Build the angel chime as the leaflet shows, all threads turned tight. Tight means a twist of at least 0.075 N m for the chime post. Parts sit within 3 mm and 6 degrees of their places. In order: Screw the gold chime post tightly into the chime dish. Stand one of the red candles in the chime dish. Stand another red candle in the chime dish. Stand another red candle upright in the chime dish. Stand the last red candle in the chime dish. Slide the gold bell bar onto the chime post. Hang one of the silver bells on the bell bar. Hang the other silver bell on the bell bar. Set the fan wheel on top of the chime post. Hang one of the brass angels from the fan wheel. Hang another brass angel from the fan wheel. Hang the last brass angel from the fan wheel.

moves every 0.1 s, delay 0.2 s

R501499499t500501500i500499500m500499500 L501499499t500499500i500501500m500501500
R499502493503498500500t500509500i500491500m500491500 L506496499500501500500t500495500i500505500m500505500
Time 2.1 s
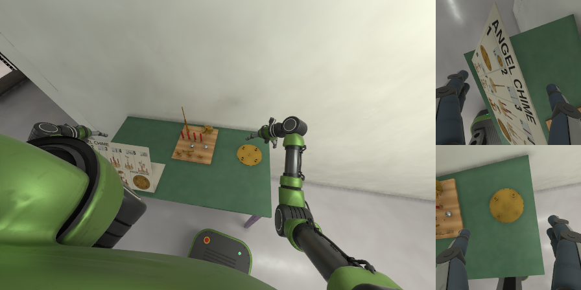C555 R557673372500596529597507477126t500425646i512574647m488574647e563649271 L336672366478596520557496582126t500575645i512426647m488426647e406643292

R495507483508496499500t500512500i500488500m500488500 L515492498501502501500i500505500m500505500
R491511474514493498500t500511500i500489500m500489500 L528486498501504502500t500495500i500505500m500505500
R486511468518491498500t500510499i500490499m500490499 L540481498502505502500t500495500i500504500m500504500
R483509469518491498500t500511500i500489500m500489500 L543480498501505502500t500495500i500505500m500505500
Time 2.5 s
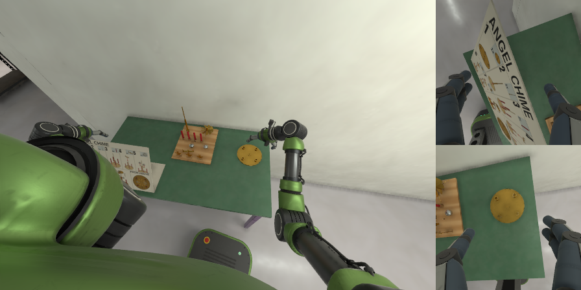C556 R556675368499593537598508482109t500436646i512562647m488562647e562652263 L341670366478595521559496581121t500570646i512431647m488431647e409645291

R482506473517492499500t500511500i500489500m500489500 L538483498501505502500t500496500i500504500m500504500
R474504477518491499500t500512500i500488500m500488500 L534486499501505501500t500496500i500504500m500504500
R463502476521488499500t500511500i500489500m500489500 L535487500501505501500t500496500i500504500m500504500
R451500476524486499500t500511500i500489500m500489500 L542485500501506501500t500496500i500504500m500504500
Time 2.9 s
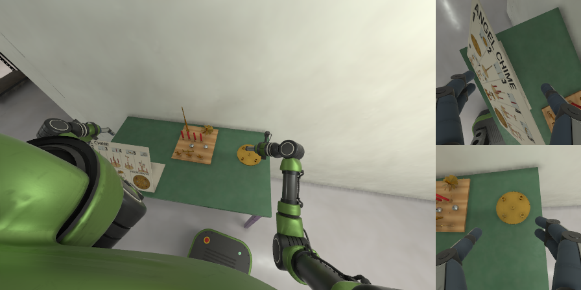C555 R549677360496583556599508494083t500449646i512549647m488549647e559659246 L354663366477594524564496577110t500564646i512437647m488437647e416649290

R443497478526485499500t500511500i500488500m500488500 L552482499501508502500t500496500i500504500m500504500
R438495483525485500500t500512500i500488500m500488500 L560481499502509503500t500496500i500504500m500504500
R436495488523485501500t500512500i500488500m500488500 L564481500502510503500t500496500i500504500m500504500
R437498492520485501500t500512500i500488500m500488500 L565483501502510502500t500496500i500504500m500504500
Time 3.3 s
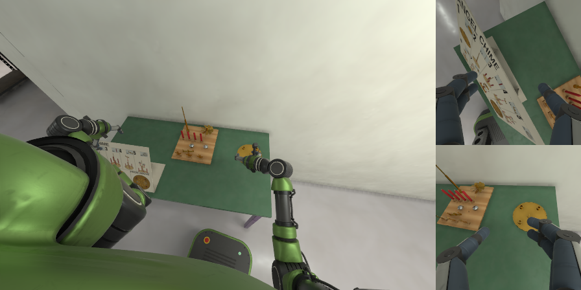C555 R530676353486564576599505514056t500463646i512536647m488536647e556661229 L371658367476593527570497571100t500559646i512442647m488442647e424653288

R440501495518486501500t500504499i500497499m500497499 L565485501502511502500t500496500i500504500m500504500
R449502497514488501500t500512497i500491498m500491498 L566487501502511502500t500496500i500504500m500504500
R461502498510491501500t500503499i500498499m500498499 L566487500501511502500t500496500i500504500m500504500
R477501498506494501500t500511497i500491498m500491498 L566488500501512501500t500496500i500504500m500504500
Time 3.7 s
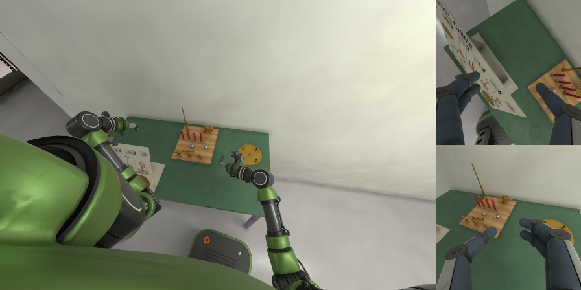C555 R508676351472546585595501531036t500473645i512526646m488526646e556661225 L393653368477592533579498561091t500555646i512446647m488446647e433656285

R489501498t500499501i500499501m500499501 L566489500501512501500t500496500i500505500m500505500
Rt500505500i500496500m500496500 L566491501502513501500t500496500i500505500m500505500
Rt500496502i500502501m500502501 L566492501502513501500t500496500i500505500m500505500
L566493501502513501500t500496500i500505500m500505500
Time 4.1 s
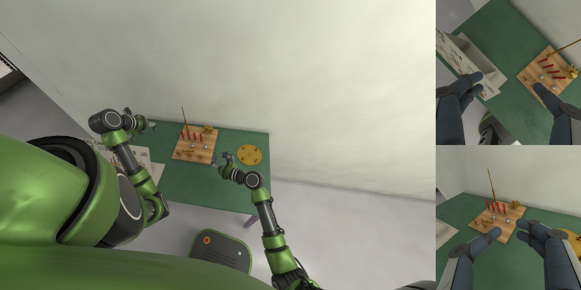C555 R502676351468541585593500535025t500479644i512521646m488521646e556661226 L416649369480591537587499550081t500550646i512451647m488451647e441658283

Rt500496501i500502501m500502501 L566493501502513501500t500496500i500505500m500505500
L567494502502514501500t500496500i500505500m500505500
L567495502501515501500t500495500i500505500m500505500
L566496502501515501500t500495500i500505500m500505500
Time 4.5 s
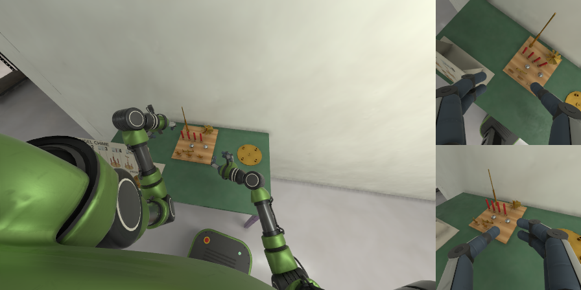C555 R502676351467541585593500536029t500477645i512523647m488523647e556661226 L440647370484589542594500535071t500545646i512457647m488457647e446659282

L566496502502516500500t500495500i500505500m500505500
L566497502502516500500t500495500i500505500m500505500
L566497502502517500500t500495500i500505500m500505500
L566498502501518500500t500495500i500505500m500505500
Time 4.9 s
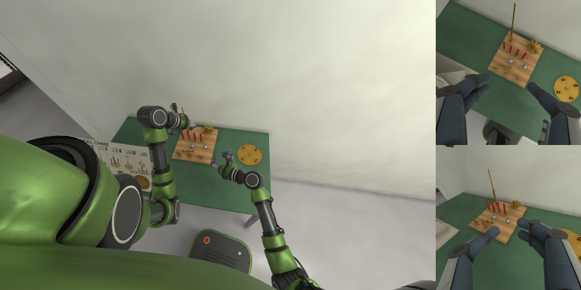C555 R502676351467541585593500536030t500476645i512523647m488523647e556661226 L463646371491589545599501517060t500540646i512462647m488462647e451658283

L566498503501518500500t500495500i500505500m500505500
L566498503501519499500t500495500i500505500m500505500
L566499503502520499500t500495500i500505500m500505500
L561498503502520499500t500495500i500505500m500505500
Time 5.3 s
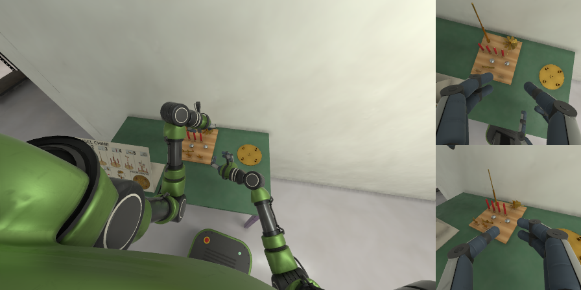C555 R502676351467541585593500536030t500476645i512523647m488523647e556661226 L486645373501588547600502496049t500534646i512468647m488468647e457657287

L555498502501519499500t500494500i500505500m500505500
L545498502501515499500t500494500i500505500m500505500
R500499499 L535499501501512499500t500494500i500505500m500505500
L532499501501512499500t500494500i500505500m500505500
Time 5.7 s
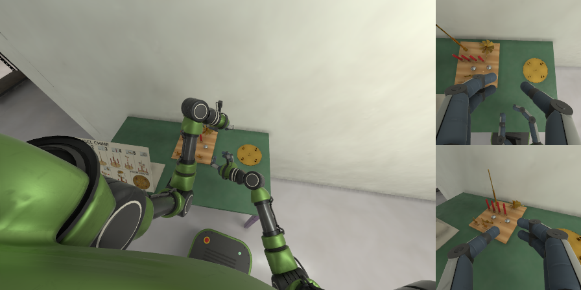C555 R502676351467541585593500536030t500476645i512523647m488523647e556661226 L506645374512587547596501473037t500527646i512474647m488474647e462655292

L535498501500514498500t500494500i500505500m500505500
L536497502500514498500t500494500i500505500m500505500
L531498502500513499500t500494500i500505500m500505500
L521498501501509499500t500494500i500505500m500505500
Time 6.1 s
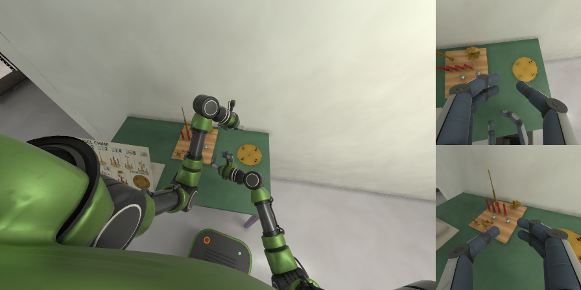C555 R502676351467541585593500536030t500476645i512523647m488523647e556661226 L519645375520587545591500459024t500520646i512479647m488479647e466653297

L511499499t500494500i500505500m500505500
Lt500494500i500506500m500506500
Li500506500m500506500
Lt500499500i500503500m500503500
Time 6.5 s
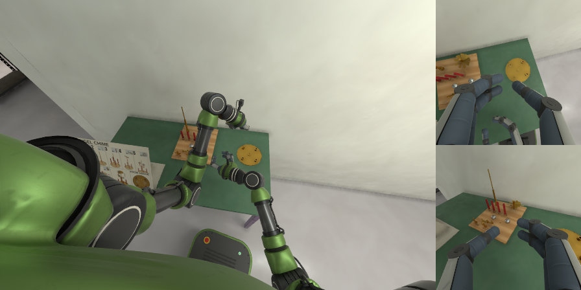C555 R502676351467541585593500536030t500476645i512523647m488523647e555661226 L524645375524586544588500452011t500513646i512485647m488485647e468652298

Lt500494497i500504498m500504498
Lt500499500i500502500m500502500
Li500502500m500502500
Lt500502501
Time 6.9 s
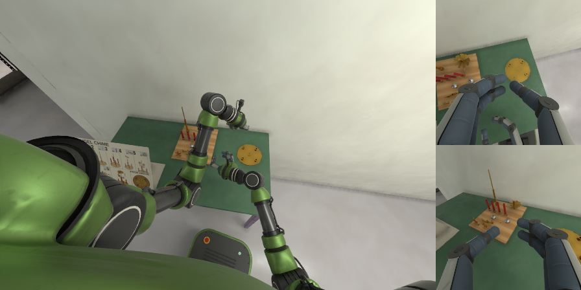C555 R502676351467541585593500536030t500476645i512523647m488523647e556661226 L524645375524586544588500452002t500509645i512490646m488490646e468652298

R500499498
hold
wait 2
B500501499
B502507495
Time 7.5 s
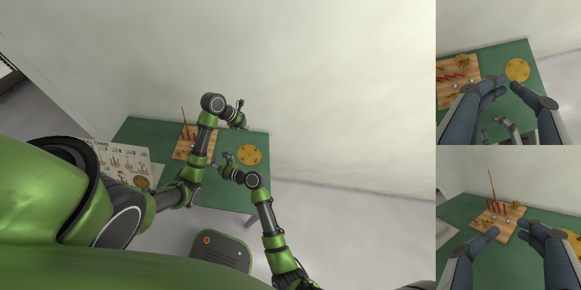C555 R502676351467541585593500536030t500476645i512523647m488523647e556661226 L524645375524586544588500452003t500510645i512490646m488490646e468652298

B504517488
L498499500 B508529479
B511540472
L494500502 B513549466
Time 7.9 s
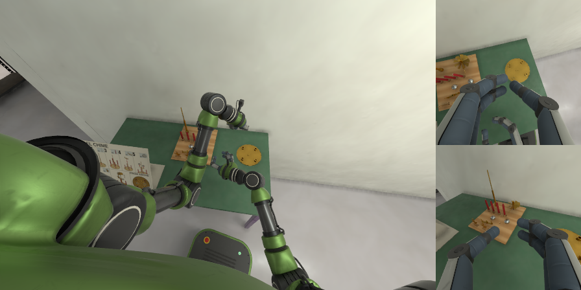C555 R501676352467541585593501536030t500476645i512523647m488523647e552661228 L524644375524586544588500452003t500510645i512491646m488491646e465652301

B515555462
B516558458
B517560456
B517559457
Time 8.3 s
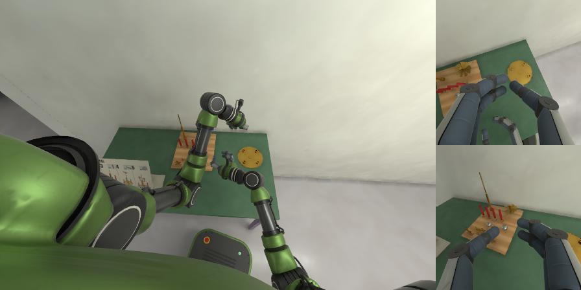C555 R502676351467541585593500536030t500476645i512523647m488523647e553661227 L524644375524586544588500452003t500510645i512491646m488491646e467652301

R501499499 B517557459
B515552462
B512545467
B509536474
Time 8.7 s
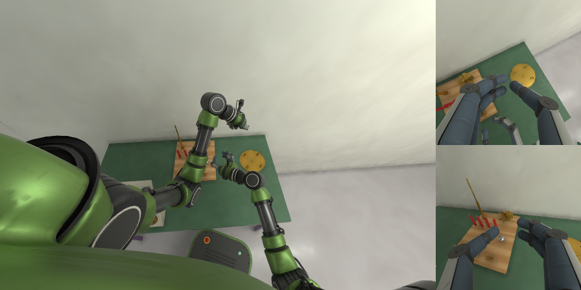C555 R502676351467541585593500536030t500476645i512523647m488523647e554661227 L524645375525586544588500452003t500510645i512491646m488491646e467652300

B507525482
B504514490
hold
hold
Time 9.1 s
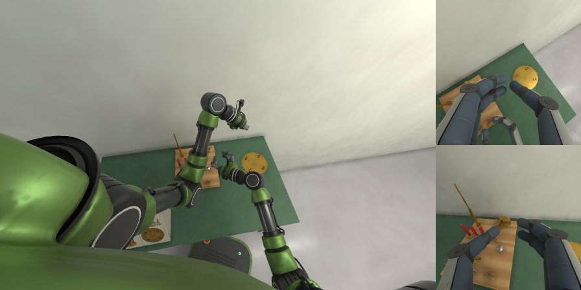C556 R503676351468541585593500536030t500476645i512523647m488523647e557661225 L525645374525586544588499452003t500510645i512491646m488491646e470652298

hold
hold
hold
hold
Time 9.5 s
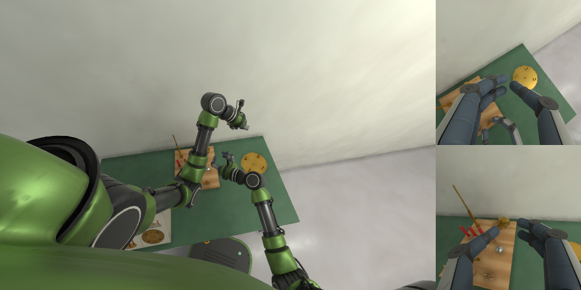C555 R501676351467541585593500536030t500476645i512523647m488523647e555661226 L524644375524586544588500452003t500510645i512491646m488491646e467652299

hold
hold
hold
hold
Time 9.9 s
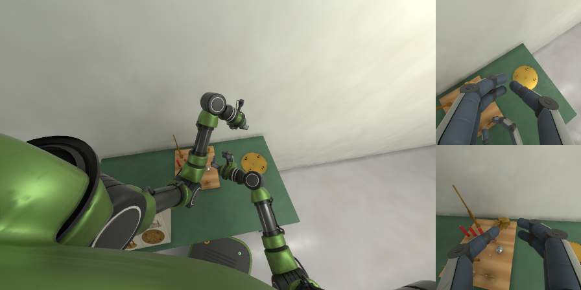C555 R502676351467541585593500536030t500476645i512523647m488523647e556661226 L524645375525586544588500452003t500510645i512491646m488491646e468652298

R500504499e500504501 L500504499e500504501
R500512499e500513501 L499512499e500512501
R500521499e500521501 L499522499e500521500
R500527499e500525501 L500527499e500526499
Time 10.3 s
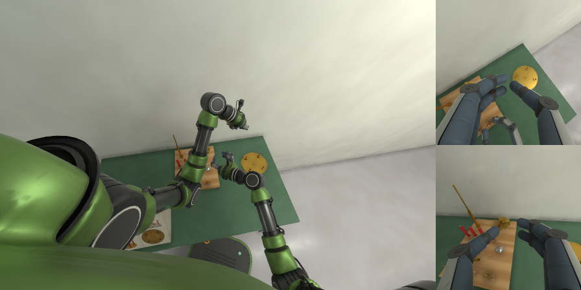C555 R502676351467541585593500536030t500476645i512523647m488523647e555662226 L524645375524586544588500452003t500510645i512491646m488491646e468652298

R500529499e500526501 L500529499e499527499
R500527499e500526501 L500527499e500526500
R500520499e500525501 L500520499e501524503
L500510499
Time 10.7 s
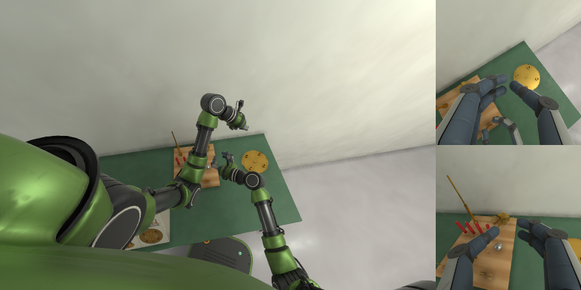C555 R502677351467541585593500536030t500476645i512523647m488523647e556662226 L524646375524586544588500452003t500510645i512491646m488491646e468653298

hold
R500500499
hold
hold
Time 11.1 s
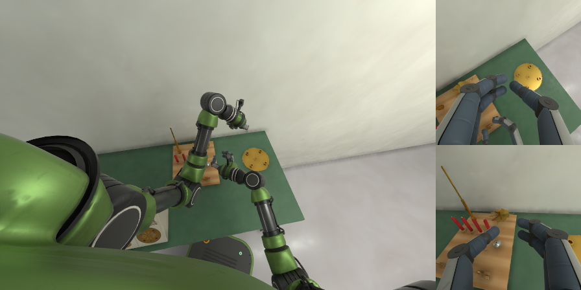C555 R502676351467541585593500536030t500476645i512523647m488523647e556661226 L524644375524586544588500452003t500510645i512491646m488491646e468651298

hold
R492506502501500501500 L504495492504500497500t500505500i500495500m500495500
R484512505502500503500 L508489484510499494500t500514500i500486500m500486500
R471519508504500505500 L511480474517499490500t500521500i500480500m500480500
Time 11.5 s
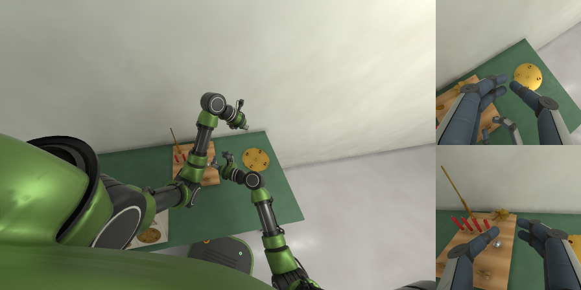C555 R501677351467541585593500536030t500476645i512523647m488523647e555661226 L524644375525586545588500452004t500511645i512490646m488490646e468652298

R462521510505501506500 L510473468523499487500t500525500i500474500m500474500
R458517510505501506500 L502471468525499485500t500527500i500473500m500473500
R460510509504500505500 L492472473525499485500t500524500i500475500m500475500
R467502507503500504500 L485477482520499488500
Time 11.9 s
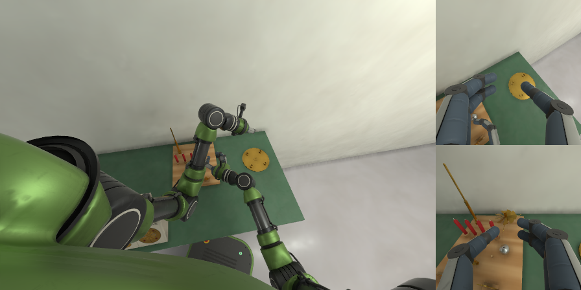C555 R489683355466534587594505535030t500476645i512523647m488523647e554661231 L528636366535568564588499453057t500538646i512464647m488464647e463658283

R472498506 L481483490516500491500
R468493507 L474486495516500492500
R460490509 L466487498517500491500
R450489513500500499500 L464489499516500492500
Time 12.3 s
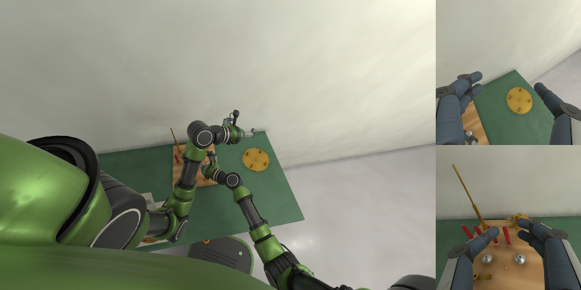C555 R478683358465531588593507535030t500476645i512523647m488523647e551660237 L522629362542548577588498453088t500554646i512448647m488448647e455661269

R444493517498500497500 L466493501514500493500
R442501522497500496500 L470497504512500494500
R444509525496499495500 L472502507511501495500
R450516524495499494500 L475506508510501496500
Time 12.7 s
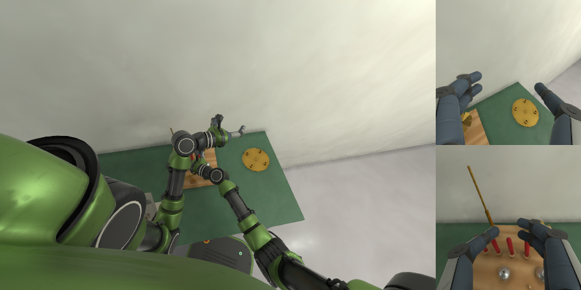C555 R460681364466533588594505535030t500476645i512523647m488523647e542657249 L510625362546529584588498452089t500554646i512448647m488448647e450661258

R457518522495499493500 L479507507509501497500
R468516517496500495500 L487505504
R478511511 L494502500503500499500
R489506505 L499500499
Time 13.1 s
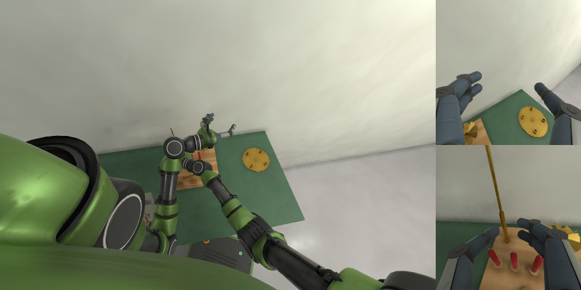C555 R444688372468540586594500535030t500476645i512523647m488523647e529649262 L502627365548518586587500451089t500554646i512448647m488448647e450661252

hold
hold
hold
hold
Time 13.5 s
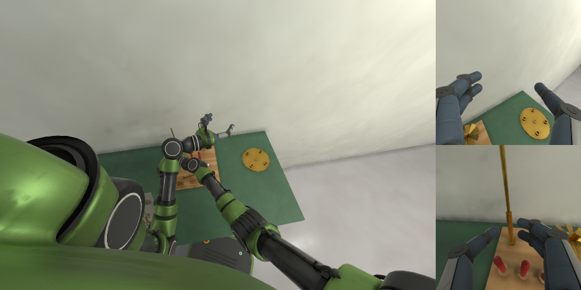C555 R441689374468541586594500535030t500476645i512523647m488523647e526647265 L502627365548517586587500451089t500554646i512448647m488448647e450660251

hold
hold
L501499498
L502499498
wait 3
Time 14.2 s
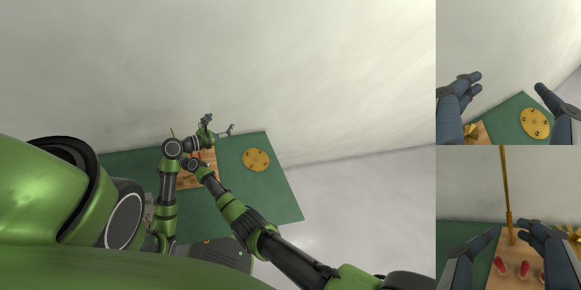C555 R441689374468541586594500535030t500476645i512523647m488523647e526647265 L502627365548517586587500451089t500554646i512448647m488448647e450660251

R498499507
R495501516
R494502521
R495504518
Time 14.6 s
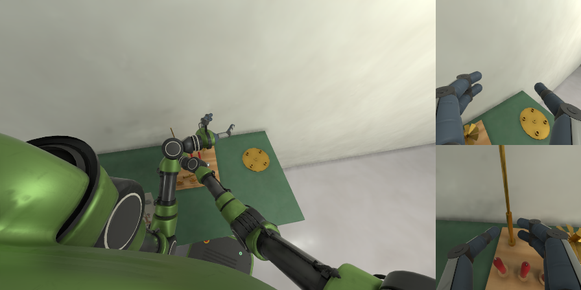C555 R440689376468541586594500535030t500476645i512523647m488523647e525645268 L502627365548517586587500451089t500554646i512448647m488448647e450660252

R497503511
hold
hold
Rt500504500i500495500m500495500
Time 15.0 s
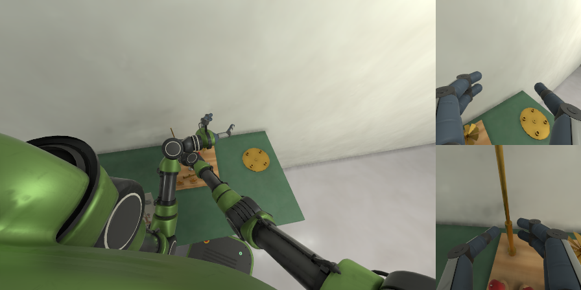C555 R439691381468541586594500535030t500476645i512523647m488523647e521640273 L502628365548517586587500451089t500554646i512448647m488448647e450660251

Rt500505500
Ri500495500m500495500
Rt500505500i500495500m500495500
Rt500505500i500495500m500495500
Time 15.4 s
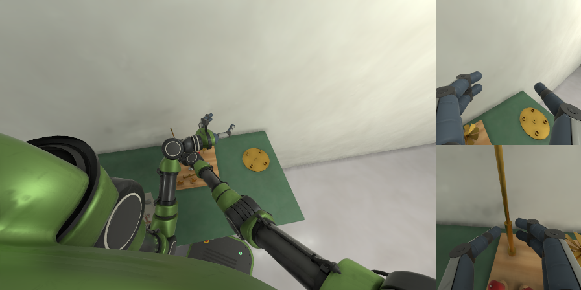C555 R439691381468541586594500535021t500480645i512519647m488519647e521640274 L502627365548517586587500451089t500554646i512448647m488448647e450660251

Rt500505500i500495500m500495500
Rt500505500i500494500m500494500
Rt500505500i500494500m500494500
Rt500505500i500494500m500494500
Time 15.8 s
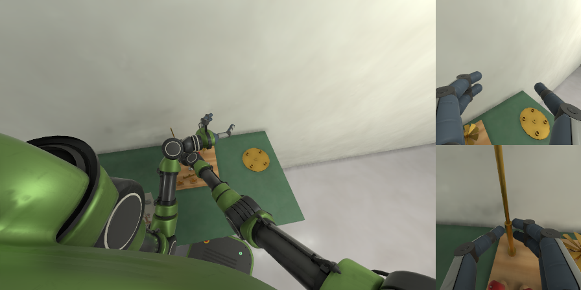C555 R439691381468541586594500535010t500486645i512513647m488513647e521640274 L502627365548517586587500451089t500554646i512448647m488448647e450660251

Rt500499500i500499499m500494500
Rt500503499i500496498m500498499
Rt500507497i500494497m500496498
Rt500511495i500492497m500495497
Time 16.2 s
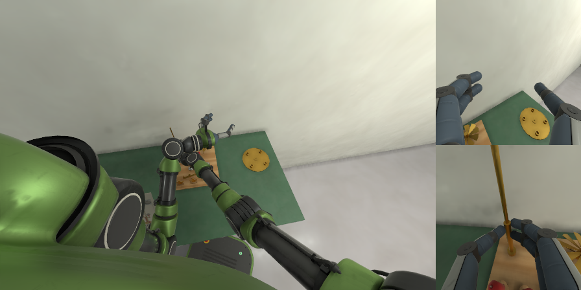C555 R439691381468541586594500535007t500486646i512511647m488509648e521640274 L502627365548517586587500451089t500554646i512448647m488448647e450660251

Rm500494497
R500497499
R500492499i500491497m500494497
R500485499t500508497
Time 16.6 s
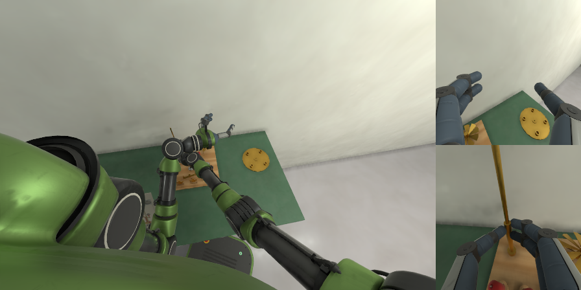C555 R439691381468541586594500535005t500489645i512512647m488509647e521640274 L502627365548517586587500451089t500554646i512448647m488448647e450660251

R501480499
R501478499
R501484499
R501491498
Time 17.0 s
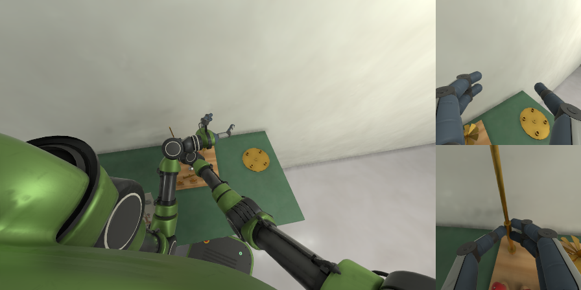C555 R439685382468541586594500535004t500489645i512511647m488508646e522641272 L502627365548517586587500451089t500554646i512448647m488448647e450660251

hold
hold
hold
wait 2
R501497498
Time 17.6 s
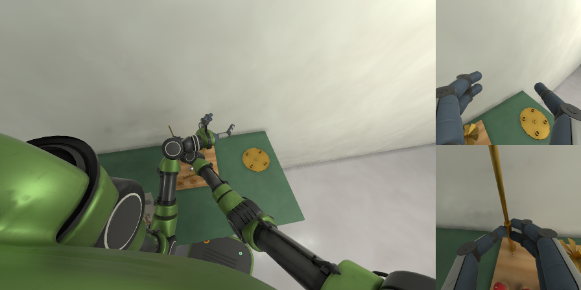C555 R439684381468541586594500535004t500489645i512511647m488508646e523642271 L502627365548517586587500451089t500554646i512448647m488448647e450660251

hold
hold
R500499499i500490496m500496499
hold
hold
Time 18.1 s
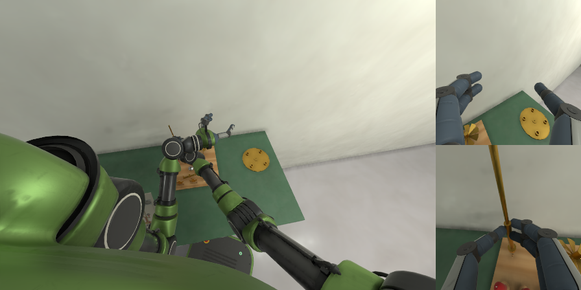C555 R439683381468541586594500535004t500489645i512511647m488508646e523642271 L502627365548517586587500451089t500554646i512448647m488448647e450660251

R508492499503499502500
R516485500505499505500
R522481500506498506500
R524481499506498506500
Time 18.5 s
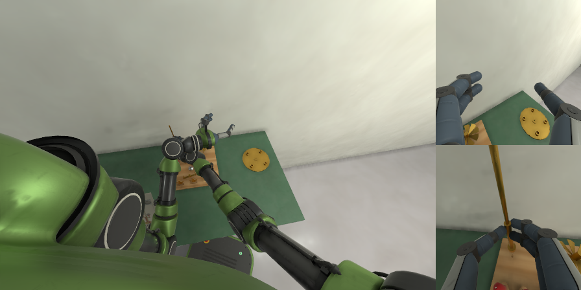C555 R441681382467538586593501536004t500489645i512511647m488508646e525644270 L502627365548517586587500451089t500554646i512448647m488448647e451660251

R525483498506498506500
R526484497506498506500
R535484494507497506500
R546484490507496507500
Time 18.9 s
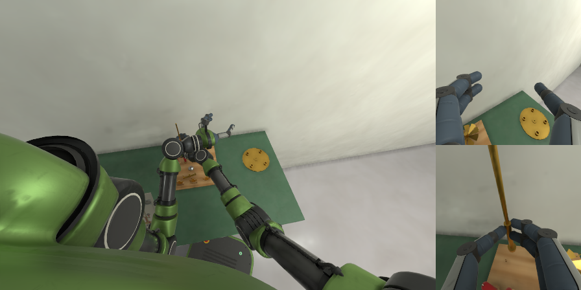C555 R449675382462530588592505538004t500489645i512511647m488508646e531648266 L502627365548517586587500451089t500554646i512448647m488448647e450660251

R556487486507496507500
R561490483507495506500
R563495482506495504500
R563498482504495502500
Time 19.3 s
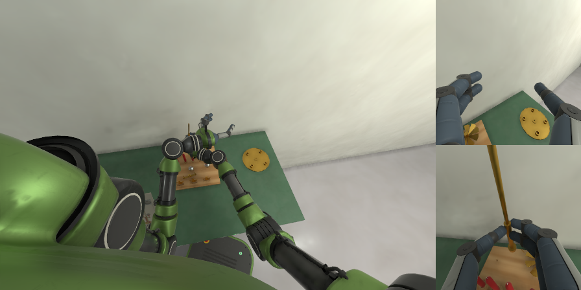C555 R466671378456520588590509543004t500489645i512511647m488508646e542654258 L502627365548517586587500451089t500554646i512448647m488448647e450660251

R563502483502495501500
R563505483501495500500 L501501499t500497500i500504500m500504500
R563508484500496499500 L505509499498500499500t500496500
R563509485499496497500 L509518499497500498500t500496500i500505500m500505500
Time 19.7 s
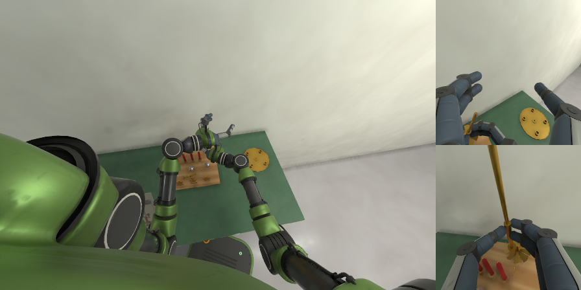C555 R488671372450516585587509549004t500489645i512511647m488508646e551658249 L502628365548517586587500451088t500553646i512448647m488448647e450660251

R563510487498495496500 L512525499496500497500t500496500i500505500m500505500
R563512489497495495500 L512527499496500497500t500496500i500505500m500505500
R564512492496495495500 L511528498495500497500t500496500i500505500m500505500
R564513495495495494500 L510529497495500497500t500496500i500505500m500505500
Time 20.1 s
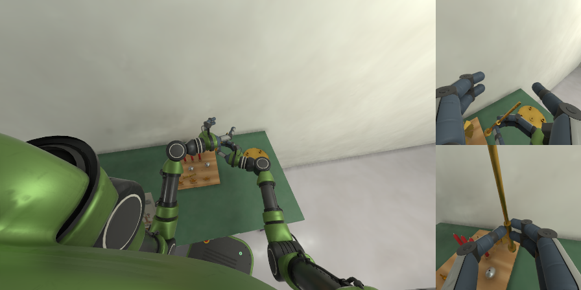C555 R510674367446519582584507554004t500489645i512511647m488508646e556659245 L506635365549520585587495451077t500548646i512454647m488454647e449660249

R564513498494495493500 L512534496495500497500t500496500i500505500m500505500
R564514500493495492500 L514540494495500496500t500495500i500505500m500505500
R564513503492495491500 L516544493494500496500t500496500i500505500m500505500
R563512506491495491500 L516546492493500496500t500495500i500505500m500505500
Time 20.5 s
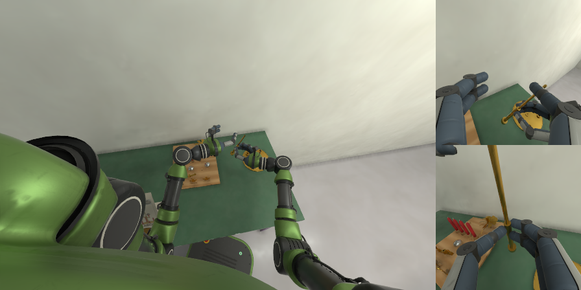C555 R532679366442528577581504559004t500489645i512511647m488508646e561658249 L510647365550523584587489452067t500544646i512460647m488460647e447660245

R560511509491495491500 L516547493493500497500t500495500i500505500m500505500
R554510510491496491500 L517547493494500497500t500495500i500505500m500505500
R542507509492497493500 L518546494494501497500t500495500i500505500m500505500
R529504506494498495500i500489495m500497499 L518545494494501497500t500495500i500505500m500505500
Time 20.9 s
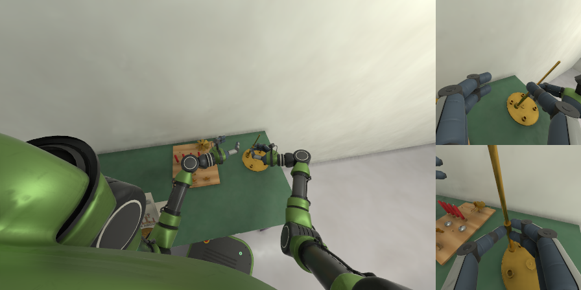C555 R553684368441541570577502564004t500489645i512511647m488508646e569653260 L516664362551527582586481453056t500538646i512465647m488465647e445659243

R516501503497499497500 L519545496493501497500t500495500i500505500m500505500
L520544497493501497500t500495500i500505500m500505500
L520540500494501498500t500494500i500505500m500505500
L519535501494501498500t500494500i500506500m500506500
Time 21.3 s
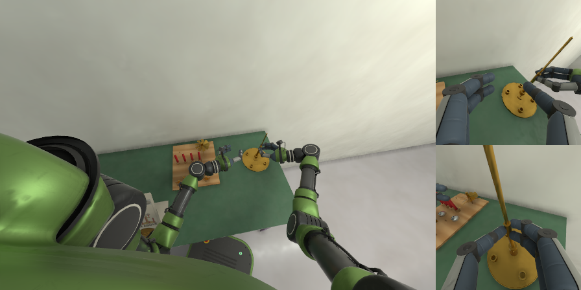C555 R561685370442548566576502565004t500489645i512511647m488508646e573650265 L522680361553532579585474454044t500532646i512471647m488471647e444659246

L518528502495501498500t500494500i500506500m500506500
L517525503495501498500t500494500i500506500m500506500
L520527506495501499500t500494500i500506500m500506500
L524531509494501498500t500494500i500506500m500506500
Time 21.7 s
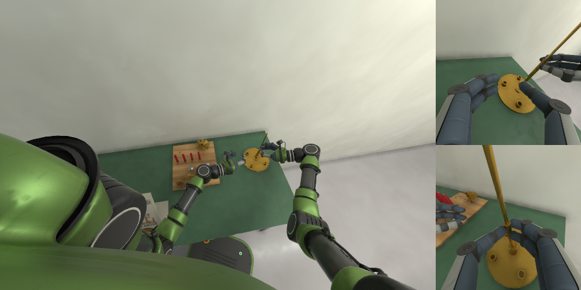C555 R561685370442548566576502565004t500489645i512511647m488508646e573650265 L529691362554535576584469455031t500525646i512477647m488477647e446660251

L529532513492502498500t500494500i500506500m500506500
L530531516491502498500t500494500i500506500m500506500
L526524515t500494500i500506500m500506500
L520517511t500494500i500506500m500506500
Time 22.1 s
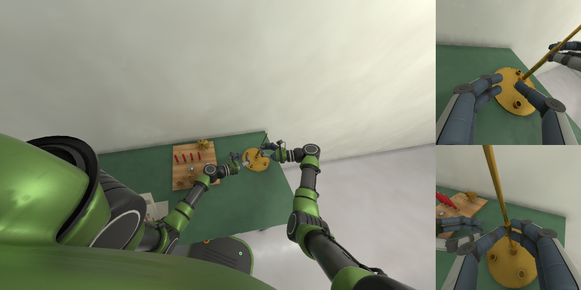C555 R561685370442548566576502565004t500489645i512511647m488508646e573650265 L539703366557540572582463456017t500518646i512484647m488484647e452661262

L511509505t500498499i500501499m500501499
L505504501t500493497i500506498m500506498
L500506499t500497500i500502500m500502500
L499511500t500494498i500505499m500505499
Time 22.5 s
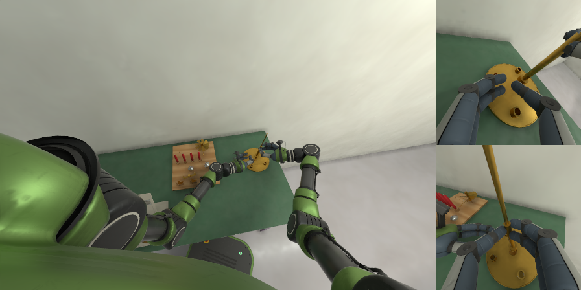C555 R561685370442548566576502565004t500489645i512511647m488508646e572650265 L544707369557542571582462457006t500512645i512489646m488489646e455661268

L499515500t500490496i500508497m500508497
L499516500t500501501i500499501m500499501
L500514499
L500510499i500496502m500496502
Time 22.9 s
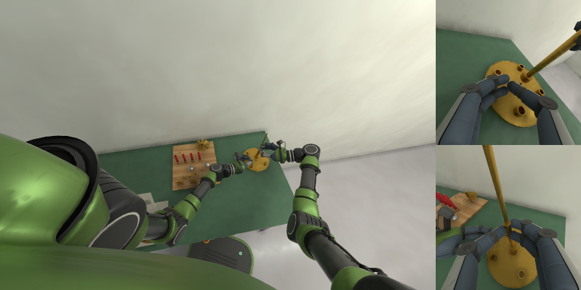C555 R561685370442548566576502565004t500489645i512511647m488508646e573650265 L544712369557542571582462457000t500505643i512494645m488494645e456660270

L500508499
L499507499
L499507498499500500500
R500500500 Lm500497501
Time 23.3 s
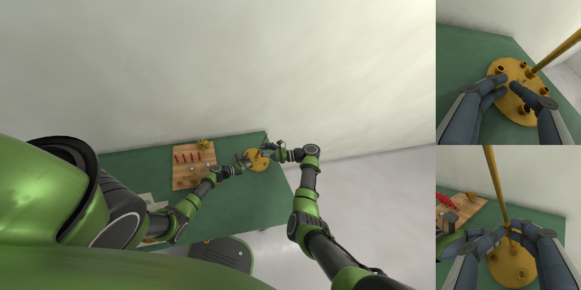C555 R561685370442548566576502565004t500489645i512511647m488508646e573650266 L544715370557541571582462456001t500510645i512491647m488493646e457660272

Lm500496501
Lm500495502
Lm500494502
Lm500493502
Lm500492503
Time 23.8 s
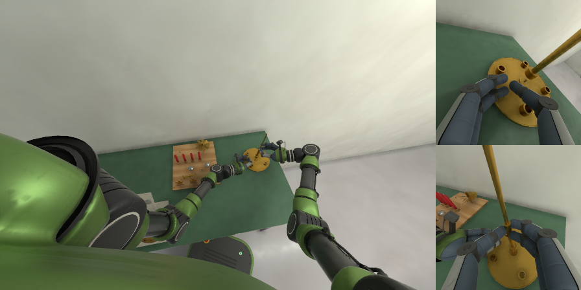C555 R561685370442548566576502565004t500489645i512511647m488508646e573650266 L544715370557542571582463456001t500510645i512491647m488494645e458660272

R500500500
Lm500491503
Lm500491503
Lm500490503
L499506498
Lm500489503
hold
Lm500488503
hold
Lm500488503
Lm500487504
hold
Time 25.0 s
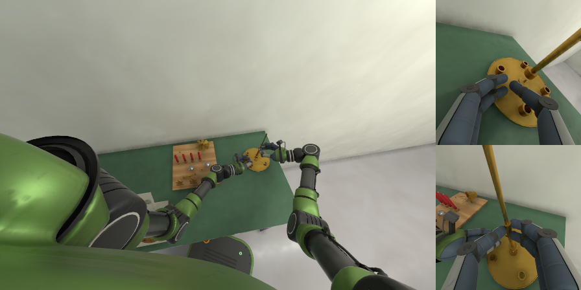C555 R561685371442548566576502565004t500489645i512511647m488508646e573650266 L544715370557542571582462456002t500510646i512491647m488492646e458660272

R500501500499500500500
R500504501496500499500 Lm500487504
R501507501495500499500
R501509501 Lm500486504
R501510500
R500509500
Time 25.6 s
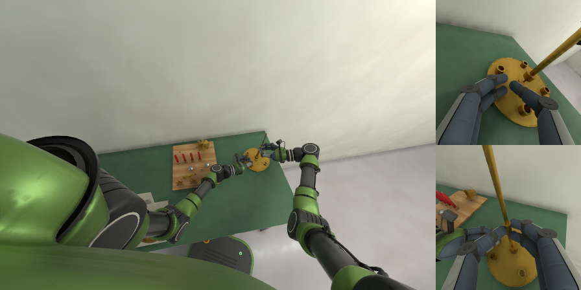C555 R561688371443551564576504565004t500489645i512511647m488508646e573649268 L544715370557542571582462456002t500510645i512491647m488492646e458660272

R500507499
hold
Lm500485504
R499501499
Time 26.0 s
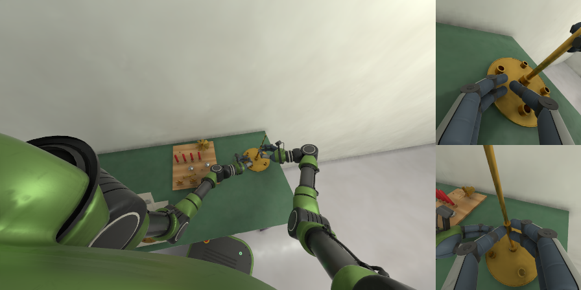C555 R561690371443551564576504565004t500489645i512511647m488508646e574649268 L544715370557542571582462456002t500510646i512491647m488492646e458660272

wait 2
R499501499499505500500t500504499i500494498m500498500
R498501498499512500500t500501500i500499500m500499500 Lm500484504
R497502498500522500500t500501500
R495502498500530500500t500501500i500499500
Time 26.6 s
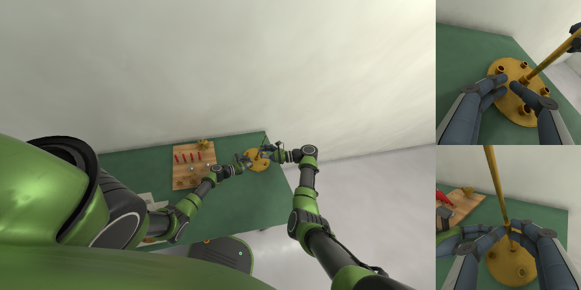C555 R561690371446551567579505561004t500488645i512511647m488508647e572651266 L544715370557542571582462456002t500510645i512491647m488492646e458660272

R494501498500540500500
R493500499500547500500
R493500499500553500500
R493499500501555500500t500502499i500498499
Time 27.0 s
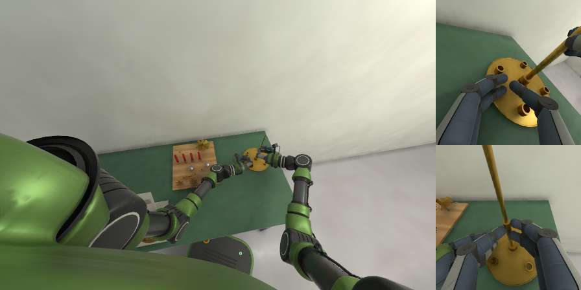C555 R560691371479553582597504522005t500487646i512512648m488508646e562658247 L545714370557542571582462456002t500510645i512491647m488491647e458660273

R494498500502550500500m500500499
R496497501502542500500
R497497502503533500500t500504499
R498497503503526500500m500500501
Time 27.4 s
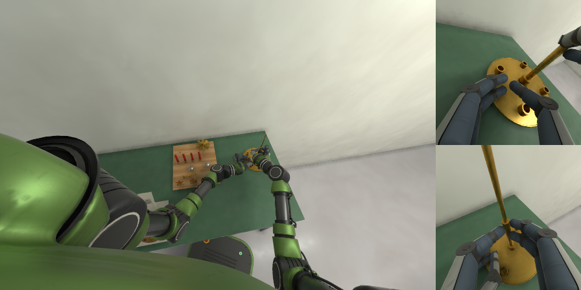C555 R560692371529553579593503463006t500486646i512511647m488507646e556661234 L545714370557541571581462456002t500510645i512491647m488491647e458660273

R498497503502521500500t500498499i500507500m500509501
R499496503502515500500t500497499 Lm500484504
R500496503501510500500t500496499i500506500
R500499501i500502500
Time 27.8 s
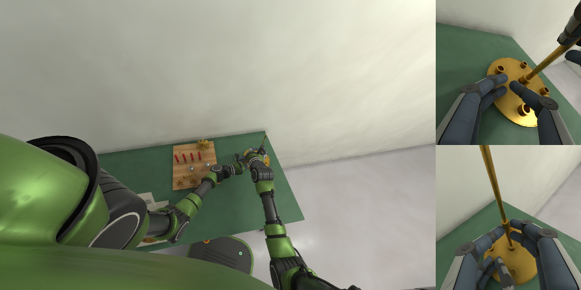C555 R559691371550552570580504440013t500484645i512514647m488513646e555661236 L545714370557542571581462456002t500510646i512491647m488491647e458660273

R500500500500501500500t500498500
R500500499500496500500t500500501
R501500499499491500500
R502499499498484500500
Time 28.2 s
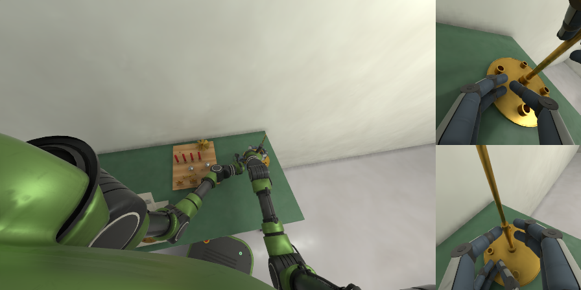C555 R559691371552552568578504438018t500481645i512517647m488516647e555660237 L545714370557542571582462456002t500510645i512491647m488491647e458660272

R503500499498477500500t500501500 Lm500484504
R504499499498469500500
R504498499498463500500 Lm500483504
R503496501498457500500
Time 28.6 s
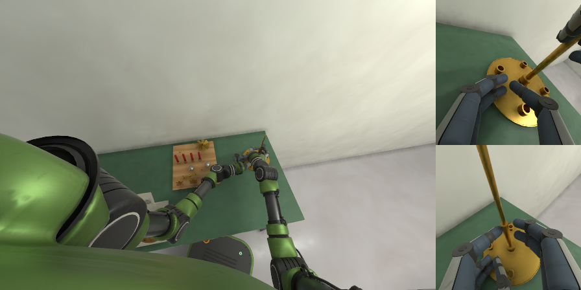C555 R560691371534554577591502458018t500482646i512516647m488516647e556661235 L545714370557542571582462456002t500510646i512491647m488491647e458660273

R504496501497449499500
R505496502497444499500t500506500i500494500m500495500
R506497501497444498500
R506497501497449498500t500505500m500495500
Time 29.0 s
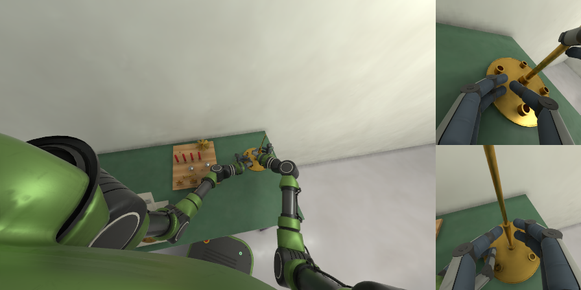C555 R560691371488557582599501514015t500483646i512516647m488516647e561659246 L545714370557542571582462456002t500510645i512491647m488490647e458660273

R504498501497460498500t500503499i500498499m500498499
R503498500497474498500t500507496i500494497m500495498
R500499499498491499500t500511495i500491496m500493497
R499499499499506499500t500508496m500495498 Lm500484504
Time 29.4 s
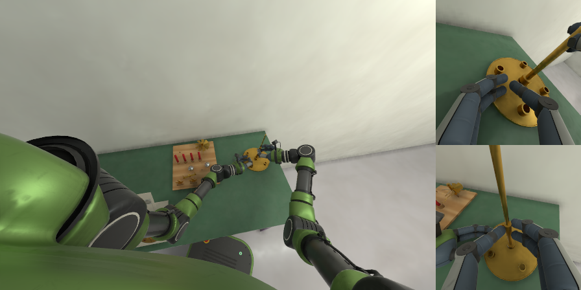C555 R561690371451559564580500561007t500488645i512513647m488510646e571651265 L544714370557542571582462456002t500510646i512491647m488491647e457660272

R497500498499521499500t500508497i500489496m500495498
R496500498500533499500t500508496i500489495
R494500498500544500500t500509496i500488495m500494497
R494500499500551500500
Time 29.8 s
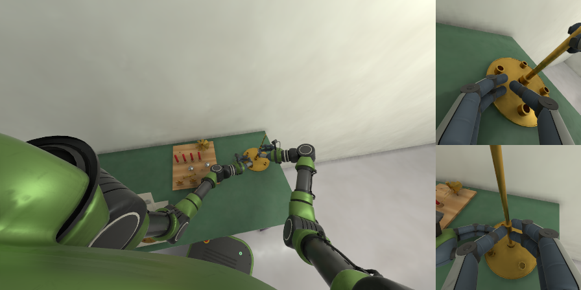C555 R560690371464561571589499545003t500490644i512512647m488508645e567655258 L544714370557542571582462456003t500510645i512491647m488490647e458660272

R494500500500554500500i500488495
R495500501501554500500t500510496i500487494m500493497
R496500502502549500500t500511496
R497499502502541500500t500508497i500491496m500496498
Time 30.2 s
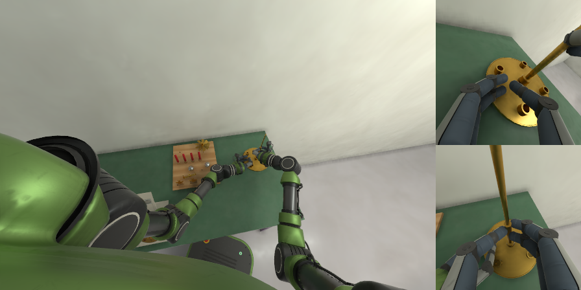C555 R560690371513562578599499485002t500489644i512511646m488507644e558660241 L545714371557541571581462456003t500510646i512491647m488490647e458660273

R498499502502529500500t500503499i500498499m500499500
R500499502502518500500t500500499i500501500m500502500
R502499501501506500500t500498499i500503500m500504500 Lm500485504
R503500501501495500500t500498500i500504500m500505500
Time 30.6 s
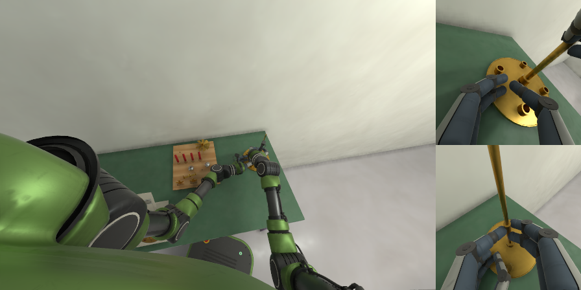C555 R559690371542561568585500448004t500488644i512512646m488506644e555660238 L545714370557541571581462456002t500510645i512491647m488490647e458660273

R505500500500482499500i500503500
R505501499500470499500
R506501499500459500500
R506501500500450500500
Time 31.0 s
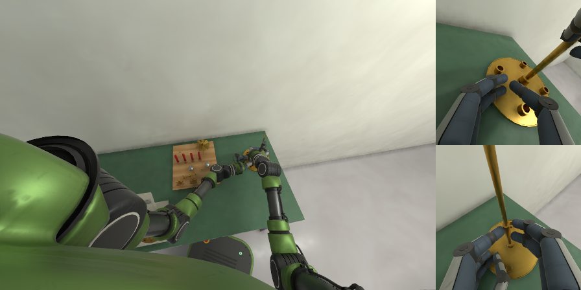C555 R560690371531561573592499462011t500485644i512515646m488511644e556660237 L545714370557541571581462456002t500510646i512491647m488490647e458660273

R506499501501446501500t500501499
R506498501501445501500t500498501i500495500m500500502
R506497501501449501500t500497501
R505497501500455501500m500500502
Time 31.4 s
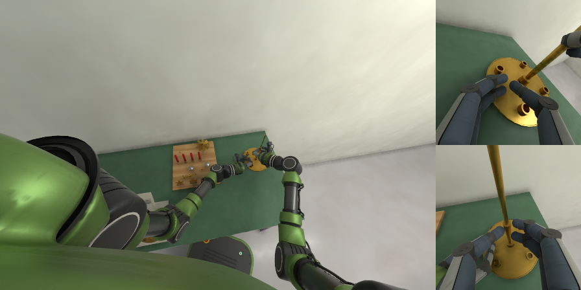C555 R560691371484560578598499521011t500485644i512514646m488511644e562658249 L545714370557542571582462456003t500510645i512491647m488490647e458660273

R504497500500466501500t500501500i500499499m500501500
R502497500499477500500t500509497i500494497m500496498 Lm500486503
R500498499499492500500t500516493i500488494m500490495
R498499499499506500500t500518491i500484493m500487494
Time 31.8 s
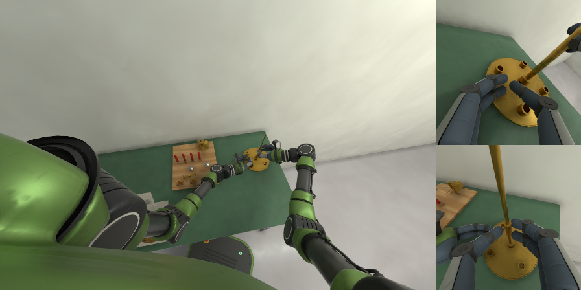C555 R561690371451560564579500561010t500485644i512513647m488511646e571651266 L544714370557542571582462456002t500510646i512491647m488490647e457660272

R496500498500522500500t500514493m500490496
R495500498500534499500i500483493m500490496 Lm500485504
R494500498500544500500
R494500499500550500500t500512495
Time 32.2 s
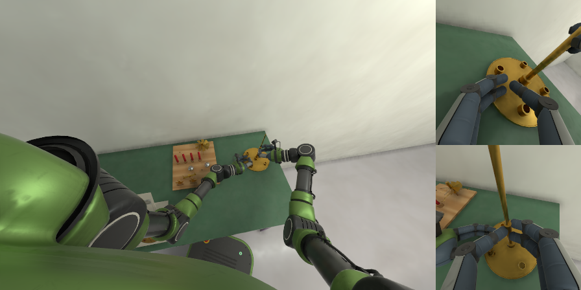C555 R560690371464561571589499545001t500491642i512511646m488507644e567655258 L544714370557542571582462456003t500510645i512491647m488490646e457660272

R494500500501554500500m500489495
R495500501501554500500 Lm500487504
R496500501502549500500
R497499502502541500500t500508497i500489495m500494497
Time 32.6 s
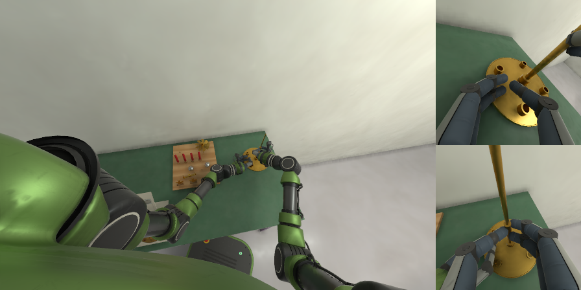C555 R560690371513562578599499485000t500491642i512510646m488505644e558660240 L545714371557541571581462456003t500510646i512491647m488490647e458660273

R498499503502529500500t500503499i500497499m500499500
R500499503502519500500t500499500i500501500m500503501
Rt500498500i500503500m500505501
R502499502 Lm500486503
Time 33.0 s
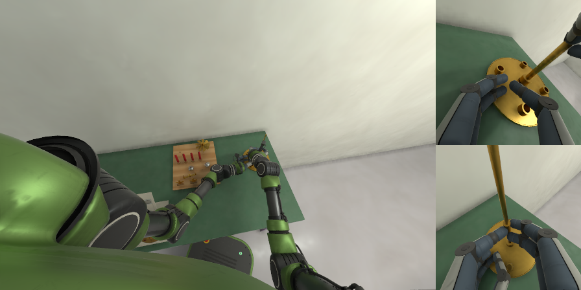C555 R559690371542561568585499448001t500490642i512511647m488505643e555660238 L545714370557541571581462456002t500510646i512491647m488491647e458660273

hold
hold
hold
R503500501500497500500
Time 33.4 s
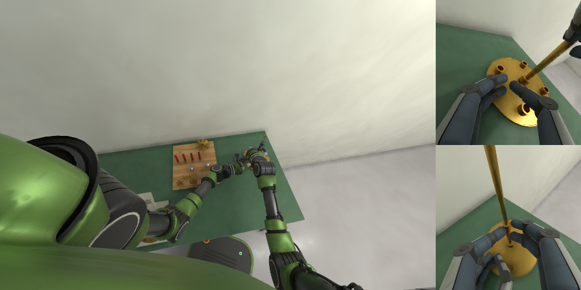C555 R559690371544560567583500445006t500488642i512513646m488509644e555660238 L545714370557541571582462456002t500510645i512491647m488491647e458660273

R503501501500491500500
R504503501499481500500
R505504502499471499500
R506506503500460499500t500501499
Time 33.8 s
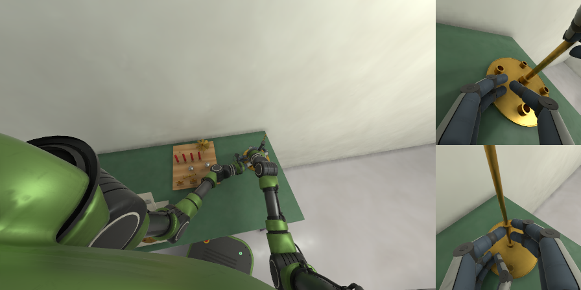C555 R559690371537561570588500453006t500488642i512513647m488509644e556660238 L545714370557542571582462456002t500510646i512491647m488491647e458660273

R505506503501451500500
R505504503501446501500
R505500503501445501500t500493503i500497500m500501502
R506498502501449501500t500499502i500495498m500500501
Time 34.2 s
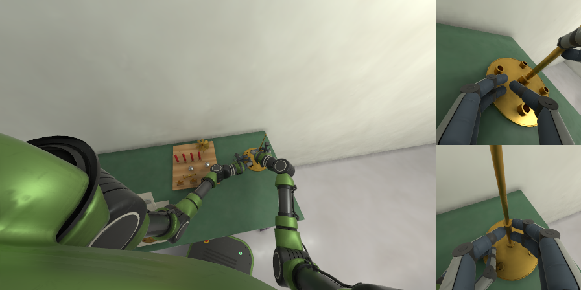C555 R559693372498561579600499504006t500488642i512513647m488509644e560659245 L545714370557541571582462456003t500510646i512491647m488490647e458660273

R505498502500454501500t500499502i500496499m500501501
R503497501500465501500t500502500i500496499m500499500
R502497501499476501500t500503500i500496499m500498500
R500498499499491501500t500504499i500495498m500497499
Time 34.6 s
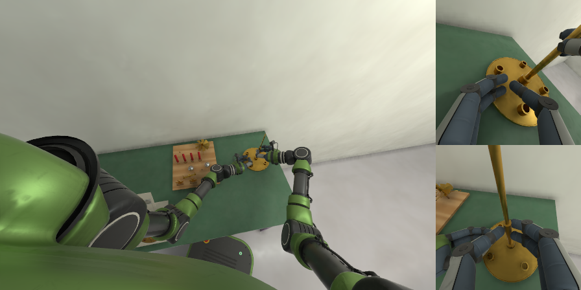C555 R560693372456560567583499555008t500486644i512511646m488510645e569652264 L544714370557542571582462456003t500510646i512491647m488490647e457660272

R499498499500504500500t500505499i500494498m500496499 Lm500487504
R497499498500520500500t500506498i500493498m500495499
R495499498500532499500i500492497m500494498
R494500498500543500500t500507497i500491497m500493498
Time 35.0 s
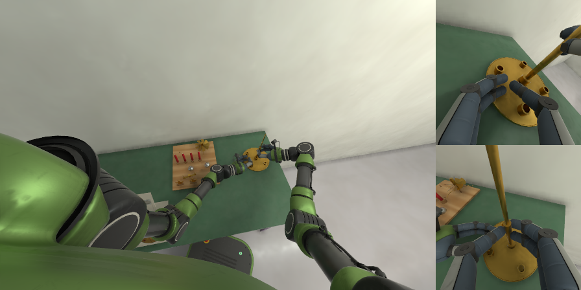C555 R560692372456560567583500555005t500487644i512510646m488509645e570652264 L544714370557542571582462456003t500510646i512491647m488490647e457660272

R493500499500550500500t500507497m500492497
R493500500501554500500t500508497i500490496m500491497 Lm500488503
R494500500501554500500t500509497i500490496
R494499501502549500500t500509496i500489495m500490496 Lm500489503
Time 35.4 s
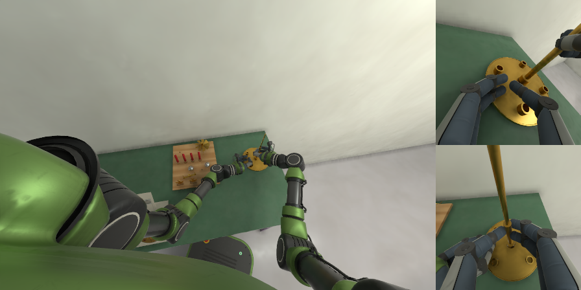C555 R559693373498562579600499503004t500488643i512509646m488509646e560659245 L544714370557541571582462456003t500510645i512491647m488490647e458660273

R495499501502542500500t500507497i500492497m500493497
R496499502502531500500t500503499i500497499m500498499
R497498502502519501500t500499500i500501500m500501500 Lm500489503
R499499501501506501500t500498500i500502500m500503500
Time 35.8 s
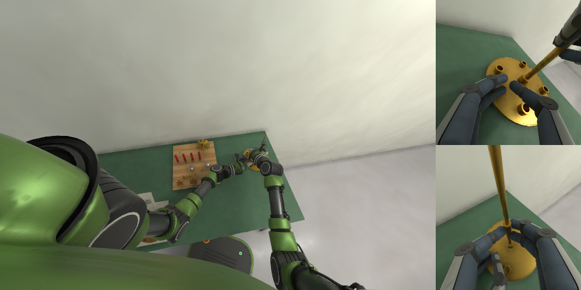C555 R559692372539561569588499452004t500487644i512509647m488508645e556660239 L545714370557541571582462456003t500510646i512491647m488490647e458660273

R500499500501495500500t500497500i500503500m500503500
R502500499500483500500
R504500498500472500500t500499500
R505500498500460500500t500502500 Lm500489503
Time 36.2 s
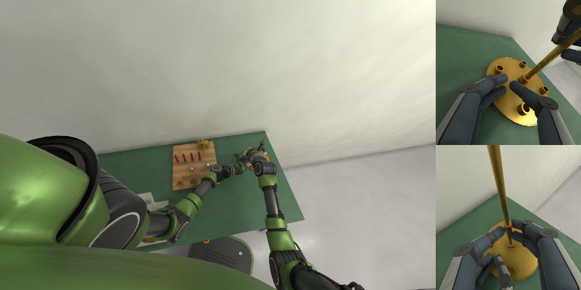C555 R559692373538560570588499453010t500485644i512512647m488512646e556660239 L545714370557541571582462456003t500510646i512491647m488490647e458660272

R505499499501451500500t500501500i500503499m500503500
R505498500501446501500t500500501i500503500
R505497501501445501500t500496502i500497500m500498501
R506498501500449501500t500501500i500495499m500497500 Lm500490503
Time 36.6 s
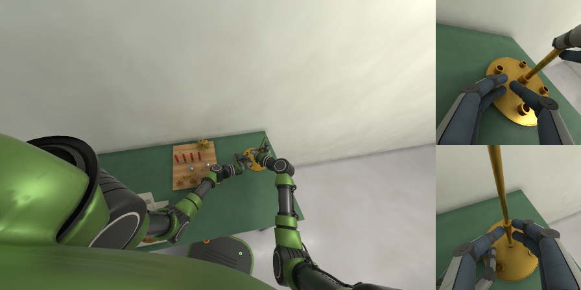C555 R559693373497561579600499504012t500485644i512515646m488514646e560659245 L545714370557541571582462456003t500510646i512491647m488490647e458660273

R505498500500455501500t500509496i500490496m500492497
R504498500499466500500t500504500i500498500m500500501
R502498500499477500500t500498501i500501500m500501500
R501498499499492500500t500505498i500494498m500495498
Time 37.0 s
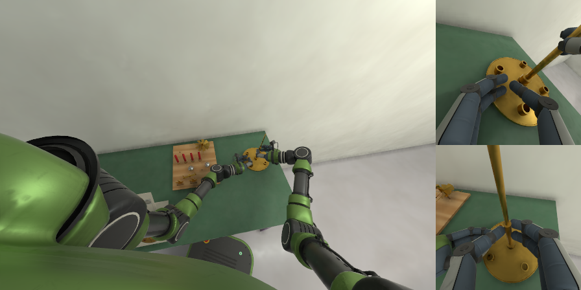C555 R560692372455560567583500556007t500487644i512511646m488511646e570652264 L544714370557542571582462456002t500510646i512491647m488491647e458660272

R499500498499505500500t500513494i500487495m500488495
R497501498500520500500t500518491i500485493m500485494
R496501498500532499500t500516492 Lm500489503
R494501498500543500500i500486494
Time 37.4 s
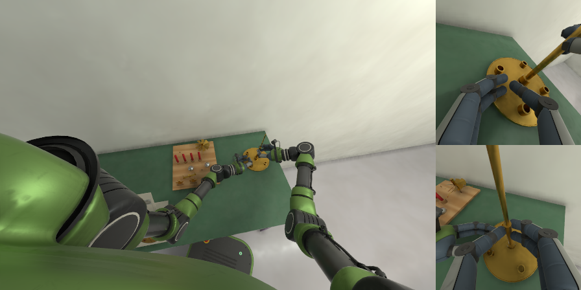C555 R560692372456560566583500556004t500488643i512509646m488509645e570652264 L544714370557542571582462456002t500510646i512491647m488491647e458660272

R493501499500551500500
R493501499500555500500
R494501500500555500500
R495500500501550501500
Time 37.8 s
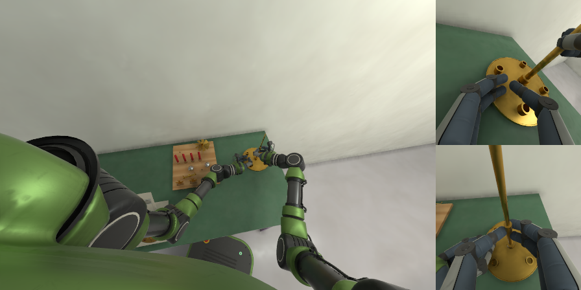C555 R559692373498561579600499503003t500489643i512509646m488509645e560659245 L544714371557541571582462456003t500510645i512491647m488490647e458660273

R495500501502542501500t500511495i500489495m500490496
R496500501503530501500t500504499i500496499m500497499
R497499501502519501500t500499500i500501500m500501500
R499500500502507500500t500498500i500502500m500502500
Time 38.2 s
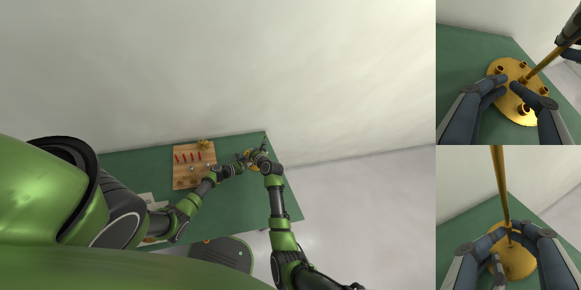C555 R559692373538561569588499453004t500488643i512510646m488509645e556660239 L545714370557541571582462456002t500510646i512491647m488491647e458660273

R500500500501496500500m500502500 Lm500490502
R502501499500483500500
R504500498500472500500
R505500498500460500500
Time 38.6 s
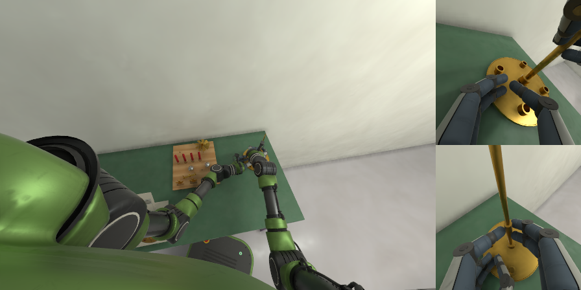C555 R559692373538561570588499453008t500486643i512512646m488511645e556660239 L545714370557542571582462456002t500510646i512491647m488491646e458660273

R505499499501452500500 Lm500489503
R505497500501446501500
R505497501501445501500t500495502i500498500m500499501
R506497501501449501500t500502500i500496499m500497500
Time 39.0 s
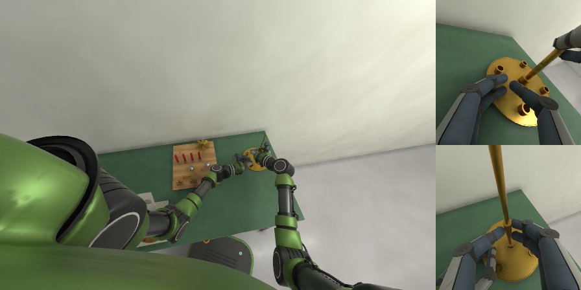C555 R559693372498561579600499504009t500486643i512512646m488512645e560659245 L545714370557542571582462456002t500510646i512491647m488491646e458660273

R505498501500455501500t500510496i500490496m500491497
R504498500499465501500t500518492i500485493m500487494
R502497500499477500500
R500497499499492500500i500485494m500488495
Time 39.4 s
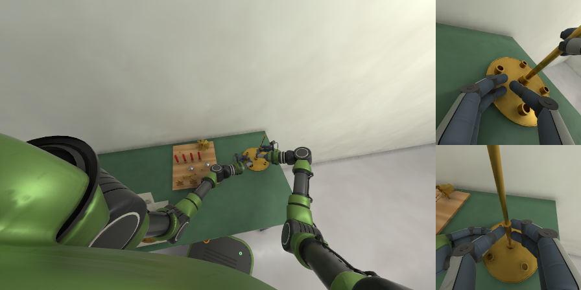C555 R560693372455559567583500556004t500488643i512510646m488509645e570652264 L544714370557542571582463456002t500510646i512491647m488491646e457660272

R499498499500506499500 Lm500489504
R497499499500520499500t500515493
R496499498500532500500m500488495
R494499498500543500500
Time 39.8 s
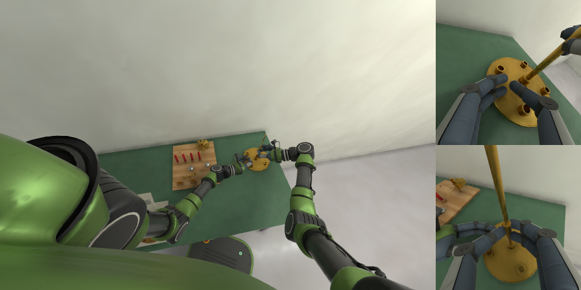C555 R560692372456560567583500555003t500488643i512509646m488508645e569652264 L544714370557542571582463456002t500510645i512491647m488491647e457660272

R493499498500550500500 Lm500489503
R493499499500554500500
R494499500501555500500
R495499500502550501500
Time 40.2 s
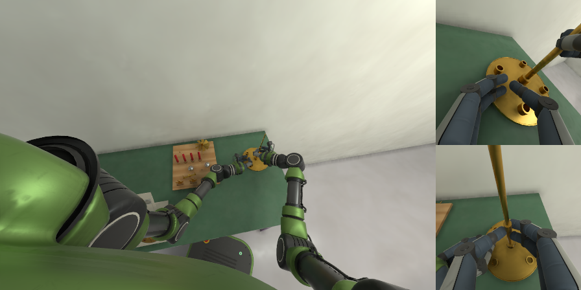C555 R559693373498562579600499503003t500489643i512509646m488509645e560659245 L544714370557542571582463456002t500510646i512491647m488491647e458660272

R495498501502542501500t500511496i500488495m500491496
R496498501502530501500t500504499i500496499m500497499
R497498501502520500500t500499500i500501500m500501500
Rt500498500i500502500m500503500
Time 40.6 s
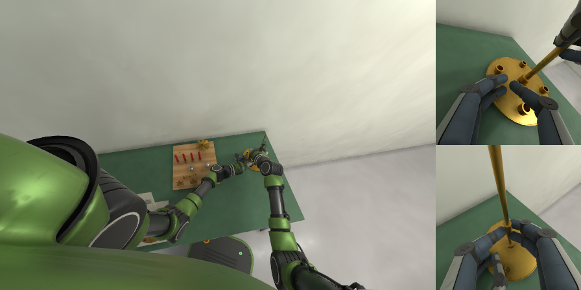C555 R559693373538561569588499452004t500488643i512509646m488508645e556660239 L545714370557542571582462456002t500510646i512491647m488491647e458660272

hold
hold
hold
hold
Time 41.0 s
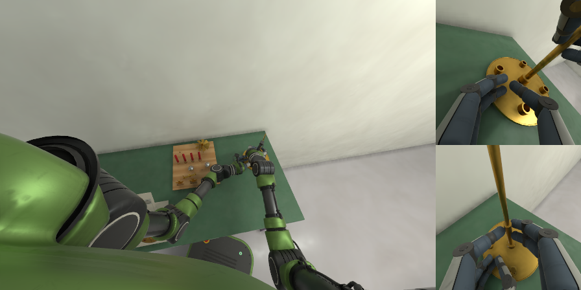C555 R559692373544560566583500445009t500486643i512512647m488511645e555660240 L545714370557542571582462456002t500510646i512491647m488491647e458660272

hold
hold
Ri500500499
hold
Lm500488503
hold
Ri500499500
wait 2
R500500499500497500500
R501501499500492500500
R502501499500482500500t500501500
R504501499500471500500t500502499
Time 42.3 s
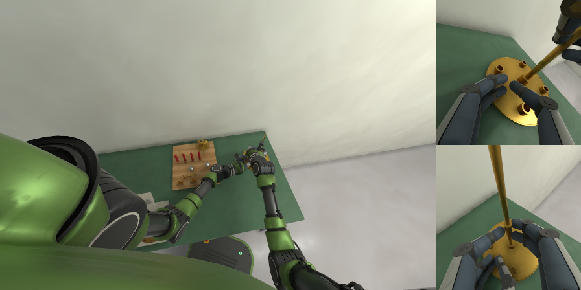C555 R559692373542560568585500448009t500486643i512512646m488511645e555660240 L545714370557542571582462456002t500510646i512491647m488491647e458660272

R504500499500460500500
R504499500500451500500t500502499
R505498500501446501500
R505497501501445501500t500495503i500501501m500503502
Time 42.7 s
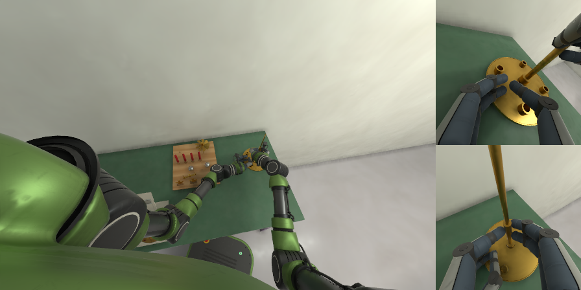C555 R559693373511561578599499487008t500487643i512512646m488511645e558660242 L545714370557542571582462456002t500510646i512491647m488491647e458660273

R506497501501449501500t500501500i500495498m500498499
R505497501500455501500t500509497i500489496m500491497
R504498500499465501500t500517492i500485493m500485494
R502498500499476500500m500487495
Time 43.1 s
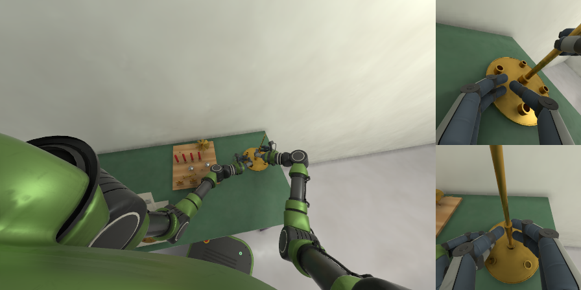C555 R560693373463560571588499547006t500487643i512510646m488511645e568654260 L544714370557542571582462456002t500510646i512491647m488491647e458660272

R500498499499492500500t500515493i500486494m500487495
R499498499499506500500
R497499498500520500500
R496499498500532499500i500487494
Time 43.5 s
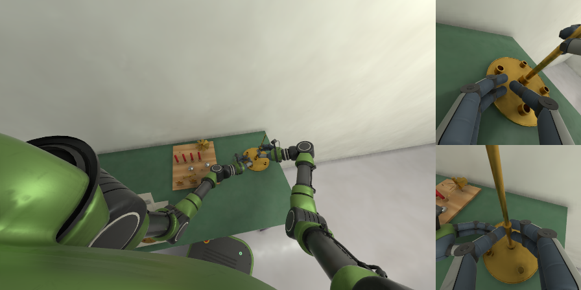C555 R560693372451560563579500561004t500488643i512508645m488510645e571650267 L544714370557542571582462456002t500510646i512491647m488491646e457660272

R494499498500543499500
R493499498500550500500
R493499499501554501500
R494500500501554501500
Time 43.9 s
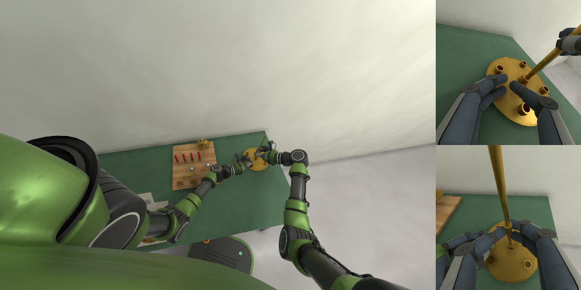C555 R559693373485561578598499519003t500489643i512508645m488510645e562658250 L544714370557542571582463456003t500510646i512491647m488490647e457660272

R494499500502549500500
R495499501502542500500t500511496i500490496m500489496
R496498501502531500500t500504499i500497499m500496499
R497498501502519501500t500499500i500501500m500501500
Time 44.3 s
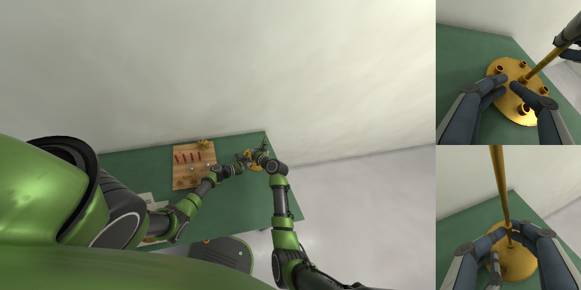C555 R559693373532561572592498461004t500489643i512508646m488510645e556660240 L545714370557542571582462456002t500510646i512491647m488490647e458660273

R498499500502507500500t500498500i500502500m500502500 Lm500489504
R500499499501496500500i500501499
R502500498500483500500
R503500498499471500500t500501500
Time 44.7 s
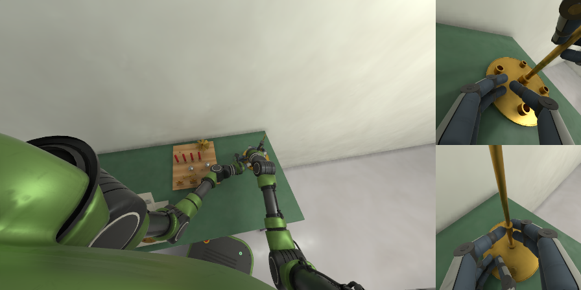C555 R559692373542560568586500448009t500487643i512511647m488513646e555660240 L544714370557542571582462456002t500510646i512491647m488491647e458660272

R504500498500460500500
R505499499501451500500i500499499
R505498500501446501500i500498499 Lm500488503
R505497501501445501500t500495502i500501501m500498501
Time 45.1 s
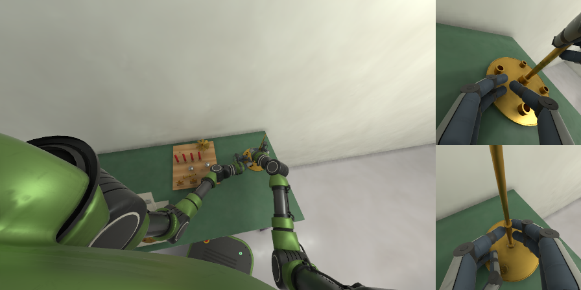C555 R559693373511561578599499488008t500487643i512511646m488513646e558660242 L545714370557542571582462456002t500510646i512491647m488491647e458660273

R505498501501449501500t500500501i500499500m500498500
R505498501500455501500t500508497i500493497m500492497
R504498501499466501500t500517492i500487494m500487494
R502498500499477500500t500516492i500486494m500487494
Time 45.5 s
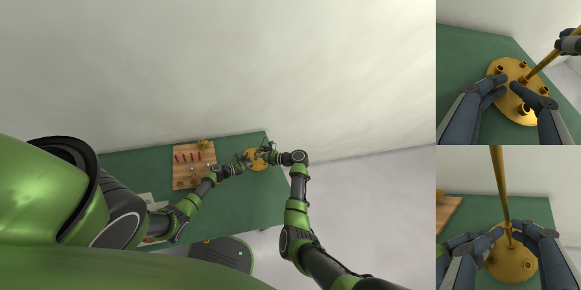C555 R560693373462560571588499547007t500487644i512511646m488512646e568654260 L544714370557542571582462456002t500510645i512491647m488491647e458660272

R501498499499492500500t500516492m500486494
R499498499500506499500t500515493
R498499498500521499500
R496499498500532500500
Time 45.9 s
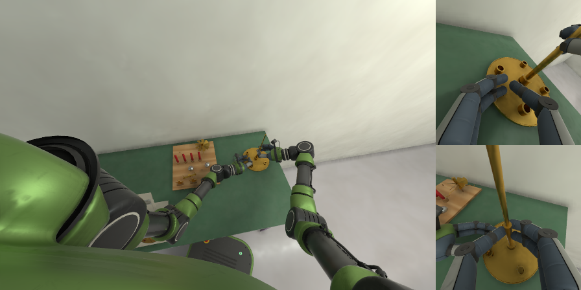C555 R560693372451560563579500561004t500488643i512509645m488510645e571650267 L544714370557542571582462456002t500510646i512491647m488491646e457660271

R495499498500543500500
R494499498500550500500
R494499499500554500500 Lm500488503
R494499499501554501500
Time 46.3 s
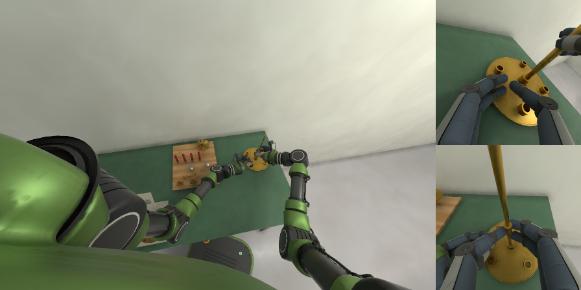C555 R559693373485561578598499519004t500489643i512509645m488511645e562658250 L544714370557542571582463456002t500510646i512491647m488490647e458660272

R494499500502549501500
R495499501502542500500t500511495i500490496m500490496
R495498501502530500500t500504499i500497499m500496499
R496498501502519500500t500499500i500501500m500501500
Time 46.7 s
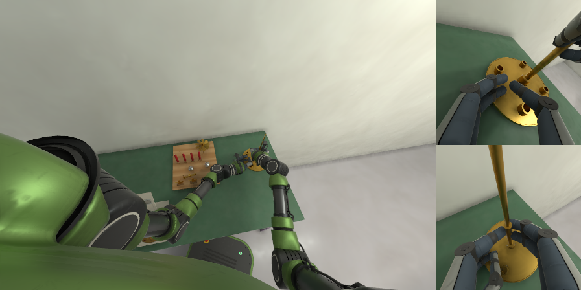C555 R559693373532561572592499461004t500489643i512509645m488511645e556660240 L545714370557542571582462456002t500510646i512491647m488491647e458660273

R498499500501507500500t500498500i500502500m500501500
R500499499501496500500 Lm500488504
R502500498500483500500
R503501498500472500500t500501500i500499499m500499499
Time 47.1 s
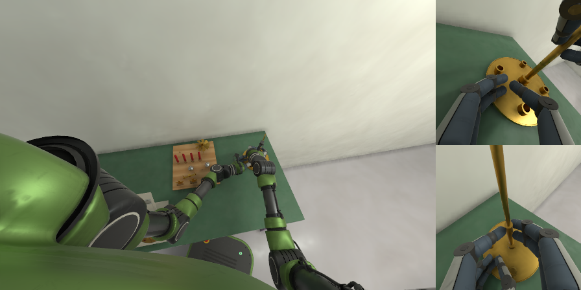C555 R558692373542560568586500448009t500487643i512512646m488514646e555660240 L544714370557542571582462456002t500510646i512491647m488491647e458660272

R504501498500460500500t500501500
R505500499500451500500i500498499
R505498500501446501500
R506497501501445501500t500495502i500502501m500499501
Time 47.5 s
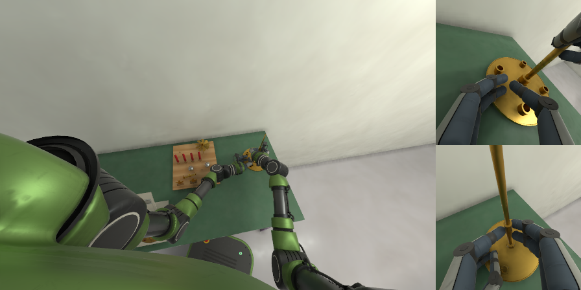C555 R559693373511561578599499488008t500487643i512512645m488512645e558660242 L545714370557542571582462456002t500510646i512491647m488491647e458660273

R505497501501449501500t500500501i500499500m500499500 Lm500488503
R505497501500455501500t500508497i500493498m500493498
R503498501499466501500t500517492i500487494m500487494
R502498500499477500500t500516492i500487494m500487494
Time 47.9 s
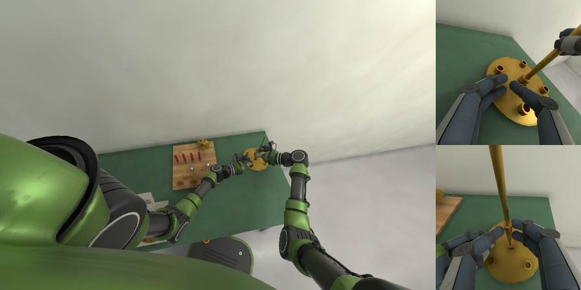C555 R560693373463559571588499547008t500487644i512511645m488512646e568654260 L544714370557542571582462456002t500510646i512491647m488491647e458660272

R501498499499492500500t500516493i500487495m500486495
R500498499499505499500m500487495
R498499498500520499500
R496499498500532500500m500486494 Lm500487504
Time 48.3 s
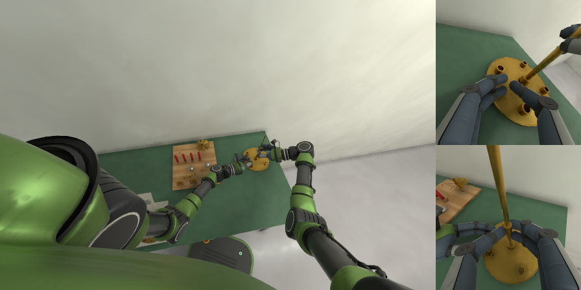C555 R560692372451560563579500561004t500489643i512509645m488510645e571650267 L544714370557542571582462456002t500510646i512491647m488491646e457660271

R495500498500543500500
R494500499500550500500
R494500499500554500500
R494500499501554500500
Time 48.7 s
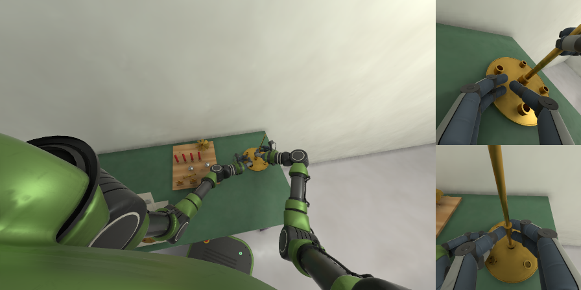C555 R559693373485561578598499519004t500489643i512509645m488510645e562658250 L544714370557542571582463456003t500510645i512491647m488490647e458660272

R494500500502549501500 Lm500488503
R495499501502542501500t500512495i500490496m500490496
R496499501502530500500t500504499i500497499m500496499
R496499501502520500500t500499500i500501500m500501500
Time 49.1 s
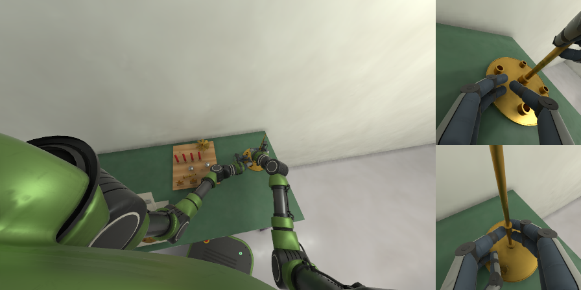C555 R559693373532561572592499460004t500489643i512509645m488511645e556660240 L545714370557542571582462456002t500510645i512491647m488491647e458660273

Rt500498500i500502500m500502500
hold
R500499500500501500500m500500499
Ri500500499
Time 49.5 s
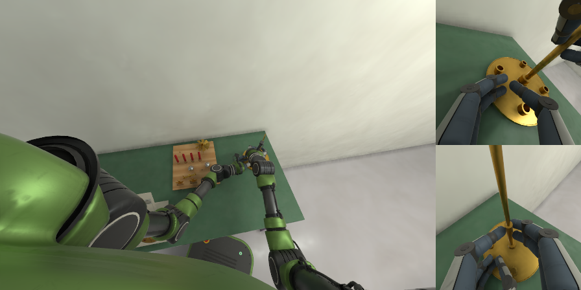C555 R558692373544560567584500445009t500487644i512512646m488514646e555660240 L544714370557542571582462456002t500510646i512491647m488491647e458660272

Rt500501500
hold
R500500499500496500500i500499499
R500500499500491500500
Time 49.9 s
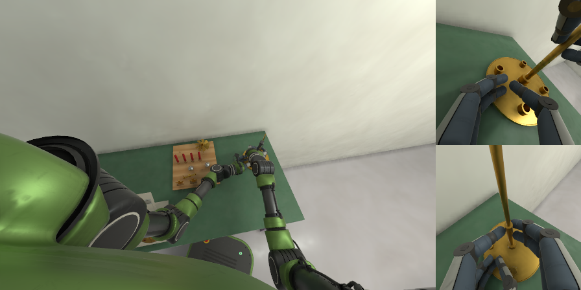C555 R559692373544560567583500445009t500487644i512512646m488514646e555660240 L545714370557542571582462456002t500510645i512491647m488491647e458660272

R502501498499482500500
R503501498499472500500
R505501498500460500500
R505499498501451500500i500498500
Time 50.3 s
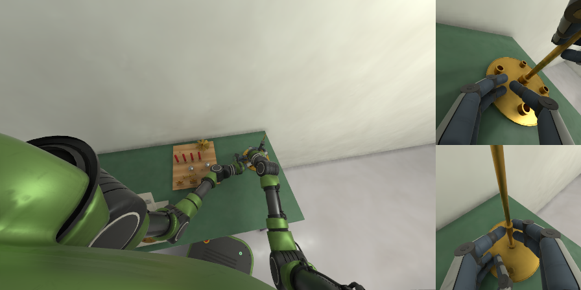C555 R559693373531561573592499461009t500487644i512512645m488514645e556660239 L545714370557542571582462456002t500510645i512491647m488491647e458660273

R505498499501446501500
R505497500501445501500t500496501i500502501m500498501
R506497501501449501500i500503501
R505498501500455501500m500500501
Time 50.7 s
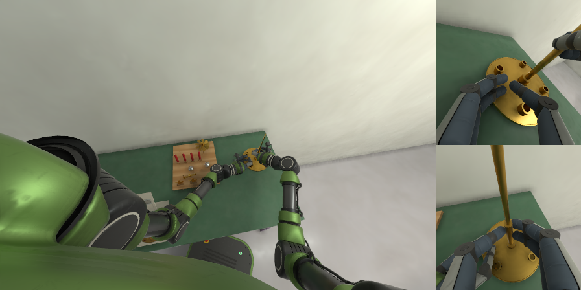C555 R559693373484561578598499520009t500487644i512512646m488513646e562658250 L544714370557542571582462456002t500510645i512491647m488491647e458660273

R504498501499466501500t500506498i500495498m500497498
R502498500499477500500t500515495i500488496m500491496
R500499500499492500500t500520491i500484494m500486494
R499500499499506499500
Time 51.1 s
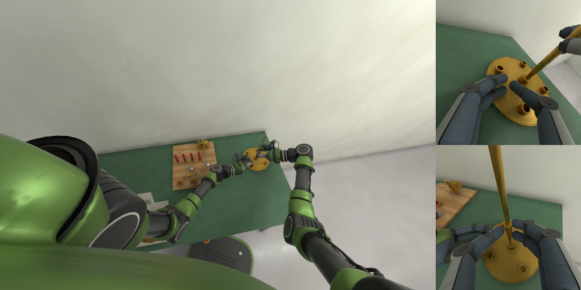C555 R560692372451559564579500561006t500488644i512511645m488511645e571650267 L544714370557542571582462456002t500510646i512491647m488491647e457660272

R497500499500521499500i500486494m500487494
R496500498500532499500
R495500498500543500500t500515493
R494501499500550500500
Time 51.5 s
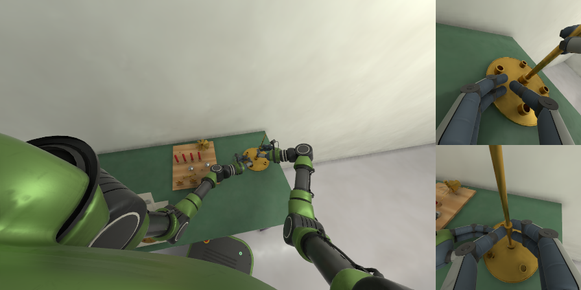C555 R559692373464560571589499546004t500489643i512510645m488511645e567654260 L544714370557542571582463456002t500510646i512491647m488490647e458660272

R494501499500555501500
R494501500501555501500
R494500500501550501500
R495500501502542500500t500511495i500490496m500490496
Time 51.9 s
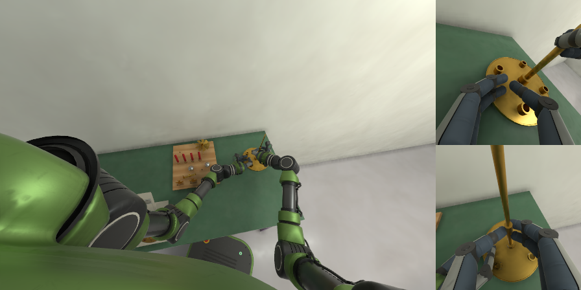C555 R559693373512561578599499485004t500489643i512510645m488510645e558660242 L545714371557541571582462456003t500510646i512491647m488490647e458660273

R496500501502530500500t500504499i500496499m500497499
R497499501502519500500t500499500i500501500m500501500 Lm500488503
R499500500501507500500t500498500i500502500m500502500
R500500500500496500500
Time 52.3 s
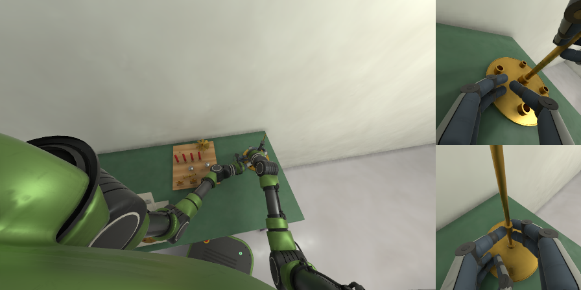C555 R559692373542560568585500447006t500488643i512511646m488512645e555660240 L545714370557542571582462456002t500510646i512491647m488490647e458660272

R502500499500483500500
R503500498500472500500
R504500498500460500500
R505499499500451500500
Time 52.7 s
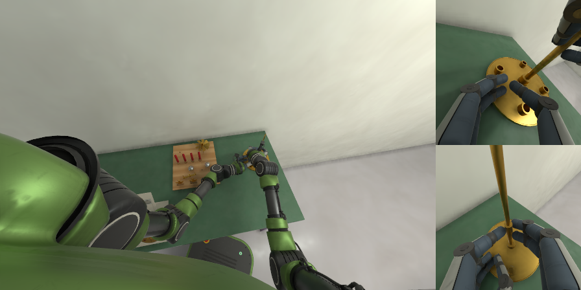C555 R559693373532561573592499460009t500487643i512512646m488513645e556660239 L545714370557542571582462456002t500510646i512491647m488491647e458660272

R505498500501445501500
R506497501501444501500t500495502i500498501m500499501
R506497501501448501500m500498501
R505498501500454501500t500499501i500499500m500500501
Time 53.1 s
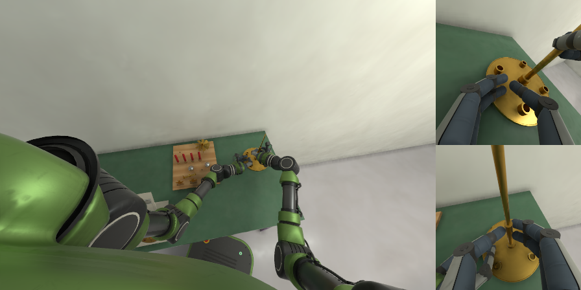C555 R559693373485561578598499520010t500486644i512513646m488513645e562658250 L545714370557542571582462456002t500510646i512491647m488490647e458660273

R503498500499465501500t500510496i500494496m500494497
R502498500499477500500t500518492i500488494m500489494
R500499499499492500500t500517492i500487494m500487494 Lm500488504
R499499499499505500500t500515493i500487494m500487495 Lm500488504
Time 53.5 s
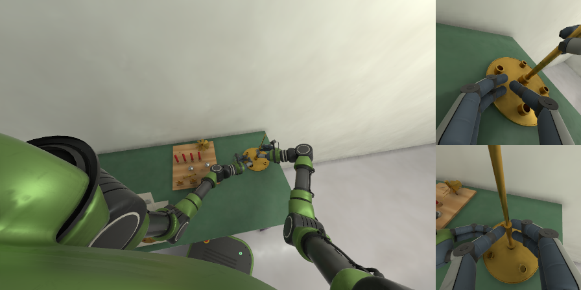C555 R560692372451560564579500561005t500488643i512510645m488511645e571650267 L544714370557542571582462456002t500510646i512491647m488491646e457660272

R498499498500520500500
R496499498500532499500
R495500498500544499500
R494500498500551500500
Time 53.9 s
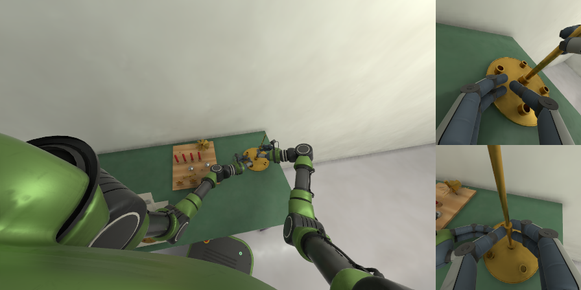C555 R559693372463560571589500546004t500489643i512509645m488511645e567654260 L544714370557542571582463456002t500510646i512491647m488491647e457660272

R494500499500555501500
R494500500501555501500
R494500500501550500500
R495499500502542500500t500510496i500490496m500490496
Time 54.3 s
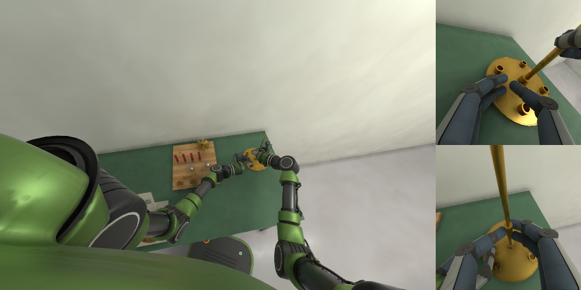C555 R559693373512562578599499485004t500489643i512509645m488511645e558660242 L545714370557542571582462456002t500510646i512491647m488491647e458660273

R496499501502530500500t500504499i500497499m500497499
R497499501502519500500t500499500i500501500m500501500
R498499500501506500500t500499500i500501500m500501500
R500499499501496500500
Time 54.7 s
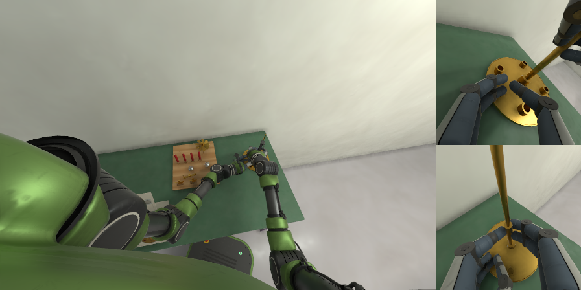C555 R559692373543561567585499447006t500488643i512511646m488512646e555660240 L545714370557542571582462456002t500510645i512491647m488491647e458660272

R502500498500483500500
R503501498500472500500i500499499
R504501498500460500500
R505500499500451501500i500499499
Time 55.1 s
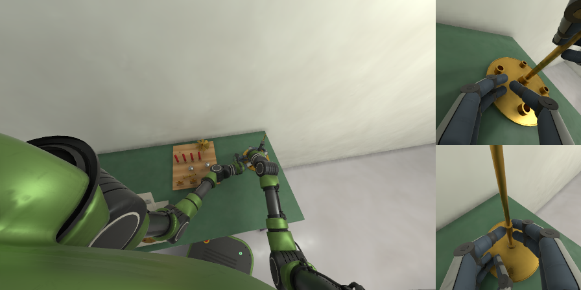C555 R559693373532561573592499460008t500487643i512512646m488513646e556660239 L545714370557542571582462456002t500510646i512491647m488491647e458660272

R505498500501445501500
R505497501501444501500t500495502i500502501m500498501
R505497501501448501500t500499501i500499500m500499500
R505497501500455501500t500508497i500493497m500493497
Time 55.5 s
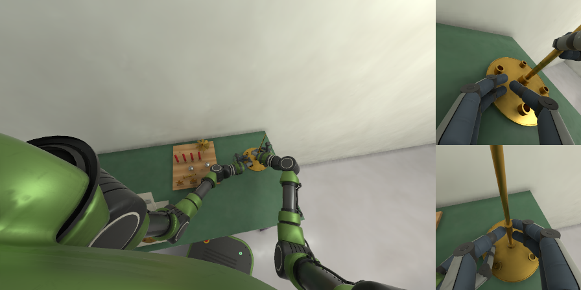C555 R559693373485561578598499520009t500486643i512513645m488513646e562658250 L544714370557542571582462456002t500510646i512491647m488491647e458660273

R504498501500465501500t500517493i500487495m500487494 Lm500487503
R502498501499476500500t500516492i500487495m500486494
R501498500499492500500t500515493i500487495 Lm500487503
R499498499499506499500m500487495
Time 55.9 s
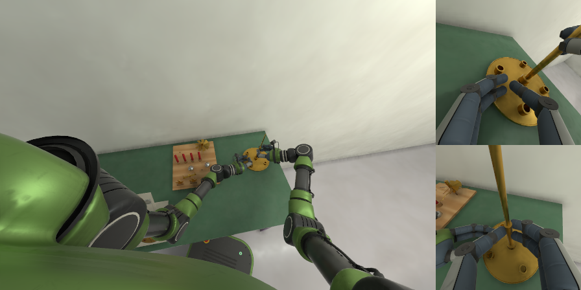C555 R560693372451559564579500561004t500489643i512510645m488511645e571650267 L544714370557542571582462456002t500510646i512491647m488491647e457660272

R497499498500521499500
R496499498500532499500m500486494
R495499498500543500500i500487495
R494499499500550500500
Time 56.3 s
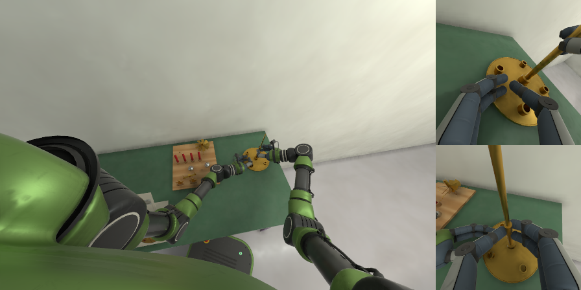C555 R559693372464561571589499546004t500489643i512510645m488511645e567654260 L544714370557542571582463456002t500510646i512491647m488490647e457660272

R493500499500555501500
R494500500501555500500
R494499500502550500500
R495499501502542500500t500511495i500490496m500490496
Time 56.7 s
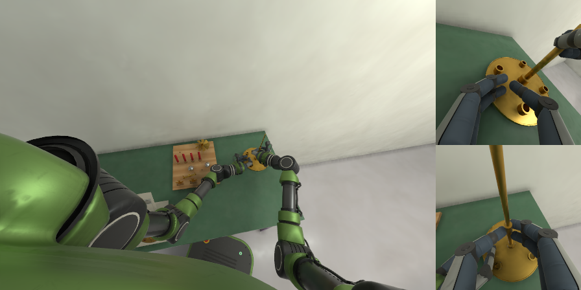C555 R559693373512562578599499485004t500489643i512509645m488510645e558660242 L545714370557542571582462456003t500510646i512491647m488490647e458660273

R496499501502530501500t500504499i500497499m500497499
R497498501502519500500t500499500i500501500m500501500
R498499501501510500500t500498500i500502500m500502500
R499499500
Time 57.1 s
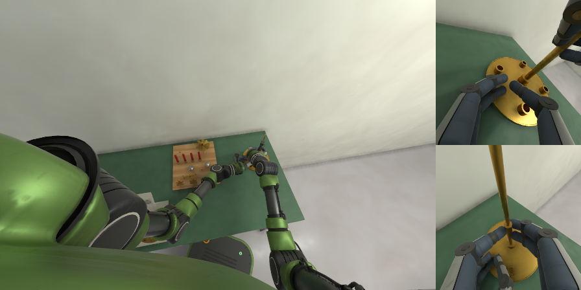C555 R559692373542561567585500447006t500488643i512511646m488512646e555660240 L545714370557542571582462456003t500510646i512491647m488490646e458660272

Lm500488504
hold
Ri500499499
hold
R500500499500496500500t500501500
R501500499500491500500 Lm500488503
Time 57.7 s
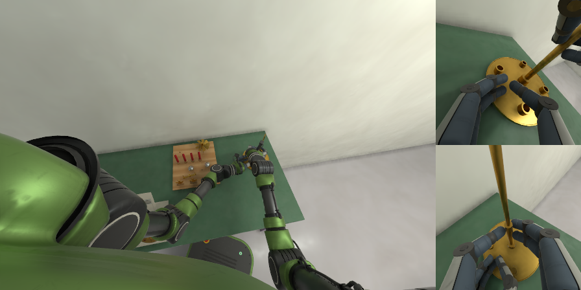C555 R558692373545560566583500444009t500487643i512512646m488513646e555660240 L545714370557542571582462456002t500510646i512491647m488490647e458660272

R502501498500481500500
R504501498500472500500
R504500498500460500500
R505499499500451500500t500501499
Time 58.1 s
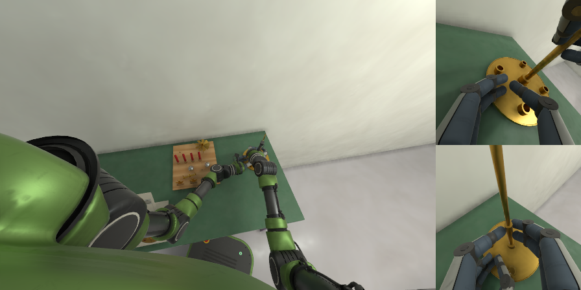C555 R559693373535561571590499456008t500487643i512512646m488513646e556660239 L545714370557542571582462456002t500510646i512491647m488491647e458660272

R505498500501446501500
R506497501501444501500t500496502i500502501m500498501
R506497501501448501500t500499501i500499500m500498500
R505497501500454501500t500507497i500493497m500492497
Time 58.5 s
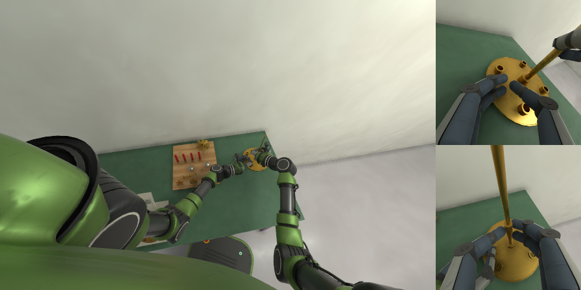C555 R559693373492561579599499511008t500487643i512512645m488513646e562658250 L545714370557542571582462456002t500510646i512491647m488490647e458660273

R504498501499465501500t500516493i500487495m500487494 Lm500489504
R502498500499477500500t500516492i500487494m500487493
R501498499499492500500t500515493i500488495m500487494
R499498499500506499500
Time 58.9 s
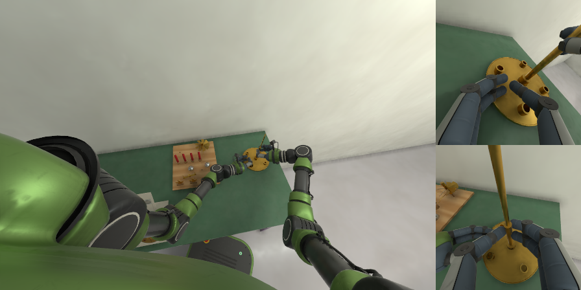C555 R560693372453560565581500559005t500489643i512510645m488511645e571650267 L544714370557542571582462456002t500510645i512491647m488491647e457660272

R497499498500520499500m500487495
R496499498500532500500 Lm500487503
R495499498500543500500
R494499498500551500500
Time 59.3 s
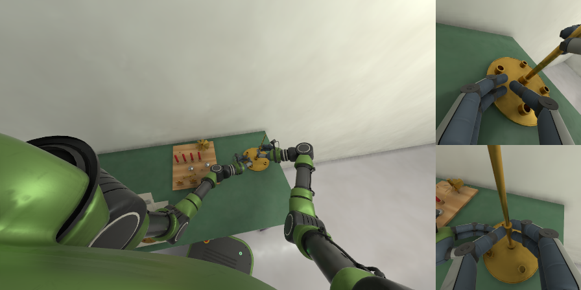C555 R559693372459560569586499551004t500489643i512510645m488511645e567654260 L544714370557542571582463456002t500510646i512491647m488491647e457660272

R494500499500555500500
R494500499501555501500
R494499500502550501500
R495499501502542500500t500511496i500491497m500490496
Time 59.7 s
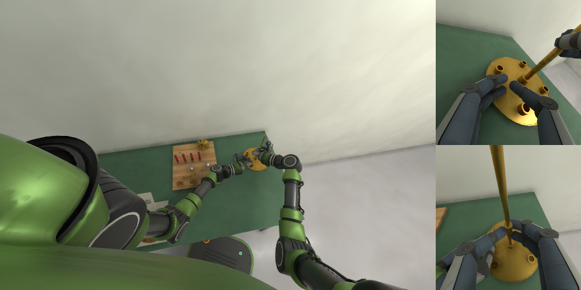C555 R559693373505562579600499494004t500489643i512510645m488511645e558660242 L544714370557542571582462456003t500510646i512491647m488490647e458660273

R496499501502530500500t500504499i500497499m500497499
R497498501502519500500t500499500i500501500m500501500
R498499500501507500500t500499500m500501500
R500499499501496500500
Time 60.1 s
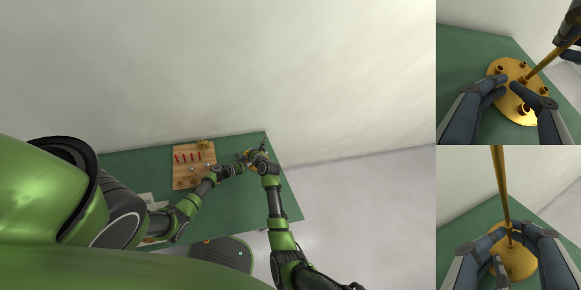C555 R559693373541561568586499449005t500488643i512510645m488511646e555660240 L545714370557542571582462456002t500510646i512491647m488491647e458660272

R502500498500483500500
R503500498500471500500i500499499
R504500498500460500500t500500499
R505499499500451501500
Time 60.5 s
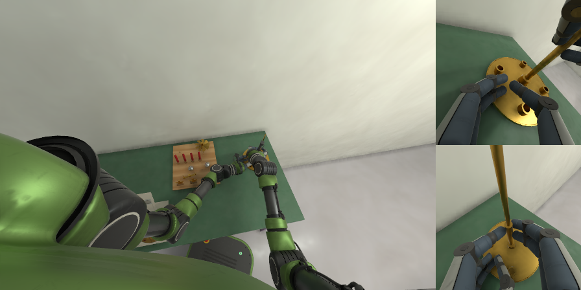C555 R559693373536561571590499456008t500487643i512512645m488513646e556660239 L545714370557542571582462456002t500510645i512491647m488491647e458660272

R505498500501446501500
R505497501501445501500t500494503i500503502m500498501
R505497501501448501500t500501501i500498500m500496499
R505498501500454501500t500510497i500492497m500490496
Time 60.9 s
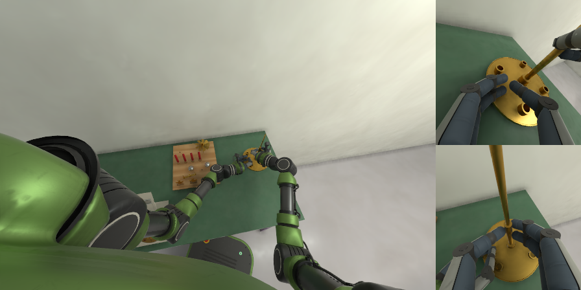C555 R559693373491561579599499512008t500487643i512512645m488513646e562658250 L545714370557542571582462456002t500510645i512491647m488491647e458660273

R503498501500465501500t500518491i500486493m500486493 Lm500488504
R502498500499477500500i500488495
R500498499499492500500t500515493i500487495m500486494
R499498499499506499500
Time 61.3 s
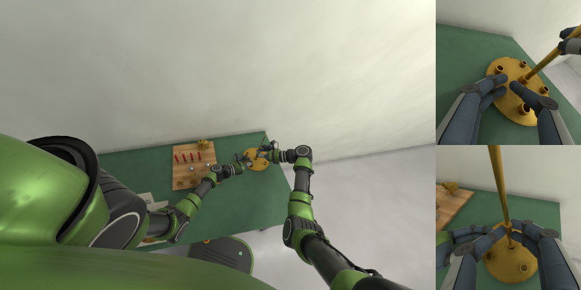C555 R560693372453559565581500559004t500489643i512510645m488510645e571650267 L544714370557542571582462456002t500510645i512491647m488491647e457660272

R497498498500520499500
R496499498500532500500
R494499498500543500500
R494499499500551500500
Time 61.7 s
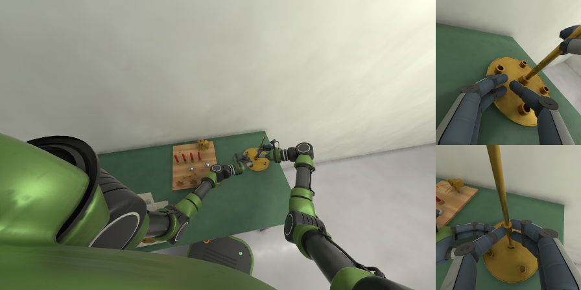C555 R560693372459561568586499551004t500489643i512509645m488510645e567654260 L544714370557542571582463456002t500510646i512491647m488491647e457660272

R493499499500555500500 Lm500488503
R494499500501555500500
R494499500502550501500
R495499501503542501500t500511496i500491496m500489496
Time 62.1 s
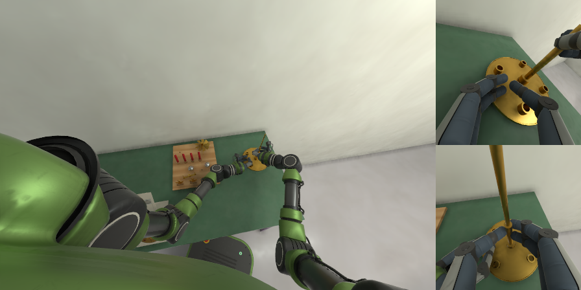C555 R559693373505562578600499494004t500489643i512510645m488510645e558660242 L544714370557541571582462456002t500510646i512491647m488490647e458660273

R496498501503530501500t500504499i500497499m500496499
R497498501502519500500t500499500i500501500m500501500
R498498500501507500500t500499500i500502500m500502500
R500499499500496500500
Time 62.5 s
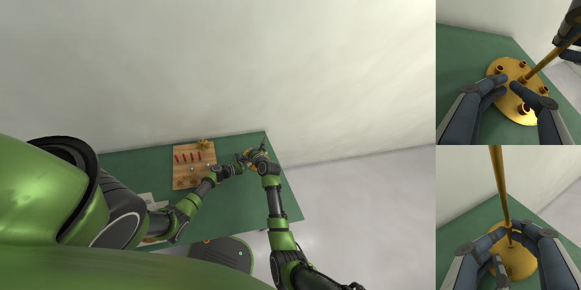C555 R559693373540561568586500449005t500488643i512510646m488511646e555660240 L545714370557542571582462456002t500510646i512491647m488491647e458660272

R502500498500483500500
R504501498500471500500i500499499m500499499
R504500498500460500500t500500499i500499499
R505499499501451500500
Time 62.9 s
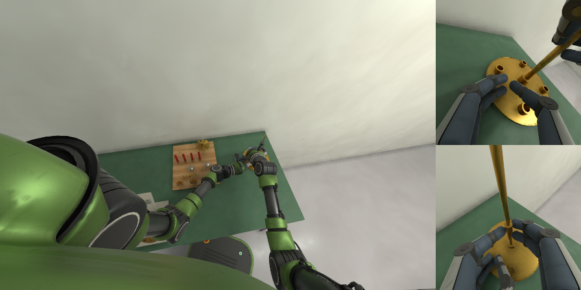C555 R559693373535561571590499456008t500487643i512512646m488513646e556660239 L545714370557542571582462456002t500510646i512491647m488491647e458660272

R505498500501446501500
R506497501501445501500t500495502i500503501m500499501
R506497501501448501500t500499501i500500501m500500501 Lm500488503
R505498501500454501500t500507498i500493498m500494498
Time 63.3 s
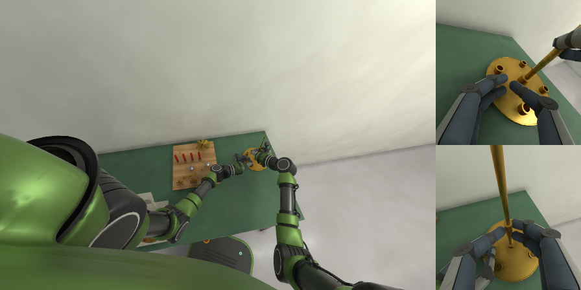C555 R559693373491561579599499512008t500487643i512513645m488512645e562658250 L544714370557542571582462456002t500510646i512491647m488490647e458660273

R503498500499465501500t500511496i500491497m500492497
R502498500499477500500t500511496i500491497m500491497
R500499499499492500500t500510496i500492497m500490497
R499499499499506499500t500511496i500491497m500490496
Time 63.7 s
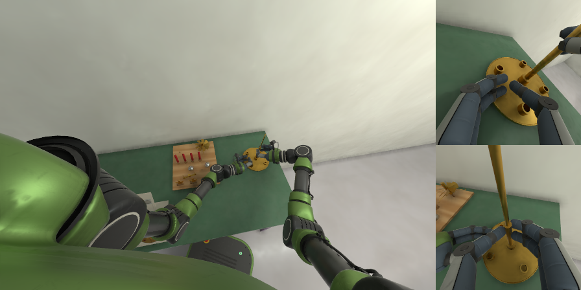C555 R560692372453559565581500559005t500488643i512510645m488511645e571650267 L544714370557542571582462456002t500510646i512491647m488491647e457660272

R497499498499520499500t500512495i500490496m500489495
R496500498500532499500t500513495m500488495
R494500498500543500500t500514494i500489495m500487495
R493500498500550500500i500488495
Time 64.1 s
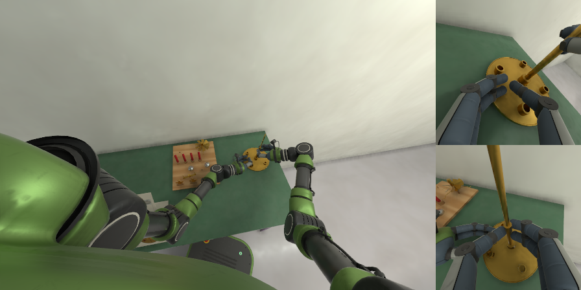C555 R560692372459561568586500551004t500489643i512510645m488510645e567654260 L544714370557542571582463456002t500510646i512491647m488491647e457660272

R494500499500554501500t500515493i500487495m500486494
R494500500501555500500
R495500500502550500500
R495499501502542500500t500511495i500490496m500489496 Lm500489503
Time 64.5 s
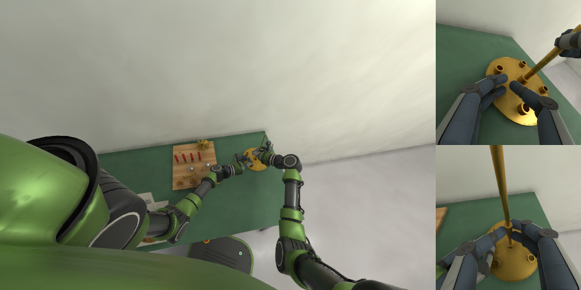C555 R559693373505562578600499494004t500489643i512510645m488510646e558660242 L545714370557542571582462456003t500510646i512491647m488490647e458660273

R496499501502530501500t500504499i500497499m500496499
R497499501502520501500t500499500i500501500m500501500
R498499501t500498500i500502500m500502500
hold
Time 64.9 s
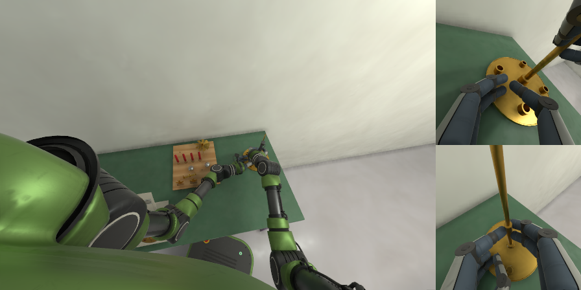C555 R559692373541561568586499449005t500488644i512510646m488511646e555660240 L545714370557542571582462456002t500510646i512491647m488490647e458660272

hold
Ri500500499m500500499
hold
Rt500501500
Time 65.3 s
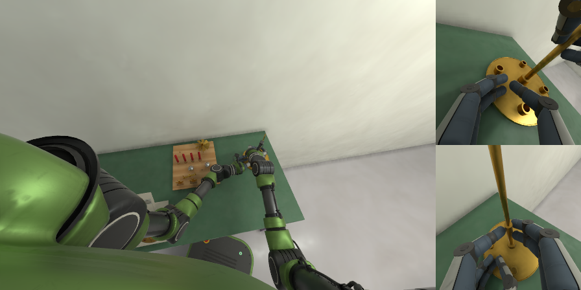C555 R558692373544560566583500444009t500487643i512513646m488513646e555660240 L545714370557542571582462456002t500510645i512491647m488490647e458660272

R500500499500497499500
R501500499500492499500
R503501498500482500500i500499499
R504501498499471500500
R505500498500460500500
R505499499500451500500
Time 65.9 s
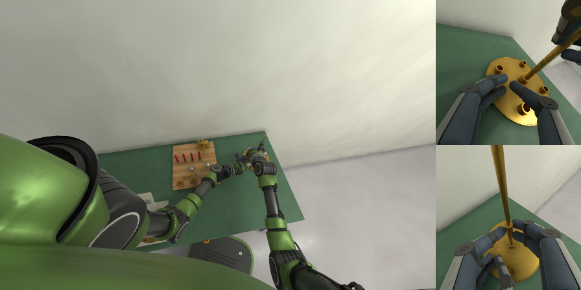C555 R559693373536561571590499456008t500487644i512513645m488513645e556660239 L545714370557542571582462456002t500510646i512491647m488490647e458660272

R505498500501446501500t500501499
R505497501501444501500t500496502i500499502m500499502
R506497501501448501500m500498502 Lm500489504
R506498501500455501500i500498501m500503501
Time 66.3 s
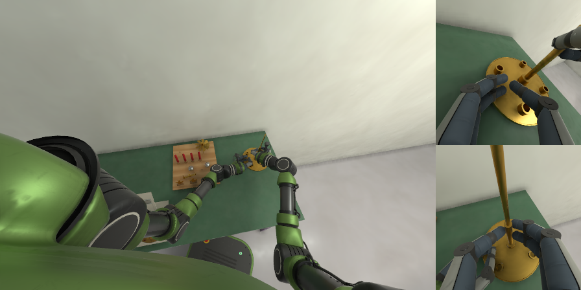C555 R559693373491561579599499512009t500487643i512513645m488513645e562658250 L545714370557542571582462456002t500510646i512491647m488490647e458660273

R504498500499466501500t500506498i500497498m500496498
R502499500499477500500t500517493i500489495m500488495
R500499499499492500500t500522490i500485493m500483493 Lm500489503
R499500499499505500500t500518492
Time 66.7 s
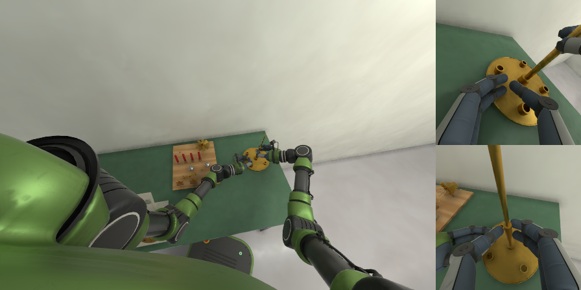C555 R560692373453559565581500559008t500486644i512510646m488512646e571650267 L544714370557542571582462456002t500510646i512491647m488491647e458660272

R498500498499520500500
R496500498500532499500t500516492
R495500498500543499500i500488494 Lm500488503
R494500498500551500500t500515493i500488495m500486494
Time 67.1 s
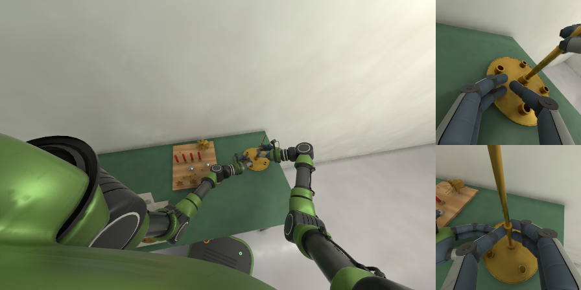C555 R560692373459560568586500551004t500489644i512509645m488511646e567654260 L544714370557542571582462456002t500510645i512491647m488491647e458660272

R494501499500555501500
R494501499501555501500
R494500500501550500500
R495500500502542500500t500511495i500491496m500490496
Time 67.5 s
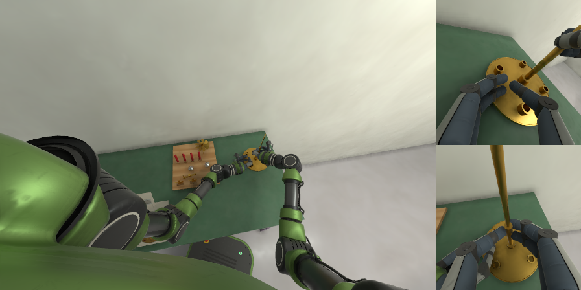C555 R559693373505562579600499494004t500489644i512509645m488511646e558660242 L545714371557542571582462456002t500510645i512491647m488490647e458660273

R496500501502531501500t500504499i500497499m500496499
R497499501502519501500t500499500i500501500m500501500
R498500500501507500500t500498500i500502500m500502500
R500500499501496500500t500498500i500502500m500502500
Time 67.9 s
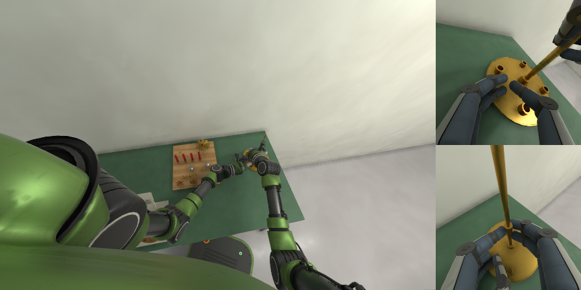C555 R559692373541561568586499449005t500489644i512510646m488512646e555660240 L545714370557542571582462456002t500510646i512491647m488491647e458660272

R502501498500483500500
R503501498500472500500i500500499m500500499
R504500499500460500500
R505499499501451500500
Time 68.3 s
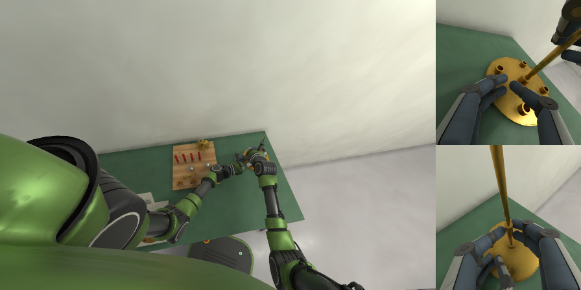C555 R559693373536561571590499456010t500486644i512512646m488514646e556660239 L545714370557542571582462456002t500510646i512491647m488491647e458660272

R505497500501445501500t500501499
R505496501501444501500t500497501i500499501m500498501
R506497501501448501500i500498501
R505498501500455501500i500500501m500502501
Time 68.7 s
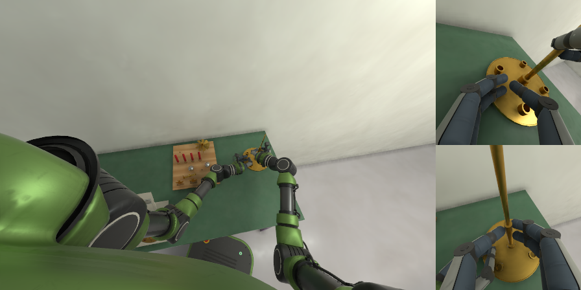C555 R559693373491561579599499512009t500487644i512513645m488514645e562658250 L545714370557542571582462456002t500510646i512491647m488491647e458660273

R504498500499465501500t500506498i500497498m500497498
R502498500499477500500t500515494i500490496m500490496
R501499500499492500500t500520491i500486494m500485494
R499499499499506499500
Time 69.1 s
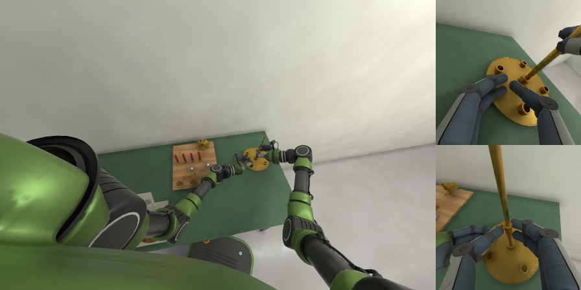C555 R560692372453559565581500559008t500487644i512511646m488513646e571650267 L544714370557542571582462456002t500510646i512491647m488491647e458660272

R497500498500520499500i500487494
R496500498500532499500m500487495 Lm500487504
R495500498500543500500
R494500499500551501500
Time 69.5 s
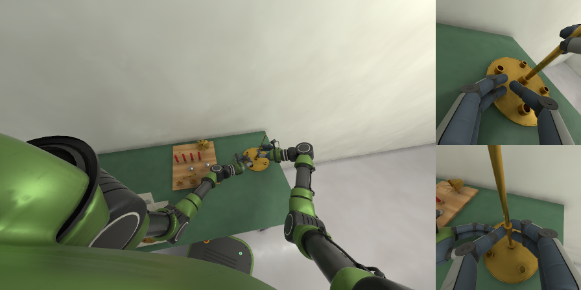C555 R560692372460560569586499551004t500489643i512509645m488511645e567654260 L544714370557542571582462456002t500510646i512491647m488491646e458660272

R494500499500555501500
R494500500501555500500
R494500500501550500500 Lm500488503
R495500501502542500500t500512495i500490496m500490496
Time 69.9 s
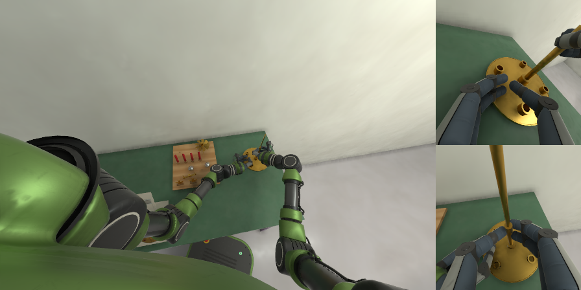C555 R559693373506562579600499494004t500489643i512509645m488511645e558660242 L545714370557541571582462456003t500510646i512491647m488490647e458660273

R496499501502530501500t500504499i500497499m500497499
R496499501502519501500t500499500i500501500m500501500
R498499500501506500500t500498500i500502500m500502500
R500500500501496500500
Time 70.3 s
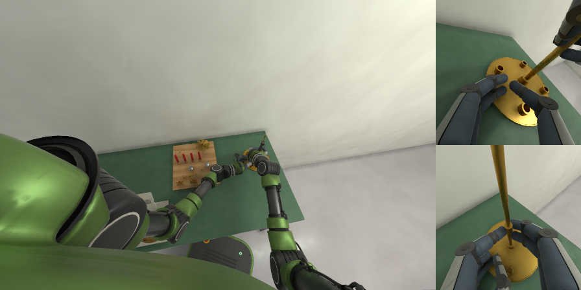C555 R559692373541561568586499449005t500489643i512510646m488512646e555660240 L545714370557542571582462456002t500510646i512491647m488491647e458660272

R502501499500483500500
R503501498500472500500t500501500i500499499
R504500498500460500500
R505499499501451500500
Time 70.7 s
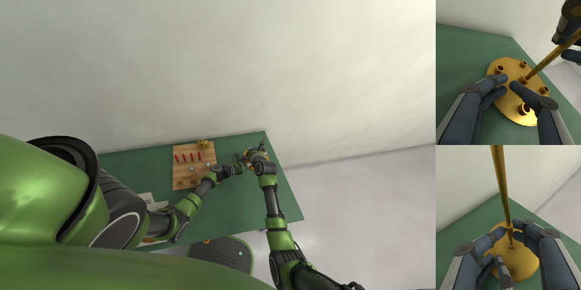C555 R559693373536561571590499455009t500487643i512512646m488514646e556660239 L545714370557542571582462456002t500510646i512491647m488491647e458660272

R505498500501445501500
R505497501501444501500t500496502i500498501m500498501
R506497501501448501500m500500501
R505497501500455501500t500504499i500497499m500496499
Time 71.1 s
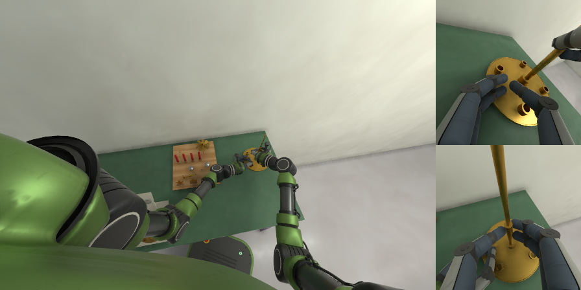C555 R559693373491561579599499512008t500487644i512512645m488513646e562658250 L545714370557542571582462456002t500510646i512491647m488491647e458660273

R504498500499465501500t500513494i500492496m500491496
R502498500499477500500t500521490i500486493m500484493
R501498499499492500500t500517492
R499498499500506499500 Lm500487504
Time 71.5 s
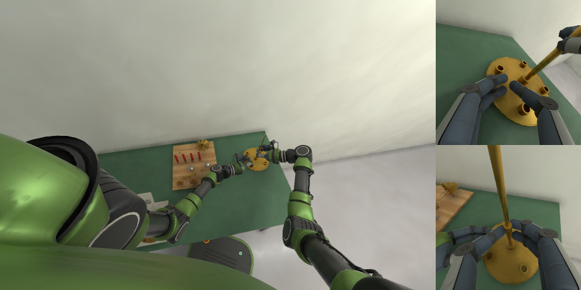C555 R560693373453560565581500559005t500488644i512509645m488512646e571650267 L544714370557542571582462456002t500510646i512491647m488491646e457660272

R498499498500520499500
R496499498500532500500
R495499498500543500500i500488495 Lm500487504
R494499498500551500500
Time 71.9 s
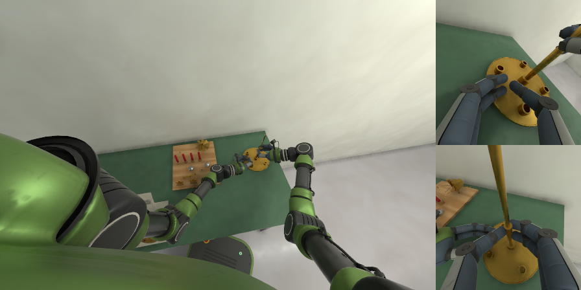C555 R559693372459560569586499551004t500489643i512509645m488511645e567654260 L544714370557542571582462456002t500510646i512491647m488491647e457660272

R494500499500555500500
R494500499501555501500
R494499500502550501500
R495499500502542500500t500512495i500491496m500489496
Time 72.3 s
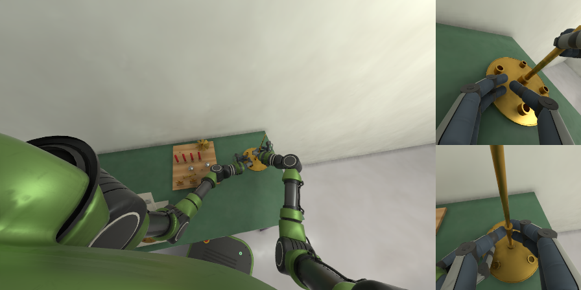C555 R559693373506562578600499494003t500489643i512508645m488511645e558660242 L545714370557542571582462456002t500510645i512491647m488490647e458660273

R495499500502530500500t500504499i500497499m500496499
R496498500502520500500t500499500i500501500m500501500
Rt500498500i500502500m500502500
R498499500501505500500
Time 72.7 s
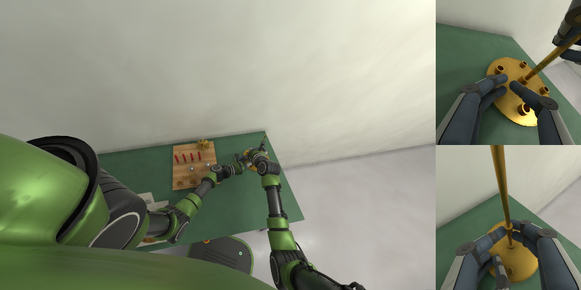C555 R559693373541561568586499449005t500489644i512509646m488512646e555660240 L545714370557542571582462456002t500510646i512491647m488491647e458660272

Rt500499500i500500499
hold
hold
R500500499500495500500i500498499m500499499 Lm500487503
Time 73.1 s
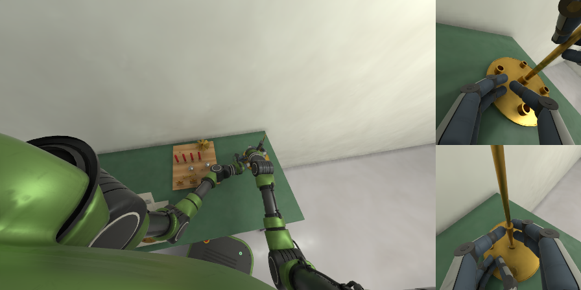C555 R558692373545560566582500443009t500487644i512512646m488515646e555660241 L544714370557542571582462456002t500510646i512491647m488491647e458660272

R501500499500490500500
R503501497499479500500
R504501497499468500500i500497498m500499499
R505500497500457500500
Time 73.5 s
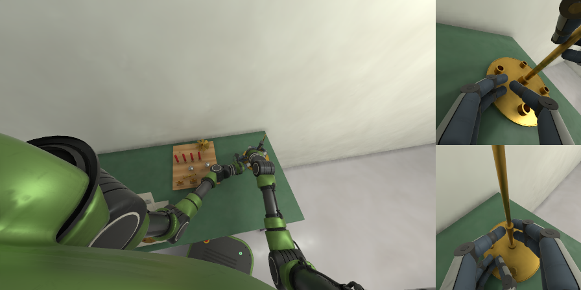C555 R558692373540560569586500450009t500487644i512512646m488514646e555660239 L545714370557542571582462456002t500510645i512491647m488491646e458660272

R505498499501450501500t500496502i500502501m500499502
R504497500502449501500i500503502m500499502
R504497500501452501500m500498501 Lm500487504
R504497500501462501500t500504499i500499500m500498499
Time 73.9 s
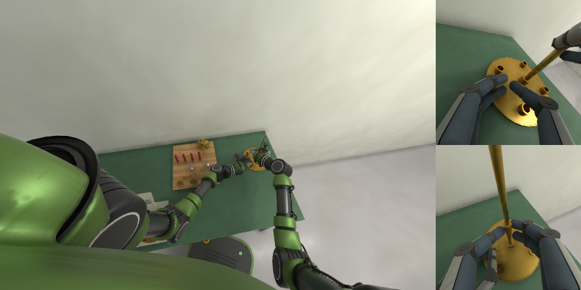C555 R559693372502561579600499498011t500485645i512512645m488514646e560659245 L545714370557542571582462456002t500510646i512491647m488491647e458660273

R503498500500474501500t500512496i500492497m500492497
R500499500500489500500t500518492i500486495m500487495
R499500500499501500500t500520490i500484493m500484493
R498499499499512500500
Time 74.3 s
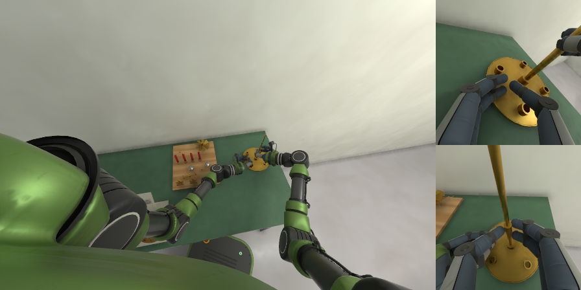C555 R560692372468560574592500539006t500488644i512511646m488511646e566655257 L544714370557542571582462456002t500510646i512491647m488491647e458660272

R497499499500520500500m500484493 Lm500486504
R496499499500527500500t500518491i500485494
R496500499500532500500
R496500500500536500500
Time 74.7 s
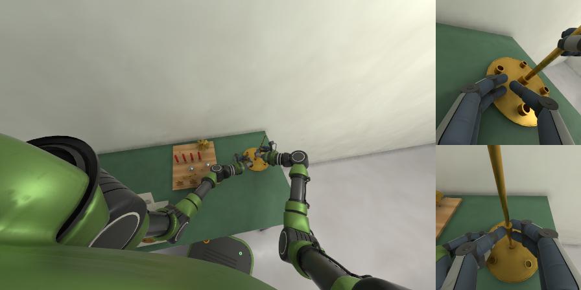C555 R559692372480560577597500526004t500489644i512510645m488510646e562658250 L544714370557542571582462456002t500510646i512491647m488491647e458660272

R496500500500538500500
R495500500501537500500
R496500501501535500500
R496500501501530500500
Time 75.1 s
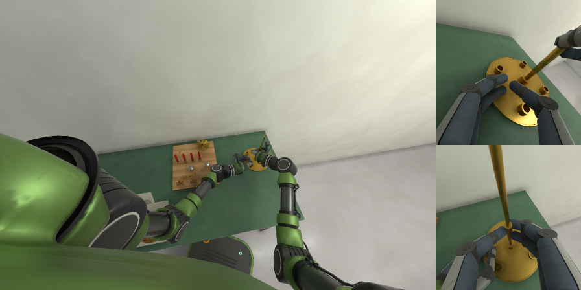C555 R559692373514561578599499483003t500489644i512509646m488510646e557660240 L545714370557542571582462456002t500510646i512491647m488491647e458660273

R497500501501524500500
R498499501501517500500
R498499500501511501500t500513494i500488495m500487495
R499499500501506501500t500505498i500496498m500495498
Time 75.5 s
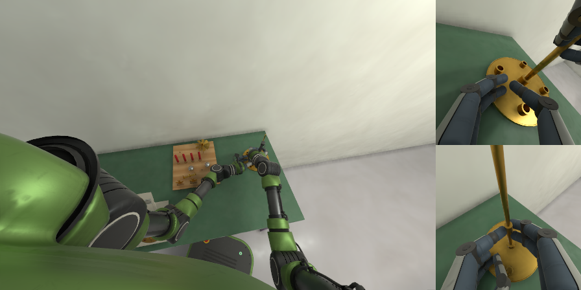C555 R559692373540560569587499450003t500490643i512509646m488511646e555660240 L545714370557542571582462456002t500510646i512491647m488491647e458660272

Rt500499500i500501500m500500499
R500500500500501500500t500498500i500502499m500501499
Rt500497500i500503499m500502499
Rm500501500
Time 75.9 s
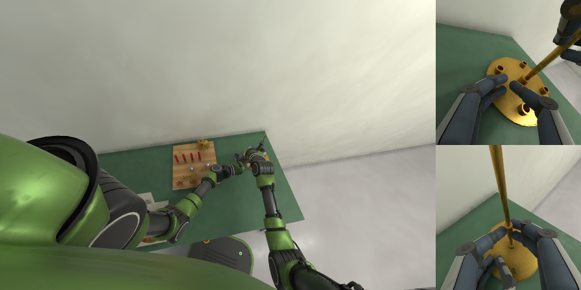C555 R559692373545560566583500444007t500488644i512511647m488512646e555660240 L545714370557542571582462456002t500510646i512491647m488491647e458660272

Ri500501500m500501500
R500500499500496500500t500501500
R501500499500490500500t500500501i500502500m500501500 Lm500487503
R503501498500479500500i500502500
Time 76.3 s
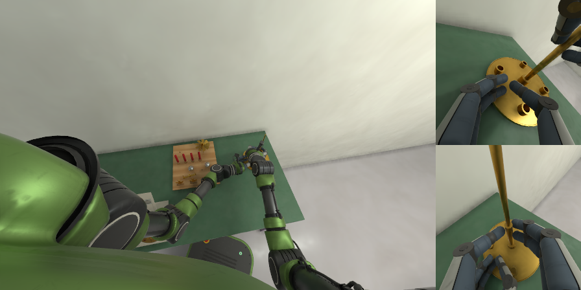C555 R559692373544560566583500445011t500486644i512513646m488514646e555660240 L545714370557542571582462456002t500510646i512491647m488491647e458660272

R504500498500469500500
R505500498500457500500t500498501m500501501
R505498499501450500500i500497501m500498501
R505497500501449501500m500497501
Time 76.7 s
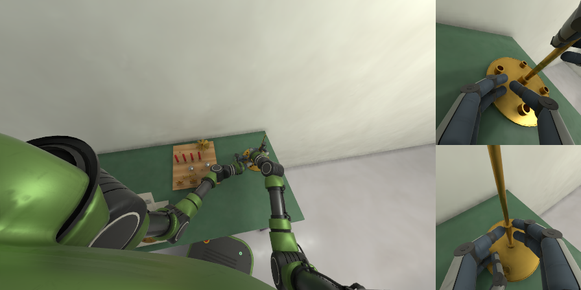C555 R559693372521561576597499474012t500485645i512515646m488515646e557660240 L545714370557542571582462456002t500510646i512491647m488491647e458660273

R504496500501452501500i500496500m500495500 Lm500487504
R504497500501462501500t500503499i500498499m500498499
R503498500500474501500t500510497i500494497m500494497
R501499500499489500500t500516493i500490495m500489495
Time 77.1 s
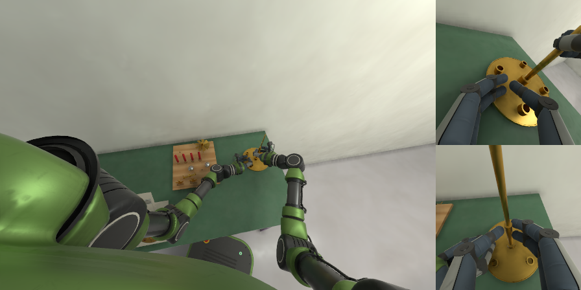C555 R560692372476560576595500530010t500485645i512512646m488512647e564657253 L544714370557542571582462456002t500510645i512491647m488490647e458660272

R499500500499501500500t500521490i500484493m500484493
R498500499500512500500t500519490 Lm500487504
R497500499500520500500
R497499499500527500500m500484493
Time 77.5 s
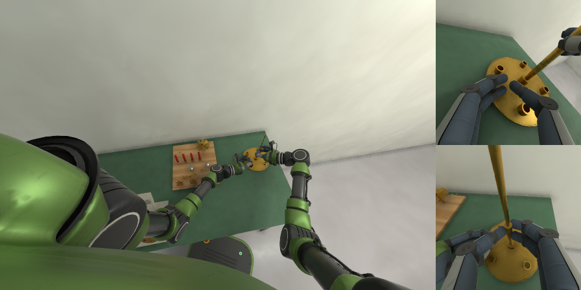C555 R560692372472560575594500535004t500489644i512510645m488510645e565656255 L544714370557542571582462456002t500510645i512491647m488491647e458660272

R496500499500532500500
R496500500500535500500i500485493
R496500500500537500500
R496500500500537500500
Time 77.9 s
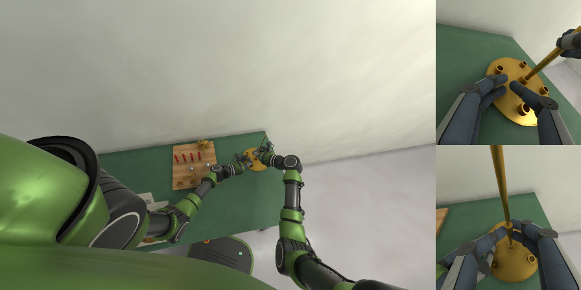C555 R559692372500561579600500500003t500490643i512510646m488511646e559659244 L545714370557542571582462456002t500510646i512491647m488490647e458660273

R497500501501535500500
R497500501502530500500t500516493i500484492m500483492
R498499501502525501500
R498499500501518501500
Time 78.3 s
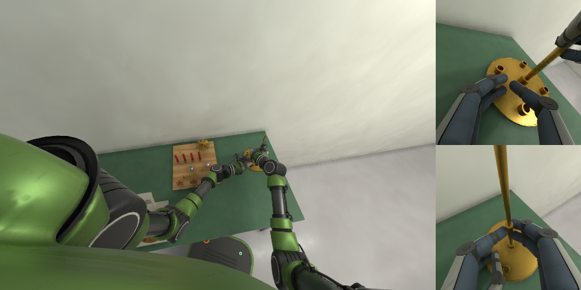C555 R559692373533561572591499460003t500491642i512510646m488511646e556660239 L545714370557542571582462456002t500510646i512491647m488491647e458660273

R499499500501512501500
R499499500501507500500
Rt500514493i500483491m500481491
hold
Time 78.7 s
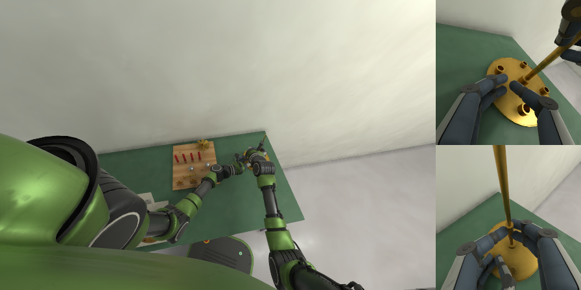C555 R558692373544560566583500445003t500491642i512510646m488512646e555660240 L545714370557542571582462456002t500510645i512491647m488491647e458660272

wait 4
R500499499
hold
hold
Rt500507498i500491496m500490496
Rt500501500i500500501m500499500 Lm500486503
Rt500499500i500502500m500501500
Rt500497500i500503500m500502500
Rt500497500i500503499m500503500
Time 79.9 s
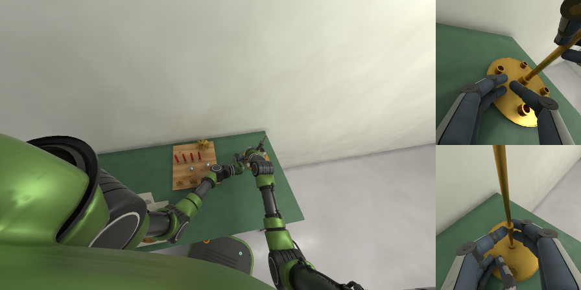C555 R558692373545560566583500444006t500490643i512512647m488514647e555660240 L545714370557542571582462456002t500510646i512491647m488491646e458660272

Rt500491500i500510499m500508499
Rt500489502m500508500
hold
Lm500487504
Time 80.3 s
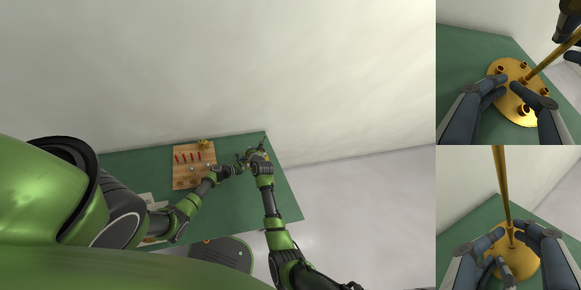C555 R558692373545560566583500444021t500482644i512520646m488520646e555660240 L545714370557542571582462456002t500510646i512491647m488491646e458660273

hold
R498497497t500499500
R494492491
R490486485t500499500
R487482480
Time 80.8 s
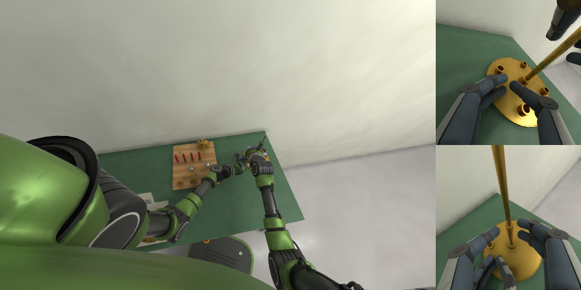C555 R558692372545560566583500444029t500477645i512523646m488523647e555660239 L545714370557542571582462456002t500510646i512491647m488491646e458660272

R487483478499498501500
R490488479497496501500
R494491480495494502500
R496488479493492503500
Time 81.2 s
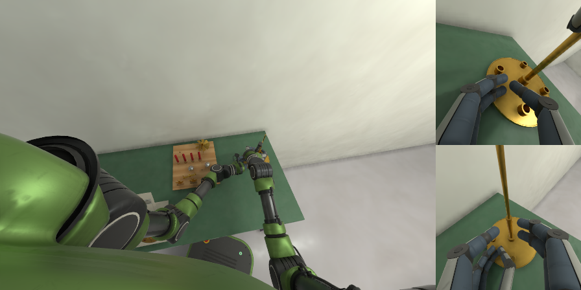C555 R554686366544561566583500445029t500476645i512523646m488523647e555661233 L545714370557542571582462456002t500510646i512491647m488491647e458660273

R495481476491490504500
R493471475490488504500
R491469476490489504500 L498503498m500487504
R491474480492491503500 L498495497
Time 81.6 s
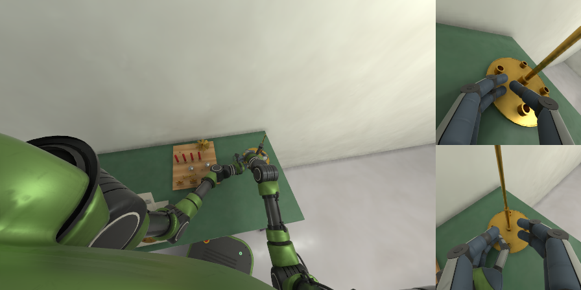C555 R552681358535568565588499453029t500476645i512523646m488523647e556661229 L545714370557542571582462456002t500510645i512491647m488490647e458660273

R493483487494494502500 L495486495
R496491493 L491477490
L485470485500499500500m500501500
L478469479501496502500m500509497
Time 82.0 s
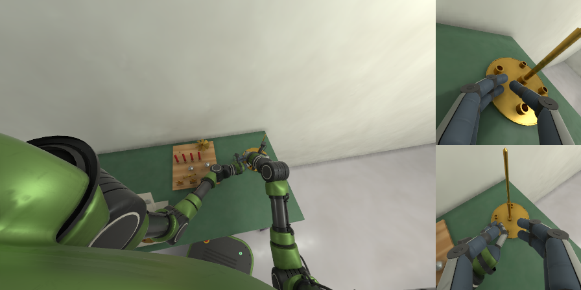C555 R549673351526574561593498463029t500476645i512523646m488523647e555661229 L543712369557543570582462457007t500510646i512491647m488480650e455661268

L469467478502493505500m500511497
L460465478502489508500m500508497
L455463479502486510500
L454462481503484511500
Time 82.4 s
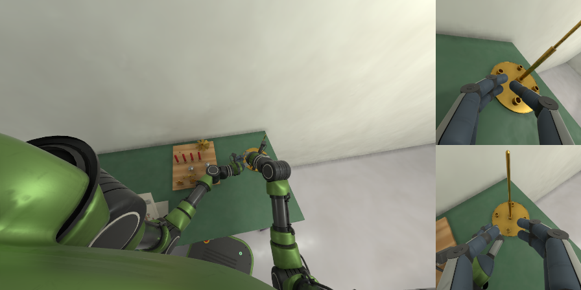C555 R548673351526575561593498463029t500476645i512523646m488523647e555661230 L535701362552544573585465461004t500510646i512491647m488488648e447661255

L457462484504485512500
L461463487504486511500
L465465489504486511500
L468466490503487511500
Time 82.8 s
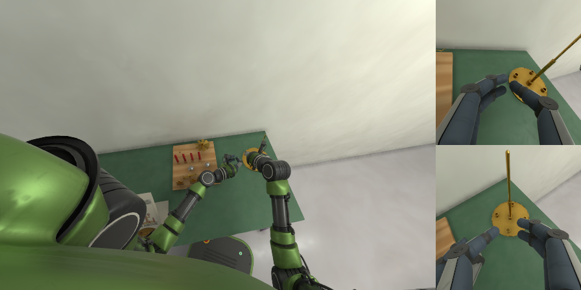C555 R549673351526575561593498463029t500476645i512523646m488523647e556661230 L519688356532547582595479476003t500510646i512491647m488490647e438658241

L470466492504487511500
L470466494504487511500
L472463497505487512500
L472459499505486513500
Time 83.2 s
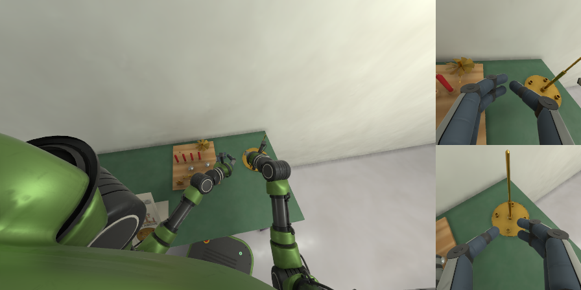C555 R549673351526575561593498463029t500476645i512523646m488523647e556661230 L508676354512547587599492490003t500510646i512491647m488490647e433656236

L476452504507485515500
L480445509509484516500
L490441515511485515500
L502441519512487513500
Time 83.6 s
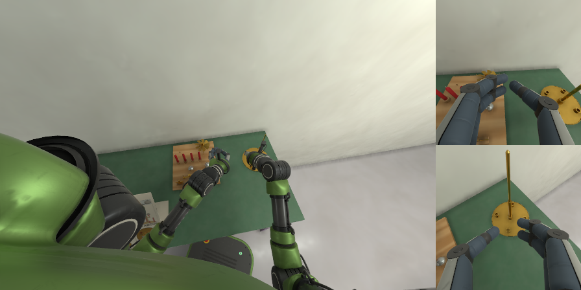C555 R549673351526575561593498463029t500476645i512523646m488523647e556661230 L498662354491541591599509506003t500510646i512491647m488490647e432656239

L514448518512491509500
L521459514511496504500
L523471508510500500500
L521479503508502498500
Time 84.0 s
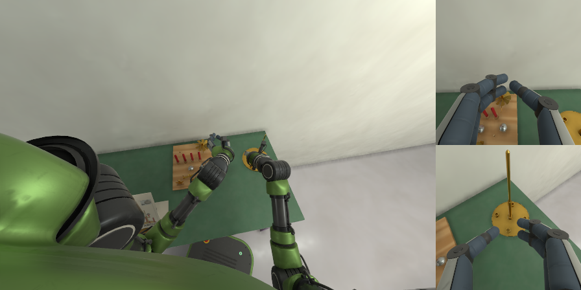C555 R549673351526575561593498463029t500476645i512523646m488523647e556661230 L499642360473526593595521522003t500510646i512491647m488490647e441660252

L522482497508505495500
L528483490510508491500
L531484486511510488500
L527487483510510488500
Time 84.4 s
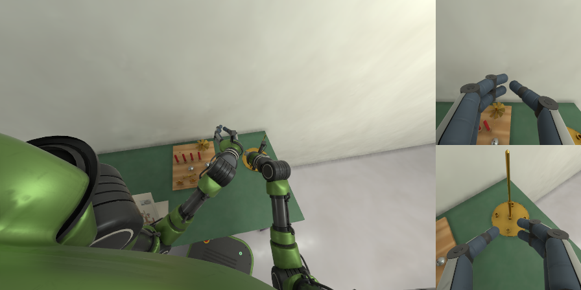C555 R549673351526575561593498463029t500476645i512523646m488523647e555661230 L507634361477517596597515521003t500510646i512491647m488490647e443660255

L518492486507508491500
L509496491
hold
hold
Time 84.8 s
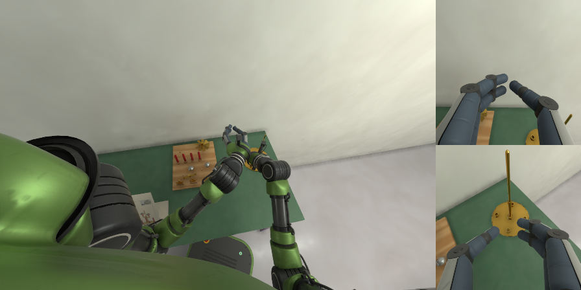C555 R549673351526575561593498463029t500476645i512523646m488523647e555661230 L516630357489509599599501511003t500510646i512491647m488490647e441660254

hold
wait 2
L499500499
L498500499
hold
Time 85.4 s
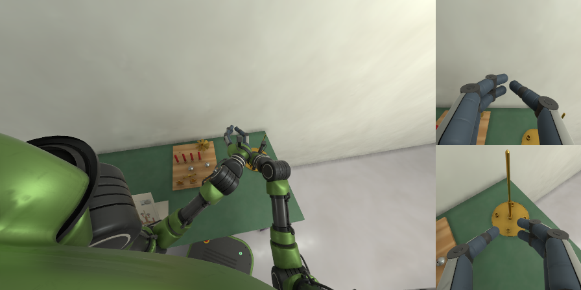C555 R549673351526575561593498463029t500476645i512523646m488523647e555661230 L516630356490509599599500510003t500510646i512491647m488490647e440660254

L499499499
hold
hold
B499502503
B498509514
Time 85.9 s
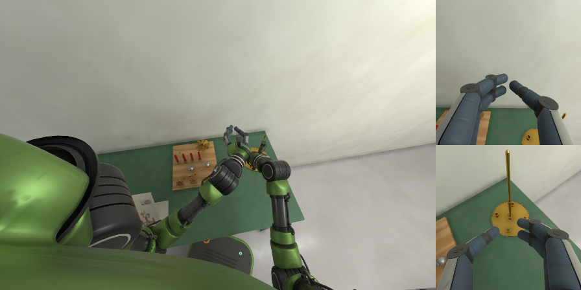C555 R549673351526575561593498463029t500476645i512523646m488523647e555661230 L516630357490509599599500510003t500510646i512491647m488490647e440660254

B495518528
B492527542
B488535554
B486541563
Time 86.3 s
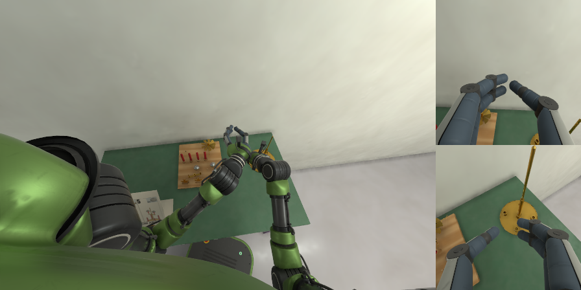C555 R547673351525575561593498463029t500476645i512523646m488523647e553661230 L515630356489508599599500511003t500510646i512491647m488490647e438660253

B485545570
B485546573
B484546572
B485543569
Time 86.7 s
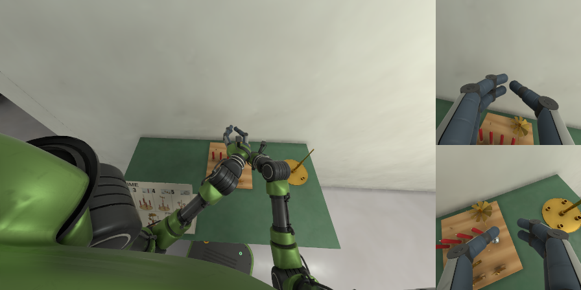C555 R549673351526575561593498463029t500476645i512523646m488523647e556661229 L516630356490509599599500510003t500510646i512491647m488490647e440660253

B486539563
B489533553
B492526541
B495518527
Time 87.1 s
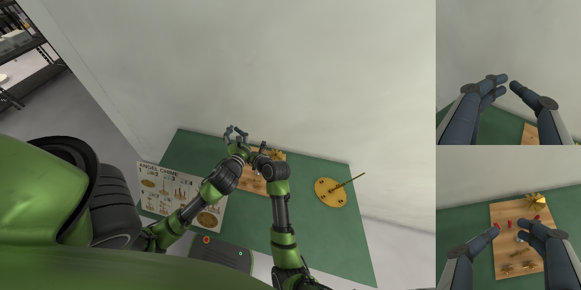C555 R549673351526575561593497463029t500476645i512523646m488523647e557661229 L517630356490509599599499510003t500510646i512491647m488490647e441660253

B498508513
hold
hold
hold
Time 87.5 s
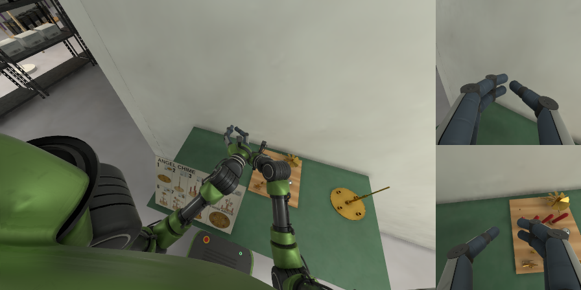C555 R550673351526575561593498463029t500476645i512523646m488523647e557661230 L517630356490509599599500510003t500510646i512491647m488490647e442660254

hold
hold
hold
hold
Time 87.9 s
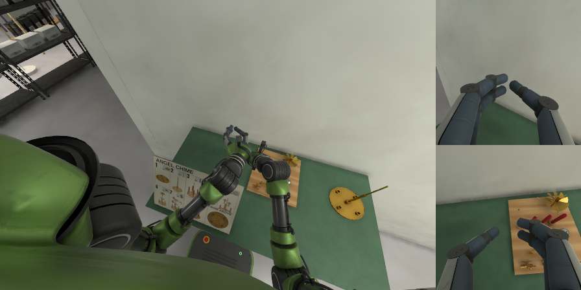C555 R548673351526575561593498463029t500476645i512523646m488523647e555661230 L516630357490509599599500510003t500510646i512491647m488490647e440660254

hold
R508506494502498499500t500501500i500498500m500498500
R515512490505496499500t500502500i500499500
R523519485508494498500t500507498i500495499m500494498
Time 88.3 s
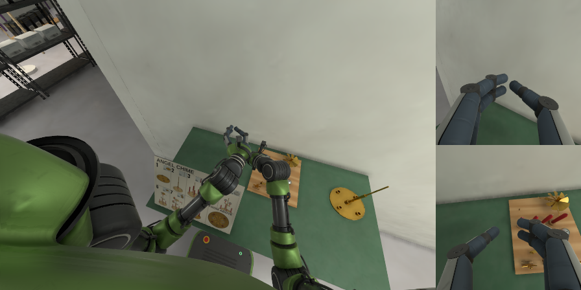C555 R549673351526575561593498464029t500476645i512523646m488522647e555661229 L516630357490509599599500510003t500510646i512491647m488490647e440660253

R526520483509493498500t500501500i500499500m500498500
R525519483508493498500t500506499i500495499m500495499
R523516485507494498500t500497502i500501501m500502501
R526517484508494498500
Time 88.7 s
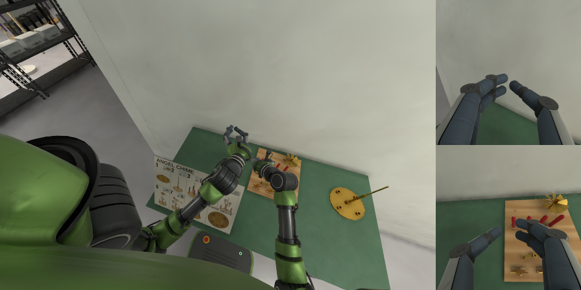C555 R557680346522568570596499471022t500480644i512520646m488519646e555661218 L516630357490508599599500510003t500510646i512491647m488490647e440660254

R532520481509493498500
R537522478511491498500
R540523478512490498500
R542522480513489498500
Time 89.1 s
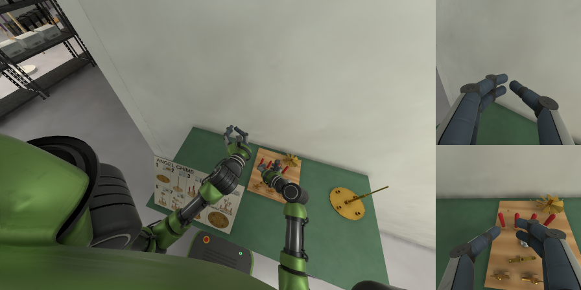C555 R568687340517560578598499480025t500478646i512521647m488520646e551660210 L516630357490509599599500510003t500510646i512491647m488490647e440660254

R543522482514489498500
R539519486514490499500
R534516491513491499500
R529514496511491499500
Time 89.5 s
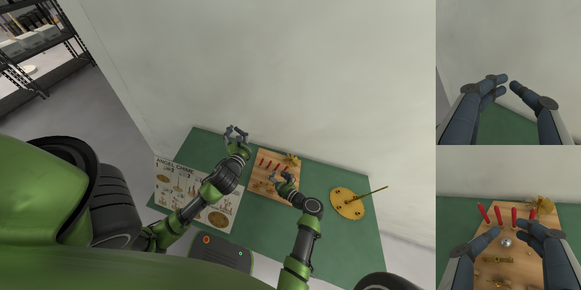C555 R582694334506546588600500493026t500478646i512521647m488520647e547660213 L516630357490509599599500510003t500510646i512491647m488490647e440660254

R526513500511491499500
R523512504511492500500
R520510507510492500500
R513506505507495500500
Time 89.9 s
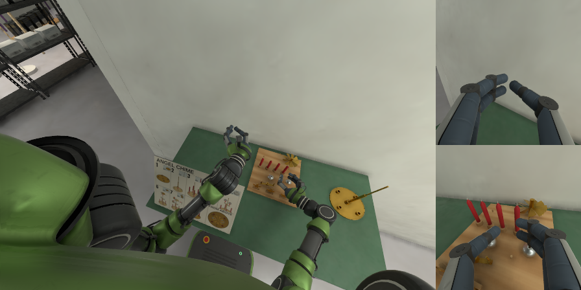C555 R592699334496533594600500504026t500478646i512521647m488520647e552661222 L516630357490509599599500510003t500510646i512491647m488490647e440660254

R506502503503497500500
R501500500
hold
hold
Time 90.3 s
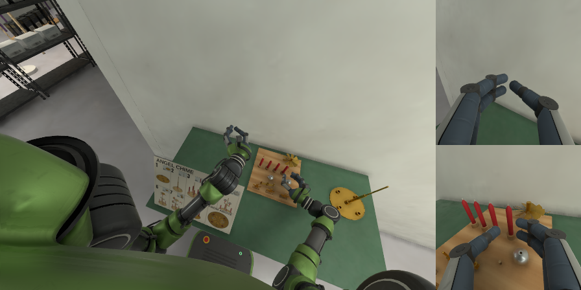C555 R595701335491527596600500509026t500478646i512521647m488520647e556661227 L516630356490509599599500510003t500510646i512491647m488490647e440660254

R499499507
R498499514
R497500519
R497501519
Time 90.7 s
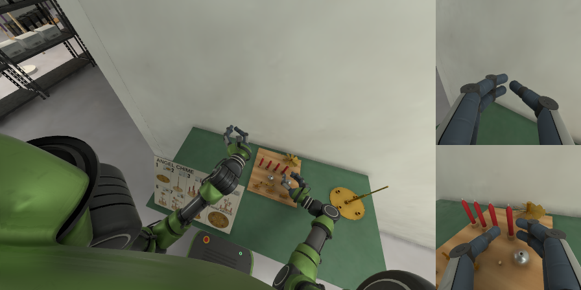C555 R595700337491528596600500509026t500478646i512521647m488520647e558661228 L516630357490509599599500510003t500510646i512491647m488490647e440660254

R497502517
R497502515
R498502509
hold
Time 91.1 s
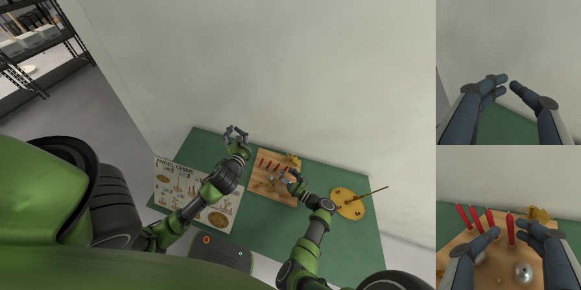C555 R594701344491528596600500509026t500478646i512521647m488520647e560661231 L516630357490509599599500510003t500510646i512491647m488490647e440660254

hold
Rt500505500i500496500m500496500
Rt500506500i500495500m500495500
Rt500506500i500495500m500495500
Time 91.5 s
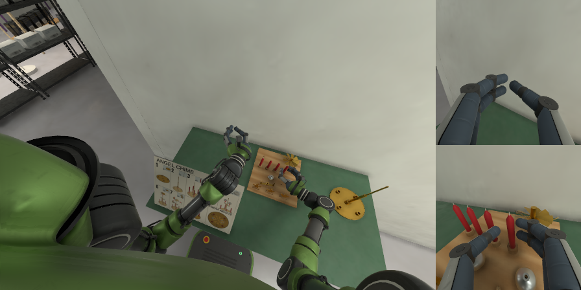C555 R594702345491528596600500509024t500478646i512520647m488520647e561661232 L516630356490509599599500510003t500510646i512491647m488490647e440660254

Rt500506500i500495500m500495500
Rt500506500i500495500m500495500
Rt500506500i500495500m500495500
Rt500506500i500494500m500495500
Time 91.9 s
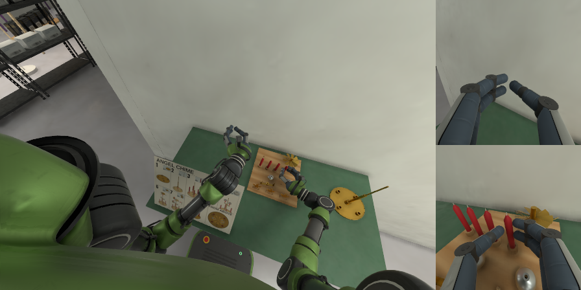C555 R594702345491528596600500509011t500486646i512514647m488514647e561661232 L516630357490509599599500510003t500510646i512491647m488490647e440660254

Rt500503498i500498499m500498499
Rt500506497i500495498m500496498
Rt500508496i500494497m500495497
Rt500507497
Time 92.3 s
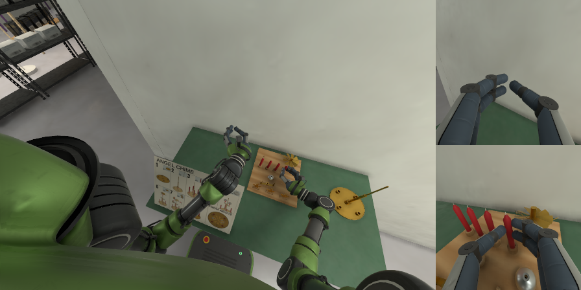C555 R594702345491528596600500509008t500488646i512513647m488513647e561661232 L516630357490509599599500510003t500510646i512491647m488490647e440660254

R499494499t500508497i500493497m500495498
R499488499
R499481499
R500478500
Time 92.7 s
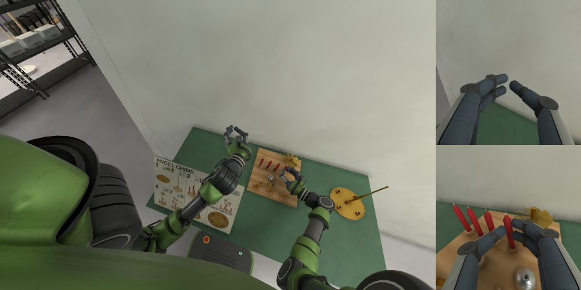C555 R594700345491528596600500509007t500489646i512513647m488512646e561661231 L516630356490509599599500510003t500510646i512491647m488490647e440660254

R500478500
R499482499
R499488499
hold
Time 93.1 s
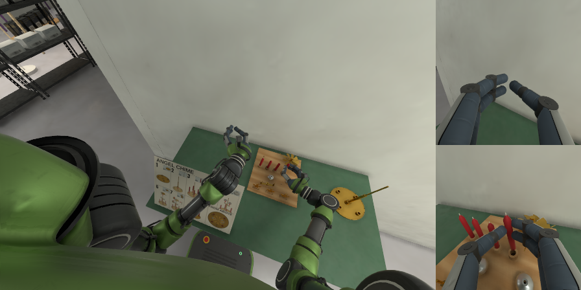C555 R594693345492528596600500509006t500489646i512513647m488512646e560661230 L516630357490508599599500510003t500510646i512491647m488490647e440660254

hold
hold
R508493496500504500500
R516486493500508500500
R524479490500511499500
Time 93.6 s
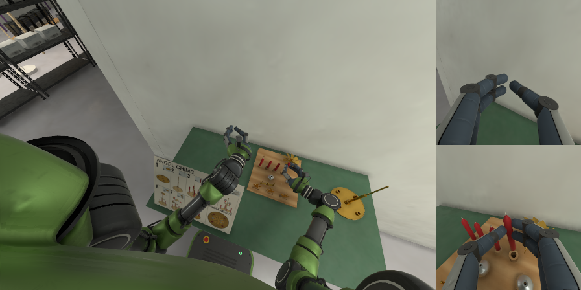C555 R594692345492528596600500509006t500489646i512513647m488512646e559661230 L516630357490509599599500510003t500510646i512491647m488490647e440660254

R528477489500512499500
R526478490500511500500
R525479491500510500500
R529475490500511500500
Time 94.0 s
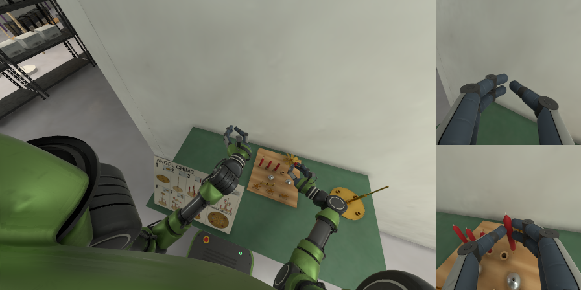C555 R603685342504528596600500496006t500489646i512513647m488512646e557661227 L516630357490508599599500510003t500510646i512491647m488490647e440660254

R536469487501513500500
R544463484501515500500
R548460483500516501500
R550459482500517501500
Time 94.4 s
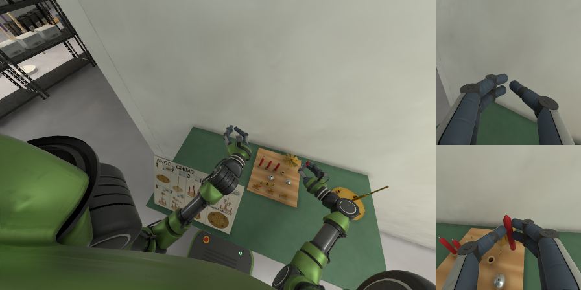C555 R614676338517528594598500482006t500489646i512513647m488512646e556661226 L516630357490509599599500510003t500510646i512491647m488490647e440660254

R551459482500517501500
R552460482501517500500
R552461482501517500500
R554464481501517501500
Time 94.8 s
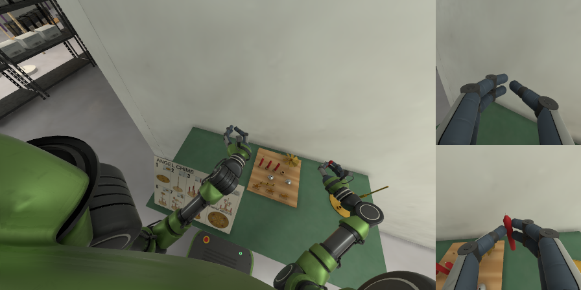C555 R632662332535529589593501463006t500489646i512513647m488512646e560661229 L516630357490508599599500510003t500510646i512491647m488490647e440660254

R555467480501517501500
R557471479501518501500
R557476478501518501500
R555485477501518502500
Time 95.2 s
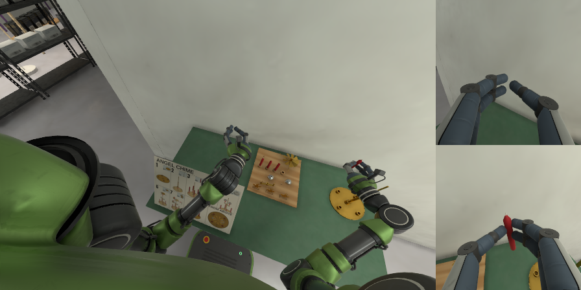C555 R652650326552528581584503445006t500489646i512513647m488512646e567660232 L516630357490509599599500510003t500510646i512491647m488490647e440660254

R550493478500517502500
R539499482500514502500
R529504486500511501500
R523509487501510501500
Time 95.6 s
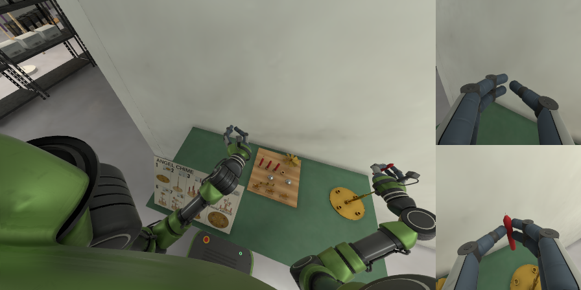C555 R672645318567529568570505429006t500489646i512513647m488512646e573659234 L516630357490509599599500510003t500510646i512491647m488490647e440660254

R522515487500510501500
R520520488500509501500
R516524490500507501500
R509526494500505500500
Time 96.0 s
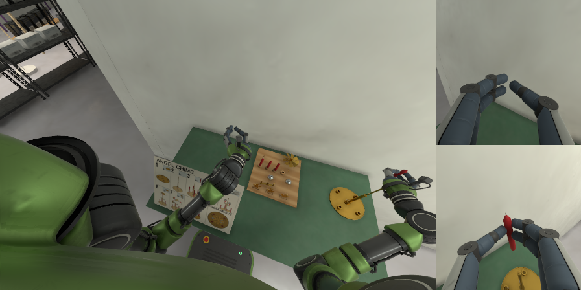C555 R681649313574530560561506421006t500489646i512513647m488512646e574659234 L516630357490509599599500510003t500510646i512491647m488490647e440660254

R503528497
R499533499
R499538499
R499544499
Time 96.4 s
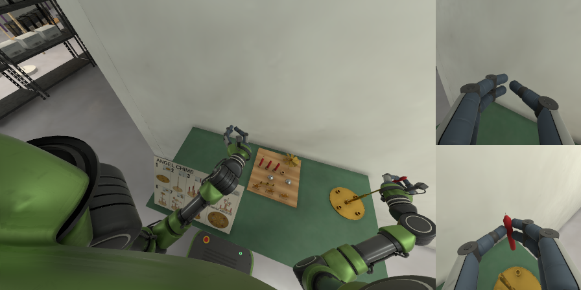C555 R685659312577531556557506418006t500489646i512513647m488512646e573659233 L516630357490509599599500510003t500510646i512491647m488490647e440660254

R499547499
R498550499
R498550499
R498549499
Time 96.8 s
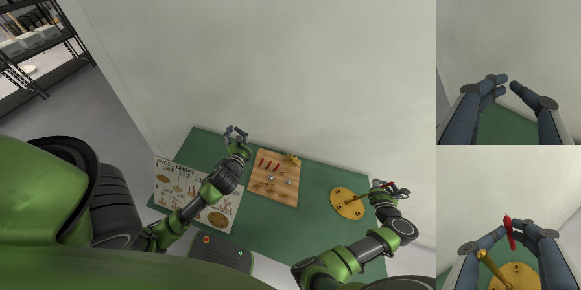C555 R685675311577531556557506418006t500489646i512513647m488512646e572659233 L516630357490509599599500510003t500510646i512491647m488490647e440660254

R499546499
R499537499
R499526499
R499514500t500506498i500492497m500496499
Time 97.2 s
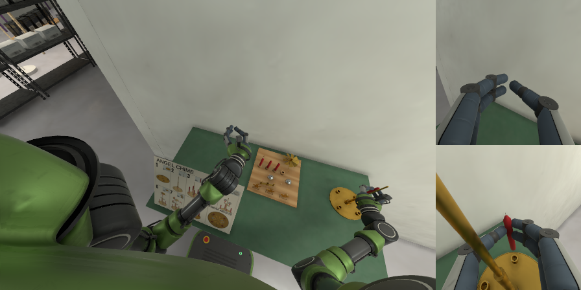C555 R684692311577530556557506418006t500489646i512513647m488512646e573659233 L516630357490509599599500510003t500510646i512491647m488490647e440660254

hold
hold
hold
hold
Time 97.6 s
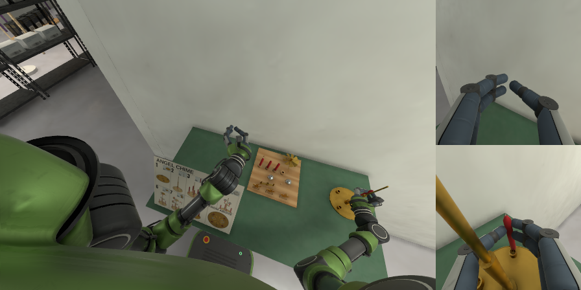C555 R684698311577531556557506418007t500488646i512512647m488512646e574659234 L516630357490508599599500510003t500510646i512491647m488490647e440660254

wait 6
R498502499500500501500
R496506499500500502500
R496509499
R497510499
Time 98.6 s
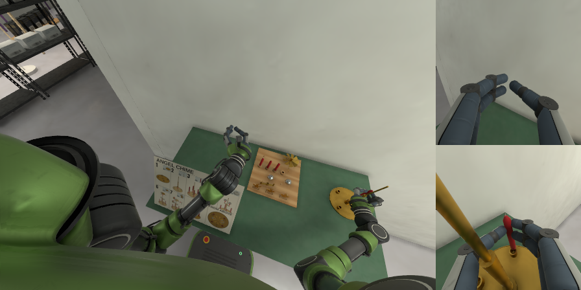C555 R684698311577532556557507418007t500488646i512512647m488512646e574659234 L516630357490508599599500510003t500510646i512491647m488490647e440660254

R499510499
R499509499
R499506499
hold
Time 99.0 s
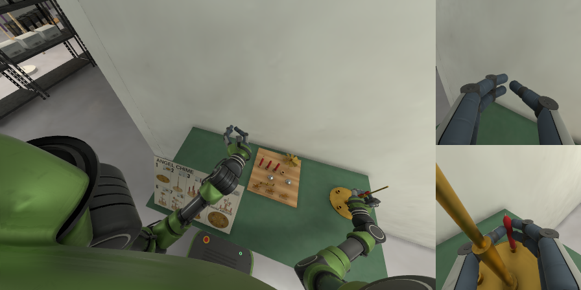C555 R684702311577532556557507418007t500488646i512512647m488512646e575659234 L516630357490509599599500510003t500510646i512491647m488490647e440660254

hold
hold
Rt500504499i500496499m500498500
Rt500500499i500499500m500500501
Rt500498500i500502500m500502500
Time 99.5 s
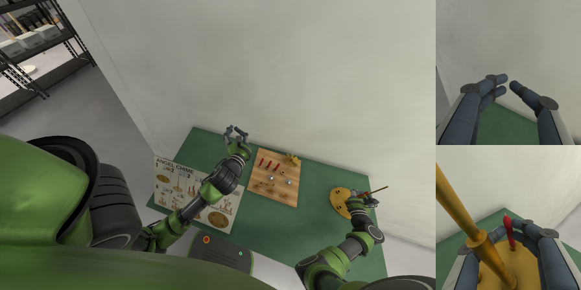C555 R684703311577532556557507418007t500488646i512512647m488512647e575658234 L516630357490508599599500510003t500510646i512491647m488490647e440660254

Rt500497500i500503500m500503500
Rt500496500i500504499m500504499
Rt500492500i500508500m500508500
Rt500492500i500506500
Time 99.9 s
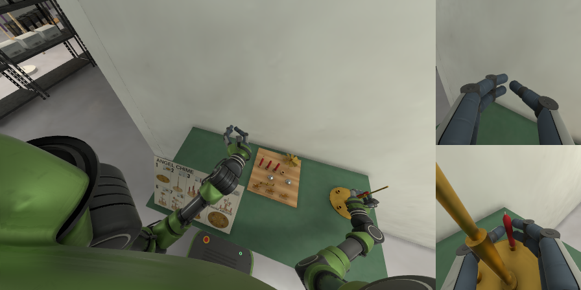C555 R683703311577532556557507418012t500485646i512515647m488514647e575658234 L516630357490509599599500510003t500510646i512491647m488490647e440660254

Rt500495500
hold
hold
R498496498
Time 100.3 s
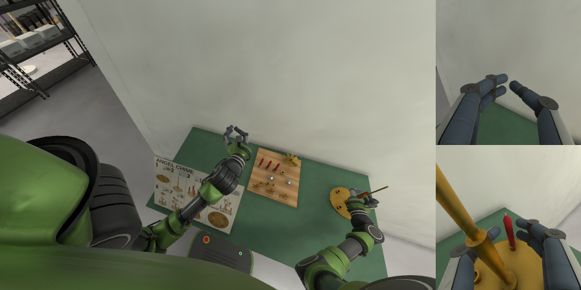C555 R684703311577532556557507418026t500478646i512521647m488521647e575658234 L516630357490508599599500510003t500510646i512491647m488490647e440660254

R495491496
R491485494
R488480492
R488479491
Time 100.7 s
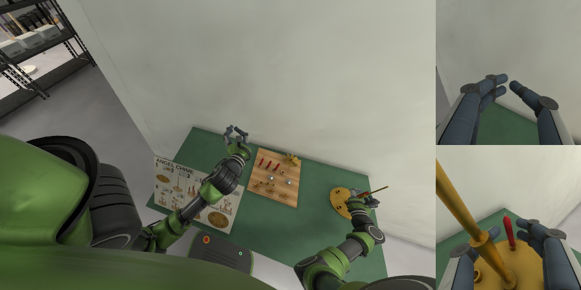C555 R682701310577532556557507418026t500478646i512521647m488521647e573659233 L516630357490508599599500510003t500510646i512491647m488490647e440660254

R490483492
R493484496501500499500
R497482500503499498500
R499474503505498495500
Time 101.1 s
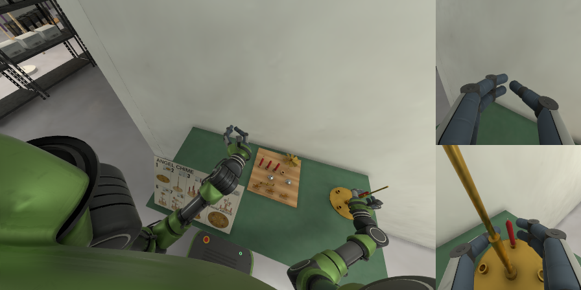C555 R679695308577532556557507418026t500478646i512521647m488521647e568660231 L516630357490508599599500510003t500510646i512491647m488490647e440660254

R500465504507497493500
R499453505509496490500
R498442505511495488500
R495433504513494485500
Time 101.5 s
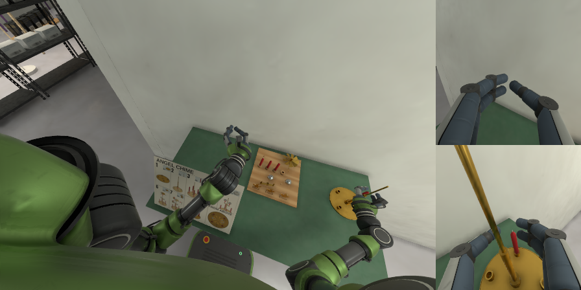C555 R679684310577522560560509420026t500478646i512521647m488521647e567660230 L516630357490509599599500510003t500510646i512491647m488490647e440660254

R492427503514493483500
R488424501515493482500
R484423498516493482500
R479423494516494481500
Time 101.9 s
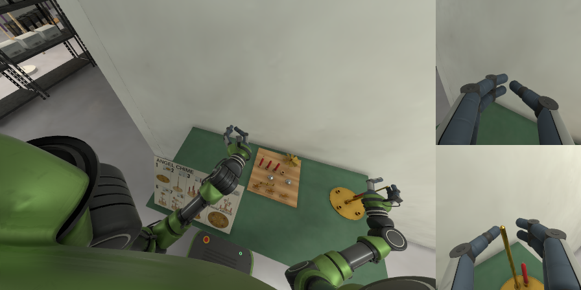C555 R677659311574498568567509427026t500478646i512521647m488521647e567660230 L516630357490508599599500510003t500510646i512491647m488490647e440660254

R475424491516494481500
R471427487517495480500
R466430484518496480500
R463451484516497484500
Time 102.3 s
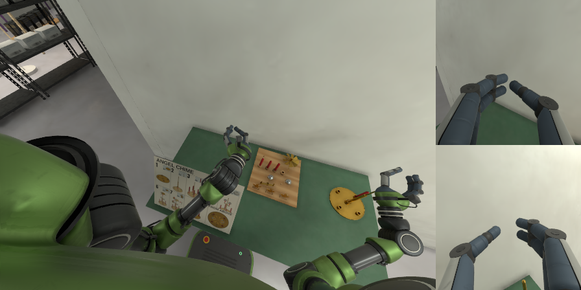C555 R669632309565469569574507433026t500478646i512521647m488521647e565660229 L516630357490508599599500510003t500510646i512491647m488490647e440660254

R461483488512499492500
R466520498506500501500
R475549508498500508500
R482565516491499512500
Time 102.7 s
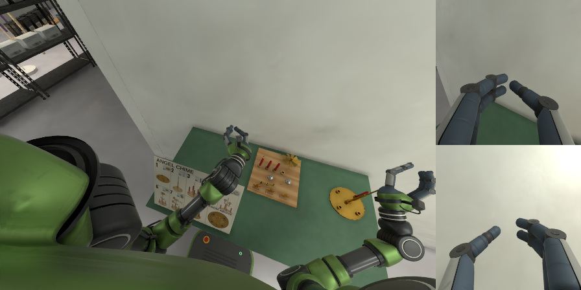C555 R656622305559452565576508436026t500478646i512521647m488521647e557661227 L516630357490508599599500510003t500510646i512491647m488490647e440660254

R484573520487498513500
R482574522486496513500
R477572522485494512500
R472570522484492511500
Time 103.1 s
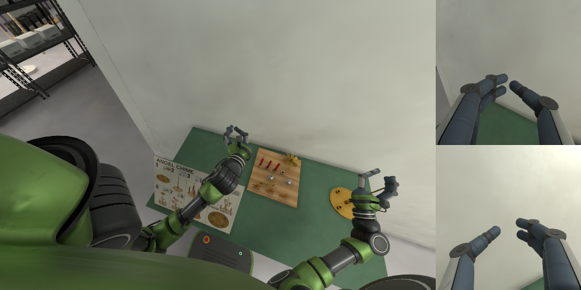C555 R650647312564469571576511436026t500478646i512521647m488521647e551661224 L516630357490509599599500510003t500510646i512491647m488490647e440660254

R467567522484490510500
R462563523484488509500
R457560524484485508500
R451554525484482507500
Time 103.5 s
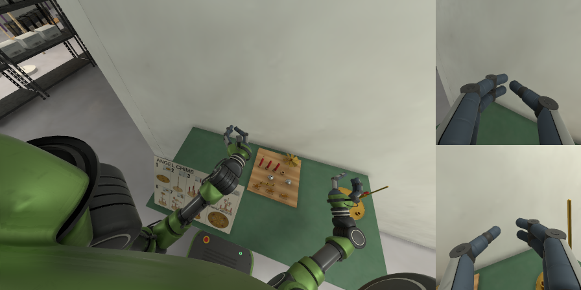C555 R640671320558491581581509443026t500478646i512521647m488521647e549661222 L516630357490509599599500510003t500510646i512491647m488490647e440660254

R445548525484478506500
R440539525485474504500
R435530525486470502500
R434518523488467500500
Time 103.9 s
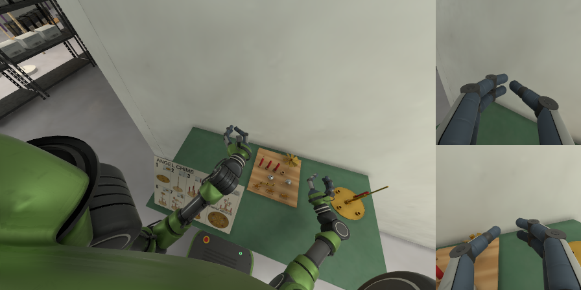C555 R621690329536511592593507463026t500478646i512521647m488521647e550661222 L516630357490509599599500510003t500510646i512491647m488490647e440660254

R435506520490466498500
R442497515492467497500
R451490510494471497500
R463488506496476497500
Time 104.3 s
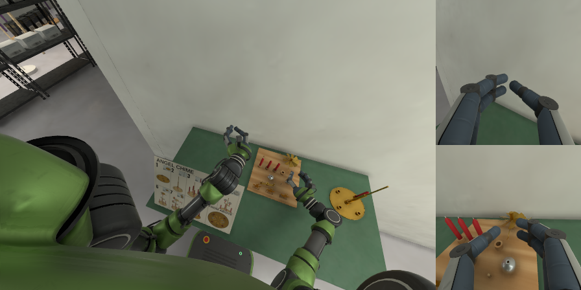C555 R598695337499523597600503500026t500478646i512521647m488521647e555661225 L516630357490509599599500510003t500510646i512491647m488490647e440660254

R474489503498482498500
R484496501499488499500
R492506500
R496514500
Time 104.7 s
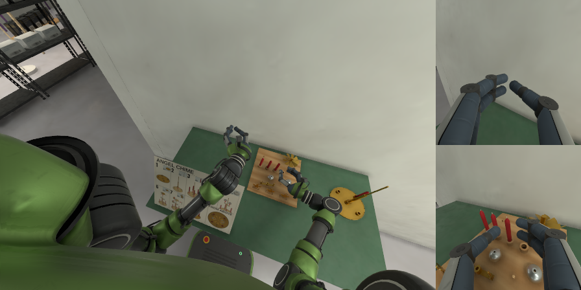C555 R586692338477527594597500524026t500478646i512521647m488521647e558661229 L516630357490509599599500510003t500510646i512491647m488490647e440660254

R499518500
R500516500
R500510499
hold
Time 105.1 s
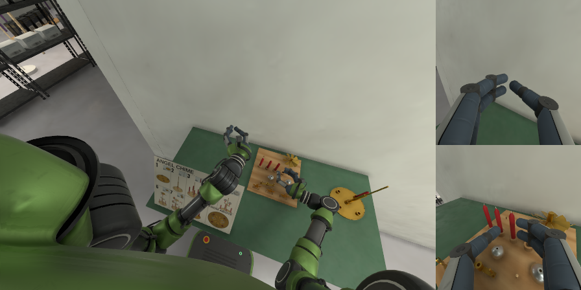C555 R586697339475527593597501526026t500478646i512521647m488521647e560661230 L516630357490509599599500510003t500510646i512491647m488490647e440660254

hold
hold
R499502507500500499500
R498505515
R497506521
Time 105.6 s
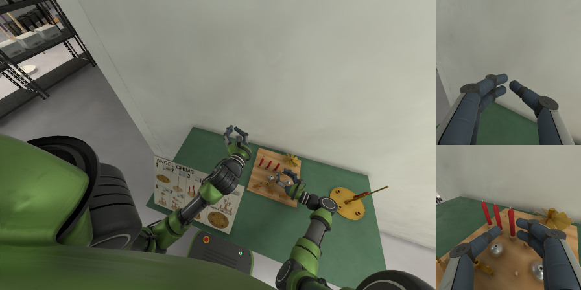C555 R586699339475527593597500526026t500478646i512521647m488521647e560661231 L516630357490509599599500510003t500510646i512491647m488490647e440660254

R497506521
R496505519
R496504516
R496502510
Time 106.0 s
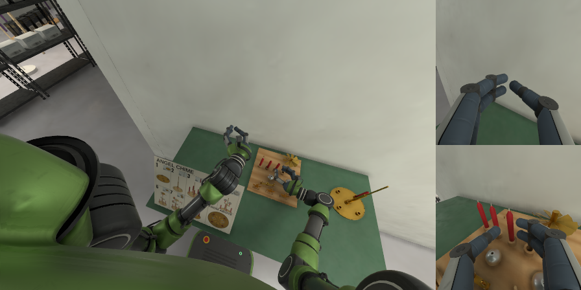C555 R585701346475527593597500526026t500478646i512521647m488521647e563660235 L516630357490509599599500510003t500510646i512491647m488490647e440660254

hold
hold
Rt500505500i500495500m500495500
Rt500506500i500494500m500494500
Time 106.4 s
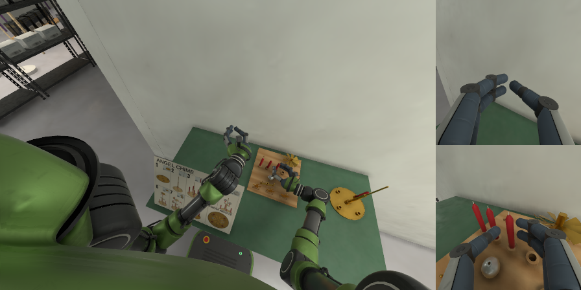C555 R584702349475527593597500526026t500478646i512521647m488521647e564660237 L516630356490509599599500510003t500510646i512491647m488490647e440660254

Rt500506500i500494500
Rt500506500i500494500m500494500
Rt500506500i500494500m500494500
Rt500506500i500494500m500494500
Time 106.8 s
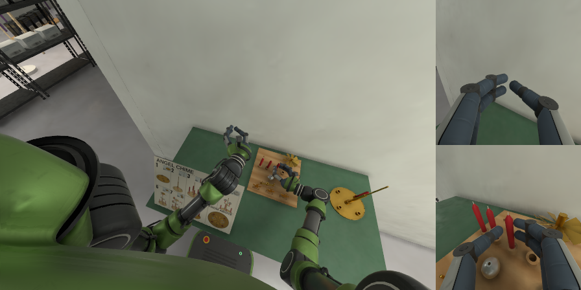C555 R584702349475527593597500526015t500484646i512516647m488516647e564660237 L516630356490509599599500510003t500510646i512491647m488490647e440660254

Rt500501499i500499499m500497499
Rt500505497i500496498m500497498
Rt500508496i500494497m500495497
hold
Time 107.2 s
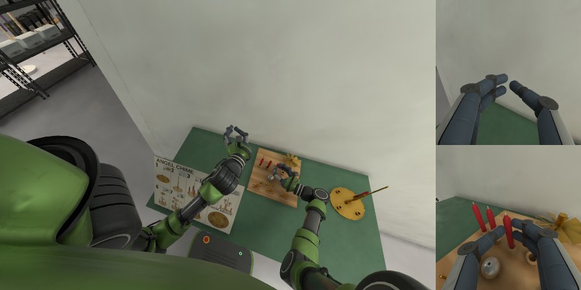C555 R584702349475527593597500526009t500486646i512513647m488512647e564660237 L516630356490509599599500510003t500510646i512491647m488490647e440660254

R500498499
R500494499
R500488499
R499482499
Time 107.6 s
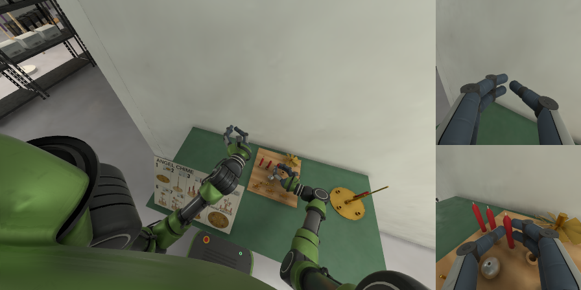C555 R584702349475527593597500526008t500488645i512512647m488512646e564660237 L516630356490509599599500510003t500510646i512491647m488490647e440660254

R499478499
R499478499
R499481499
R499488499
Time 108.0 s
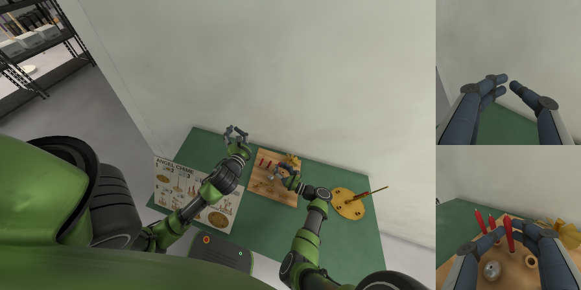C555 R584696349476528593597500526008t500488645i512512647m488512646e563660235 L516630356490508599599500510003t500510646i512491647m488490647e440660254

hold
hold
hold
R509495496500505500500
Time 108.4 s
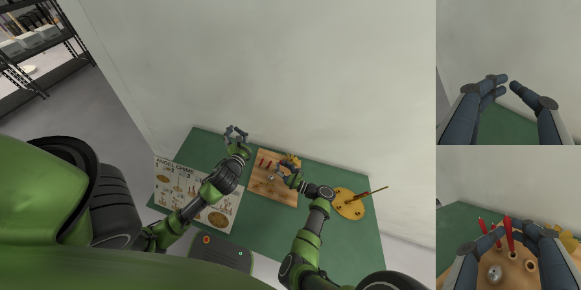C555 R584692349476528593597500526008t500488645i512512647m488512646e562660235 L516630356490509599599500510003t500510646i512491647m488490647e440660254

R519490492500511500500
R533486486499519499500
R542484481499524499500
R545486480500525499500
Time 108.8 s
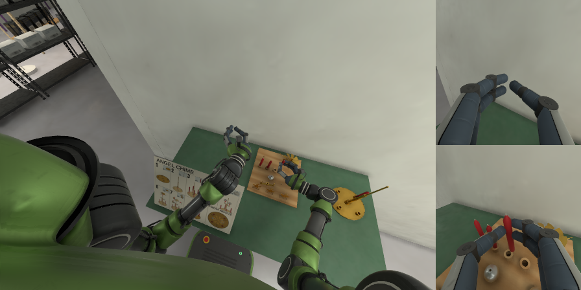C555 R590689347486528595599500515008t500488645i512512647m488512646e560661231 L516630356490509599599500510003t500510646i512491647m488490647e440660253

R541490482500524500500
R534495486500520500500
R529499488500517500500
R534502486501519499500
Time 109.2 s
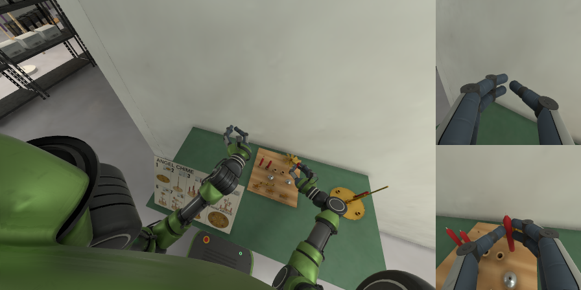C555 R605686341513529595599499487008t500488645i512512647m488512646e555661225 L516630357490508599599500510003t500510646i512491647m488490647e440660254

R542504483501523499500
R551508479501528500500
R556511478501530500500
R558515477501531500500
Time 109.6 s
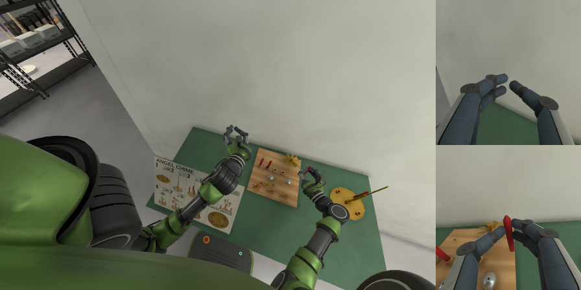C555 R620687336537528588592499461008t500488645i512512647m488512646e552661222 L516630357490509599599500510003t500510646i512491647m488490647e440660254

R558516477501530500500
R554515479501528501500
R548513482501525501500
R538510485501520501500
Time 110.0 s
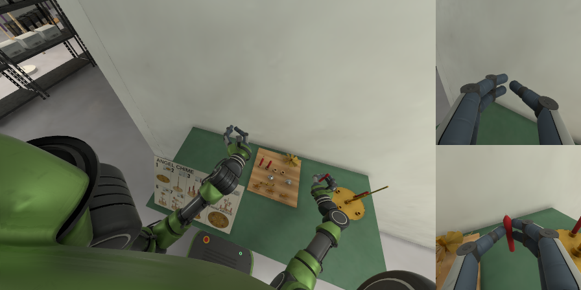C555 R641693328566527570573500432008t500488645i512512647m488512646e552661223 L516630357490509599599500510003t500510646i512491647m488490647e440660254

R530507488501515501500
R530505488501515501500
R534506488501517501500
R532504489501516501500
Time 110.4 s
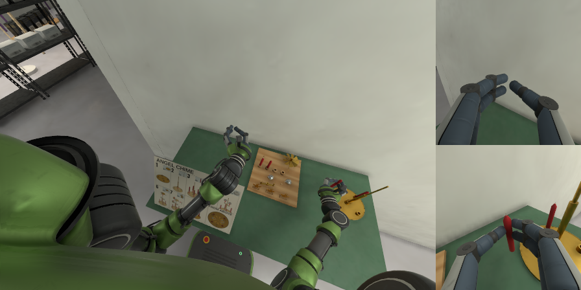C555 R654696323579528555557502418008t500488645i512512647m488512646e554661225 L516630357490509599599500510003t500510646i512491647m488490647e440660254

R526503491501513501500
R515502494
hold
hold
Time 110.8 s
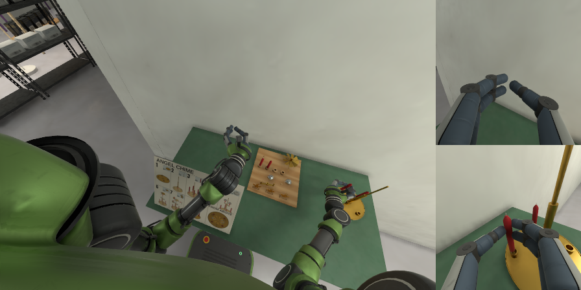C555 R664697319586528542543504410008t500488645i512512647m488512646e558661228 L516630357490509599599500510003t500510646i512491647m488490647e440660254

hold
hold
R499499499
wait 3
R497503500
R495506500
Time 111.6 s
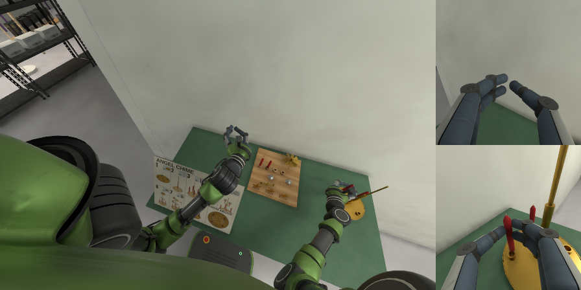C555 R665698319587528541542504409008t500488645i512512647m488512646e558661228 L516630357490509599599500510003t500510646i512491647m488490647e440660254

R495509500
R497510499
R498510499
R499510499
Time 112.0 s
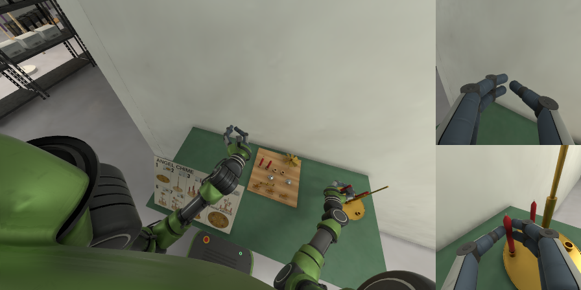C555 R663700319587528542542504409008t500488645i512512647m488512646e558661228 L516630357490509599599500510003t500510646i512491647m488490647e440660254

hold
R499503500
hold
hold
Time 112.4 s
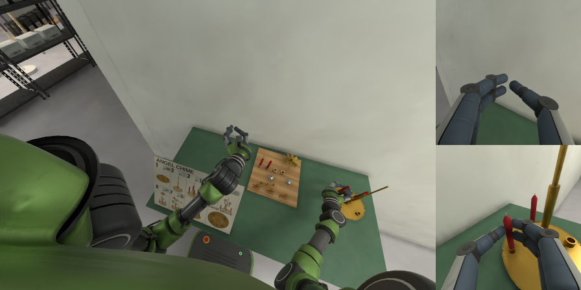C555 R663703319587528541542504409008t500488645i512512647m488512646e559661228 L516630357490509599599500510003t500510646i512491647m488490647e440660254

hold
R500500499t500505498i500495498m500496499
Rt500502500i500498500m500499500
Rt500499500i500501500m500501500
Rt500498500i500502500m500502500
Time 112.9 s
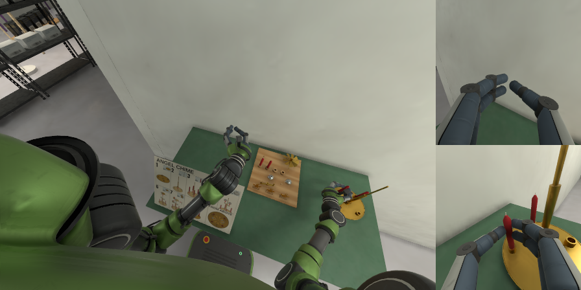C555 R663703319587528542542504409008t500487645i512513647m488513647e559661229 L516630357490509599599500510003t500510646i512491647m488490647e440660254

Rt500497500i500503500m500504500
Rt500496500i500504500m500505500
Rt500493500i500507500m500506500
Rm500505500
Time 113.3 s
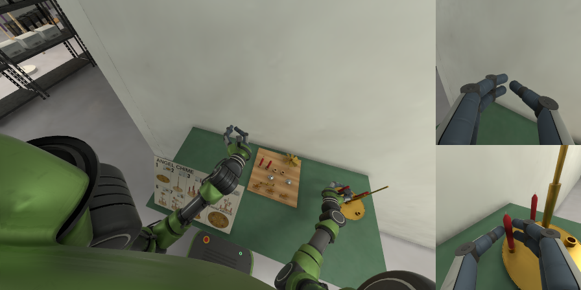C555 R663704319586528541542504409014t500484646i512516647m488516647e559661229 L516630357490509599599500510003t500510646i512491647m488490647e440660254

hold
Rt500498500
R498498499
R491496495
R481493492
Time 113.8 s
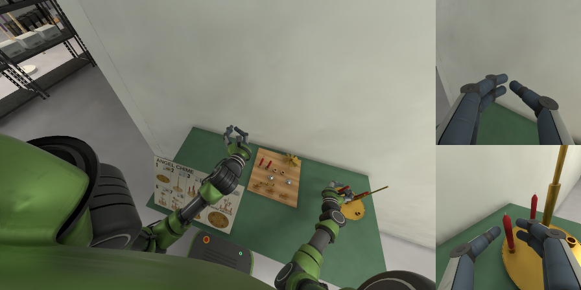C555 R663703319587528541542504409025t500478646i512521647m488521647e559661228 L516630357490509599599500510003t500510646i512491647m488490647e440660254

R472491490500498500500
R467490491500496500500
R468492496500493499500
R471494501500490499500
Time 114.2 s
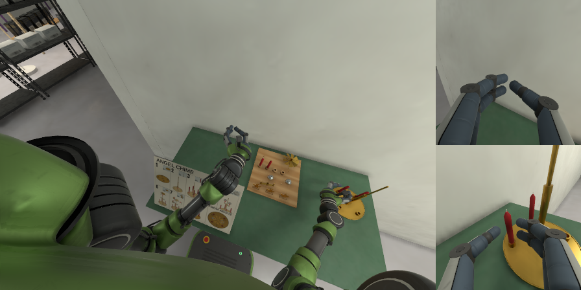C555 R657701317586528542543504410026t500478646i512521647m488521647e552661223 L516630357490508599599500510003t500510646i512491647m488490647e440660254

R469494507500486499500
R462492511500481500500
R452489515499475500500
R445485517499471499500
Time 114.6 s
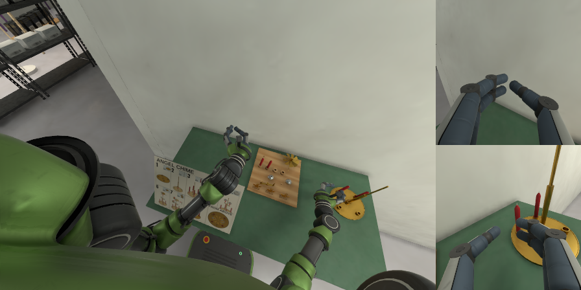C555 R646699318580528553555503416026t500478646i512521647m488521647e547660219 L516630357490509599599500510003t500510646i512491647m488490647e440660254

R441483518500469499500
R440482519500468499500
R439483520500468499500
R440485521500468499500
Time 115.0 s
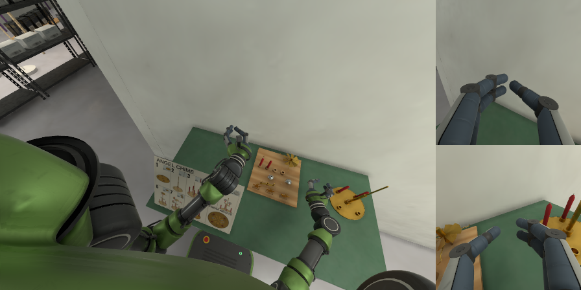C555 R626694325558528576579502439026t500478646i512521647m488521647e544660216 L516630357490508599599500510003t500510646i512491647m488490647e440660254

R444489519500469500500
R450493518500472500500
R460497514500478500500
R468500511500482499500
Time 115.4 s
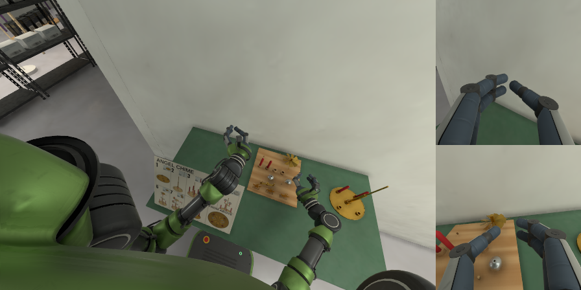C555 R605690332527528592596501472026t500478646i512521647m488521647e547660217 L516630357490509599599500510003t500510646i512491647m488490647e440660254

R467505511500482499500
R462509513500479500500
R456515516500477500500
R455520516501476500500
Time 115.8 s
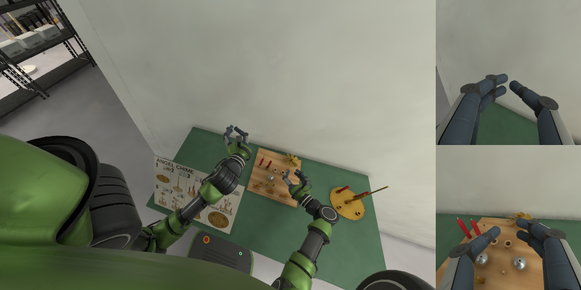C555 R592691337505528596600500495026t500478646i512521647m488521647e551661220 L516630357490509599599500510003t500510646i512491647m488490647e440660254

R463519513501480499500
R474514509500486500500
R486508505500492500500
R493503501
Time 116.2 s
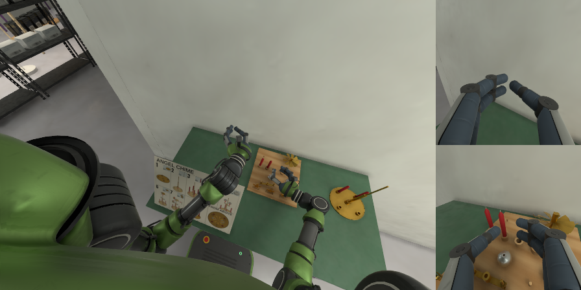C555 R578697342480527594598500521026t500478646i512521647m488521647e556661227 L516630357490509599599500510003t500510646i512491647m488490647e440660254

hold
hold
hold
R499502508
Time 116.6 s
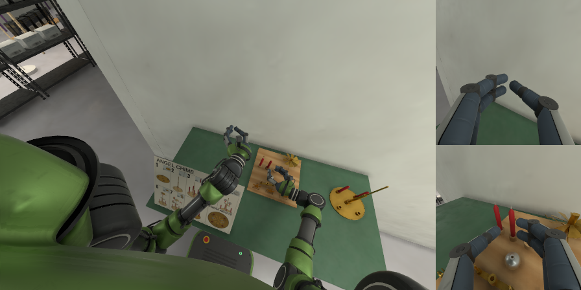C555 R575698343475527593597500526026t500478646i512521647m488521647e557661228 L516630357490508599599500510003t500510646i512491647m488490647e440660254

R498505516
R497506520
R496506520
R496505518
R496504515
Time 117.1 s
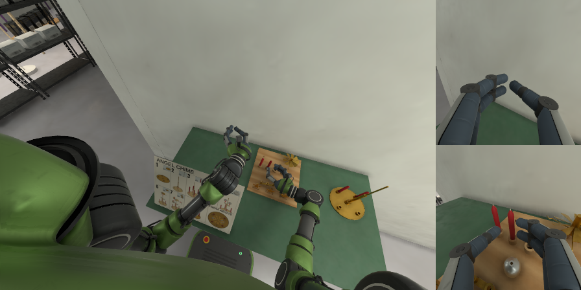C555 R574700348475527593597500526026t500478646i512521647m488521647e560661232 L516630357490509599599500510003t500510646i512491647m488490647e440660254

R497502509
hold
hold
Rt500505500i500495500m500496500
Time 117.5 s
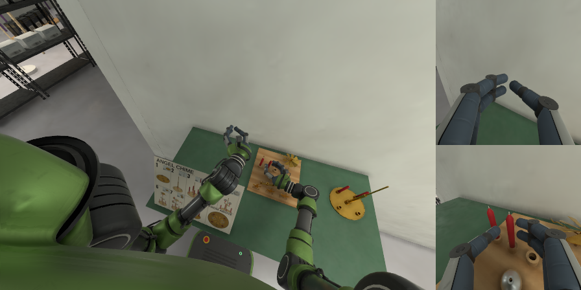C555 R573702353475527593597500526026t500478646i512521647m488521647e561660235 L516630356490509599599500510003t500510646i512491647m488490647e440660253

Rt500506500i500494500m500495500
Ri500494500m500495500
Rt500506500i500494500m500495500
Rt500506500i500494500m500495500
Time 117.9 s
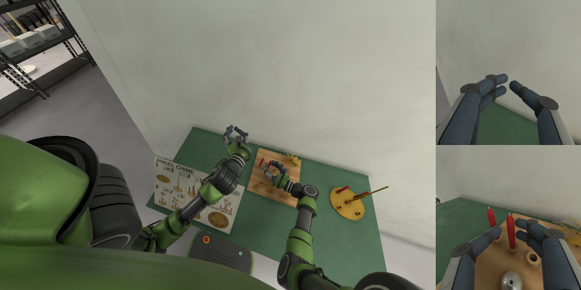C555 R573702353475527593597500526018t500482646i512517647m488518647e561660235 L516630356490509599599500510003t500510646i512491647m488490647e440660254

Rt500506500i500494500m500495500
Rt500501500i500498500m500494500
Rt500503499i500497499m500498500
Rt500506497i500494497m500497498
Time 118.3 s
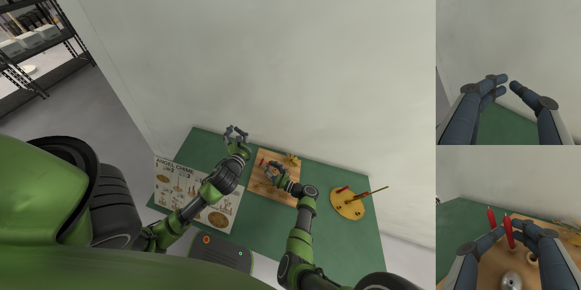C555 R573702353475527593597500526009t500487646i512513648m488513647e561660235 L516630356490509599599500510003t500510646i512491647m488490647e440660254

Rt500509496i500493497m500496497
R500499500m500495497
R500494500m500495498
R500488500
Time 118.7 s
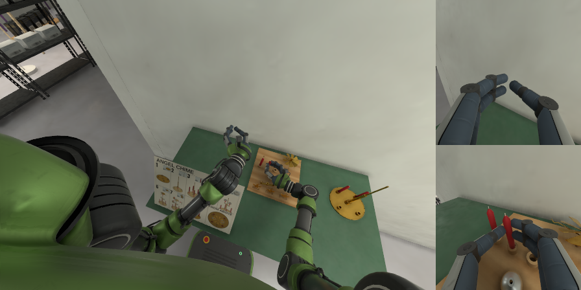C555 R573702353475527593597500526007t500488646i512512647m488513647e561660235 L516630356490509599599500510003t500510646i512491647m488490647e440660254

R499482499
R499478499
R499478499
R499481499
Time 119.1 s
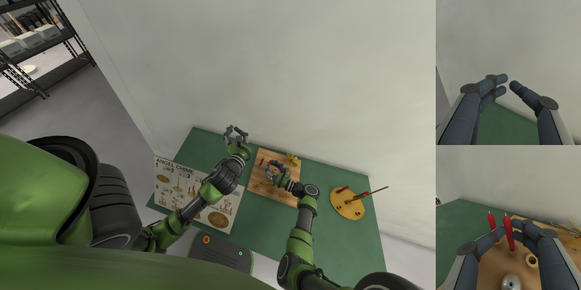C555 R573698353475527593597500525007t500488645i512512647m488513646e561660234 L516630356490509599599500510003t500510646i512491647m488490647e440660254

R499488499
hold
hold
R500499499
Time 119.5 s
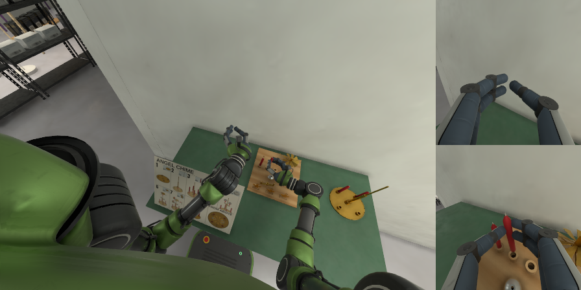C555 R573692353475527593597500526007t500488645i512512647m488513646e560661233 L516630356490509599599500510003t500510646i512491647m488490647e440660254

hold
R501499498
R508497494500502500500
R517495488500505500500
R530491478500508500500
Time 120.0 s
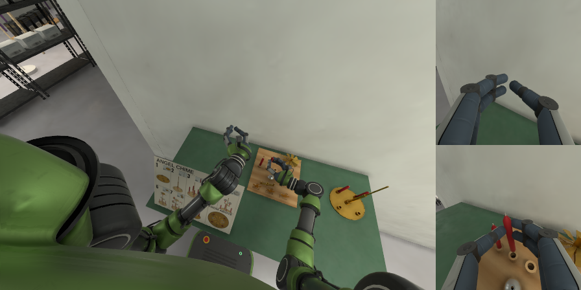C555 R574692353476527593597500525007t500488645i512512647m488513646e560661233 L516630356490509599599500510003t500510646i512491647m488490647e440660254

R541489471500511500500
R549487465500514500500
R553487463500516500500
R554488462500518501500
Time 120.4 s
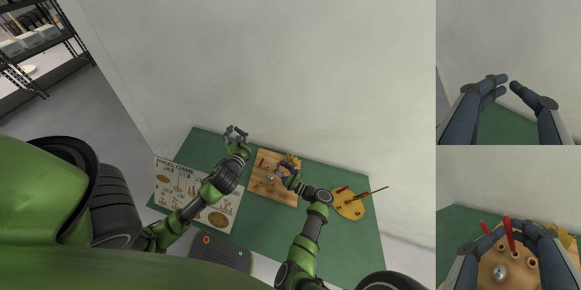C555 R587688344487528595599500513007t500488645i512512647m488513646e557661228 L516630356490508599599500510003t500510646i512491647m488490647e440660254

R554489462500519501500
R554491462500521501500
R554493462500522501500
R554496462500525501500
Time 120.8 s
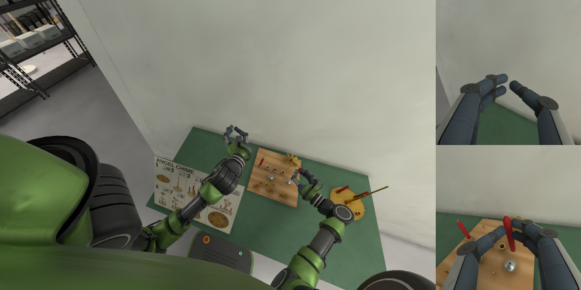C555 R607685331508528596600501491007t500488645i512512647m488513646e552661223 L516630357490509599599500510003t500510646i512491647m488490647e440660254

R553498463501526501500
R551502465501527500500
R547505468501526500500
R538506475500522501500
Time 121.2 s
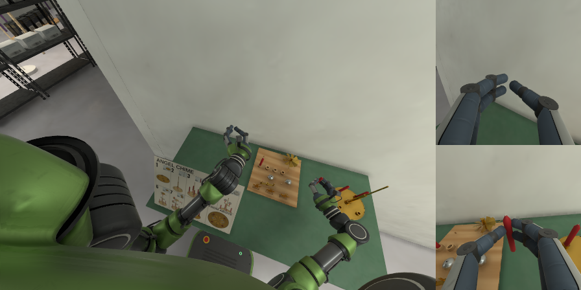C555 R627684318535528589593503463007t500488645i512512647m488513646e547661222 L516630357490509599599500510003t500510646i512491647m488490647e440660254

R529505481500518501500
R526507483500516501500
R529509482501517500500
R538512478501520500500
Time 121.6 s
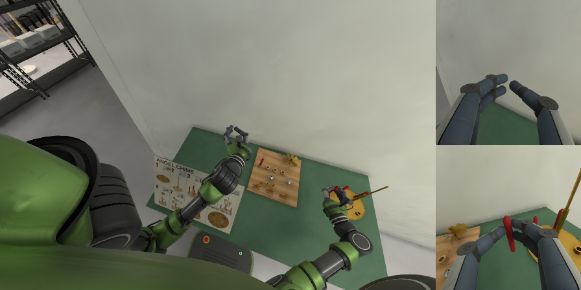C555 R639686310555528579581504442007t500488645i512512647m488513646e545660221 L516630357490509599599500510003t500510646i512491647m488490647e440660254

R547515475501523500500
R554516472501524501500
R556517472501523501500
R555515473501520500500
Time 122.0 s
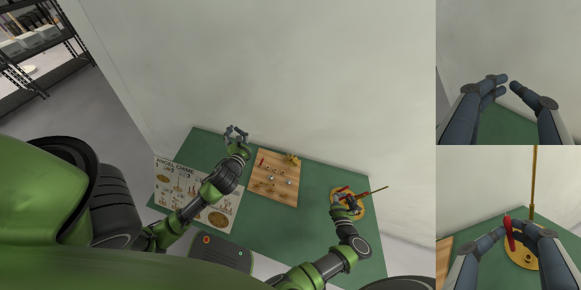C555 R655691302573527563564505423007t500488645i512512647m488513646e547661223 L516630357490509599599500510003t500510646i512491647m488490647e440660254

R551513475500517500500
R541509480500513500500
R529505486500509500500
R515503492500505500500
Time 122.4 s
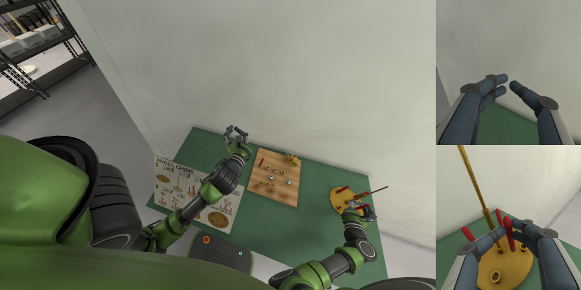C555 R674696293585527546546506412007t500488645i512512647m488513646e555661226 L516630357490509599599500510003t500510646i512491647m488490647e440660254

hold
R501499498
R499498499500501500500
hold
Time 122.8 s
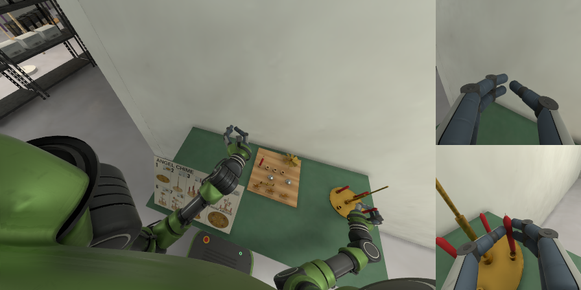C555 R678697291586527542542506410007t500488645i512512647m488513646e557661227 L516630357490509599599500510003t500510646i512491647m488490647e440660254

hold
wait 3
Rt500506498i500493497
hold
hold
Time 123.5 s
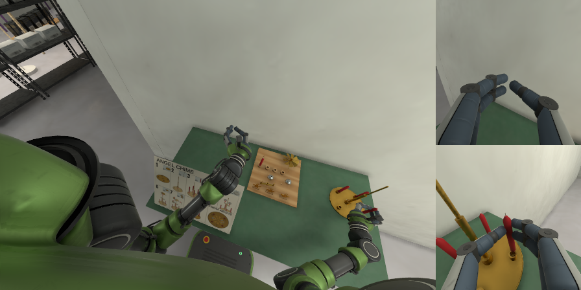C555 R678697291587527542542506409007t500488645i512512647m488513646e557661226 L516630357490509599599500510003t500510646i512491647m488490647e440660254

R497503500
R495506500
R495509500
R497510499
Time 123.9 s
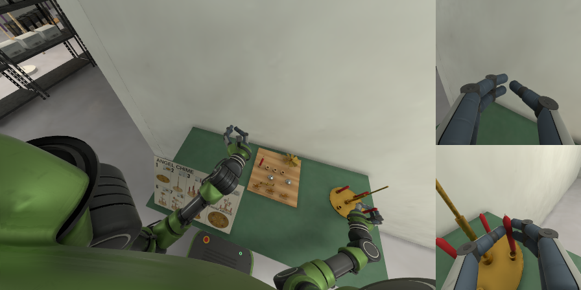C555 R677698291587527542542506409007t500488646i512512647m488513646e557661226 L516630357490509599599500510003t500510646i512491647m488490647e440660254

R499511499
R499512499
R500510499
Rt500503499
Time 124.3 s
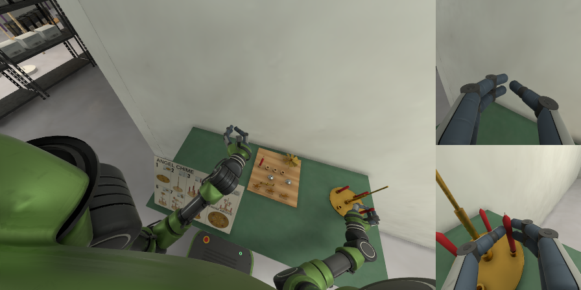C555 R677701291587527542542506409004t500490645i512510646m488510646e558661227 L516630357490508599599500510003t500510646i512491647m488490647e440660254

Rt500502499i500499500m500499500
Rt500501502i500499502m500499502
hold
Ri500498501m500498501
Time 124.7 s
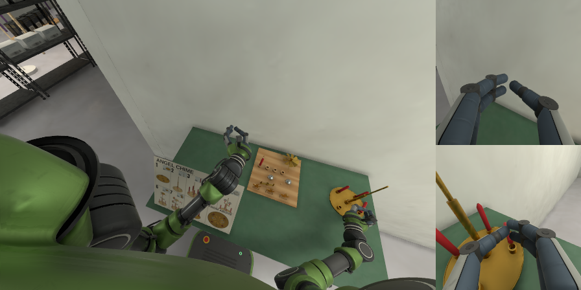C555 R677703291587527542542506409000t500494643i512506645m488508645e558661227 L516630357490509599599500510003t500510646i512491647m488490647e440660254

R499498500i500499500m500499500
R499493500t500504498i500497499m500496499
R499490499t500507497i500495498m500495498
hold
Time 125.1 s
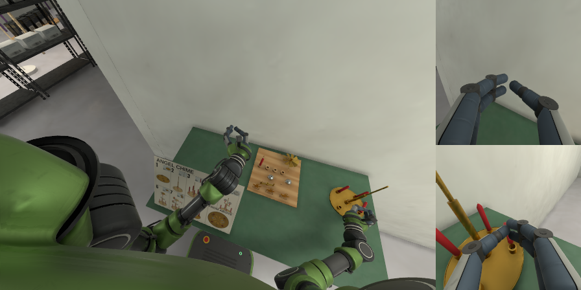C555 R677703291587527542542506409000t500495645i512505646m488506647e558661227 L516630357490509599599500510003t500510646i512491647m488490647e440660254

Rt500502499i500498499m500499499
hold
hold
R502496494t500499500i500501500m500501500
R505491488t500491501i500508501m500508501
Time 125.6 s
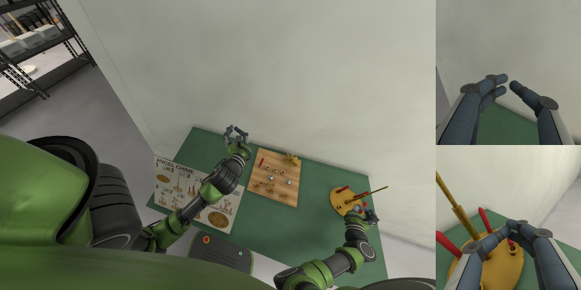C555 R677701291587527542542506409000t500496645i512505646m488506646e557661226 L516630357490509599599500510003t500510646i512491647m488490647e440660254

R509485480t500485501i500513501m500513501
R512481476t500485500i500514500m500513500
R511482476
R509486481m500504500
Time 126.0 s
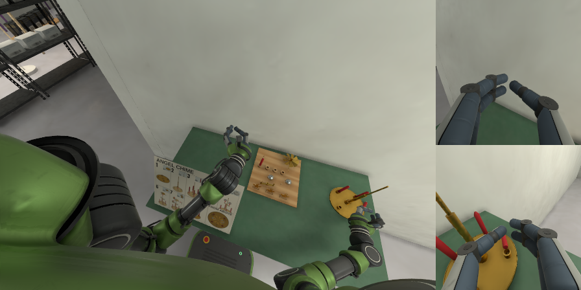C555 R679697286587527542542506409015t500483646i512515647m488516647e557661226 L516630357490509599599500510003t500510646i512491647m488490647e440660254

R505491488i500502500
hold
hold
hold
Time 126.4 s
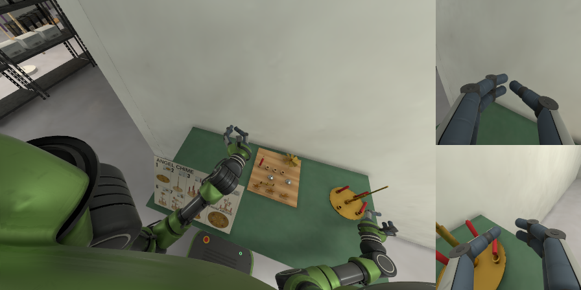C555 R682693281587528542542506409024t500479645i512520647m488520646e558661226 L516630357490508599599500510003t500510646i512491647m488490647e440660254

R500500499501494497500
R500500498501488493500
R500500498502485492500
R500499497502486492500
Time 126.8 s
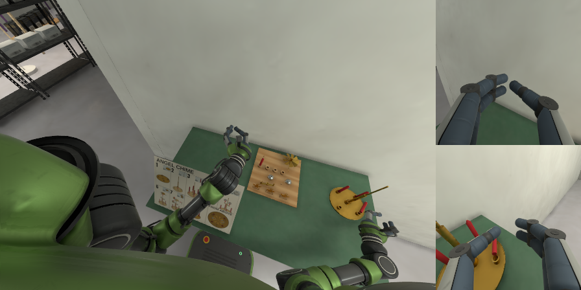C555 R682694281585525547547505412024t500479645i512520647m488520646e560661227 L516630357490509599599500510003t500510646i512491647m488490647e440660254

R500499498503487493500
R500499498502487493500
R500500498503486493500
R500500498503486493500
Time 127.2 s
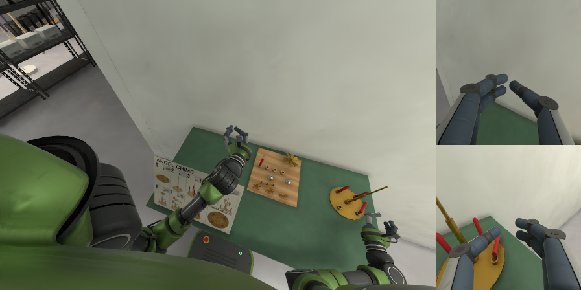C555 R682694281578515561562502421024t500479645i512520647m488520646e567660227 L516630357490509599599500510003t500510646i512491647m488490647e440660254

R500500498502489495500
hold
hold
hold
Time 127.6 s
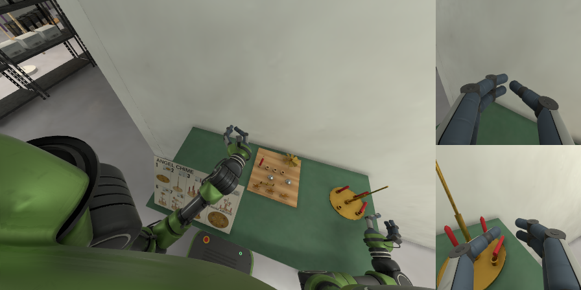C555 R682694281569509571572500430024t500479645i512520647m488520646e575659226 L516630357490508599599500510003t500510646i512491647m488490647e440660254

hold
hold
B500499500
R499499500 B502492502
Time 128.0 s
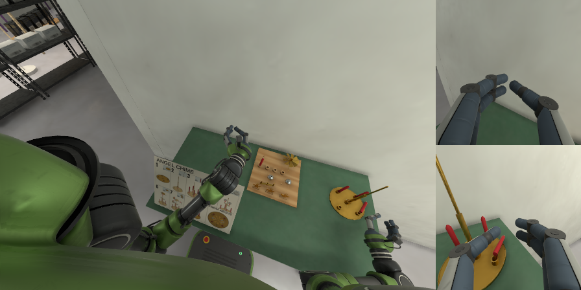C555 R682694281569509572572500431024t500479645i512520647m488520646e575659226 L516630357490509599599500510003t500510646i512491647m488490647e440660254

B505479507
B508465511
B510455514
B511449515
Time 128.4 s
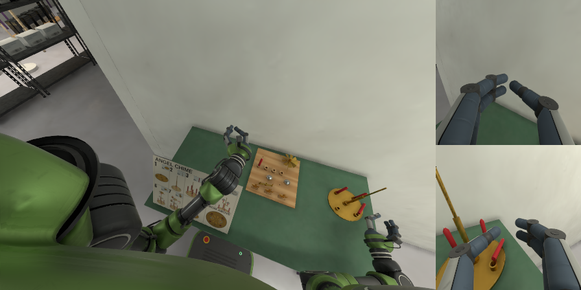C555 R684692280569509572572499431024t500479645i512520647m488520646e578659226 L517630357490509599599499510003t500510646i512491647m488490647e443660253

B512449516
B511455514
B508465511
B505478507
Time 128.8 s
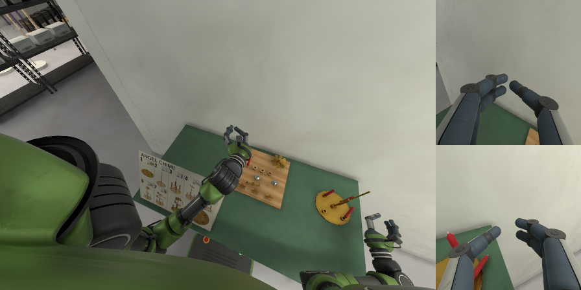C555 R681694281569509572572500431024t500479645i512520647m488520646e573659227 L515630357490508599599500510003t500510646i512491647m488490647e438660254

B502491503
hold
hold
hold
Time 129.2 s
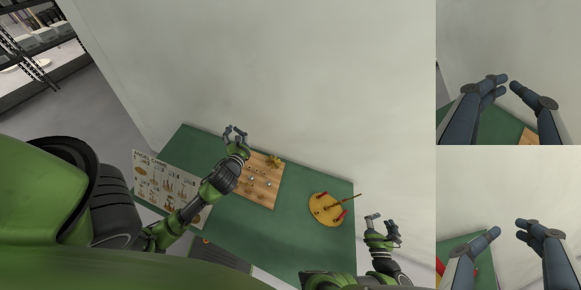C555 R681694281569509572572500431024t500479645i512520647m488520646e573659226 L515630357489509599599500511003t500510646i512491647m488490647e439660253

hold
hold
hold
hold
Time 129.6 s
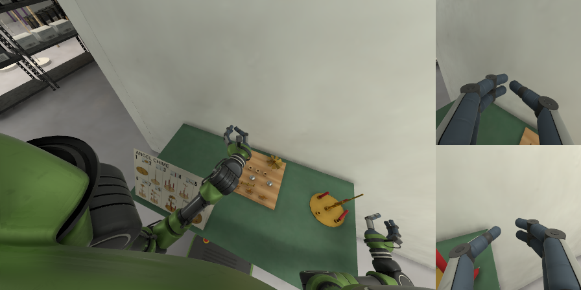C555 R682694281569509572572500431024t500479645i512520647m488520646e575659226 L516630357490508599599500510003t500510646i512491647m488490647e440660254

hold
hold
hold
hold
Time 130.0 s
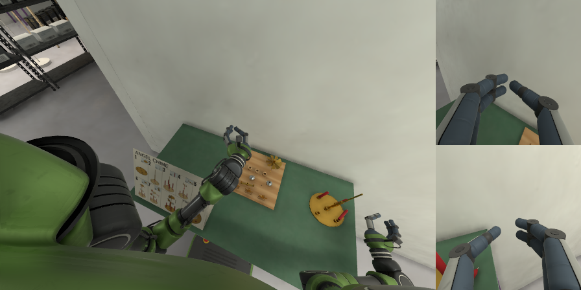C555 R682694281569509572572500431024t500479645i512520647m488520646e575659226 L516630357490509599599500510003t500510646i512491647m488490647e440660254

R497502500496500506500
R494505501491500513500
R492507502486499521500
R491508502483499525500
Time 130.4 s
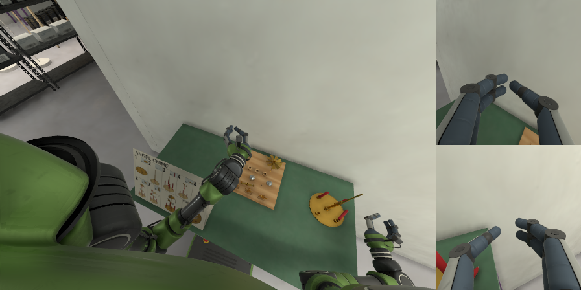C555 R681695281568517571572501431024t500479645i512520647m488520646e574659227 L516630357490508599599500510003t500510646i512491647m488490647e440660254

R492508501481499528500
R493508501481500529500
R495507501482500530500
R495506501483500530500
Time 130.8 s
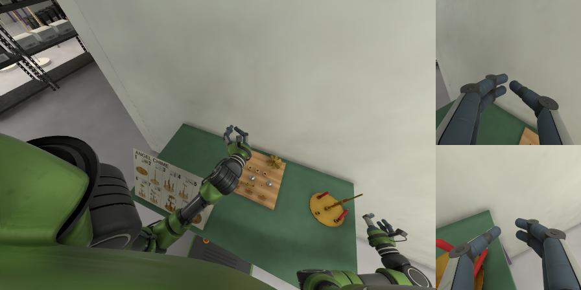C555 R679699282556551565571510430024t500479645i512520647m488520646e575659227 L516630357490508599599500510003t500510646i512491647m488490647e440660254

R495505501484499530500
R494504501484499530500
R493504502484499531500
R492504503485500531500
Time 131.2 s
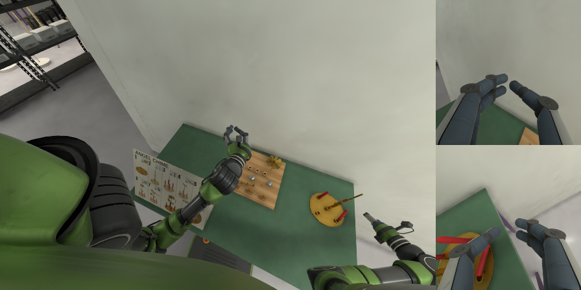C555 R677702282532580552566520428024t500479645i512520647m488520646e585656230 L516630357490509599599500510003t500510646i512491647m488490647e440660254

R490504505486500532500
R488504506487499531500
R488503506489499527500
R488503506491499522500
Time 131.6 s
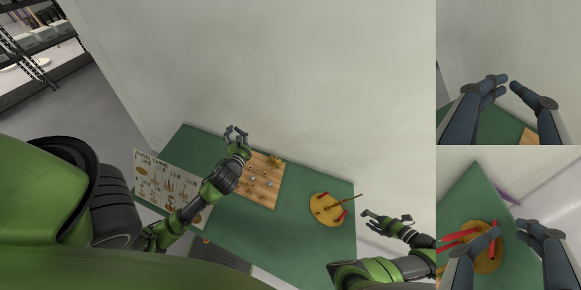C555 R673704283498593536557531424024t500479645i512520647m488520646e599650234 L516630357490509599599500510003t500510646i512491647m488490647e440660254

R486504508492500522500
R483505510492500523500
R481505511492500523500
R483504510494499519500
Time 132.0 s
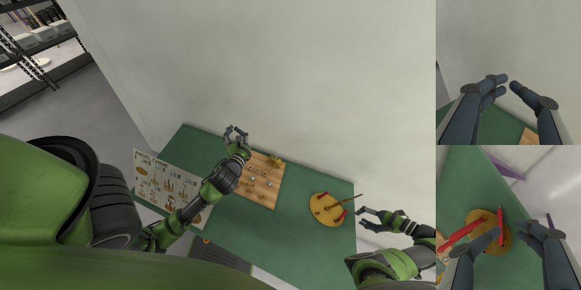C555 R668706286471592526547537420024t500479645i512520647m488520646e610643238 L516630357490508599599500510003t500510646i512491647m488490647e440660254

R488502507496499512500
R493500503498500506500
R497499500
hold
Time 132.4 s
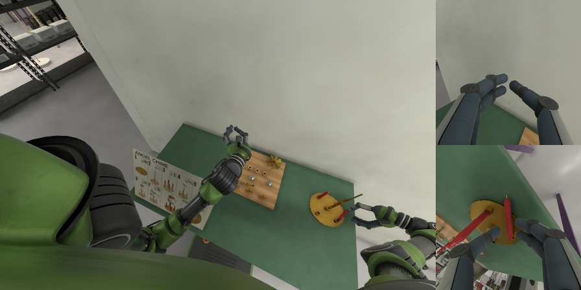C555 R663708288455587520541540418024t500479645i512520647m488520647e616636242 L516630356490509599599500510003t500510646i512491647m488490647e439660253

hold
hold
hold
hold
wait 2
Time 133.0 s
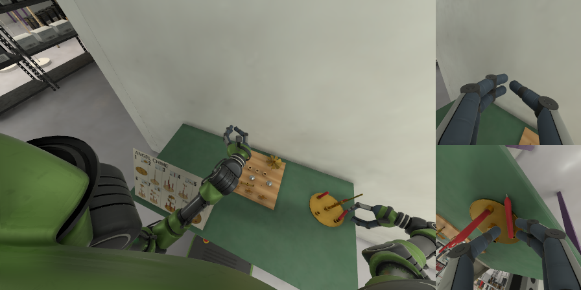C555 R663708288454587520540540418024t500479645i512520647m488520647e617636242 L516630356490509599599500510003t500510646i512491647m488490647e439660254

R495507501
R492515503501500499500
R490520505
R491518504
R493511503
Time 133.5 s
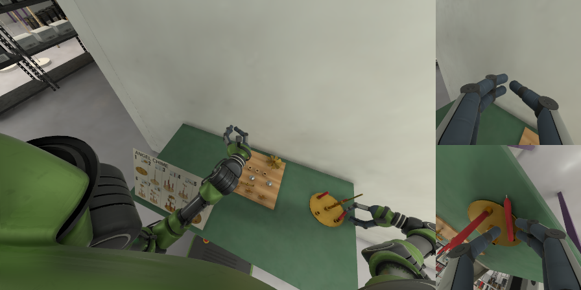C555 R661712289455587521541541418024t500479645i512520647m488520646e617636242 L516630357490508599599500510003t500510646i512491647m488490647e440660254

hold
hold
Rt500503500i500496500m500496500
Rt500504500i500495500m500495500
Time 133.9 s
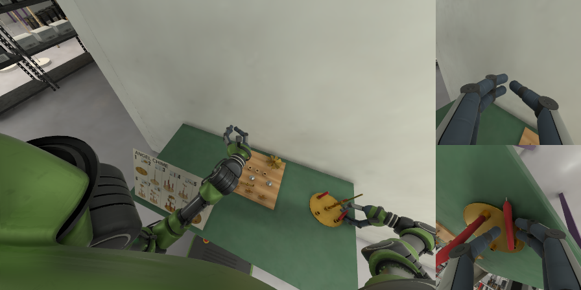C555 R660715290455587521541541418024t500479645i512520647m488520646e617636243 L516630356490508599599500510003t500510646i512491647m488490647e439660254

Ri500495500m500495500
Rt500504500i500495500m500495500
Rt500504500i500500499m500495500
Ri500501500m500495500
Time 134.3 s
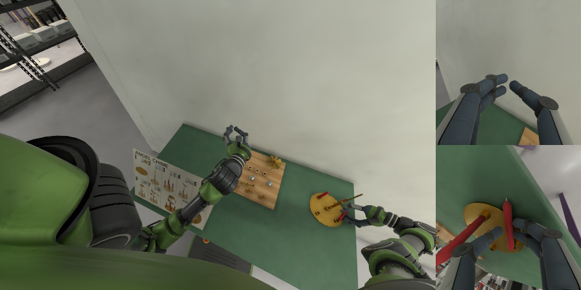C555 R660715290455587521541541418015t500483645i512516647m488515647e617636243 L516630356490508599599500510003t500510646i512491647m488490647e439660254

Rt500504501i500501500m500495500
Rt500504500m500495500
Rt500505500m500495500
Rt500502499i500498499m500498499
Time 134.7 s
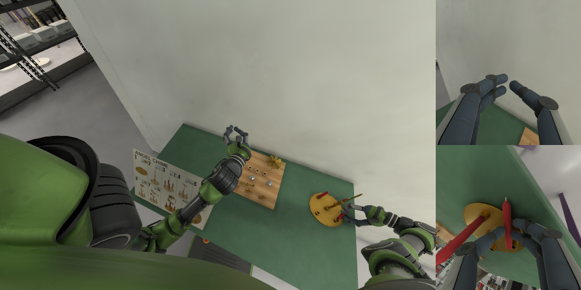C555 R660715290455587521541541418009t500487646i512516647m488510647e617636243 L516630356490508599599500510003t500510646i512491647m488490647e440660254

Rt500505498i500495499m500496498
Rm500496497
R499498499t500505498i500495499m500496498
R499494499t500504498m500496499
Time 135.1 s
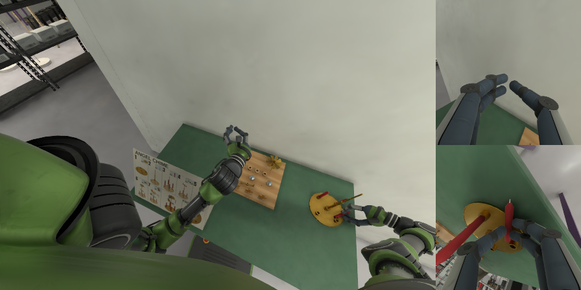C555 R660715290455587521541541418002t500491644i512513646m488507646e617636243 L516630356490508599599500510003t500510646i512491647m488490647e440660254

R499488499t500503499i500497499
R499481500
R498477500t500498502i500500501m500500501
R498478500t500500502i500498501
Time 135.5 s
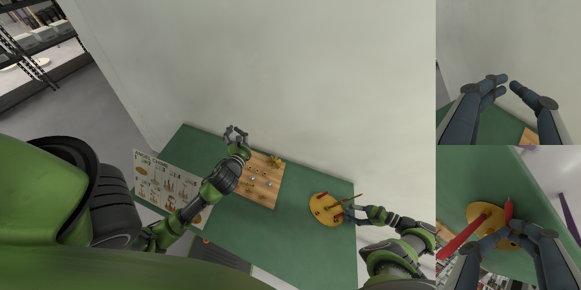C555 R660712290455587521541541418000t500494643i512510645m488504645e614638242 L516630356490508599599500510003t500510646i512491647m488490647e439660254

R498481499m500500501
R498487499t500502501i500497501
Ri500496500
Ri500501500
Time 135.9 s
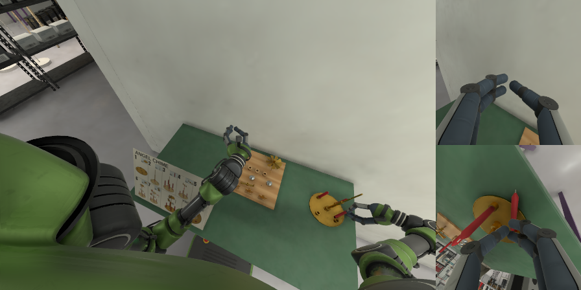C555 R660705290455587521541541418000t500493645i512508646m488505646e611641242 L516630356490508599599500510003t500510646i512491647m488490647e440660254

Rt500504498i500498499m500496499
Rt500507497i500496498m500494498
R503502499499501496500t500504498i500497499m500497499
R510507498496504491500t500495500i500505500m500505500
R514510500493506485500t500486501i500512501m500513500
R513510503492508481500t500484501i500513501
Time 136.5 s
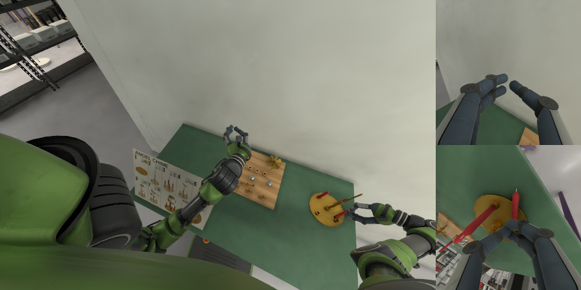C555 R660705290457588521541539418000t500496645i512506646m488504647e610642241 L516630356490508599599500510003t500510646i512491647m488490647e440660254

R508506505492508481500m500512501
R502502506493507483500m500507500
R499500507494507486500t500498500
R497501507495507486500i500501500
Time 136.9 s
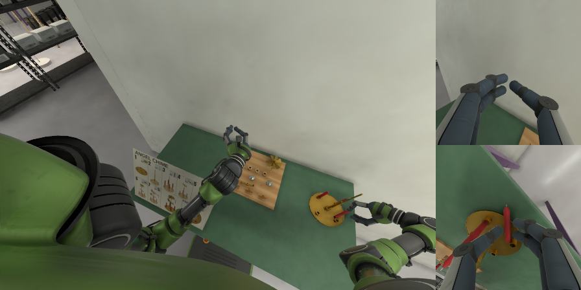C555 R665709291478596515540523411020t500480646i512518647m488517647e601647241 L516630357490508599599500510003t500510646i512491647m488490647e440660254

R496501506496506489500
R497500503498503493500
hold
hold
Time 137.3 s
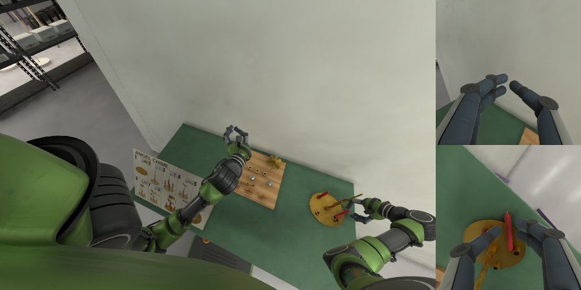C555 R665710293494599510535511407023t500479646i512519647m488519646e594652241 L516630356490508599599500510003t500510646i512491647m488490647e440660254

hold
hold
hold
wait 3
R498507500
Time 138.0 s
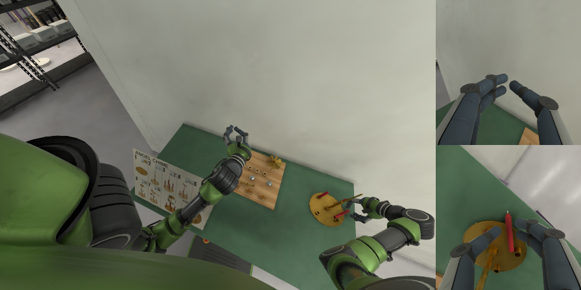C555 R665710294495599509535511407023t500479646i512519647m488520646e593652241 L516630356490508599599500510003t500510646i512491647m488490647e440660254

R498516500500501500500
R497521500
R498519501
R498512500500500500500
hold
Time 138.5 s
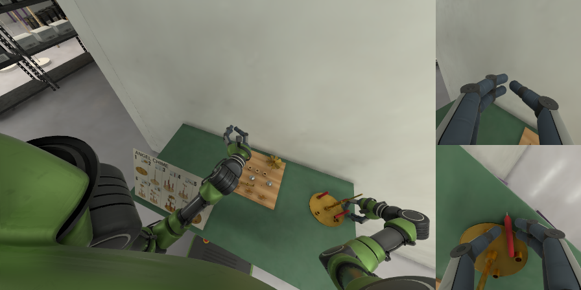C555 R664715294495599509535511407023t500479646i512519647m488520646e593652241 L516630356490509599599500510003t500510646i512491647m488490647e440660254

hold
Rt500504500i500496500m500496500
Rt500505500i500495500
Ri500495500m500496500
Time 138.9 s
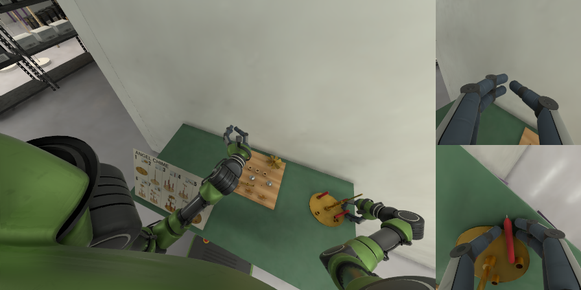C555 R665717294495599510535511407023t500479645i512519647m488520646e594651241 L516630357490508599599500510003t500510646i512491647m488490647e440660254

R499502499499500500500t500506500i500495500m500495500
Rt500506500i500495500
R499502498t500506499i500495500m500495500
Rt500507499i500494500m500495500
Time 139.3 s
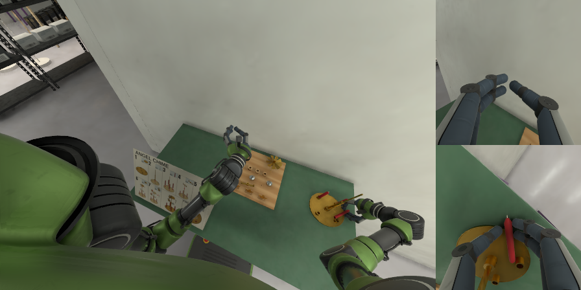C555 R665717294495599510535511407015t500482646i512513647m488514646e594651241 L516630357490509599599500510003t500510646i512491647m488490647e440660254

Rt500508499i500494500m500499500
Ri500494500m500500499
Rt500505498i500498499m500497499
Rt500508496i500496497m500494498
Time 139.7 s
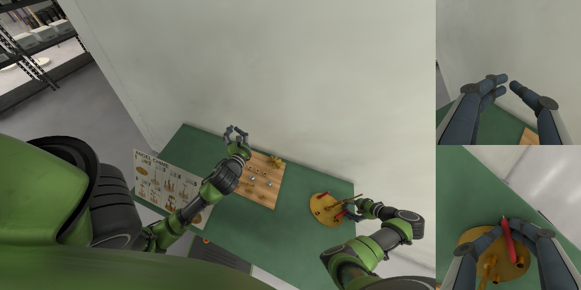C555 R665717294495599510535511407011t500482647i512508647m488513647e594651241 L516630357490509599599500510003t500510646i512491647m488490647e440660254

Rt500510496i500495497m500493498
R499502498
R499497498
R499491498
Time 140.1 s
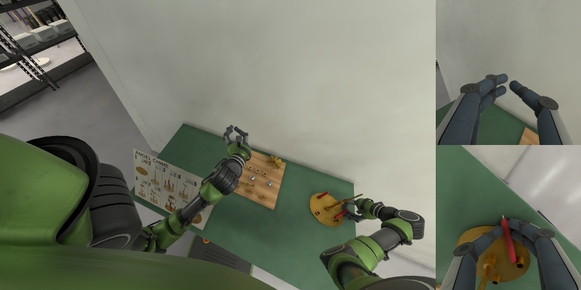C555 R665717294495599510535511407010t500483646i512508647m488511647e594651241 L516630357490509599599500510003t500510646i512491647m488490647e440660254

R499483499
R499477499t500507497i500493497
R498477499t500506498m500496499
R498480499t500505498i500494497m500497499
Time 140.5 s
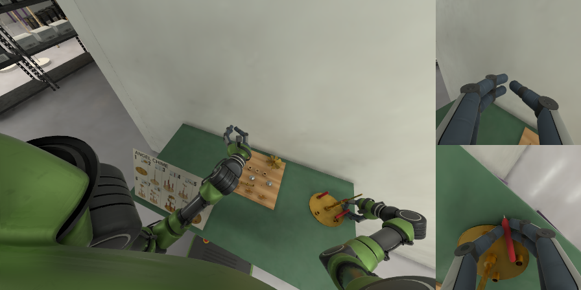C555 R664714294495599509535510407008t500485646i512509647m488511647e593652241 L516630356490508599599500510003t500510646i512491647m488490647e440660254

R499487500
hold
Ri500495498
hold
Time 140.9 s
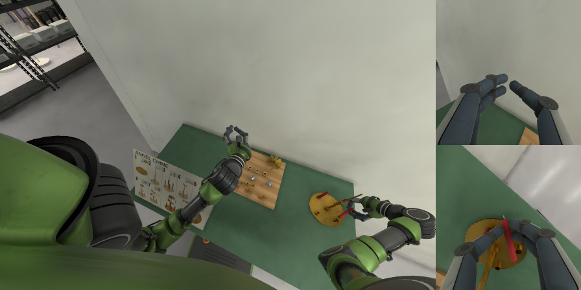C555 R664708294495599509535510407009t500484646i512509647m488511647e593652241 L516630356490508599599500510003t500510646i512491647m488490647e440660254

hold
R499494492503498493500
R500490485506495486500
R499488482508494482500
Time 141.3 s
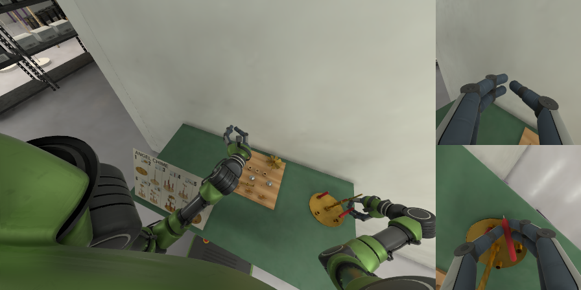C555 R664707293496599510535510407009t500484646i512509647m488511647e592652240 L516630356490509599599500510003t500510646i512491647m488490647e440660254

R498488484508494481500
R496488486509494480500
R494489488511493478500
R491488489514492476500
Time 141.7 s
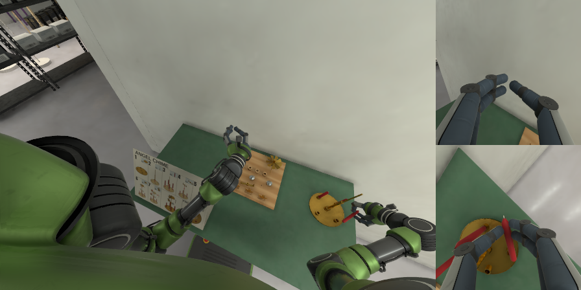C555 R665703288518596520544510411009t500484646i512509647m488511647e581657234 L516630357490508599599500510003t500510646i512491647m488490647e440660254

R488488490516491474500
R485489491518490473500
R482491493519490473500
R481492494521490473500t500506498i500494497m500495498
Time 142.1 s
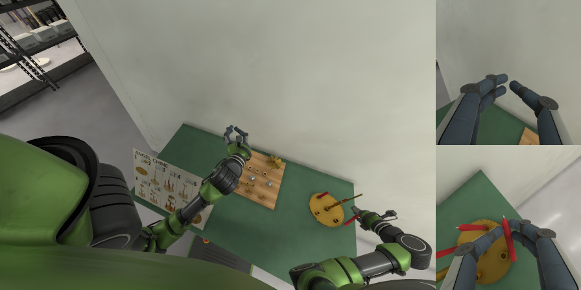C555 R662699285542582540557511418009t500484646i512509647m488511647e565660228 L516630357490508599599500510003t500510646i512491647m488490647e440660254

R480494495522491474500t500505498
R480496495523491475500t500505499i500494498
R479498495523491476500
R478500494524490477500m500496498
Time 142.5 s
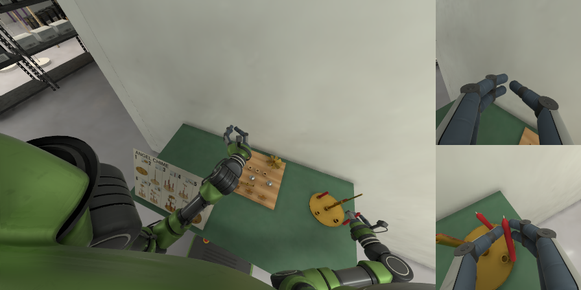C555 R656696284557553563569511429009t500484646i512509646m488511647e551661225 L516630357490509599599500510003t500510646i512491647m488490647e440660254

R478502493524491478500m500497499
R482502493522492481500
R486501495518494486500
R492500497511496491500
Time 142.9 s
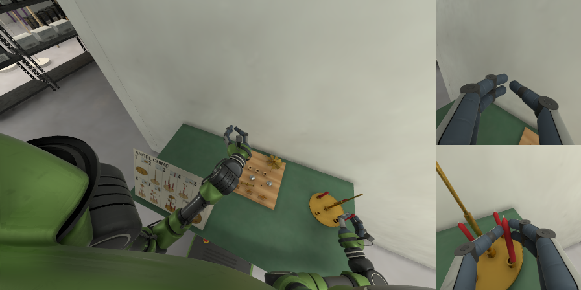C555 R649696283558517580579510440009t500484646i512508647m488511646e549661226 L516630357490509599599500510003t500510646i512491647m488490647e440660254

hold
R498499499
R499499499
hold
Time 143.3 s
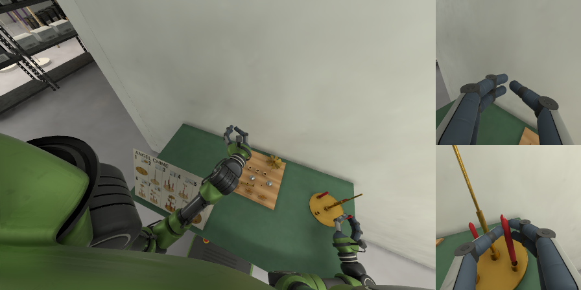C555 R647696282556504583582510444009t500484646i512508647m488511647e551661226 L516630357490509599599500510003t500510646i512491647m488490647e440660254

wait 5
R498503498501500499500
R498507498502500498500
R498510498
R499511499
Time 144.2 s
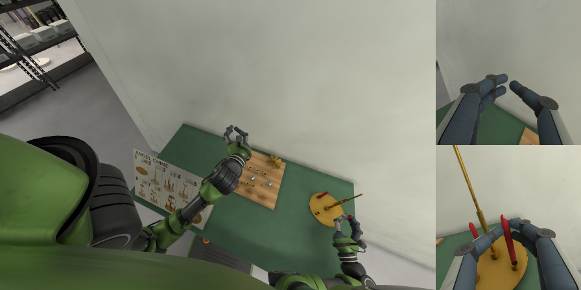C555 R647697282556504583582510444009t500484646i512508647m488511647e551661226 L516630357490509599599500510003t500510646i512491647m488490647e440660254

R499511499
R499510499
hold
hold
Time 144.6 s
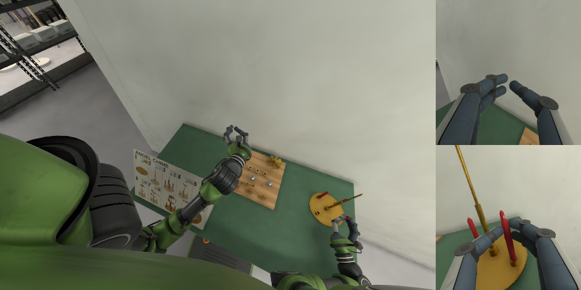C555 R646701281556502583582509444009t500484646i512508647m488511647e553661226 L516630357490509599599500510003t500510646i512491647m488490647e440660254

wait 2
Rt500503499i500497499m500498499
Rt500499500i500499500m500499500
Rt500498500i500502500m500502500
Rt500497500i500503500m500503500
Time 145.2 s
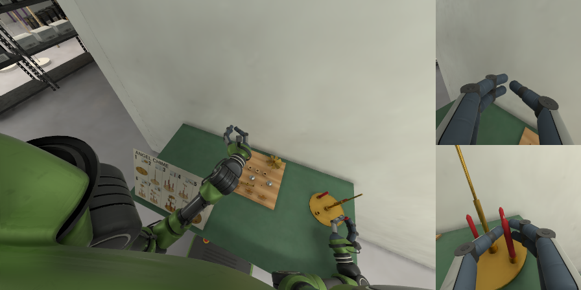C555 R646702281556502583582509444010t500483646i512509647m488511647e554661226 L516630357490509599599500510003t500510646i512491647m488490647e440660254

Rt500497500i500504500m500504500
Rt500493500i500511500m500508500
Rt500496500m500508500
Rt500498499m500506500
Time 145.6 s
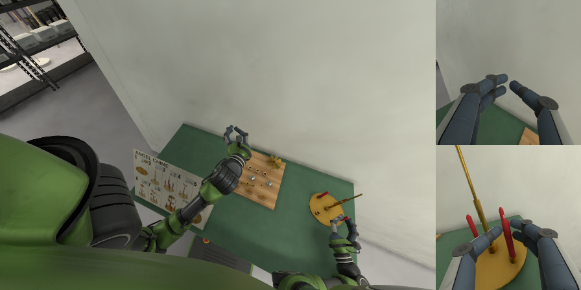C555 R646702281556502583582509444018t500479646i512513647m488515647e554661226 L516630357490509599599500510003t500510646i512491647m488490647e440660254

Rt500501499
hold
R496500495
R491499487
R483499482500499500500
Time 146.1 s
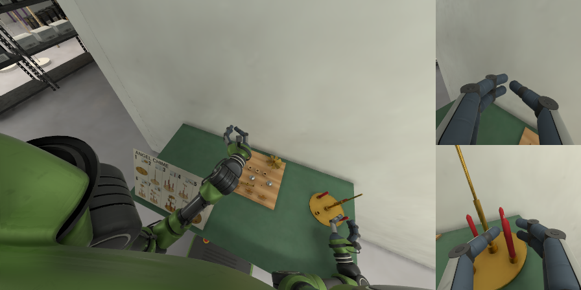C555 R646702281556502583582509444026t500478646i512521647m488521647e554661226 L516630357490509599599500510003t500510646i512491647m488490647e440660254

R475499482499497500500
R469498491498494500500
R465498505496491501500
R467498514496489501500
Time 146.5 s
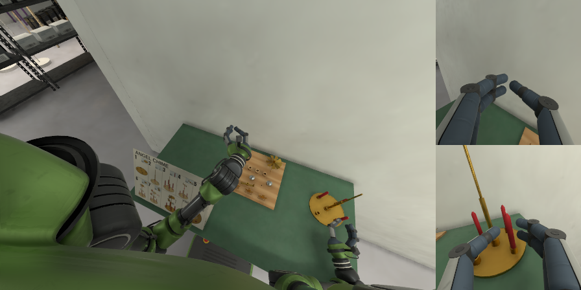C555 R640702276554503584583509446026t500478645i512521647m488521647e548661227 L516630357490508599599500510003t500510646i512491647m488490647e440660254

R472498517497490501500
R473496519497489501500
R467495524496487501500
R460493531495484501500
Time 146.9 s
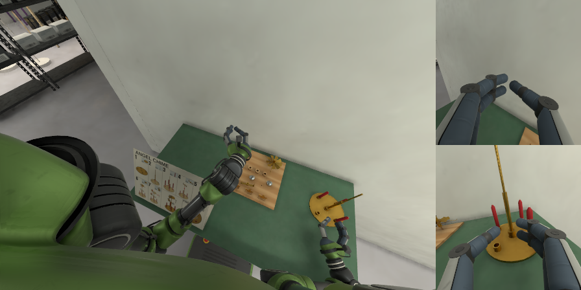C555 R629701280544507589589508455026t500478645i512521647m488521647e543660227 L516630357490509599599500510003t500510646i512491647m488490647e440660254

R453491537495481501500
R451489541495479501500
R450489543495479500500
R450489543496479500500
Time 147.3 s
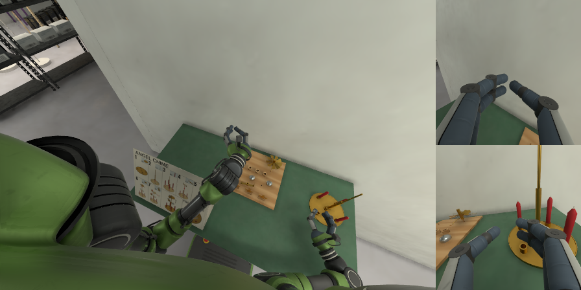C555 R615699292526513596596507473026t500478645i512521647m488521647e538659223 L516630357490508599599500510003t500510646i512491647m488490647e440660254

R450489544496479500500
R450490544496479500500
R450492545497479499500
R450494545498479499500
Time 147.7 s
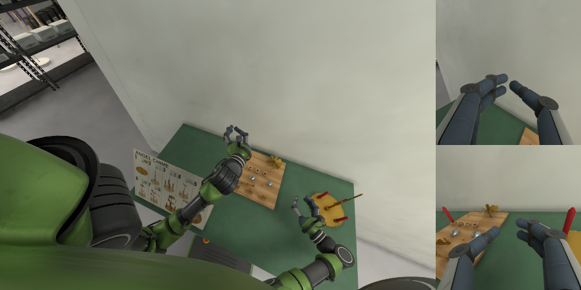C555 R597696307502519598600506497026t500478645i512521647m488521647e540659218 L516630357490508599599500510003t500510646i512491647m488490647e440660254

R449496544498479498500
R449498544498480498500
R448501544498480498500
R447504543499481498500
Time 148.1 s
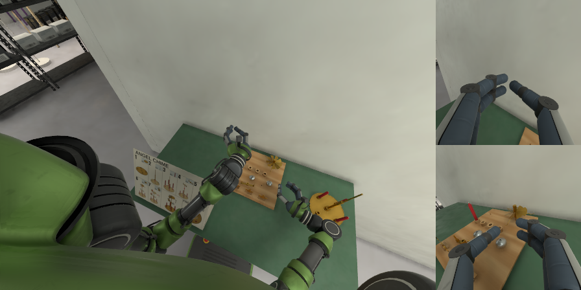C555 R578694323478523595598505522026t500478645i512521647m488521647e548660218 L516630357490509599599500510003t500510646i512491647m488490647e440660254

R447506542499481497500
R448508540500482497500
R450510538500484497500
R457510532500486497500
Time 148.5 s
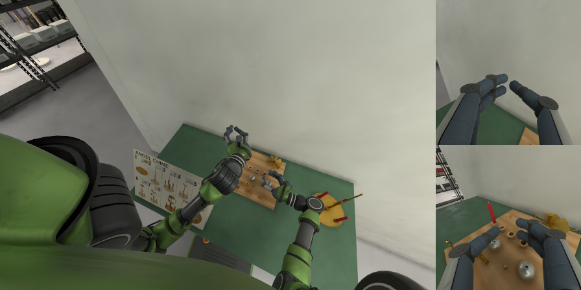C555 R560696338458525587590503543026t500478645i512521647m488521647e556661227 L516630357490509599599500510003t500510646i512491647m488490647e440660254

R468508524500490498500
R480505515500493499500
R490502506
hold
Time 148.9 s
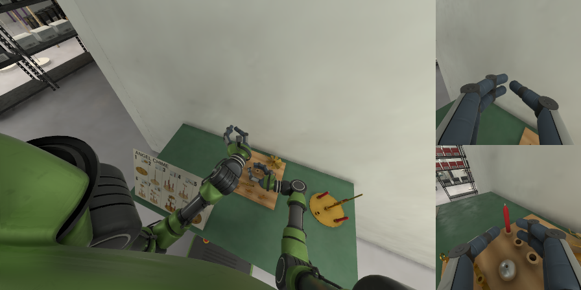C555 R545699348446527579583500556026t500478645i512521647m488521647e560660237 L516630356490509599599500510003t500510646i512491647m488490647e440660253

hold
hold
hold
R495502507
R490504513
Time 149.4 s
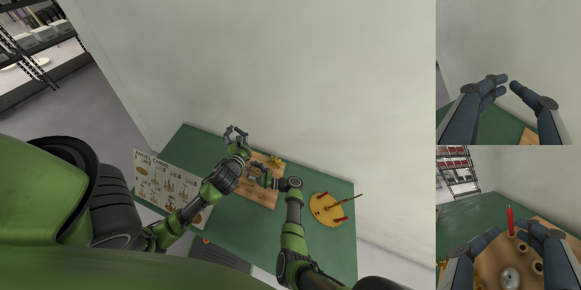C555 R544700349444527578581500558026t500478645i512521647m488521647e560660238 L516630356490509599599500510003t500510646i512491647m488490647e440660254

R487505518
R488505517
R489505515
R490504513
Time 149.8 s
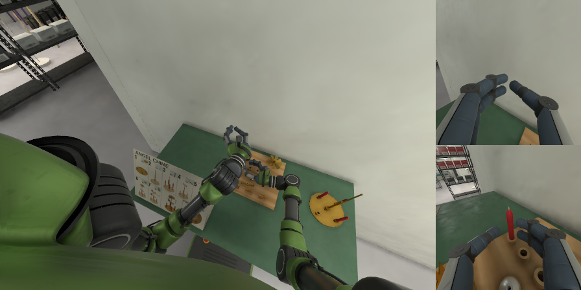C555 R541701354444527578581500558026t500478645i512521647m488521647e561659243 L516630356490509599599500510003t500510646i512491647m488490647e440660254

R493502508
hold
hold
Rt500504500i500495500m500495500
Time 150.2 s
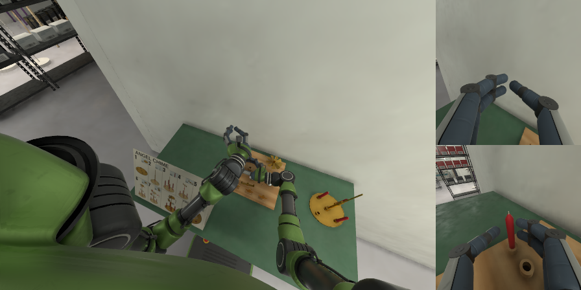C555 R538702358444527578581500558026t500478645i512521647m488521647e561659246 L516630356490509599599500510003t500510646i512491647m488490647e440660253

Rt500505500i500494500
Rt500505500i500494500m500495500
Rt500505500i500494500m500494500
Rt500505500i500494500m500495500
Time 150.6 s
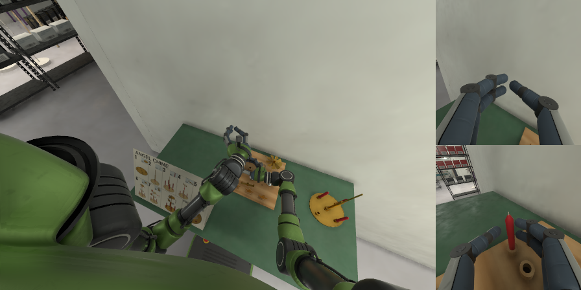C555 R538703358444527578581500558019t500481645i512517647m488517647e561659246 L516630356490509599599500510003t500510646i512491647m488490647e440660253

Rt500505500i500494500m500494500
Rt500505500i500494500m500497500
Rt500502499i500498499m500498499
Rt500505498i500496498m500496498
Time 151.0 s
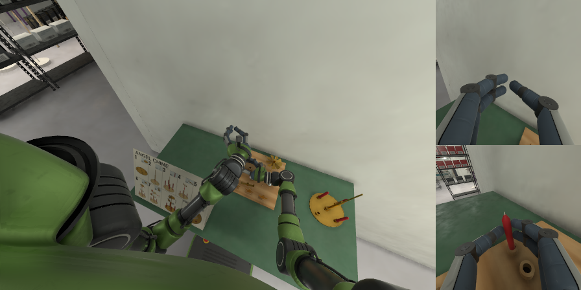C555 R538703358444527578581500558010t500485646i512511648m488513647e561659246 L516630356490509599599500510003t500510646i512491647m488490647e440660253

Rt500507496i500494496m500494497
Rt500507497i500494497
R499494499m500493498
R500488499i500494498
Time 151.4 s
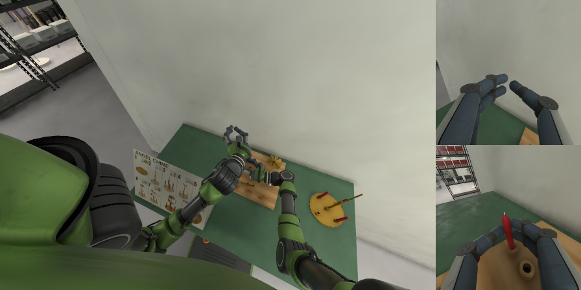C555 R538703358444527578581500558008t500486645i512511647m488513647e561659246 L516630356490509599599500510003t500510646i512491647m488490647e440660253

R500482499
R500478500
R499478500
R499481500
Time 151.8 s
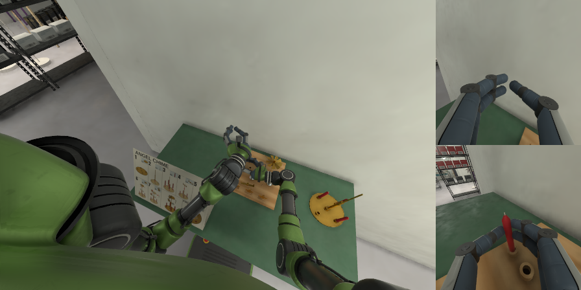C555 R538699358444527578581500558008t500486645i512511647m488512647e561659245 L516630356490509599599500510003t500510646i512491647m488490647e440660253

R500488499
R500494499
hold
hold
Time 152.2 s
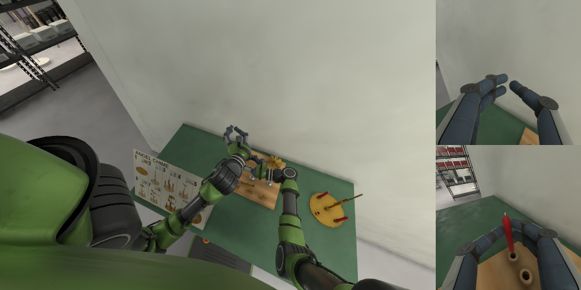C555 R538693358444527578581500558008t500486645i512511647m488512647e561659243 L516630356490509599599500510003t500510646i512491647m488490647e440660253

hold
R507495493500502500500
R516491486500505500500
R529485476500509500500
R539482469500512500500
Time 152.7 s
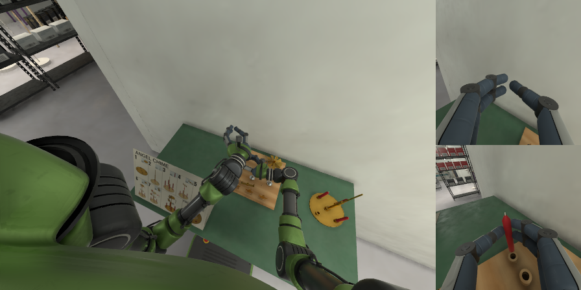C555 R539692357445527579582500557008t500486645i512511647m488512647e560660241 L516630356490509599599500510003t500510646i512491647m488490647e440660253

R546482463499514500500
R550485460499515500500
R551490458500516500500
R552495458500516501500
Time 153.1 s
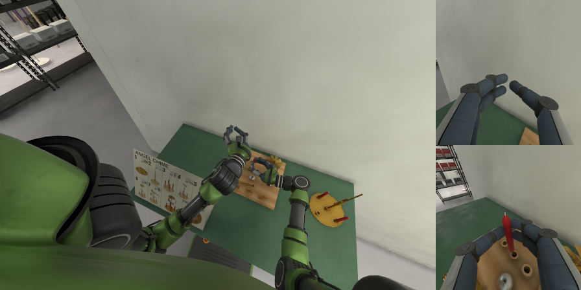C555 R553686347457528586589501545008t500486645i512511647m488512647e556661227 L516630356490508599599500510003t500510646i512491647m488490647e440660254

R552499458500516501500
R552503459500517500500
R552507459500517500500
R552511459500517500500
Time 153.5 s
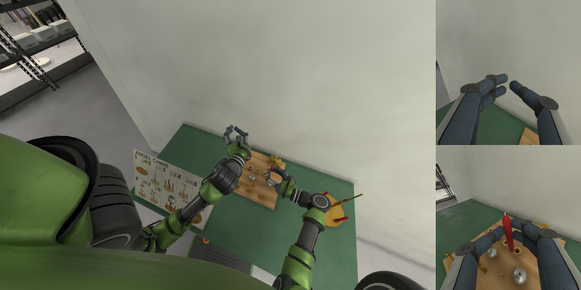C555 R572685332473528592596502527008t500486645i512511647m488512647e549660218 L516630357490509599599500510003t500510646i512491647m488490647e440660254

R551513459500517501500
R551515459499517501500
R551516459499518500500
R551516460499518500500
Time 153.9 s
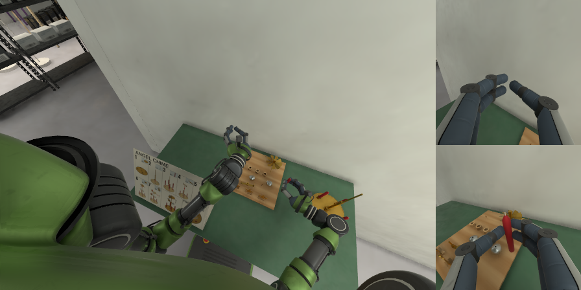C555 R590689318492528596600502507008t500486645i512511647m488512647e542660217 L516630357490509599599500510003t500510646i512491647m488490647e440660254

R548515462500517500500
R544514465500515500500
R535511472500512500500
R528507478499510500500
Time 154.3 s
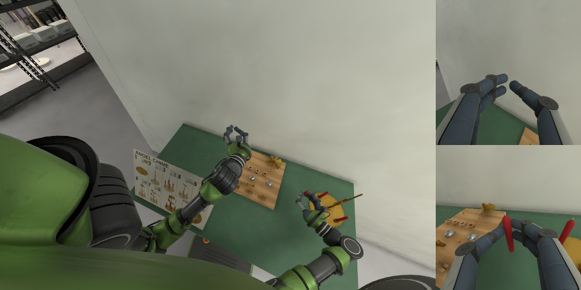C555 R608694305512529595599503487008t500486645i512511647m488512647e540660221 L516630357490509599599500510003t500510646i512491647m488490647e440660254

R526505480499509500500
R528505478500510501500
R526504479500509501500
R521503483500508500500
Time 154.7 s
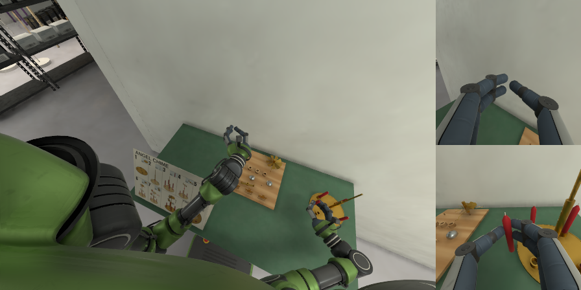C555 R619697297523529593597503475008t500486645i512511647m488512647e542660223 L516630357490509599599500510003t500510646i512491647m488490647e440660254

R513501489
R506500495500503500500
hold
hold
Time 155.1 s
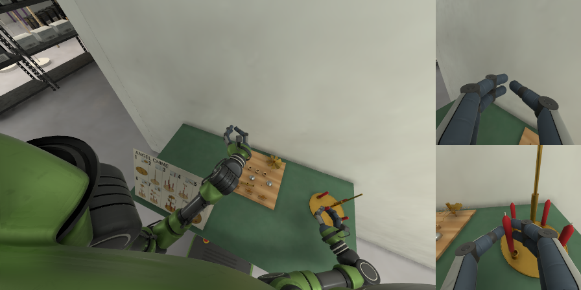C555 R626698291530529591594503467008t500486645i512511647m488512647e543660224 L516630357490509599599500510003t500510646i512491647m488490647e440660254

hold
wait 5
R499504499
R499508499
R500511499
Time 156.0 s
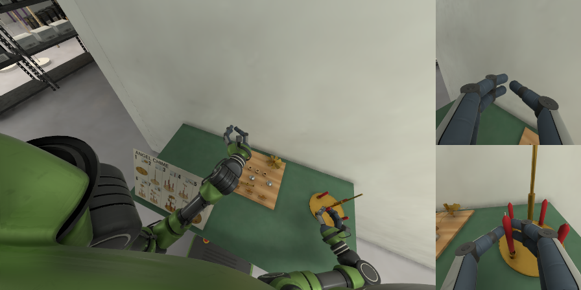C555 R627698291531529590594504466008t500486645i512511647m488512647e543660224 L516630357490509599599500510003t500510646i512491647m488490647e440660254

R500510499
R500510499
R499510499t500506498m500493497
hold
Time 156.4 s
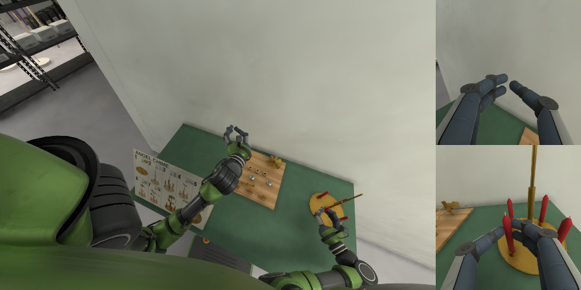C555 R627702291531529590594504466008t500486645i512511647m488512647e544660225 L516630357490509599599500510003t500510646i512491647m488490647e440660254

R499503500
hold
hold
hold
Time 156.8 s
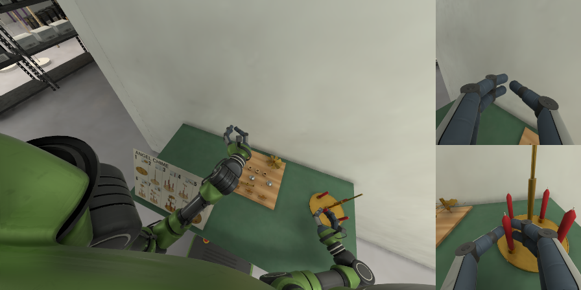C555 R627704291531529590594504466008t500486645i512511647m488512647e545660225 L516630357490509599599500510003t500510646i512491647m488490647e440660254

Rt500503499i500497499m500496499
Rt500499500i500499500m500499500
Rt500499500i500502500m500502500
Rt500498500i500503500m500503500
Rt500497500i500504500m500504500
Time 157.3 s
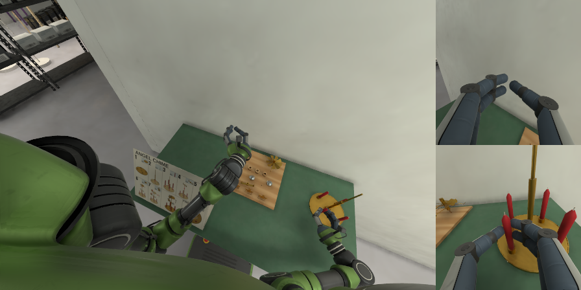C555 R627704291531529590594504466010t500485646i512511647m488513647e545660225 L516630357490509599599500510003t500510646i512491647m488490647e440660254

Rt500492500i500509500m500508500
Rt500494500m500506500
hold
hold
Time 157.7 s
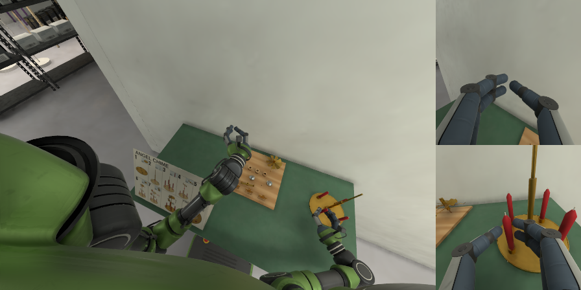C555 R627704291531529590594504466023t500479646i512519647m488519647e545660225 L516630357490509599599500510003t500510646i512491647m488490647e440660254

hold
R498498496
R496497490
R494495484
R492493479
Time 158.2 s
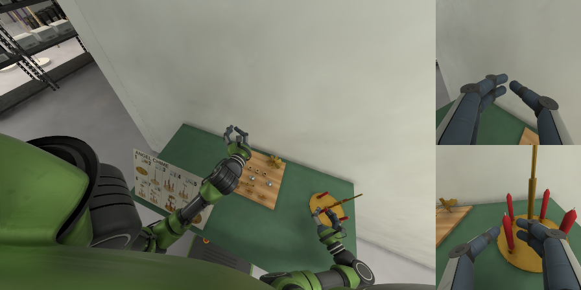C555 R626704291531529590594504466026t500478646i512521647m488521647e544660225 L516630357490509599599500510003t500510646i512491647m488490647e440660254

R492492478
R494493482
R496495488
hold
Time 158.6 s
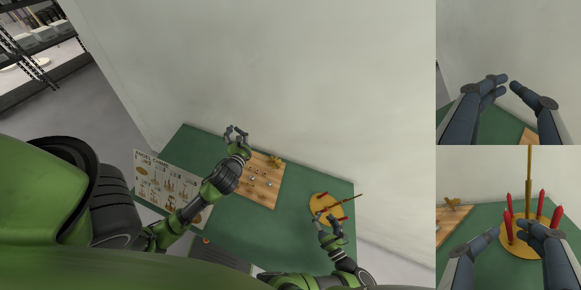C555 R624702284531529590594504466026t500478646i512521647m488521647e541660226 L516630357490508599599500510003t500510646i512491647m488490647e440660254

R499499497
hold
hold
hold
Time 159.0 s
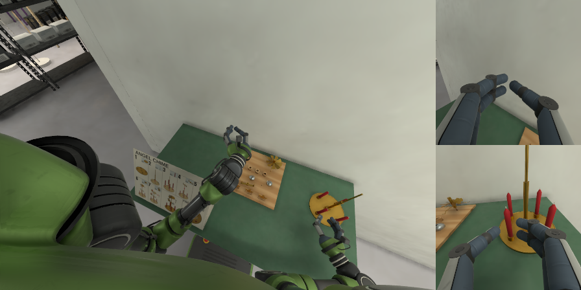C555 R623701282531529590594504466026t500478646i512521647m488521647e540660226 L516630357490509599599500510003t500510646i512491647m488490647e440660254

R499497500 L499498499
R499492500e500493500 L499492499e500493500
R499484499e500484500 L499484499e500484500
R500475499e500477500 L499475499e501477500
R500469499e499474500 L499469499e502475502
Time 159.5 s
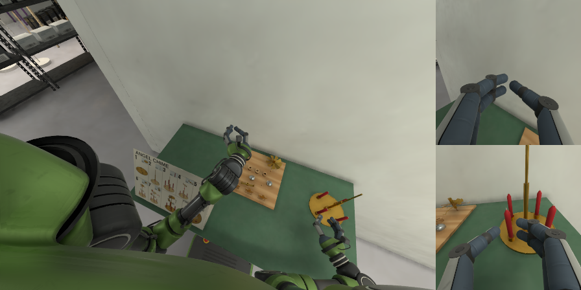C555 R623700282531529590594504466026t500478646i512521647m488521647e540660226 L516629357490509599599500510003t500510646i512491647m488490647e440660254

R500470499e499474500 L499470499e502475501
R499471500e499474500 L500471499e502475501
R499474500e500474500 L500474500e500475500
R499474500e500474500 L499474500e500474500
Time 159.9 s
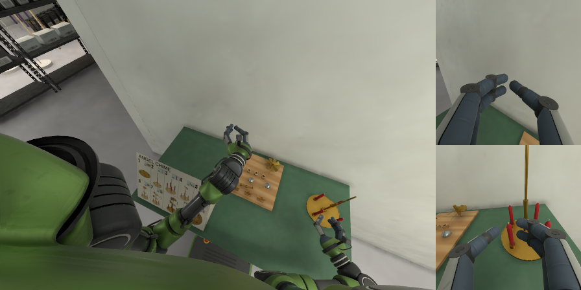C555 R623699282531529590594504466026t500478646i512521647m488521647e540660226 L516628357490509599599500510003t500510646i512491647m488490647e441660254

R499474499e500474500 L499474499e500474500
R500474499e500474500 L499474499e500474500
R500476499e501474500 L499476499e499474499
R500481499e502475500 L499481499e497474498
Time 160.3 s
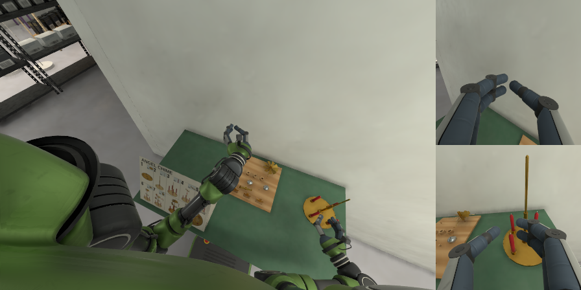C555 R623699282531529590594504466026t500478646i512521647m488521647e540660226 L516628357490509599599500510003t500510646i512491647m488490647e441660254

hold
hold
hold
hold
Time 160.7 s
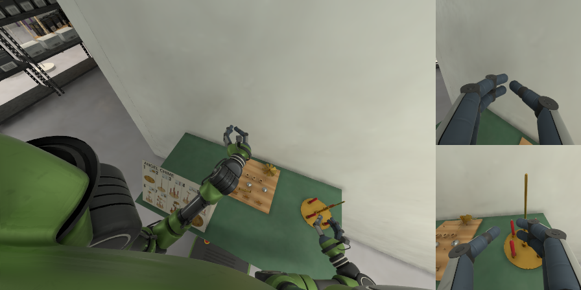C555 R623701282531529590594504466026t500478646i512521647m488521647e540660226 L516630357490508599599500510003t500510646i512491647m488490647e440660254

hold
R491502505497496500500t500499500m500501500
R482505510493492500500
R473509516489489501500
R468510519488487501500
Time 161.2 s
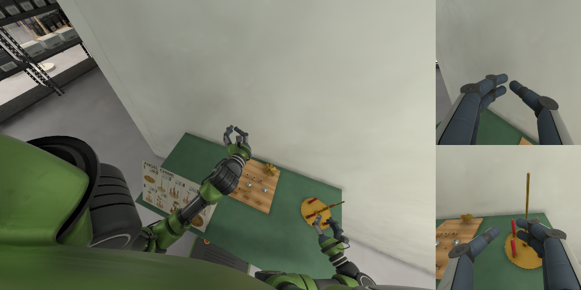C555 R621702283528532591595503470027t500477646i512521647m488521647e540660226 L516630357490509599599500510003t500510646i512491647m488490647e440660254

R470509518489488501500
R473508517490490500500
R471508520489489499500
R464509525486487499500
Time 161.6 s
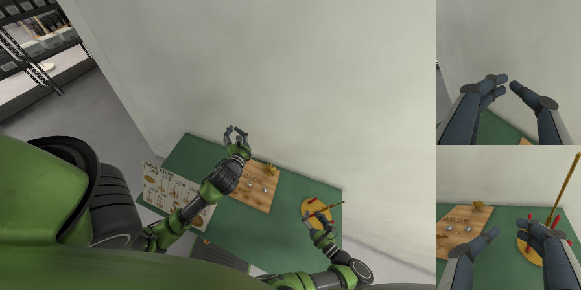C555 R611706290515545588599500483028t500477646i512521647m488522647e538659223 L516630357490509599599500510003t500510646i512491647m488490647e440660254

R456510532484484499500
R451511536482483498500
R448511538481482497500
R447511539481483496500
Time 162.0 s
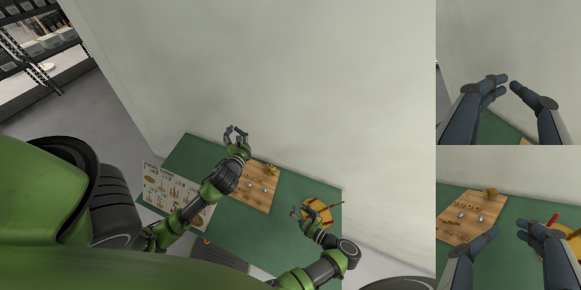C555 R596710300501561580600497501028t500477646i512521647m488522647e538659217 L516630357490508599599500510003t500510646i512491647m488490647e440660254

R446511539481483496500
R446512539481483496500
R445514538480483495500
R444515536480482495500
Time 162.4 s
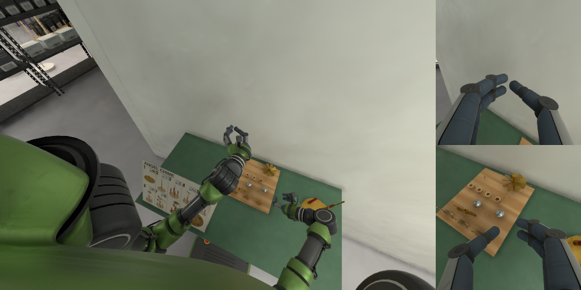C555 R578715313490578562597495522028t500477646i512521647m488522647e547660215 L516630357490509599599500510003t500510646i512491647m488490647e440660254

R446517532481483494500
R450517526482484494500
R460515518485487495500 L499499499
R468513512488489496500
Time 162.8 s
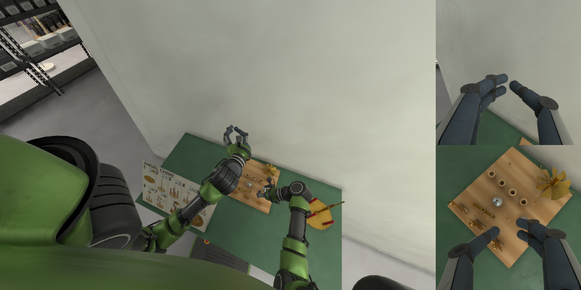C555 R559721324486591539590495542028t500477646i512521647m488522647e556661228 L516630357490509599599500510003t500510646i512491647m488490647e440660254

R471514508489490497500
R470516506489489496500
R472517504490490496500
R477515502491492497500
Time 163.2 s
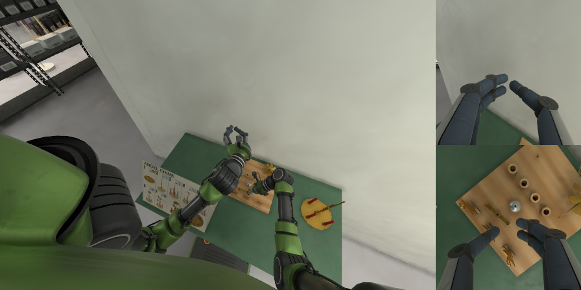C555 R548727328487596524584498555028t500477646i512521647m488522647e558660240 L516630356490509599599500510003t500510646i512491647m488490647e440660254

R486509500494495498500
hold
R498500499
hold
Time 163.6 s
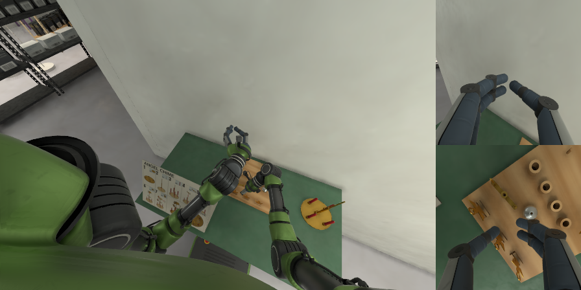C555 R542731328489598515579500561028t500477646i512521647m488522647e557659246 L516630356490509599599500510003t500510646i512491647m488490647e440660253

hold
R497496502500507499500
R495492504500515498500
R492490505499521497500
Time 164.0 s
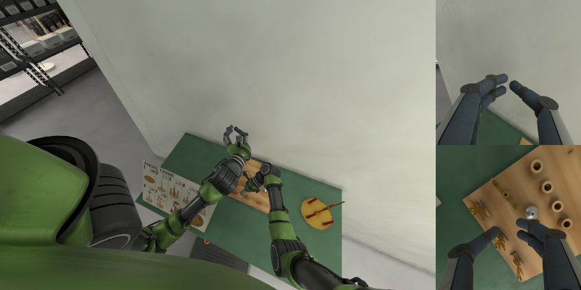C555 R541731328489598515581500559028t500477646i512521647m488522647e557659246 L516630356490509599599500510003t500510646i512491647m488490647e440660253

R491489505500523497500
R491490504500523497500
R491492504501522497500
R489492505502525497500
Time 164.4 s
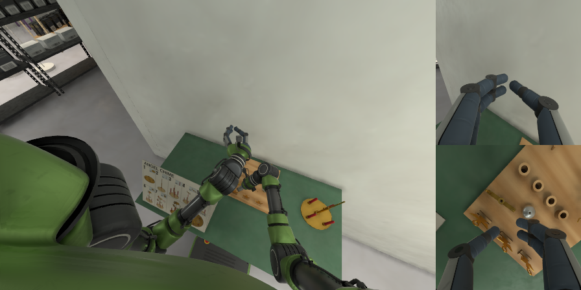C555 R539727330497599516593497536028t500477646i512521647m488522647e556659242 L516630356490509599599500510003t500510646i512491647m488490647e440660253

R488492505503529497500
R487493505503532497500
R487494505504533498500
R487497505505533498500
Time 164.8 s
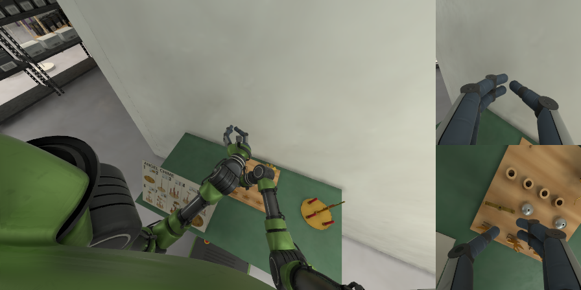C555 R535725333507598517600492504028t500477646i512521647m488522647e555660238 L516630356490509599599500510003t500510646i512491647m488490647e440660253

R488499505506533498500
R489502506506533499500
R490504506507532499500
R491507507507532500500
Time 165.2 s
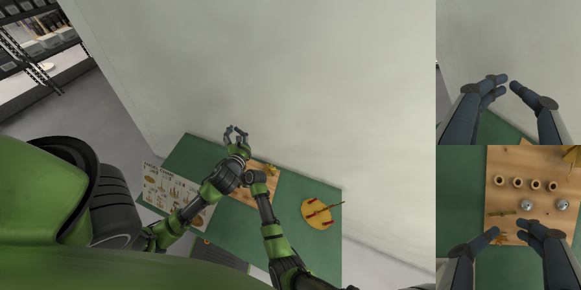C555 R532724335517597518593491464028t500477646i512521647m488522647e554661234 L516630356490509599599500510003t500510646i512491647m488490647e440660254

R492509506506531501500
R493511507506529502500
R494511507506527502500
R496511506505524502500
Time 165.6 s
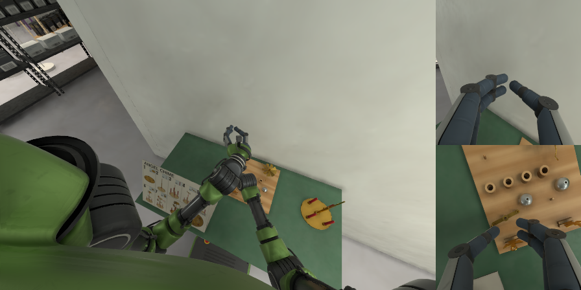C555 R529727338523596517573495432028t500477646i512521647m488522647e553661234 L516630357490509599599500510003t500510646i512491647m488490647e440660254

R497509505504519501500
R498505502503512501500
R499502501
hold
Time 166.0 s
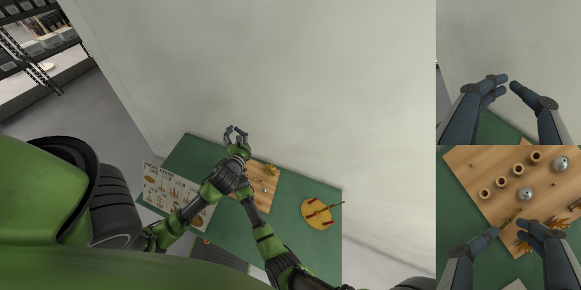C555 R528731340526595516554500416028t500477646i512521647m488522647e552660236 L516630356490509599599500510003t500510646i512491647m488490647e440660253

hold
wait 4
R501500498
hold
hold
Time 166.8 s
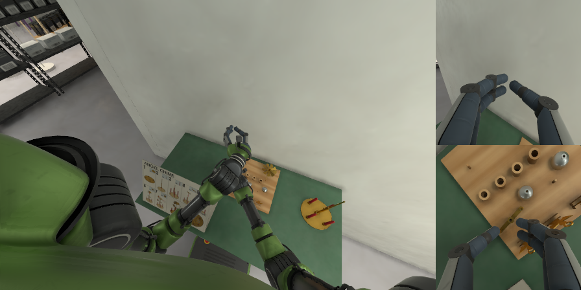C555 R528731340526595517553500415028t500477646i512521647m488522647e552660236 L516630356490509599599500510003t500510646i512491647m488490647e440660253

hold
R503506500500501500500
R505514501499501499500
R506518502
R506519502
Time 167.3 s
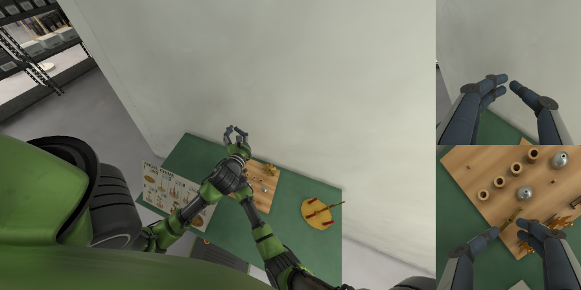C555 R529732340526595516552500415028t500477646i512521647m488522647e552660237 L516630356490509599599500510003t500510646i512491647m488490647e440660254

R506517501
R505515501
R503509501
R501504500
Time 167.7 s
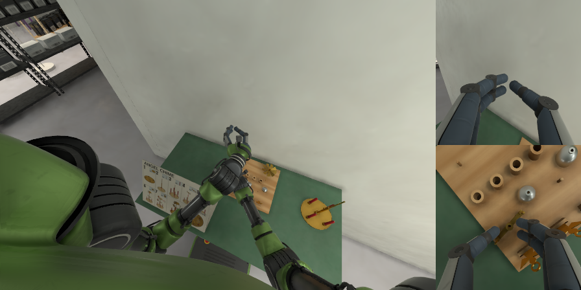C555 R531739340527595515552499415028t500477646i512521647m488522647e551660239 L516630356490509599599500510003t500510646i512491647m488490647e440660253

hold
Rt500504500i500495500m500495500
Rt500505500i500494500m500494500
Rt500505500i500494500
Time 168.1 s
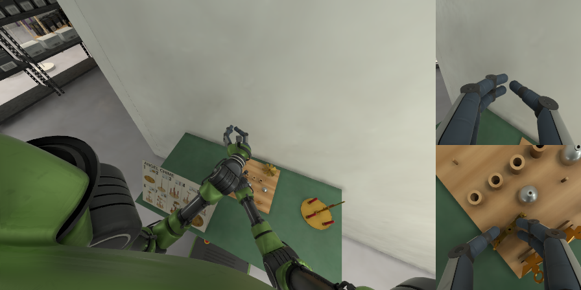C555 R531740341527595515552499415028t500477646i512521647m488522647e551660240 L516630357490508599599500510003t500510646i512491647m488490647e440660254

Rt500505500i500494500m500494500
Rt500505500i500494500m500494500
Rt500505500m500494500
Rt500505500m500494500
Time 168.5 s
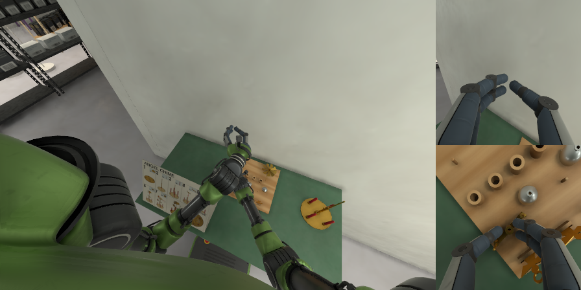C555 R531740341527595515552499415016t500483646i512514647m488518647e551660240 L516630357490509599599500510003t500510646i512491647m488490647e440660254

Rm500494500
Rt500503499i500496499m500496499
Rt500505498i500493498m500495498
R500501499
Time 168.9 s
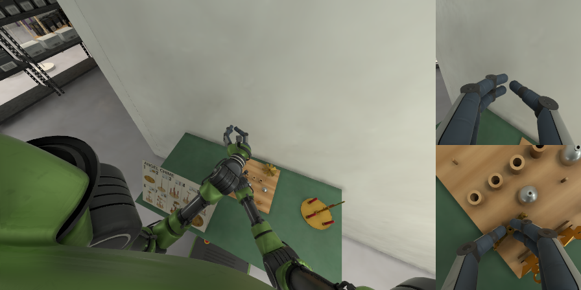C555 R531740341527595515552499415007t500488646i512511647m488514647e551660240 L516630357490509599599500510003t500510646i512491647m488490647e440660254

R500496499t500505498
R500491499i500497499m500496499
R500485499t500504498i500498499
R500481499t500502499i500499499m500497499
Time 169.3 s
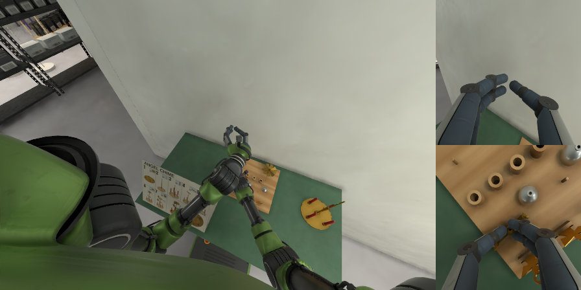C555 R531740341527595515552499415004t500489645i512507646m488512646e551660239 L516630357490509599599500510003t500510646i512491647m488490647e440660253

R500481499
R500483499
R500489499
hold
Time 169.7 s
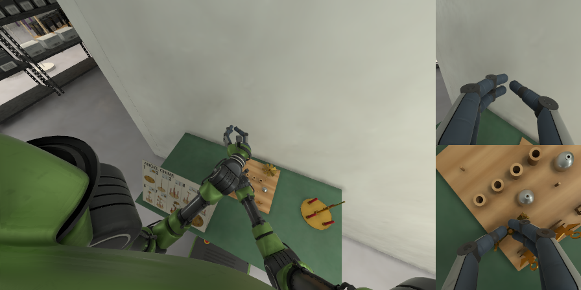C555 R531734341527595516552499415004t500489645i512508646m488513646e552660237 L516630356490509599599500510003t500510646i512491647m488490647e440660253

hold
hold
R508495496
R518490492
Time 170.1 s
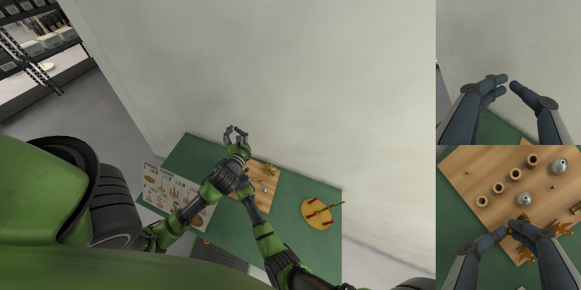C555 R531732341527595515552499415004t500489645i512508646m488513646e552660237 L516630356490509599599500510003t500510646i512491647m488490647e440660253

R533483487
R544478483500501500500
R552474480
R556472478499501500500
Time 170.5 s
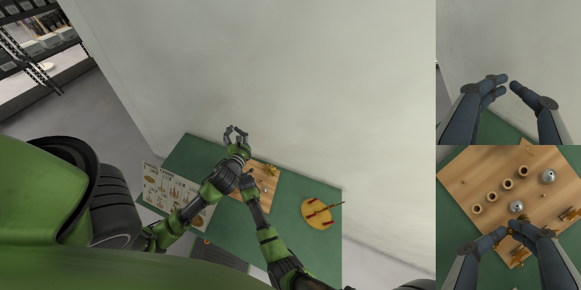C555 R541727337526595515552499414004t500489645i512508646m488513646e555661231 L516630356490509599599500510003t500510646i512491647m488490647e440660253

R557471478t500503499i500497500m500496499
R557470478499501500500t500504499
R557470478i500497499
R557469478499501500500
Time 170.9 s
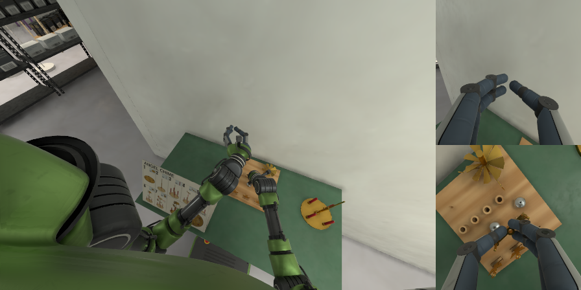C555 R560718330526596514551499414004t500489645i512508647m488512647e556661221 L516630357490509599599500510003t500510646i512491647m488490647e440660254

R556469478499501500500
R556468477499502500500t500503499i500498499
R555468477
R555467477499502500500t500502499
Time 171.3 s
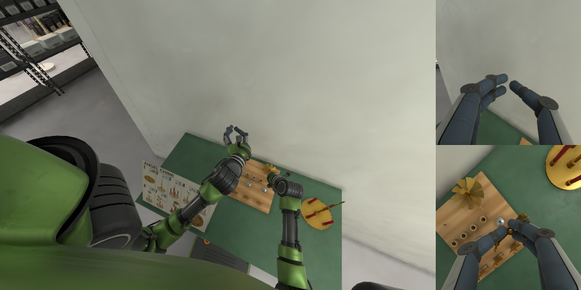C555 R580707323525596513550499413004t500489645i512507646m488512647e553661217 L516630357490509599599500510003t500510646i512491647m488490647e440660254

R555467478m500497499
R555466478498501500500
R554465477498502500500t500503499
R553464477498502500500t500504499m500496499
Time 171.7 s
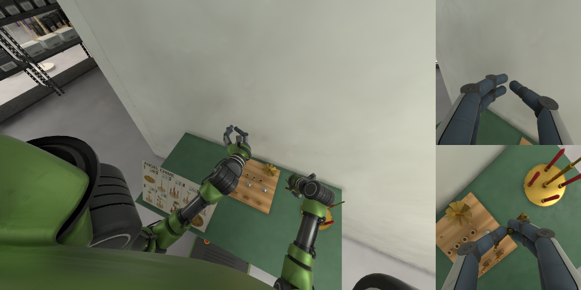C555 R600695315525596512549499413004t500489645i512507646m488512647e552661220 L516630357490509599599500510003t500510646i512491647m488490647e440660254

R552463477498502500500
R551462477497502500500
R547463478497503501500t500503499
R542467480497503501500t500502499m500497498
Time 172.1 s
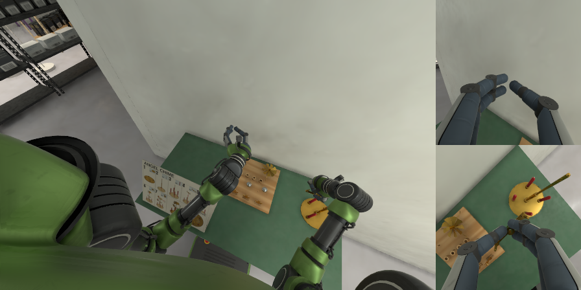C555 R618683307524597510547497412004t500489645i512508646m488512647e558661228 L516630357490509599599500510003t500510646i512491647m488490647e440660254

R532476484497502501500i500499500m500498499
R524486488497502501500t500501500
R522497491496502501500t500502499
R525504492496502501500i500498499m500497499
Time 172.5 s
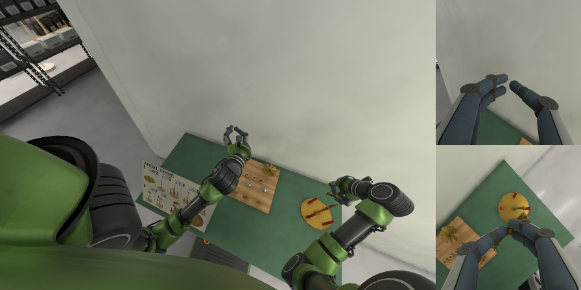C555 R631674301523597506544495411004t500489645i512508647m488513647e567660235 L516630356490509599599500510003t500510646i512491647m488490647e440660254

R525508493
R523508494
R515505496t500503499
hold
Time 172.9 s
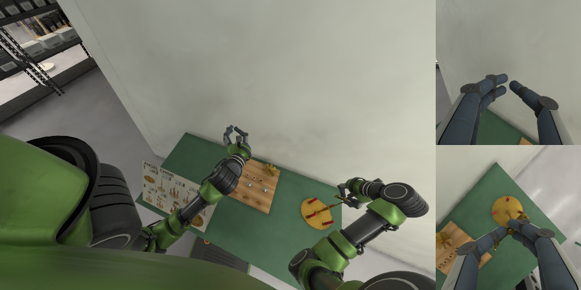C555 R640676299522598502543492410004t500489645i512508646m488512647e572659237 L516630356490509599599500510003t500510646i512491647m488490647e440660253

hold
hold
hold
hold
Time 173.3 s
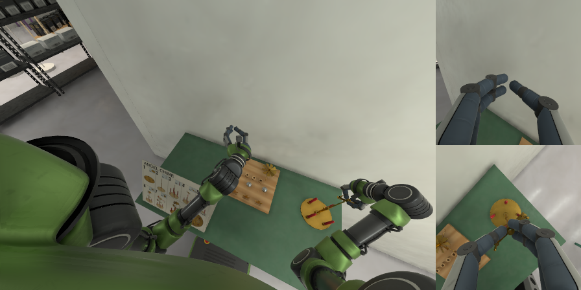C555 R642677299522598502543492410004t500489645i512508646m488512647e573659238 L516630356490508599599500510003t500510646i512491647m488490647e440660254

R498500500
hold
hold
R498499499
hold
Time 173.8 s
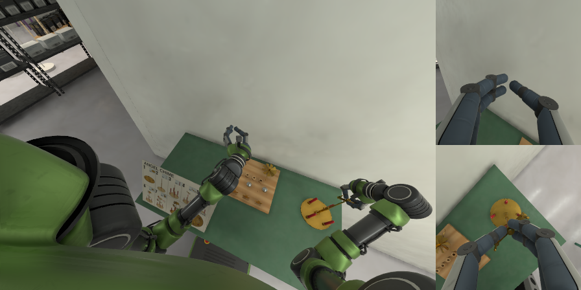C555 R641677299522598502543492410004t500489645i512508646m488512647e573659238 L516630356490509599599500510003t500510646i512491647m488490647e440660254

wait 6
R498503499501500500500
R498508499502500501500
R498511499
R499512499
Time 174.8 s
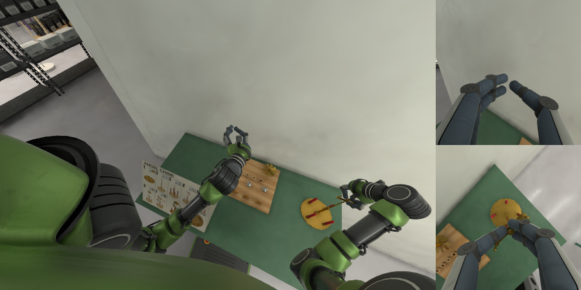C555 R641678299521598503543493410004t500489645i512508646m488512647e572659237 L516630356490509599599500510003t500510646i512491647m488490647e440660254

R499512500501500499500
R499513499
R498518499501500496500
R498523499501500494500
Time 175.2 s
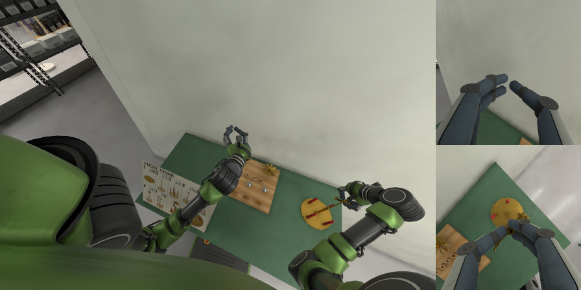C555 R641683299522598504543494410004t500489645i512508646m488512647e570659236 L516630356490509599599500510003t500510646i512491647m488490647e440660254

R498528499501500493500
R498529499502500493500
R498530499502500492500
R497530499502500492500
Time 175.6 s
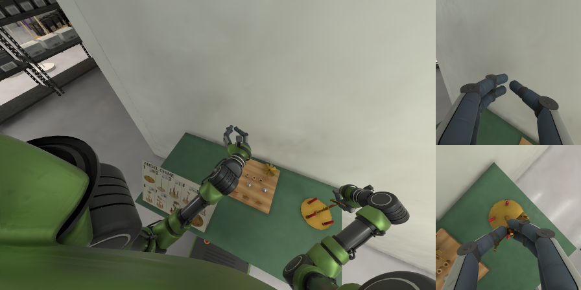C555 R641692299528596505542492410004t500489645i512508646m488512647e565660232 L516630356490509599599500510003t500510646i512491647m488490647e440660254

R498529499
R499527499
R499524499
R499520499
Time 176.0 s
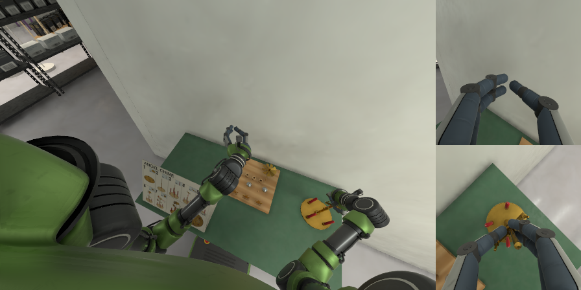C555 R641702299535594507542491410004t500489645i512508647m488512647e560661229 L516630357490509599599500510003t500510646i512491647m488490647e440660254

R499516500
R499512499
R499507499
hold
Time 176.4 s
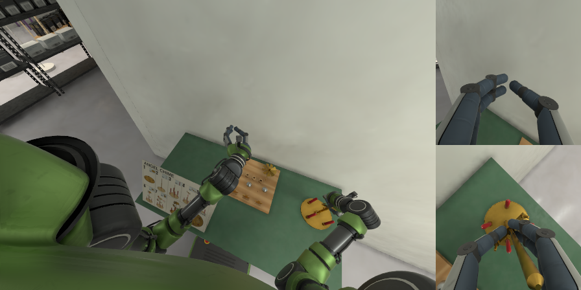C555 R641709299535593507542491410004t500489645i512508647m488513647e559661228 L516630357490509599599500510003t500510646i512491647m488490647e440660254

hold
Rt500502499
Rt500501500i500499500m500499500
Rt500499500i500501500m500501500
Rt500498500i500502500m500502500
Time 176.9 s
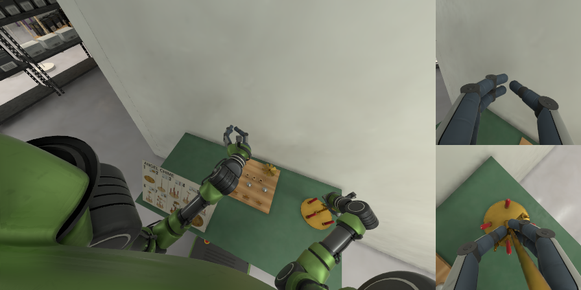C555 R641709299535593507542491410004t500489645i512508647m488512647e559661228 L516630357490509599599500510003t500510646i512491647m488490647e440660254

Rt500496500i500504500m500504500
Rt500495500i500505500m500505500
Rt500491500i500514500m500509500
Rt500492500i500512500m500506500
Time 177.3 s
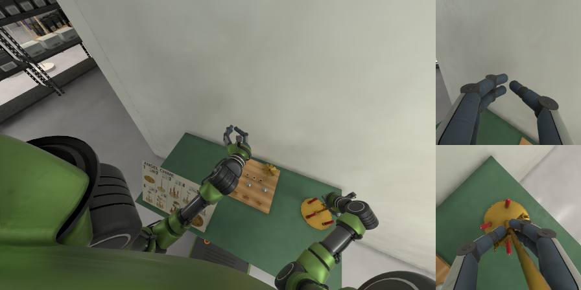C555 R641710299535593507542491410009t500486645i512511647m488515647e559661228 L516630357490509599599500510003t500510646i512491647m488490647e440660254

Ri500508500
hold
R499498500
R496490499
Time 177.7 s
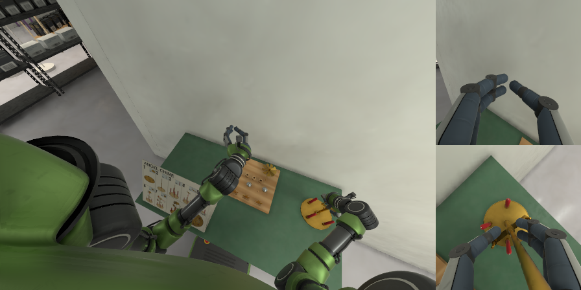C555 R641710299535593507542491410027t500478645i512522647m488522647e559661228 L516630357490509599599500510003t500510646i512491647m488490647e440660254

R492481498
R486474497
R481472498
R472477499
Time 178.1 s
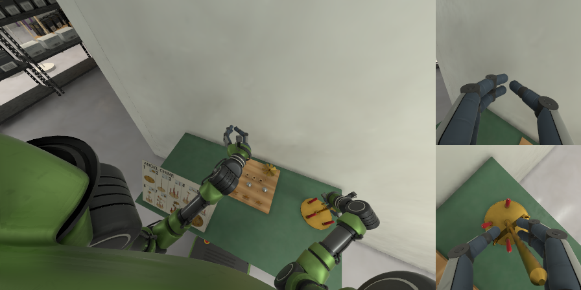C555 R639706299535593507542491410027t500477645i512522647m488522647e557661227 L516630357490509599599500510003t500510646i512491647m488490647e440660254

R465485501
R467493503
R475496504
R481499502
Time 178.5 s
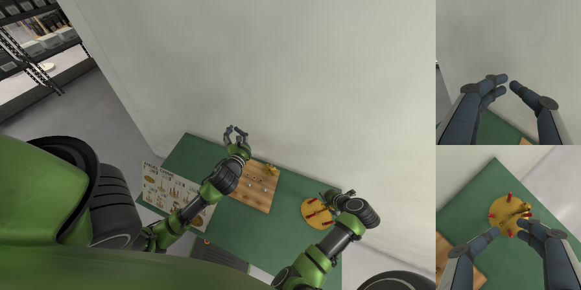C555 R630699299535593507542491410027t500477645i512522647m488522647e552661223 L516630357490508599599500510003t500510646i512491647m488490647e440660254

R483502499
R488503498
R493501498
hold
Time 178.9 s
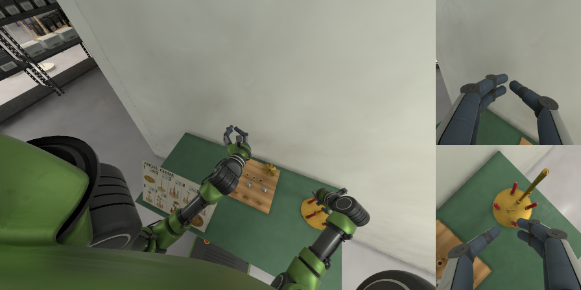C555 R623699299535593507542491410027t500477645i512522647m488522647e550661220 L516630357490509599599500510003t500510646i512491647m488490647e440660254

hold
hold
hold
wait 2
R500499499
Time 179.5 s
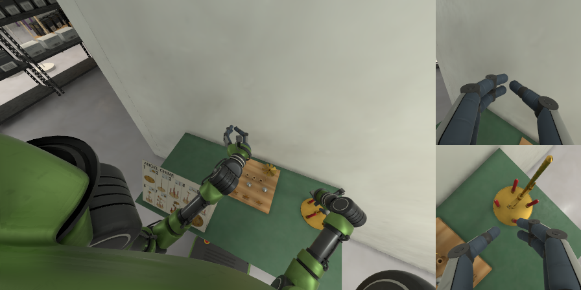C555 R622699299535593507542491410027t500477645i512522647m488522647e549661220 L516630357490509599599500510003t500510646i512491647m488490647e440660254

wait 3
Rt500497502i500503501m500503501
Rt500484505i500515504m500515504
Rt500470505i500531504m500531504
Rt500456500i500544500m500544500
Rt500465497i500534497m500535497
Rt500476495i500524495m500524495
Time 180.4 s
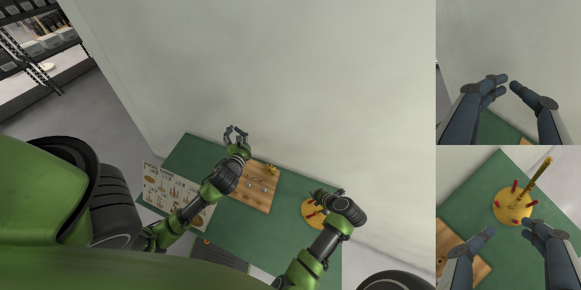C555 R622699299535593507542491410069t500457651i512543651m488542651e549661220 L516630357490509599599500510003t500510646i512491647m488490647e440660254

hold
Rt500495498
hold
R495503502500499501500t500507500i500492500m500492500
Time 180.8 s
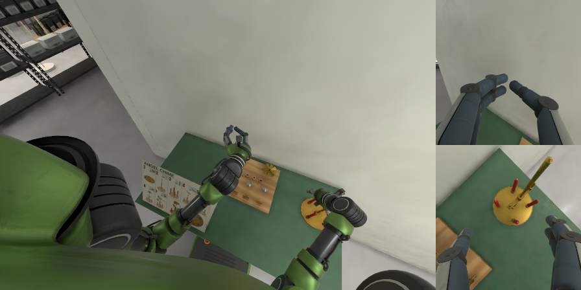C555 R622699299535593507542491410126t500426646i512573647m488573647e549661220 L516630357490509599599500510003t500510646i512491647m488490647e440660254

R488508507500498502500t500512500i500488500m500488500
R480515512500497504500t500511500i500489500m500489500
R473519516499496505500t500510499i500490499m500490499
R472521517499496506500t500510499i500489499m500489499
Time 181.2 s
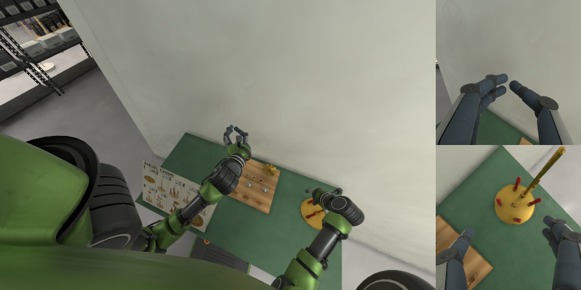C555 R619702302533594507544492410109t500436646i512562647m488562647e550661220 L516630357490509599599500510003t500510646i512491647m488490647e440660254

R475518516499496506500t500511500i500489500m500489500
R478516514500497505500t500512500i500488500m500488500
R477516514500497505500t500512497i500487495m500487495
R476517514500496505500t500512493i500488492m500488492
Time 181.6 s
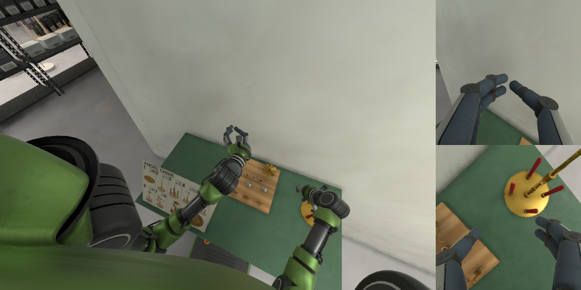C555 R610709307526596507548493413084t500448646i512550647m488550647e551661220 L516630357490509599599500510003t500510646i512491647m488490647e440660254

R476516514499496505500t500513487i500487485m500487485
R478516514499496505500t500512487i500490488m500490488
R478515514499497505500t500502500i500499500m500499500
R477516514500497505500t500501497i500499497m500499497
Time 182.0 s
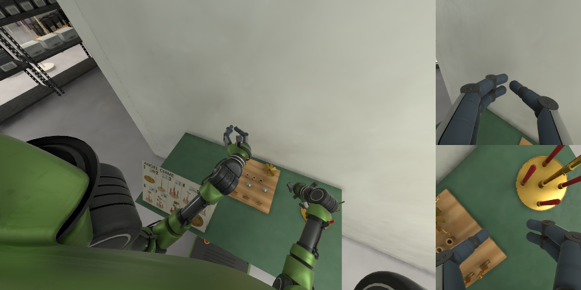C555 R602715313520598507552495415050t500465634i512532633m488532633e553661221 L516630357490509599599500510003t500510646i512491647m488490647e440660254

R476517514499497505500t500500499i500500499m500500499
R477517514499496505500t500504496i500497496m500497496
R478515513499496505500t500501496
R478516513499497505500t500500499i500500499m500501500
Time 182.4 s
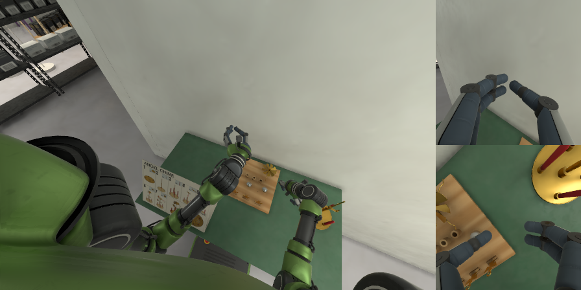C555 R594721318514599506556497417048t500466632i512532632m488531632e555661224 L516630357490509599599500510003t500510646i512491647m488490647e440660254

R476517515499497506500t500503499i500498499m500498499
R477517515499496505500t500500499i500499499m500499499
R478516514499496505500t500502499i500497499m500497499
R477516514499496505500t500504498i500497499m500497499
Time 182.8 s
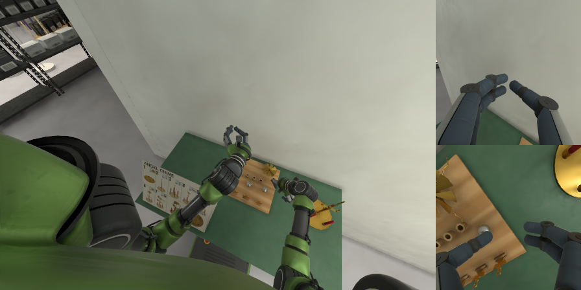C555 R586727323508600505559500420044t500469630i512530630m488530631e556661228 L516630357490509599599500510003t500510646i512491647m488490647e440660254

R474519516499496506500t500501499i500500501m500501500
R472520517499496506500i500501501m500501500
R476518515499497505500t500498501
R482512511499498504500i500501500
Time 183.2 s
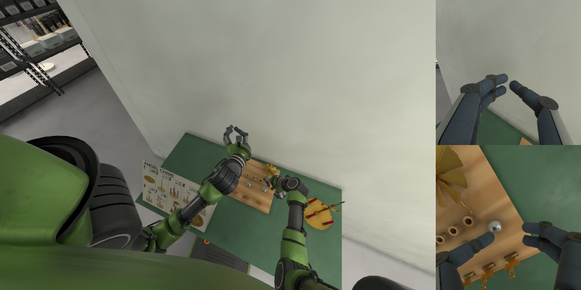C555 R577734329501600504563502423042t500470629i512529631m488529630e558661233 L516630356490509599599500510003t500510646i512491647m488490647e440660254

R490506505
hold
hold
hold
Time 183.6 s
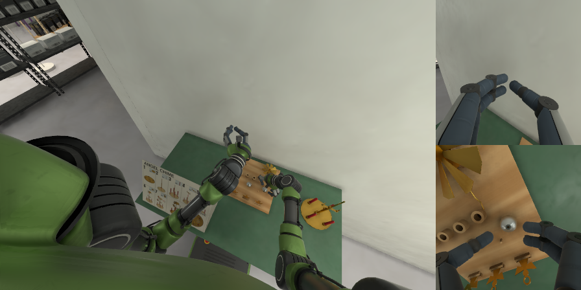C555 R572737331498600502565503424044t500469630i512530631m488529630e559660237 L516630356490509599599500510003t500510646i512491647m488490647e440660253

hold
R500507500
R500514500
R500519500
R500518499
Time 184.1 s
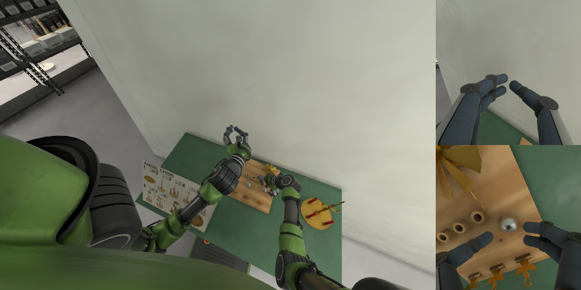C555 R572739332497600502564504424044t500469630i512530631m488529630e560660238 L516630356490509599599500510003t500510646i512491647m488490647e440660253

R500516499
R499513499
R499509500
hold
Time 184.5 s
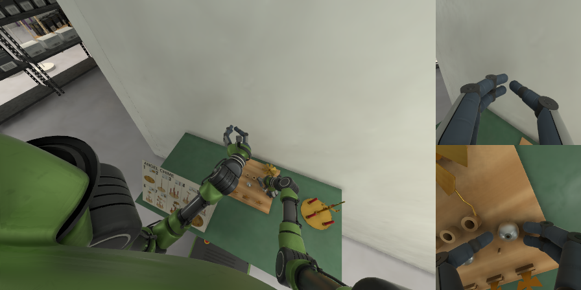C555 R572745332497600502564504424044t500469630i512530631m488529630e560660240 L516630356490509599599500510003t500510646i512491647m488490647e440660253

Rt500504500i500496501m500496501
Rt500505500
Rt500505500i500495501m500496501
Rt500505500i500495501m500495501
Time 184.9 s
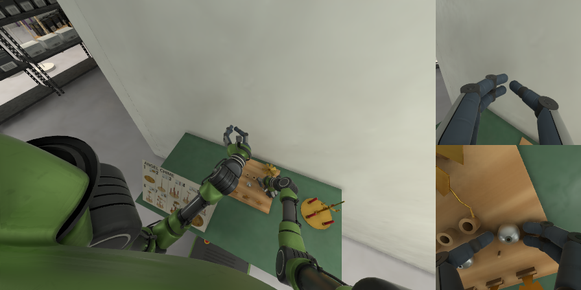C555 R572746332498600503564504424039t500471630i512528630m488527630e561660241 L516630357490508599599500510003t500510646i512491647m488490647e440660254

Rt500505500i500495500m500495500
Rt500505500i500495500m500495500
Rt500505500i500495500m500495500
Rt500502500i500495500m500500501
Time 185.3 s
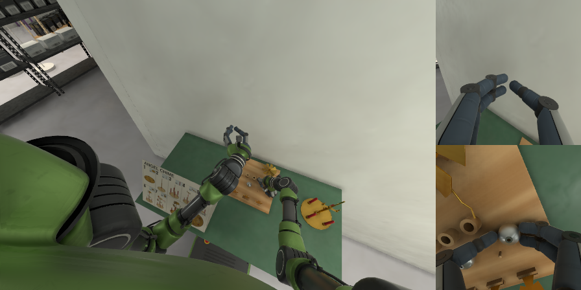C555 R572746332497600503564504424029t500476629i512522630m488522630e561660241 L516630357490509599599500510003t500510646i512491647m488490647e440660254

Rt500499500i500495500m500501500
Rt500502499i500500499m500499500
Rt500504498i500499499m500497499
hold
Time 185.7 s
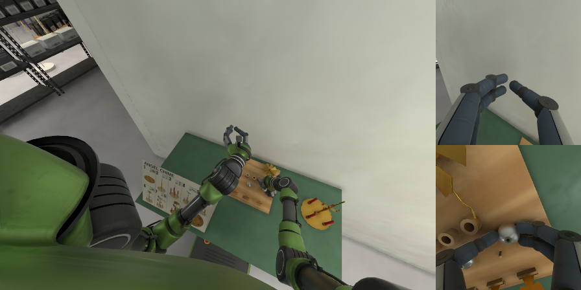C555 R572746332497600503565504424027t500476629i512519630m488522630e560660240 L516630357490509599599500510003t500510646i512491647m488490647e440660254

R500501497
R500497497m500498500
R500492498
R499487499
R499483499
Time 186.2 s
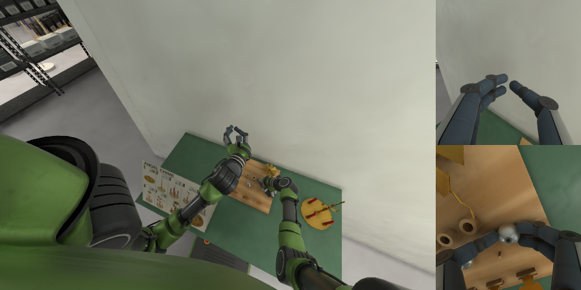C555 R572745332497600502565504424026t500477629i512520630m488521630e560660240 L516630356490509599599500510003t500510646i512491647m488490647e440660253

R499483499
R500484499
R500489499
hold
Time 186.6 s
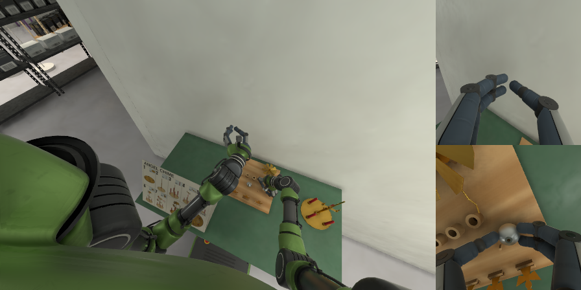C555 R572740332497600503565504424026t500477629i512520630m488521630e560660238 L516630356490508599599500510003t500510646i512491647m488490647e440660253

hold
hold
R507495494501504499500
R516489489501508498500
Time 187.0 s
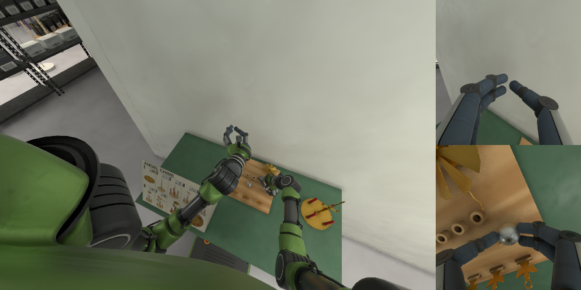C555 R572738332497600503565504424026t500477629i512520630m488521630e559660237 L516630356490509599599500510003t500510646i512491647m488490647e440660253

R525483484501512497500
R529479483501514497500
R528481483500513498500
R525482486500512498500
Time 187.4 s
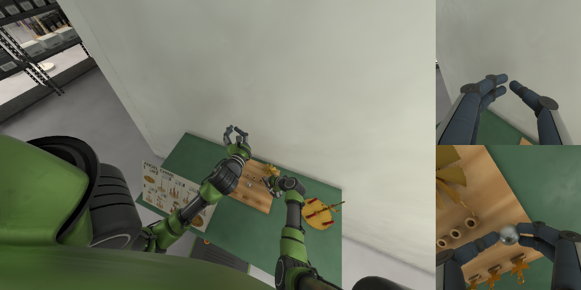C555 R580733327500600504555503416026t500477629i512520630m488521630e558661232 L516630356490508599599500510003t500510646i512491647m488490647e440660253

R529478485500512498500
R535472483500515497500
R543466479500517496500
R548463478499518496500
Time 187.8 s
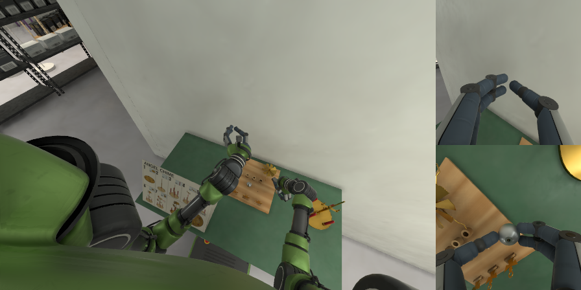C555 R590726322503600504541502409026t500477629i512520630m488521630e556661227 L516630356490509599599500510003t500510646i512491647m488490647e440660253

R551462477498517496500
R552464477498517496500
R552467478498516496500t500502500m500497498
R549472479498515496500
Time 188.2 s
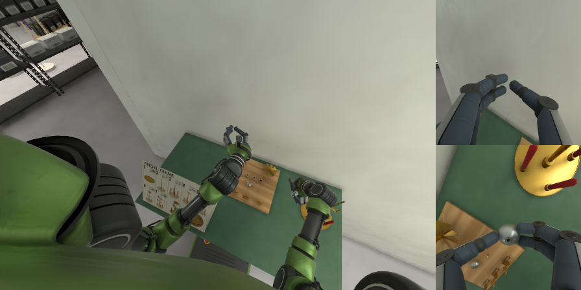C555 R608713315508600502521500402026t500477629i512520630m488521630e556661227 L516630357490508599599500510003t500510646i512491647m488490647e440660254

R540479482498512496500
R531487485498509497500
R529492485498508497500
R530495484498508497500
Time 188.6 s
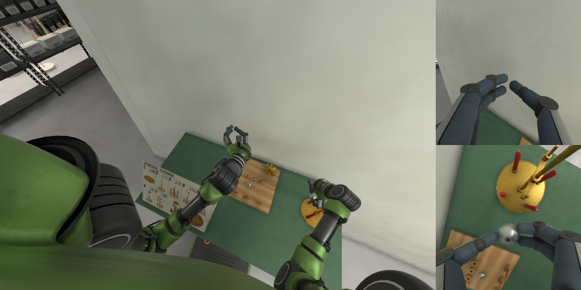C555 R623705308512599498505497400026t500477629i512520630m488521630e559661229 L516630357490509599599500510003t500510646i512491647m488490647e440660254

R528498485499507497500
R523500487499506498500
R514501491
hold
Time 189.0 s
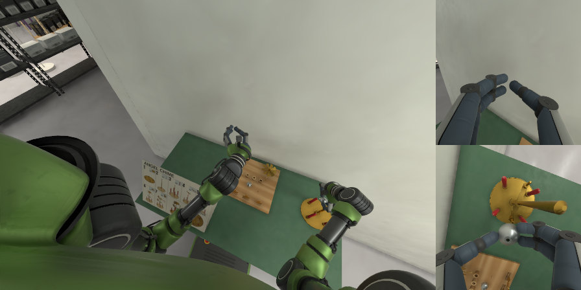C555 R633705303514599495497496400026t500477629i512520630m488521630e561661231 L516630356490509599599500510003t500510646i512491647m488490647e440660254

R501499498
hold
hold
hold
hold
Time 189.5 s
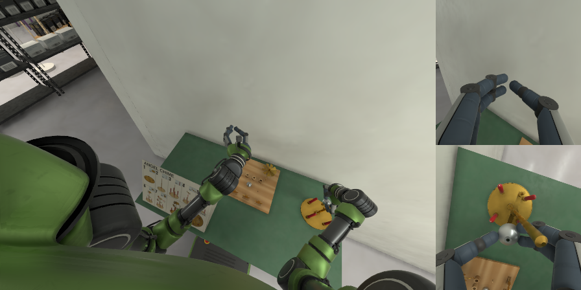C555 R635705302515599495495495400026t500477629i512520630m488521630e561661231 L516630356490509599599500510003t500510646i512491647m488490647e440660254

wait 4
R499504499503499499500
R499509499506499498500
R499512498506499498500t500504498m500498500
R498511498
R499510499
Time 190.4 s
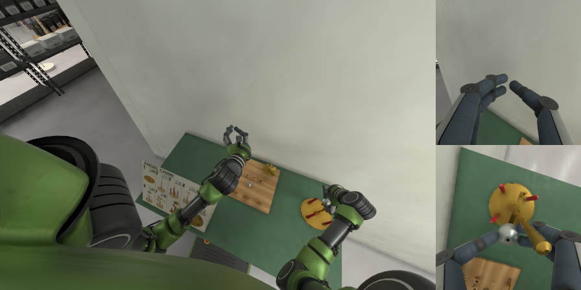C555 R635707302516599500496500400026t500477629i512520630m488521630e559661229 L516630356490509599599500510003t500510646i512491647m488490647e440660254

R499510500
R499510500
R499509500
R499506499
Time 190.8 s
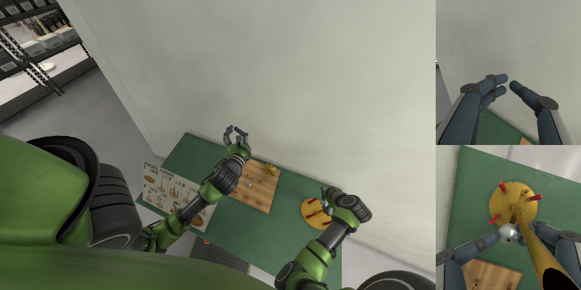C555 R634711302516599501496501400026t500478629i512520630m488521630e559661229 L516630357490509599599500510003t500510646i512491647m488490647e440660254

hold
hold
hold
R500501499t500502499
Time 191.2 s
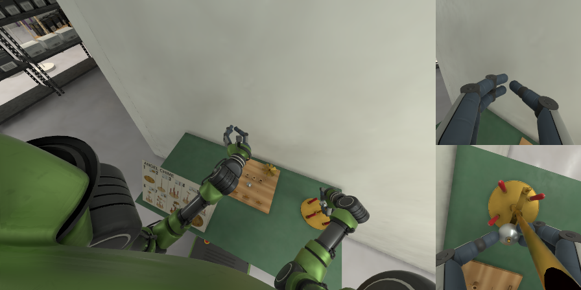C555 R634713302516599501496501400026t500478629i512520630m488521630e559661228 L516630357490508599599500510003t500510646i512491647m488490647e440660254

R500502500t500501500i500499500m500499500
Rt500499500i500501500m500501500
R499498500t500498500i500502500m500502500
R498490499t500496500i500504500m500504500
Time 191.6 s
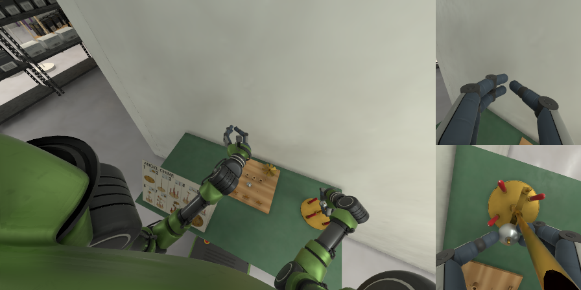C555 R635713302516599501496501400027t500477629i512520630m488522630e559661229 L516630357490509599599500510003t500510646i512491647m488490647e440660254

R497481500t500500499i500501500m500501500
R493476502500499500500t500496500i500506500m500505500
R488477504500498501500t500495500i500507500m500505500
R483484507501496501500m500505500
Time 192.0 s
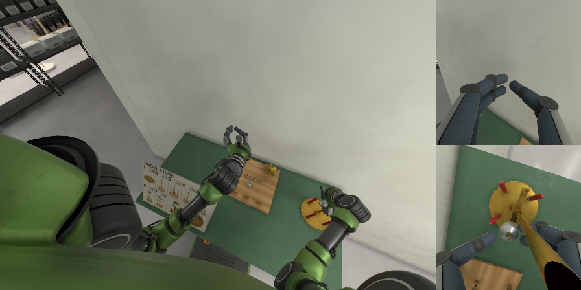C555 R634708303517599501497502400032t500475629i512523630m488525630e558661228 L516630357490509599599500510003t500510646i512491647m488490647e440660254

R478492509501495502500
R468501513500493503500t500498501
R458507518500491503500
R450513522500490503500
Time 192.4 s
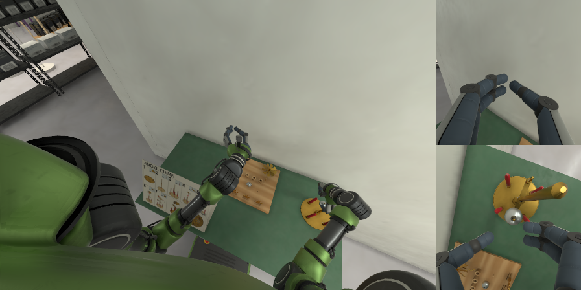C555 R626705306514599502502502400043t500470629i512530630m488530631e557661227 L516630357490508599599500510003t500510646i512491647m488490647e440660254

R446517525501490503500
R443521525501491504500
R444523525501492504500
R444524525500493504500
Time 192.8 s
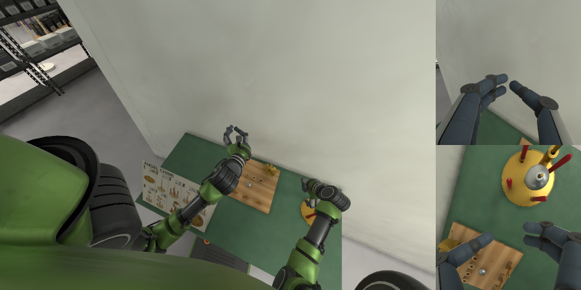C555 R608711314511599504514502401044t500469630i512530630m488530631e555661225 L516630357490509599599500510003t500510646i512491647m488490647e440660254

R445525525500493503500
R445525524500493503500
R445526524500494503500
R444525524500494503500
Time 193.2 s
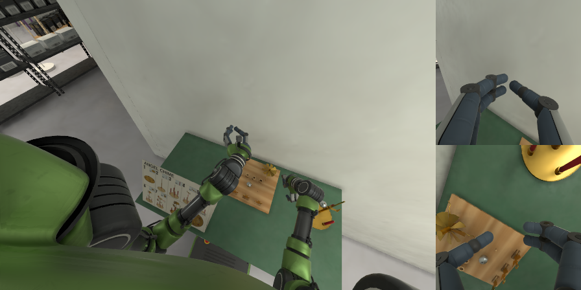C555 R589720323507600504523502403044t500469630i512530630m488530631e555661225 L516630357490509599599500510003t500510646i512491647m488490647e440660254

R446524523501495503500
R452521519501495503500
R460517516500496503500
R468513513500497502500
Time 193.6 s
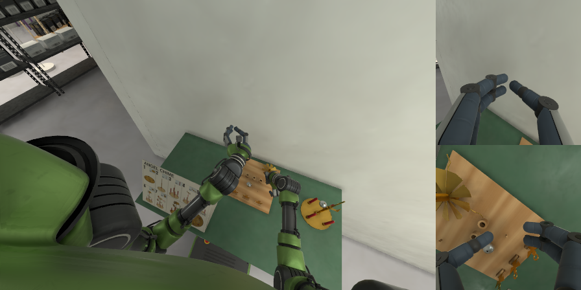C555 R570728331504600504529503404044t500469630i512530630m488530631e556661228 L516630356490509599599500510003t500510646i512491647m488490647e440660253

R471512511500498502500
R468512512500497502500
R464513513500496503500
R466512512
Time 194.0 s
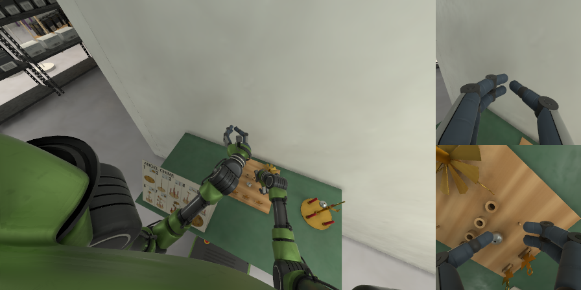C555 R559733336501600503532503405044t500469630i512530630m488530631e556661233 L516630356490509599599500510003t500510646i512491647m488490647e440660254

R474509509
R485505505
R493501502
hold
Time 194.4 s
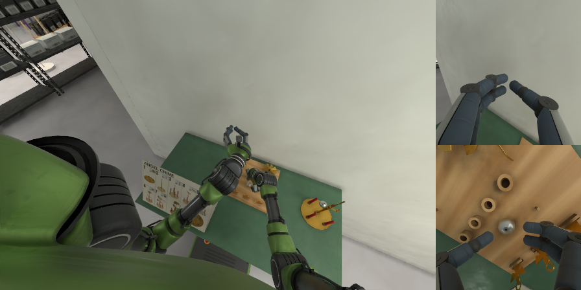C555 R549737340499600503535503406044t500469630i512530630m488530631e556660238 L516630356490509599599500510003t500510646i512491647m488490647e440660253

hold
hold
R500507499
R500514500
R500518500
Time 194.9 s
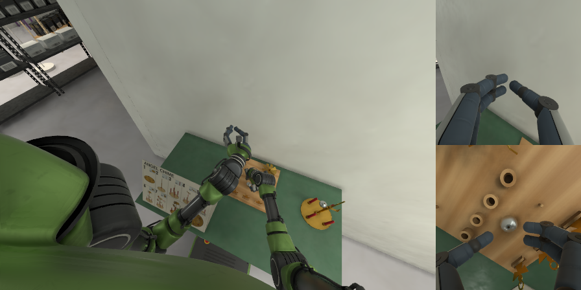C555 R549738340499600503534504406044t500469630i512530630m488530631e556660238 L516630356490509599599500510003t500510646i512491647m488490647e440660253

R500517500
R500516500
R500513500
R500509499
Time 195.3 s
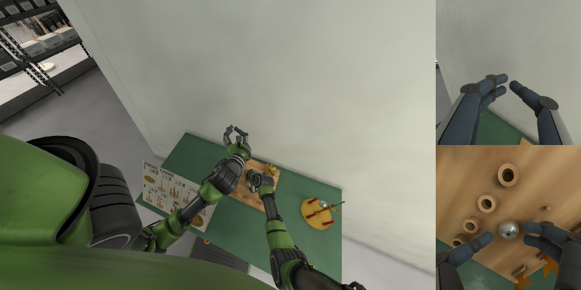C555 R549744340499600503534503406044t500469630i512530630m488530631e556660240 L516630356490509599599500510003t500510646i512491647m488490647e440660253

hold
hold
Rt500505500i500496501m500496501
hold
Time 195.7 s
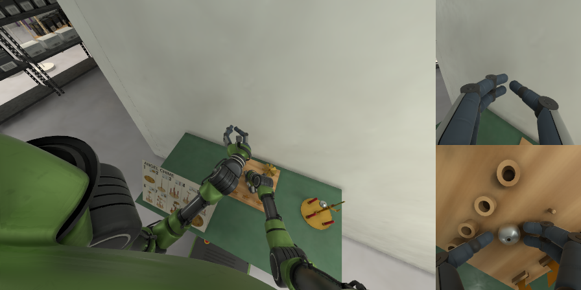C555 R549746341499600504534504406044t500469630i512530630m488530630e556660242 L516630357490508599599500510003t500510646i512491647m488490647e440660254

Rt500505500i500496501m500496501
Rt500505500i500495501m500495501
Rt500505500i500495500m500495500
Rt500505500i500495500m500495500
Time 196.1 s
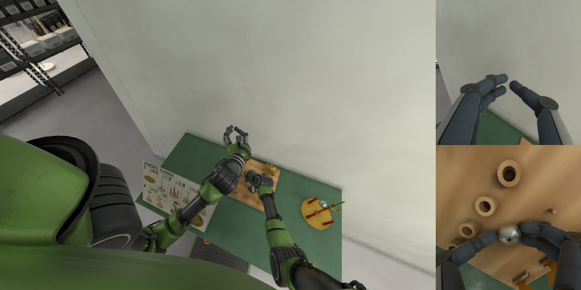C555 R549746341499600504534504406035t500474630i512526630m488525630e556660242 L516630357490509599599500510003t500510646i512491647m488490647e440660254

Rt500505500i500495500m500495500
Rt500501500i500495500m500495500
Rt500501499i500499500m500499500
Rt500503498i500499499m500499499
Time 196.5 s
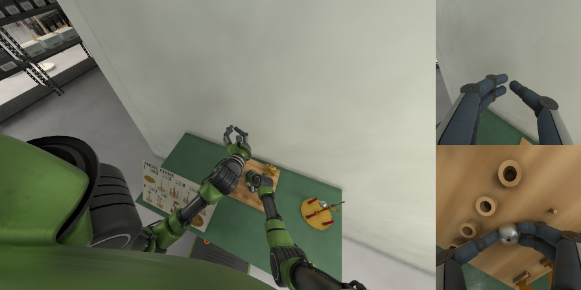C555 R549746341499600504534504406027t500477630i512521631m488521631e556660241 L516630357490509599599500510003t500510646i512491647m488490647e440660254

R500501498t500504498
R500497498t500505499m500499500
R500492498i500499500
R499486498
R499483499
R499483499
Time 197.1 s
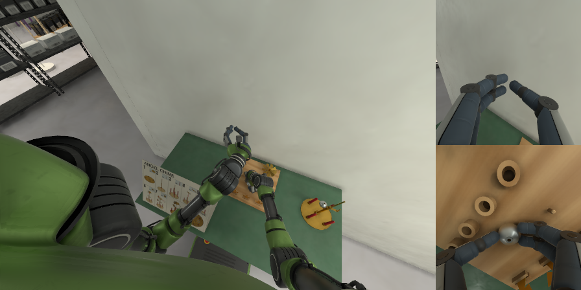C555 R549744340499600503534503406026t500478629i512522630m488522631e556660240 L516630356490509599599500510003t500510646i512491647m488490647e440660253

R500485499i500497499m500497499
R500489499
hold
hold
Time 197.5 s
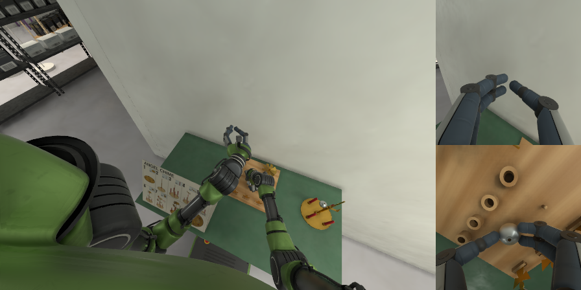C555 R549739340499600503534504406026t500478629i512522631m488522631e556660239 L516630356490509599599500510003t500510646i512491647m488490647e440660253

hold
R507494496
R516488491
R529479484500501501500
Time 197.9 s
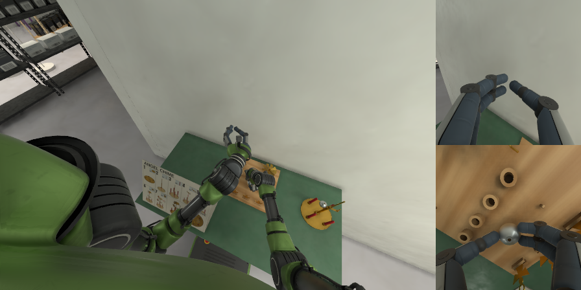C555 R549738340499600503534504406026t500478629i512522631m488522631e556660238 L516630356490509599599500510003t500510646i512491647m488490647e440660253

R539472479
R546466475501502502500
R549464474501502501500
R550463473501503501500
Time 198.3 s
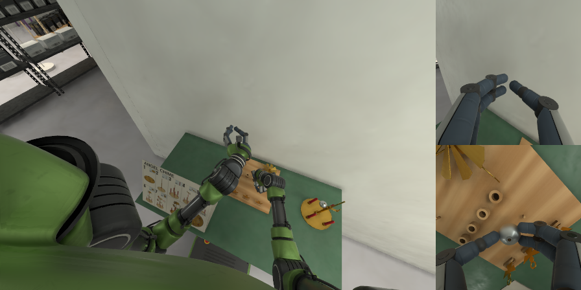C555 R561729334498600504533505406026t500478629i512522631m488522631e556661231 L516630356490509599599500510003t500510646i512491647m488490647e440660253

R550462474500503501500
R550461474500503502500
R549460474500503502500
R549459475500503501500
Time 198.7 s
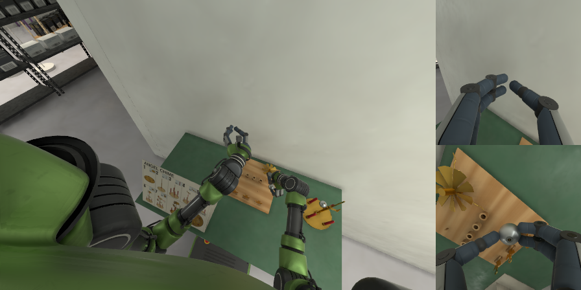C555 R579716325495600505530506405026t500478629i512522631m488522631e555661225 L516630357490509599599500510003t500510646i512491647m488490647e440660254

R549459475500503501500
R549458476500503501500
R548457476500503501500
R548456477500504501500
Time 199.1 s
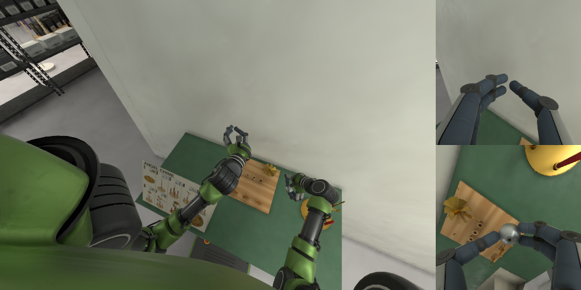C555 R596702316493600506526508404026t500478629i512522631m488522631e556661226 L516630357490508599599500510003t500510646i512491647m488490647e440660254

R547456477500504502500
R547456478500505502500
R548457478500505502500t500502499m500496498
R548460479500505502500
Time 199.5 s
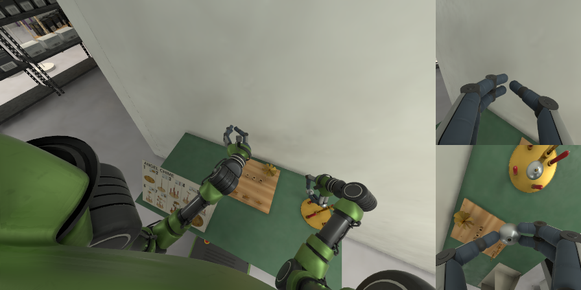C555 R613687309491599508521509403026t500478629i512522631m488522631e562661232 L516630357490509599599500510003t500510646i512491647m488490647e440660254

R547465480499505502500
R539474484499504502500
R532484487499504501500
R527493489500503501500
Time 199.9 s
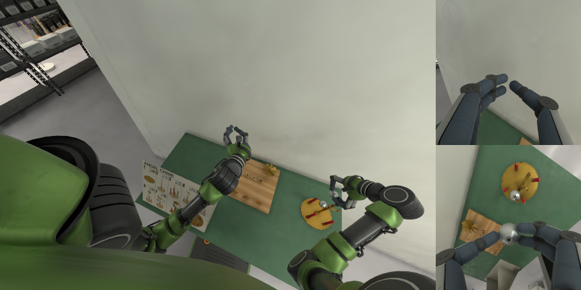C555 R629674302489599508515510402026t500478629i512521630m488521630e573659238 L516630356490509599599500510003t500510646i512491647m488490647e440660254

R527499489500503500500
R530506488500504500500
R533512487500504500500
R530518487500503500500
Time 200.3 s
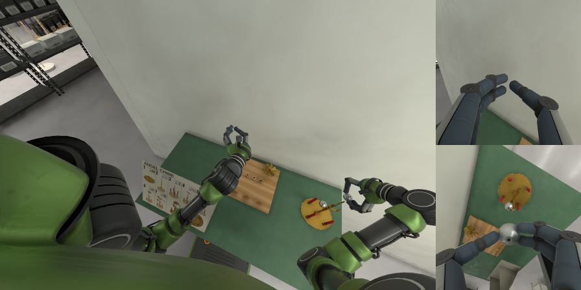C555 R639673298488599508511510401026t500478629i512521630m488521630e579657239 L516630356490509599599500510003t500510646i512491647m488490647e440660254

R524521490
R514524494
R506527497
R500531498
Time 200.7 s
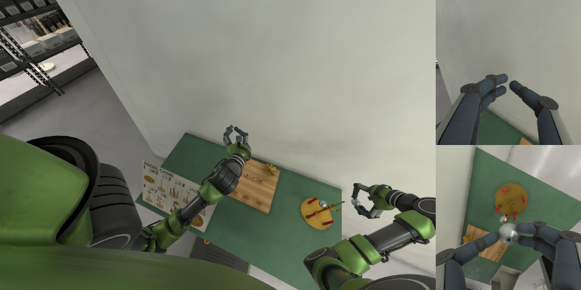C555 R649681295488599509508510401026t500478629i512521630m488521630e583656238 L516630356490508599599500510003t500510646i512491647m488490647e440660254

R498537499
R498541499
R499543500
R499537499
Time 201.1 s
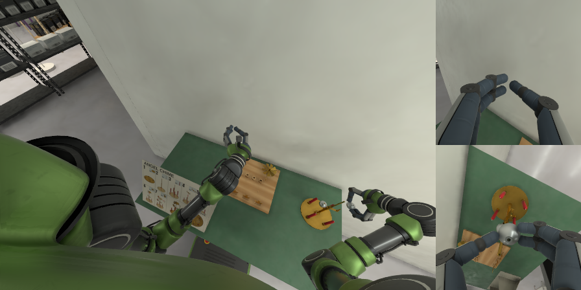C555 R649693295488599509508510401026t500478629i512521630m488521630e580657237 L516630356490509599599500510003t500510646i512491647m488490647e440660254

R499527499
R499515499
hold
hold
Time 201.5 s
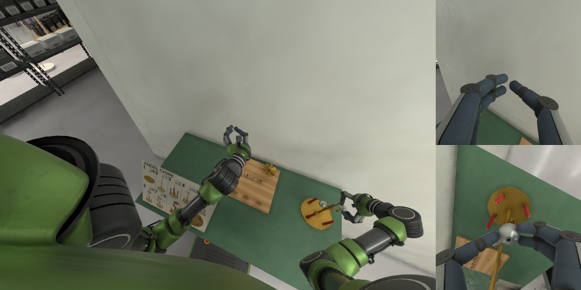C555 R649704295488599509508510401026t500478629i512521630m488521630e579657236 L516630356490509599599500510003t500510646i512491647m488490647e440660254

hold
hold
hold
R499498500
R498498500
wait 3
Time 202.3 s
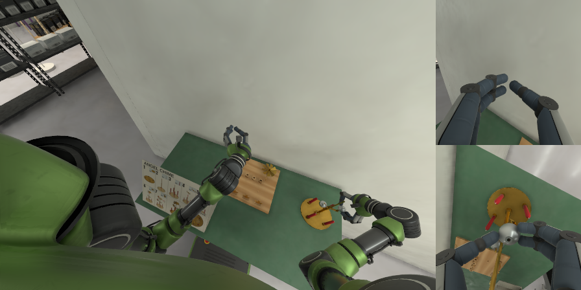C555 R649704295489599509508510401026t500478629i512521630m488521630e579657236 L516630356490508599599500510003t500510646i512491647m488490647e440660254

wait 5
R498503499499500498500
R497507499498500496500
R497509500
R498509500
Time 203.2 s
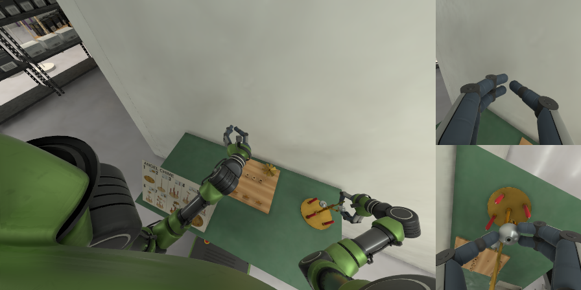C555 R649705295490599508508509401026t500478629i512521630m488521630e578658236 L516630356490508599599500510003t500510646i512491647m488490647e440660254

R499510499
R499510499
R499510499
R499509499
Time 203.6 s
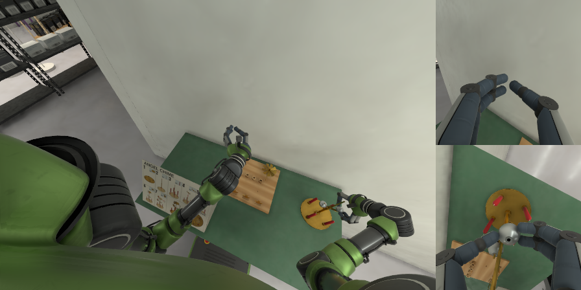C555 R649709295492599507509507401026t500478629i512521630m488521630e577658236 L516630356490509599599500510003t500510646i512491647m488490647e440660254

R499506499
hold
hold
Rt500502500i500498499m500498499
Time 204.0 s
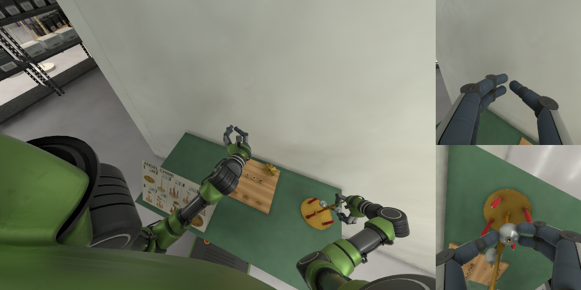C555 R649712295492599507509508401026t500478629i512521630m488521630e577658236 L516630356490508599599500510003t500510646i512491647m488490647e440660254

hold
hold
R499499500500499500500t500502499
R499499500500498500500
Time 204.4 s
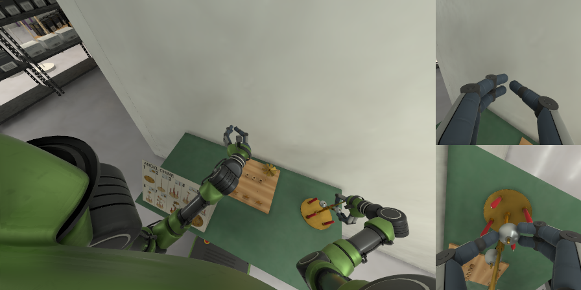C555 R649712295492599507509508401027t500477630i512521630m488521630e577658236 L516630356490508599599500510003t500510646i512491647m488490647e440660254

R500499500500497500500
R500499500500496500500i500499499m500499499
Rt500501500i500499500m500499500
Rt500499500i500501500m500501500
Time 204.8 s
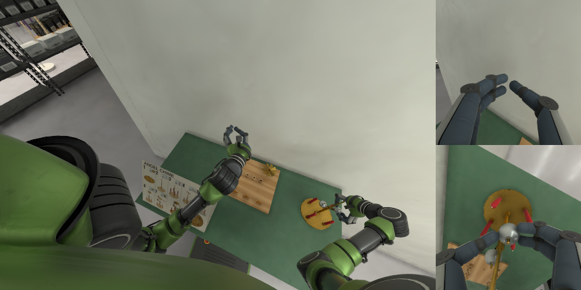C555 R649712295492599507511507401027t500477630i512521630m488521630e578658237 L516630356490509599599500510003t500510646i512491647m488490647e440660254

R499498500t500498500i500502500m500502500
Rt500496500i500504500m500504500
Rt500494500i500506500m500506500
Rt500494500i500506500m500506500
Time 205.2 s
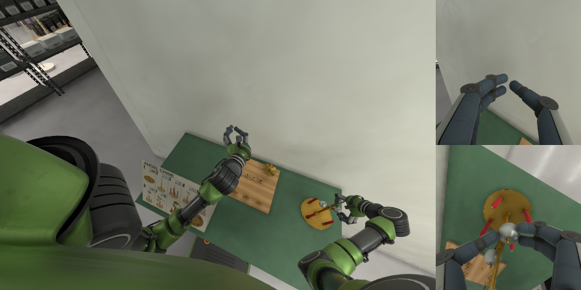C555 R649712295491599506513507401029t500476630i512522630m488522630e578658237 L516630356490508599599500510003t500510646i512491647m488490647e440660254

hold
hold
Rt500500499
R499498499
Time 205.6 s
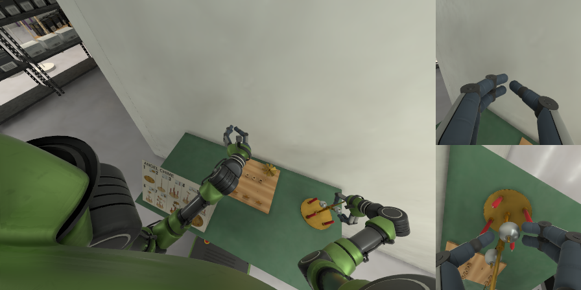C555 R649712295491599506513507401042t500469630i512529630m488529630e578658237 L516630356490509599599500510003t500510646i512491647m488490647e440660254

R500489499
R501479499
R503468499
R504462499500499500500
R504464500500498501500
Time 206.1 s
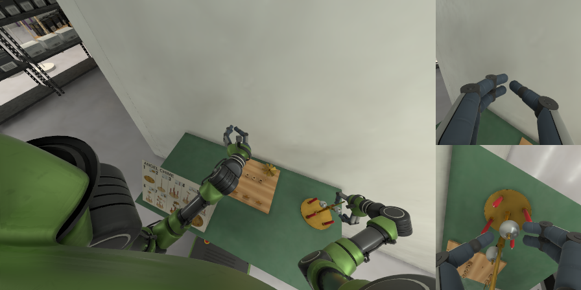C555 R649708295492599506513507401042t500470629i512529630m488529630e579657237 L516630356490508599599500510003t500510646i512491647m488490647e440660254

R502471502
R494484504
R486494507500501499500
R479499508500502499500
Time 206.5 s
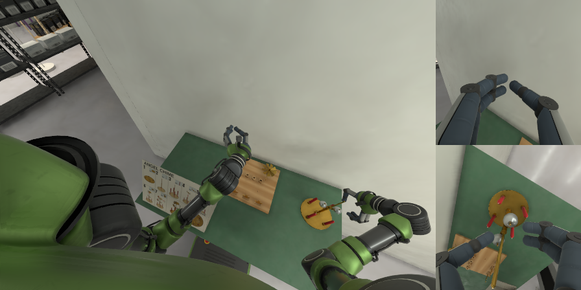C555 R651696296491599506515508401042t500470629i512529630m488529630e581656238 L516630356490508599599500510003t500510646i512491647m488490647e440660254

R478499509
R484498506
hold
R497500500
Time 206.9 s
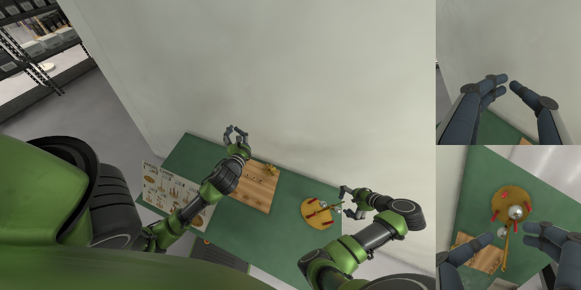C555 R645696298492599506513507401042t500470629i512529630m488529630e577658237 L516630356490508599599500510003t500510646i512491647m488490647e440660254

hold
hold
hold
hold
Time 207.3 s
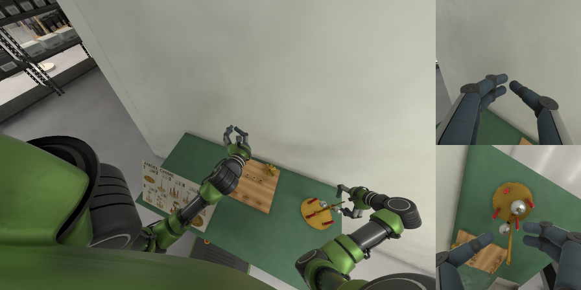C555 R644696299492599506513507401042t500470629i512529630m488529630e576658237 L516630356490509599599500510003t500510646i512491647m488490647e440660254

Rt500498502i500502502m500502502
Rt500488511i500511510m500511510
Rt500472516i500528516m500528516
Rt500463514i500534514m500534514
Rt500469506i500529507m500529507
Rt500482501
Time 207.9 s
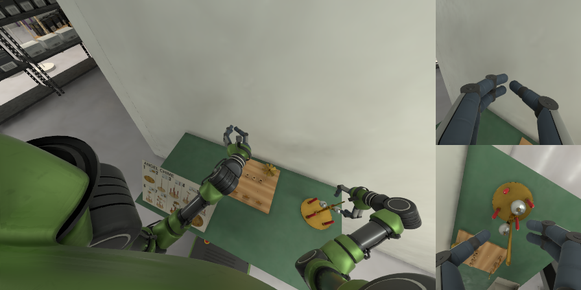C555 R644696299492599506513508401079t500451643i512548644m488548644e576658237 L516630356490509599599500510003t500510646i512491647m488490647e440660254

Rt500492499i500510499m500510499
hold
hold
R489496499500497499500t500508500i500491500m500491500
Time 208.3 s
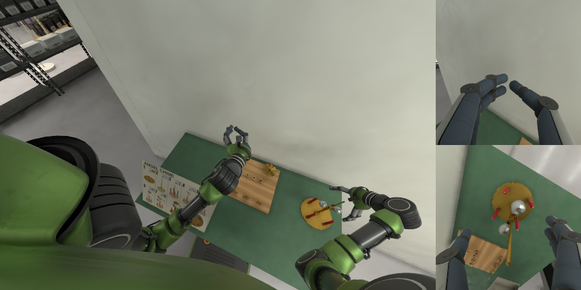C555 R644696299492599506513508401126t500426646i512573647m488573647e576658237 L516630356490508599599500510003t500510646i512491647m488490647e440660254

R479494500500494497500t500512500i500488500m500488500
R467492500501491496500t500511500i500489500m500489500
R460491502501488495500t500510499i500490499m500489499
R456493504502486495500t500511500i500489500m500489500
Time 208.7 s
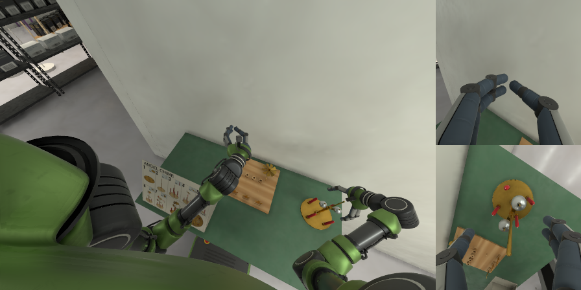C555 R638694299494600506519507402109t500436646i512562647m488562647e572659236 L516630356490508599599500510003t500510646i512491647m488490647e440660254

R457495507502485494500t500511500i500489500m500489500
R464498509502486495500t500512500i500488500m500488500
R471499511501487496500t500511500i500488500m500488500
R474502514501486496500t500511500i500489500m500488500
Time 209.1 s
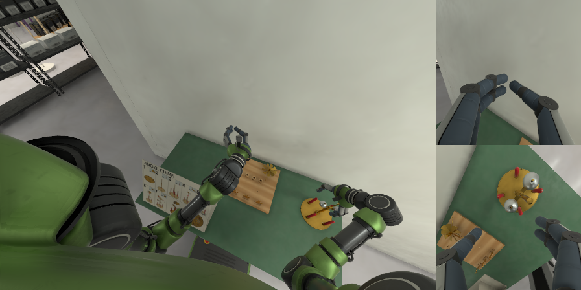C555 R624693301500600508536507407083t500449646i512550647m488549647e563661231 L516630357490508599599500510003t500510646i512491647m488490647e440660254

R473504518502484495500t500512500i500488500m500488500
R471507523502481494500t500512500i500488500m500488500
R471510527503480494500t500512500i500488500m500488500
R473513530503479494500t500512500i500488500m500488500
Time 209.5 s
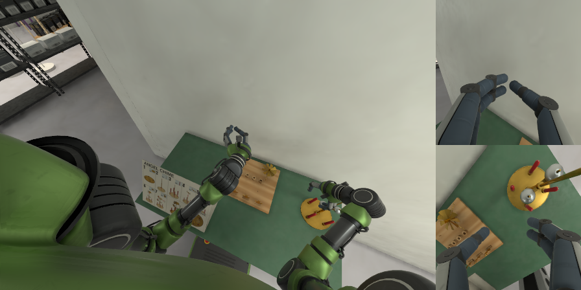C555 R615694308504599510553506415055t500463646i512536647m488535647e560661230 L516630357490509599599500510003t500510646i512491647m488490647e440660254

R475514532503478494500t500502500i500498500m500499500
R477516533503478495500t500505499i500496499m500496499
R479516534503478495500t500502500i500498500m500499500
R480517534504479496500t500505499i500496499m500496499
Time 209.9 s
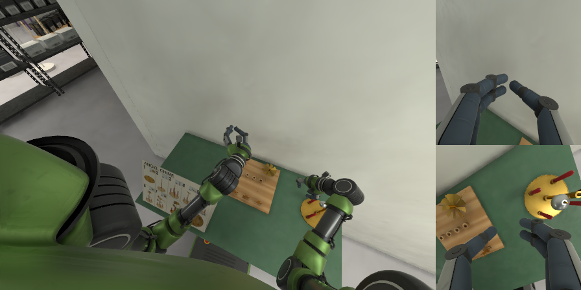C555 R606699319509599514574503432039t500471646i512528647m488527647e561661233 L516630357490509599599500510003t500510646i512491647m488490647e440660254

R481517534504479496500t500503500i500497500m500498500
R481518534504479497500i500499500
R480518534504479497500t500505499i500497500m500496500
R480518534504479497500t500501500i500499500m500500501
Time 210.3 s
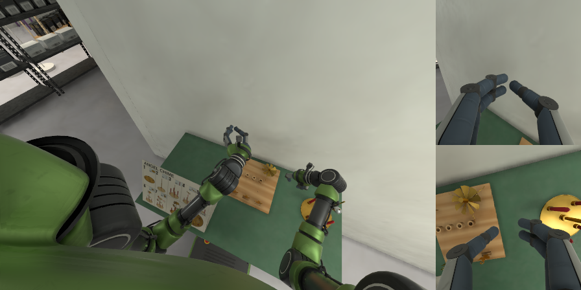C555 R600706331509597520589501454031t500476645i512524646m488524646e564660239 L516630356490509599599500510003t500510646i512491647m488490647e440660253

R479517533505479498500t500504499i500497499m500497499
R478517532505479498500t500500501i500499500m500499500
R477517531505478499500t500499501m500499500
R476516531504478499500
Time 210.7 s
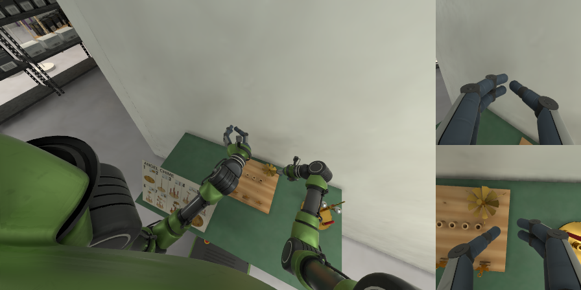C555 R592712343506596527597500478026t500479645i512522646m488522646e567658247 L516630356490509599599500510003t500510646i512491647m488490647e440660253

R476515530504479500500
R479512524504483500500
R483509518503487500500
R490504510502492500500
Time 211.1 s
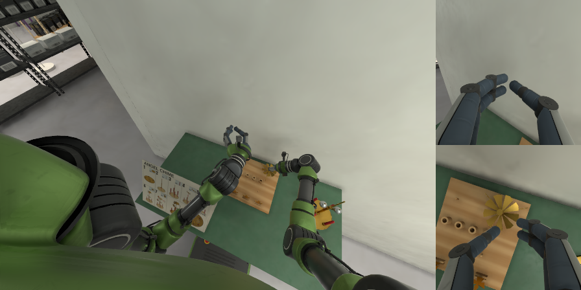C555 R584718354499595532600500503028t500477646i512522646m488522646e569654257 L516630356490509599599500510003t500510646i512491647m488490647e440660253

hold
hold
hold
hold
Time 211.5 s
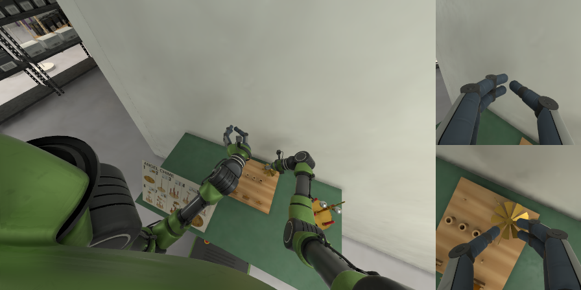C555 R582719357497594534600500510028t500477646i512522646m488522646e569653260 L516630356490508599599500510003t500510646i512491647m488490647e440660253

hold
R500500499
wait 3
R500507501
R500514504
R499519506
R499518506
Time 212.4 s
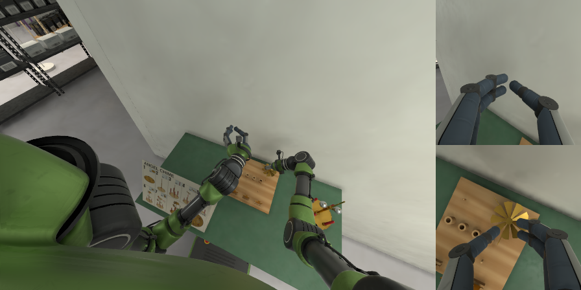C555 R582721357497594534600500510028t500477646i512522646m488522646e570653261 L516630356490508599599500510003t500510646i512491647m488490647e440660253

R499516505
R499514504
R499509502
hold
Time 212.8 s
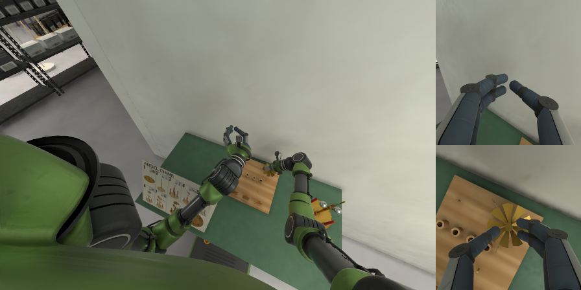C555 R582727359497594534600500510028t500477646i512522646m488522646e571651265 L516630356490509599599500510003t500510646i512491647m488490647e440660253

hold
Rt500505499i500497500m500496500
Ri500496500m500495500
Rt500505500
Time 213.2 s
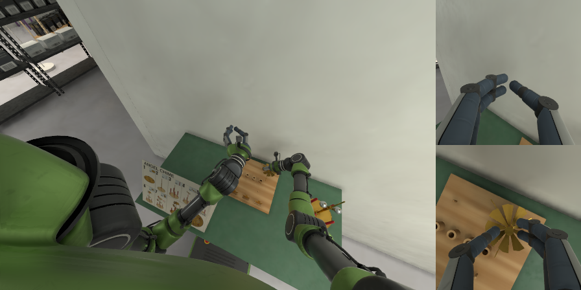C555 R582729360497594534600500510026t500478646i512521646m488521647e571651266 L516630356490509599599500510003t500510646i512491647m488490647e440660253

Rt500504500i500496500m500495500
Rt500504500i500496500m500495500
Rt500505500i500496500m500495500
Rt500504500i500496500m500495500
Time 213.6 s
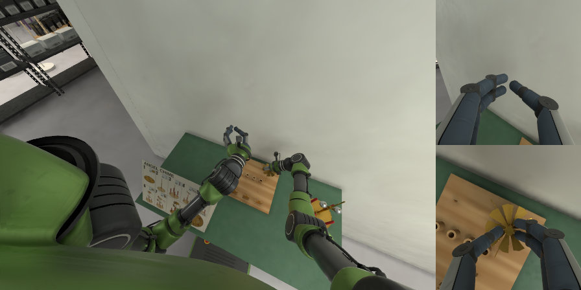C555 R582729360497594534600500510015t500484645i512517646m488515647e571651266 L516630356490509599599500510003t500510646i512491647m488490647e440660253

Rt500504500i500496500m500496500
Rt500502500i500496500
Ri500500499m500499499
Rt500503499i500500499m500498499
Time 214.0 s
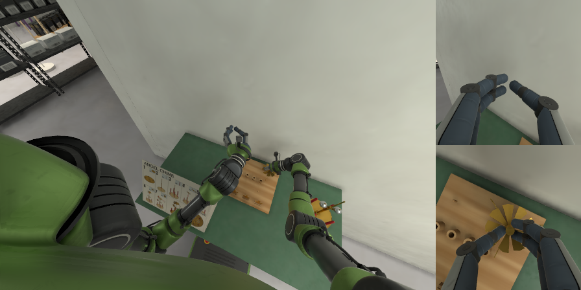C555 R582729360497594534600500510007t500488646i512512646m488511647e571651266 L516630356490509599599500510003t500510646i512491647m488490647e440660253

Rt500504498i500499499m500497498
R499498499
R500494499t500503499m500497499
R500487499t500503499i500498500
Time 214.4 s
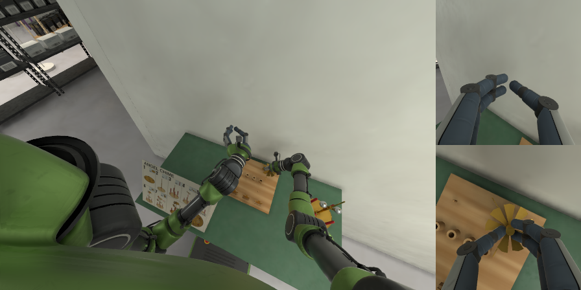C555 R582729360497594534600500510006t500489645i512513646m488511646e571651266 L516630356490509599599500510003t500510646i512491647m488490647e440660253

R500480499
R499476500
R499476500
R499480499t500504498i500497499m500496499
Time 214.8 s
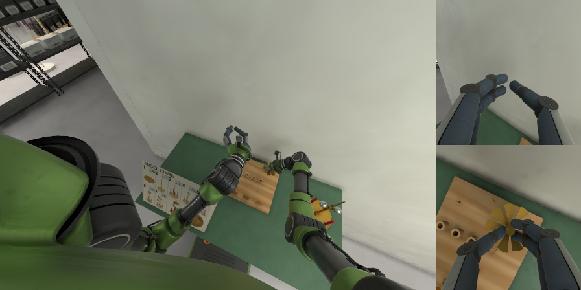C555 R582723360497594534600500510006t500489645i512512646m488511646e570651264 L516630356490509599599500510003t500510646i512491647m488490647e440660253

R499487499t500505498
Ri500496499
Rm500496498
R500499499m500495498
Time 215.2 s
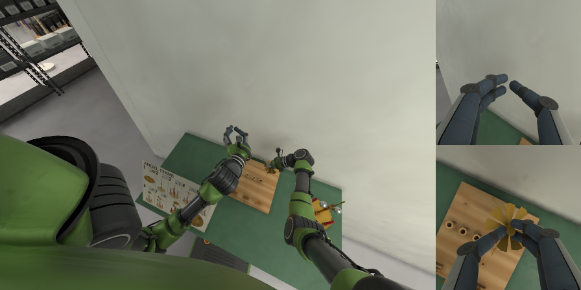C555 R582718360497594534600500510005t500490645i512512646m488511646e570652263 L516630356490509599599500510003t500510646i512491647m488490647e440660253

hold
R501498498500501500500
R505493492500506500500
R511488486500512499500
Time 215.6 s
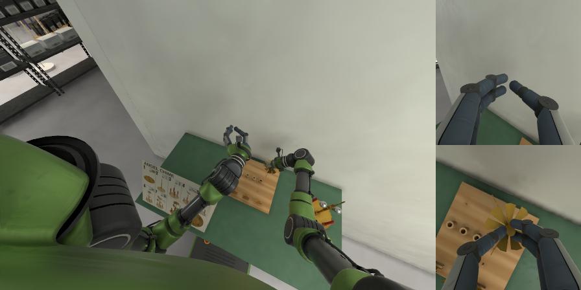C555 R582718360497594534600500510004t500490645i512511646m488510646e570652263 L516630356490509599599500510003t500510646i512491647m488490647e440660253

R518482480500518499500
R521478477499521499500
R519479478499520499500
R517480481499518499500
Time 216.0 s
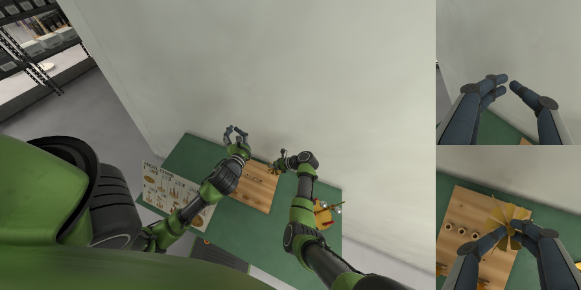C555 R587713354504594533600499491004t500490645i512511646m488510646e568655255 L516630356490508599599500510003t500510646i512491647m488490647e440660253

R520477479499520499500
R525470474499525499500
R530464468498530499500
R532459464498532499500
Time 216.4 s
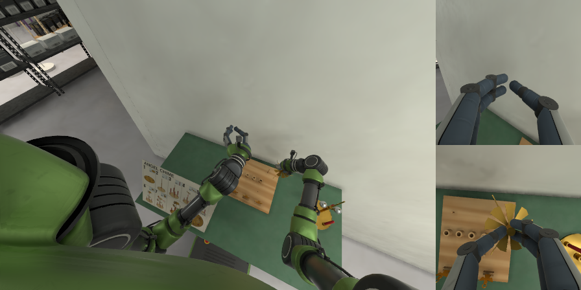C555 R595705347513595530594498467004t500490645i512511646m488510646e566658247 L516630356490509599599500510003t500510646i512491647m488490647e440660253

R534457463498534499500i500496498m500496499
R535457462498535499500
R535459463498535499500
R535461464498534499500
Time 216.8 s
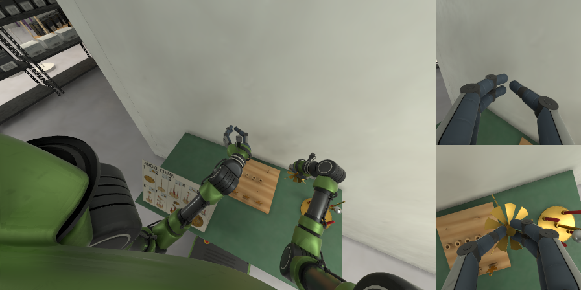C555 R607691334524595520574496432004t500490645i512511646m488510646e564660240 L516630356490508599599500510003t500510646i512491647m488490647e440660254

R533465466497532500500
R529470469497529500500
R524477475498524500500
R518483480499519500500
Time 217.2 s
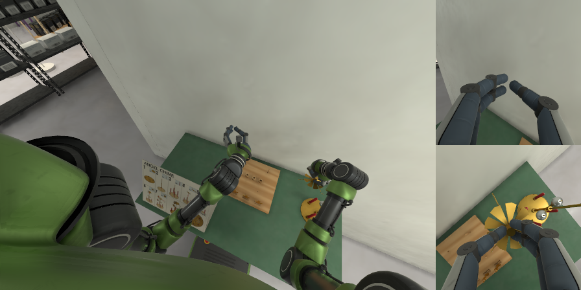C555 R619678322529595507542494409004t500490645i512510645m488510646e565660238 L516630356490509599599500510003t500510646i512491647m488490647e440660253

R517487482499517500500
R518487481499518500500
R519488480498518500500
R519489480498518500500
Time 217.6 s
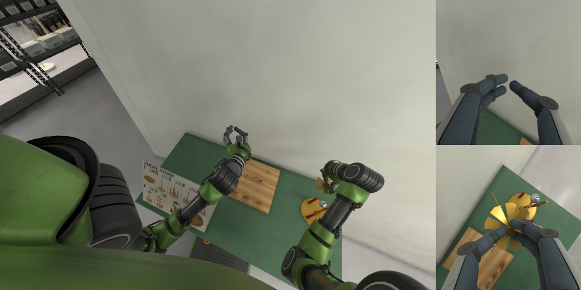C555 R626673315529596499520493402004t500490645i512510645m488510646e566659239 L516630356490509599599500510003t500510646i512491647m488490647e440660253

R518491481499517500500
R517493481499517500500
R519495479499520500500
R522497477499522501500
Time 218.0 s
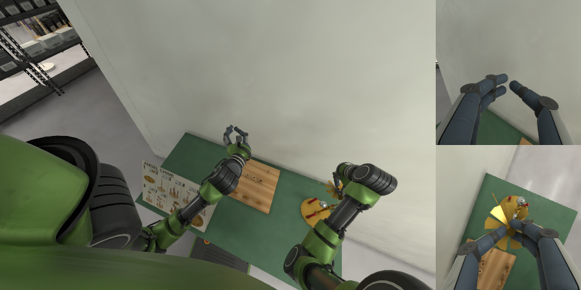C555 R633670308528596492499492400004t500490645i512510645m488510646e568659240 L516630356490509599599500510003t500510646i512491647m488490647e440660253

R522499478499521501500
R519500481499518501500
R512500487499511500500
hold
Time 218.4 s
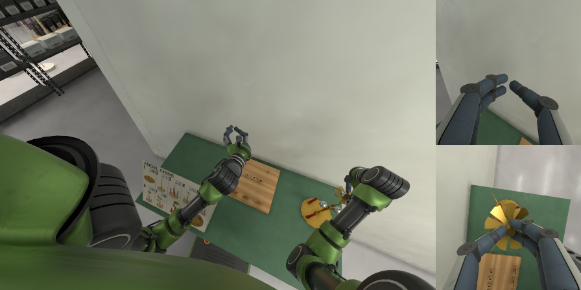C555 R640670301523596484474490404004t500490645i512510645m488510646e570659241 L516630356490509599599500510003t500510646i512491647m488490647e440660254

hold
hold
hold
hold
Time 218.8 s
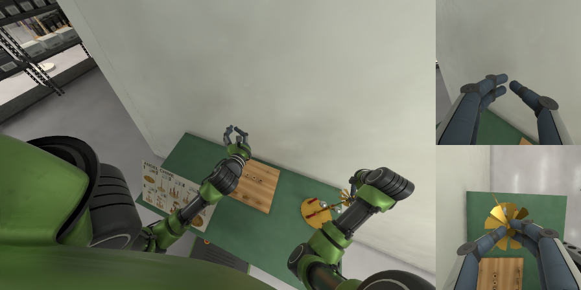C555 R642670299522596482470490405004t500490645i512510645m488510646e571658241 L516630356490509599599500510003t500510646i512491647m488490647e440660253

hold
R498499499
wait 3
R499499499500501500500
hold
hold
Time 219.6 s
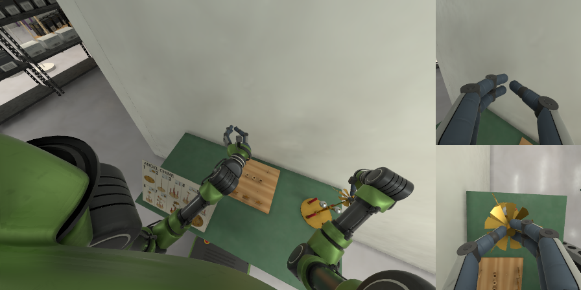C555 R642670299523596482470490405004t500490645i512510645m488510646e571659241 L516630356490509599599500510003t500510646i512491647m488490647e440660253

hold
Rt500503499m500495498
R499500499
R499503499502498503500
R499506498504496506500
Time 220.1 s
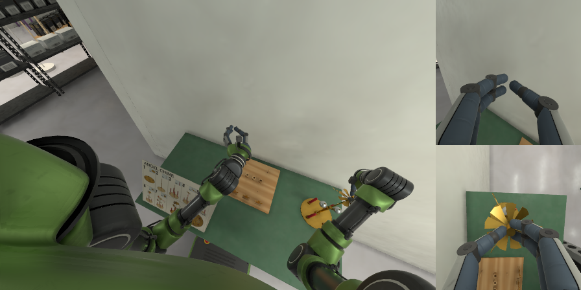C555 R642670299522596482469490405004t500489645i512510645m488510646e571659241 L516630356490509599599500510003t500510646i512491647m488490647e440660253

R499509498504496506500
R499510498
R499510499
R499511499
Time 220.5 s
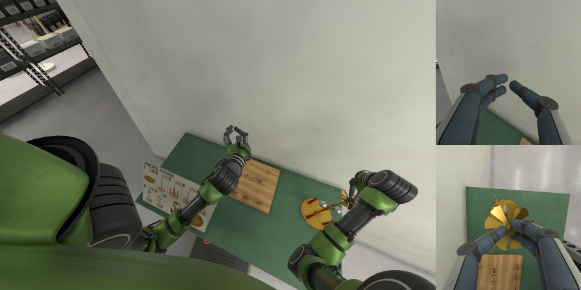C555 R641672299517598486473491404004t500489645i512510645m488510646e571659239 L516630356490509599599500510003t500510646i512491647m488490647e440660253

R499512499
R499513499
R499512499
R499511499
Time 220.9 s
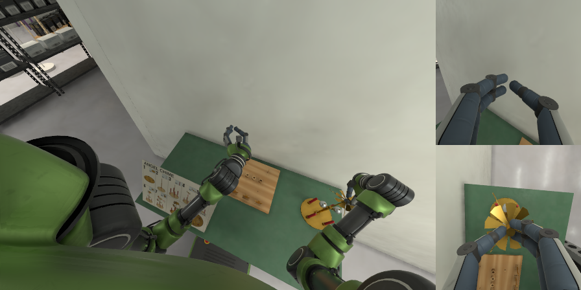C555 R641677299517598487474491404004t500489645i512510645m488510646e569659238 L516630356490509599599500510003t500510646i512491647m488490647e440660253

R499508499
hold
hold
hold
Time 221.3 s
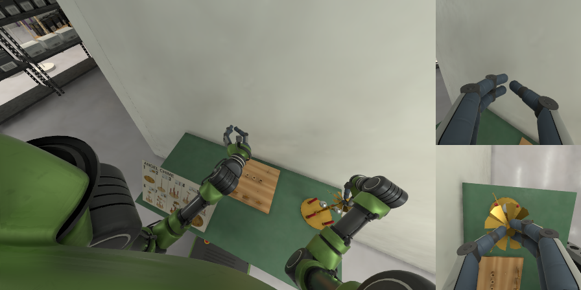C555 R641680299517598487474491404004t500489645i512510645m488510646e568659237 L516630356490509599599500510003t500510646i512491647m488490647e440660254

Rt500502499i500498499m500498499
Rt500501500i500499500m500499500
Rt500499500i500501500m500501500
Rt500497500i500503500m500503500
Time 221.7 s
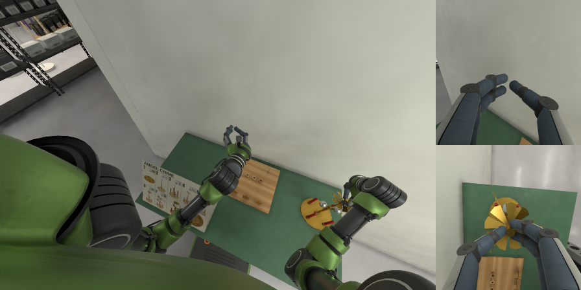C555 R641680299517598487474491404004t500489645i512510645m488510646e568659237 L516630356490509599599500510003t500510646i512491647m488490647e440660254

Rt500496500i500504500m500504500
Rt500492500i500509500m500509500
Rt500491500i500510501m500510500
Ri500507501
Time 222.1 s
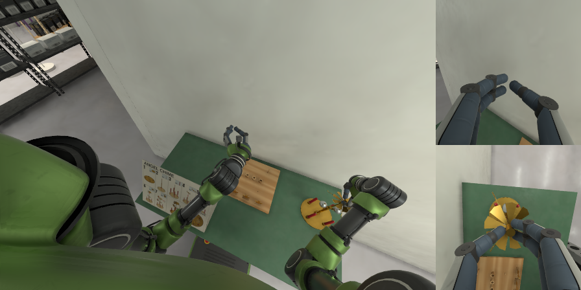C555 R641681299517598487474491404013t500485645i512515645m488514646e568659237 L516630356490509599599500510003t500510646i512491647m488490647e440660254

hold
hold
R498495500
R497488501
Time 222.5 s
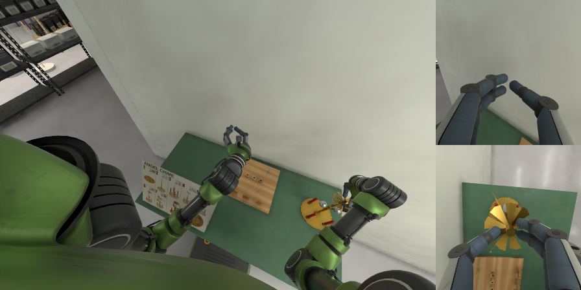C555 R641681299517598487474491404027t500478645i512521646m488522646e568659237 L516630356490508599599500510003t500510646i512491647m488490647e440660254

R496479502
R495474503
R495473502
R496477501
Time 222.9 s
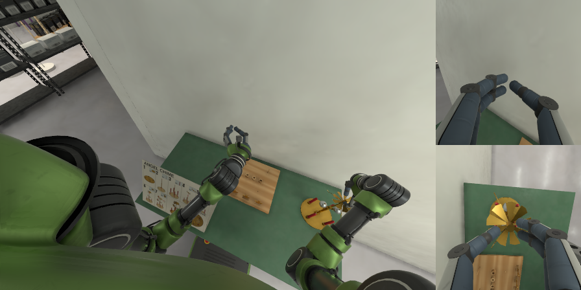C555 R640675300517598487474492404027t500478645i512521646m488522646e570659239 L516630356490508599599500510003t500510646i512491647m488490647e440660254

R498480500
R499483499
R499484499
R499484499
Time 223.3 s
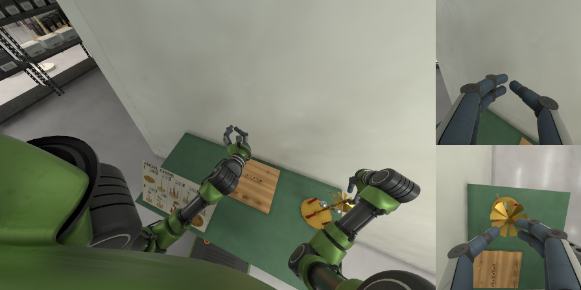C555 R640668300517598487474492404027t500478645i512521646m488522646e572658241 L516630356490509599599500510003t500510646i512491647m488490647e440660253

R499484499
R499482499
R499483499
R500488499
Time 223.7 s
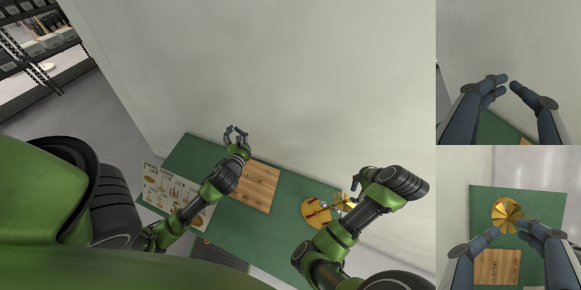C555 R640662300517598487474492404027t500478645i512521646m488522646e575657243 L516630356490508599599500510003t500510646i512491647m488490647e440660253

hold
hold
hold
hold
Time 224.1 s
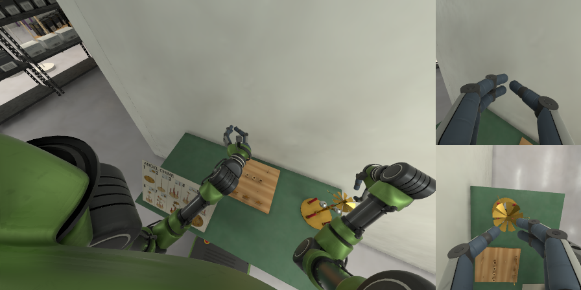C555 R640659300517598487474491404027t500478645i512521646m488522646e576657245 L516630356490509599599500510003t500510646i512491647m488490647e440660253

B499497494
B496492482
B493487469
R502500497 B491482457
B489477446
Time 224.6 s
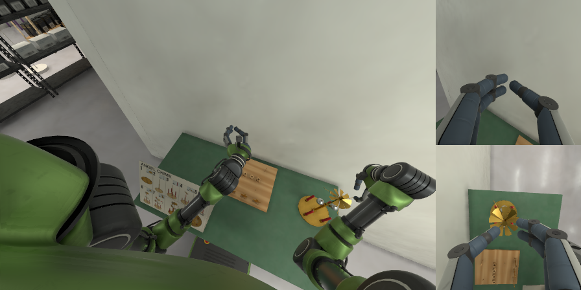C556 R640659299517598486474491404027t500478645i512521646m488522646e577657243 L516630356490509599599500510003t500510646i512491647m488490647e441660252

B486473436
B484470430
B483469426
B483469425
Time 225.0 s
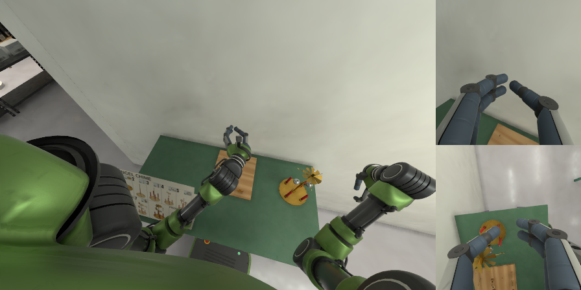C555 R640659300517598487474491404027t500478645i512521646m488522646e576657244 L516630356490509599599500510003t500510646i512491647m488490647e440660253

B484470426
B485471430
R497499500 B486473436
B488477445
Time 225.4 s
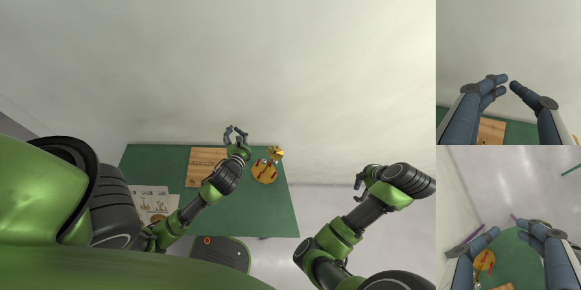C555 R640660300517598487474492404027t500478645i512521646m488522646e575657245 L516630356490508599599500511003t500510646i512491647m488490647e439660254

B490481455
B493486467
B496492480
hold
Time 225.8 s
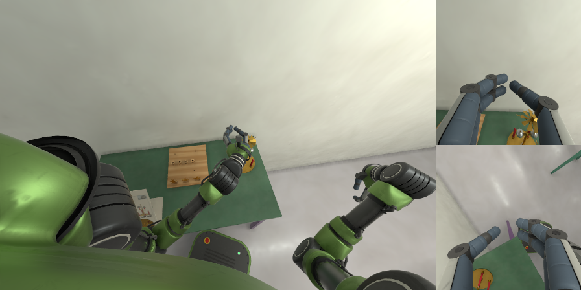C555 R639660301517598487474492404027t500478645i512521646m488522646e575657245 L515630357489508599599500511003t500510646i512491647m488490647e439660254

hold
hold
hold
hold
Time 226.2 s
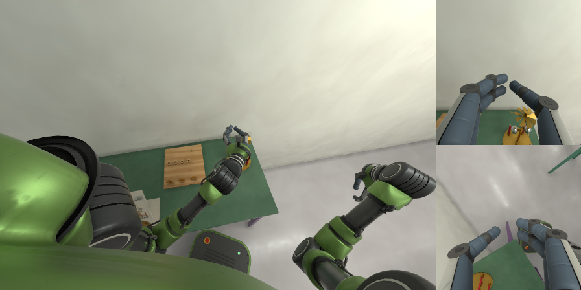C555 R640659300517598487474491404027t500478645i512521646m488522646e576657244 L516630357490509599599500511003t500510646i512491647m488490647e440660253

hold
R500502498 L500502498
R498508500e500509501 L498508500e501509500
R498516500e500518501 L498517500e501518500
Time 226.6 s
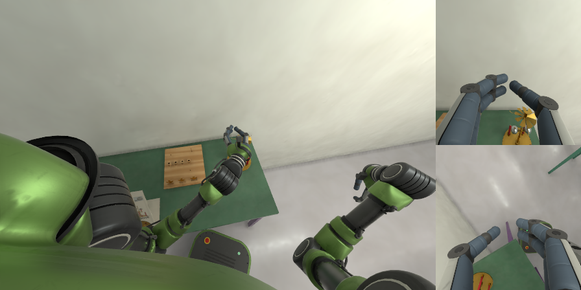C555 R640660300517598487474492404027t500478645i512521646m488522646e575657245 L516630356490508599599500510003t500510646i512491647m488490647e439660254

R498525500e500525500 L498525500e500525500
R499530500e498527498 L499531499e498526499
R499531499e498527498 L499531499e498526499
R499528498e499527499 L499528498e499526499
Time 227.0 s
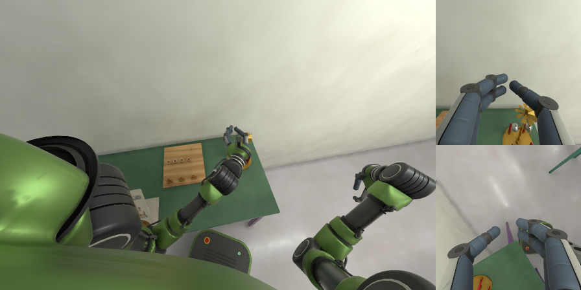C555 R640661300517598487474491404027t500478645i512521646m488522646e576657244 L516631356490509599599500510003t500510646i512491647m488490647e440660253

R499525498e500526500 L499525499e501526500
R499524499e500525501 L499525499e501526500
R499523500e501525501 L499524500e501526501
R499524500e501525501 L499524499e501526500
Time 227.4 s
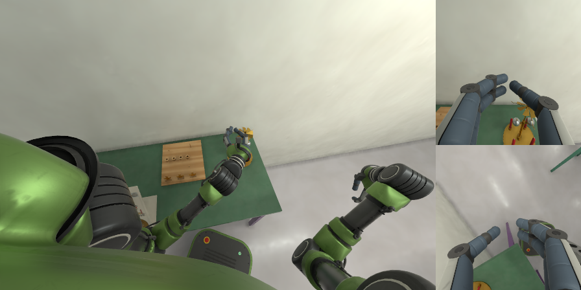C555 R640661300517598487474492404027t500478645i512521646m488522646e575657244 L516632357490509599599500510003t500510646i512491647m488490647e439660253

R499522499e501525501 L499522499e502526501
R499517499e503523503 L499517499e503525502
hold
hold
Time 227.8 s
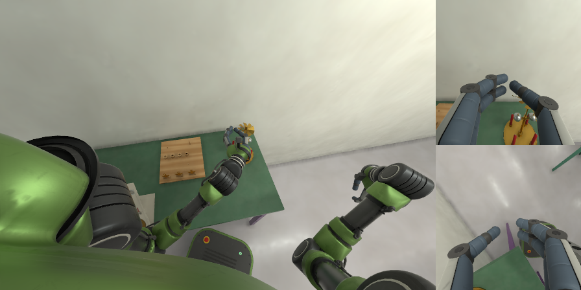C555 R640660300517598487474492404027t500478645i512521646m488522646e575657244 L516631356490508599599500510003t500510646i512491647m488490647e440660253

hold
R499500499
hold
hold
L496505500500501500500t500505500i500495500m500496500
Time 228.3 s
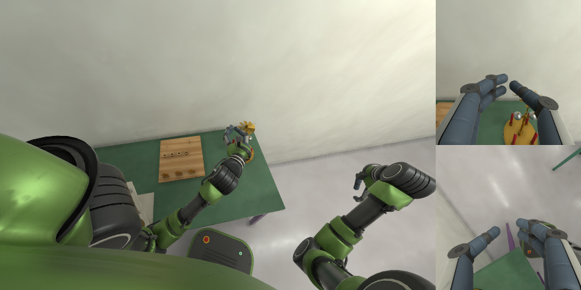C555 R640659300517598487474492404027t500478645i512521646m488522646e576657245 L516630357490508599599500510003t500510646i512491647m488490647e440660254

L492512502500503499500t500507500i500493500m500494500
L486523503500506498500i500494500
L480531503500508496500
L476533501501507494500
L474531499502505491500
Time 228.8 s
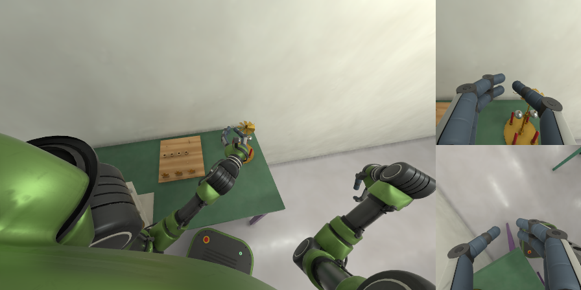C555 R640660300517598487474491404027t500478645i512521646m488522646e576657245 L513635357494509599600499506014t500516646i512485647m488485647e435659248

L475529498503503490500
L466531499505498487500
L453537501508492483500
L450538502509487483500
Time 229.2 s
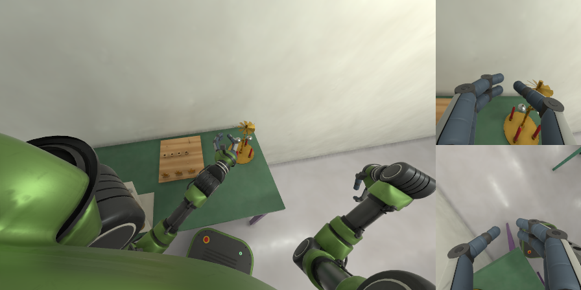C555 R640659300517598487474491404027t500478645i512521646m488522646e576657245 L505646358501507600599488499016t500517646i512484647m488484647e430655237

L455534503509484486500
L461530506507482490500
L464529507505481492500
L468533509504478494500
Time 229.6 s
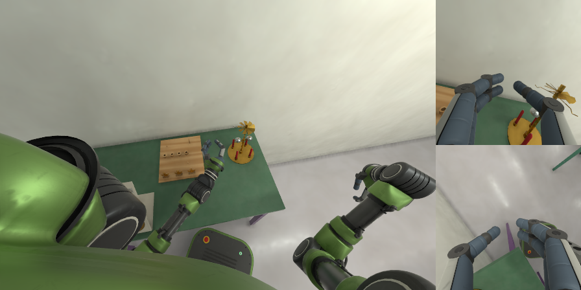C555 R640659300517598487474492404027t500478645i512521646m488522646e576657245 L490658359488497599595470511016t500517646i512484647m488484647e430654232

L471542512503471495500
L476550514500464496500
L486552514495459497500
L498548511490458498500
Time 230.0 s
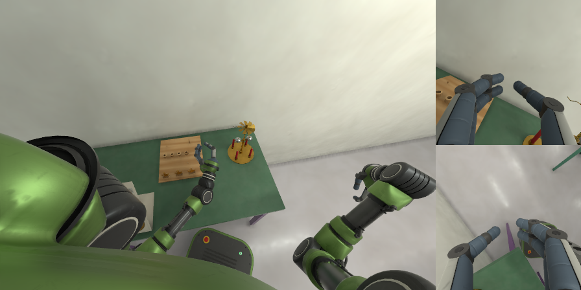C555 R640659301517598487474492404027t500478645i512521646m488522646e576657245 L478671362460494591585462535016t500517646i512484647m488484647e435658242

L506540505485458496500
L507531497482459494500
L504524488479460491500
L499519482479462489500
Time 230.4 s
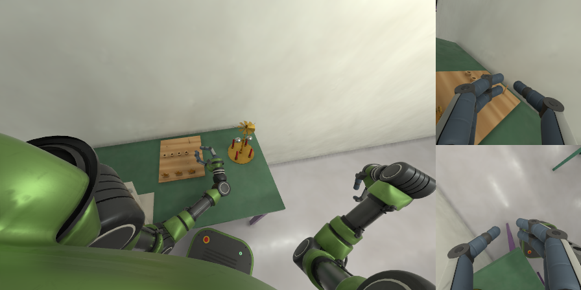C555 R640660300517598487474491404027t500478645i512521646m488522646e576657244 L475687365421505561556466576016t500517646i512484647m488484647e453661263

L495516478480465488500
L492513477482468488500
L492510478484473490500
L492507481487478491500
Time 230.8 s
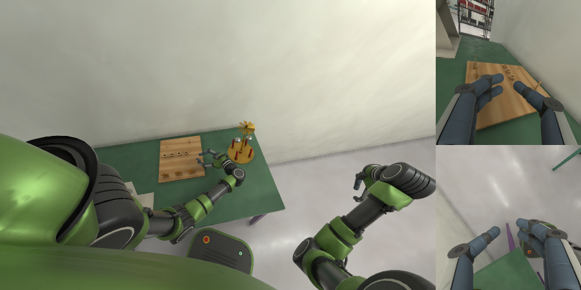C555 R640660300517598487474492404027t500478645i512521646m488522646e576657244 L474695358405525517513483598016t500517646i512484647m488484647e465659275

L494504485491484493500
L495504490494489495500
L497510494
L498516497499497499500
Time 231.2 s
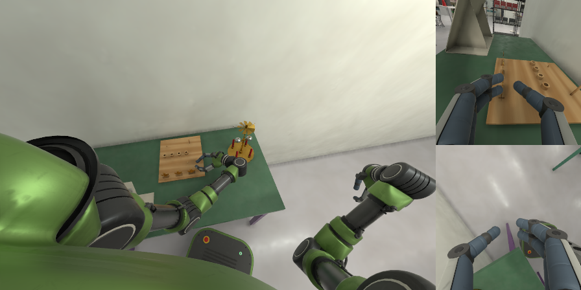C555 R640660300517598487474491404027t500478645i512521646m488522646e576657244 L472698351407535488487498599016t500517646i512484647m488484647e468658279

L499519499
L499518500
L499512500
hold
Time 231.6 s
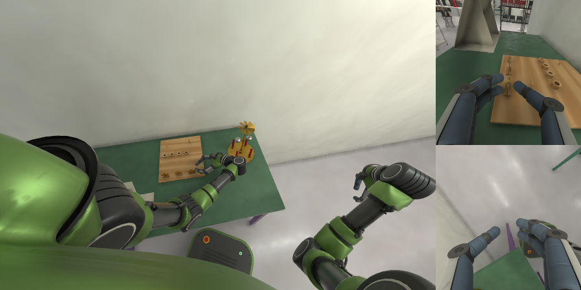C555 R640660300517598487474491404027t500478645i512521646m488522646e576657244 L472703350408536484483500599016t500517646i512484647m488484647e470657281

L499501499
hold
hold
L492505498
L485509497
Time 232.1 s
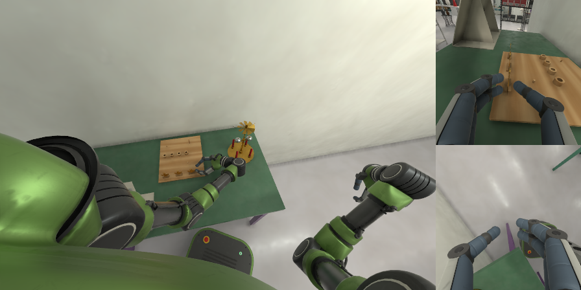C555 R640660300517598487474492404027t500478645i512521646m488522646e576657244 L472705350408536484483500599016t500517646i512484647m488484647e470657282

L480512497
L480511497
L482510497
L485508497
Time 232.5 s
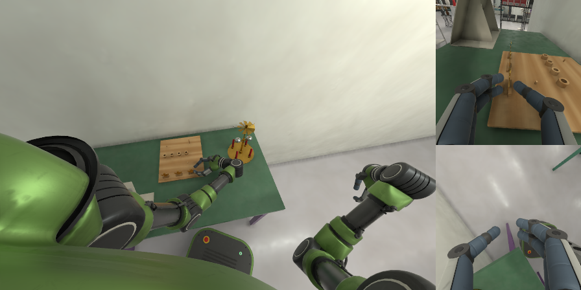C555 R640660300517598487474491404027t500478645i512521646m488522646e576657244 L467708349408536484483500599016t500517646i512484647m488484647e467658280

L489505497500501500500
hold
hold
Lt500496500i500505500m500504500
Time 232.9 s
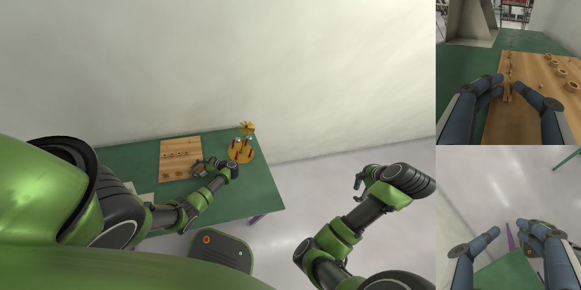C555 R640660300517598487474491404027t500478645i512521646m488522646e576657244 L462711348408536484483500599016t500517646i512484647m488484647e465658278

Lt500495500m500505500
Lt500495500i500506500m500505500
Lt500495500i500506500m500505500
Lt500495500i500506500m500505500
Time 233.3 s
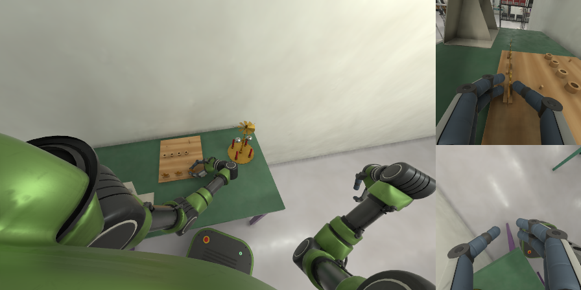C555 R640660300517598487474491404027t500478645i512521646m488522646e576657244 L462711348408536485484500599009t500514646i512488647m488487647e465658278

Lt500495500i500506500m500505500
Li500502500m500503500
L499494500t500497498i500503498m500502499
L499487500t500494497i500505497m500504498
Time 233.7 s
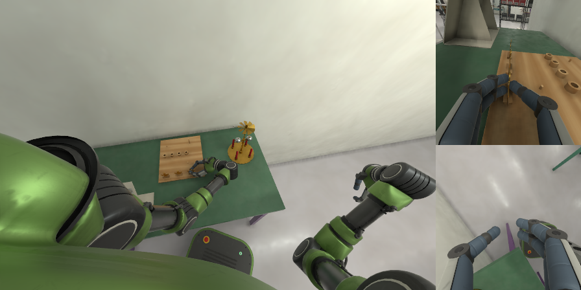C555 R640660300517598487474491404027t500478645i512521646m488522646e576657244 L462711348408536485484500599000t500509646i512493648m488493647e465658278

L499480499
L499479499t500493497i500506498m500505498
L499484499
hold
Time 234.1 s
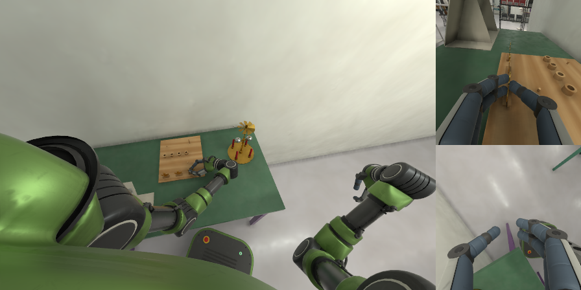C555 R640660300517598487474491404027t500478645i512521646m488522646e576657244 L462707348408536485484500599000t500508645i512494646m488493647e463659276

hold
hold
hold
hold
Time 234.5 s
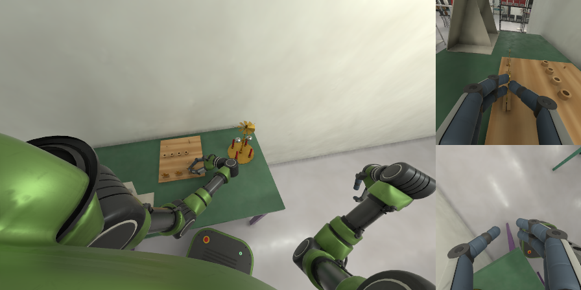C555 R640660300517598487474491404027t500478645i512521646m488522646e576657244 L462704348408536485484500599000t500508645i512494647m488493647e463659276

L495499505503503501500
L490497512506506503500
L484495521510511505500
L481492528514515506500
L481488536516522508500
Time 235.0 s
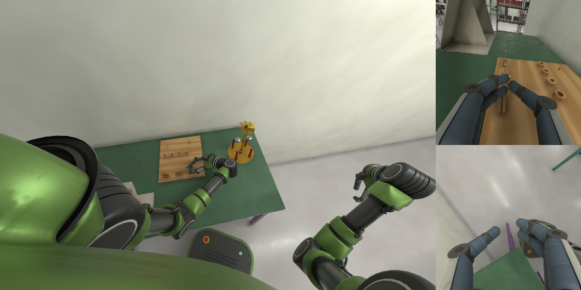C555 R640660300517598487474491404027t500478645i512521646m488522646e576657244 L459703352406534493490494599000t500508645i512494647m488493647e462659275

L484484542517527510500
L492480545516533511500
L501477545513537512500
L513477541509541512500
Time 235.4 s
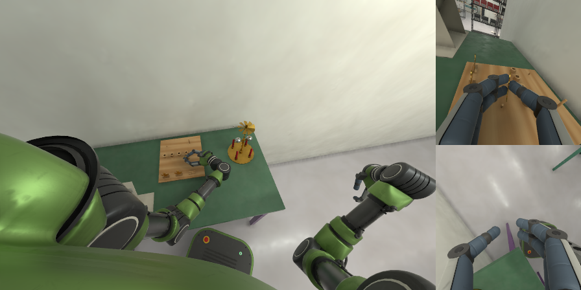C555 R640660300517598487474491404027t500478645i512521646m488522646e576657244 L454698367406522526520475595000t500508645i512494647m488493647e456660269

L524478535505542512500
L535480528500542511500
L542481523496542511500
L548481516492540511500
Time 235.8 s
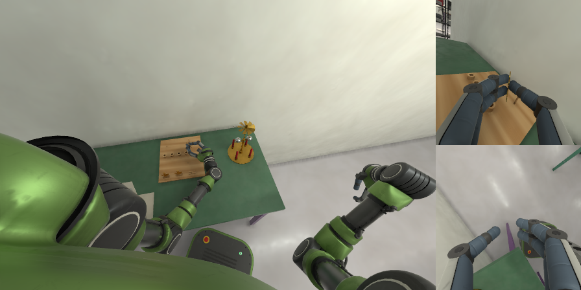C555 R640660300517598487474491404027t500478645i512521646m488522646e576657244 L462690382427507568565474572000t500508645i512494647m488493647e450661260

L551481511490539512500
L552478505488535512500
L551475502486533512500
L552469500486531511500
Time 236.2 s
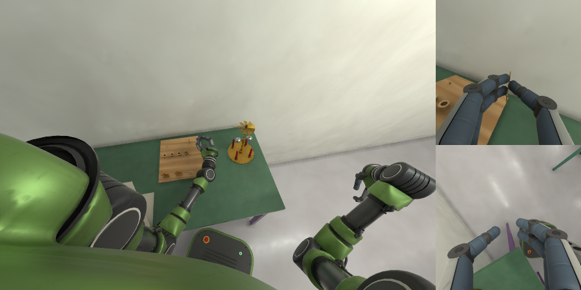C555 R640660300517598487474491404027t500478645i512521646m488522646e576657245 L480683388465508593593491536000t500508645i512494647m488493647e447661253

L554464500487530511500
L553464501489527512500
L550468503491525513500
L544476506492521513500
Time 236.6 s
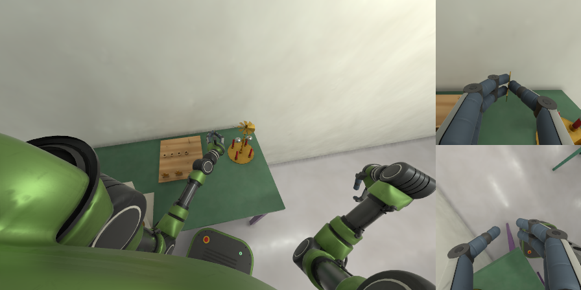C555 R640660300517598487474491404027t500478645i512521646m488522646e576657245 L499673388496521598600508502000t500508645i512494647m488493647e448661254

L536484509494518513500
L526492509496513511500
L516496507497509508500
L508499503
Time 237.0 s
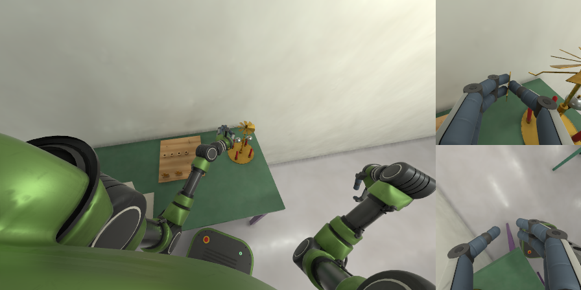C555 R640660300517598487474491404027t500478645i512521646m488522646e576657244 L513667391514530595595523479000t500508645i512494647m488493647e452661264

hold
hold
hold
L502500498
L505502497500500499500
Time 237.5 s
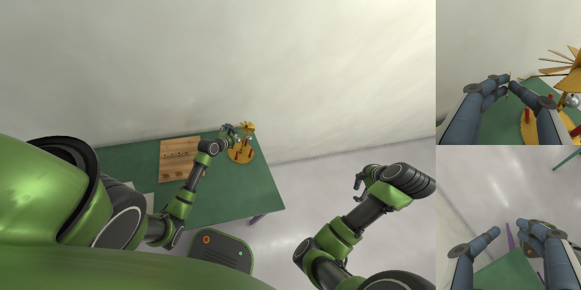C555 R640660300517598487474492404027t500478645i512521646m488522646e576657244 L515667392517532593593526475000t500508645i512494647m488493647e454661267

L507503496
L507503496
L507502496
L507503496500500498500
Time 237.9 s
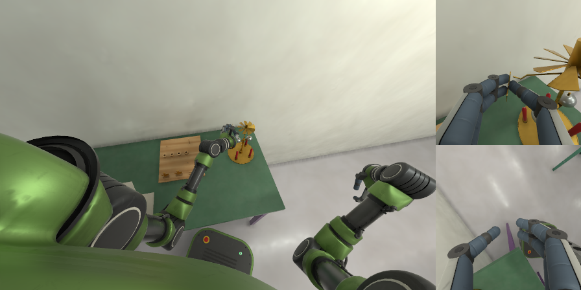C555 R640660300517598487474491404027t500478645i512521646m488522646e576657244 L517668391517532593593525475000t500508645i512494647m488493647e454661267

L506503497499500495500
L505503497497500491500
L504502497496500488500
L503501498495500486500
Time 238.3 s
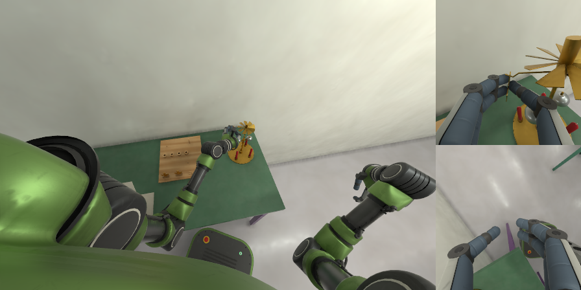C555 R640660300517598487474491404027t500478645i512521646m488522646e576657244 L520669390518532593595520474000t500508645i512494647m488493647e454661267

L502500498495500486500
L501500499496500488500
L500499499497500492500
L500499499499500496500
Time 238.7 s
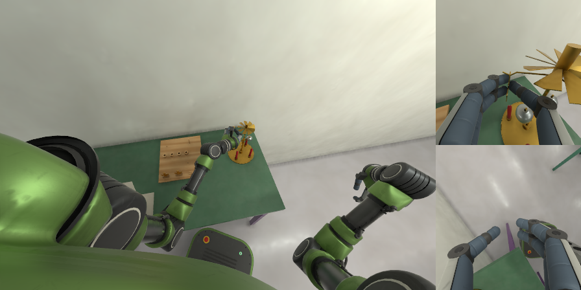C555 R640660300517598487474491404027t500478645i512521646m488522646e576657244 L521670389524534591596503474000t500508645i512494647m488493647e453661266

hold
hold
hold
L499500499t500497499i500503499m500503499
Lt500501500i500501500m500501500
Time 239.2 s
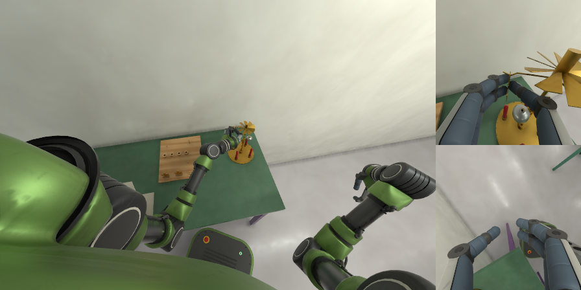C555 R640660300517598487474491404027t500478645i512521646m488522646e576657244 L521670389525534591597499474000t500508645i512494647m488493647e453661266

Lt500502500i500498500m500498500
Lt500503500i500497500m500497500
Lt500503500i500496500m500496500
Lt500507500i500491500m500492500
hold
Lt500504500i500495500
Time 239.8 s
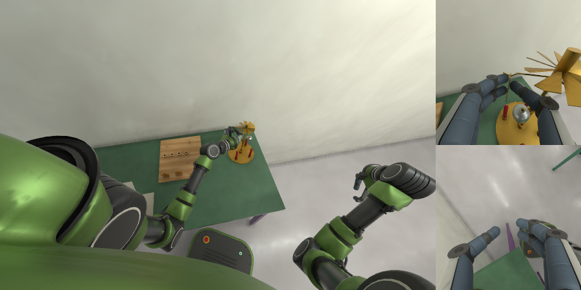C555 R640660300517598487474491404027t500478645i512521646m488522646e576657244 L521670389525534591597499474004t500512645i512491647m488490647e453661266

Lm500498500
hold
L498499496
L497499489
L495498483
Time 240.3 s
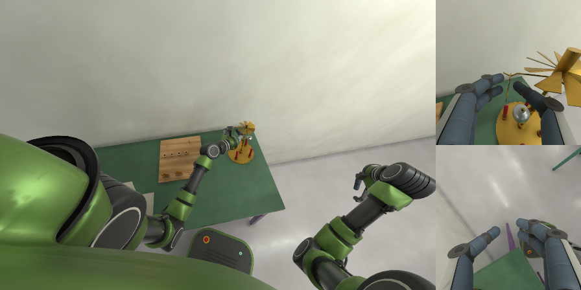C555 R640660300517598487474491404027t500478645i512521646m488522646e576657244 L521670389525534591597499474015t500517645i512484647m488484647e453661266

L493498479
L489497480
L483497482
L478496487
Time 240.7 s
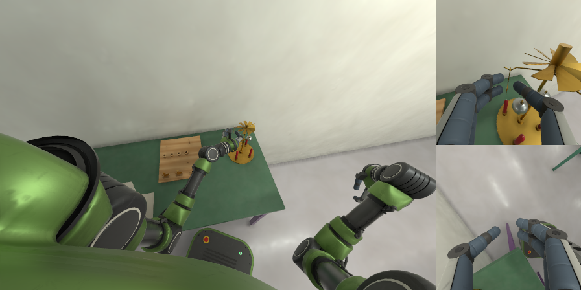C555 R640660300517598487474491404027t500478645i512521646m488522646e576657244 L520669384525534591597499474015t500517645i512484647m488484647e450661260

L477496491
L476501494499497497500
L477511495499492493500
L475521494498486489500
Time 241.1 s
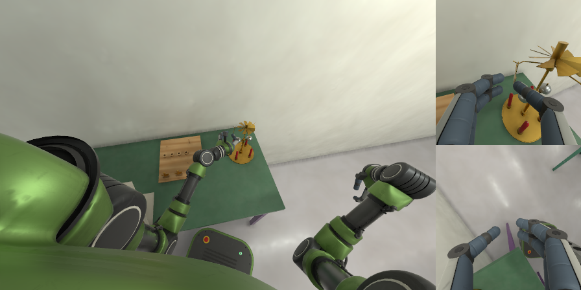C555 R640660300517598487474491404027t500478645i512521646m488522646e576657245 L513668380525534591597499474015t500517645i512484647m488484647e448661254

L471526493498481486500
L464529492499477485500
L456532492500472484500
L456530492500473487500
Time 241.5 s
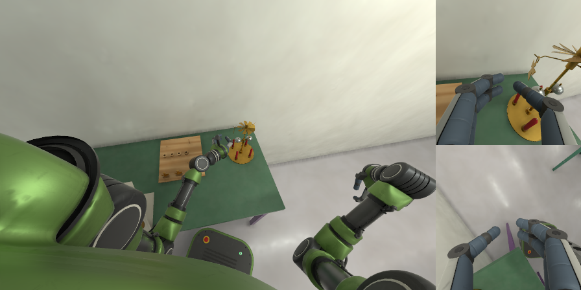C555 R640660300517598487474491404027t500478645i512521646m488522646e576657245 L504675378514534593598485491015t500517645i512484647m488484647e445660247

L466522494500479492500
L478513496500486496500
L485508498500490498500
L486507498500492499500
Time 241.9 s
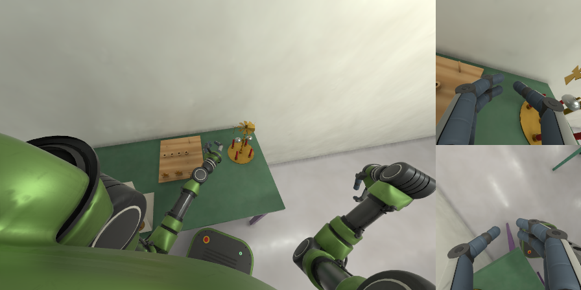C555 R640660300517598487474492404027t500478645i512521646m488522646e576657245 L490685376492533594594472519015t500517645i512484647m488484647e442659242

L486507498500492499500
L487506498500492499500
L488505498501493498500
L488506498501493498500
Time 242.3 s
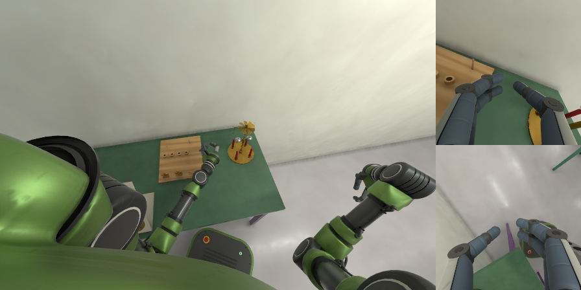C555 R640660300517598487474491404027t500478645i512521646m488522646e576657245 L485687375482534592591470528015t500517645i512484647m488484647e442659242

L488506498501492498500
L484508498501489498500
L474512498499481499500
L465517497498472500500
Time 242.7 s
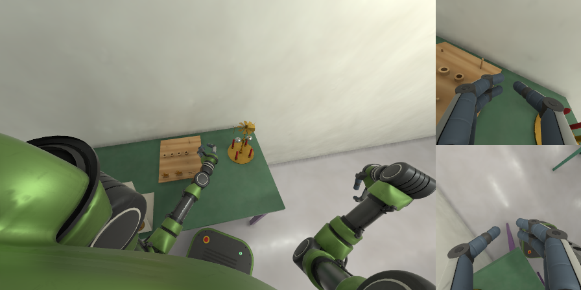C555 R640660300517598487474491404027t500478645i512521646m488522646e576657245 L481689375474534591587468537015t500517645i512484647m488484647e441659242

L464518496495466503500
L468516495492463505500
L477511492489462506500
L484506487487462506500
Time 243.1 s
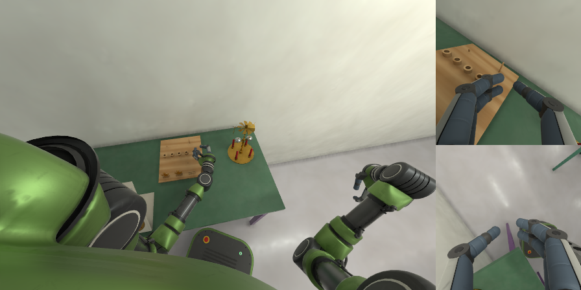C555 R640660300517598487474492404027t500478645i512521646m488522646e576657245 L469694374446536577571470564015t500517645i512484647m488484647e444660250

L488503479485462506500
L488500471485462505500
L485500464487463504500
L482500460490466504500
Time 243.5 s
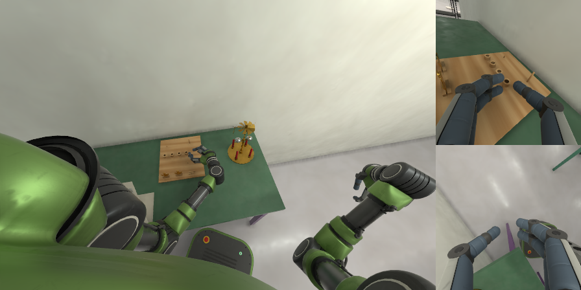C555 R640660300517598487474491404027t500478645i512521646m488522646e576657244 L462697368417540539537486592015t500517645i512484647m488484647e452661263

L482501460493470503500
L483501464495475503500
L487500472498481503500
L490502480499487502500
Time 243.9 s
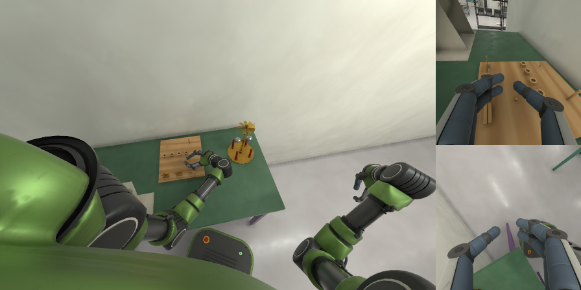C555 R640660300517598487474491404027t500478645i512521646m488522646e576657244 L456698354408538500499499600015t500517645i512484647m488484647e457660269

L494508489
L497515495
L499519498500499500500
L500519499
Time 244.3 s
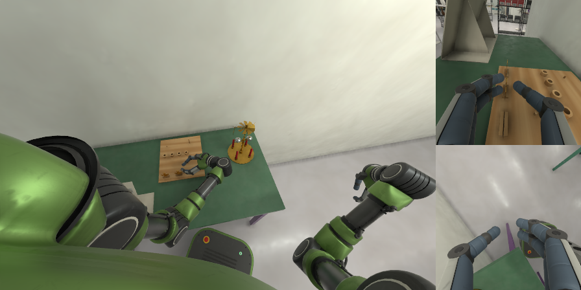C555 R640660300517598487474491404027t500478645i512521646m488522646e576657244 L453699347408536486484500599015t500517645i512484647m488484647e457660270

L500513500
hold
hold
L499500499
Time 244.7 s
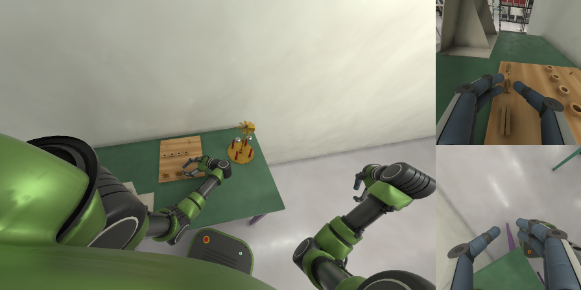C555 R640660300517598487474491404027t500478645i512521646m488522646e576657244 L453705347408536485484500599015t500517645i512484647m488484647e458660271

hold
L498501499
L492505498
L486509497
L481511496
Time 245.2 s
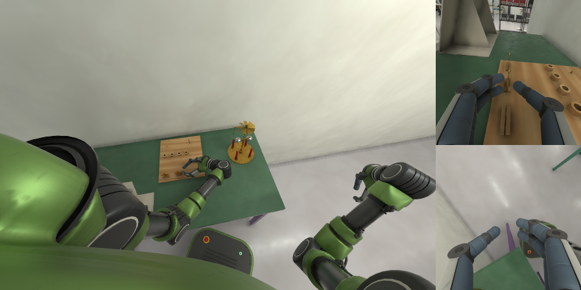C555 R640660300517598487474491404027t500478645i512521646m488522646e576657244 L452706347408536485484500599015t500517645i512484647m488484647e458660271

L481511496
L482510497
L485509497
L489505498
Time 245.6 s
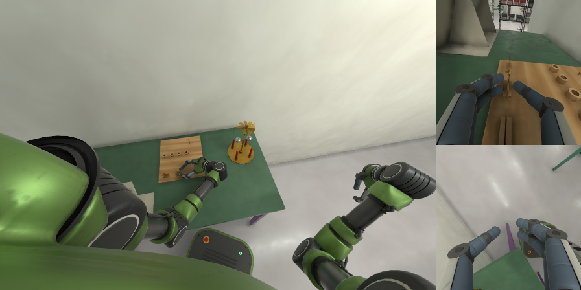C555 R640660300517598487474492404027t500478645i512521646m488522646e576657244 L446710346408536485484500599015t500517645i512484647m488484647e456661269

hold
L498500499500500500500
Lt500496500i500505500m500504500
Lt500495500i500506500m500505500
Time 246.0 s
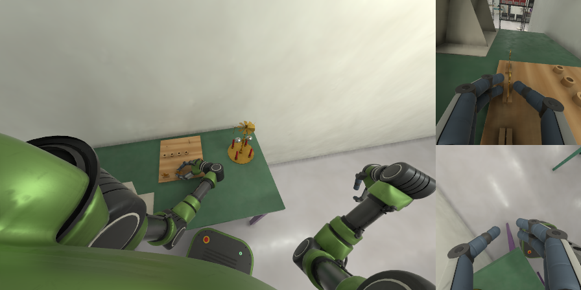C555 R640660300517598487474491404027t500478645i512521646m488522646e576657244 L444711345408536485484500599015t500517645i512484647m488484647e455661268

Lt500495500i500506500m500505500
Lt500495500i500506500m500505500
Lt500495500i500506500m500505500
Lt500495500i500505500m500505500
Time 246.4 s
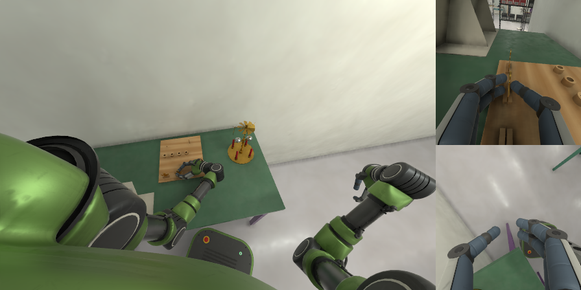C555 R640660300517598487474491404027t500478645i512521646m488522646e576657244 L444711345408536485484500599004t500511645i512491647m488489647e455661268

L499498500t500497500i500502499m500503500
L499493500t500497498i500504498m500503498
L499487499t500495497i500505497m500503498
L499481499t500496498m500502498
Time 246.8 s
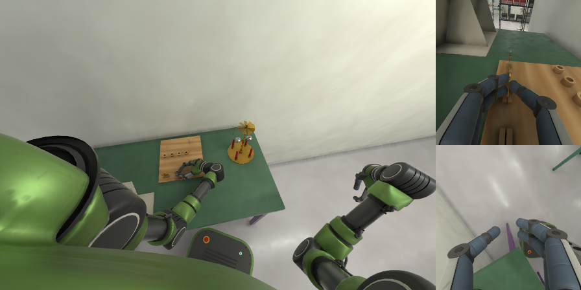C555 R640660300517598487474491404027t500478645i512521646m488522646e576657244 L444711345408536485484500599000t500509646i512493647m488492647e455661268

L499479499t500495498i500505498m500503499
L499484499m500504499
hold
hold
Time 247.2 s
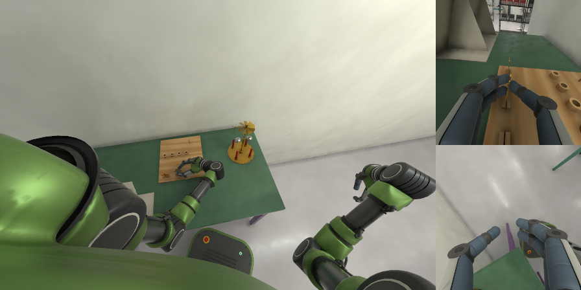C555 R640660300517598487474491404027t500478645i512521646m488522646e576657244 L444704345408536485484500599000t500508645i512494647m488492646e454661266

hold
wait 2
L508494500501501500500
L517487501502502500500
L530477502503504500500
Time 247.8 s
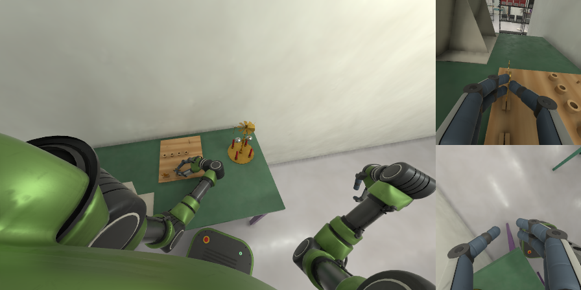C555 R640660300517598487474491404027t500478645i512521646m488522646e576657244 L444704345408536485484500599000t500508645i512494647m488493647e454661266

L540469502503505500500
L548464503504506500500
L551461503505506500500
L553461504505507500500t500495498m500504498
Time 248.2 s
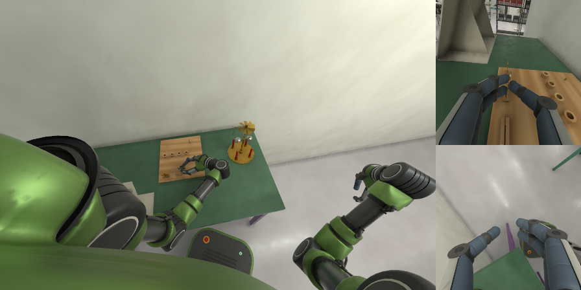C555 R640660300517598487474491404027t500478645i512521646m488522646e576657244 L455696346407536491489497599000t500508645i512494647m488493647e456661268

L554461504505507500500t500494498i500506498m500505498
L555463504505507500500
L555464504506507500500i500505498
L555465505506508500500t500495498m500503498
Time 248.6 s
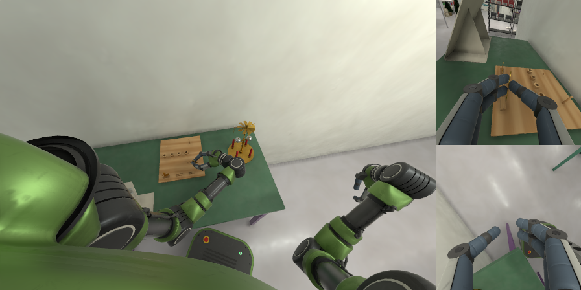C555 R640660300517598487474491404027t500478645i512521646m488522646e576657244 L474682348407536501497490600000t500508645i512494647m488493646e464659273

L556465505506508499500m500503499
L557466506506508499500
L557468506506508499500m500504499
L558470507506509499500
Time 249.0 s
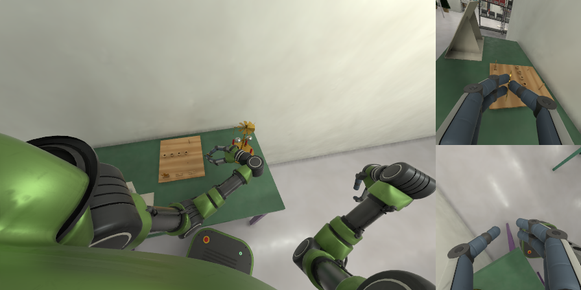C555 R640660300517598487474491404027t500478645i512521646m488522646e576657244 L494670351408536513507483598000t500508645i512494647m488492647e475656277

L559472507506510499500
L559474508506510498500
L560476510507511498500
L560479512507512498500
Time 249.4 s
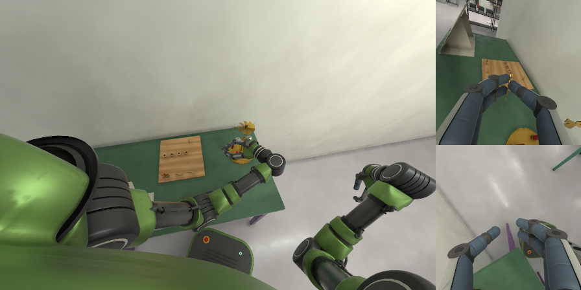C555 R640660300517598487474491404027t500478645i512521646m488522646e575657244 L515660354410536525517476596000t500508645i512494647m488492647e488651281

L560482514507512498500
L560487516507513497500m500505498
L559491520508514496500t500494497
L555498525508516495500i500506498m500506498
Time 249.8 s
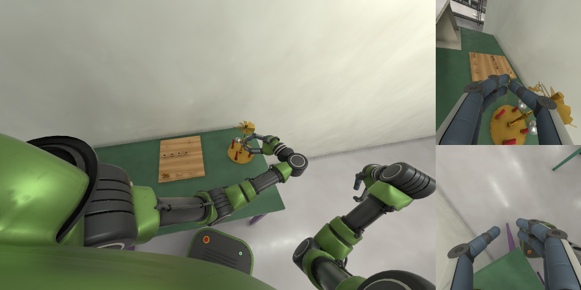C555 R639660300517598487474491404027t500478645i512521646m488522646e575657244 L536653359415535540530468590000t500508645i512494647m488492647e502642284

L548504530507516495500
L535509529506514496500
L522510526504511496500m500505498
L512511524503509497500
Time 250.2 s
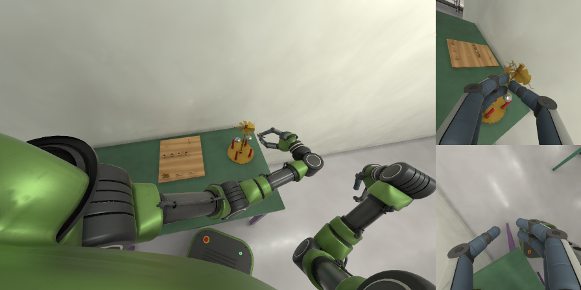C555 R639660300517598487474492404027t500478645i512521646m488522646e575657244 L556652368426534558543458580000t500508645i512494647m488493647e511634288

L506512525503509497500
L500517534503510497500t500495498i500504498m500503498
L494521544503511496500
L487522550502512495500
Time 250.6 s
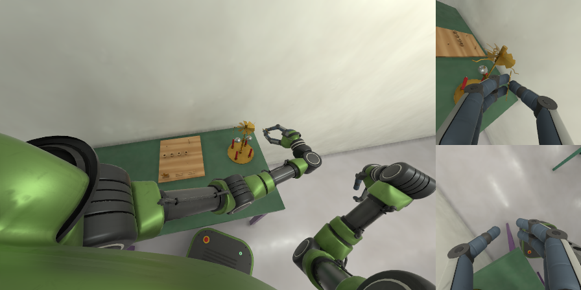C555 R639660300517598487474492404027t500478645i512521646m488522646e575657244 L561656377434534567550454573000t500508645i512495647m488493647e512632291

L482520548502512496500t500494498i500505498m500504498
L481515538501508497500m500505499
L484510526i500506498
L491504514t500496498i500504498m500504499
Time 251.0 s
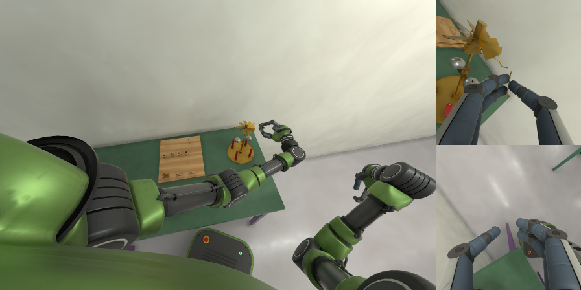C555 R639660300517598487474491404027t500478645i512521646m488522646e575657244 L558664394445535576557449564000t500508645i512494647m488493646e506634296

hold
hold
Lt500495498
hold
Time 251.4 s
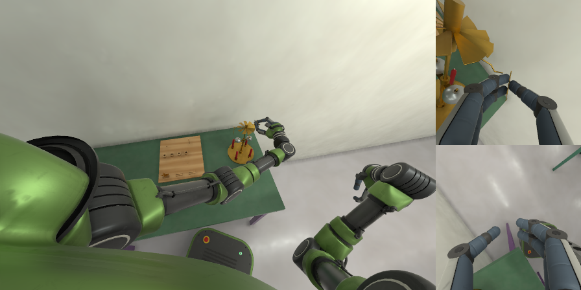C555 R639660300517598487474492404027t500478645i512521646m488522646e575657244 L555666400447535577558449563000t500508645i512494647m488493647e505634298

hold
L498499499
L497499499
L497498499
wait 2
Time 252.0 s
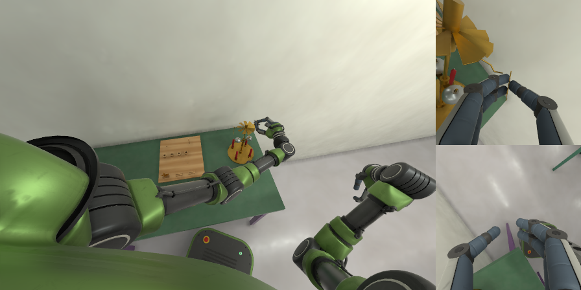C555 R639660300517598487474491404027t500478645i512521646m488522646e575657244 L555666400447535577558449563000t500508645i512494647m488493647e505634298

hold
L496500497499501499500
L493500494498502498500
L492501493
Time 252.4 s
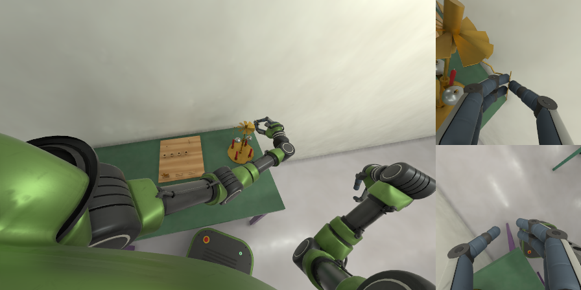C555 R639660300517598487474491404027t500478645i512521646m488522646e575657244 L554666400447535577558449563000t500508645i512494647m488493647e504635298

L491500493499502499500
L492501493
L493503494
L494503495497500503500
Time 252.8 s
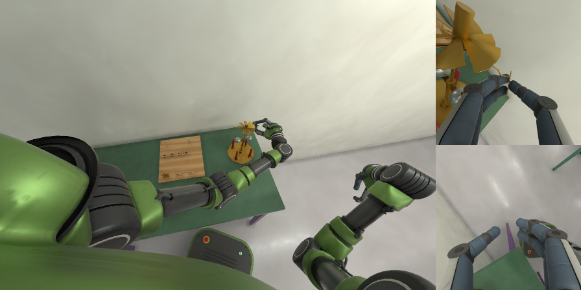C555 R639660300517598487474492404027t500478645i512521646m488522646e575657244 L552667397449537578559449563000t500508645i512494647m488493647e499640294

L495502496494500507500
L496501497492500510500
L496501497491500511500
L496501497491500511500
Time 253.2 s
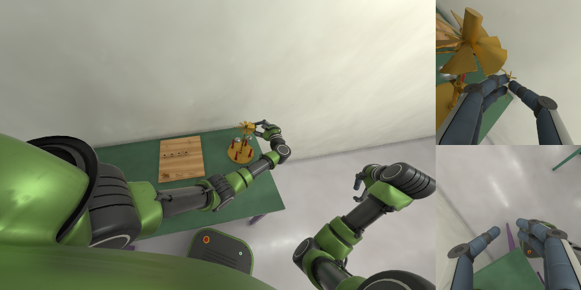C555 R639660300517598487474491404027t500478645i512521646m488522646e575657244 L551668396447538576562457565000t500508645i512494647m488493647e498641294

L496501497491500511500
L497501498490500511500
L497501498490500511500
L497500498490500511500
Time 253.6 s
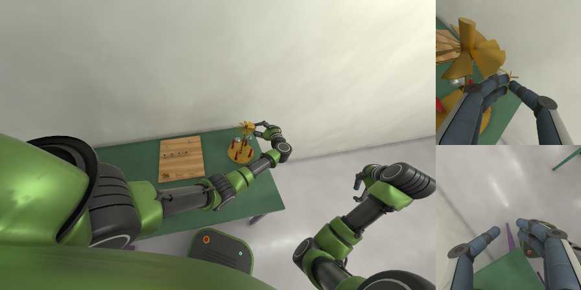C555 R639660300517598487474491404027t500478645i512521646m488522646e575657244 L550669395442539571567473569000t500508645i512494647m488493647e499640294

L497500498490500511500
L497499498491500511500
L497499498492500510500
L497499498
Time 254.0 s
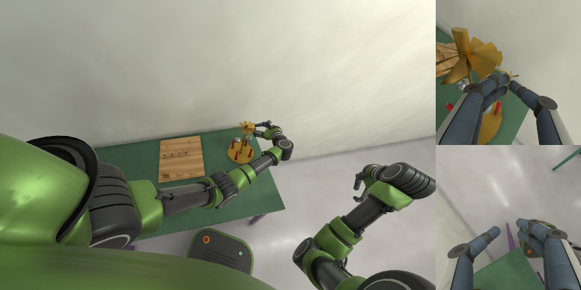C555 R639660300517598487474491404027t500478645i512521646m488522646e575657244 L549669395436539567569491572000t500508645i512494647m488493647e501638296

hold
hold
hold
L499499499500500500500t500496499i500503499
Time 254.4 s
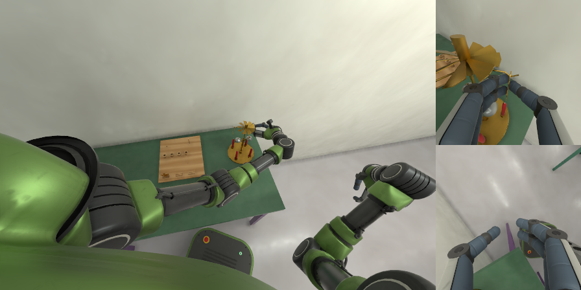C555 R639660300517598487474491404027t500478645i512521646m488522646e575657244 L548669394434538565570498572000t500508645i512494647m488493647e502637296

Lt500499500i500501500m500501500
Lt500501500i500499500m500499500
Lt500502500i500498500m500498500
Lt500503500i500497500m500496500
Lt500504500i500496500m500495500
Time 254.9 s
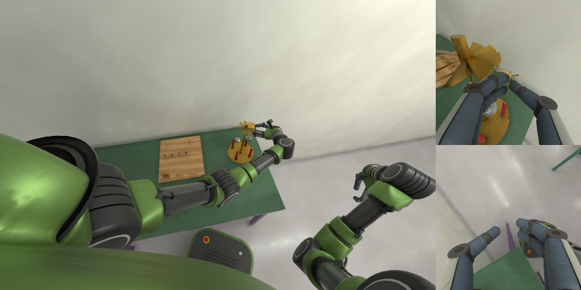C555 R639660300517598487474491404027t500478645i512521646m488522646e575657244 L549669394434538565570498572000t500510646i512493647m488492647e502637296

Lt500506500i500492500m500493500
Lt500505500
hold
hold
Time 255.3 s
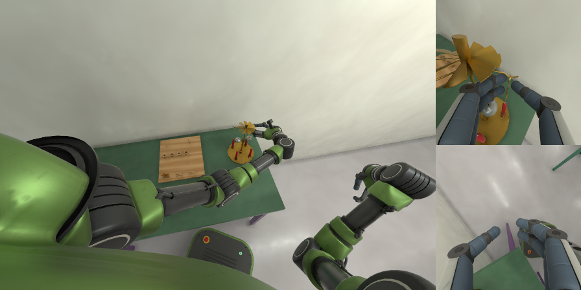C555 R639660300517598487474491404027t500478645i512521646m488522646e575657244 L549669394434538565570498572012t500515646i512486647m488485647e502637296

L499499499t500501500
L503499494
L508498490
L513497486
L516497486
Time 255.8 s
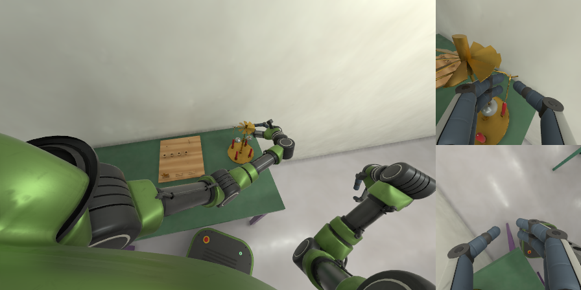C555 R639660300517598487474491404027t500478645i512521646m488522646e575657244 L549669393434538565570498572016t500517646i512484647m488484647e503637296

L519496489
L522496492
L516500490500499500500
L505506483500498500500
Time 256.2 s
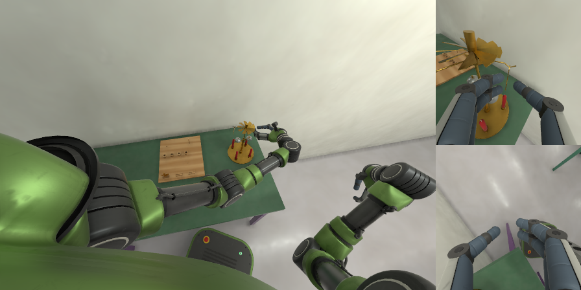C555 R639660300517598487474492404027t500478645i512521646m488522646e575657244 L556668389434538565570498572016t500517646i512484647m488484647e508633296

L487514471500496500500
L471519461500496500500
L458522456500494500500
L453522456500494500500
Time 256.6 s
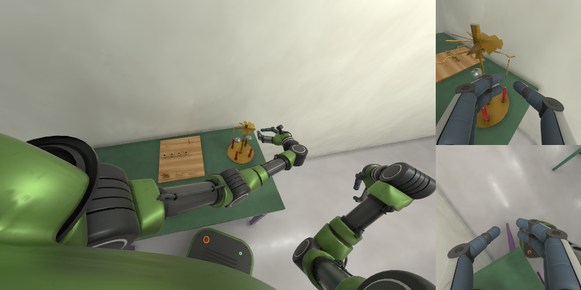C555 R639660300517598487474491404027t500478645i512521646m488522646e575657244 L556671382432538563567498574016t500517646i512484647m488484647e506636291

L450521458500492500500
L448520461500491501500
L445518464500490501500
L443515468500489501500
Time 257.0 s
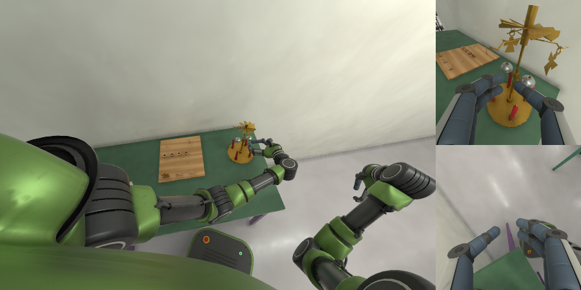C555 R639660300517598487474492404027t500478645i512521646m488522646e575657244 L541679368428538558562498579016t500517646i512484647m488484647e492649282

L441512474500488501500
L443509480500487501500
L452507486500489501500
L462505491500491500500
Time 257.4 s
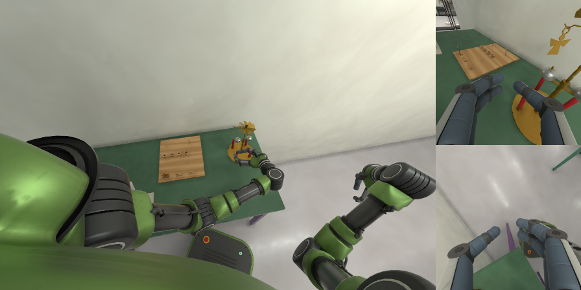C555 R640660300517598487474491404027t500478645i512521646m488522646e575657244 L521684357421538548551499586016t500517646i512484647m488484647e478656275

L467504495500492500500
L466503496500491500500
L456504497500489501500
L444505497500487501500
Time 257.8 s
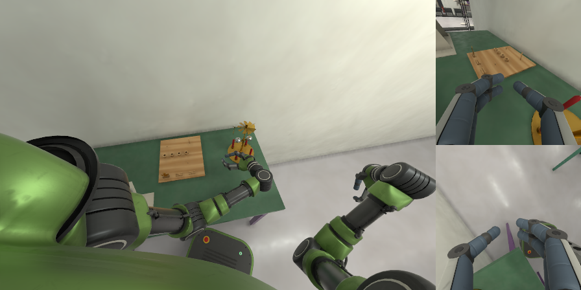C555 R640660300517598487474491404027t500478645i512521646m488522646e576657244 L507686354416537539541499591016t500517646i512484647m488484647e471658273

L437507497500485500500
L433509497500484500500
L433512497500484501500
L434513496500484501500
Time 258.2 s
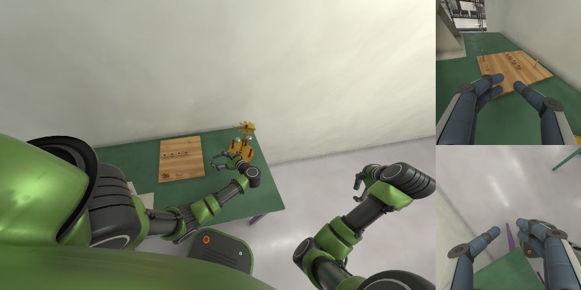C555 R640660300517598487474492404027t500478645i512521646m488522646e576657244 L488688352411537525526499596016t500517646i512484647m488484647e463660270

L435516494500485501500
L435517493500485500500
L435520491500486500500
L437521489500486500500
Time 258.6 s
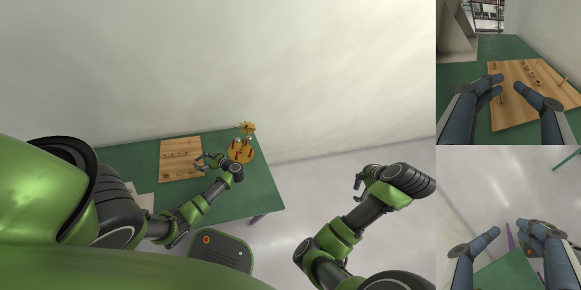C555 R640660300517598487474491404027t500478645i512521646m488522646e576657244 L465693351407537507507500600016t500517646i512484647m488484647e456661267

L441522487500487501500
L447521487500489501500
L459517489500492500500
L471512492500495500500
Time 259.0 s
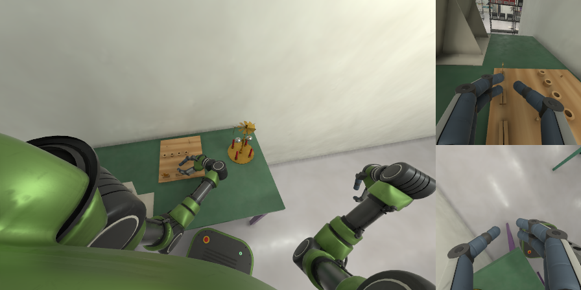C555 R640660300517598487474492404027t500478645i512521646m488522646e576657244 L444701347407536491490500600016t500517646i512484647m488484647e452661263

L484507495500497500500
hold
hold
hold
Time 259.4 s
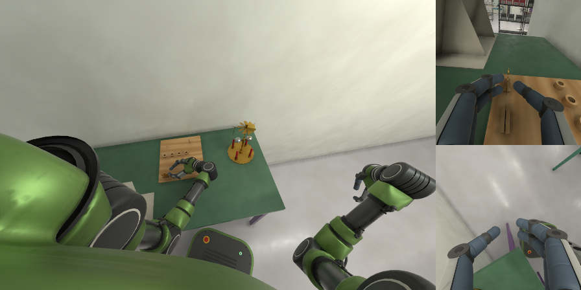C555 R640660300517598487474492404027t500478645i512521646m488522646e576657245 L434705344408536485484500599016t500517646i512484647m488484647e451661261

hold
hold
L500499500
L501500500
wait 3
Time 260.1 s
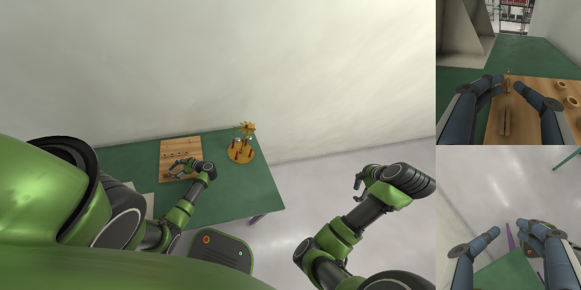C555 R640660300517598487474491404027t500478645i512521646m488522646e576657244 L434705344408536485484500599016t500517646i512484647m488484647e451661261

L493505498
L487510497
L482513497
L481513497
L483511497
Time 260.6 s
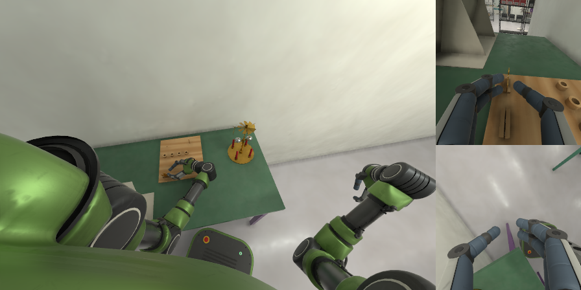C555 R640660300517598487474491404027t500478645i512521646m488522646e576657244 L432708344408536485484500599016t500517646i512484647m488484647e450661260

L485509496
L490505497
hold
hold
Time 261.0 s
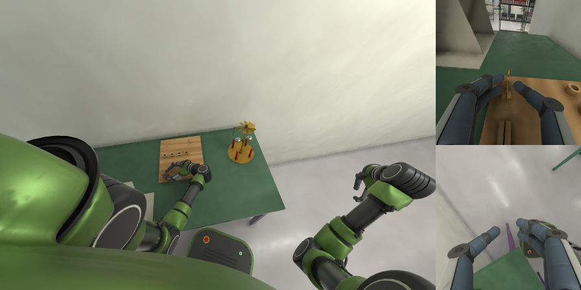C555 R640660300517598487474491404027t500478645i512521646m488522646e576657244 L426711343408536484483500599016t500517646i512484647m488484647e450661259

Lt500495500i500505500m500505500
Li500506500m500506500
Lt500495500i500506500m500506500
Lt500495500i500507499m500507499
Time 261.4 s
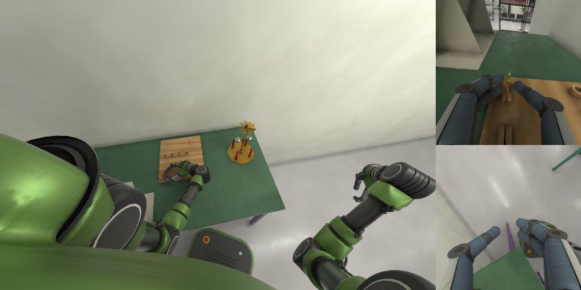C555 R640660300517598487474491404027t500478645i512521646m488522646e576657245 L426712343408536485484500599012t500515646i512486647m488486647e450661259

Lt500495500i500506499m500507499
Lt500495500i500505500
L499499500t500498499i500501499m500502499
L499493500t500496498i500503498m500504498
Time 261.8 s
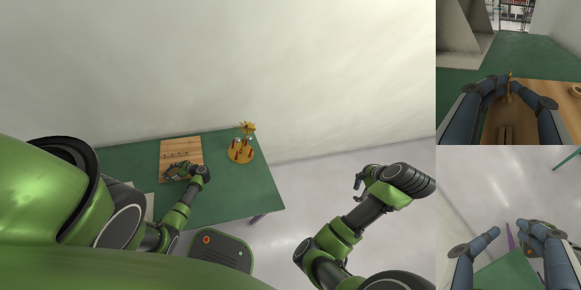C555 R640660300517598487474492404027t500478645i512521646m488522646e576657245 L426712343408536485484500599000t500509646i512493647m488491647e450661259

L499487500
L499481499i500504499m500504499
L499479499t500496498i500504499m500504499
L499484499t500495498
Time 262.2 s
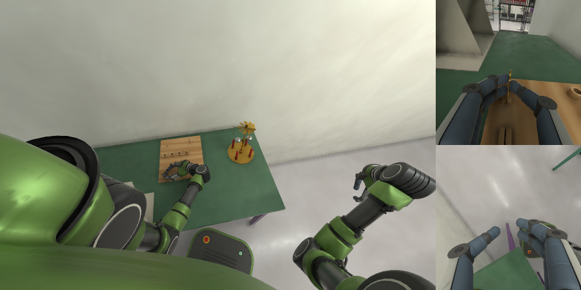C555 R640660300517598487474491404027t500478645i512521646m488522646e576657244 L426709343408536485484500599000t500508645i512493646m488493647e449661257

hold
hold
hold
L507498498502504501500
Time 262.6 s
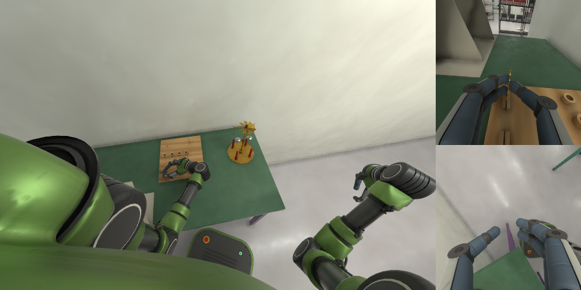C555 R640660300517598487474491404027t500478645i512521646m488522646e576657245 L425704343408536485484500599000t500508645i512494647m488493647e449661256

L515495497504508500500
L524492496506514500500
L531489495508520499500
L536486494509526497500i500505498
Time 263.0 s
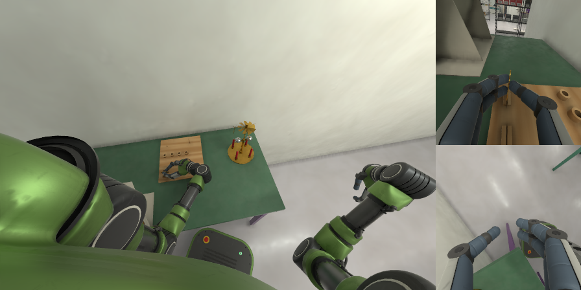C555 R640660300517598487474491404027t500478645i512521646m488522646e576657244 L430703342407536494492496600000t500508645i512494647m488493647e447661253

L539484493510531495500m500504498
L541483496509535492500t500494498m500505498
L542484499507538491500i500505498
L543486504505540489500
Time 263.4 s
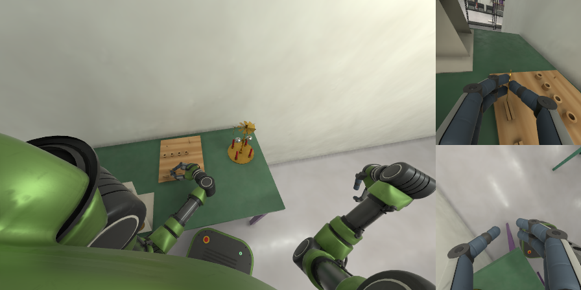C555 R640660300517598487474491404027t500478645i512521646m488522646e576657245 L444698342413540530526485595000t500508645i512494646m488494647e436658242

L546489509503540487500t500494497i500506498
L552491513502540486500
L558492516502539485500
L563492518503539485500
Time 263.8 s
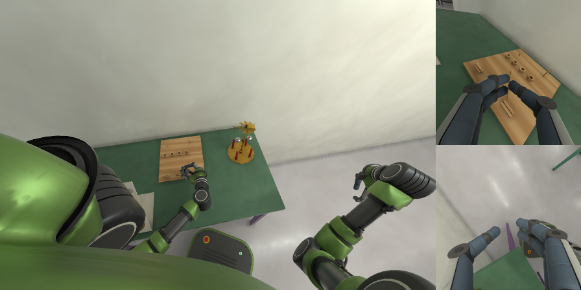C555 R640660300517598487474491404027t500478645i512521646m488522646e576657245 L461694346443548567564474573000t500508645i512494647m488493647e425653232

L566491519504538484500
L568488520505537484500
L569484521507537485500
L569481520508537485500
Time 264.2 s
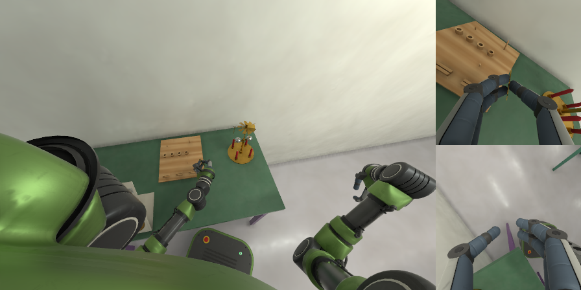C555 R640660301517598487474491404027t500478645i512521646m488522646e576657245 L484691353487551585583458538000t500508645i512494647m488493647e429652229

L568478519509538486500
L566476517510539487500
L563474516510540489500
L557473513510541491500
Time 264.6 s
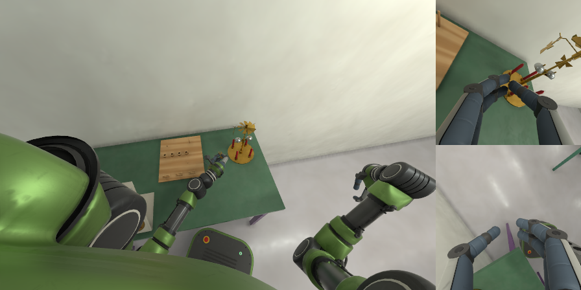C555 R640660301517598487474491404027t500478645i512521646m488522646e576657245 L510684359533541585582443495000t500508645i512494647m488493647e439657237

L551474510510541493500
L544475507509542495500
L536476505509542498500
L526479504508541501500
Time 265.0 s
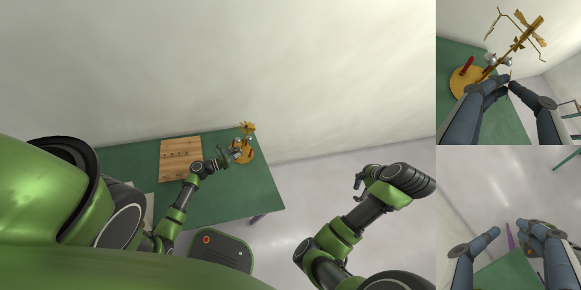C555 R640660300517598487474491404027t500478645i512521646m488522646e576657245 L530675362573527563563440452000t500508645i512494647m488493647e449661255

L518482503507537503500
L510484502505532505500
L505487501504526505500
L502490501503520505500
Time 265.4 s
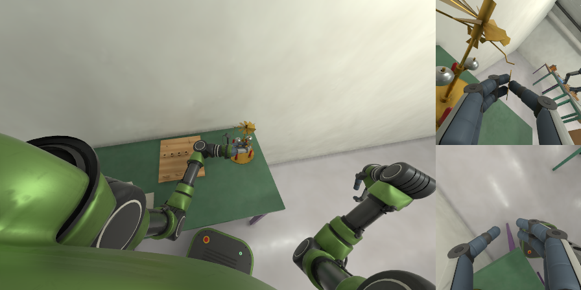C555 R640660300517598487474491404027t500478645i512521646m488522646e576657244 L539669362593525526536446424000t500508645i512494647m488493647e456659278

L500493500502514504500t500495498i500505498
L499495500t500496499i500504498m500504499
hold
L499498500500501500500
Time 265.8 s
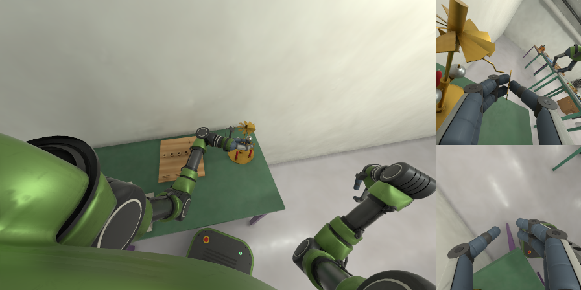C555 R640660300517598487474491404027t500478645i512521646m488522646e576657244 L539666362595529509523450417000t500509645i512494647m488493647e458657288

L499499500
hold
hold
L499501502501500499500
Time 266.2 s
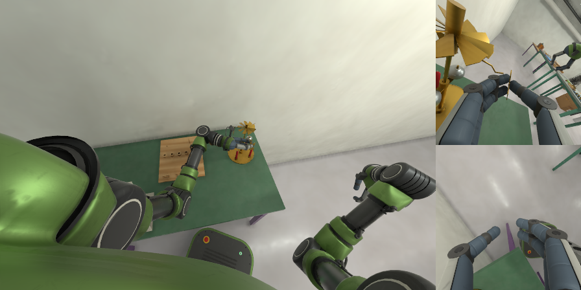C555 R640660300517598487474491404027t500478645i512521646m488522646e576657244 L539666362595529508522450416000t500509646i512494646m488494647e459656289

L498502505501500498500
L497503507501500498500
L497503507
L498503506501500499500
L498503506502500500500
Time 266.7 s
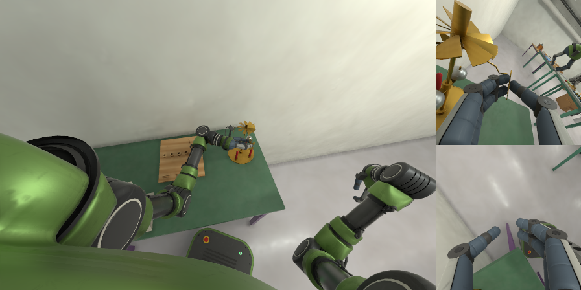C555 R640660300517598487474491404027t500478645i512521646m488522646e576657244 L539667364596527508521450416000t500509646i512494646m488494647e459656291

L499503505506500501500
L499502504510500502500
L499502503513500502500
L499501503514500503500
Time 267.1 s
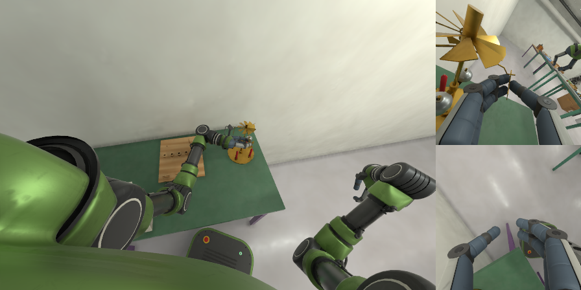C555 R640660300517598487474491404027t500478645i512521646m488522646e576657244 L538668366596527509521454414000t500509646i512494646m488494647e459655293

L498501503514500503500
L498501502514500503500
L498502502515500502500
L499501502515500502500
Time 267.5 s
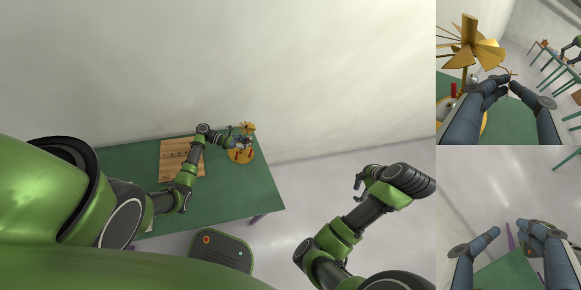C555 R640660300517598487474491404027t500478645i512521646m488522646e576657244 L538669368595528514523469408000t500509646i512494646m488494647e459655293

L499501502515500502500
L499501502514500503500
L499501502513500503500
L499500502512500502500
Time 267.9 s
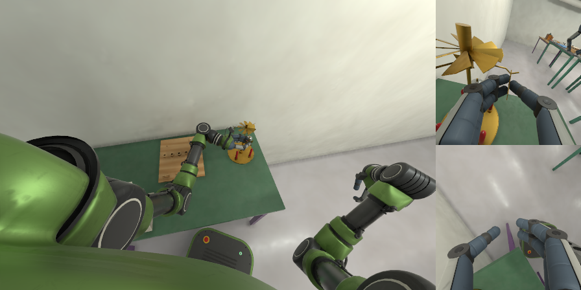C555 R640660300517598487474491404027t500478645i512521646m488522646e576657244 L538670369594528519523487404000t500509646i512494646m488494647e459655292

L499500501508500501500
hold
hold
hold
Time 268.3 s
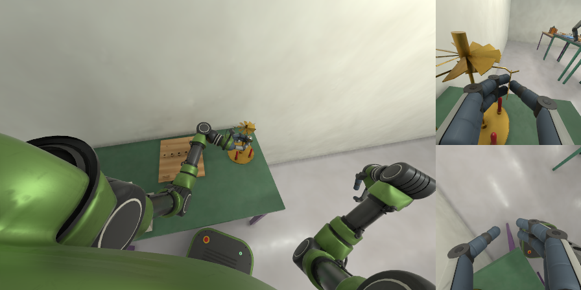C555 R640660300517598487474491404027t500478645i512521646m488522646e576657244 L538670370593528522523500403000t500509646i512494646m488494647e459656291

L500499500500501501500
L501499501500501502500t500496498i500502499m500503498
L501499501500501502500t500499500i500501500m500501500
L500500500t500501500i500499500m500499500
Lt500502500i500498500m500498500
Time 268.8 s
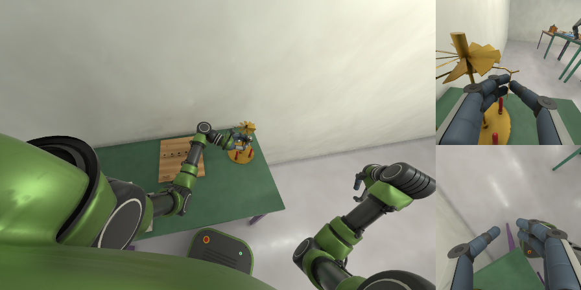C555 R640660300517598487474491404027t500478645i512521646m488522646e576657244 L538670370593529522522501403000t500509646i512494647m488493647e459655292

Lt500504500i500497500m500497500
Lt500505500i500496500m500495500
Lt500506500i500492500m500492500
hold
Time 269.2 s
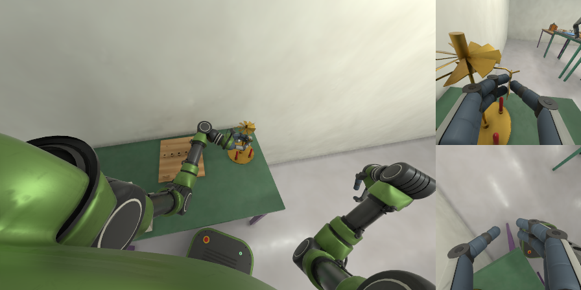C555 R640660300517598487474491404027t500478645i512521646m488522646e576657244 L538670370593530521522501402003t500512646i512492647m488491647e459655292

hold
hold
L498499499
L492499497
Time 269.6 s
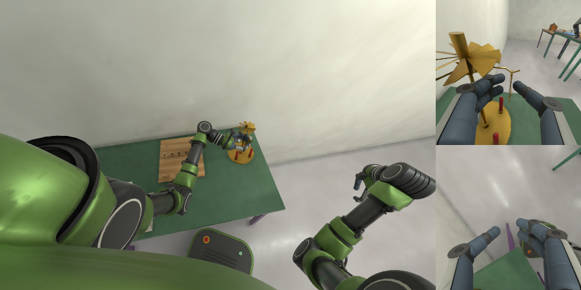C555 R640660300517598487474491404027t500478645i512521646m488522646e576657244 L538670370593530521522501403015t500517646i512485647m488484647e459655292

L486499496
L481499494
L479499493
L479498488
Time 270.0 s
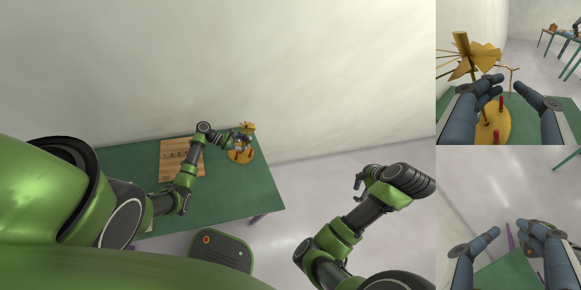C555 R640660300517598487474491404027t500478645i512521646m488522646e576657244 L535670370593530521522501403016t500517646i512485647m488484647e458656291

L481498482t500503500i500496500m500497500
L482495474t500512500i500488500m500489500
L484493468t500517500i500483500m500484500
L485491469
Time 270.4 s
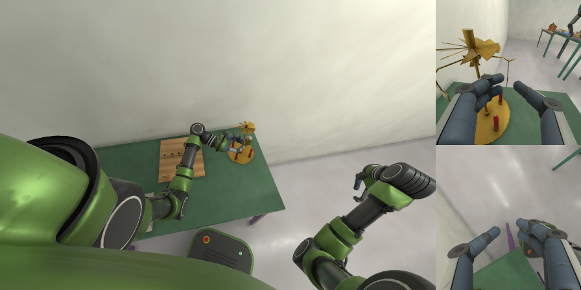C555 R640660300517598487474491404027t500478645i512521646m488522646e576657244 L528670365593530522522501403019t500518646i512483647m488482647e455658284

L486492475
L490494485
L495497493500501500500
L498499498
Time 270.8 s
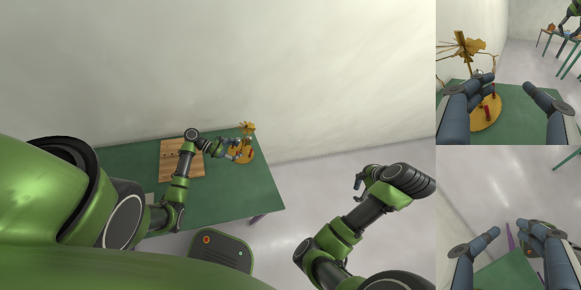C555 R640659300517598487474492404027t500478645i512521646m488522646e576657245 L523667356593530522523501403049t500534646i512468647m488468647e453660276

hold
hold
hold
hold
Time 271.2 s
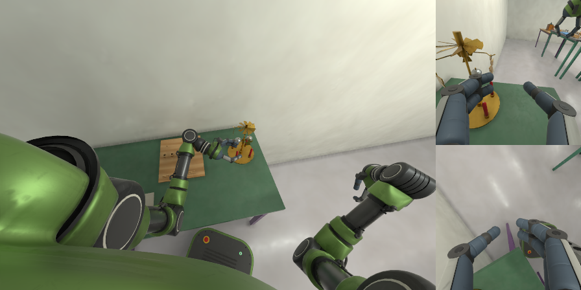C555 R640660300517598487474491404027t500478645i512521646m488522646e576657244 L523667355593530521522501402050t500534646i512467647m488467647e453660275

hold
hold
hold
hold
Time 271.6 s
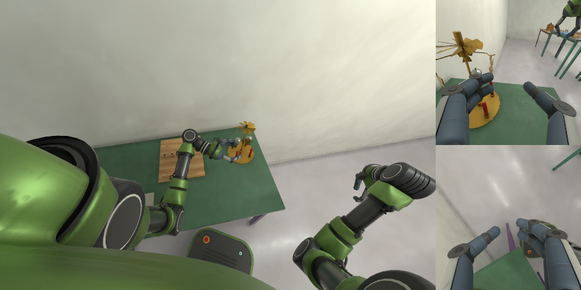C555 R640660300517598487474492404027t500478645i512521646m488522646e576657244 L523667355593530521522501402050t500534646i512467647m488467647e453660276

hold
hold
hold
hold
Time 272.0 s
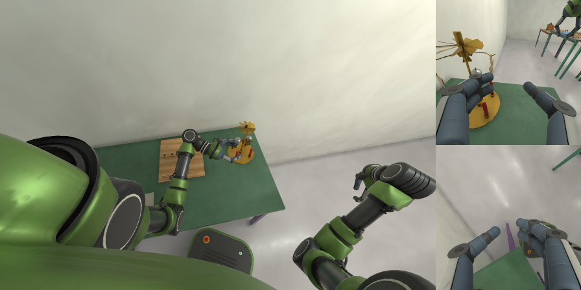C555 R640660300517598487474491404027t500478645i512521646m488522646e576657244 L523667355593530521522501402050t500534646i512467647m488467647e453660276

done
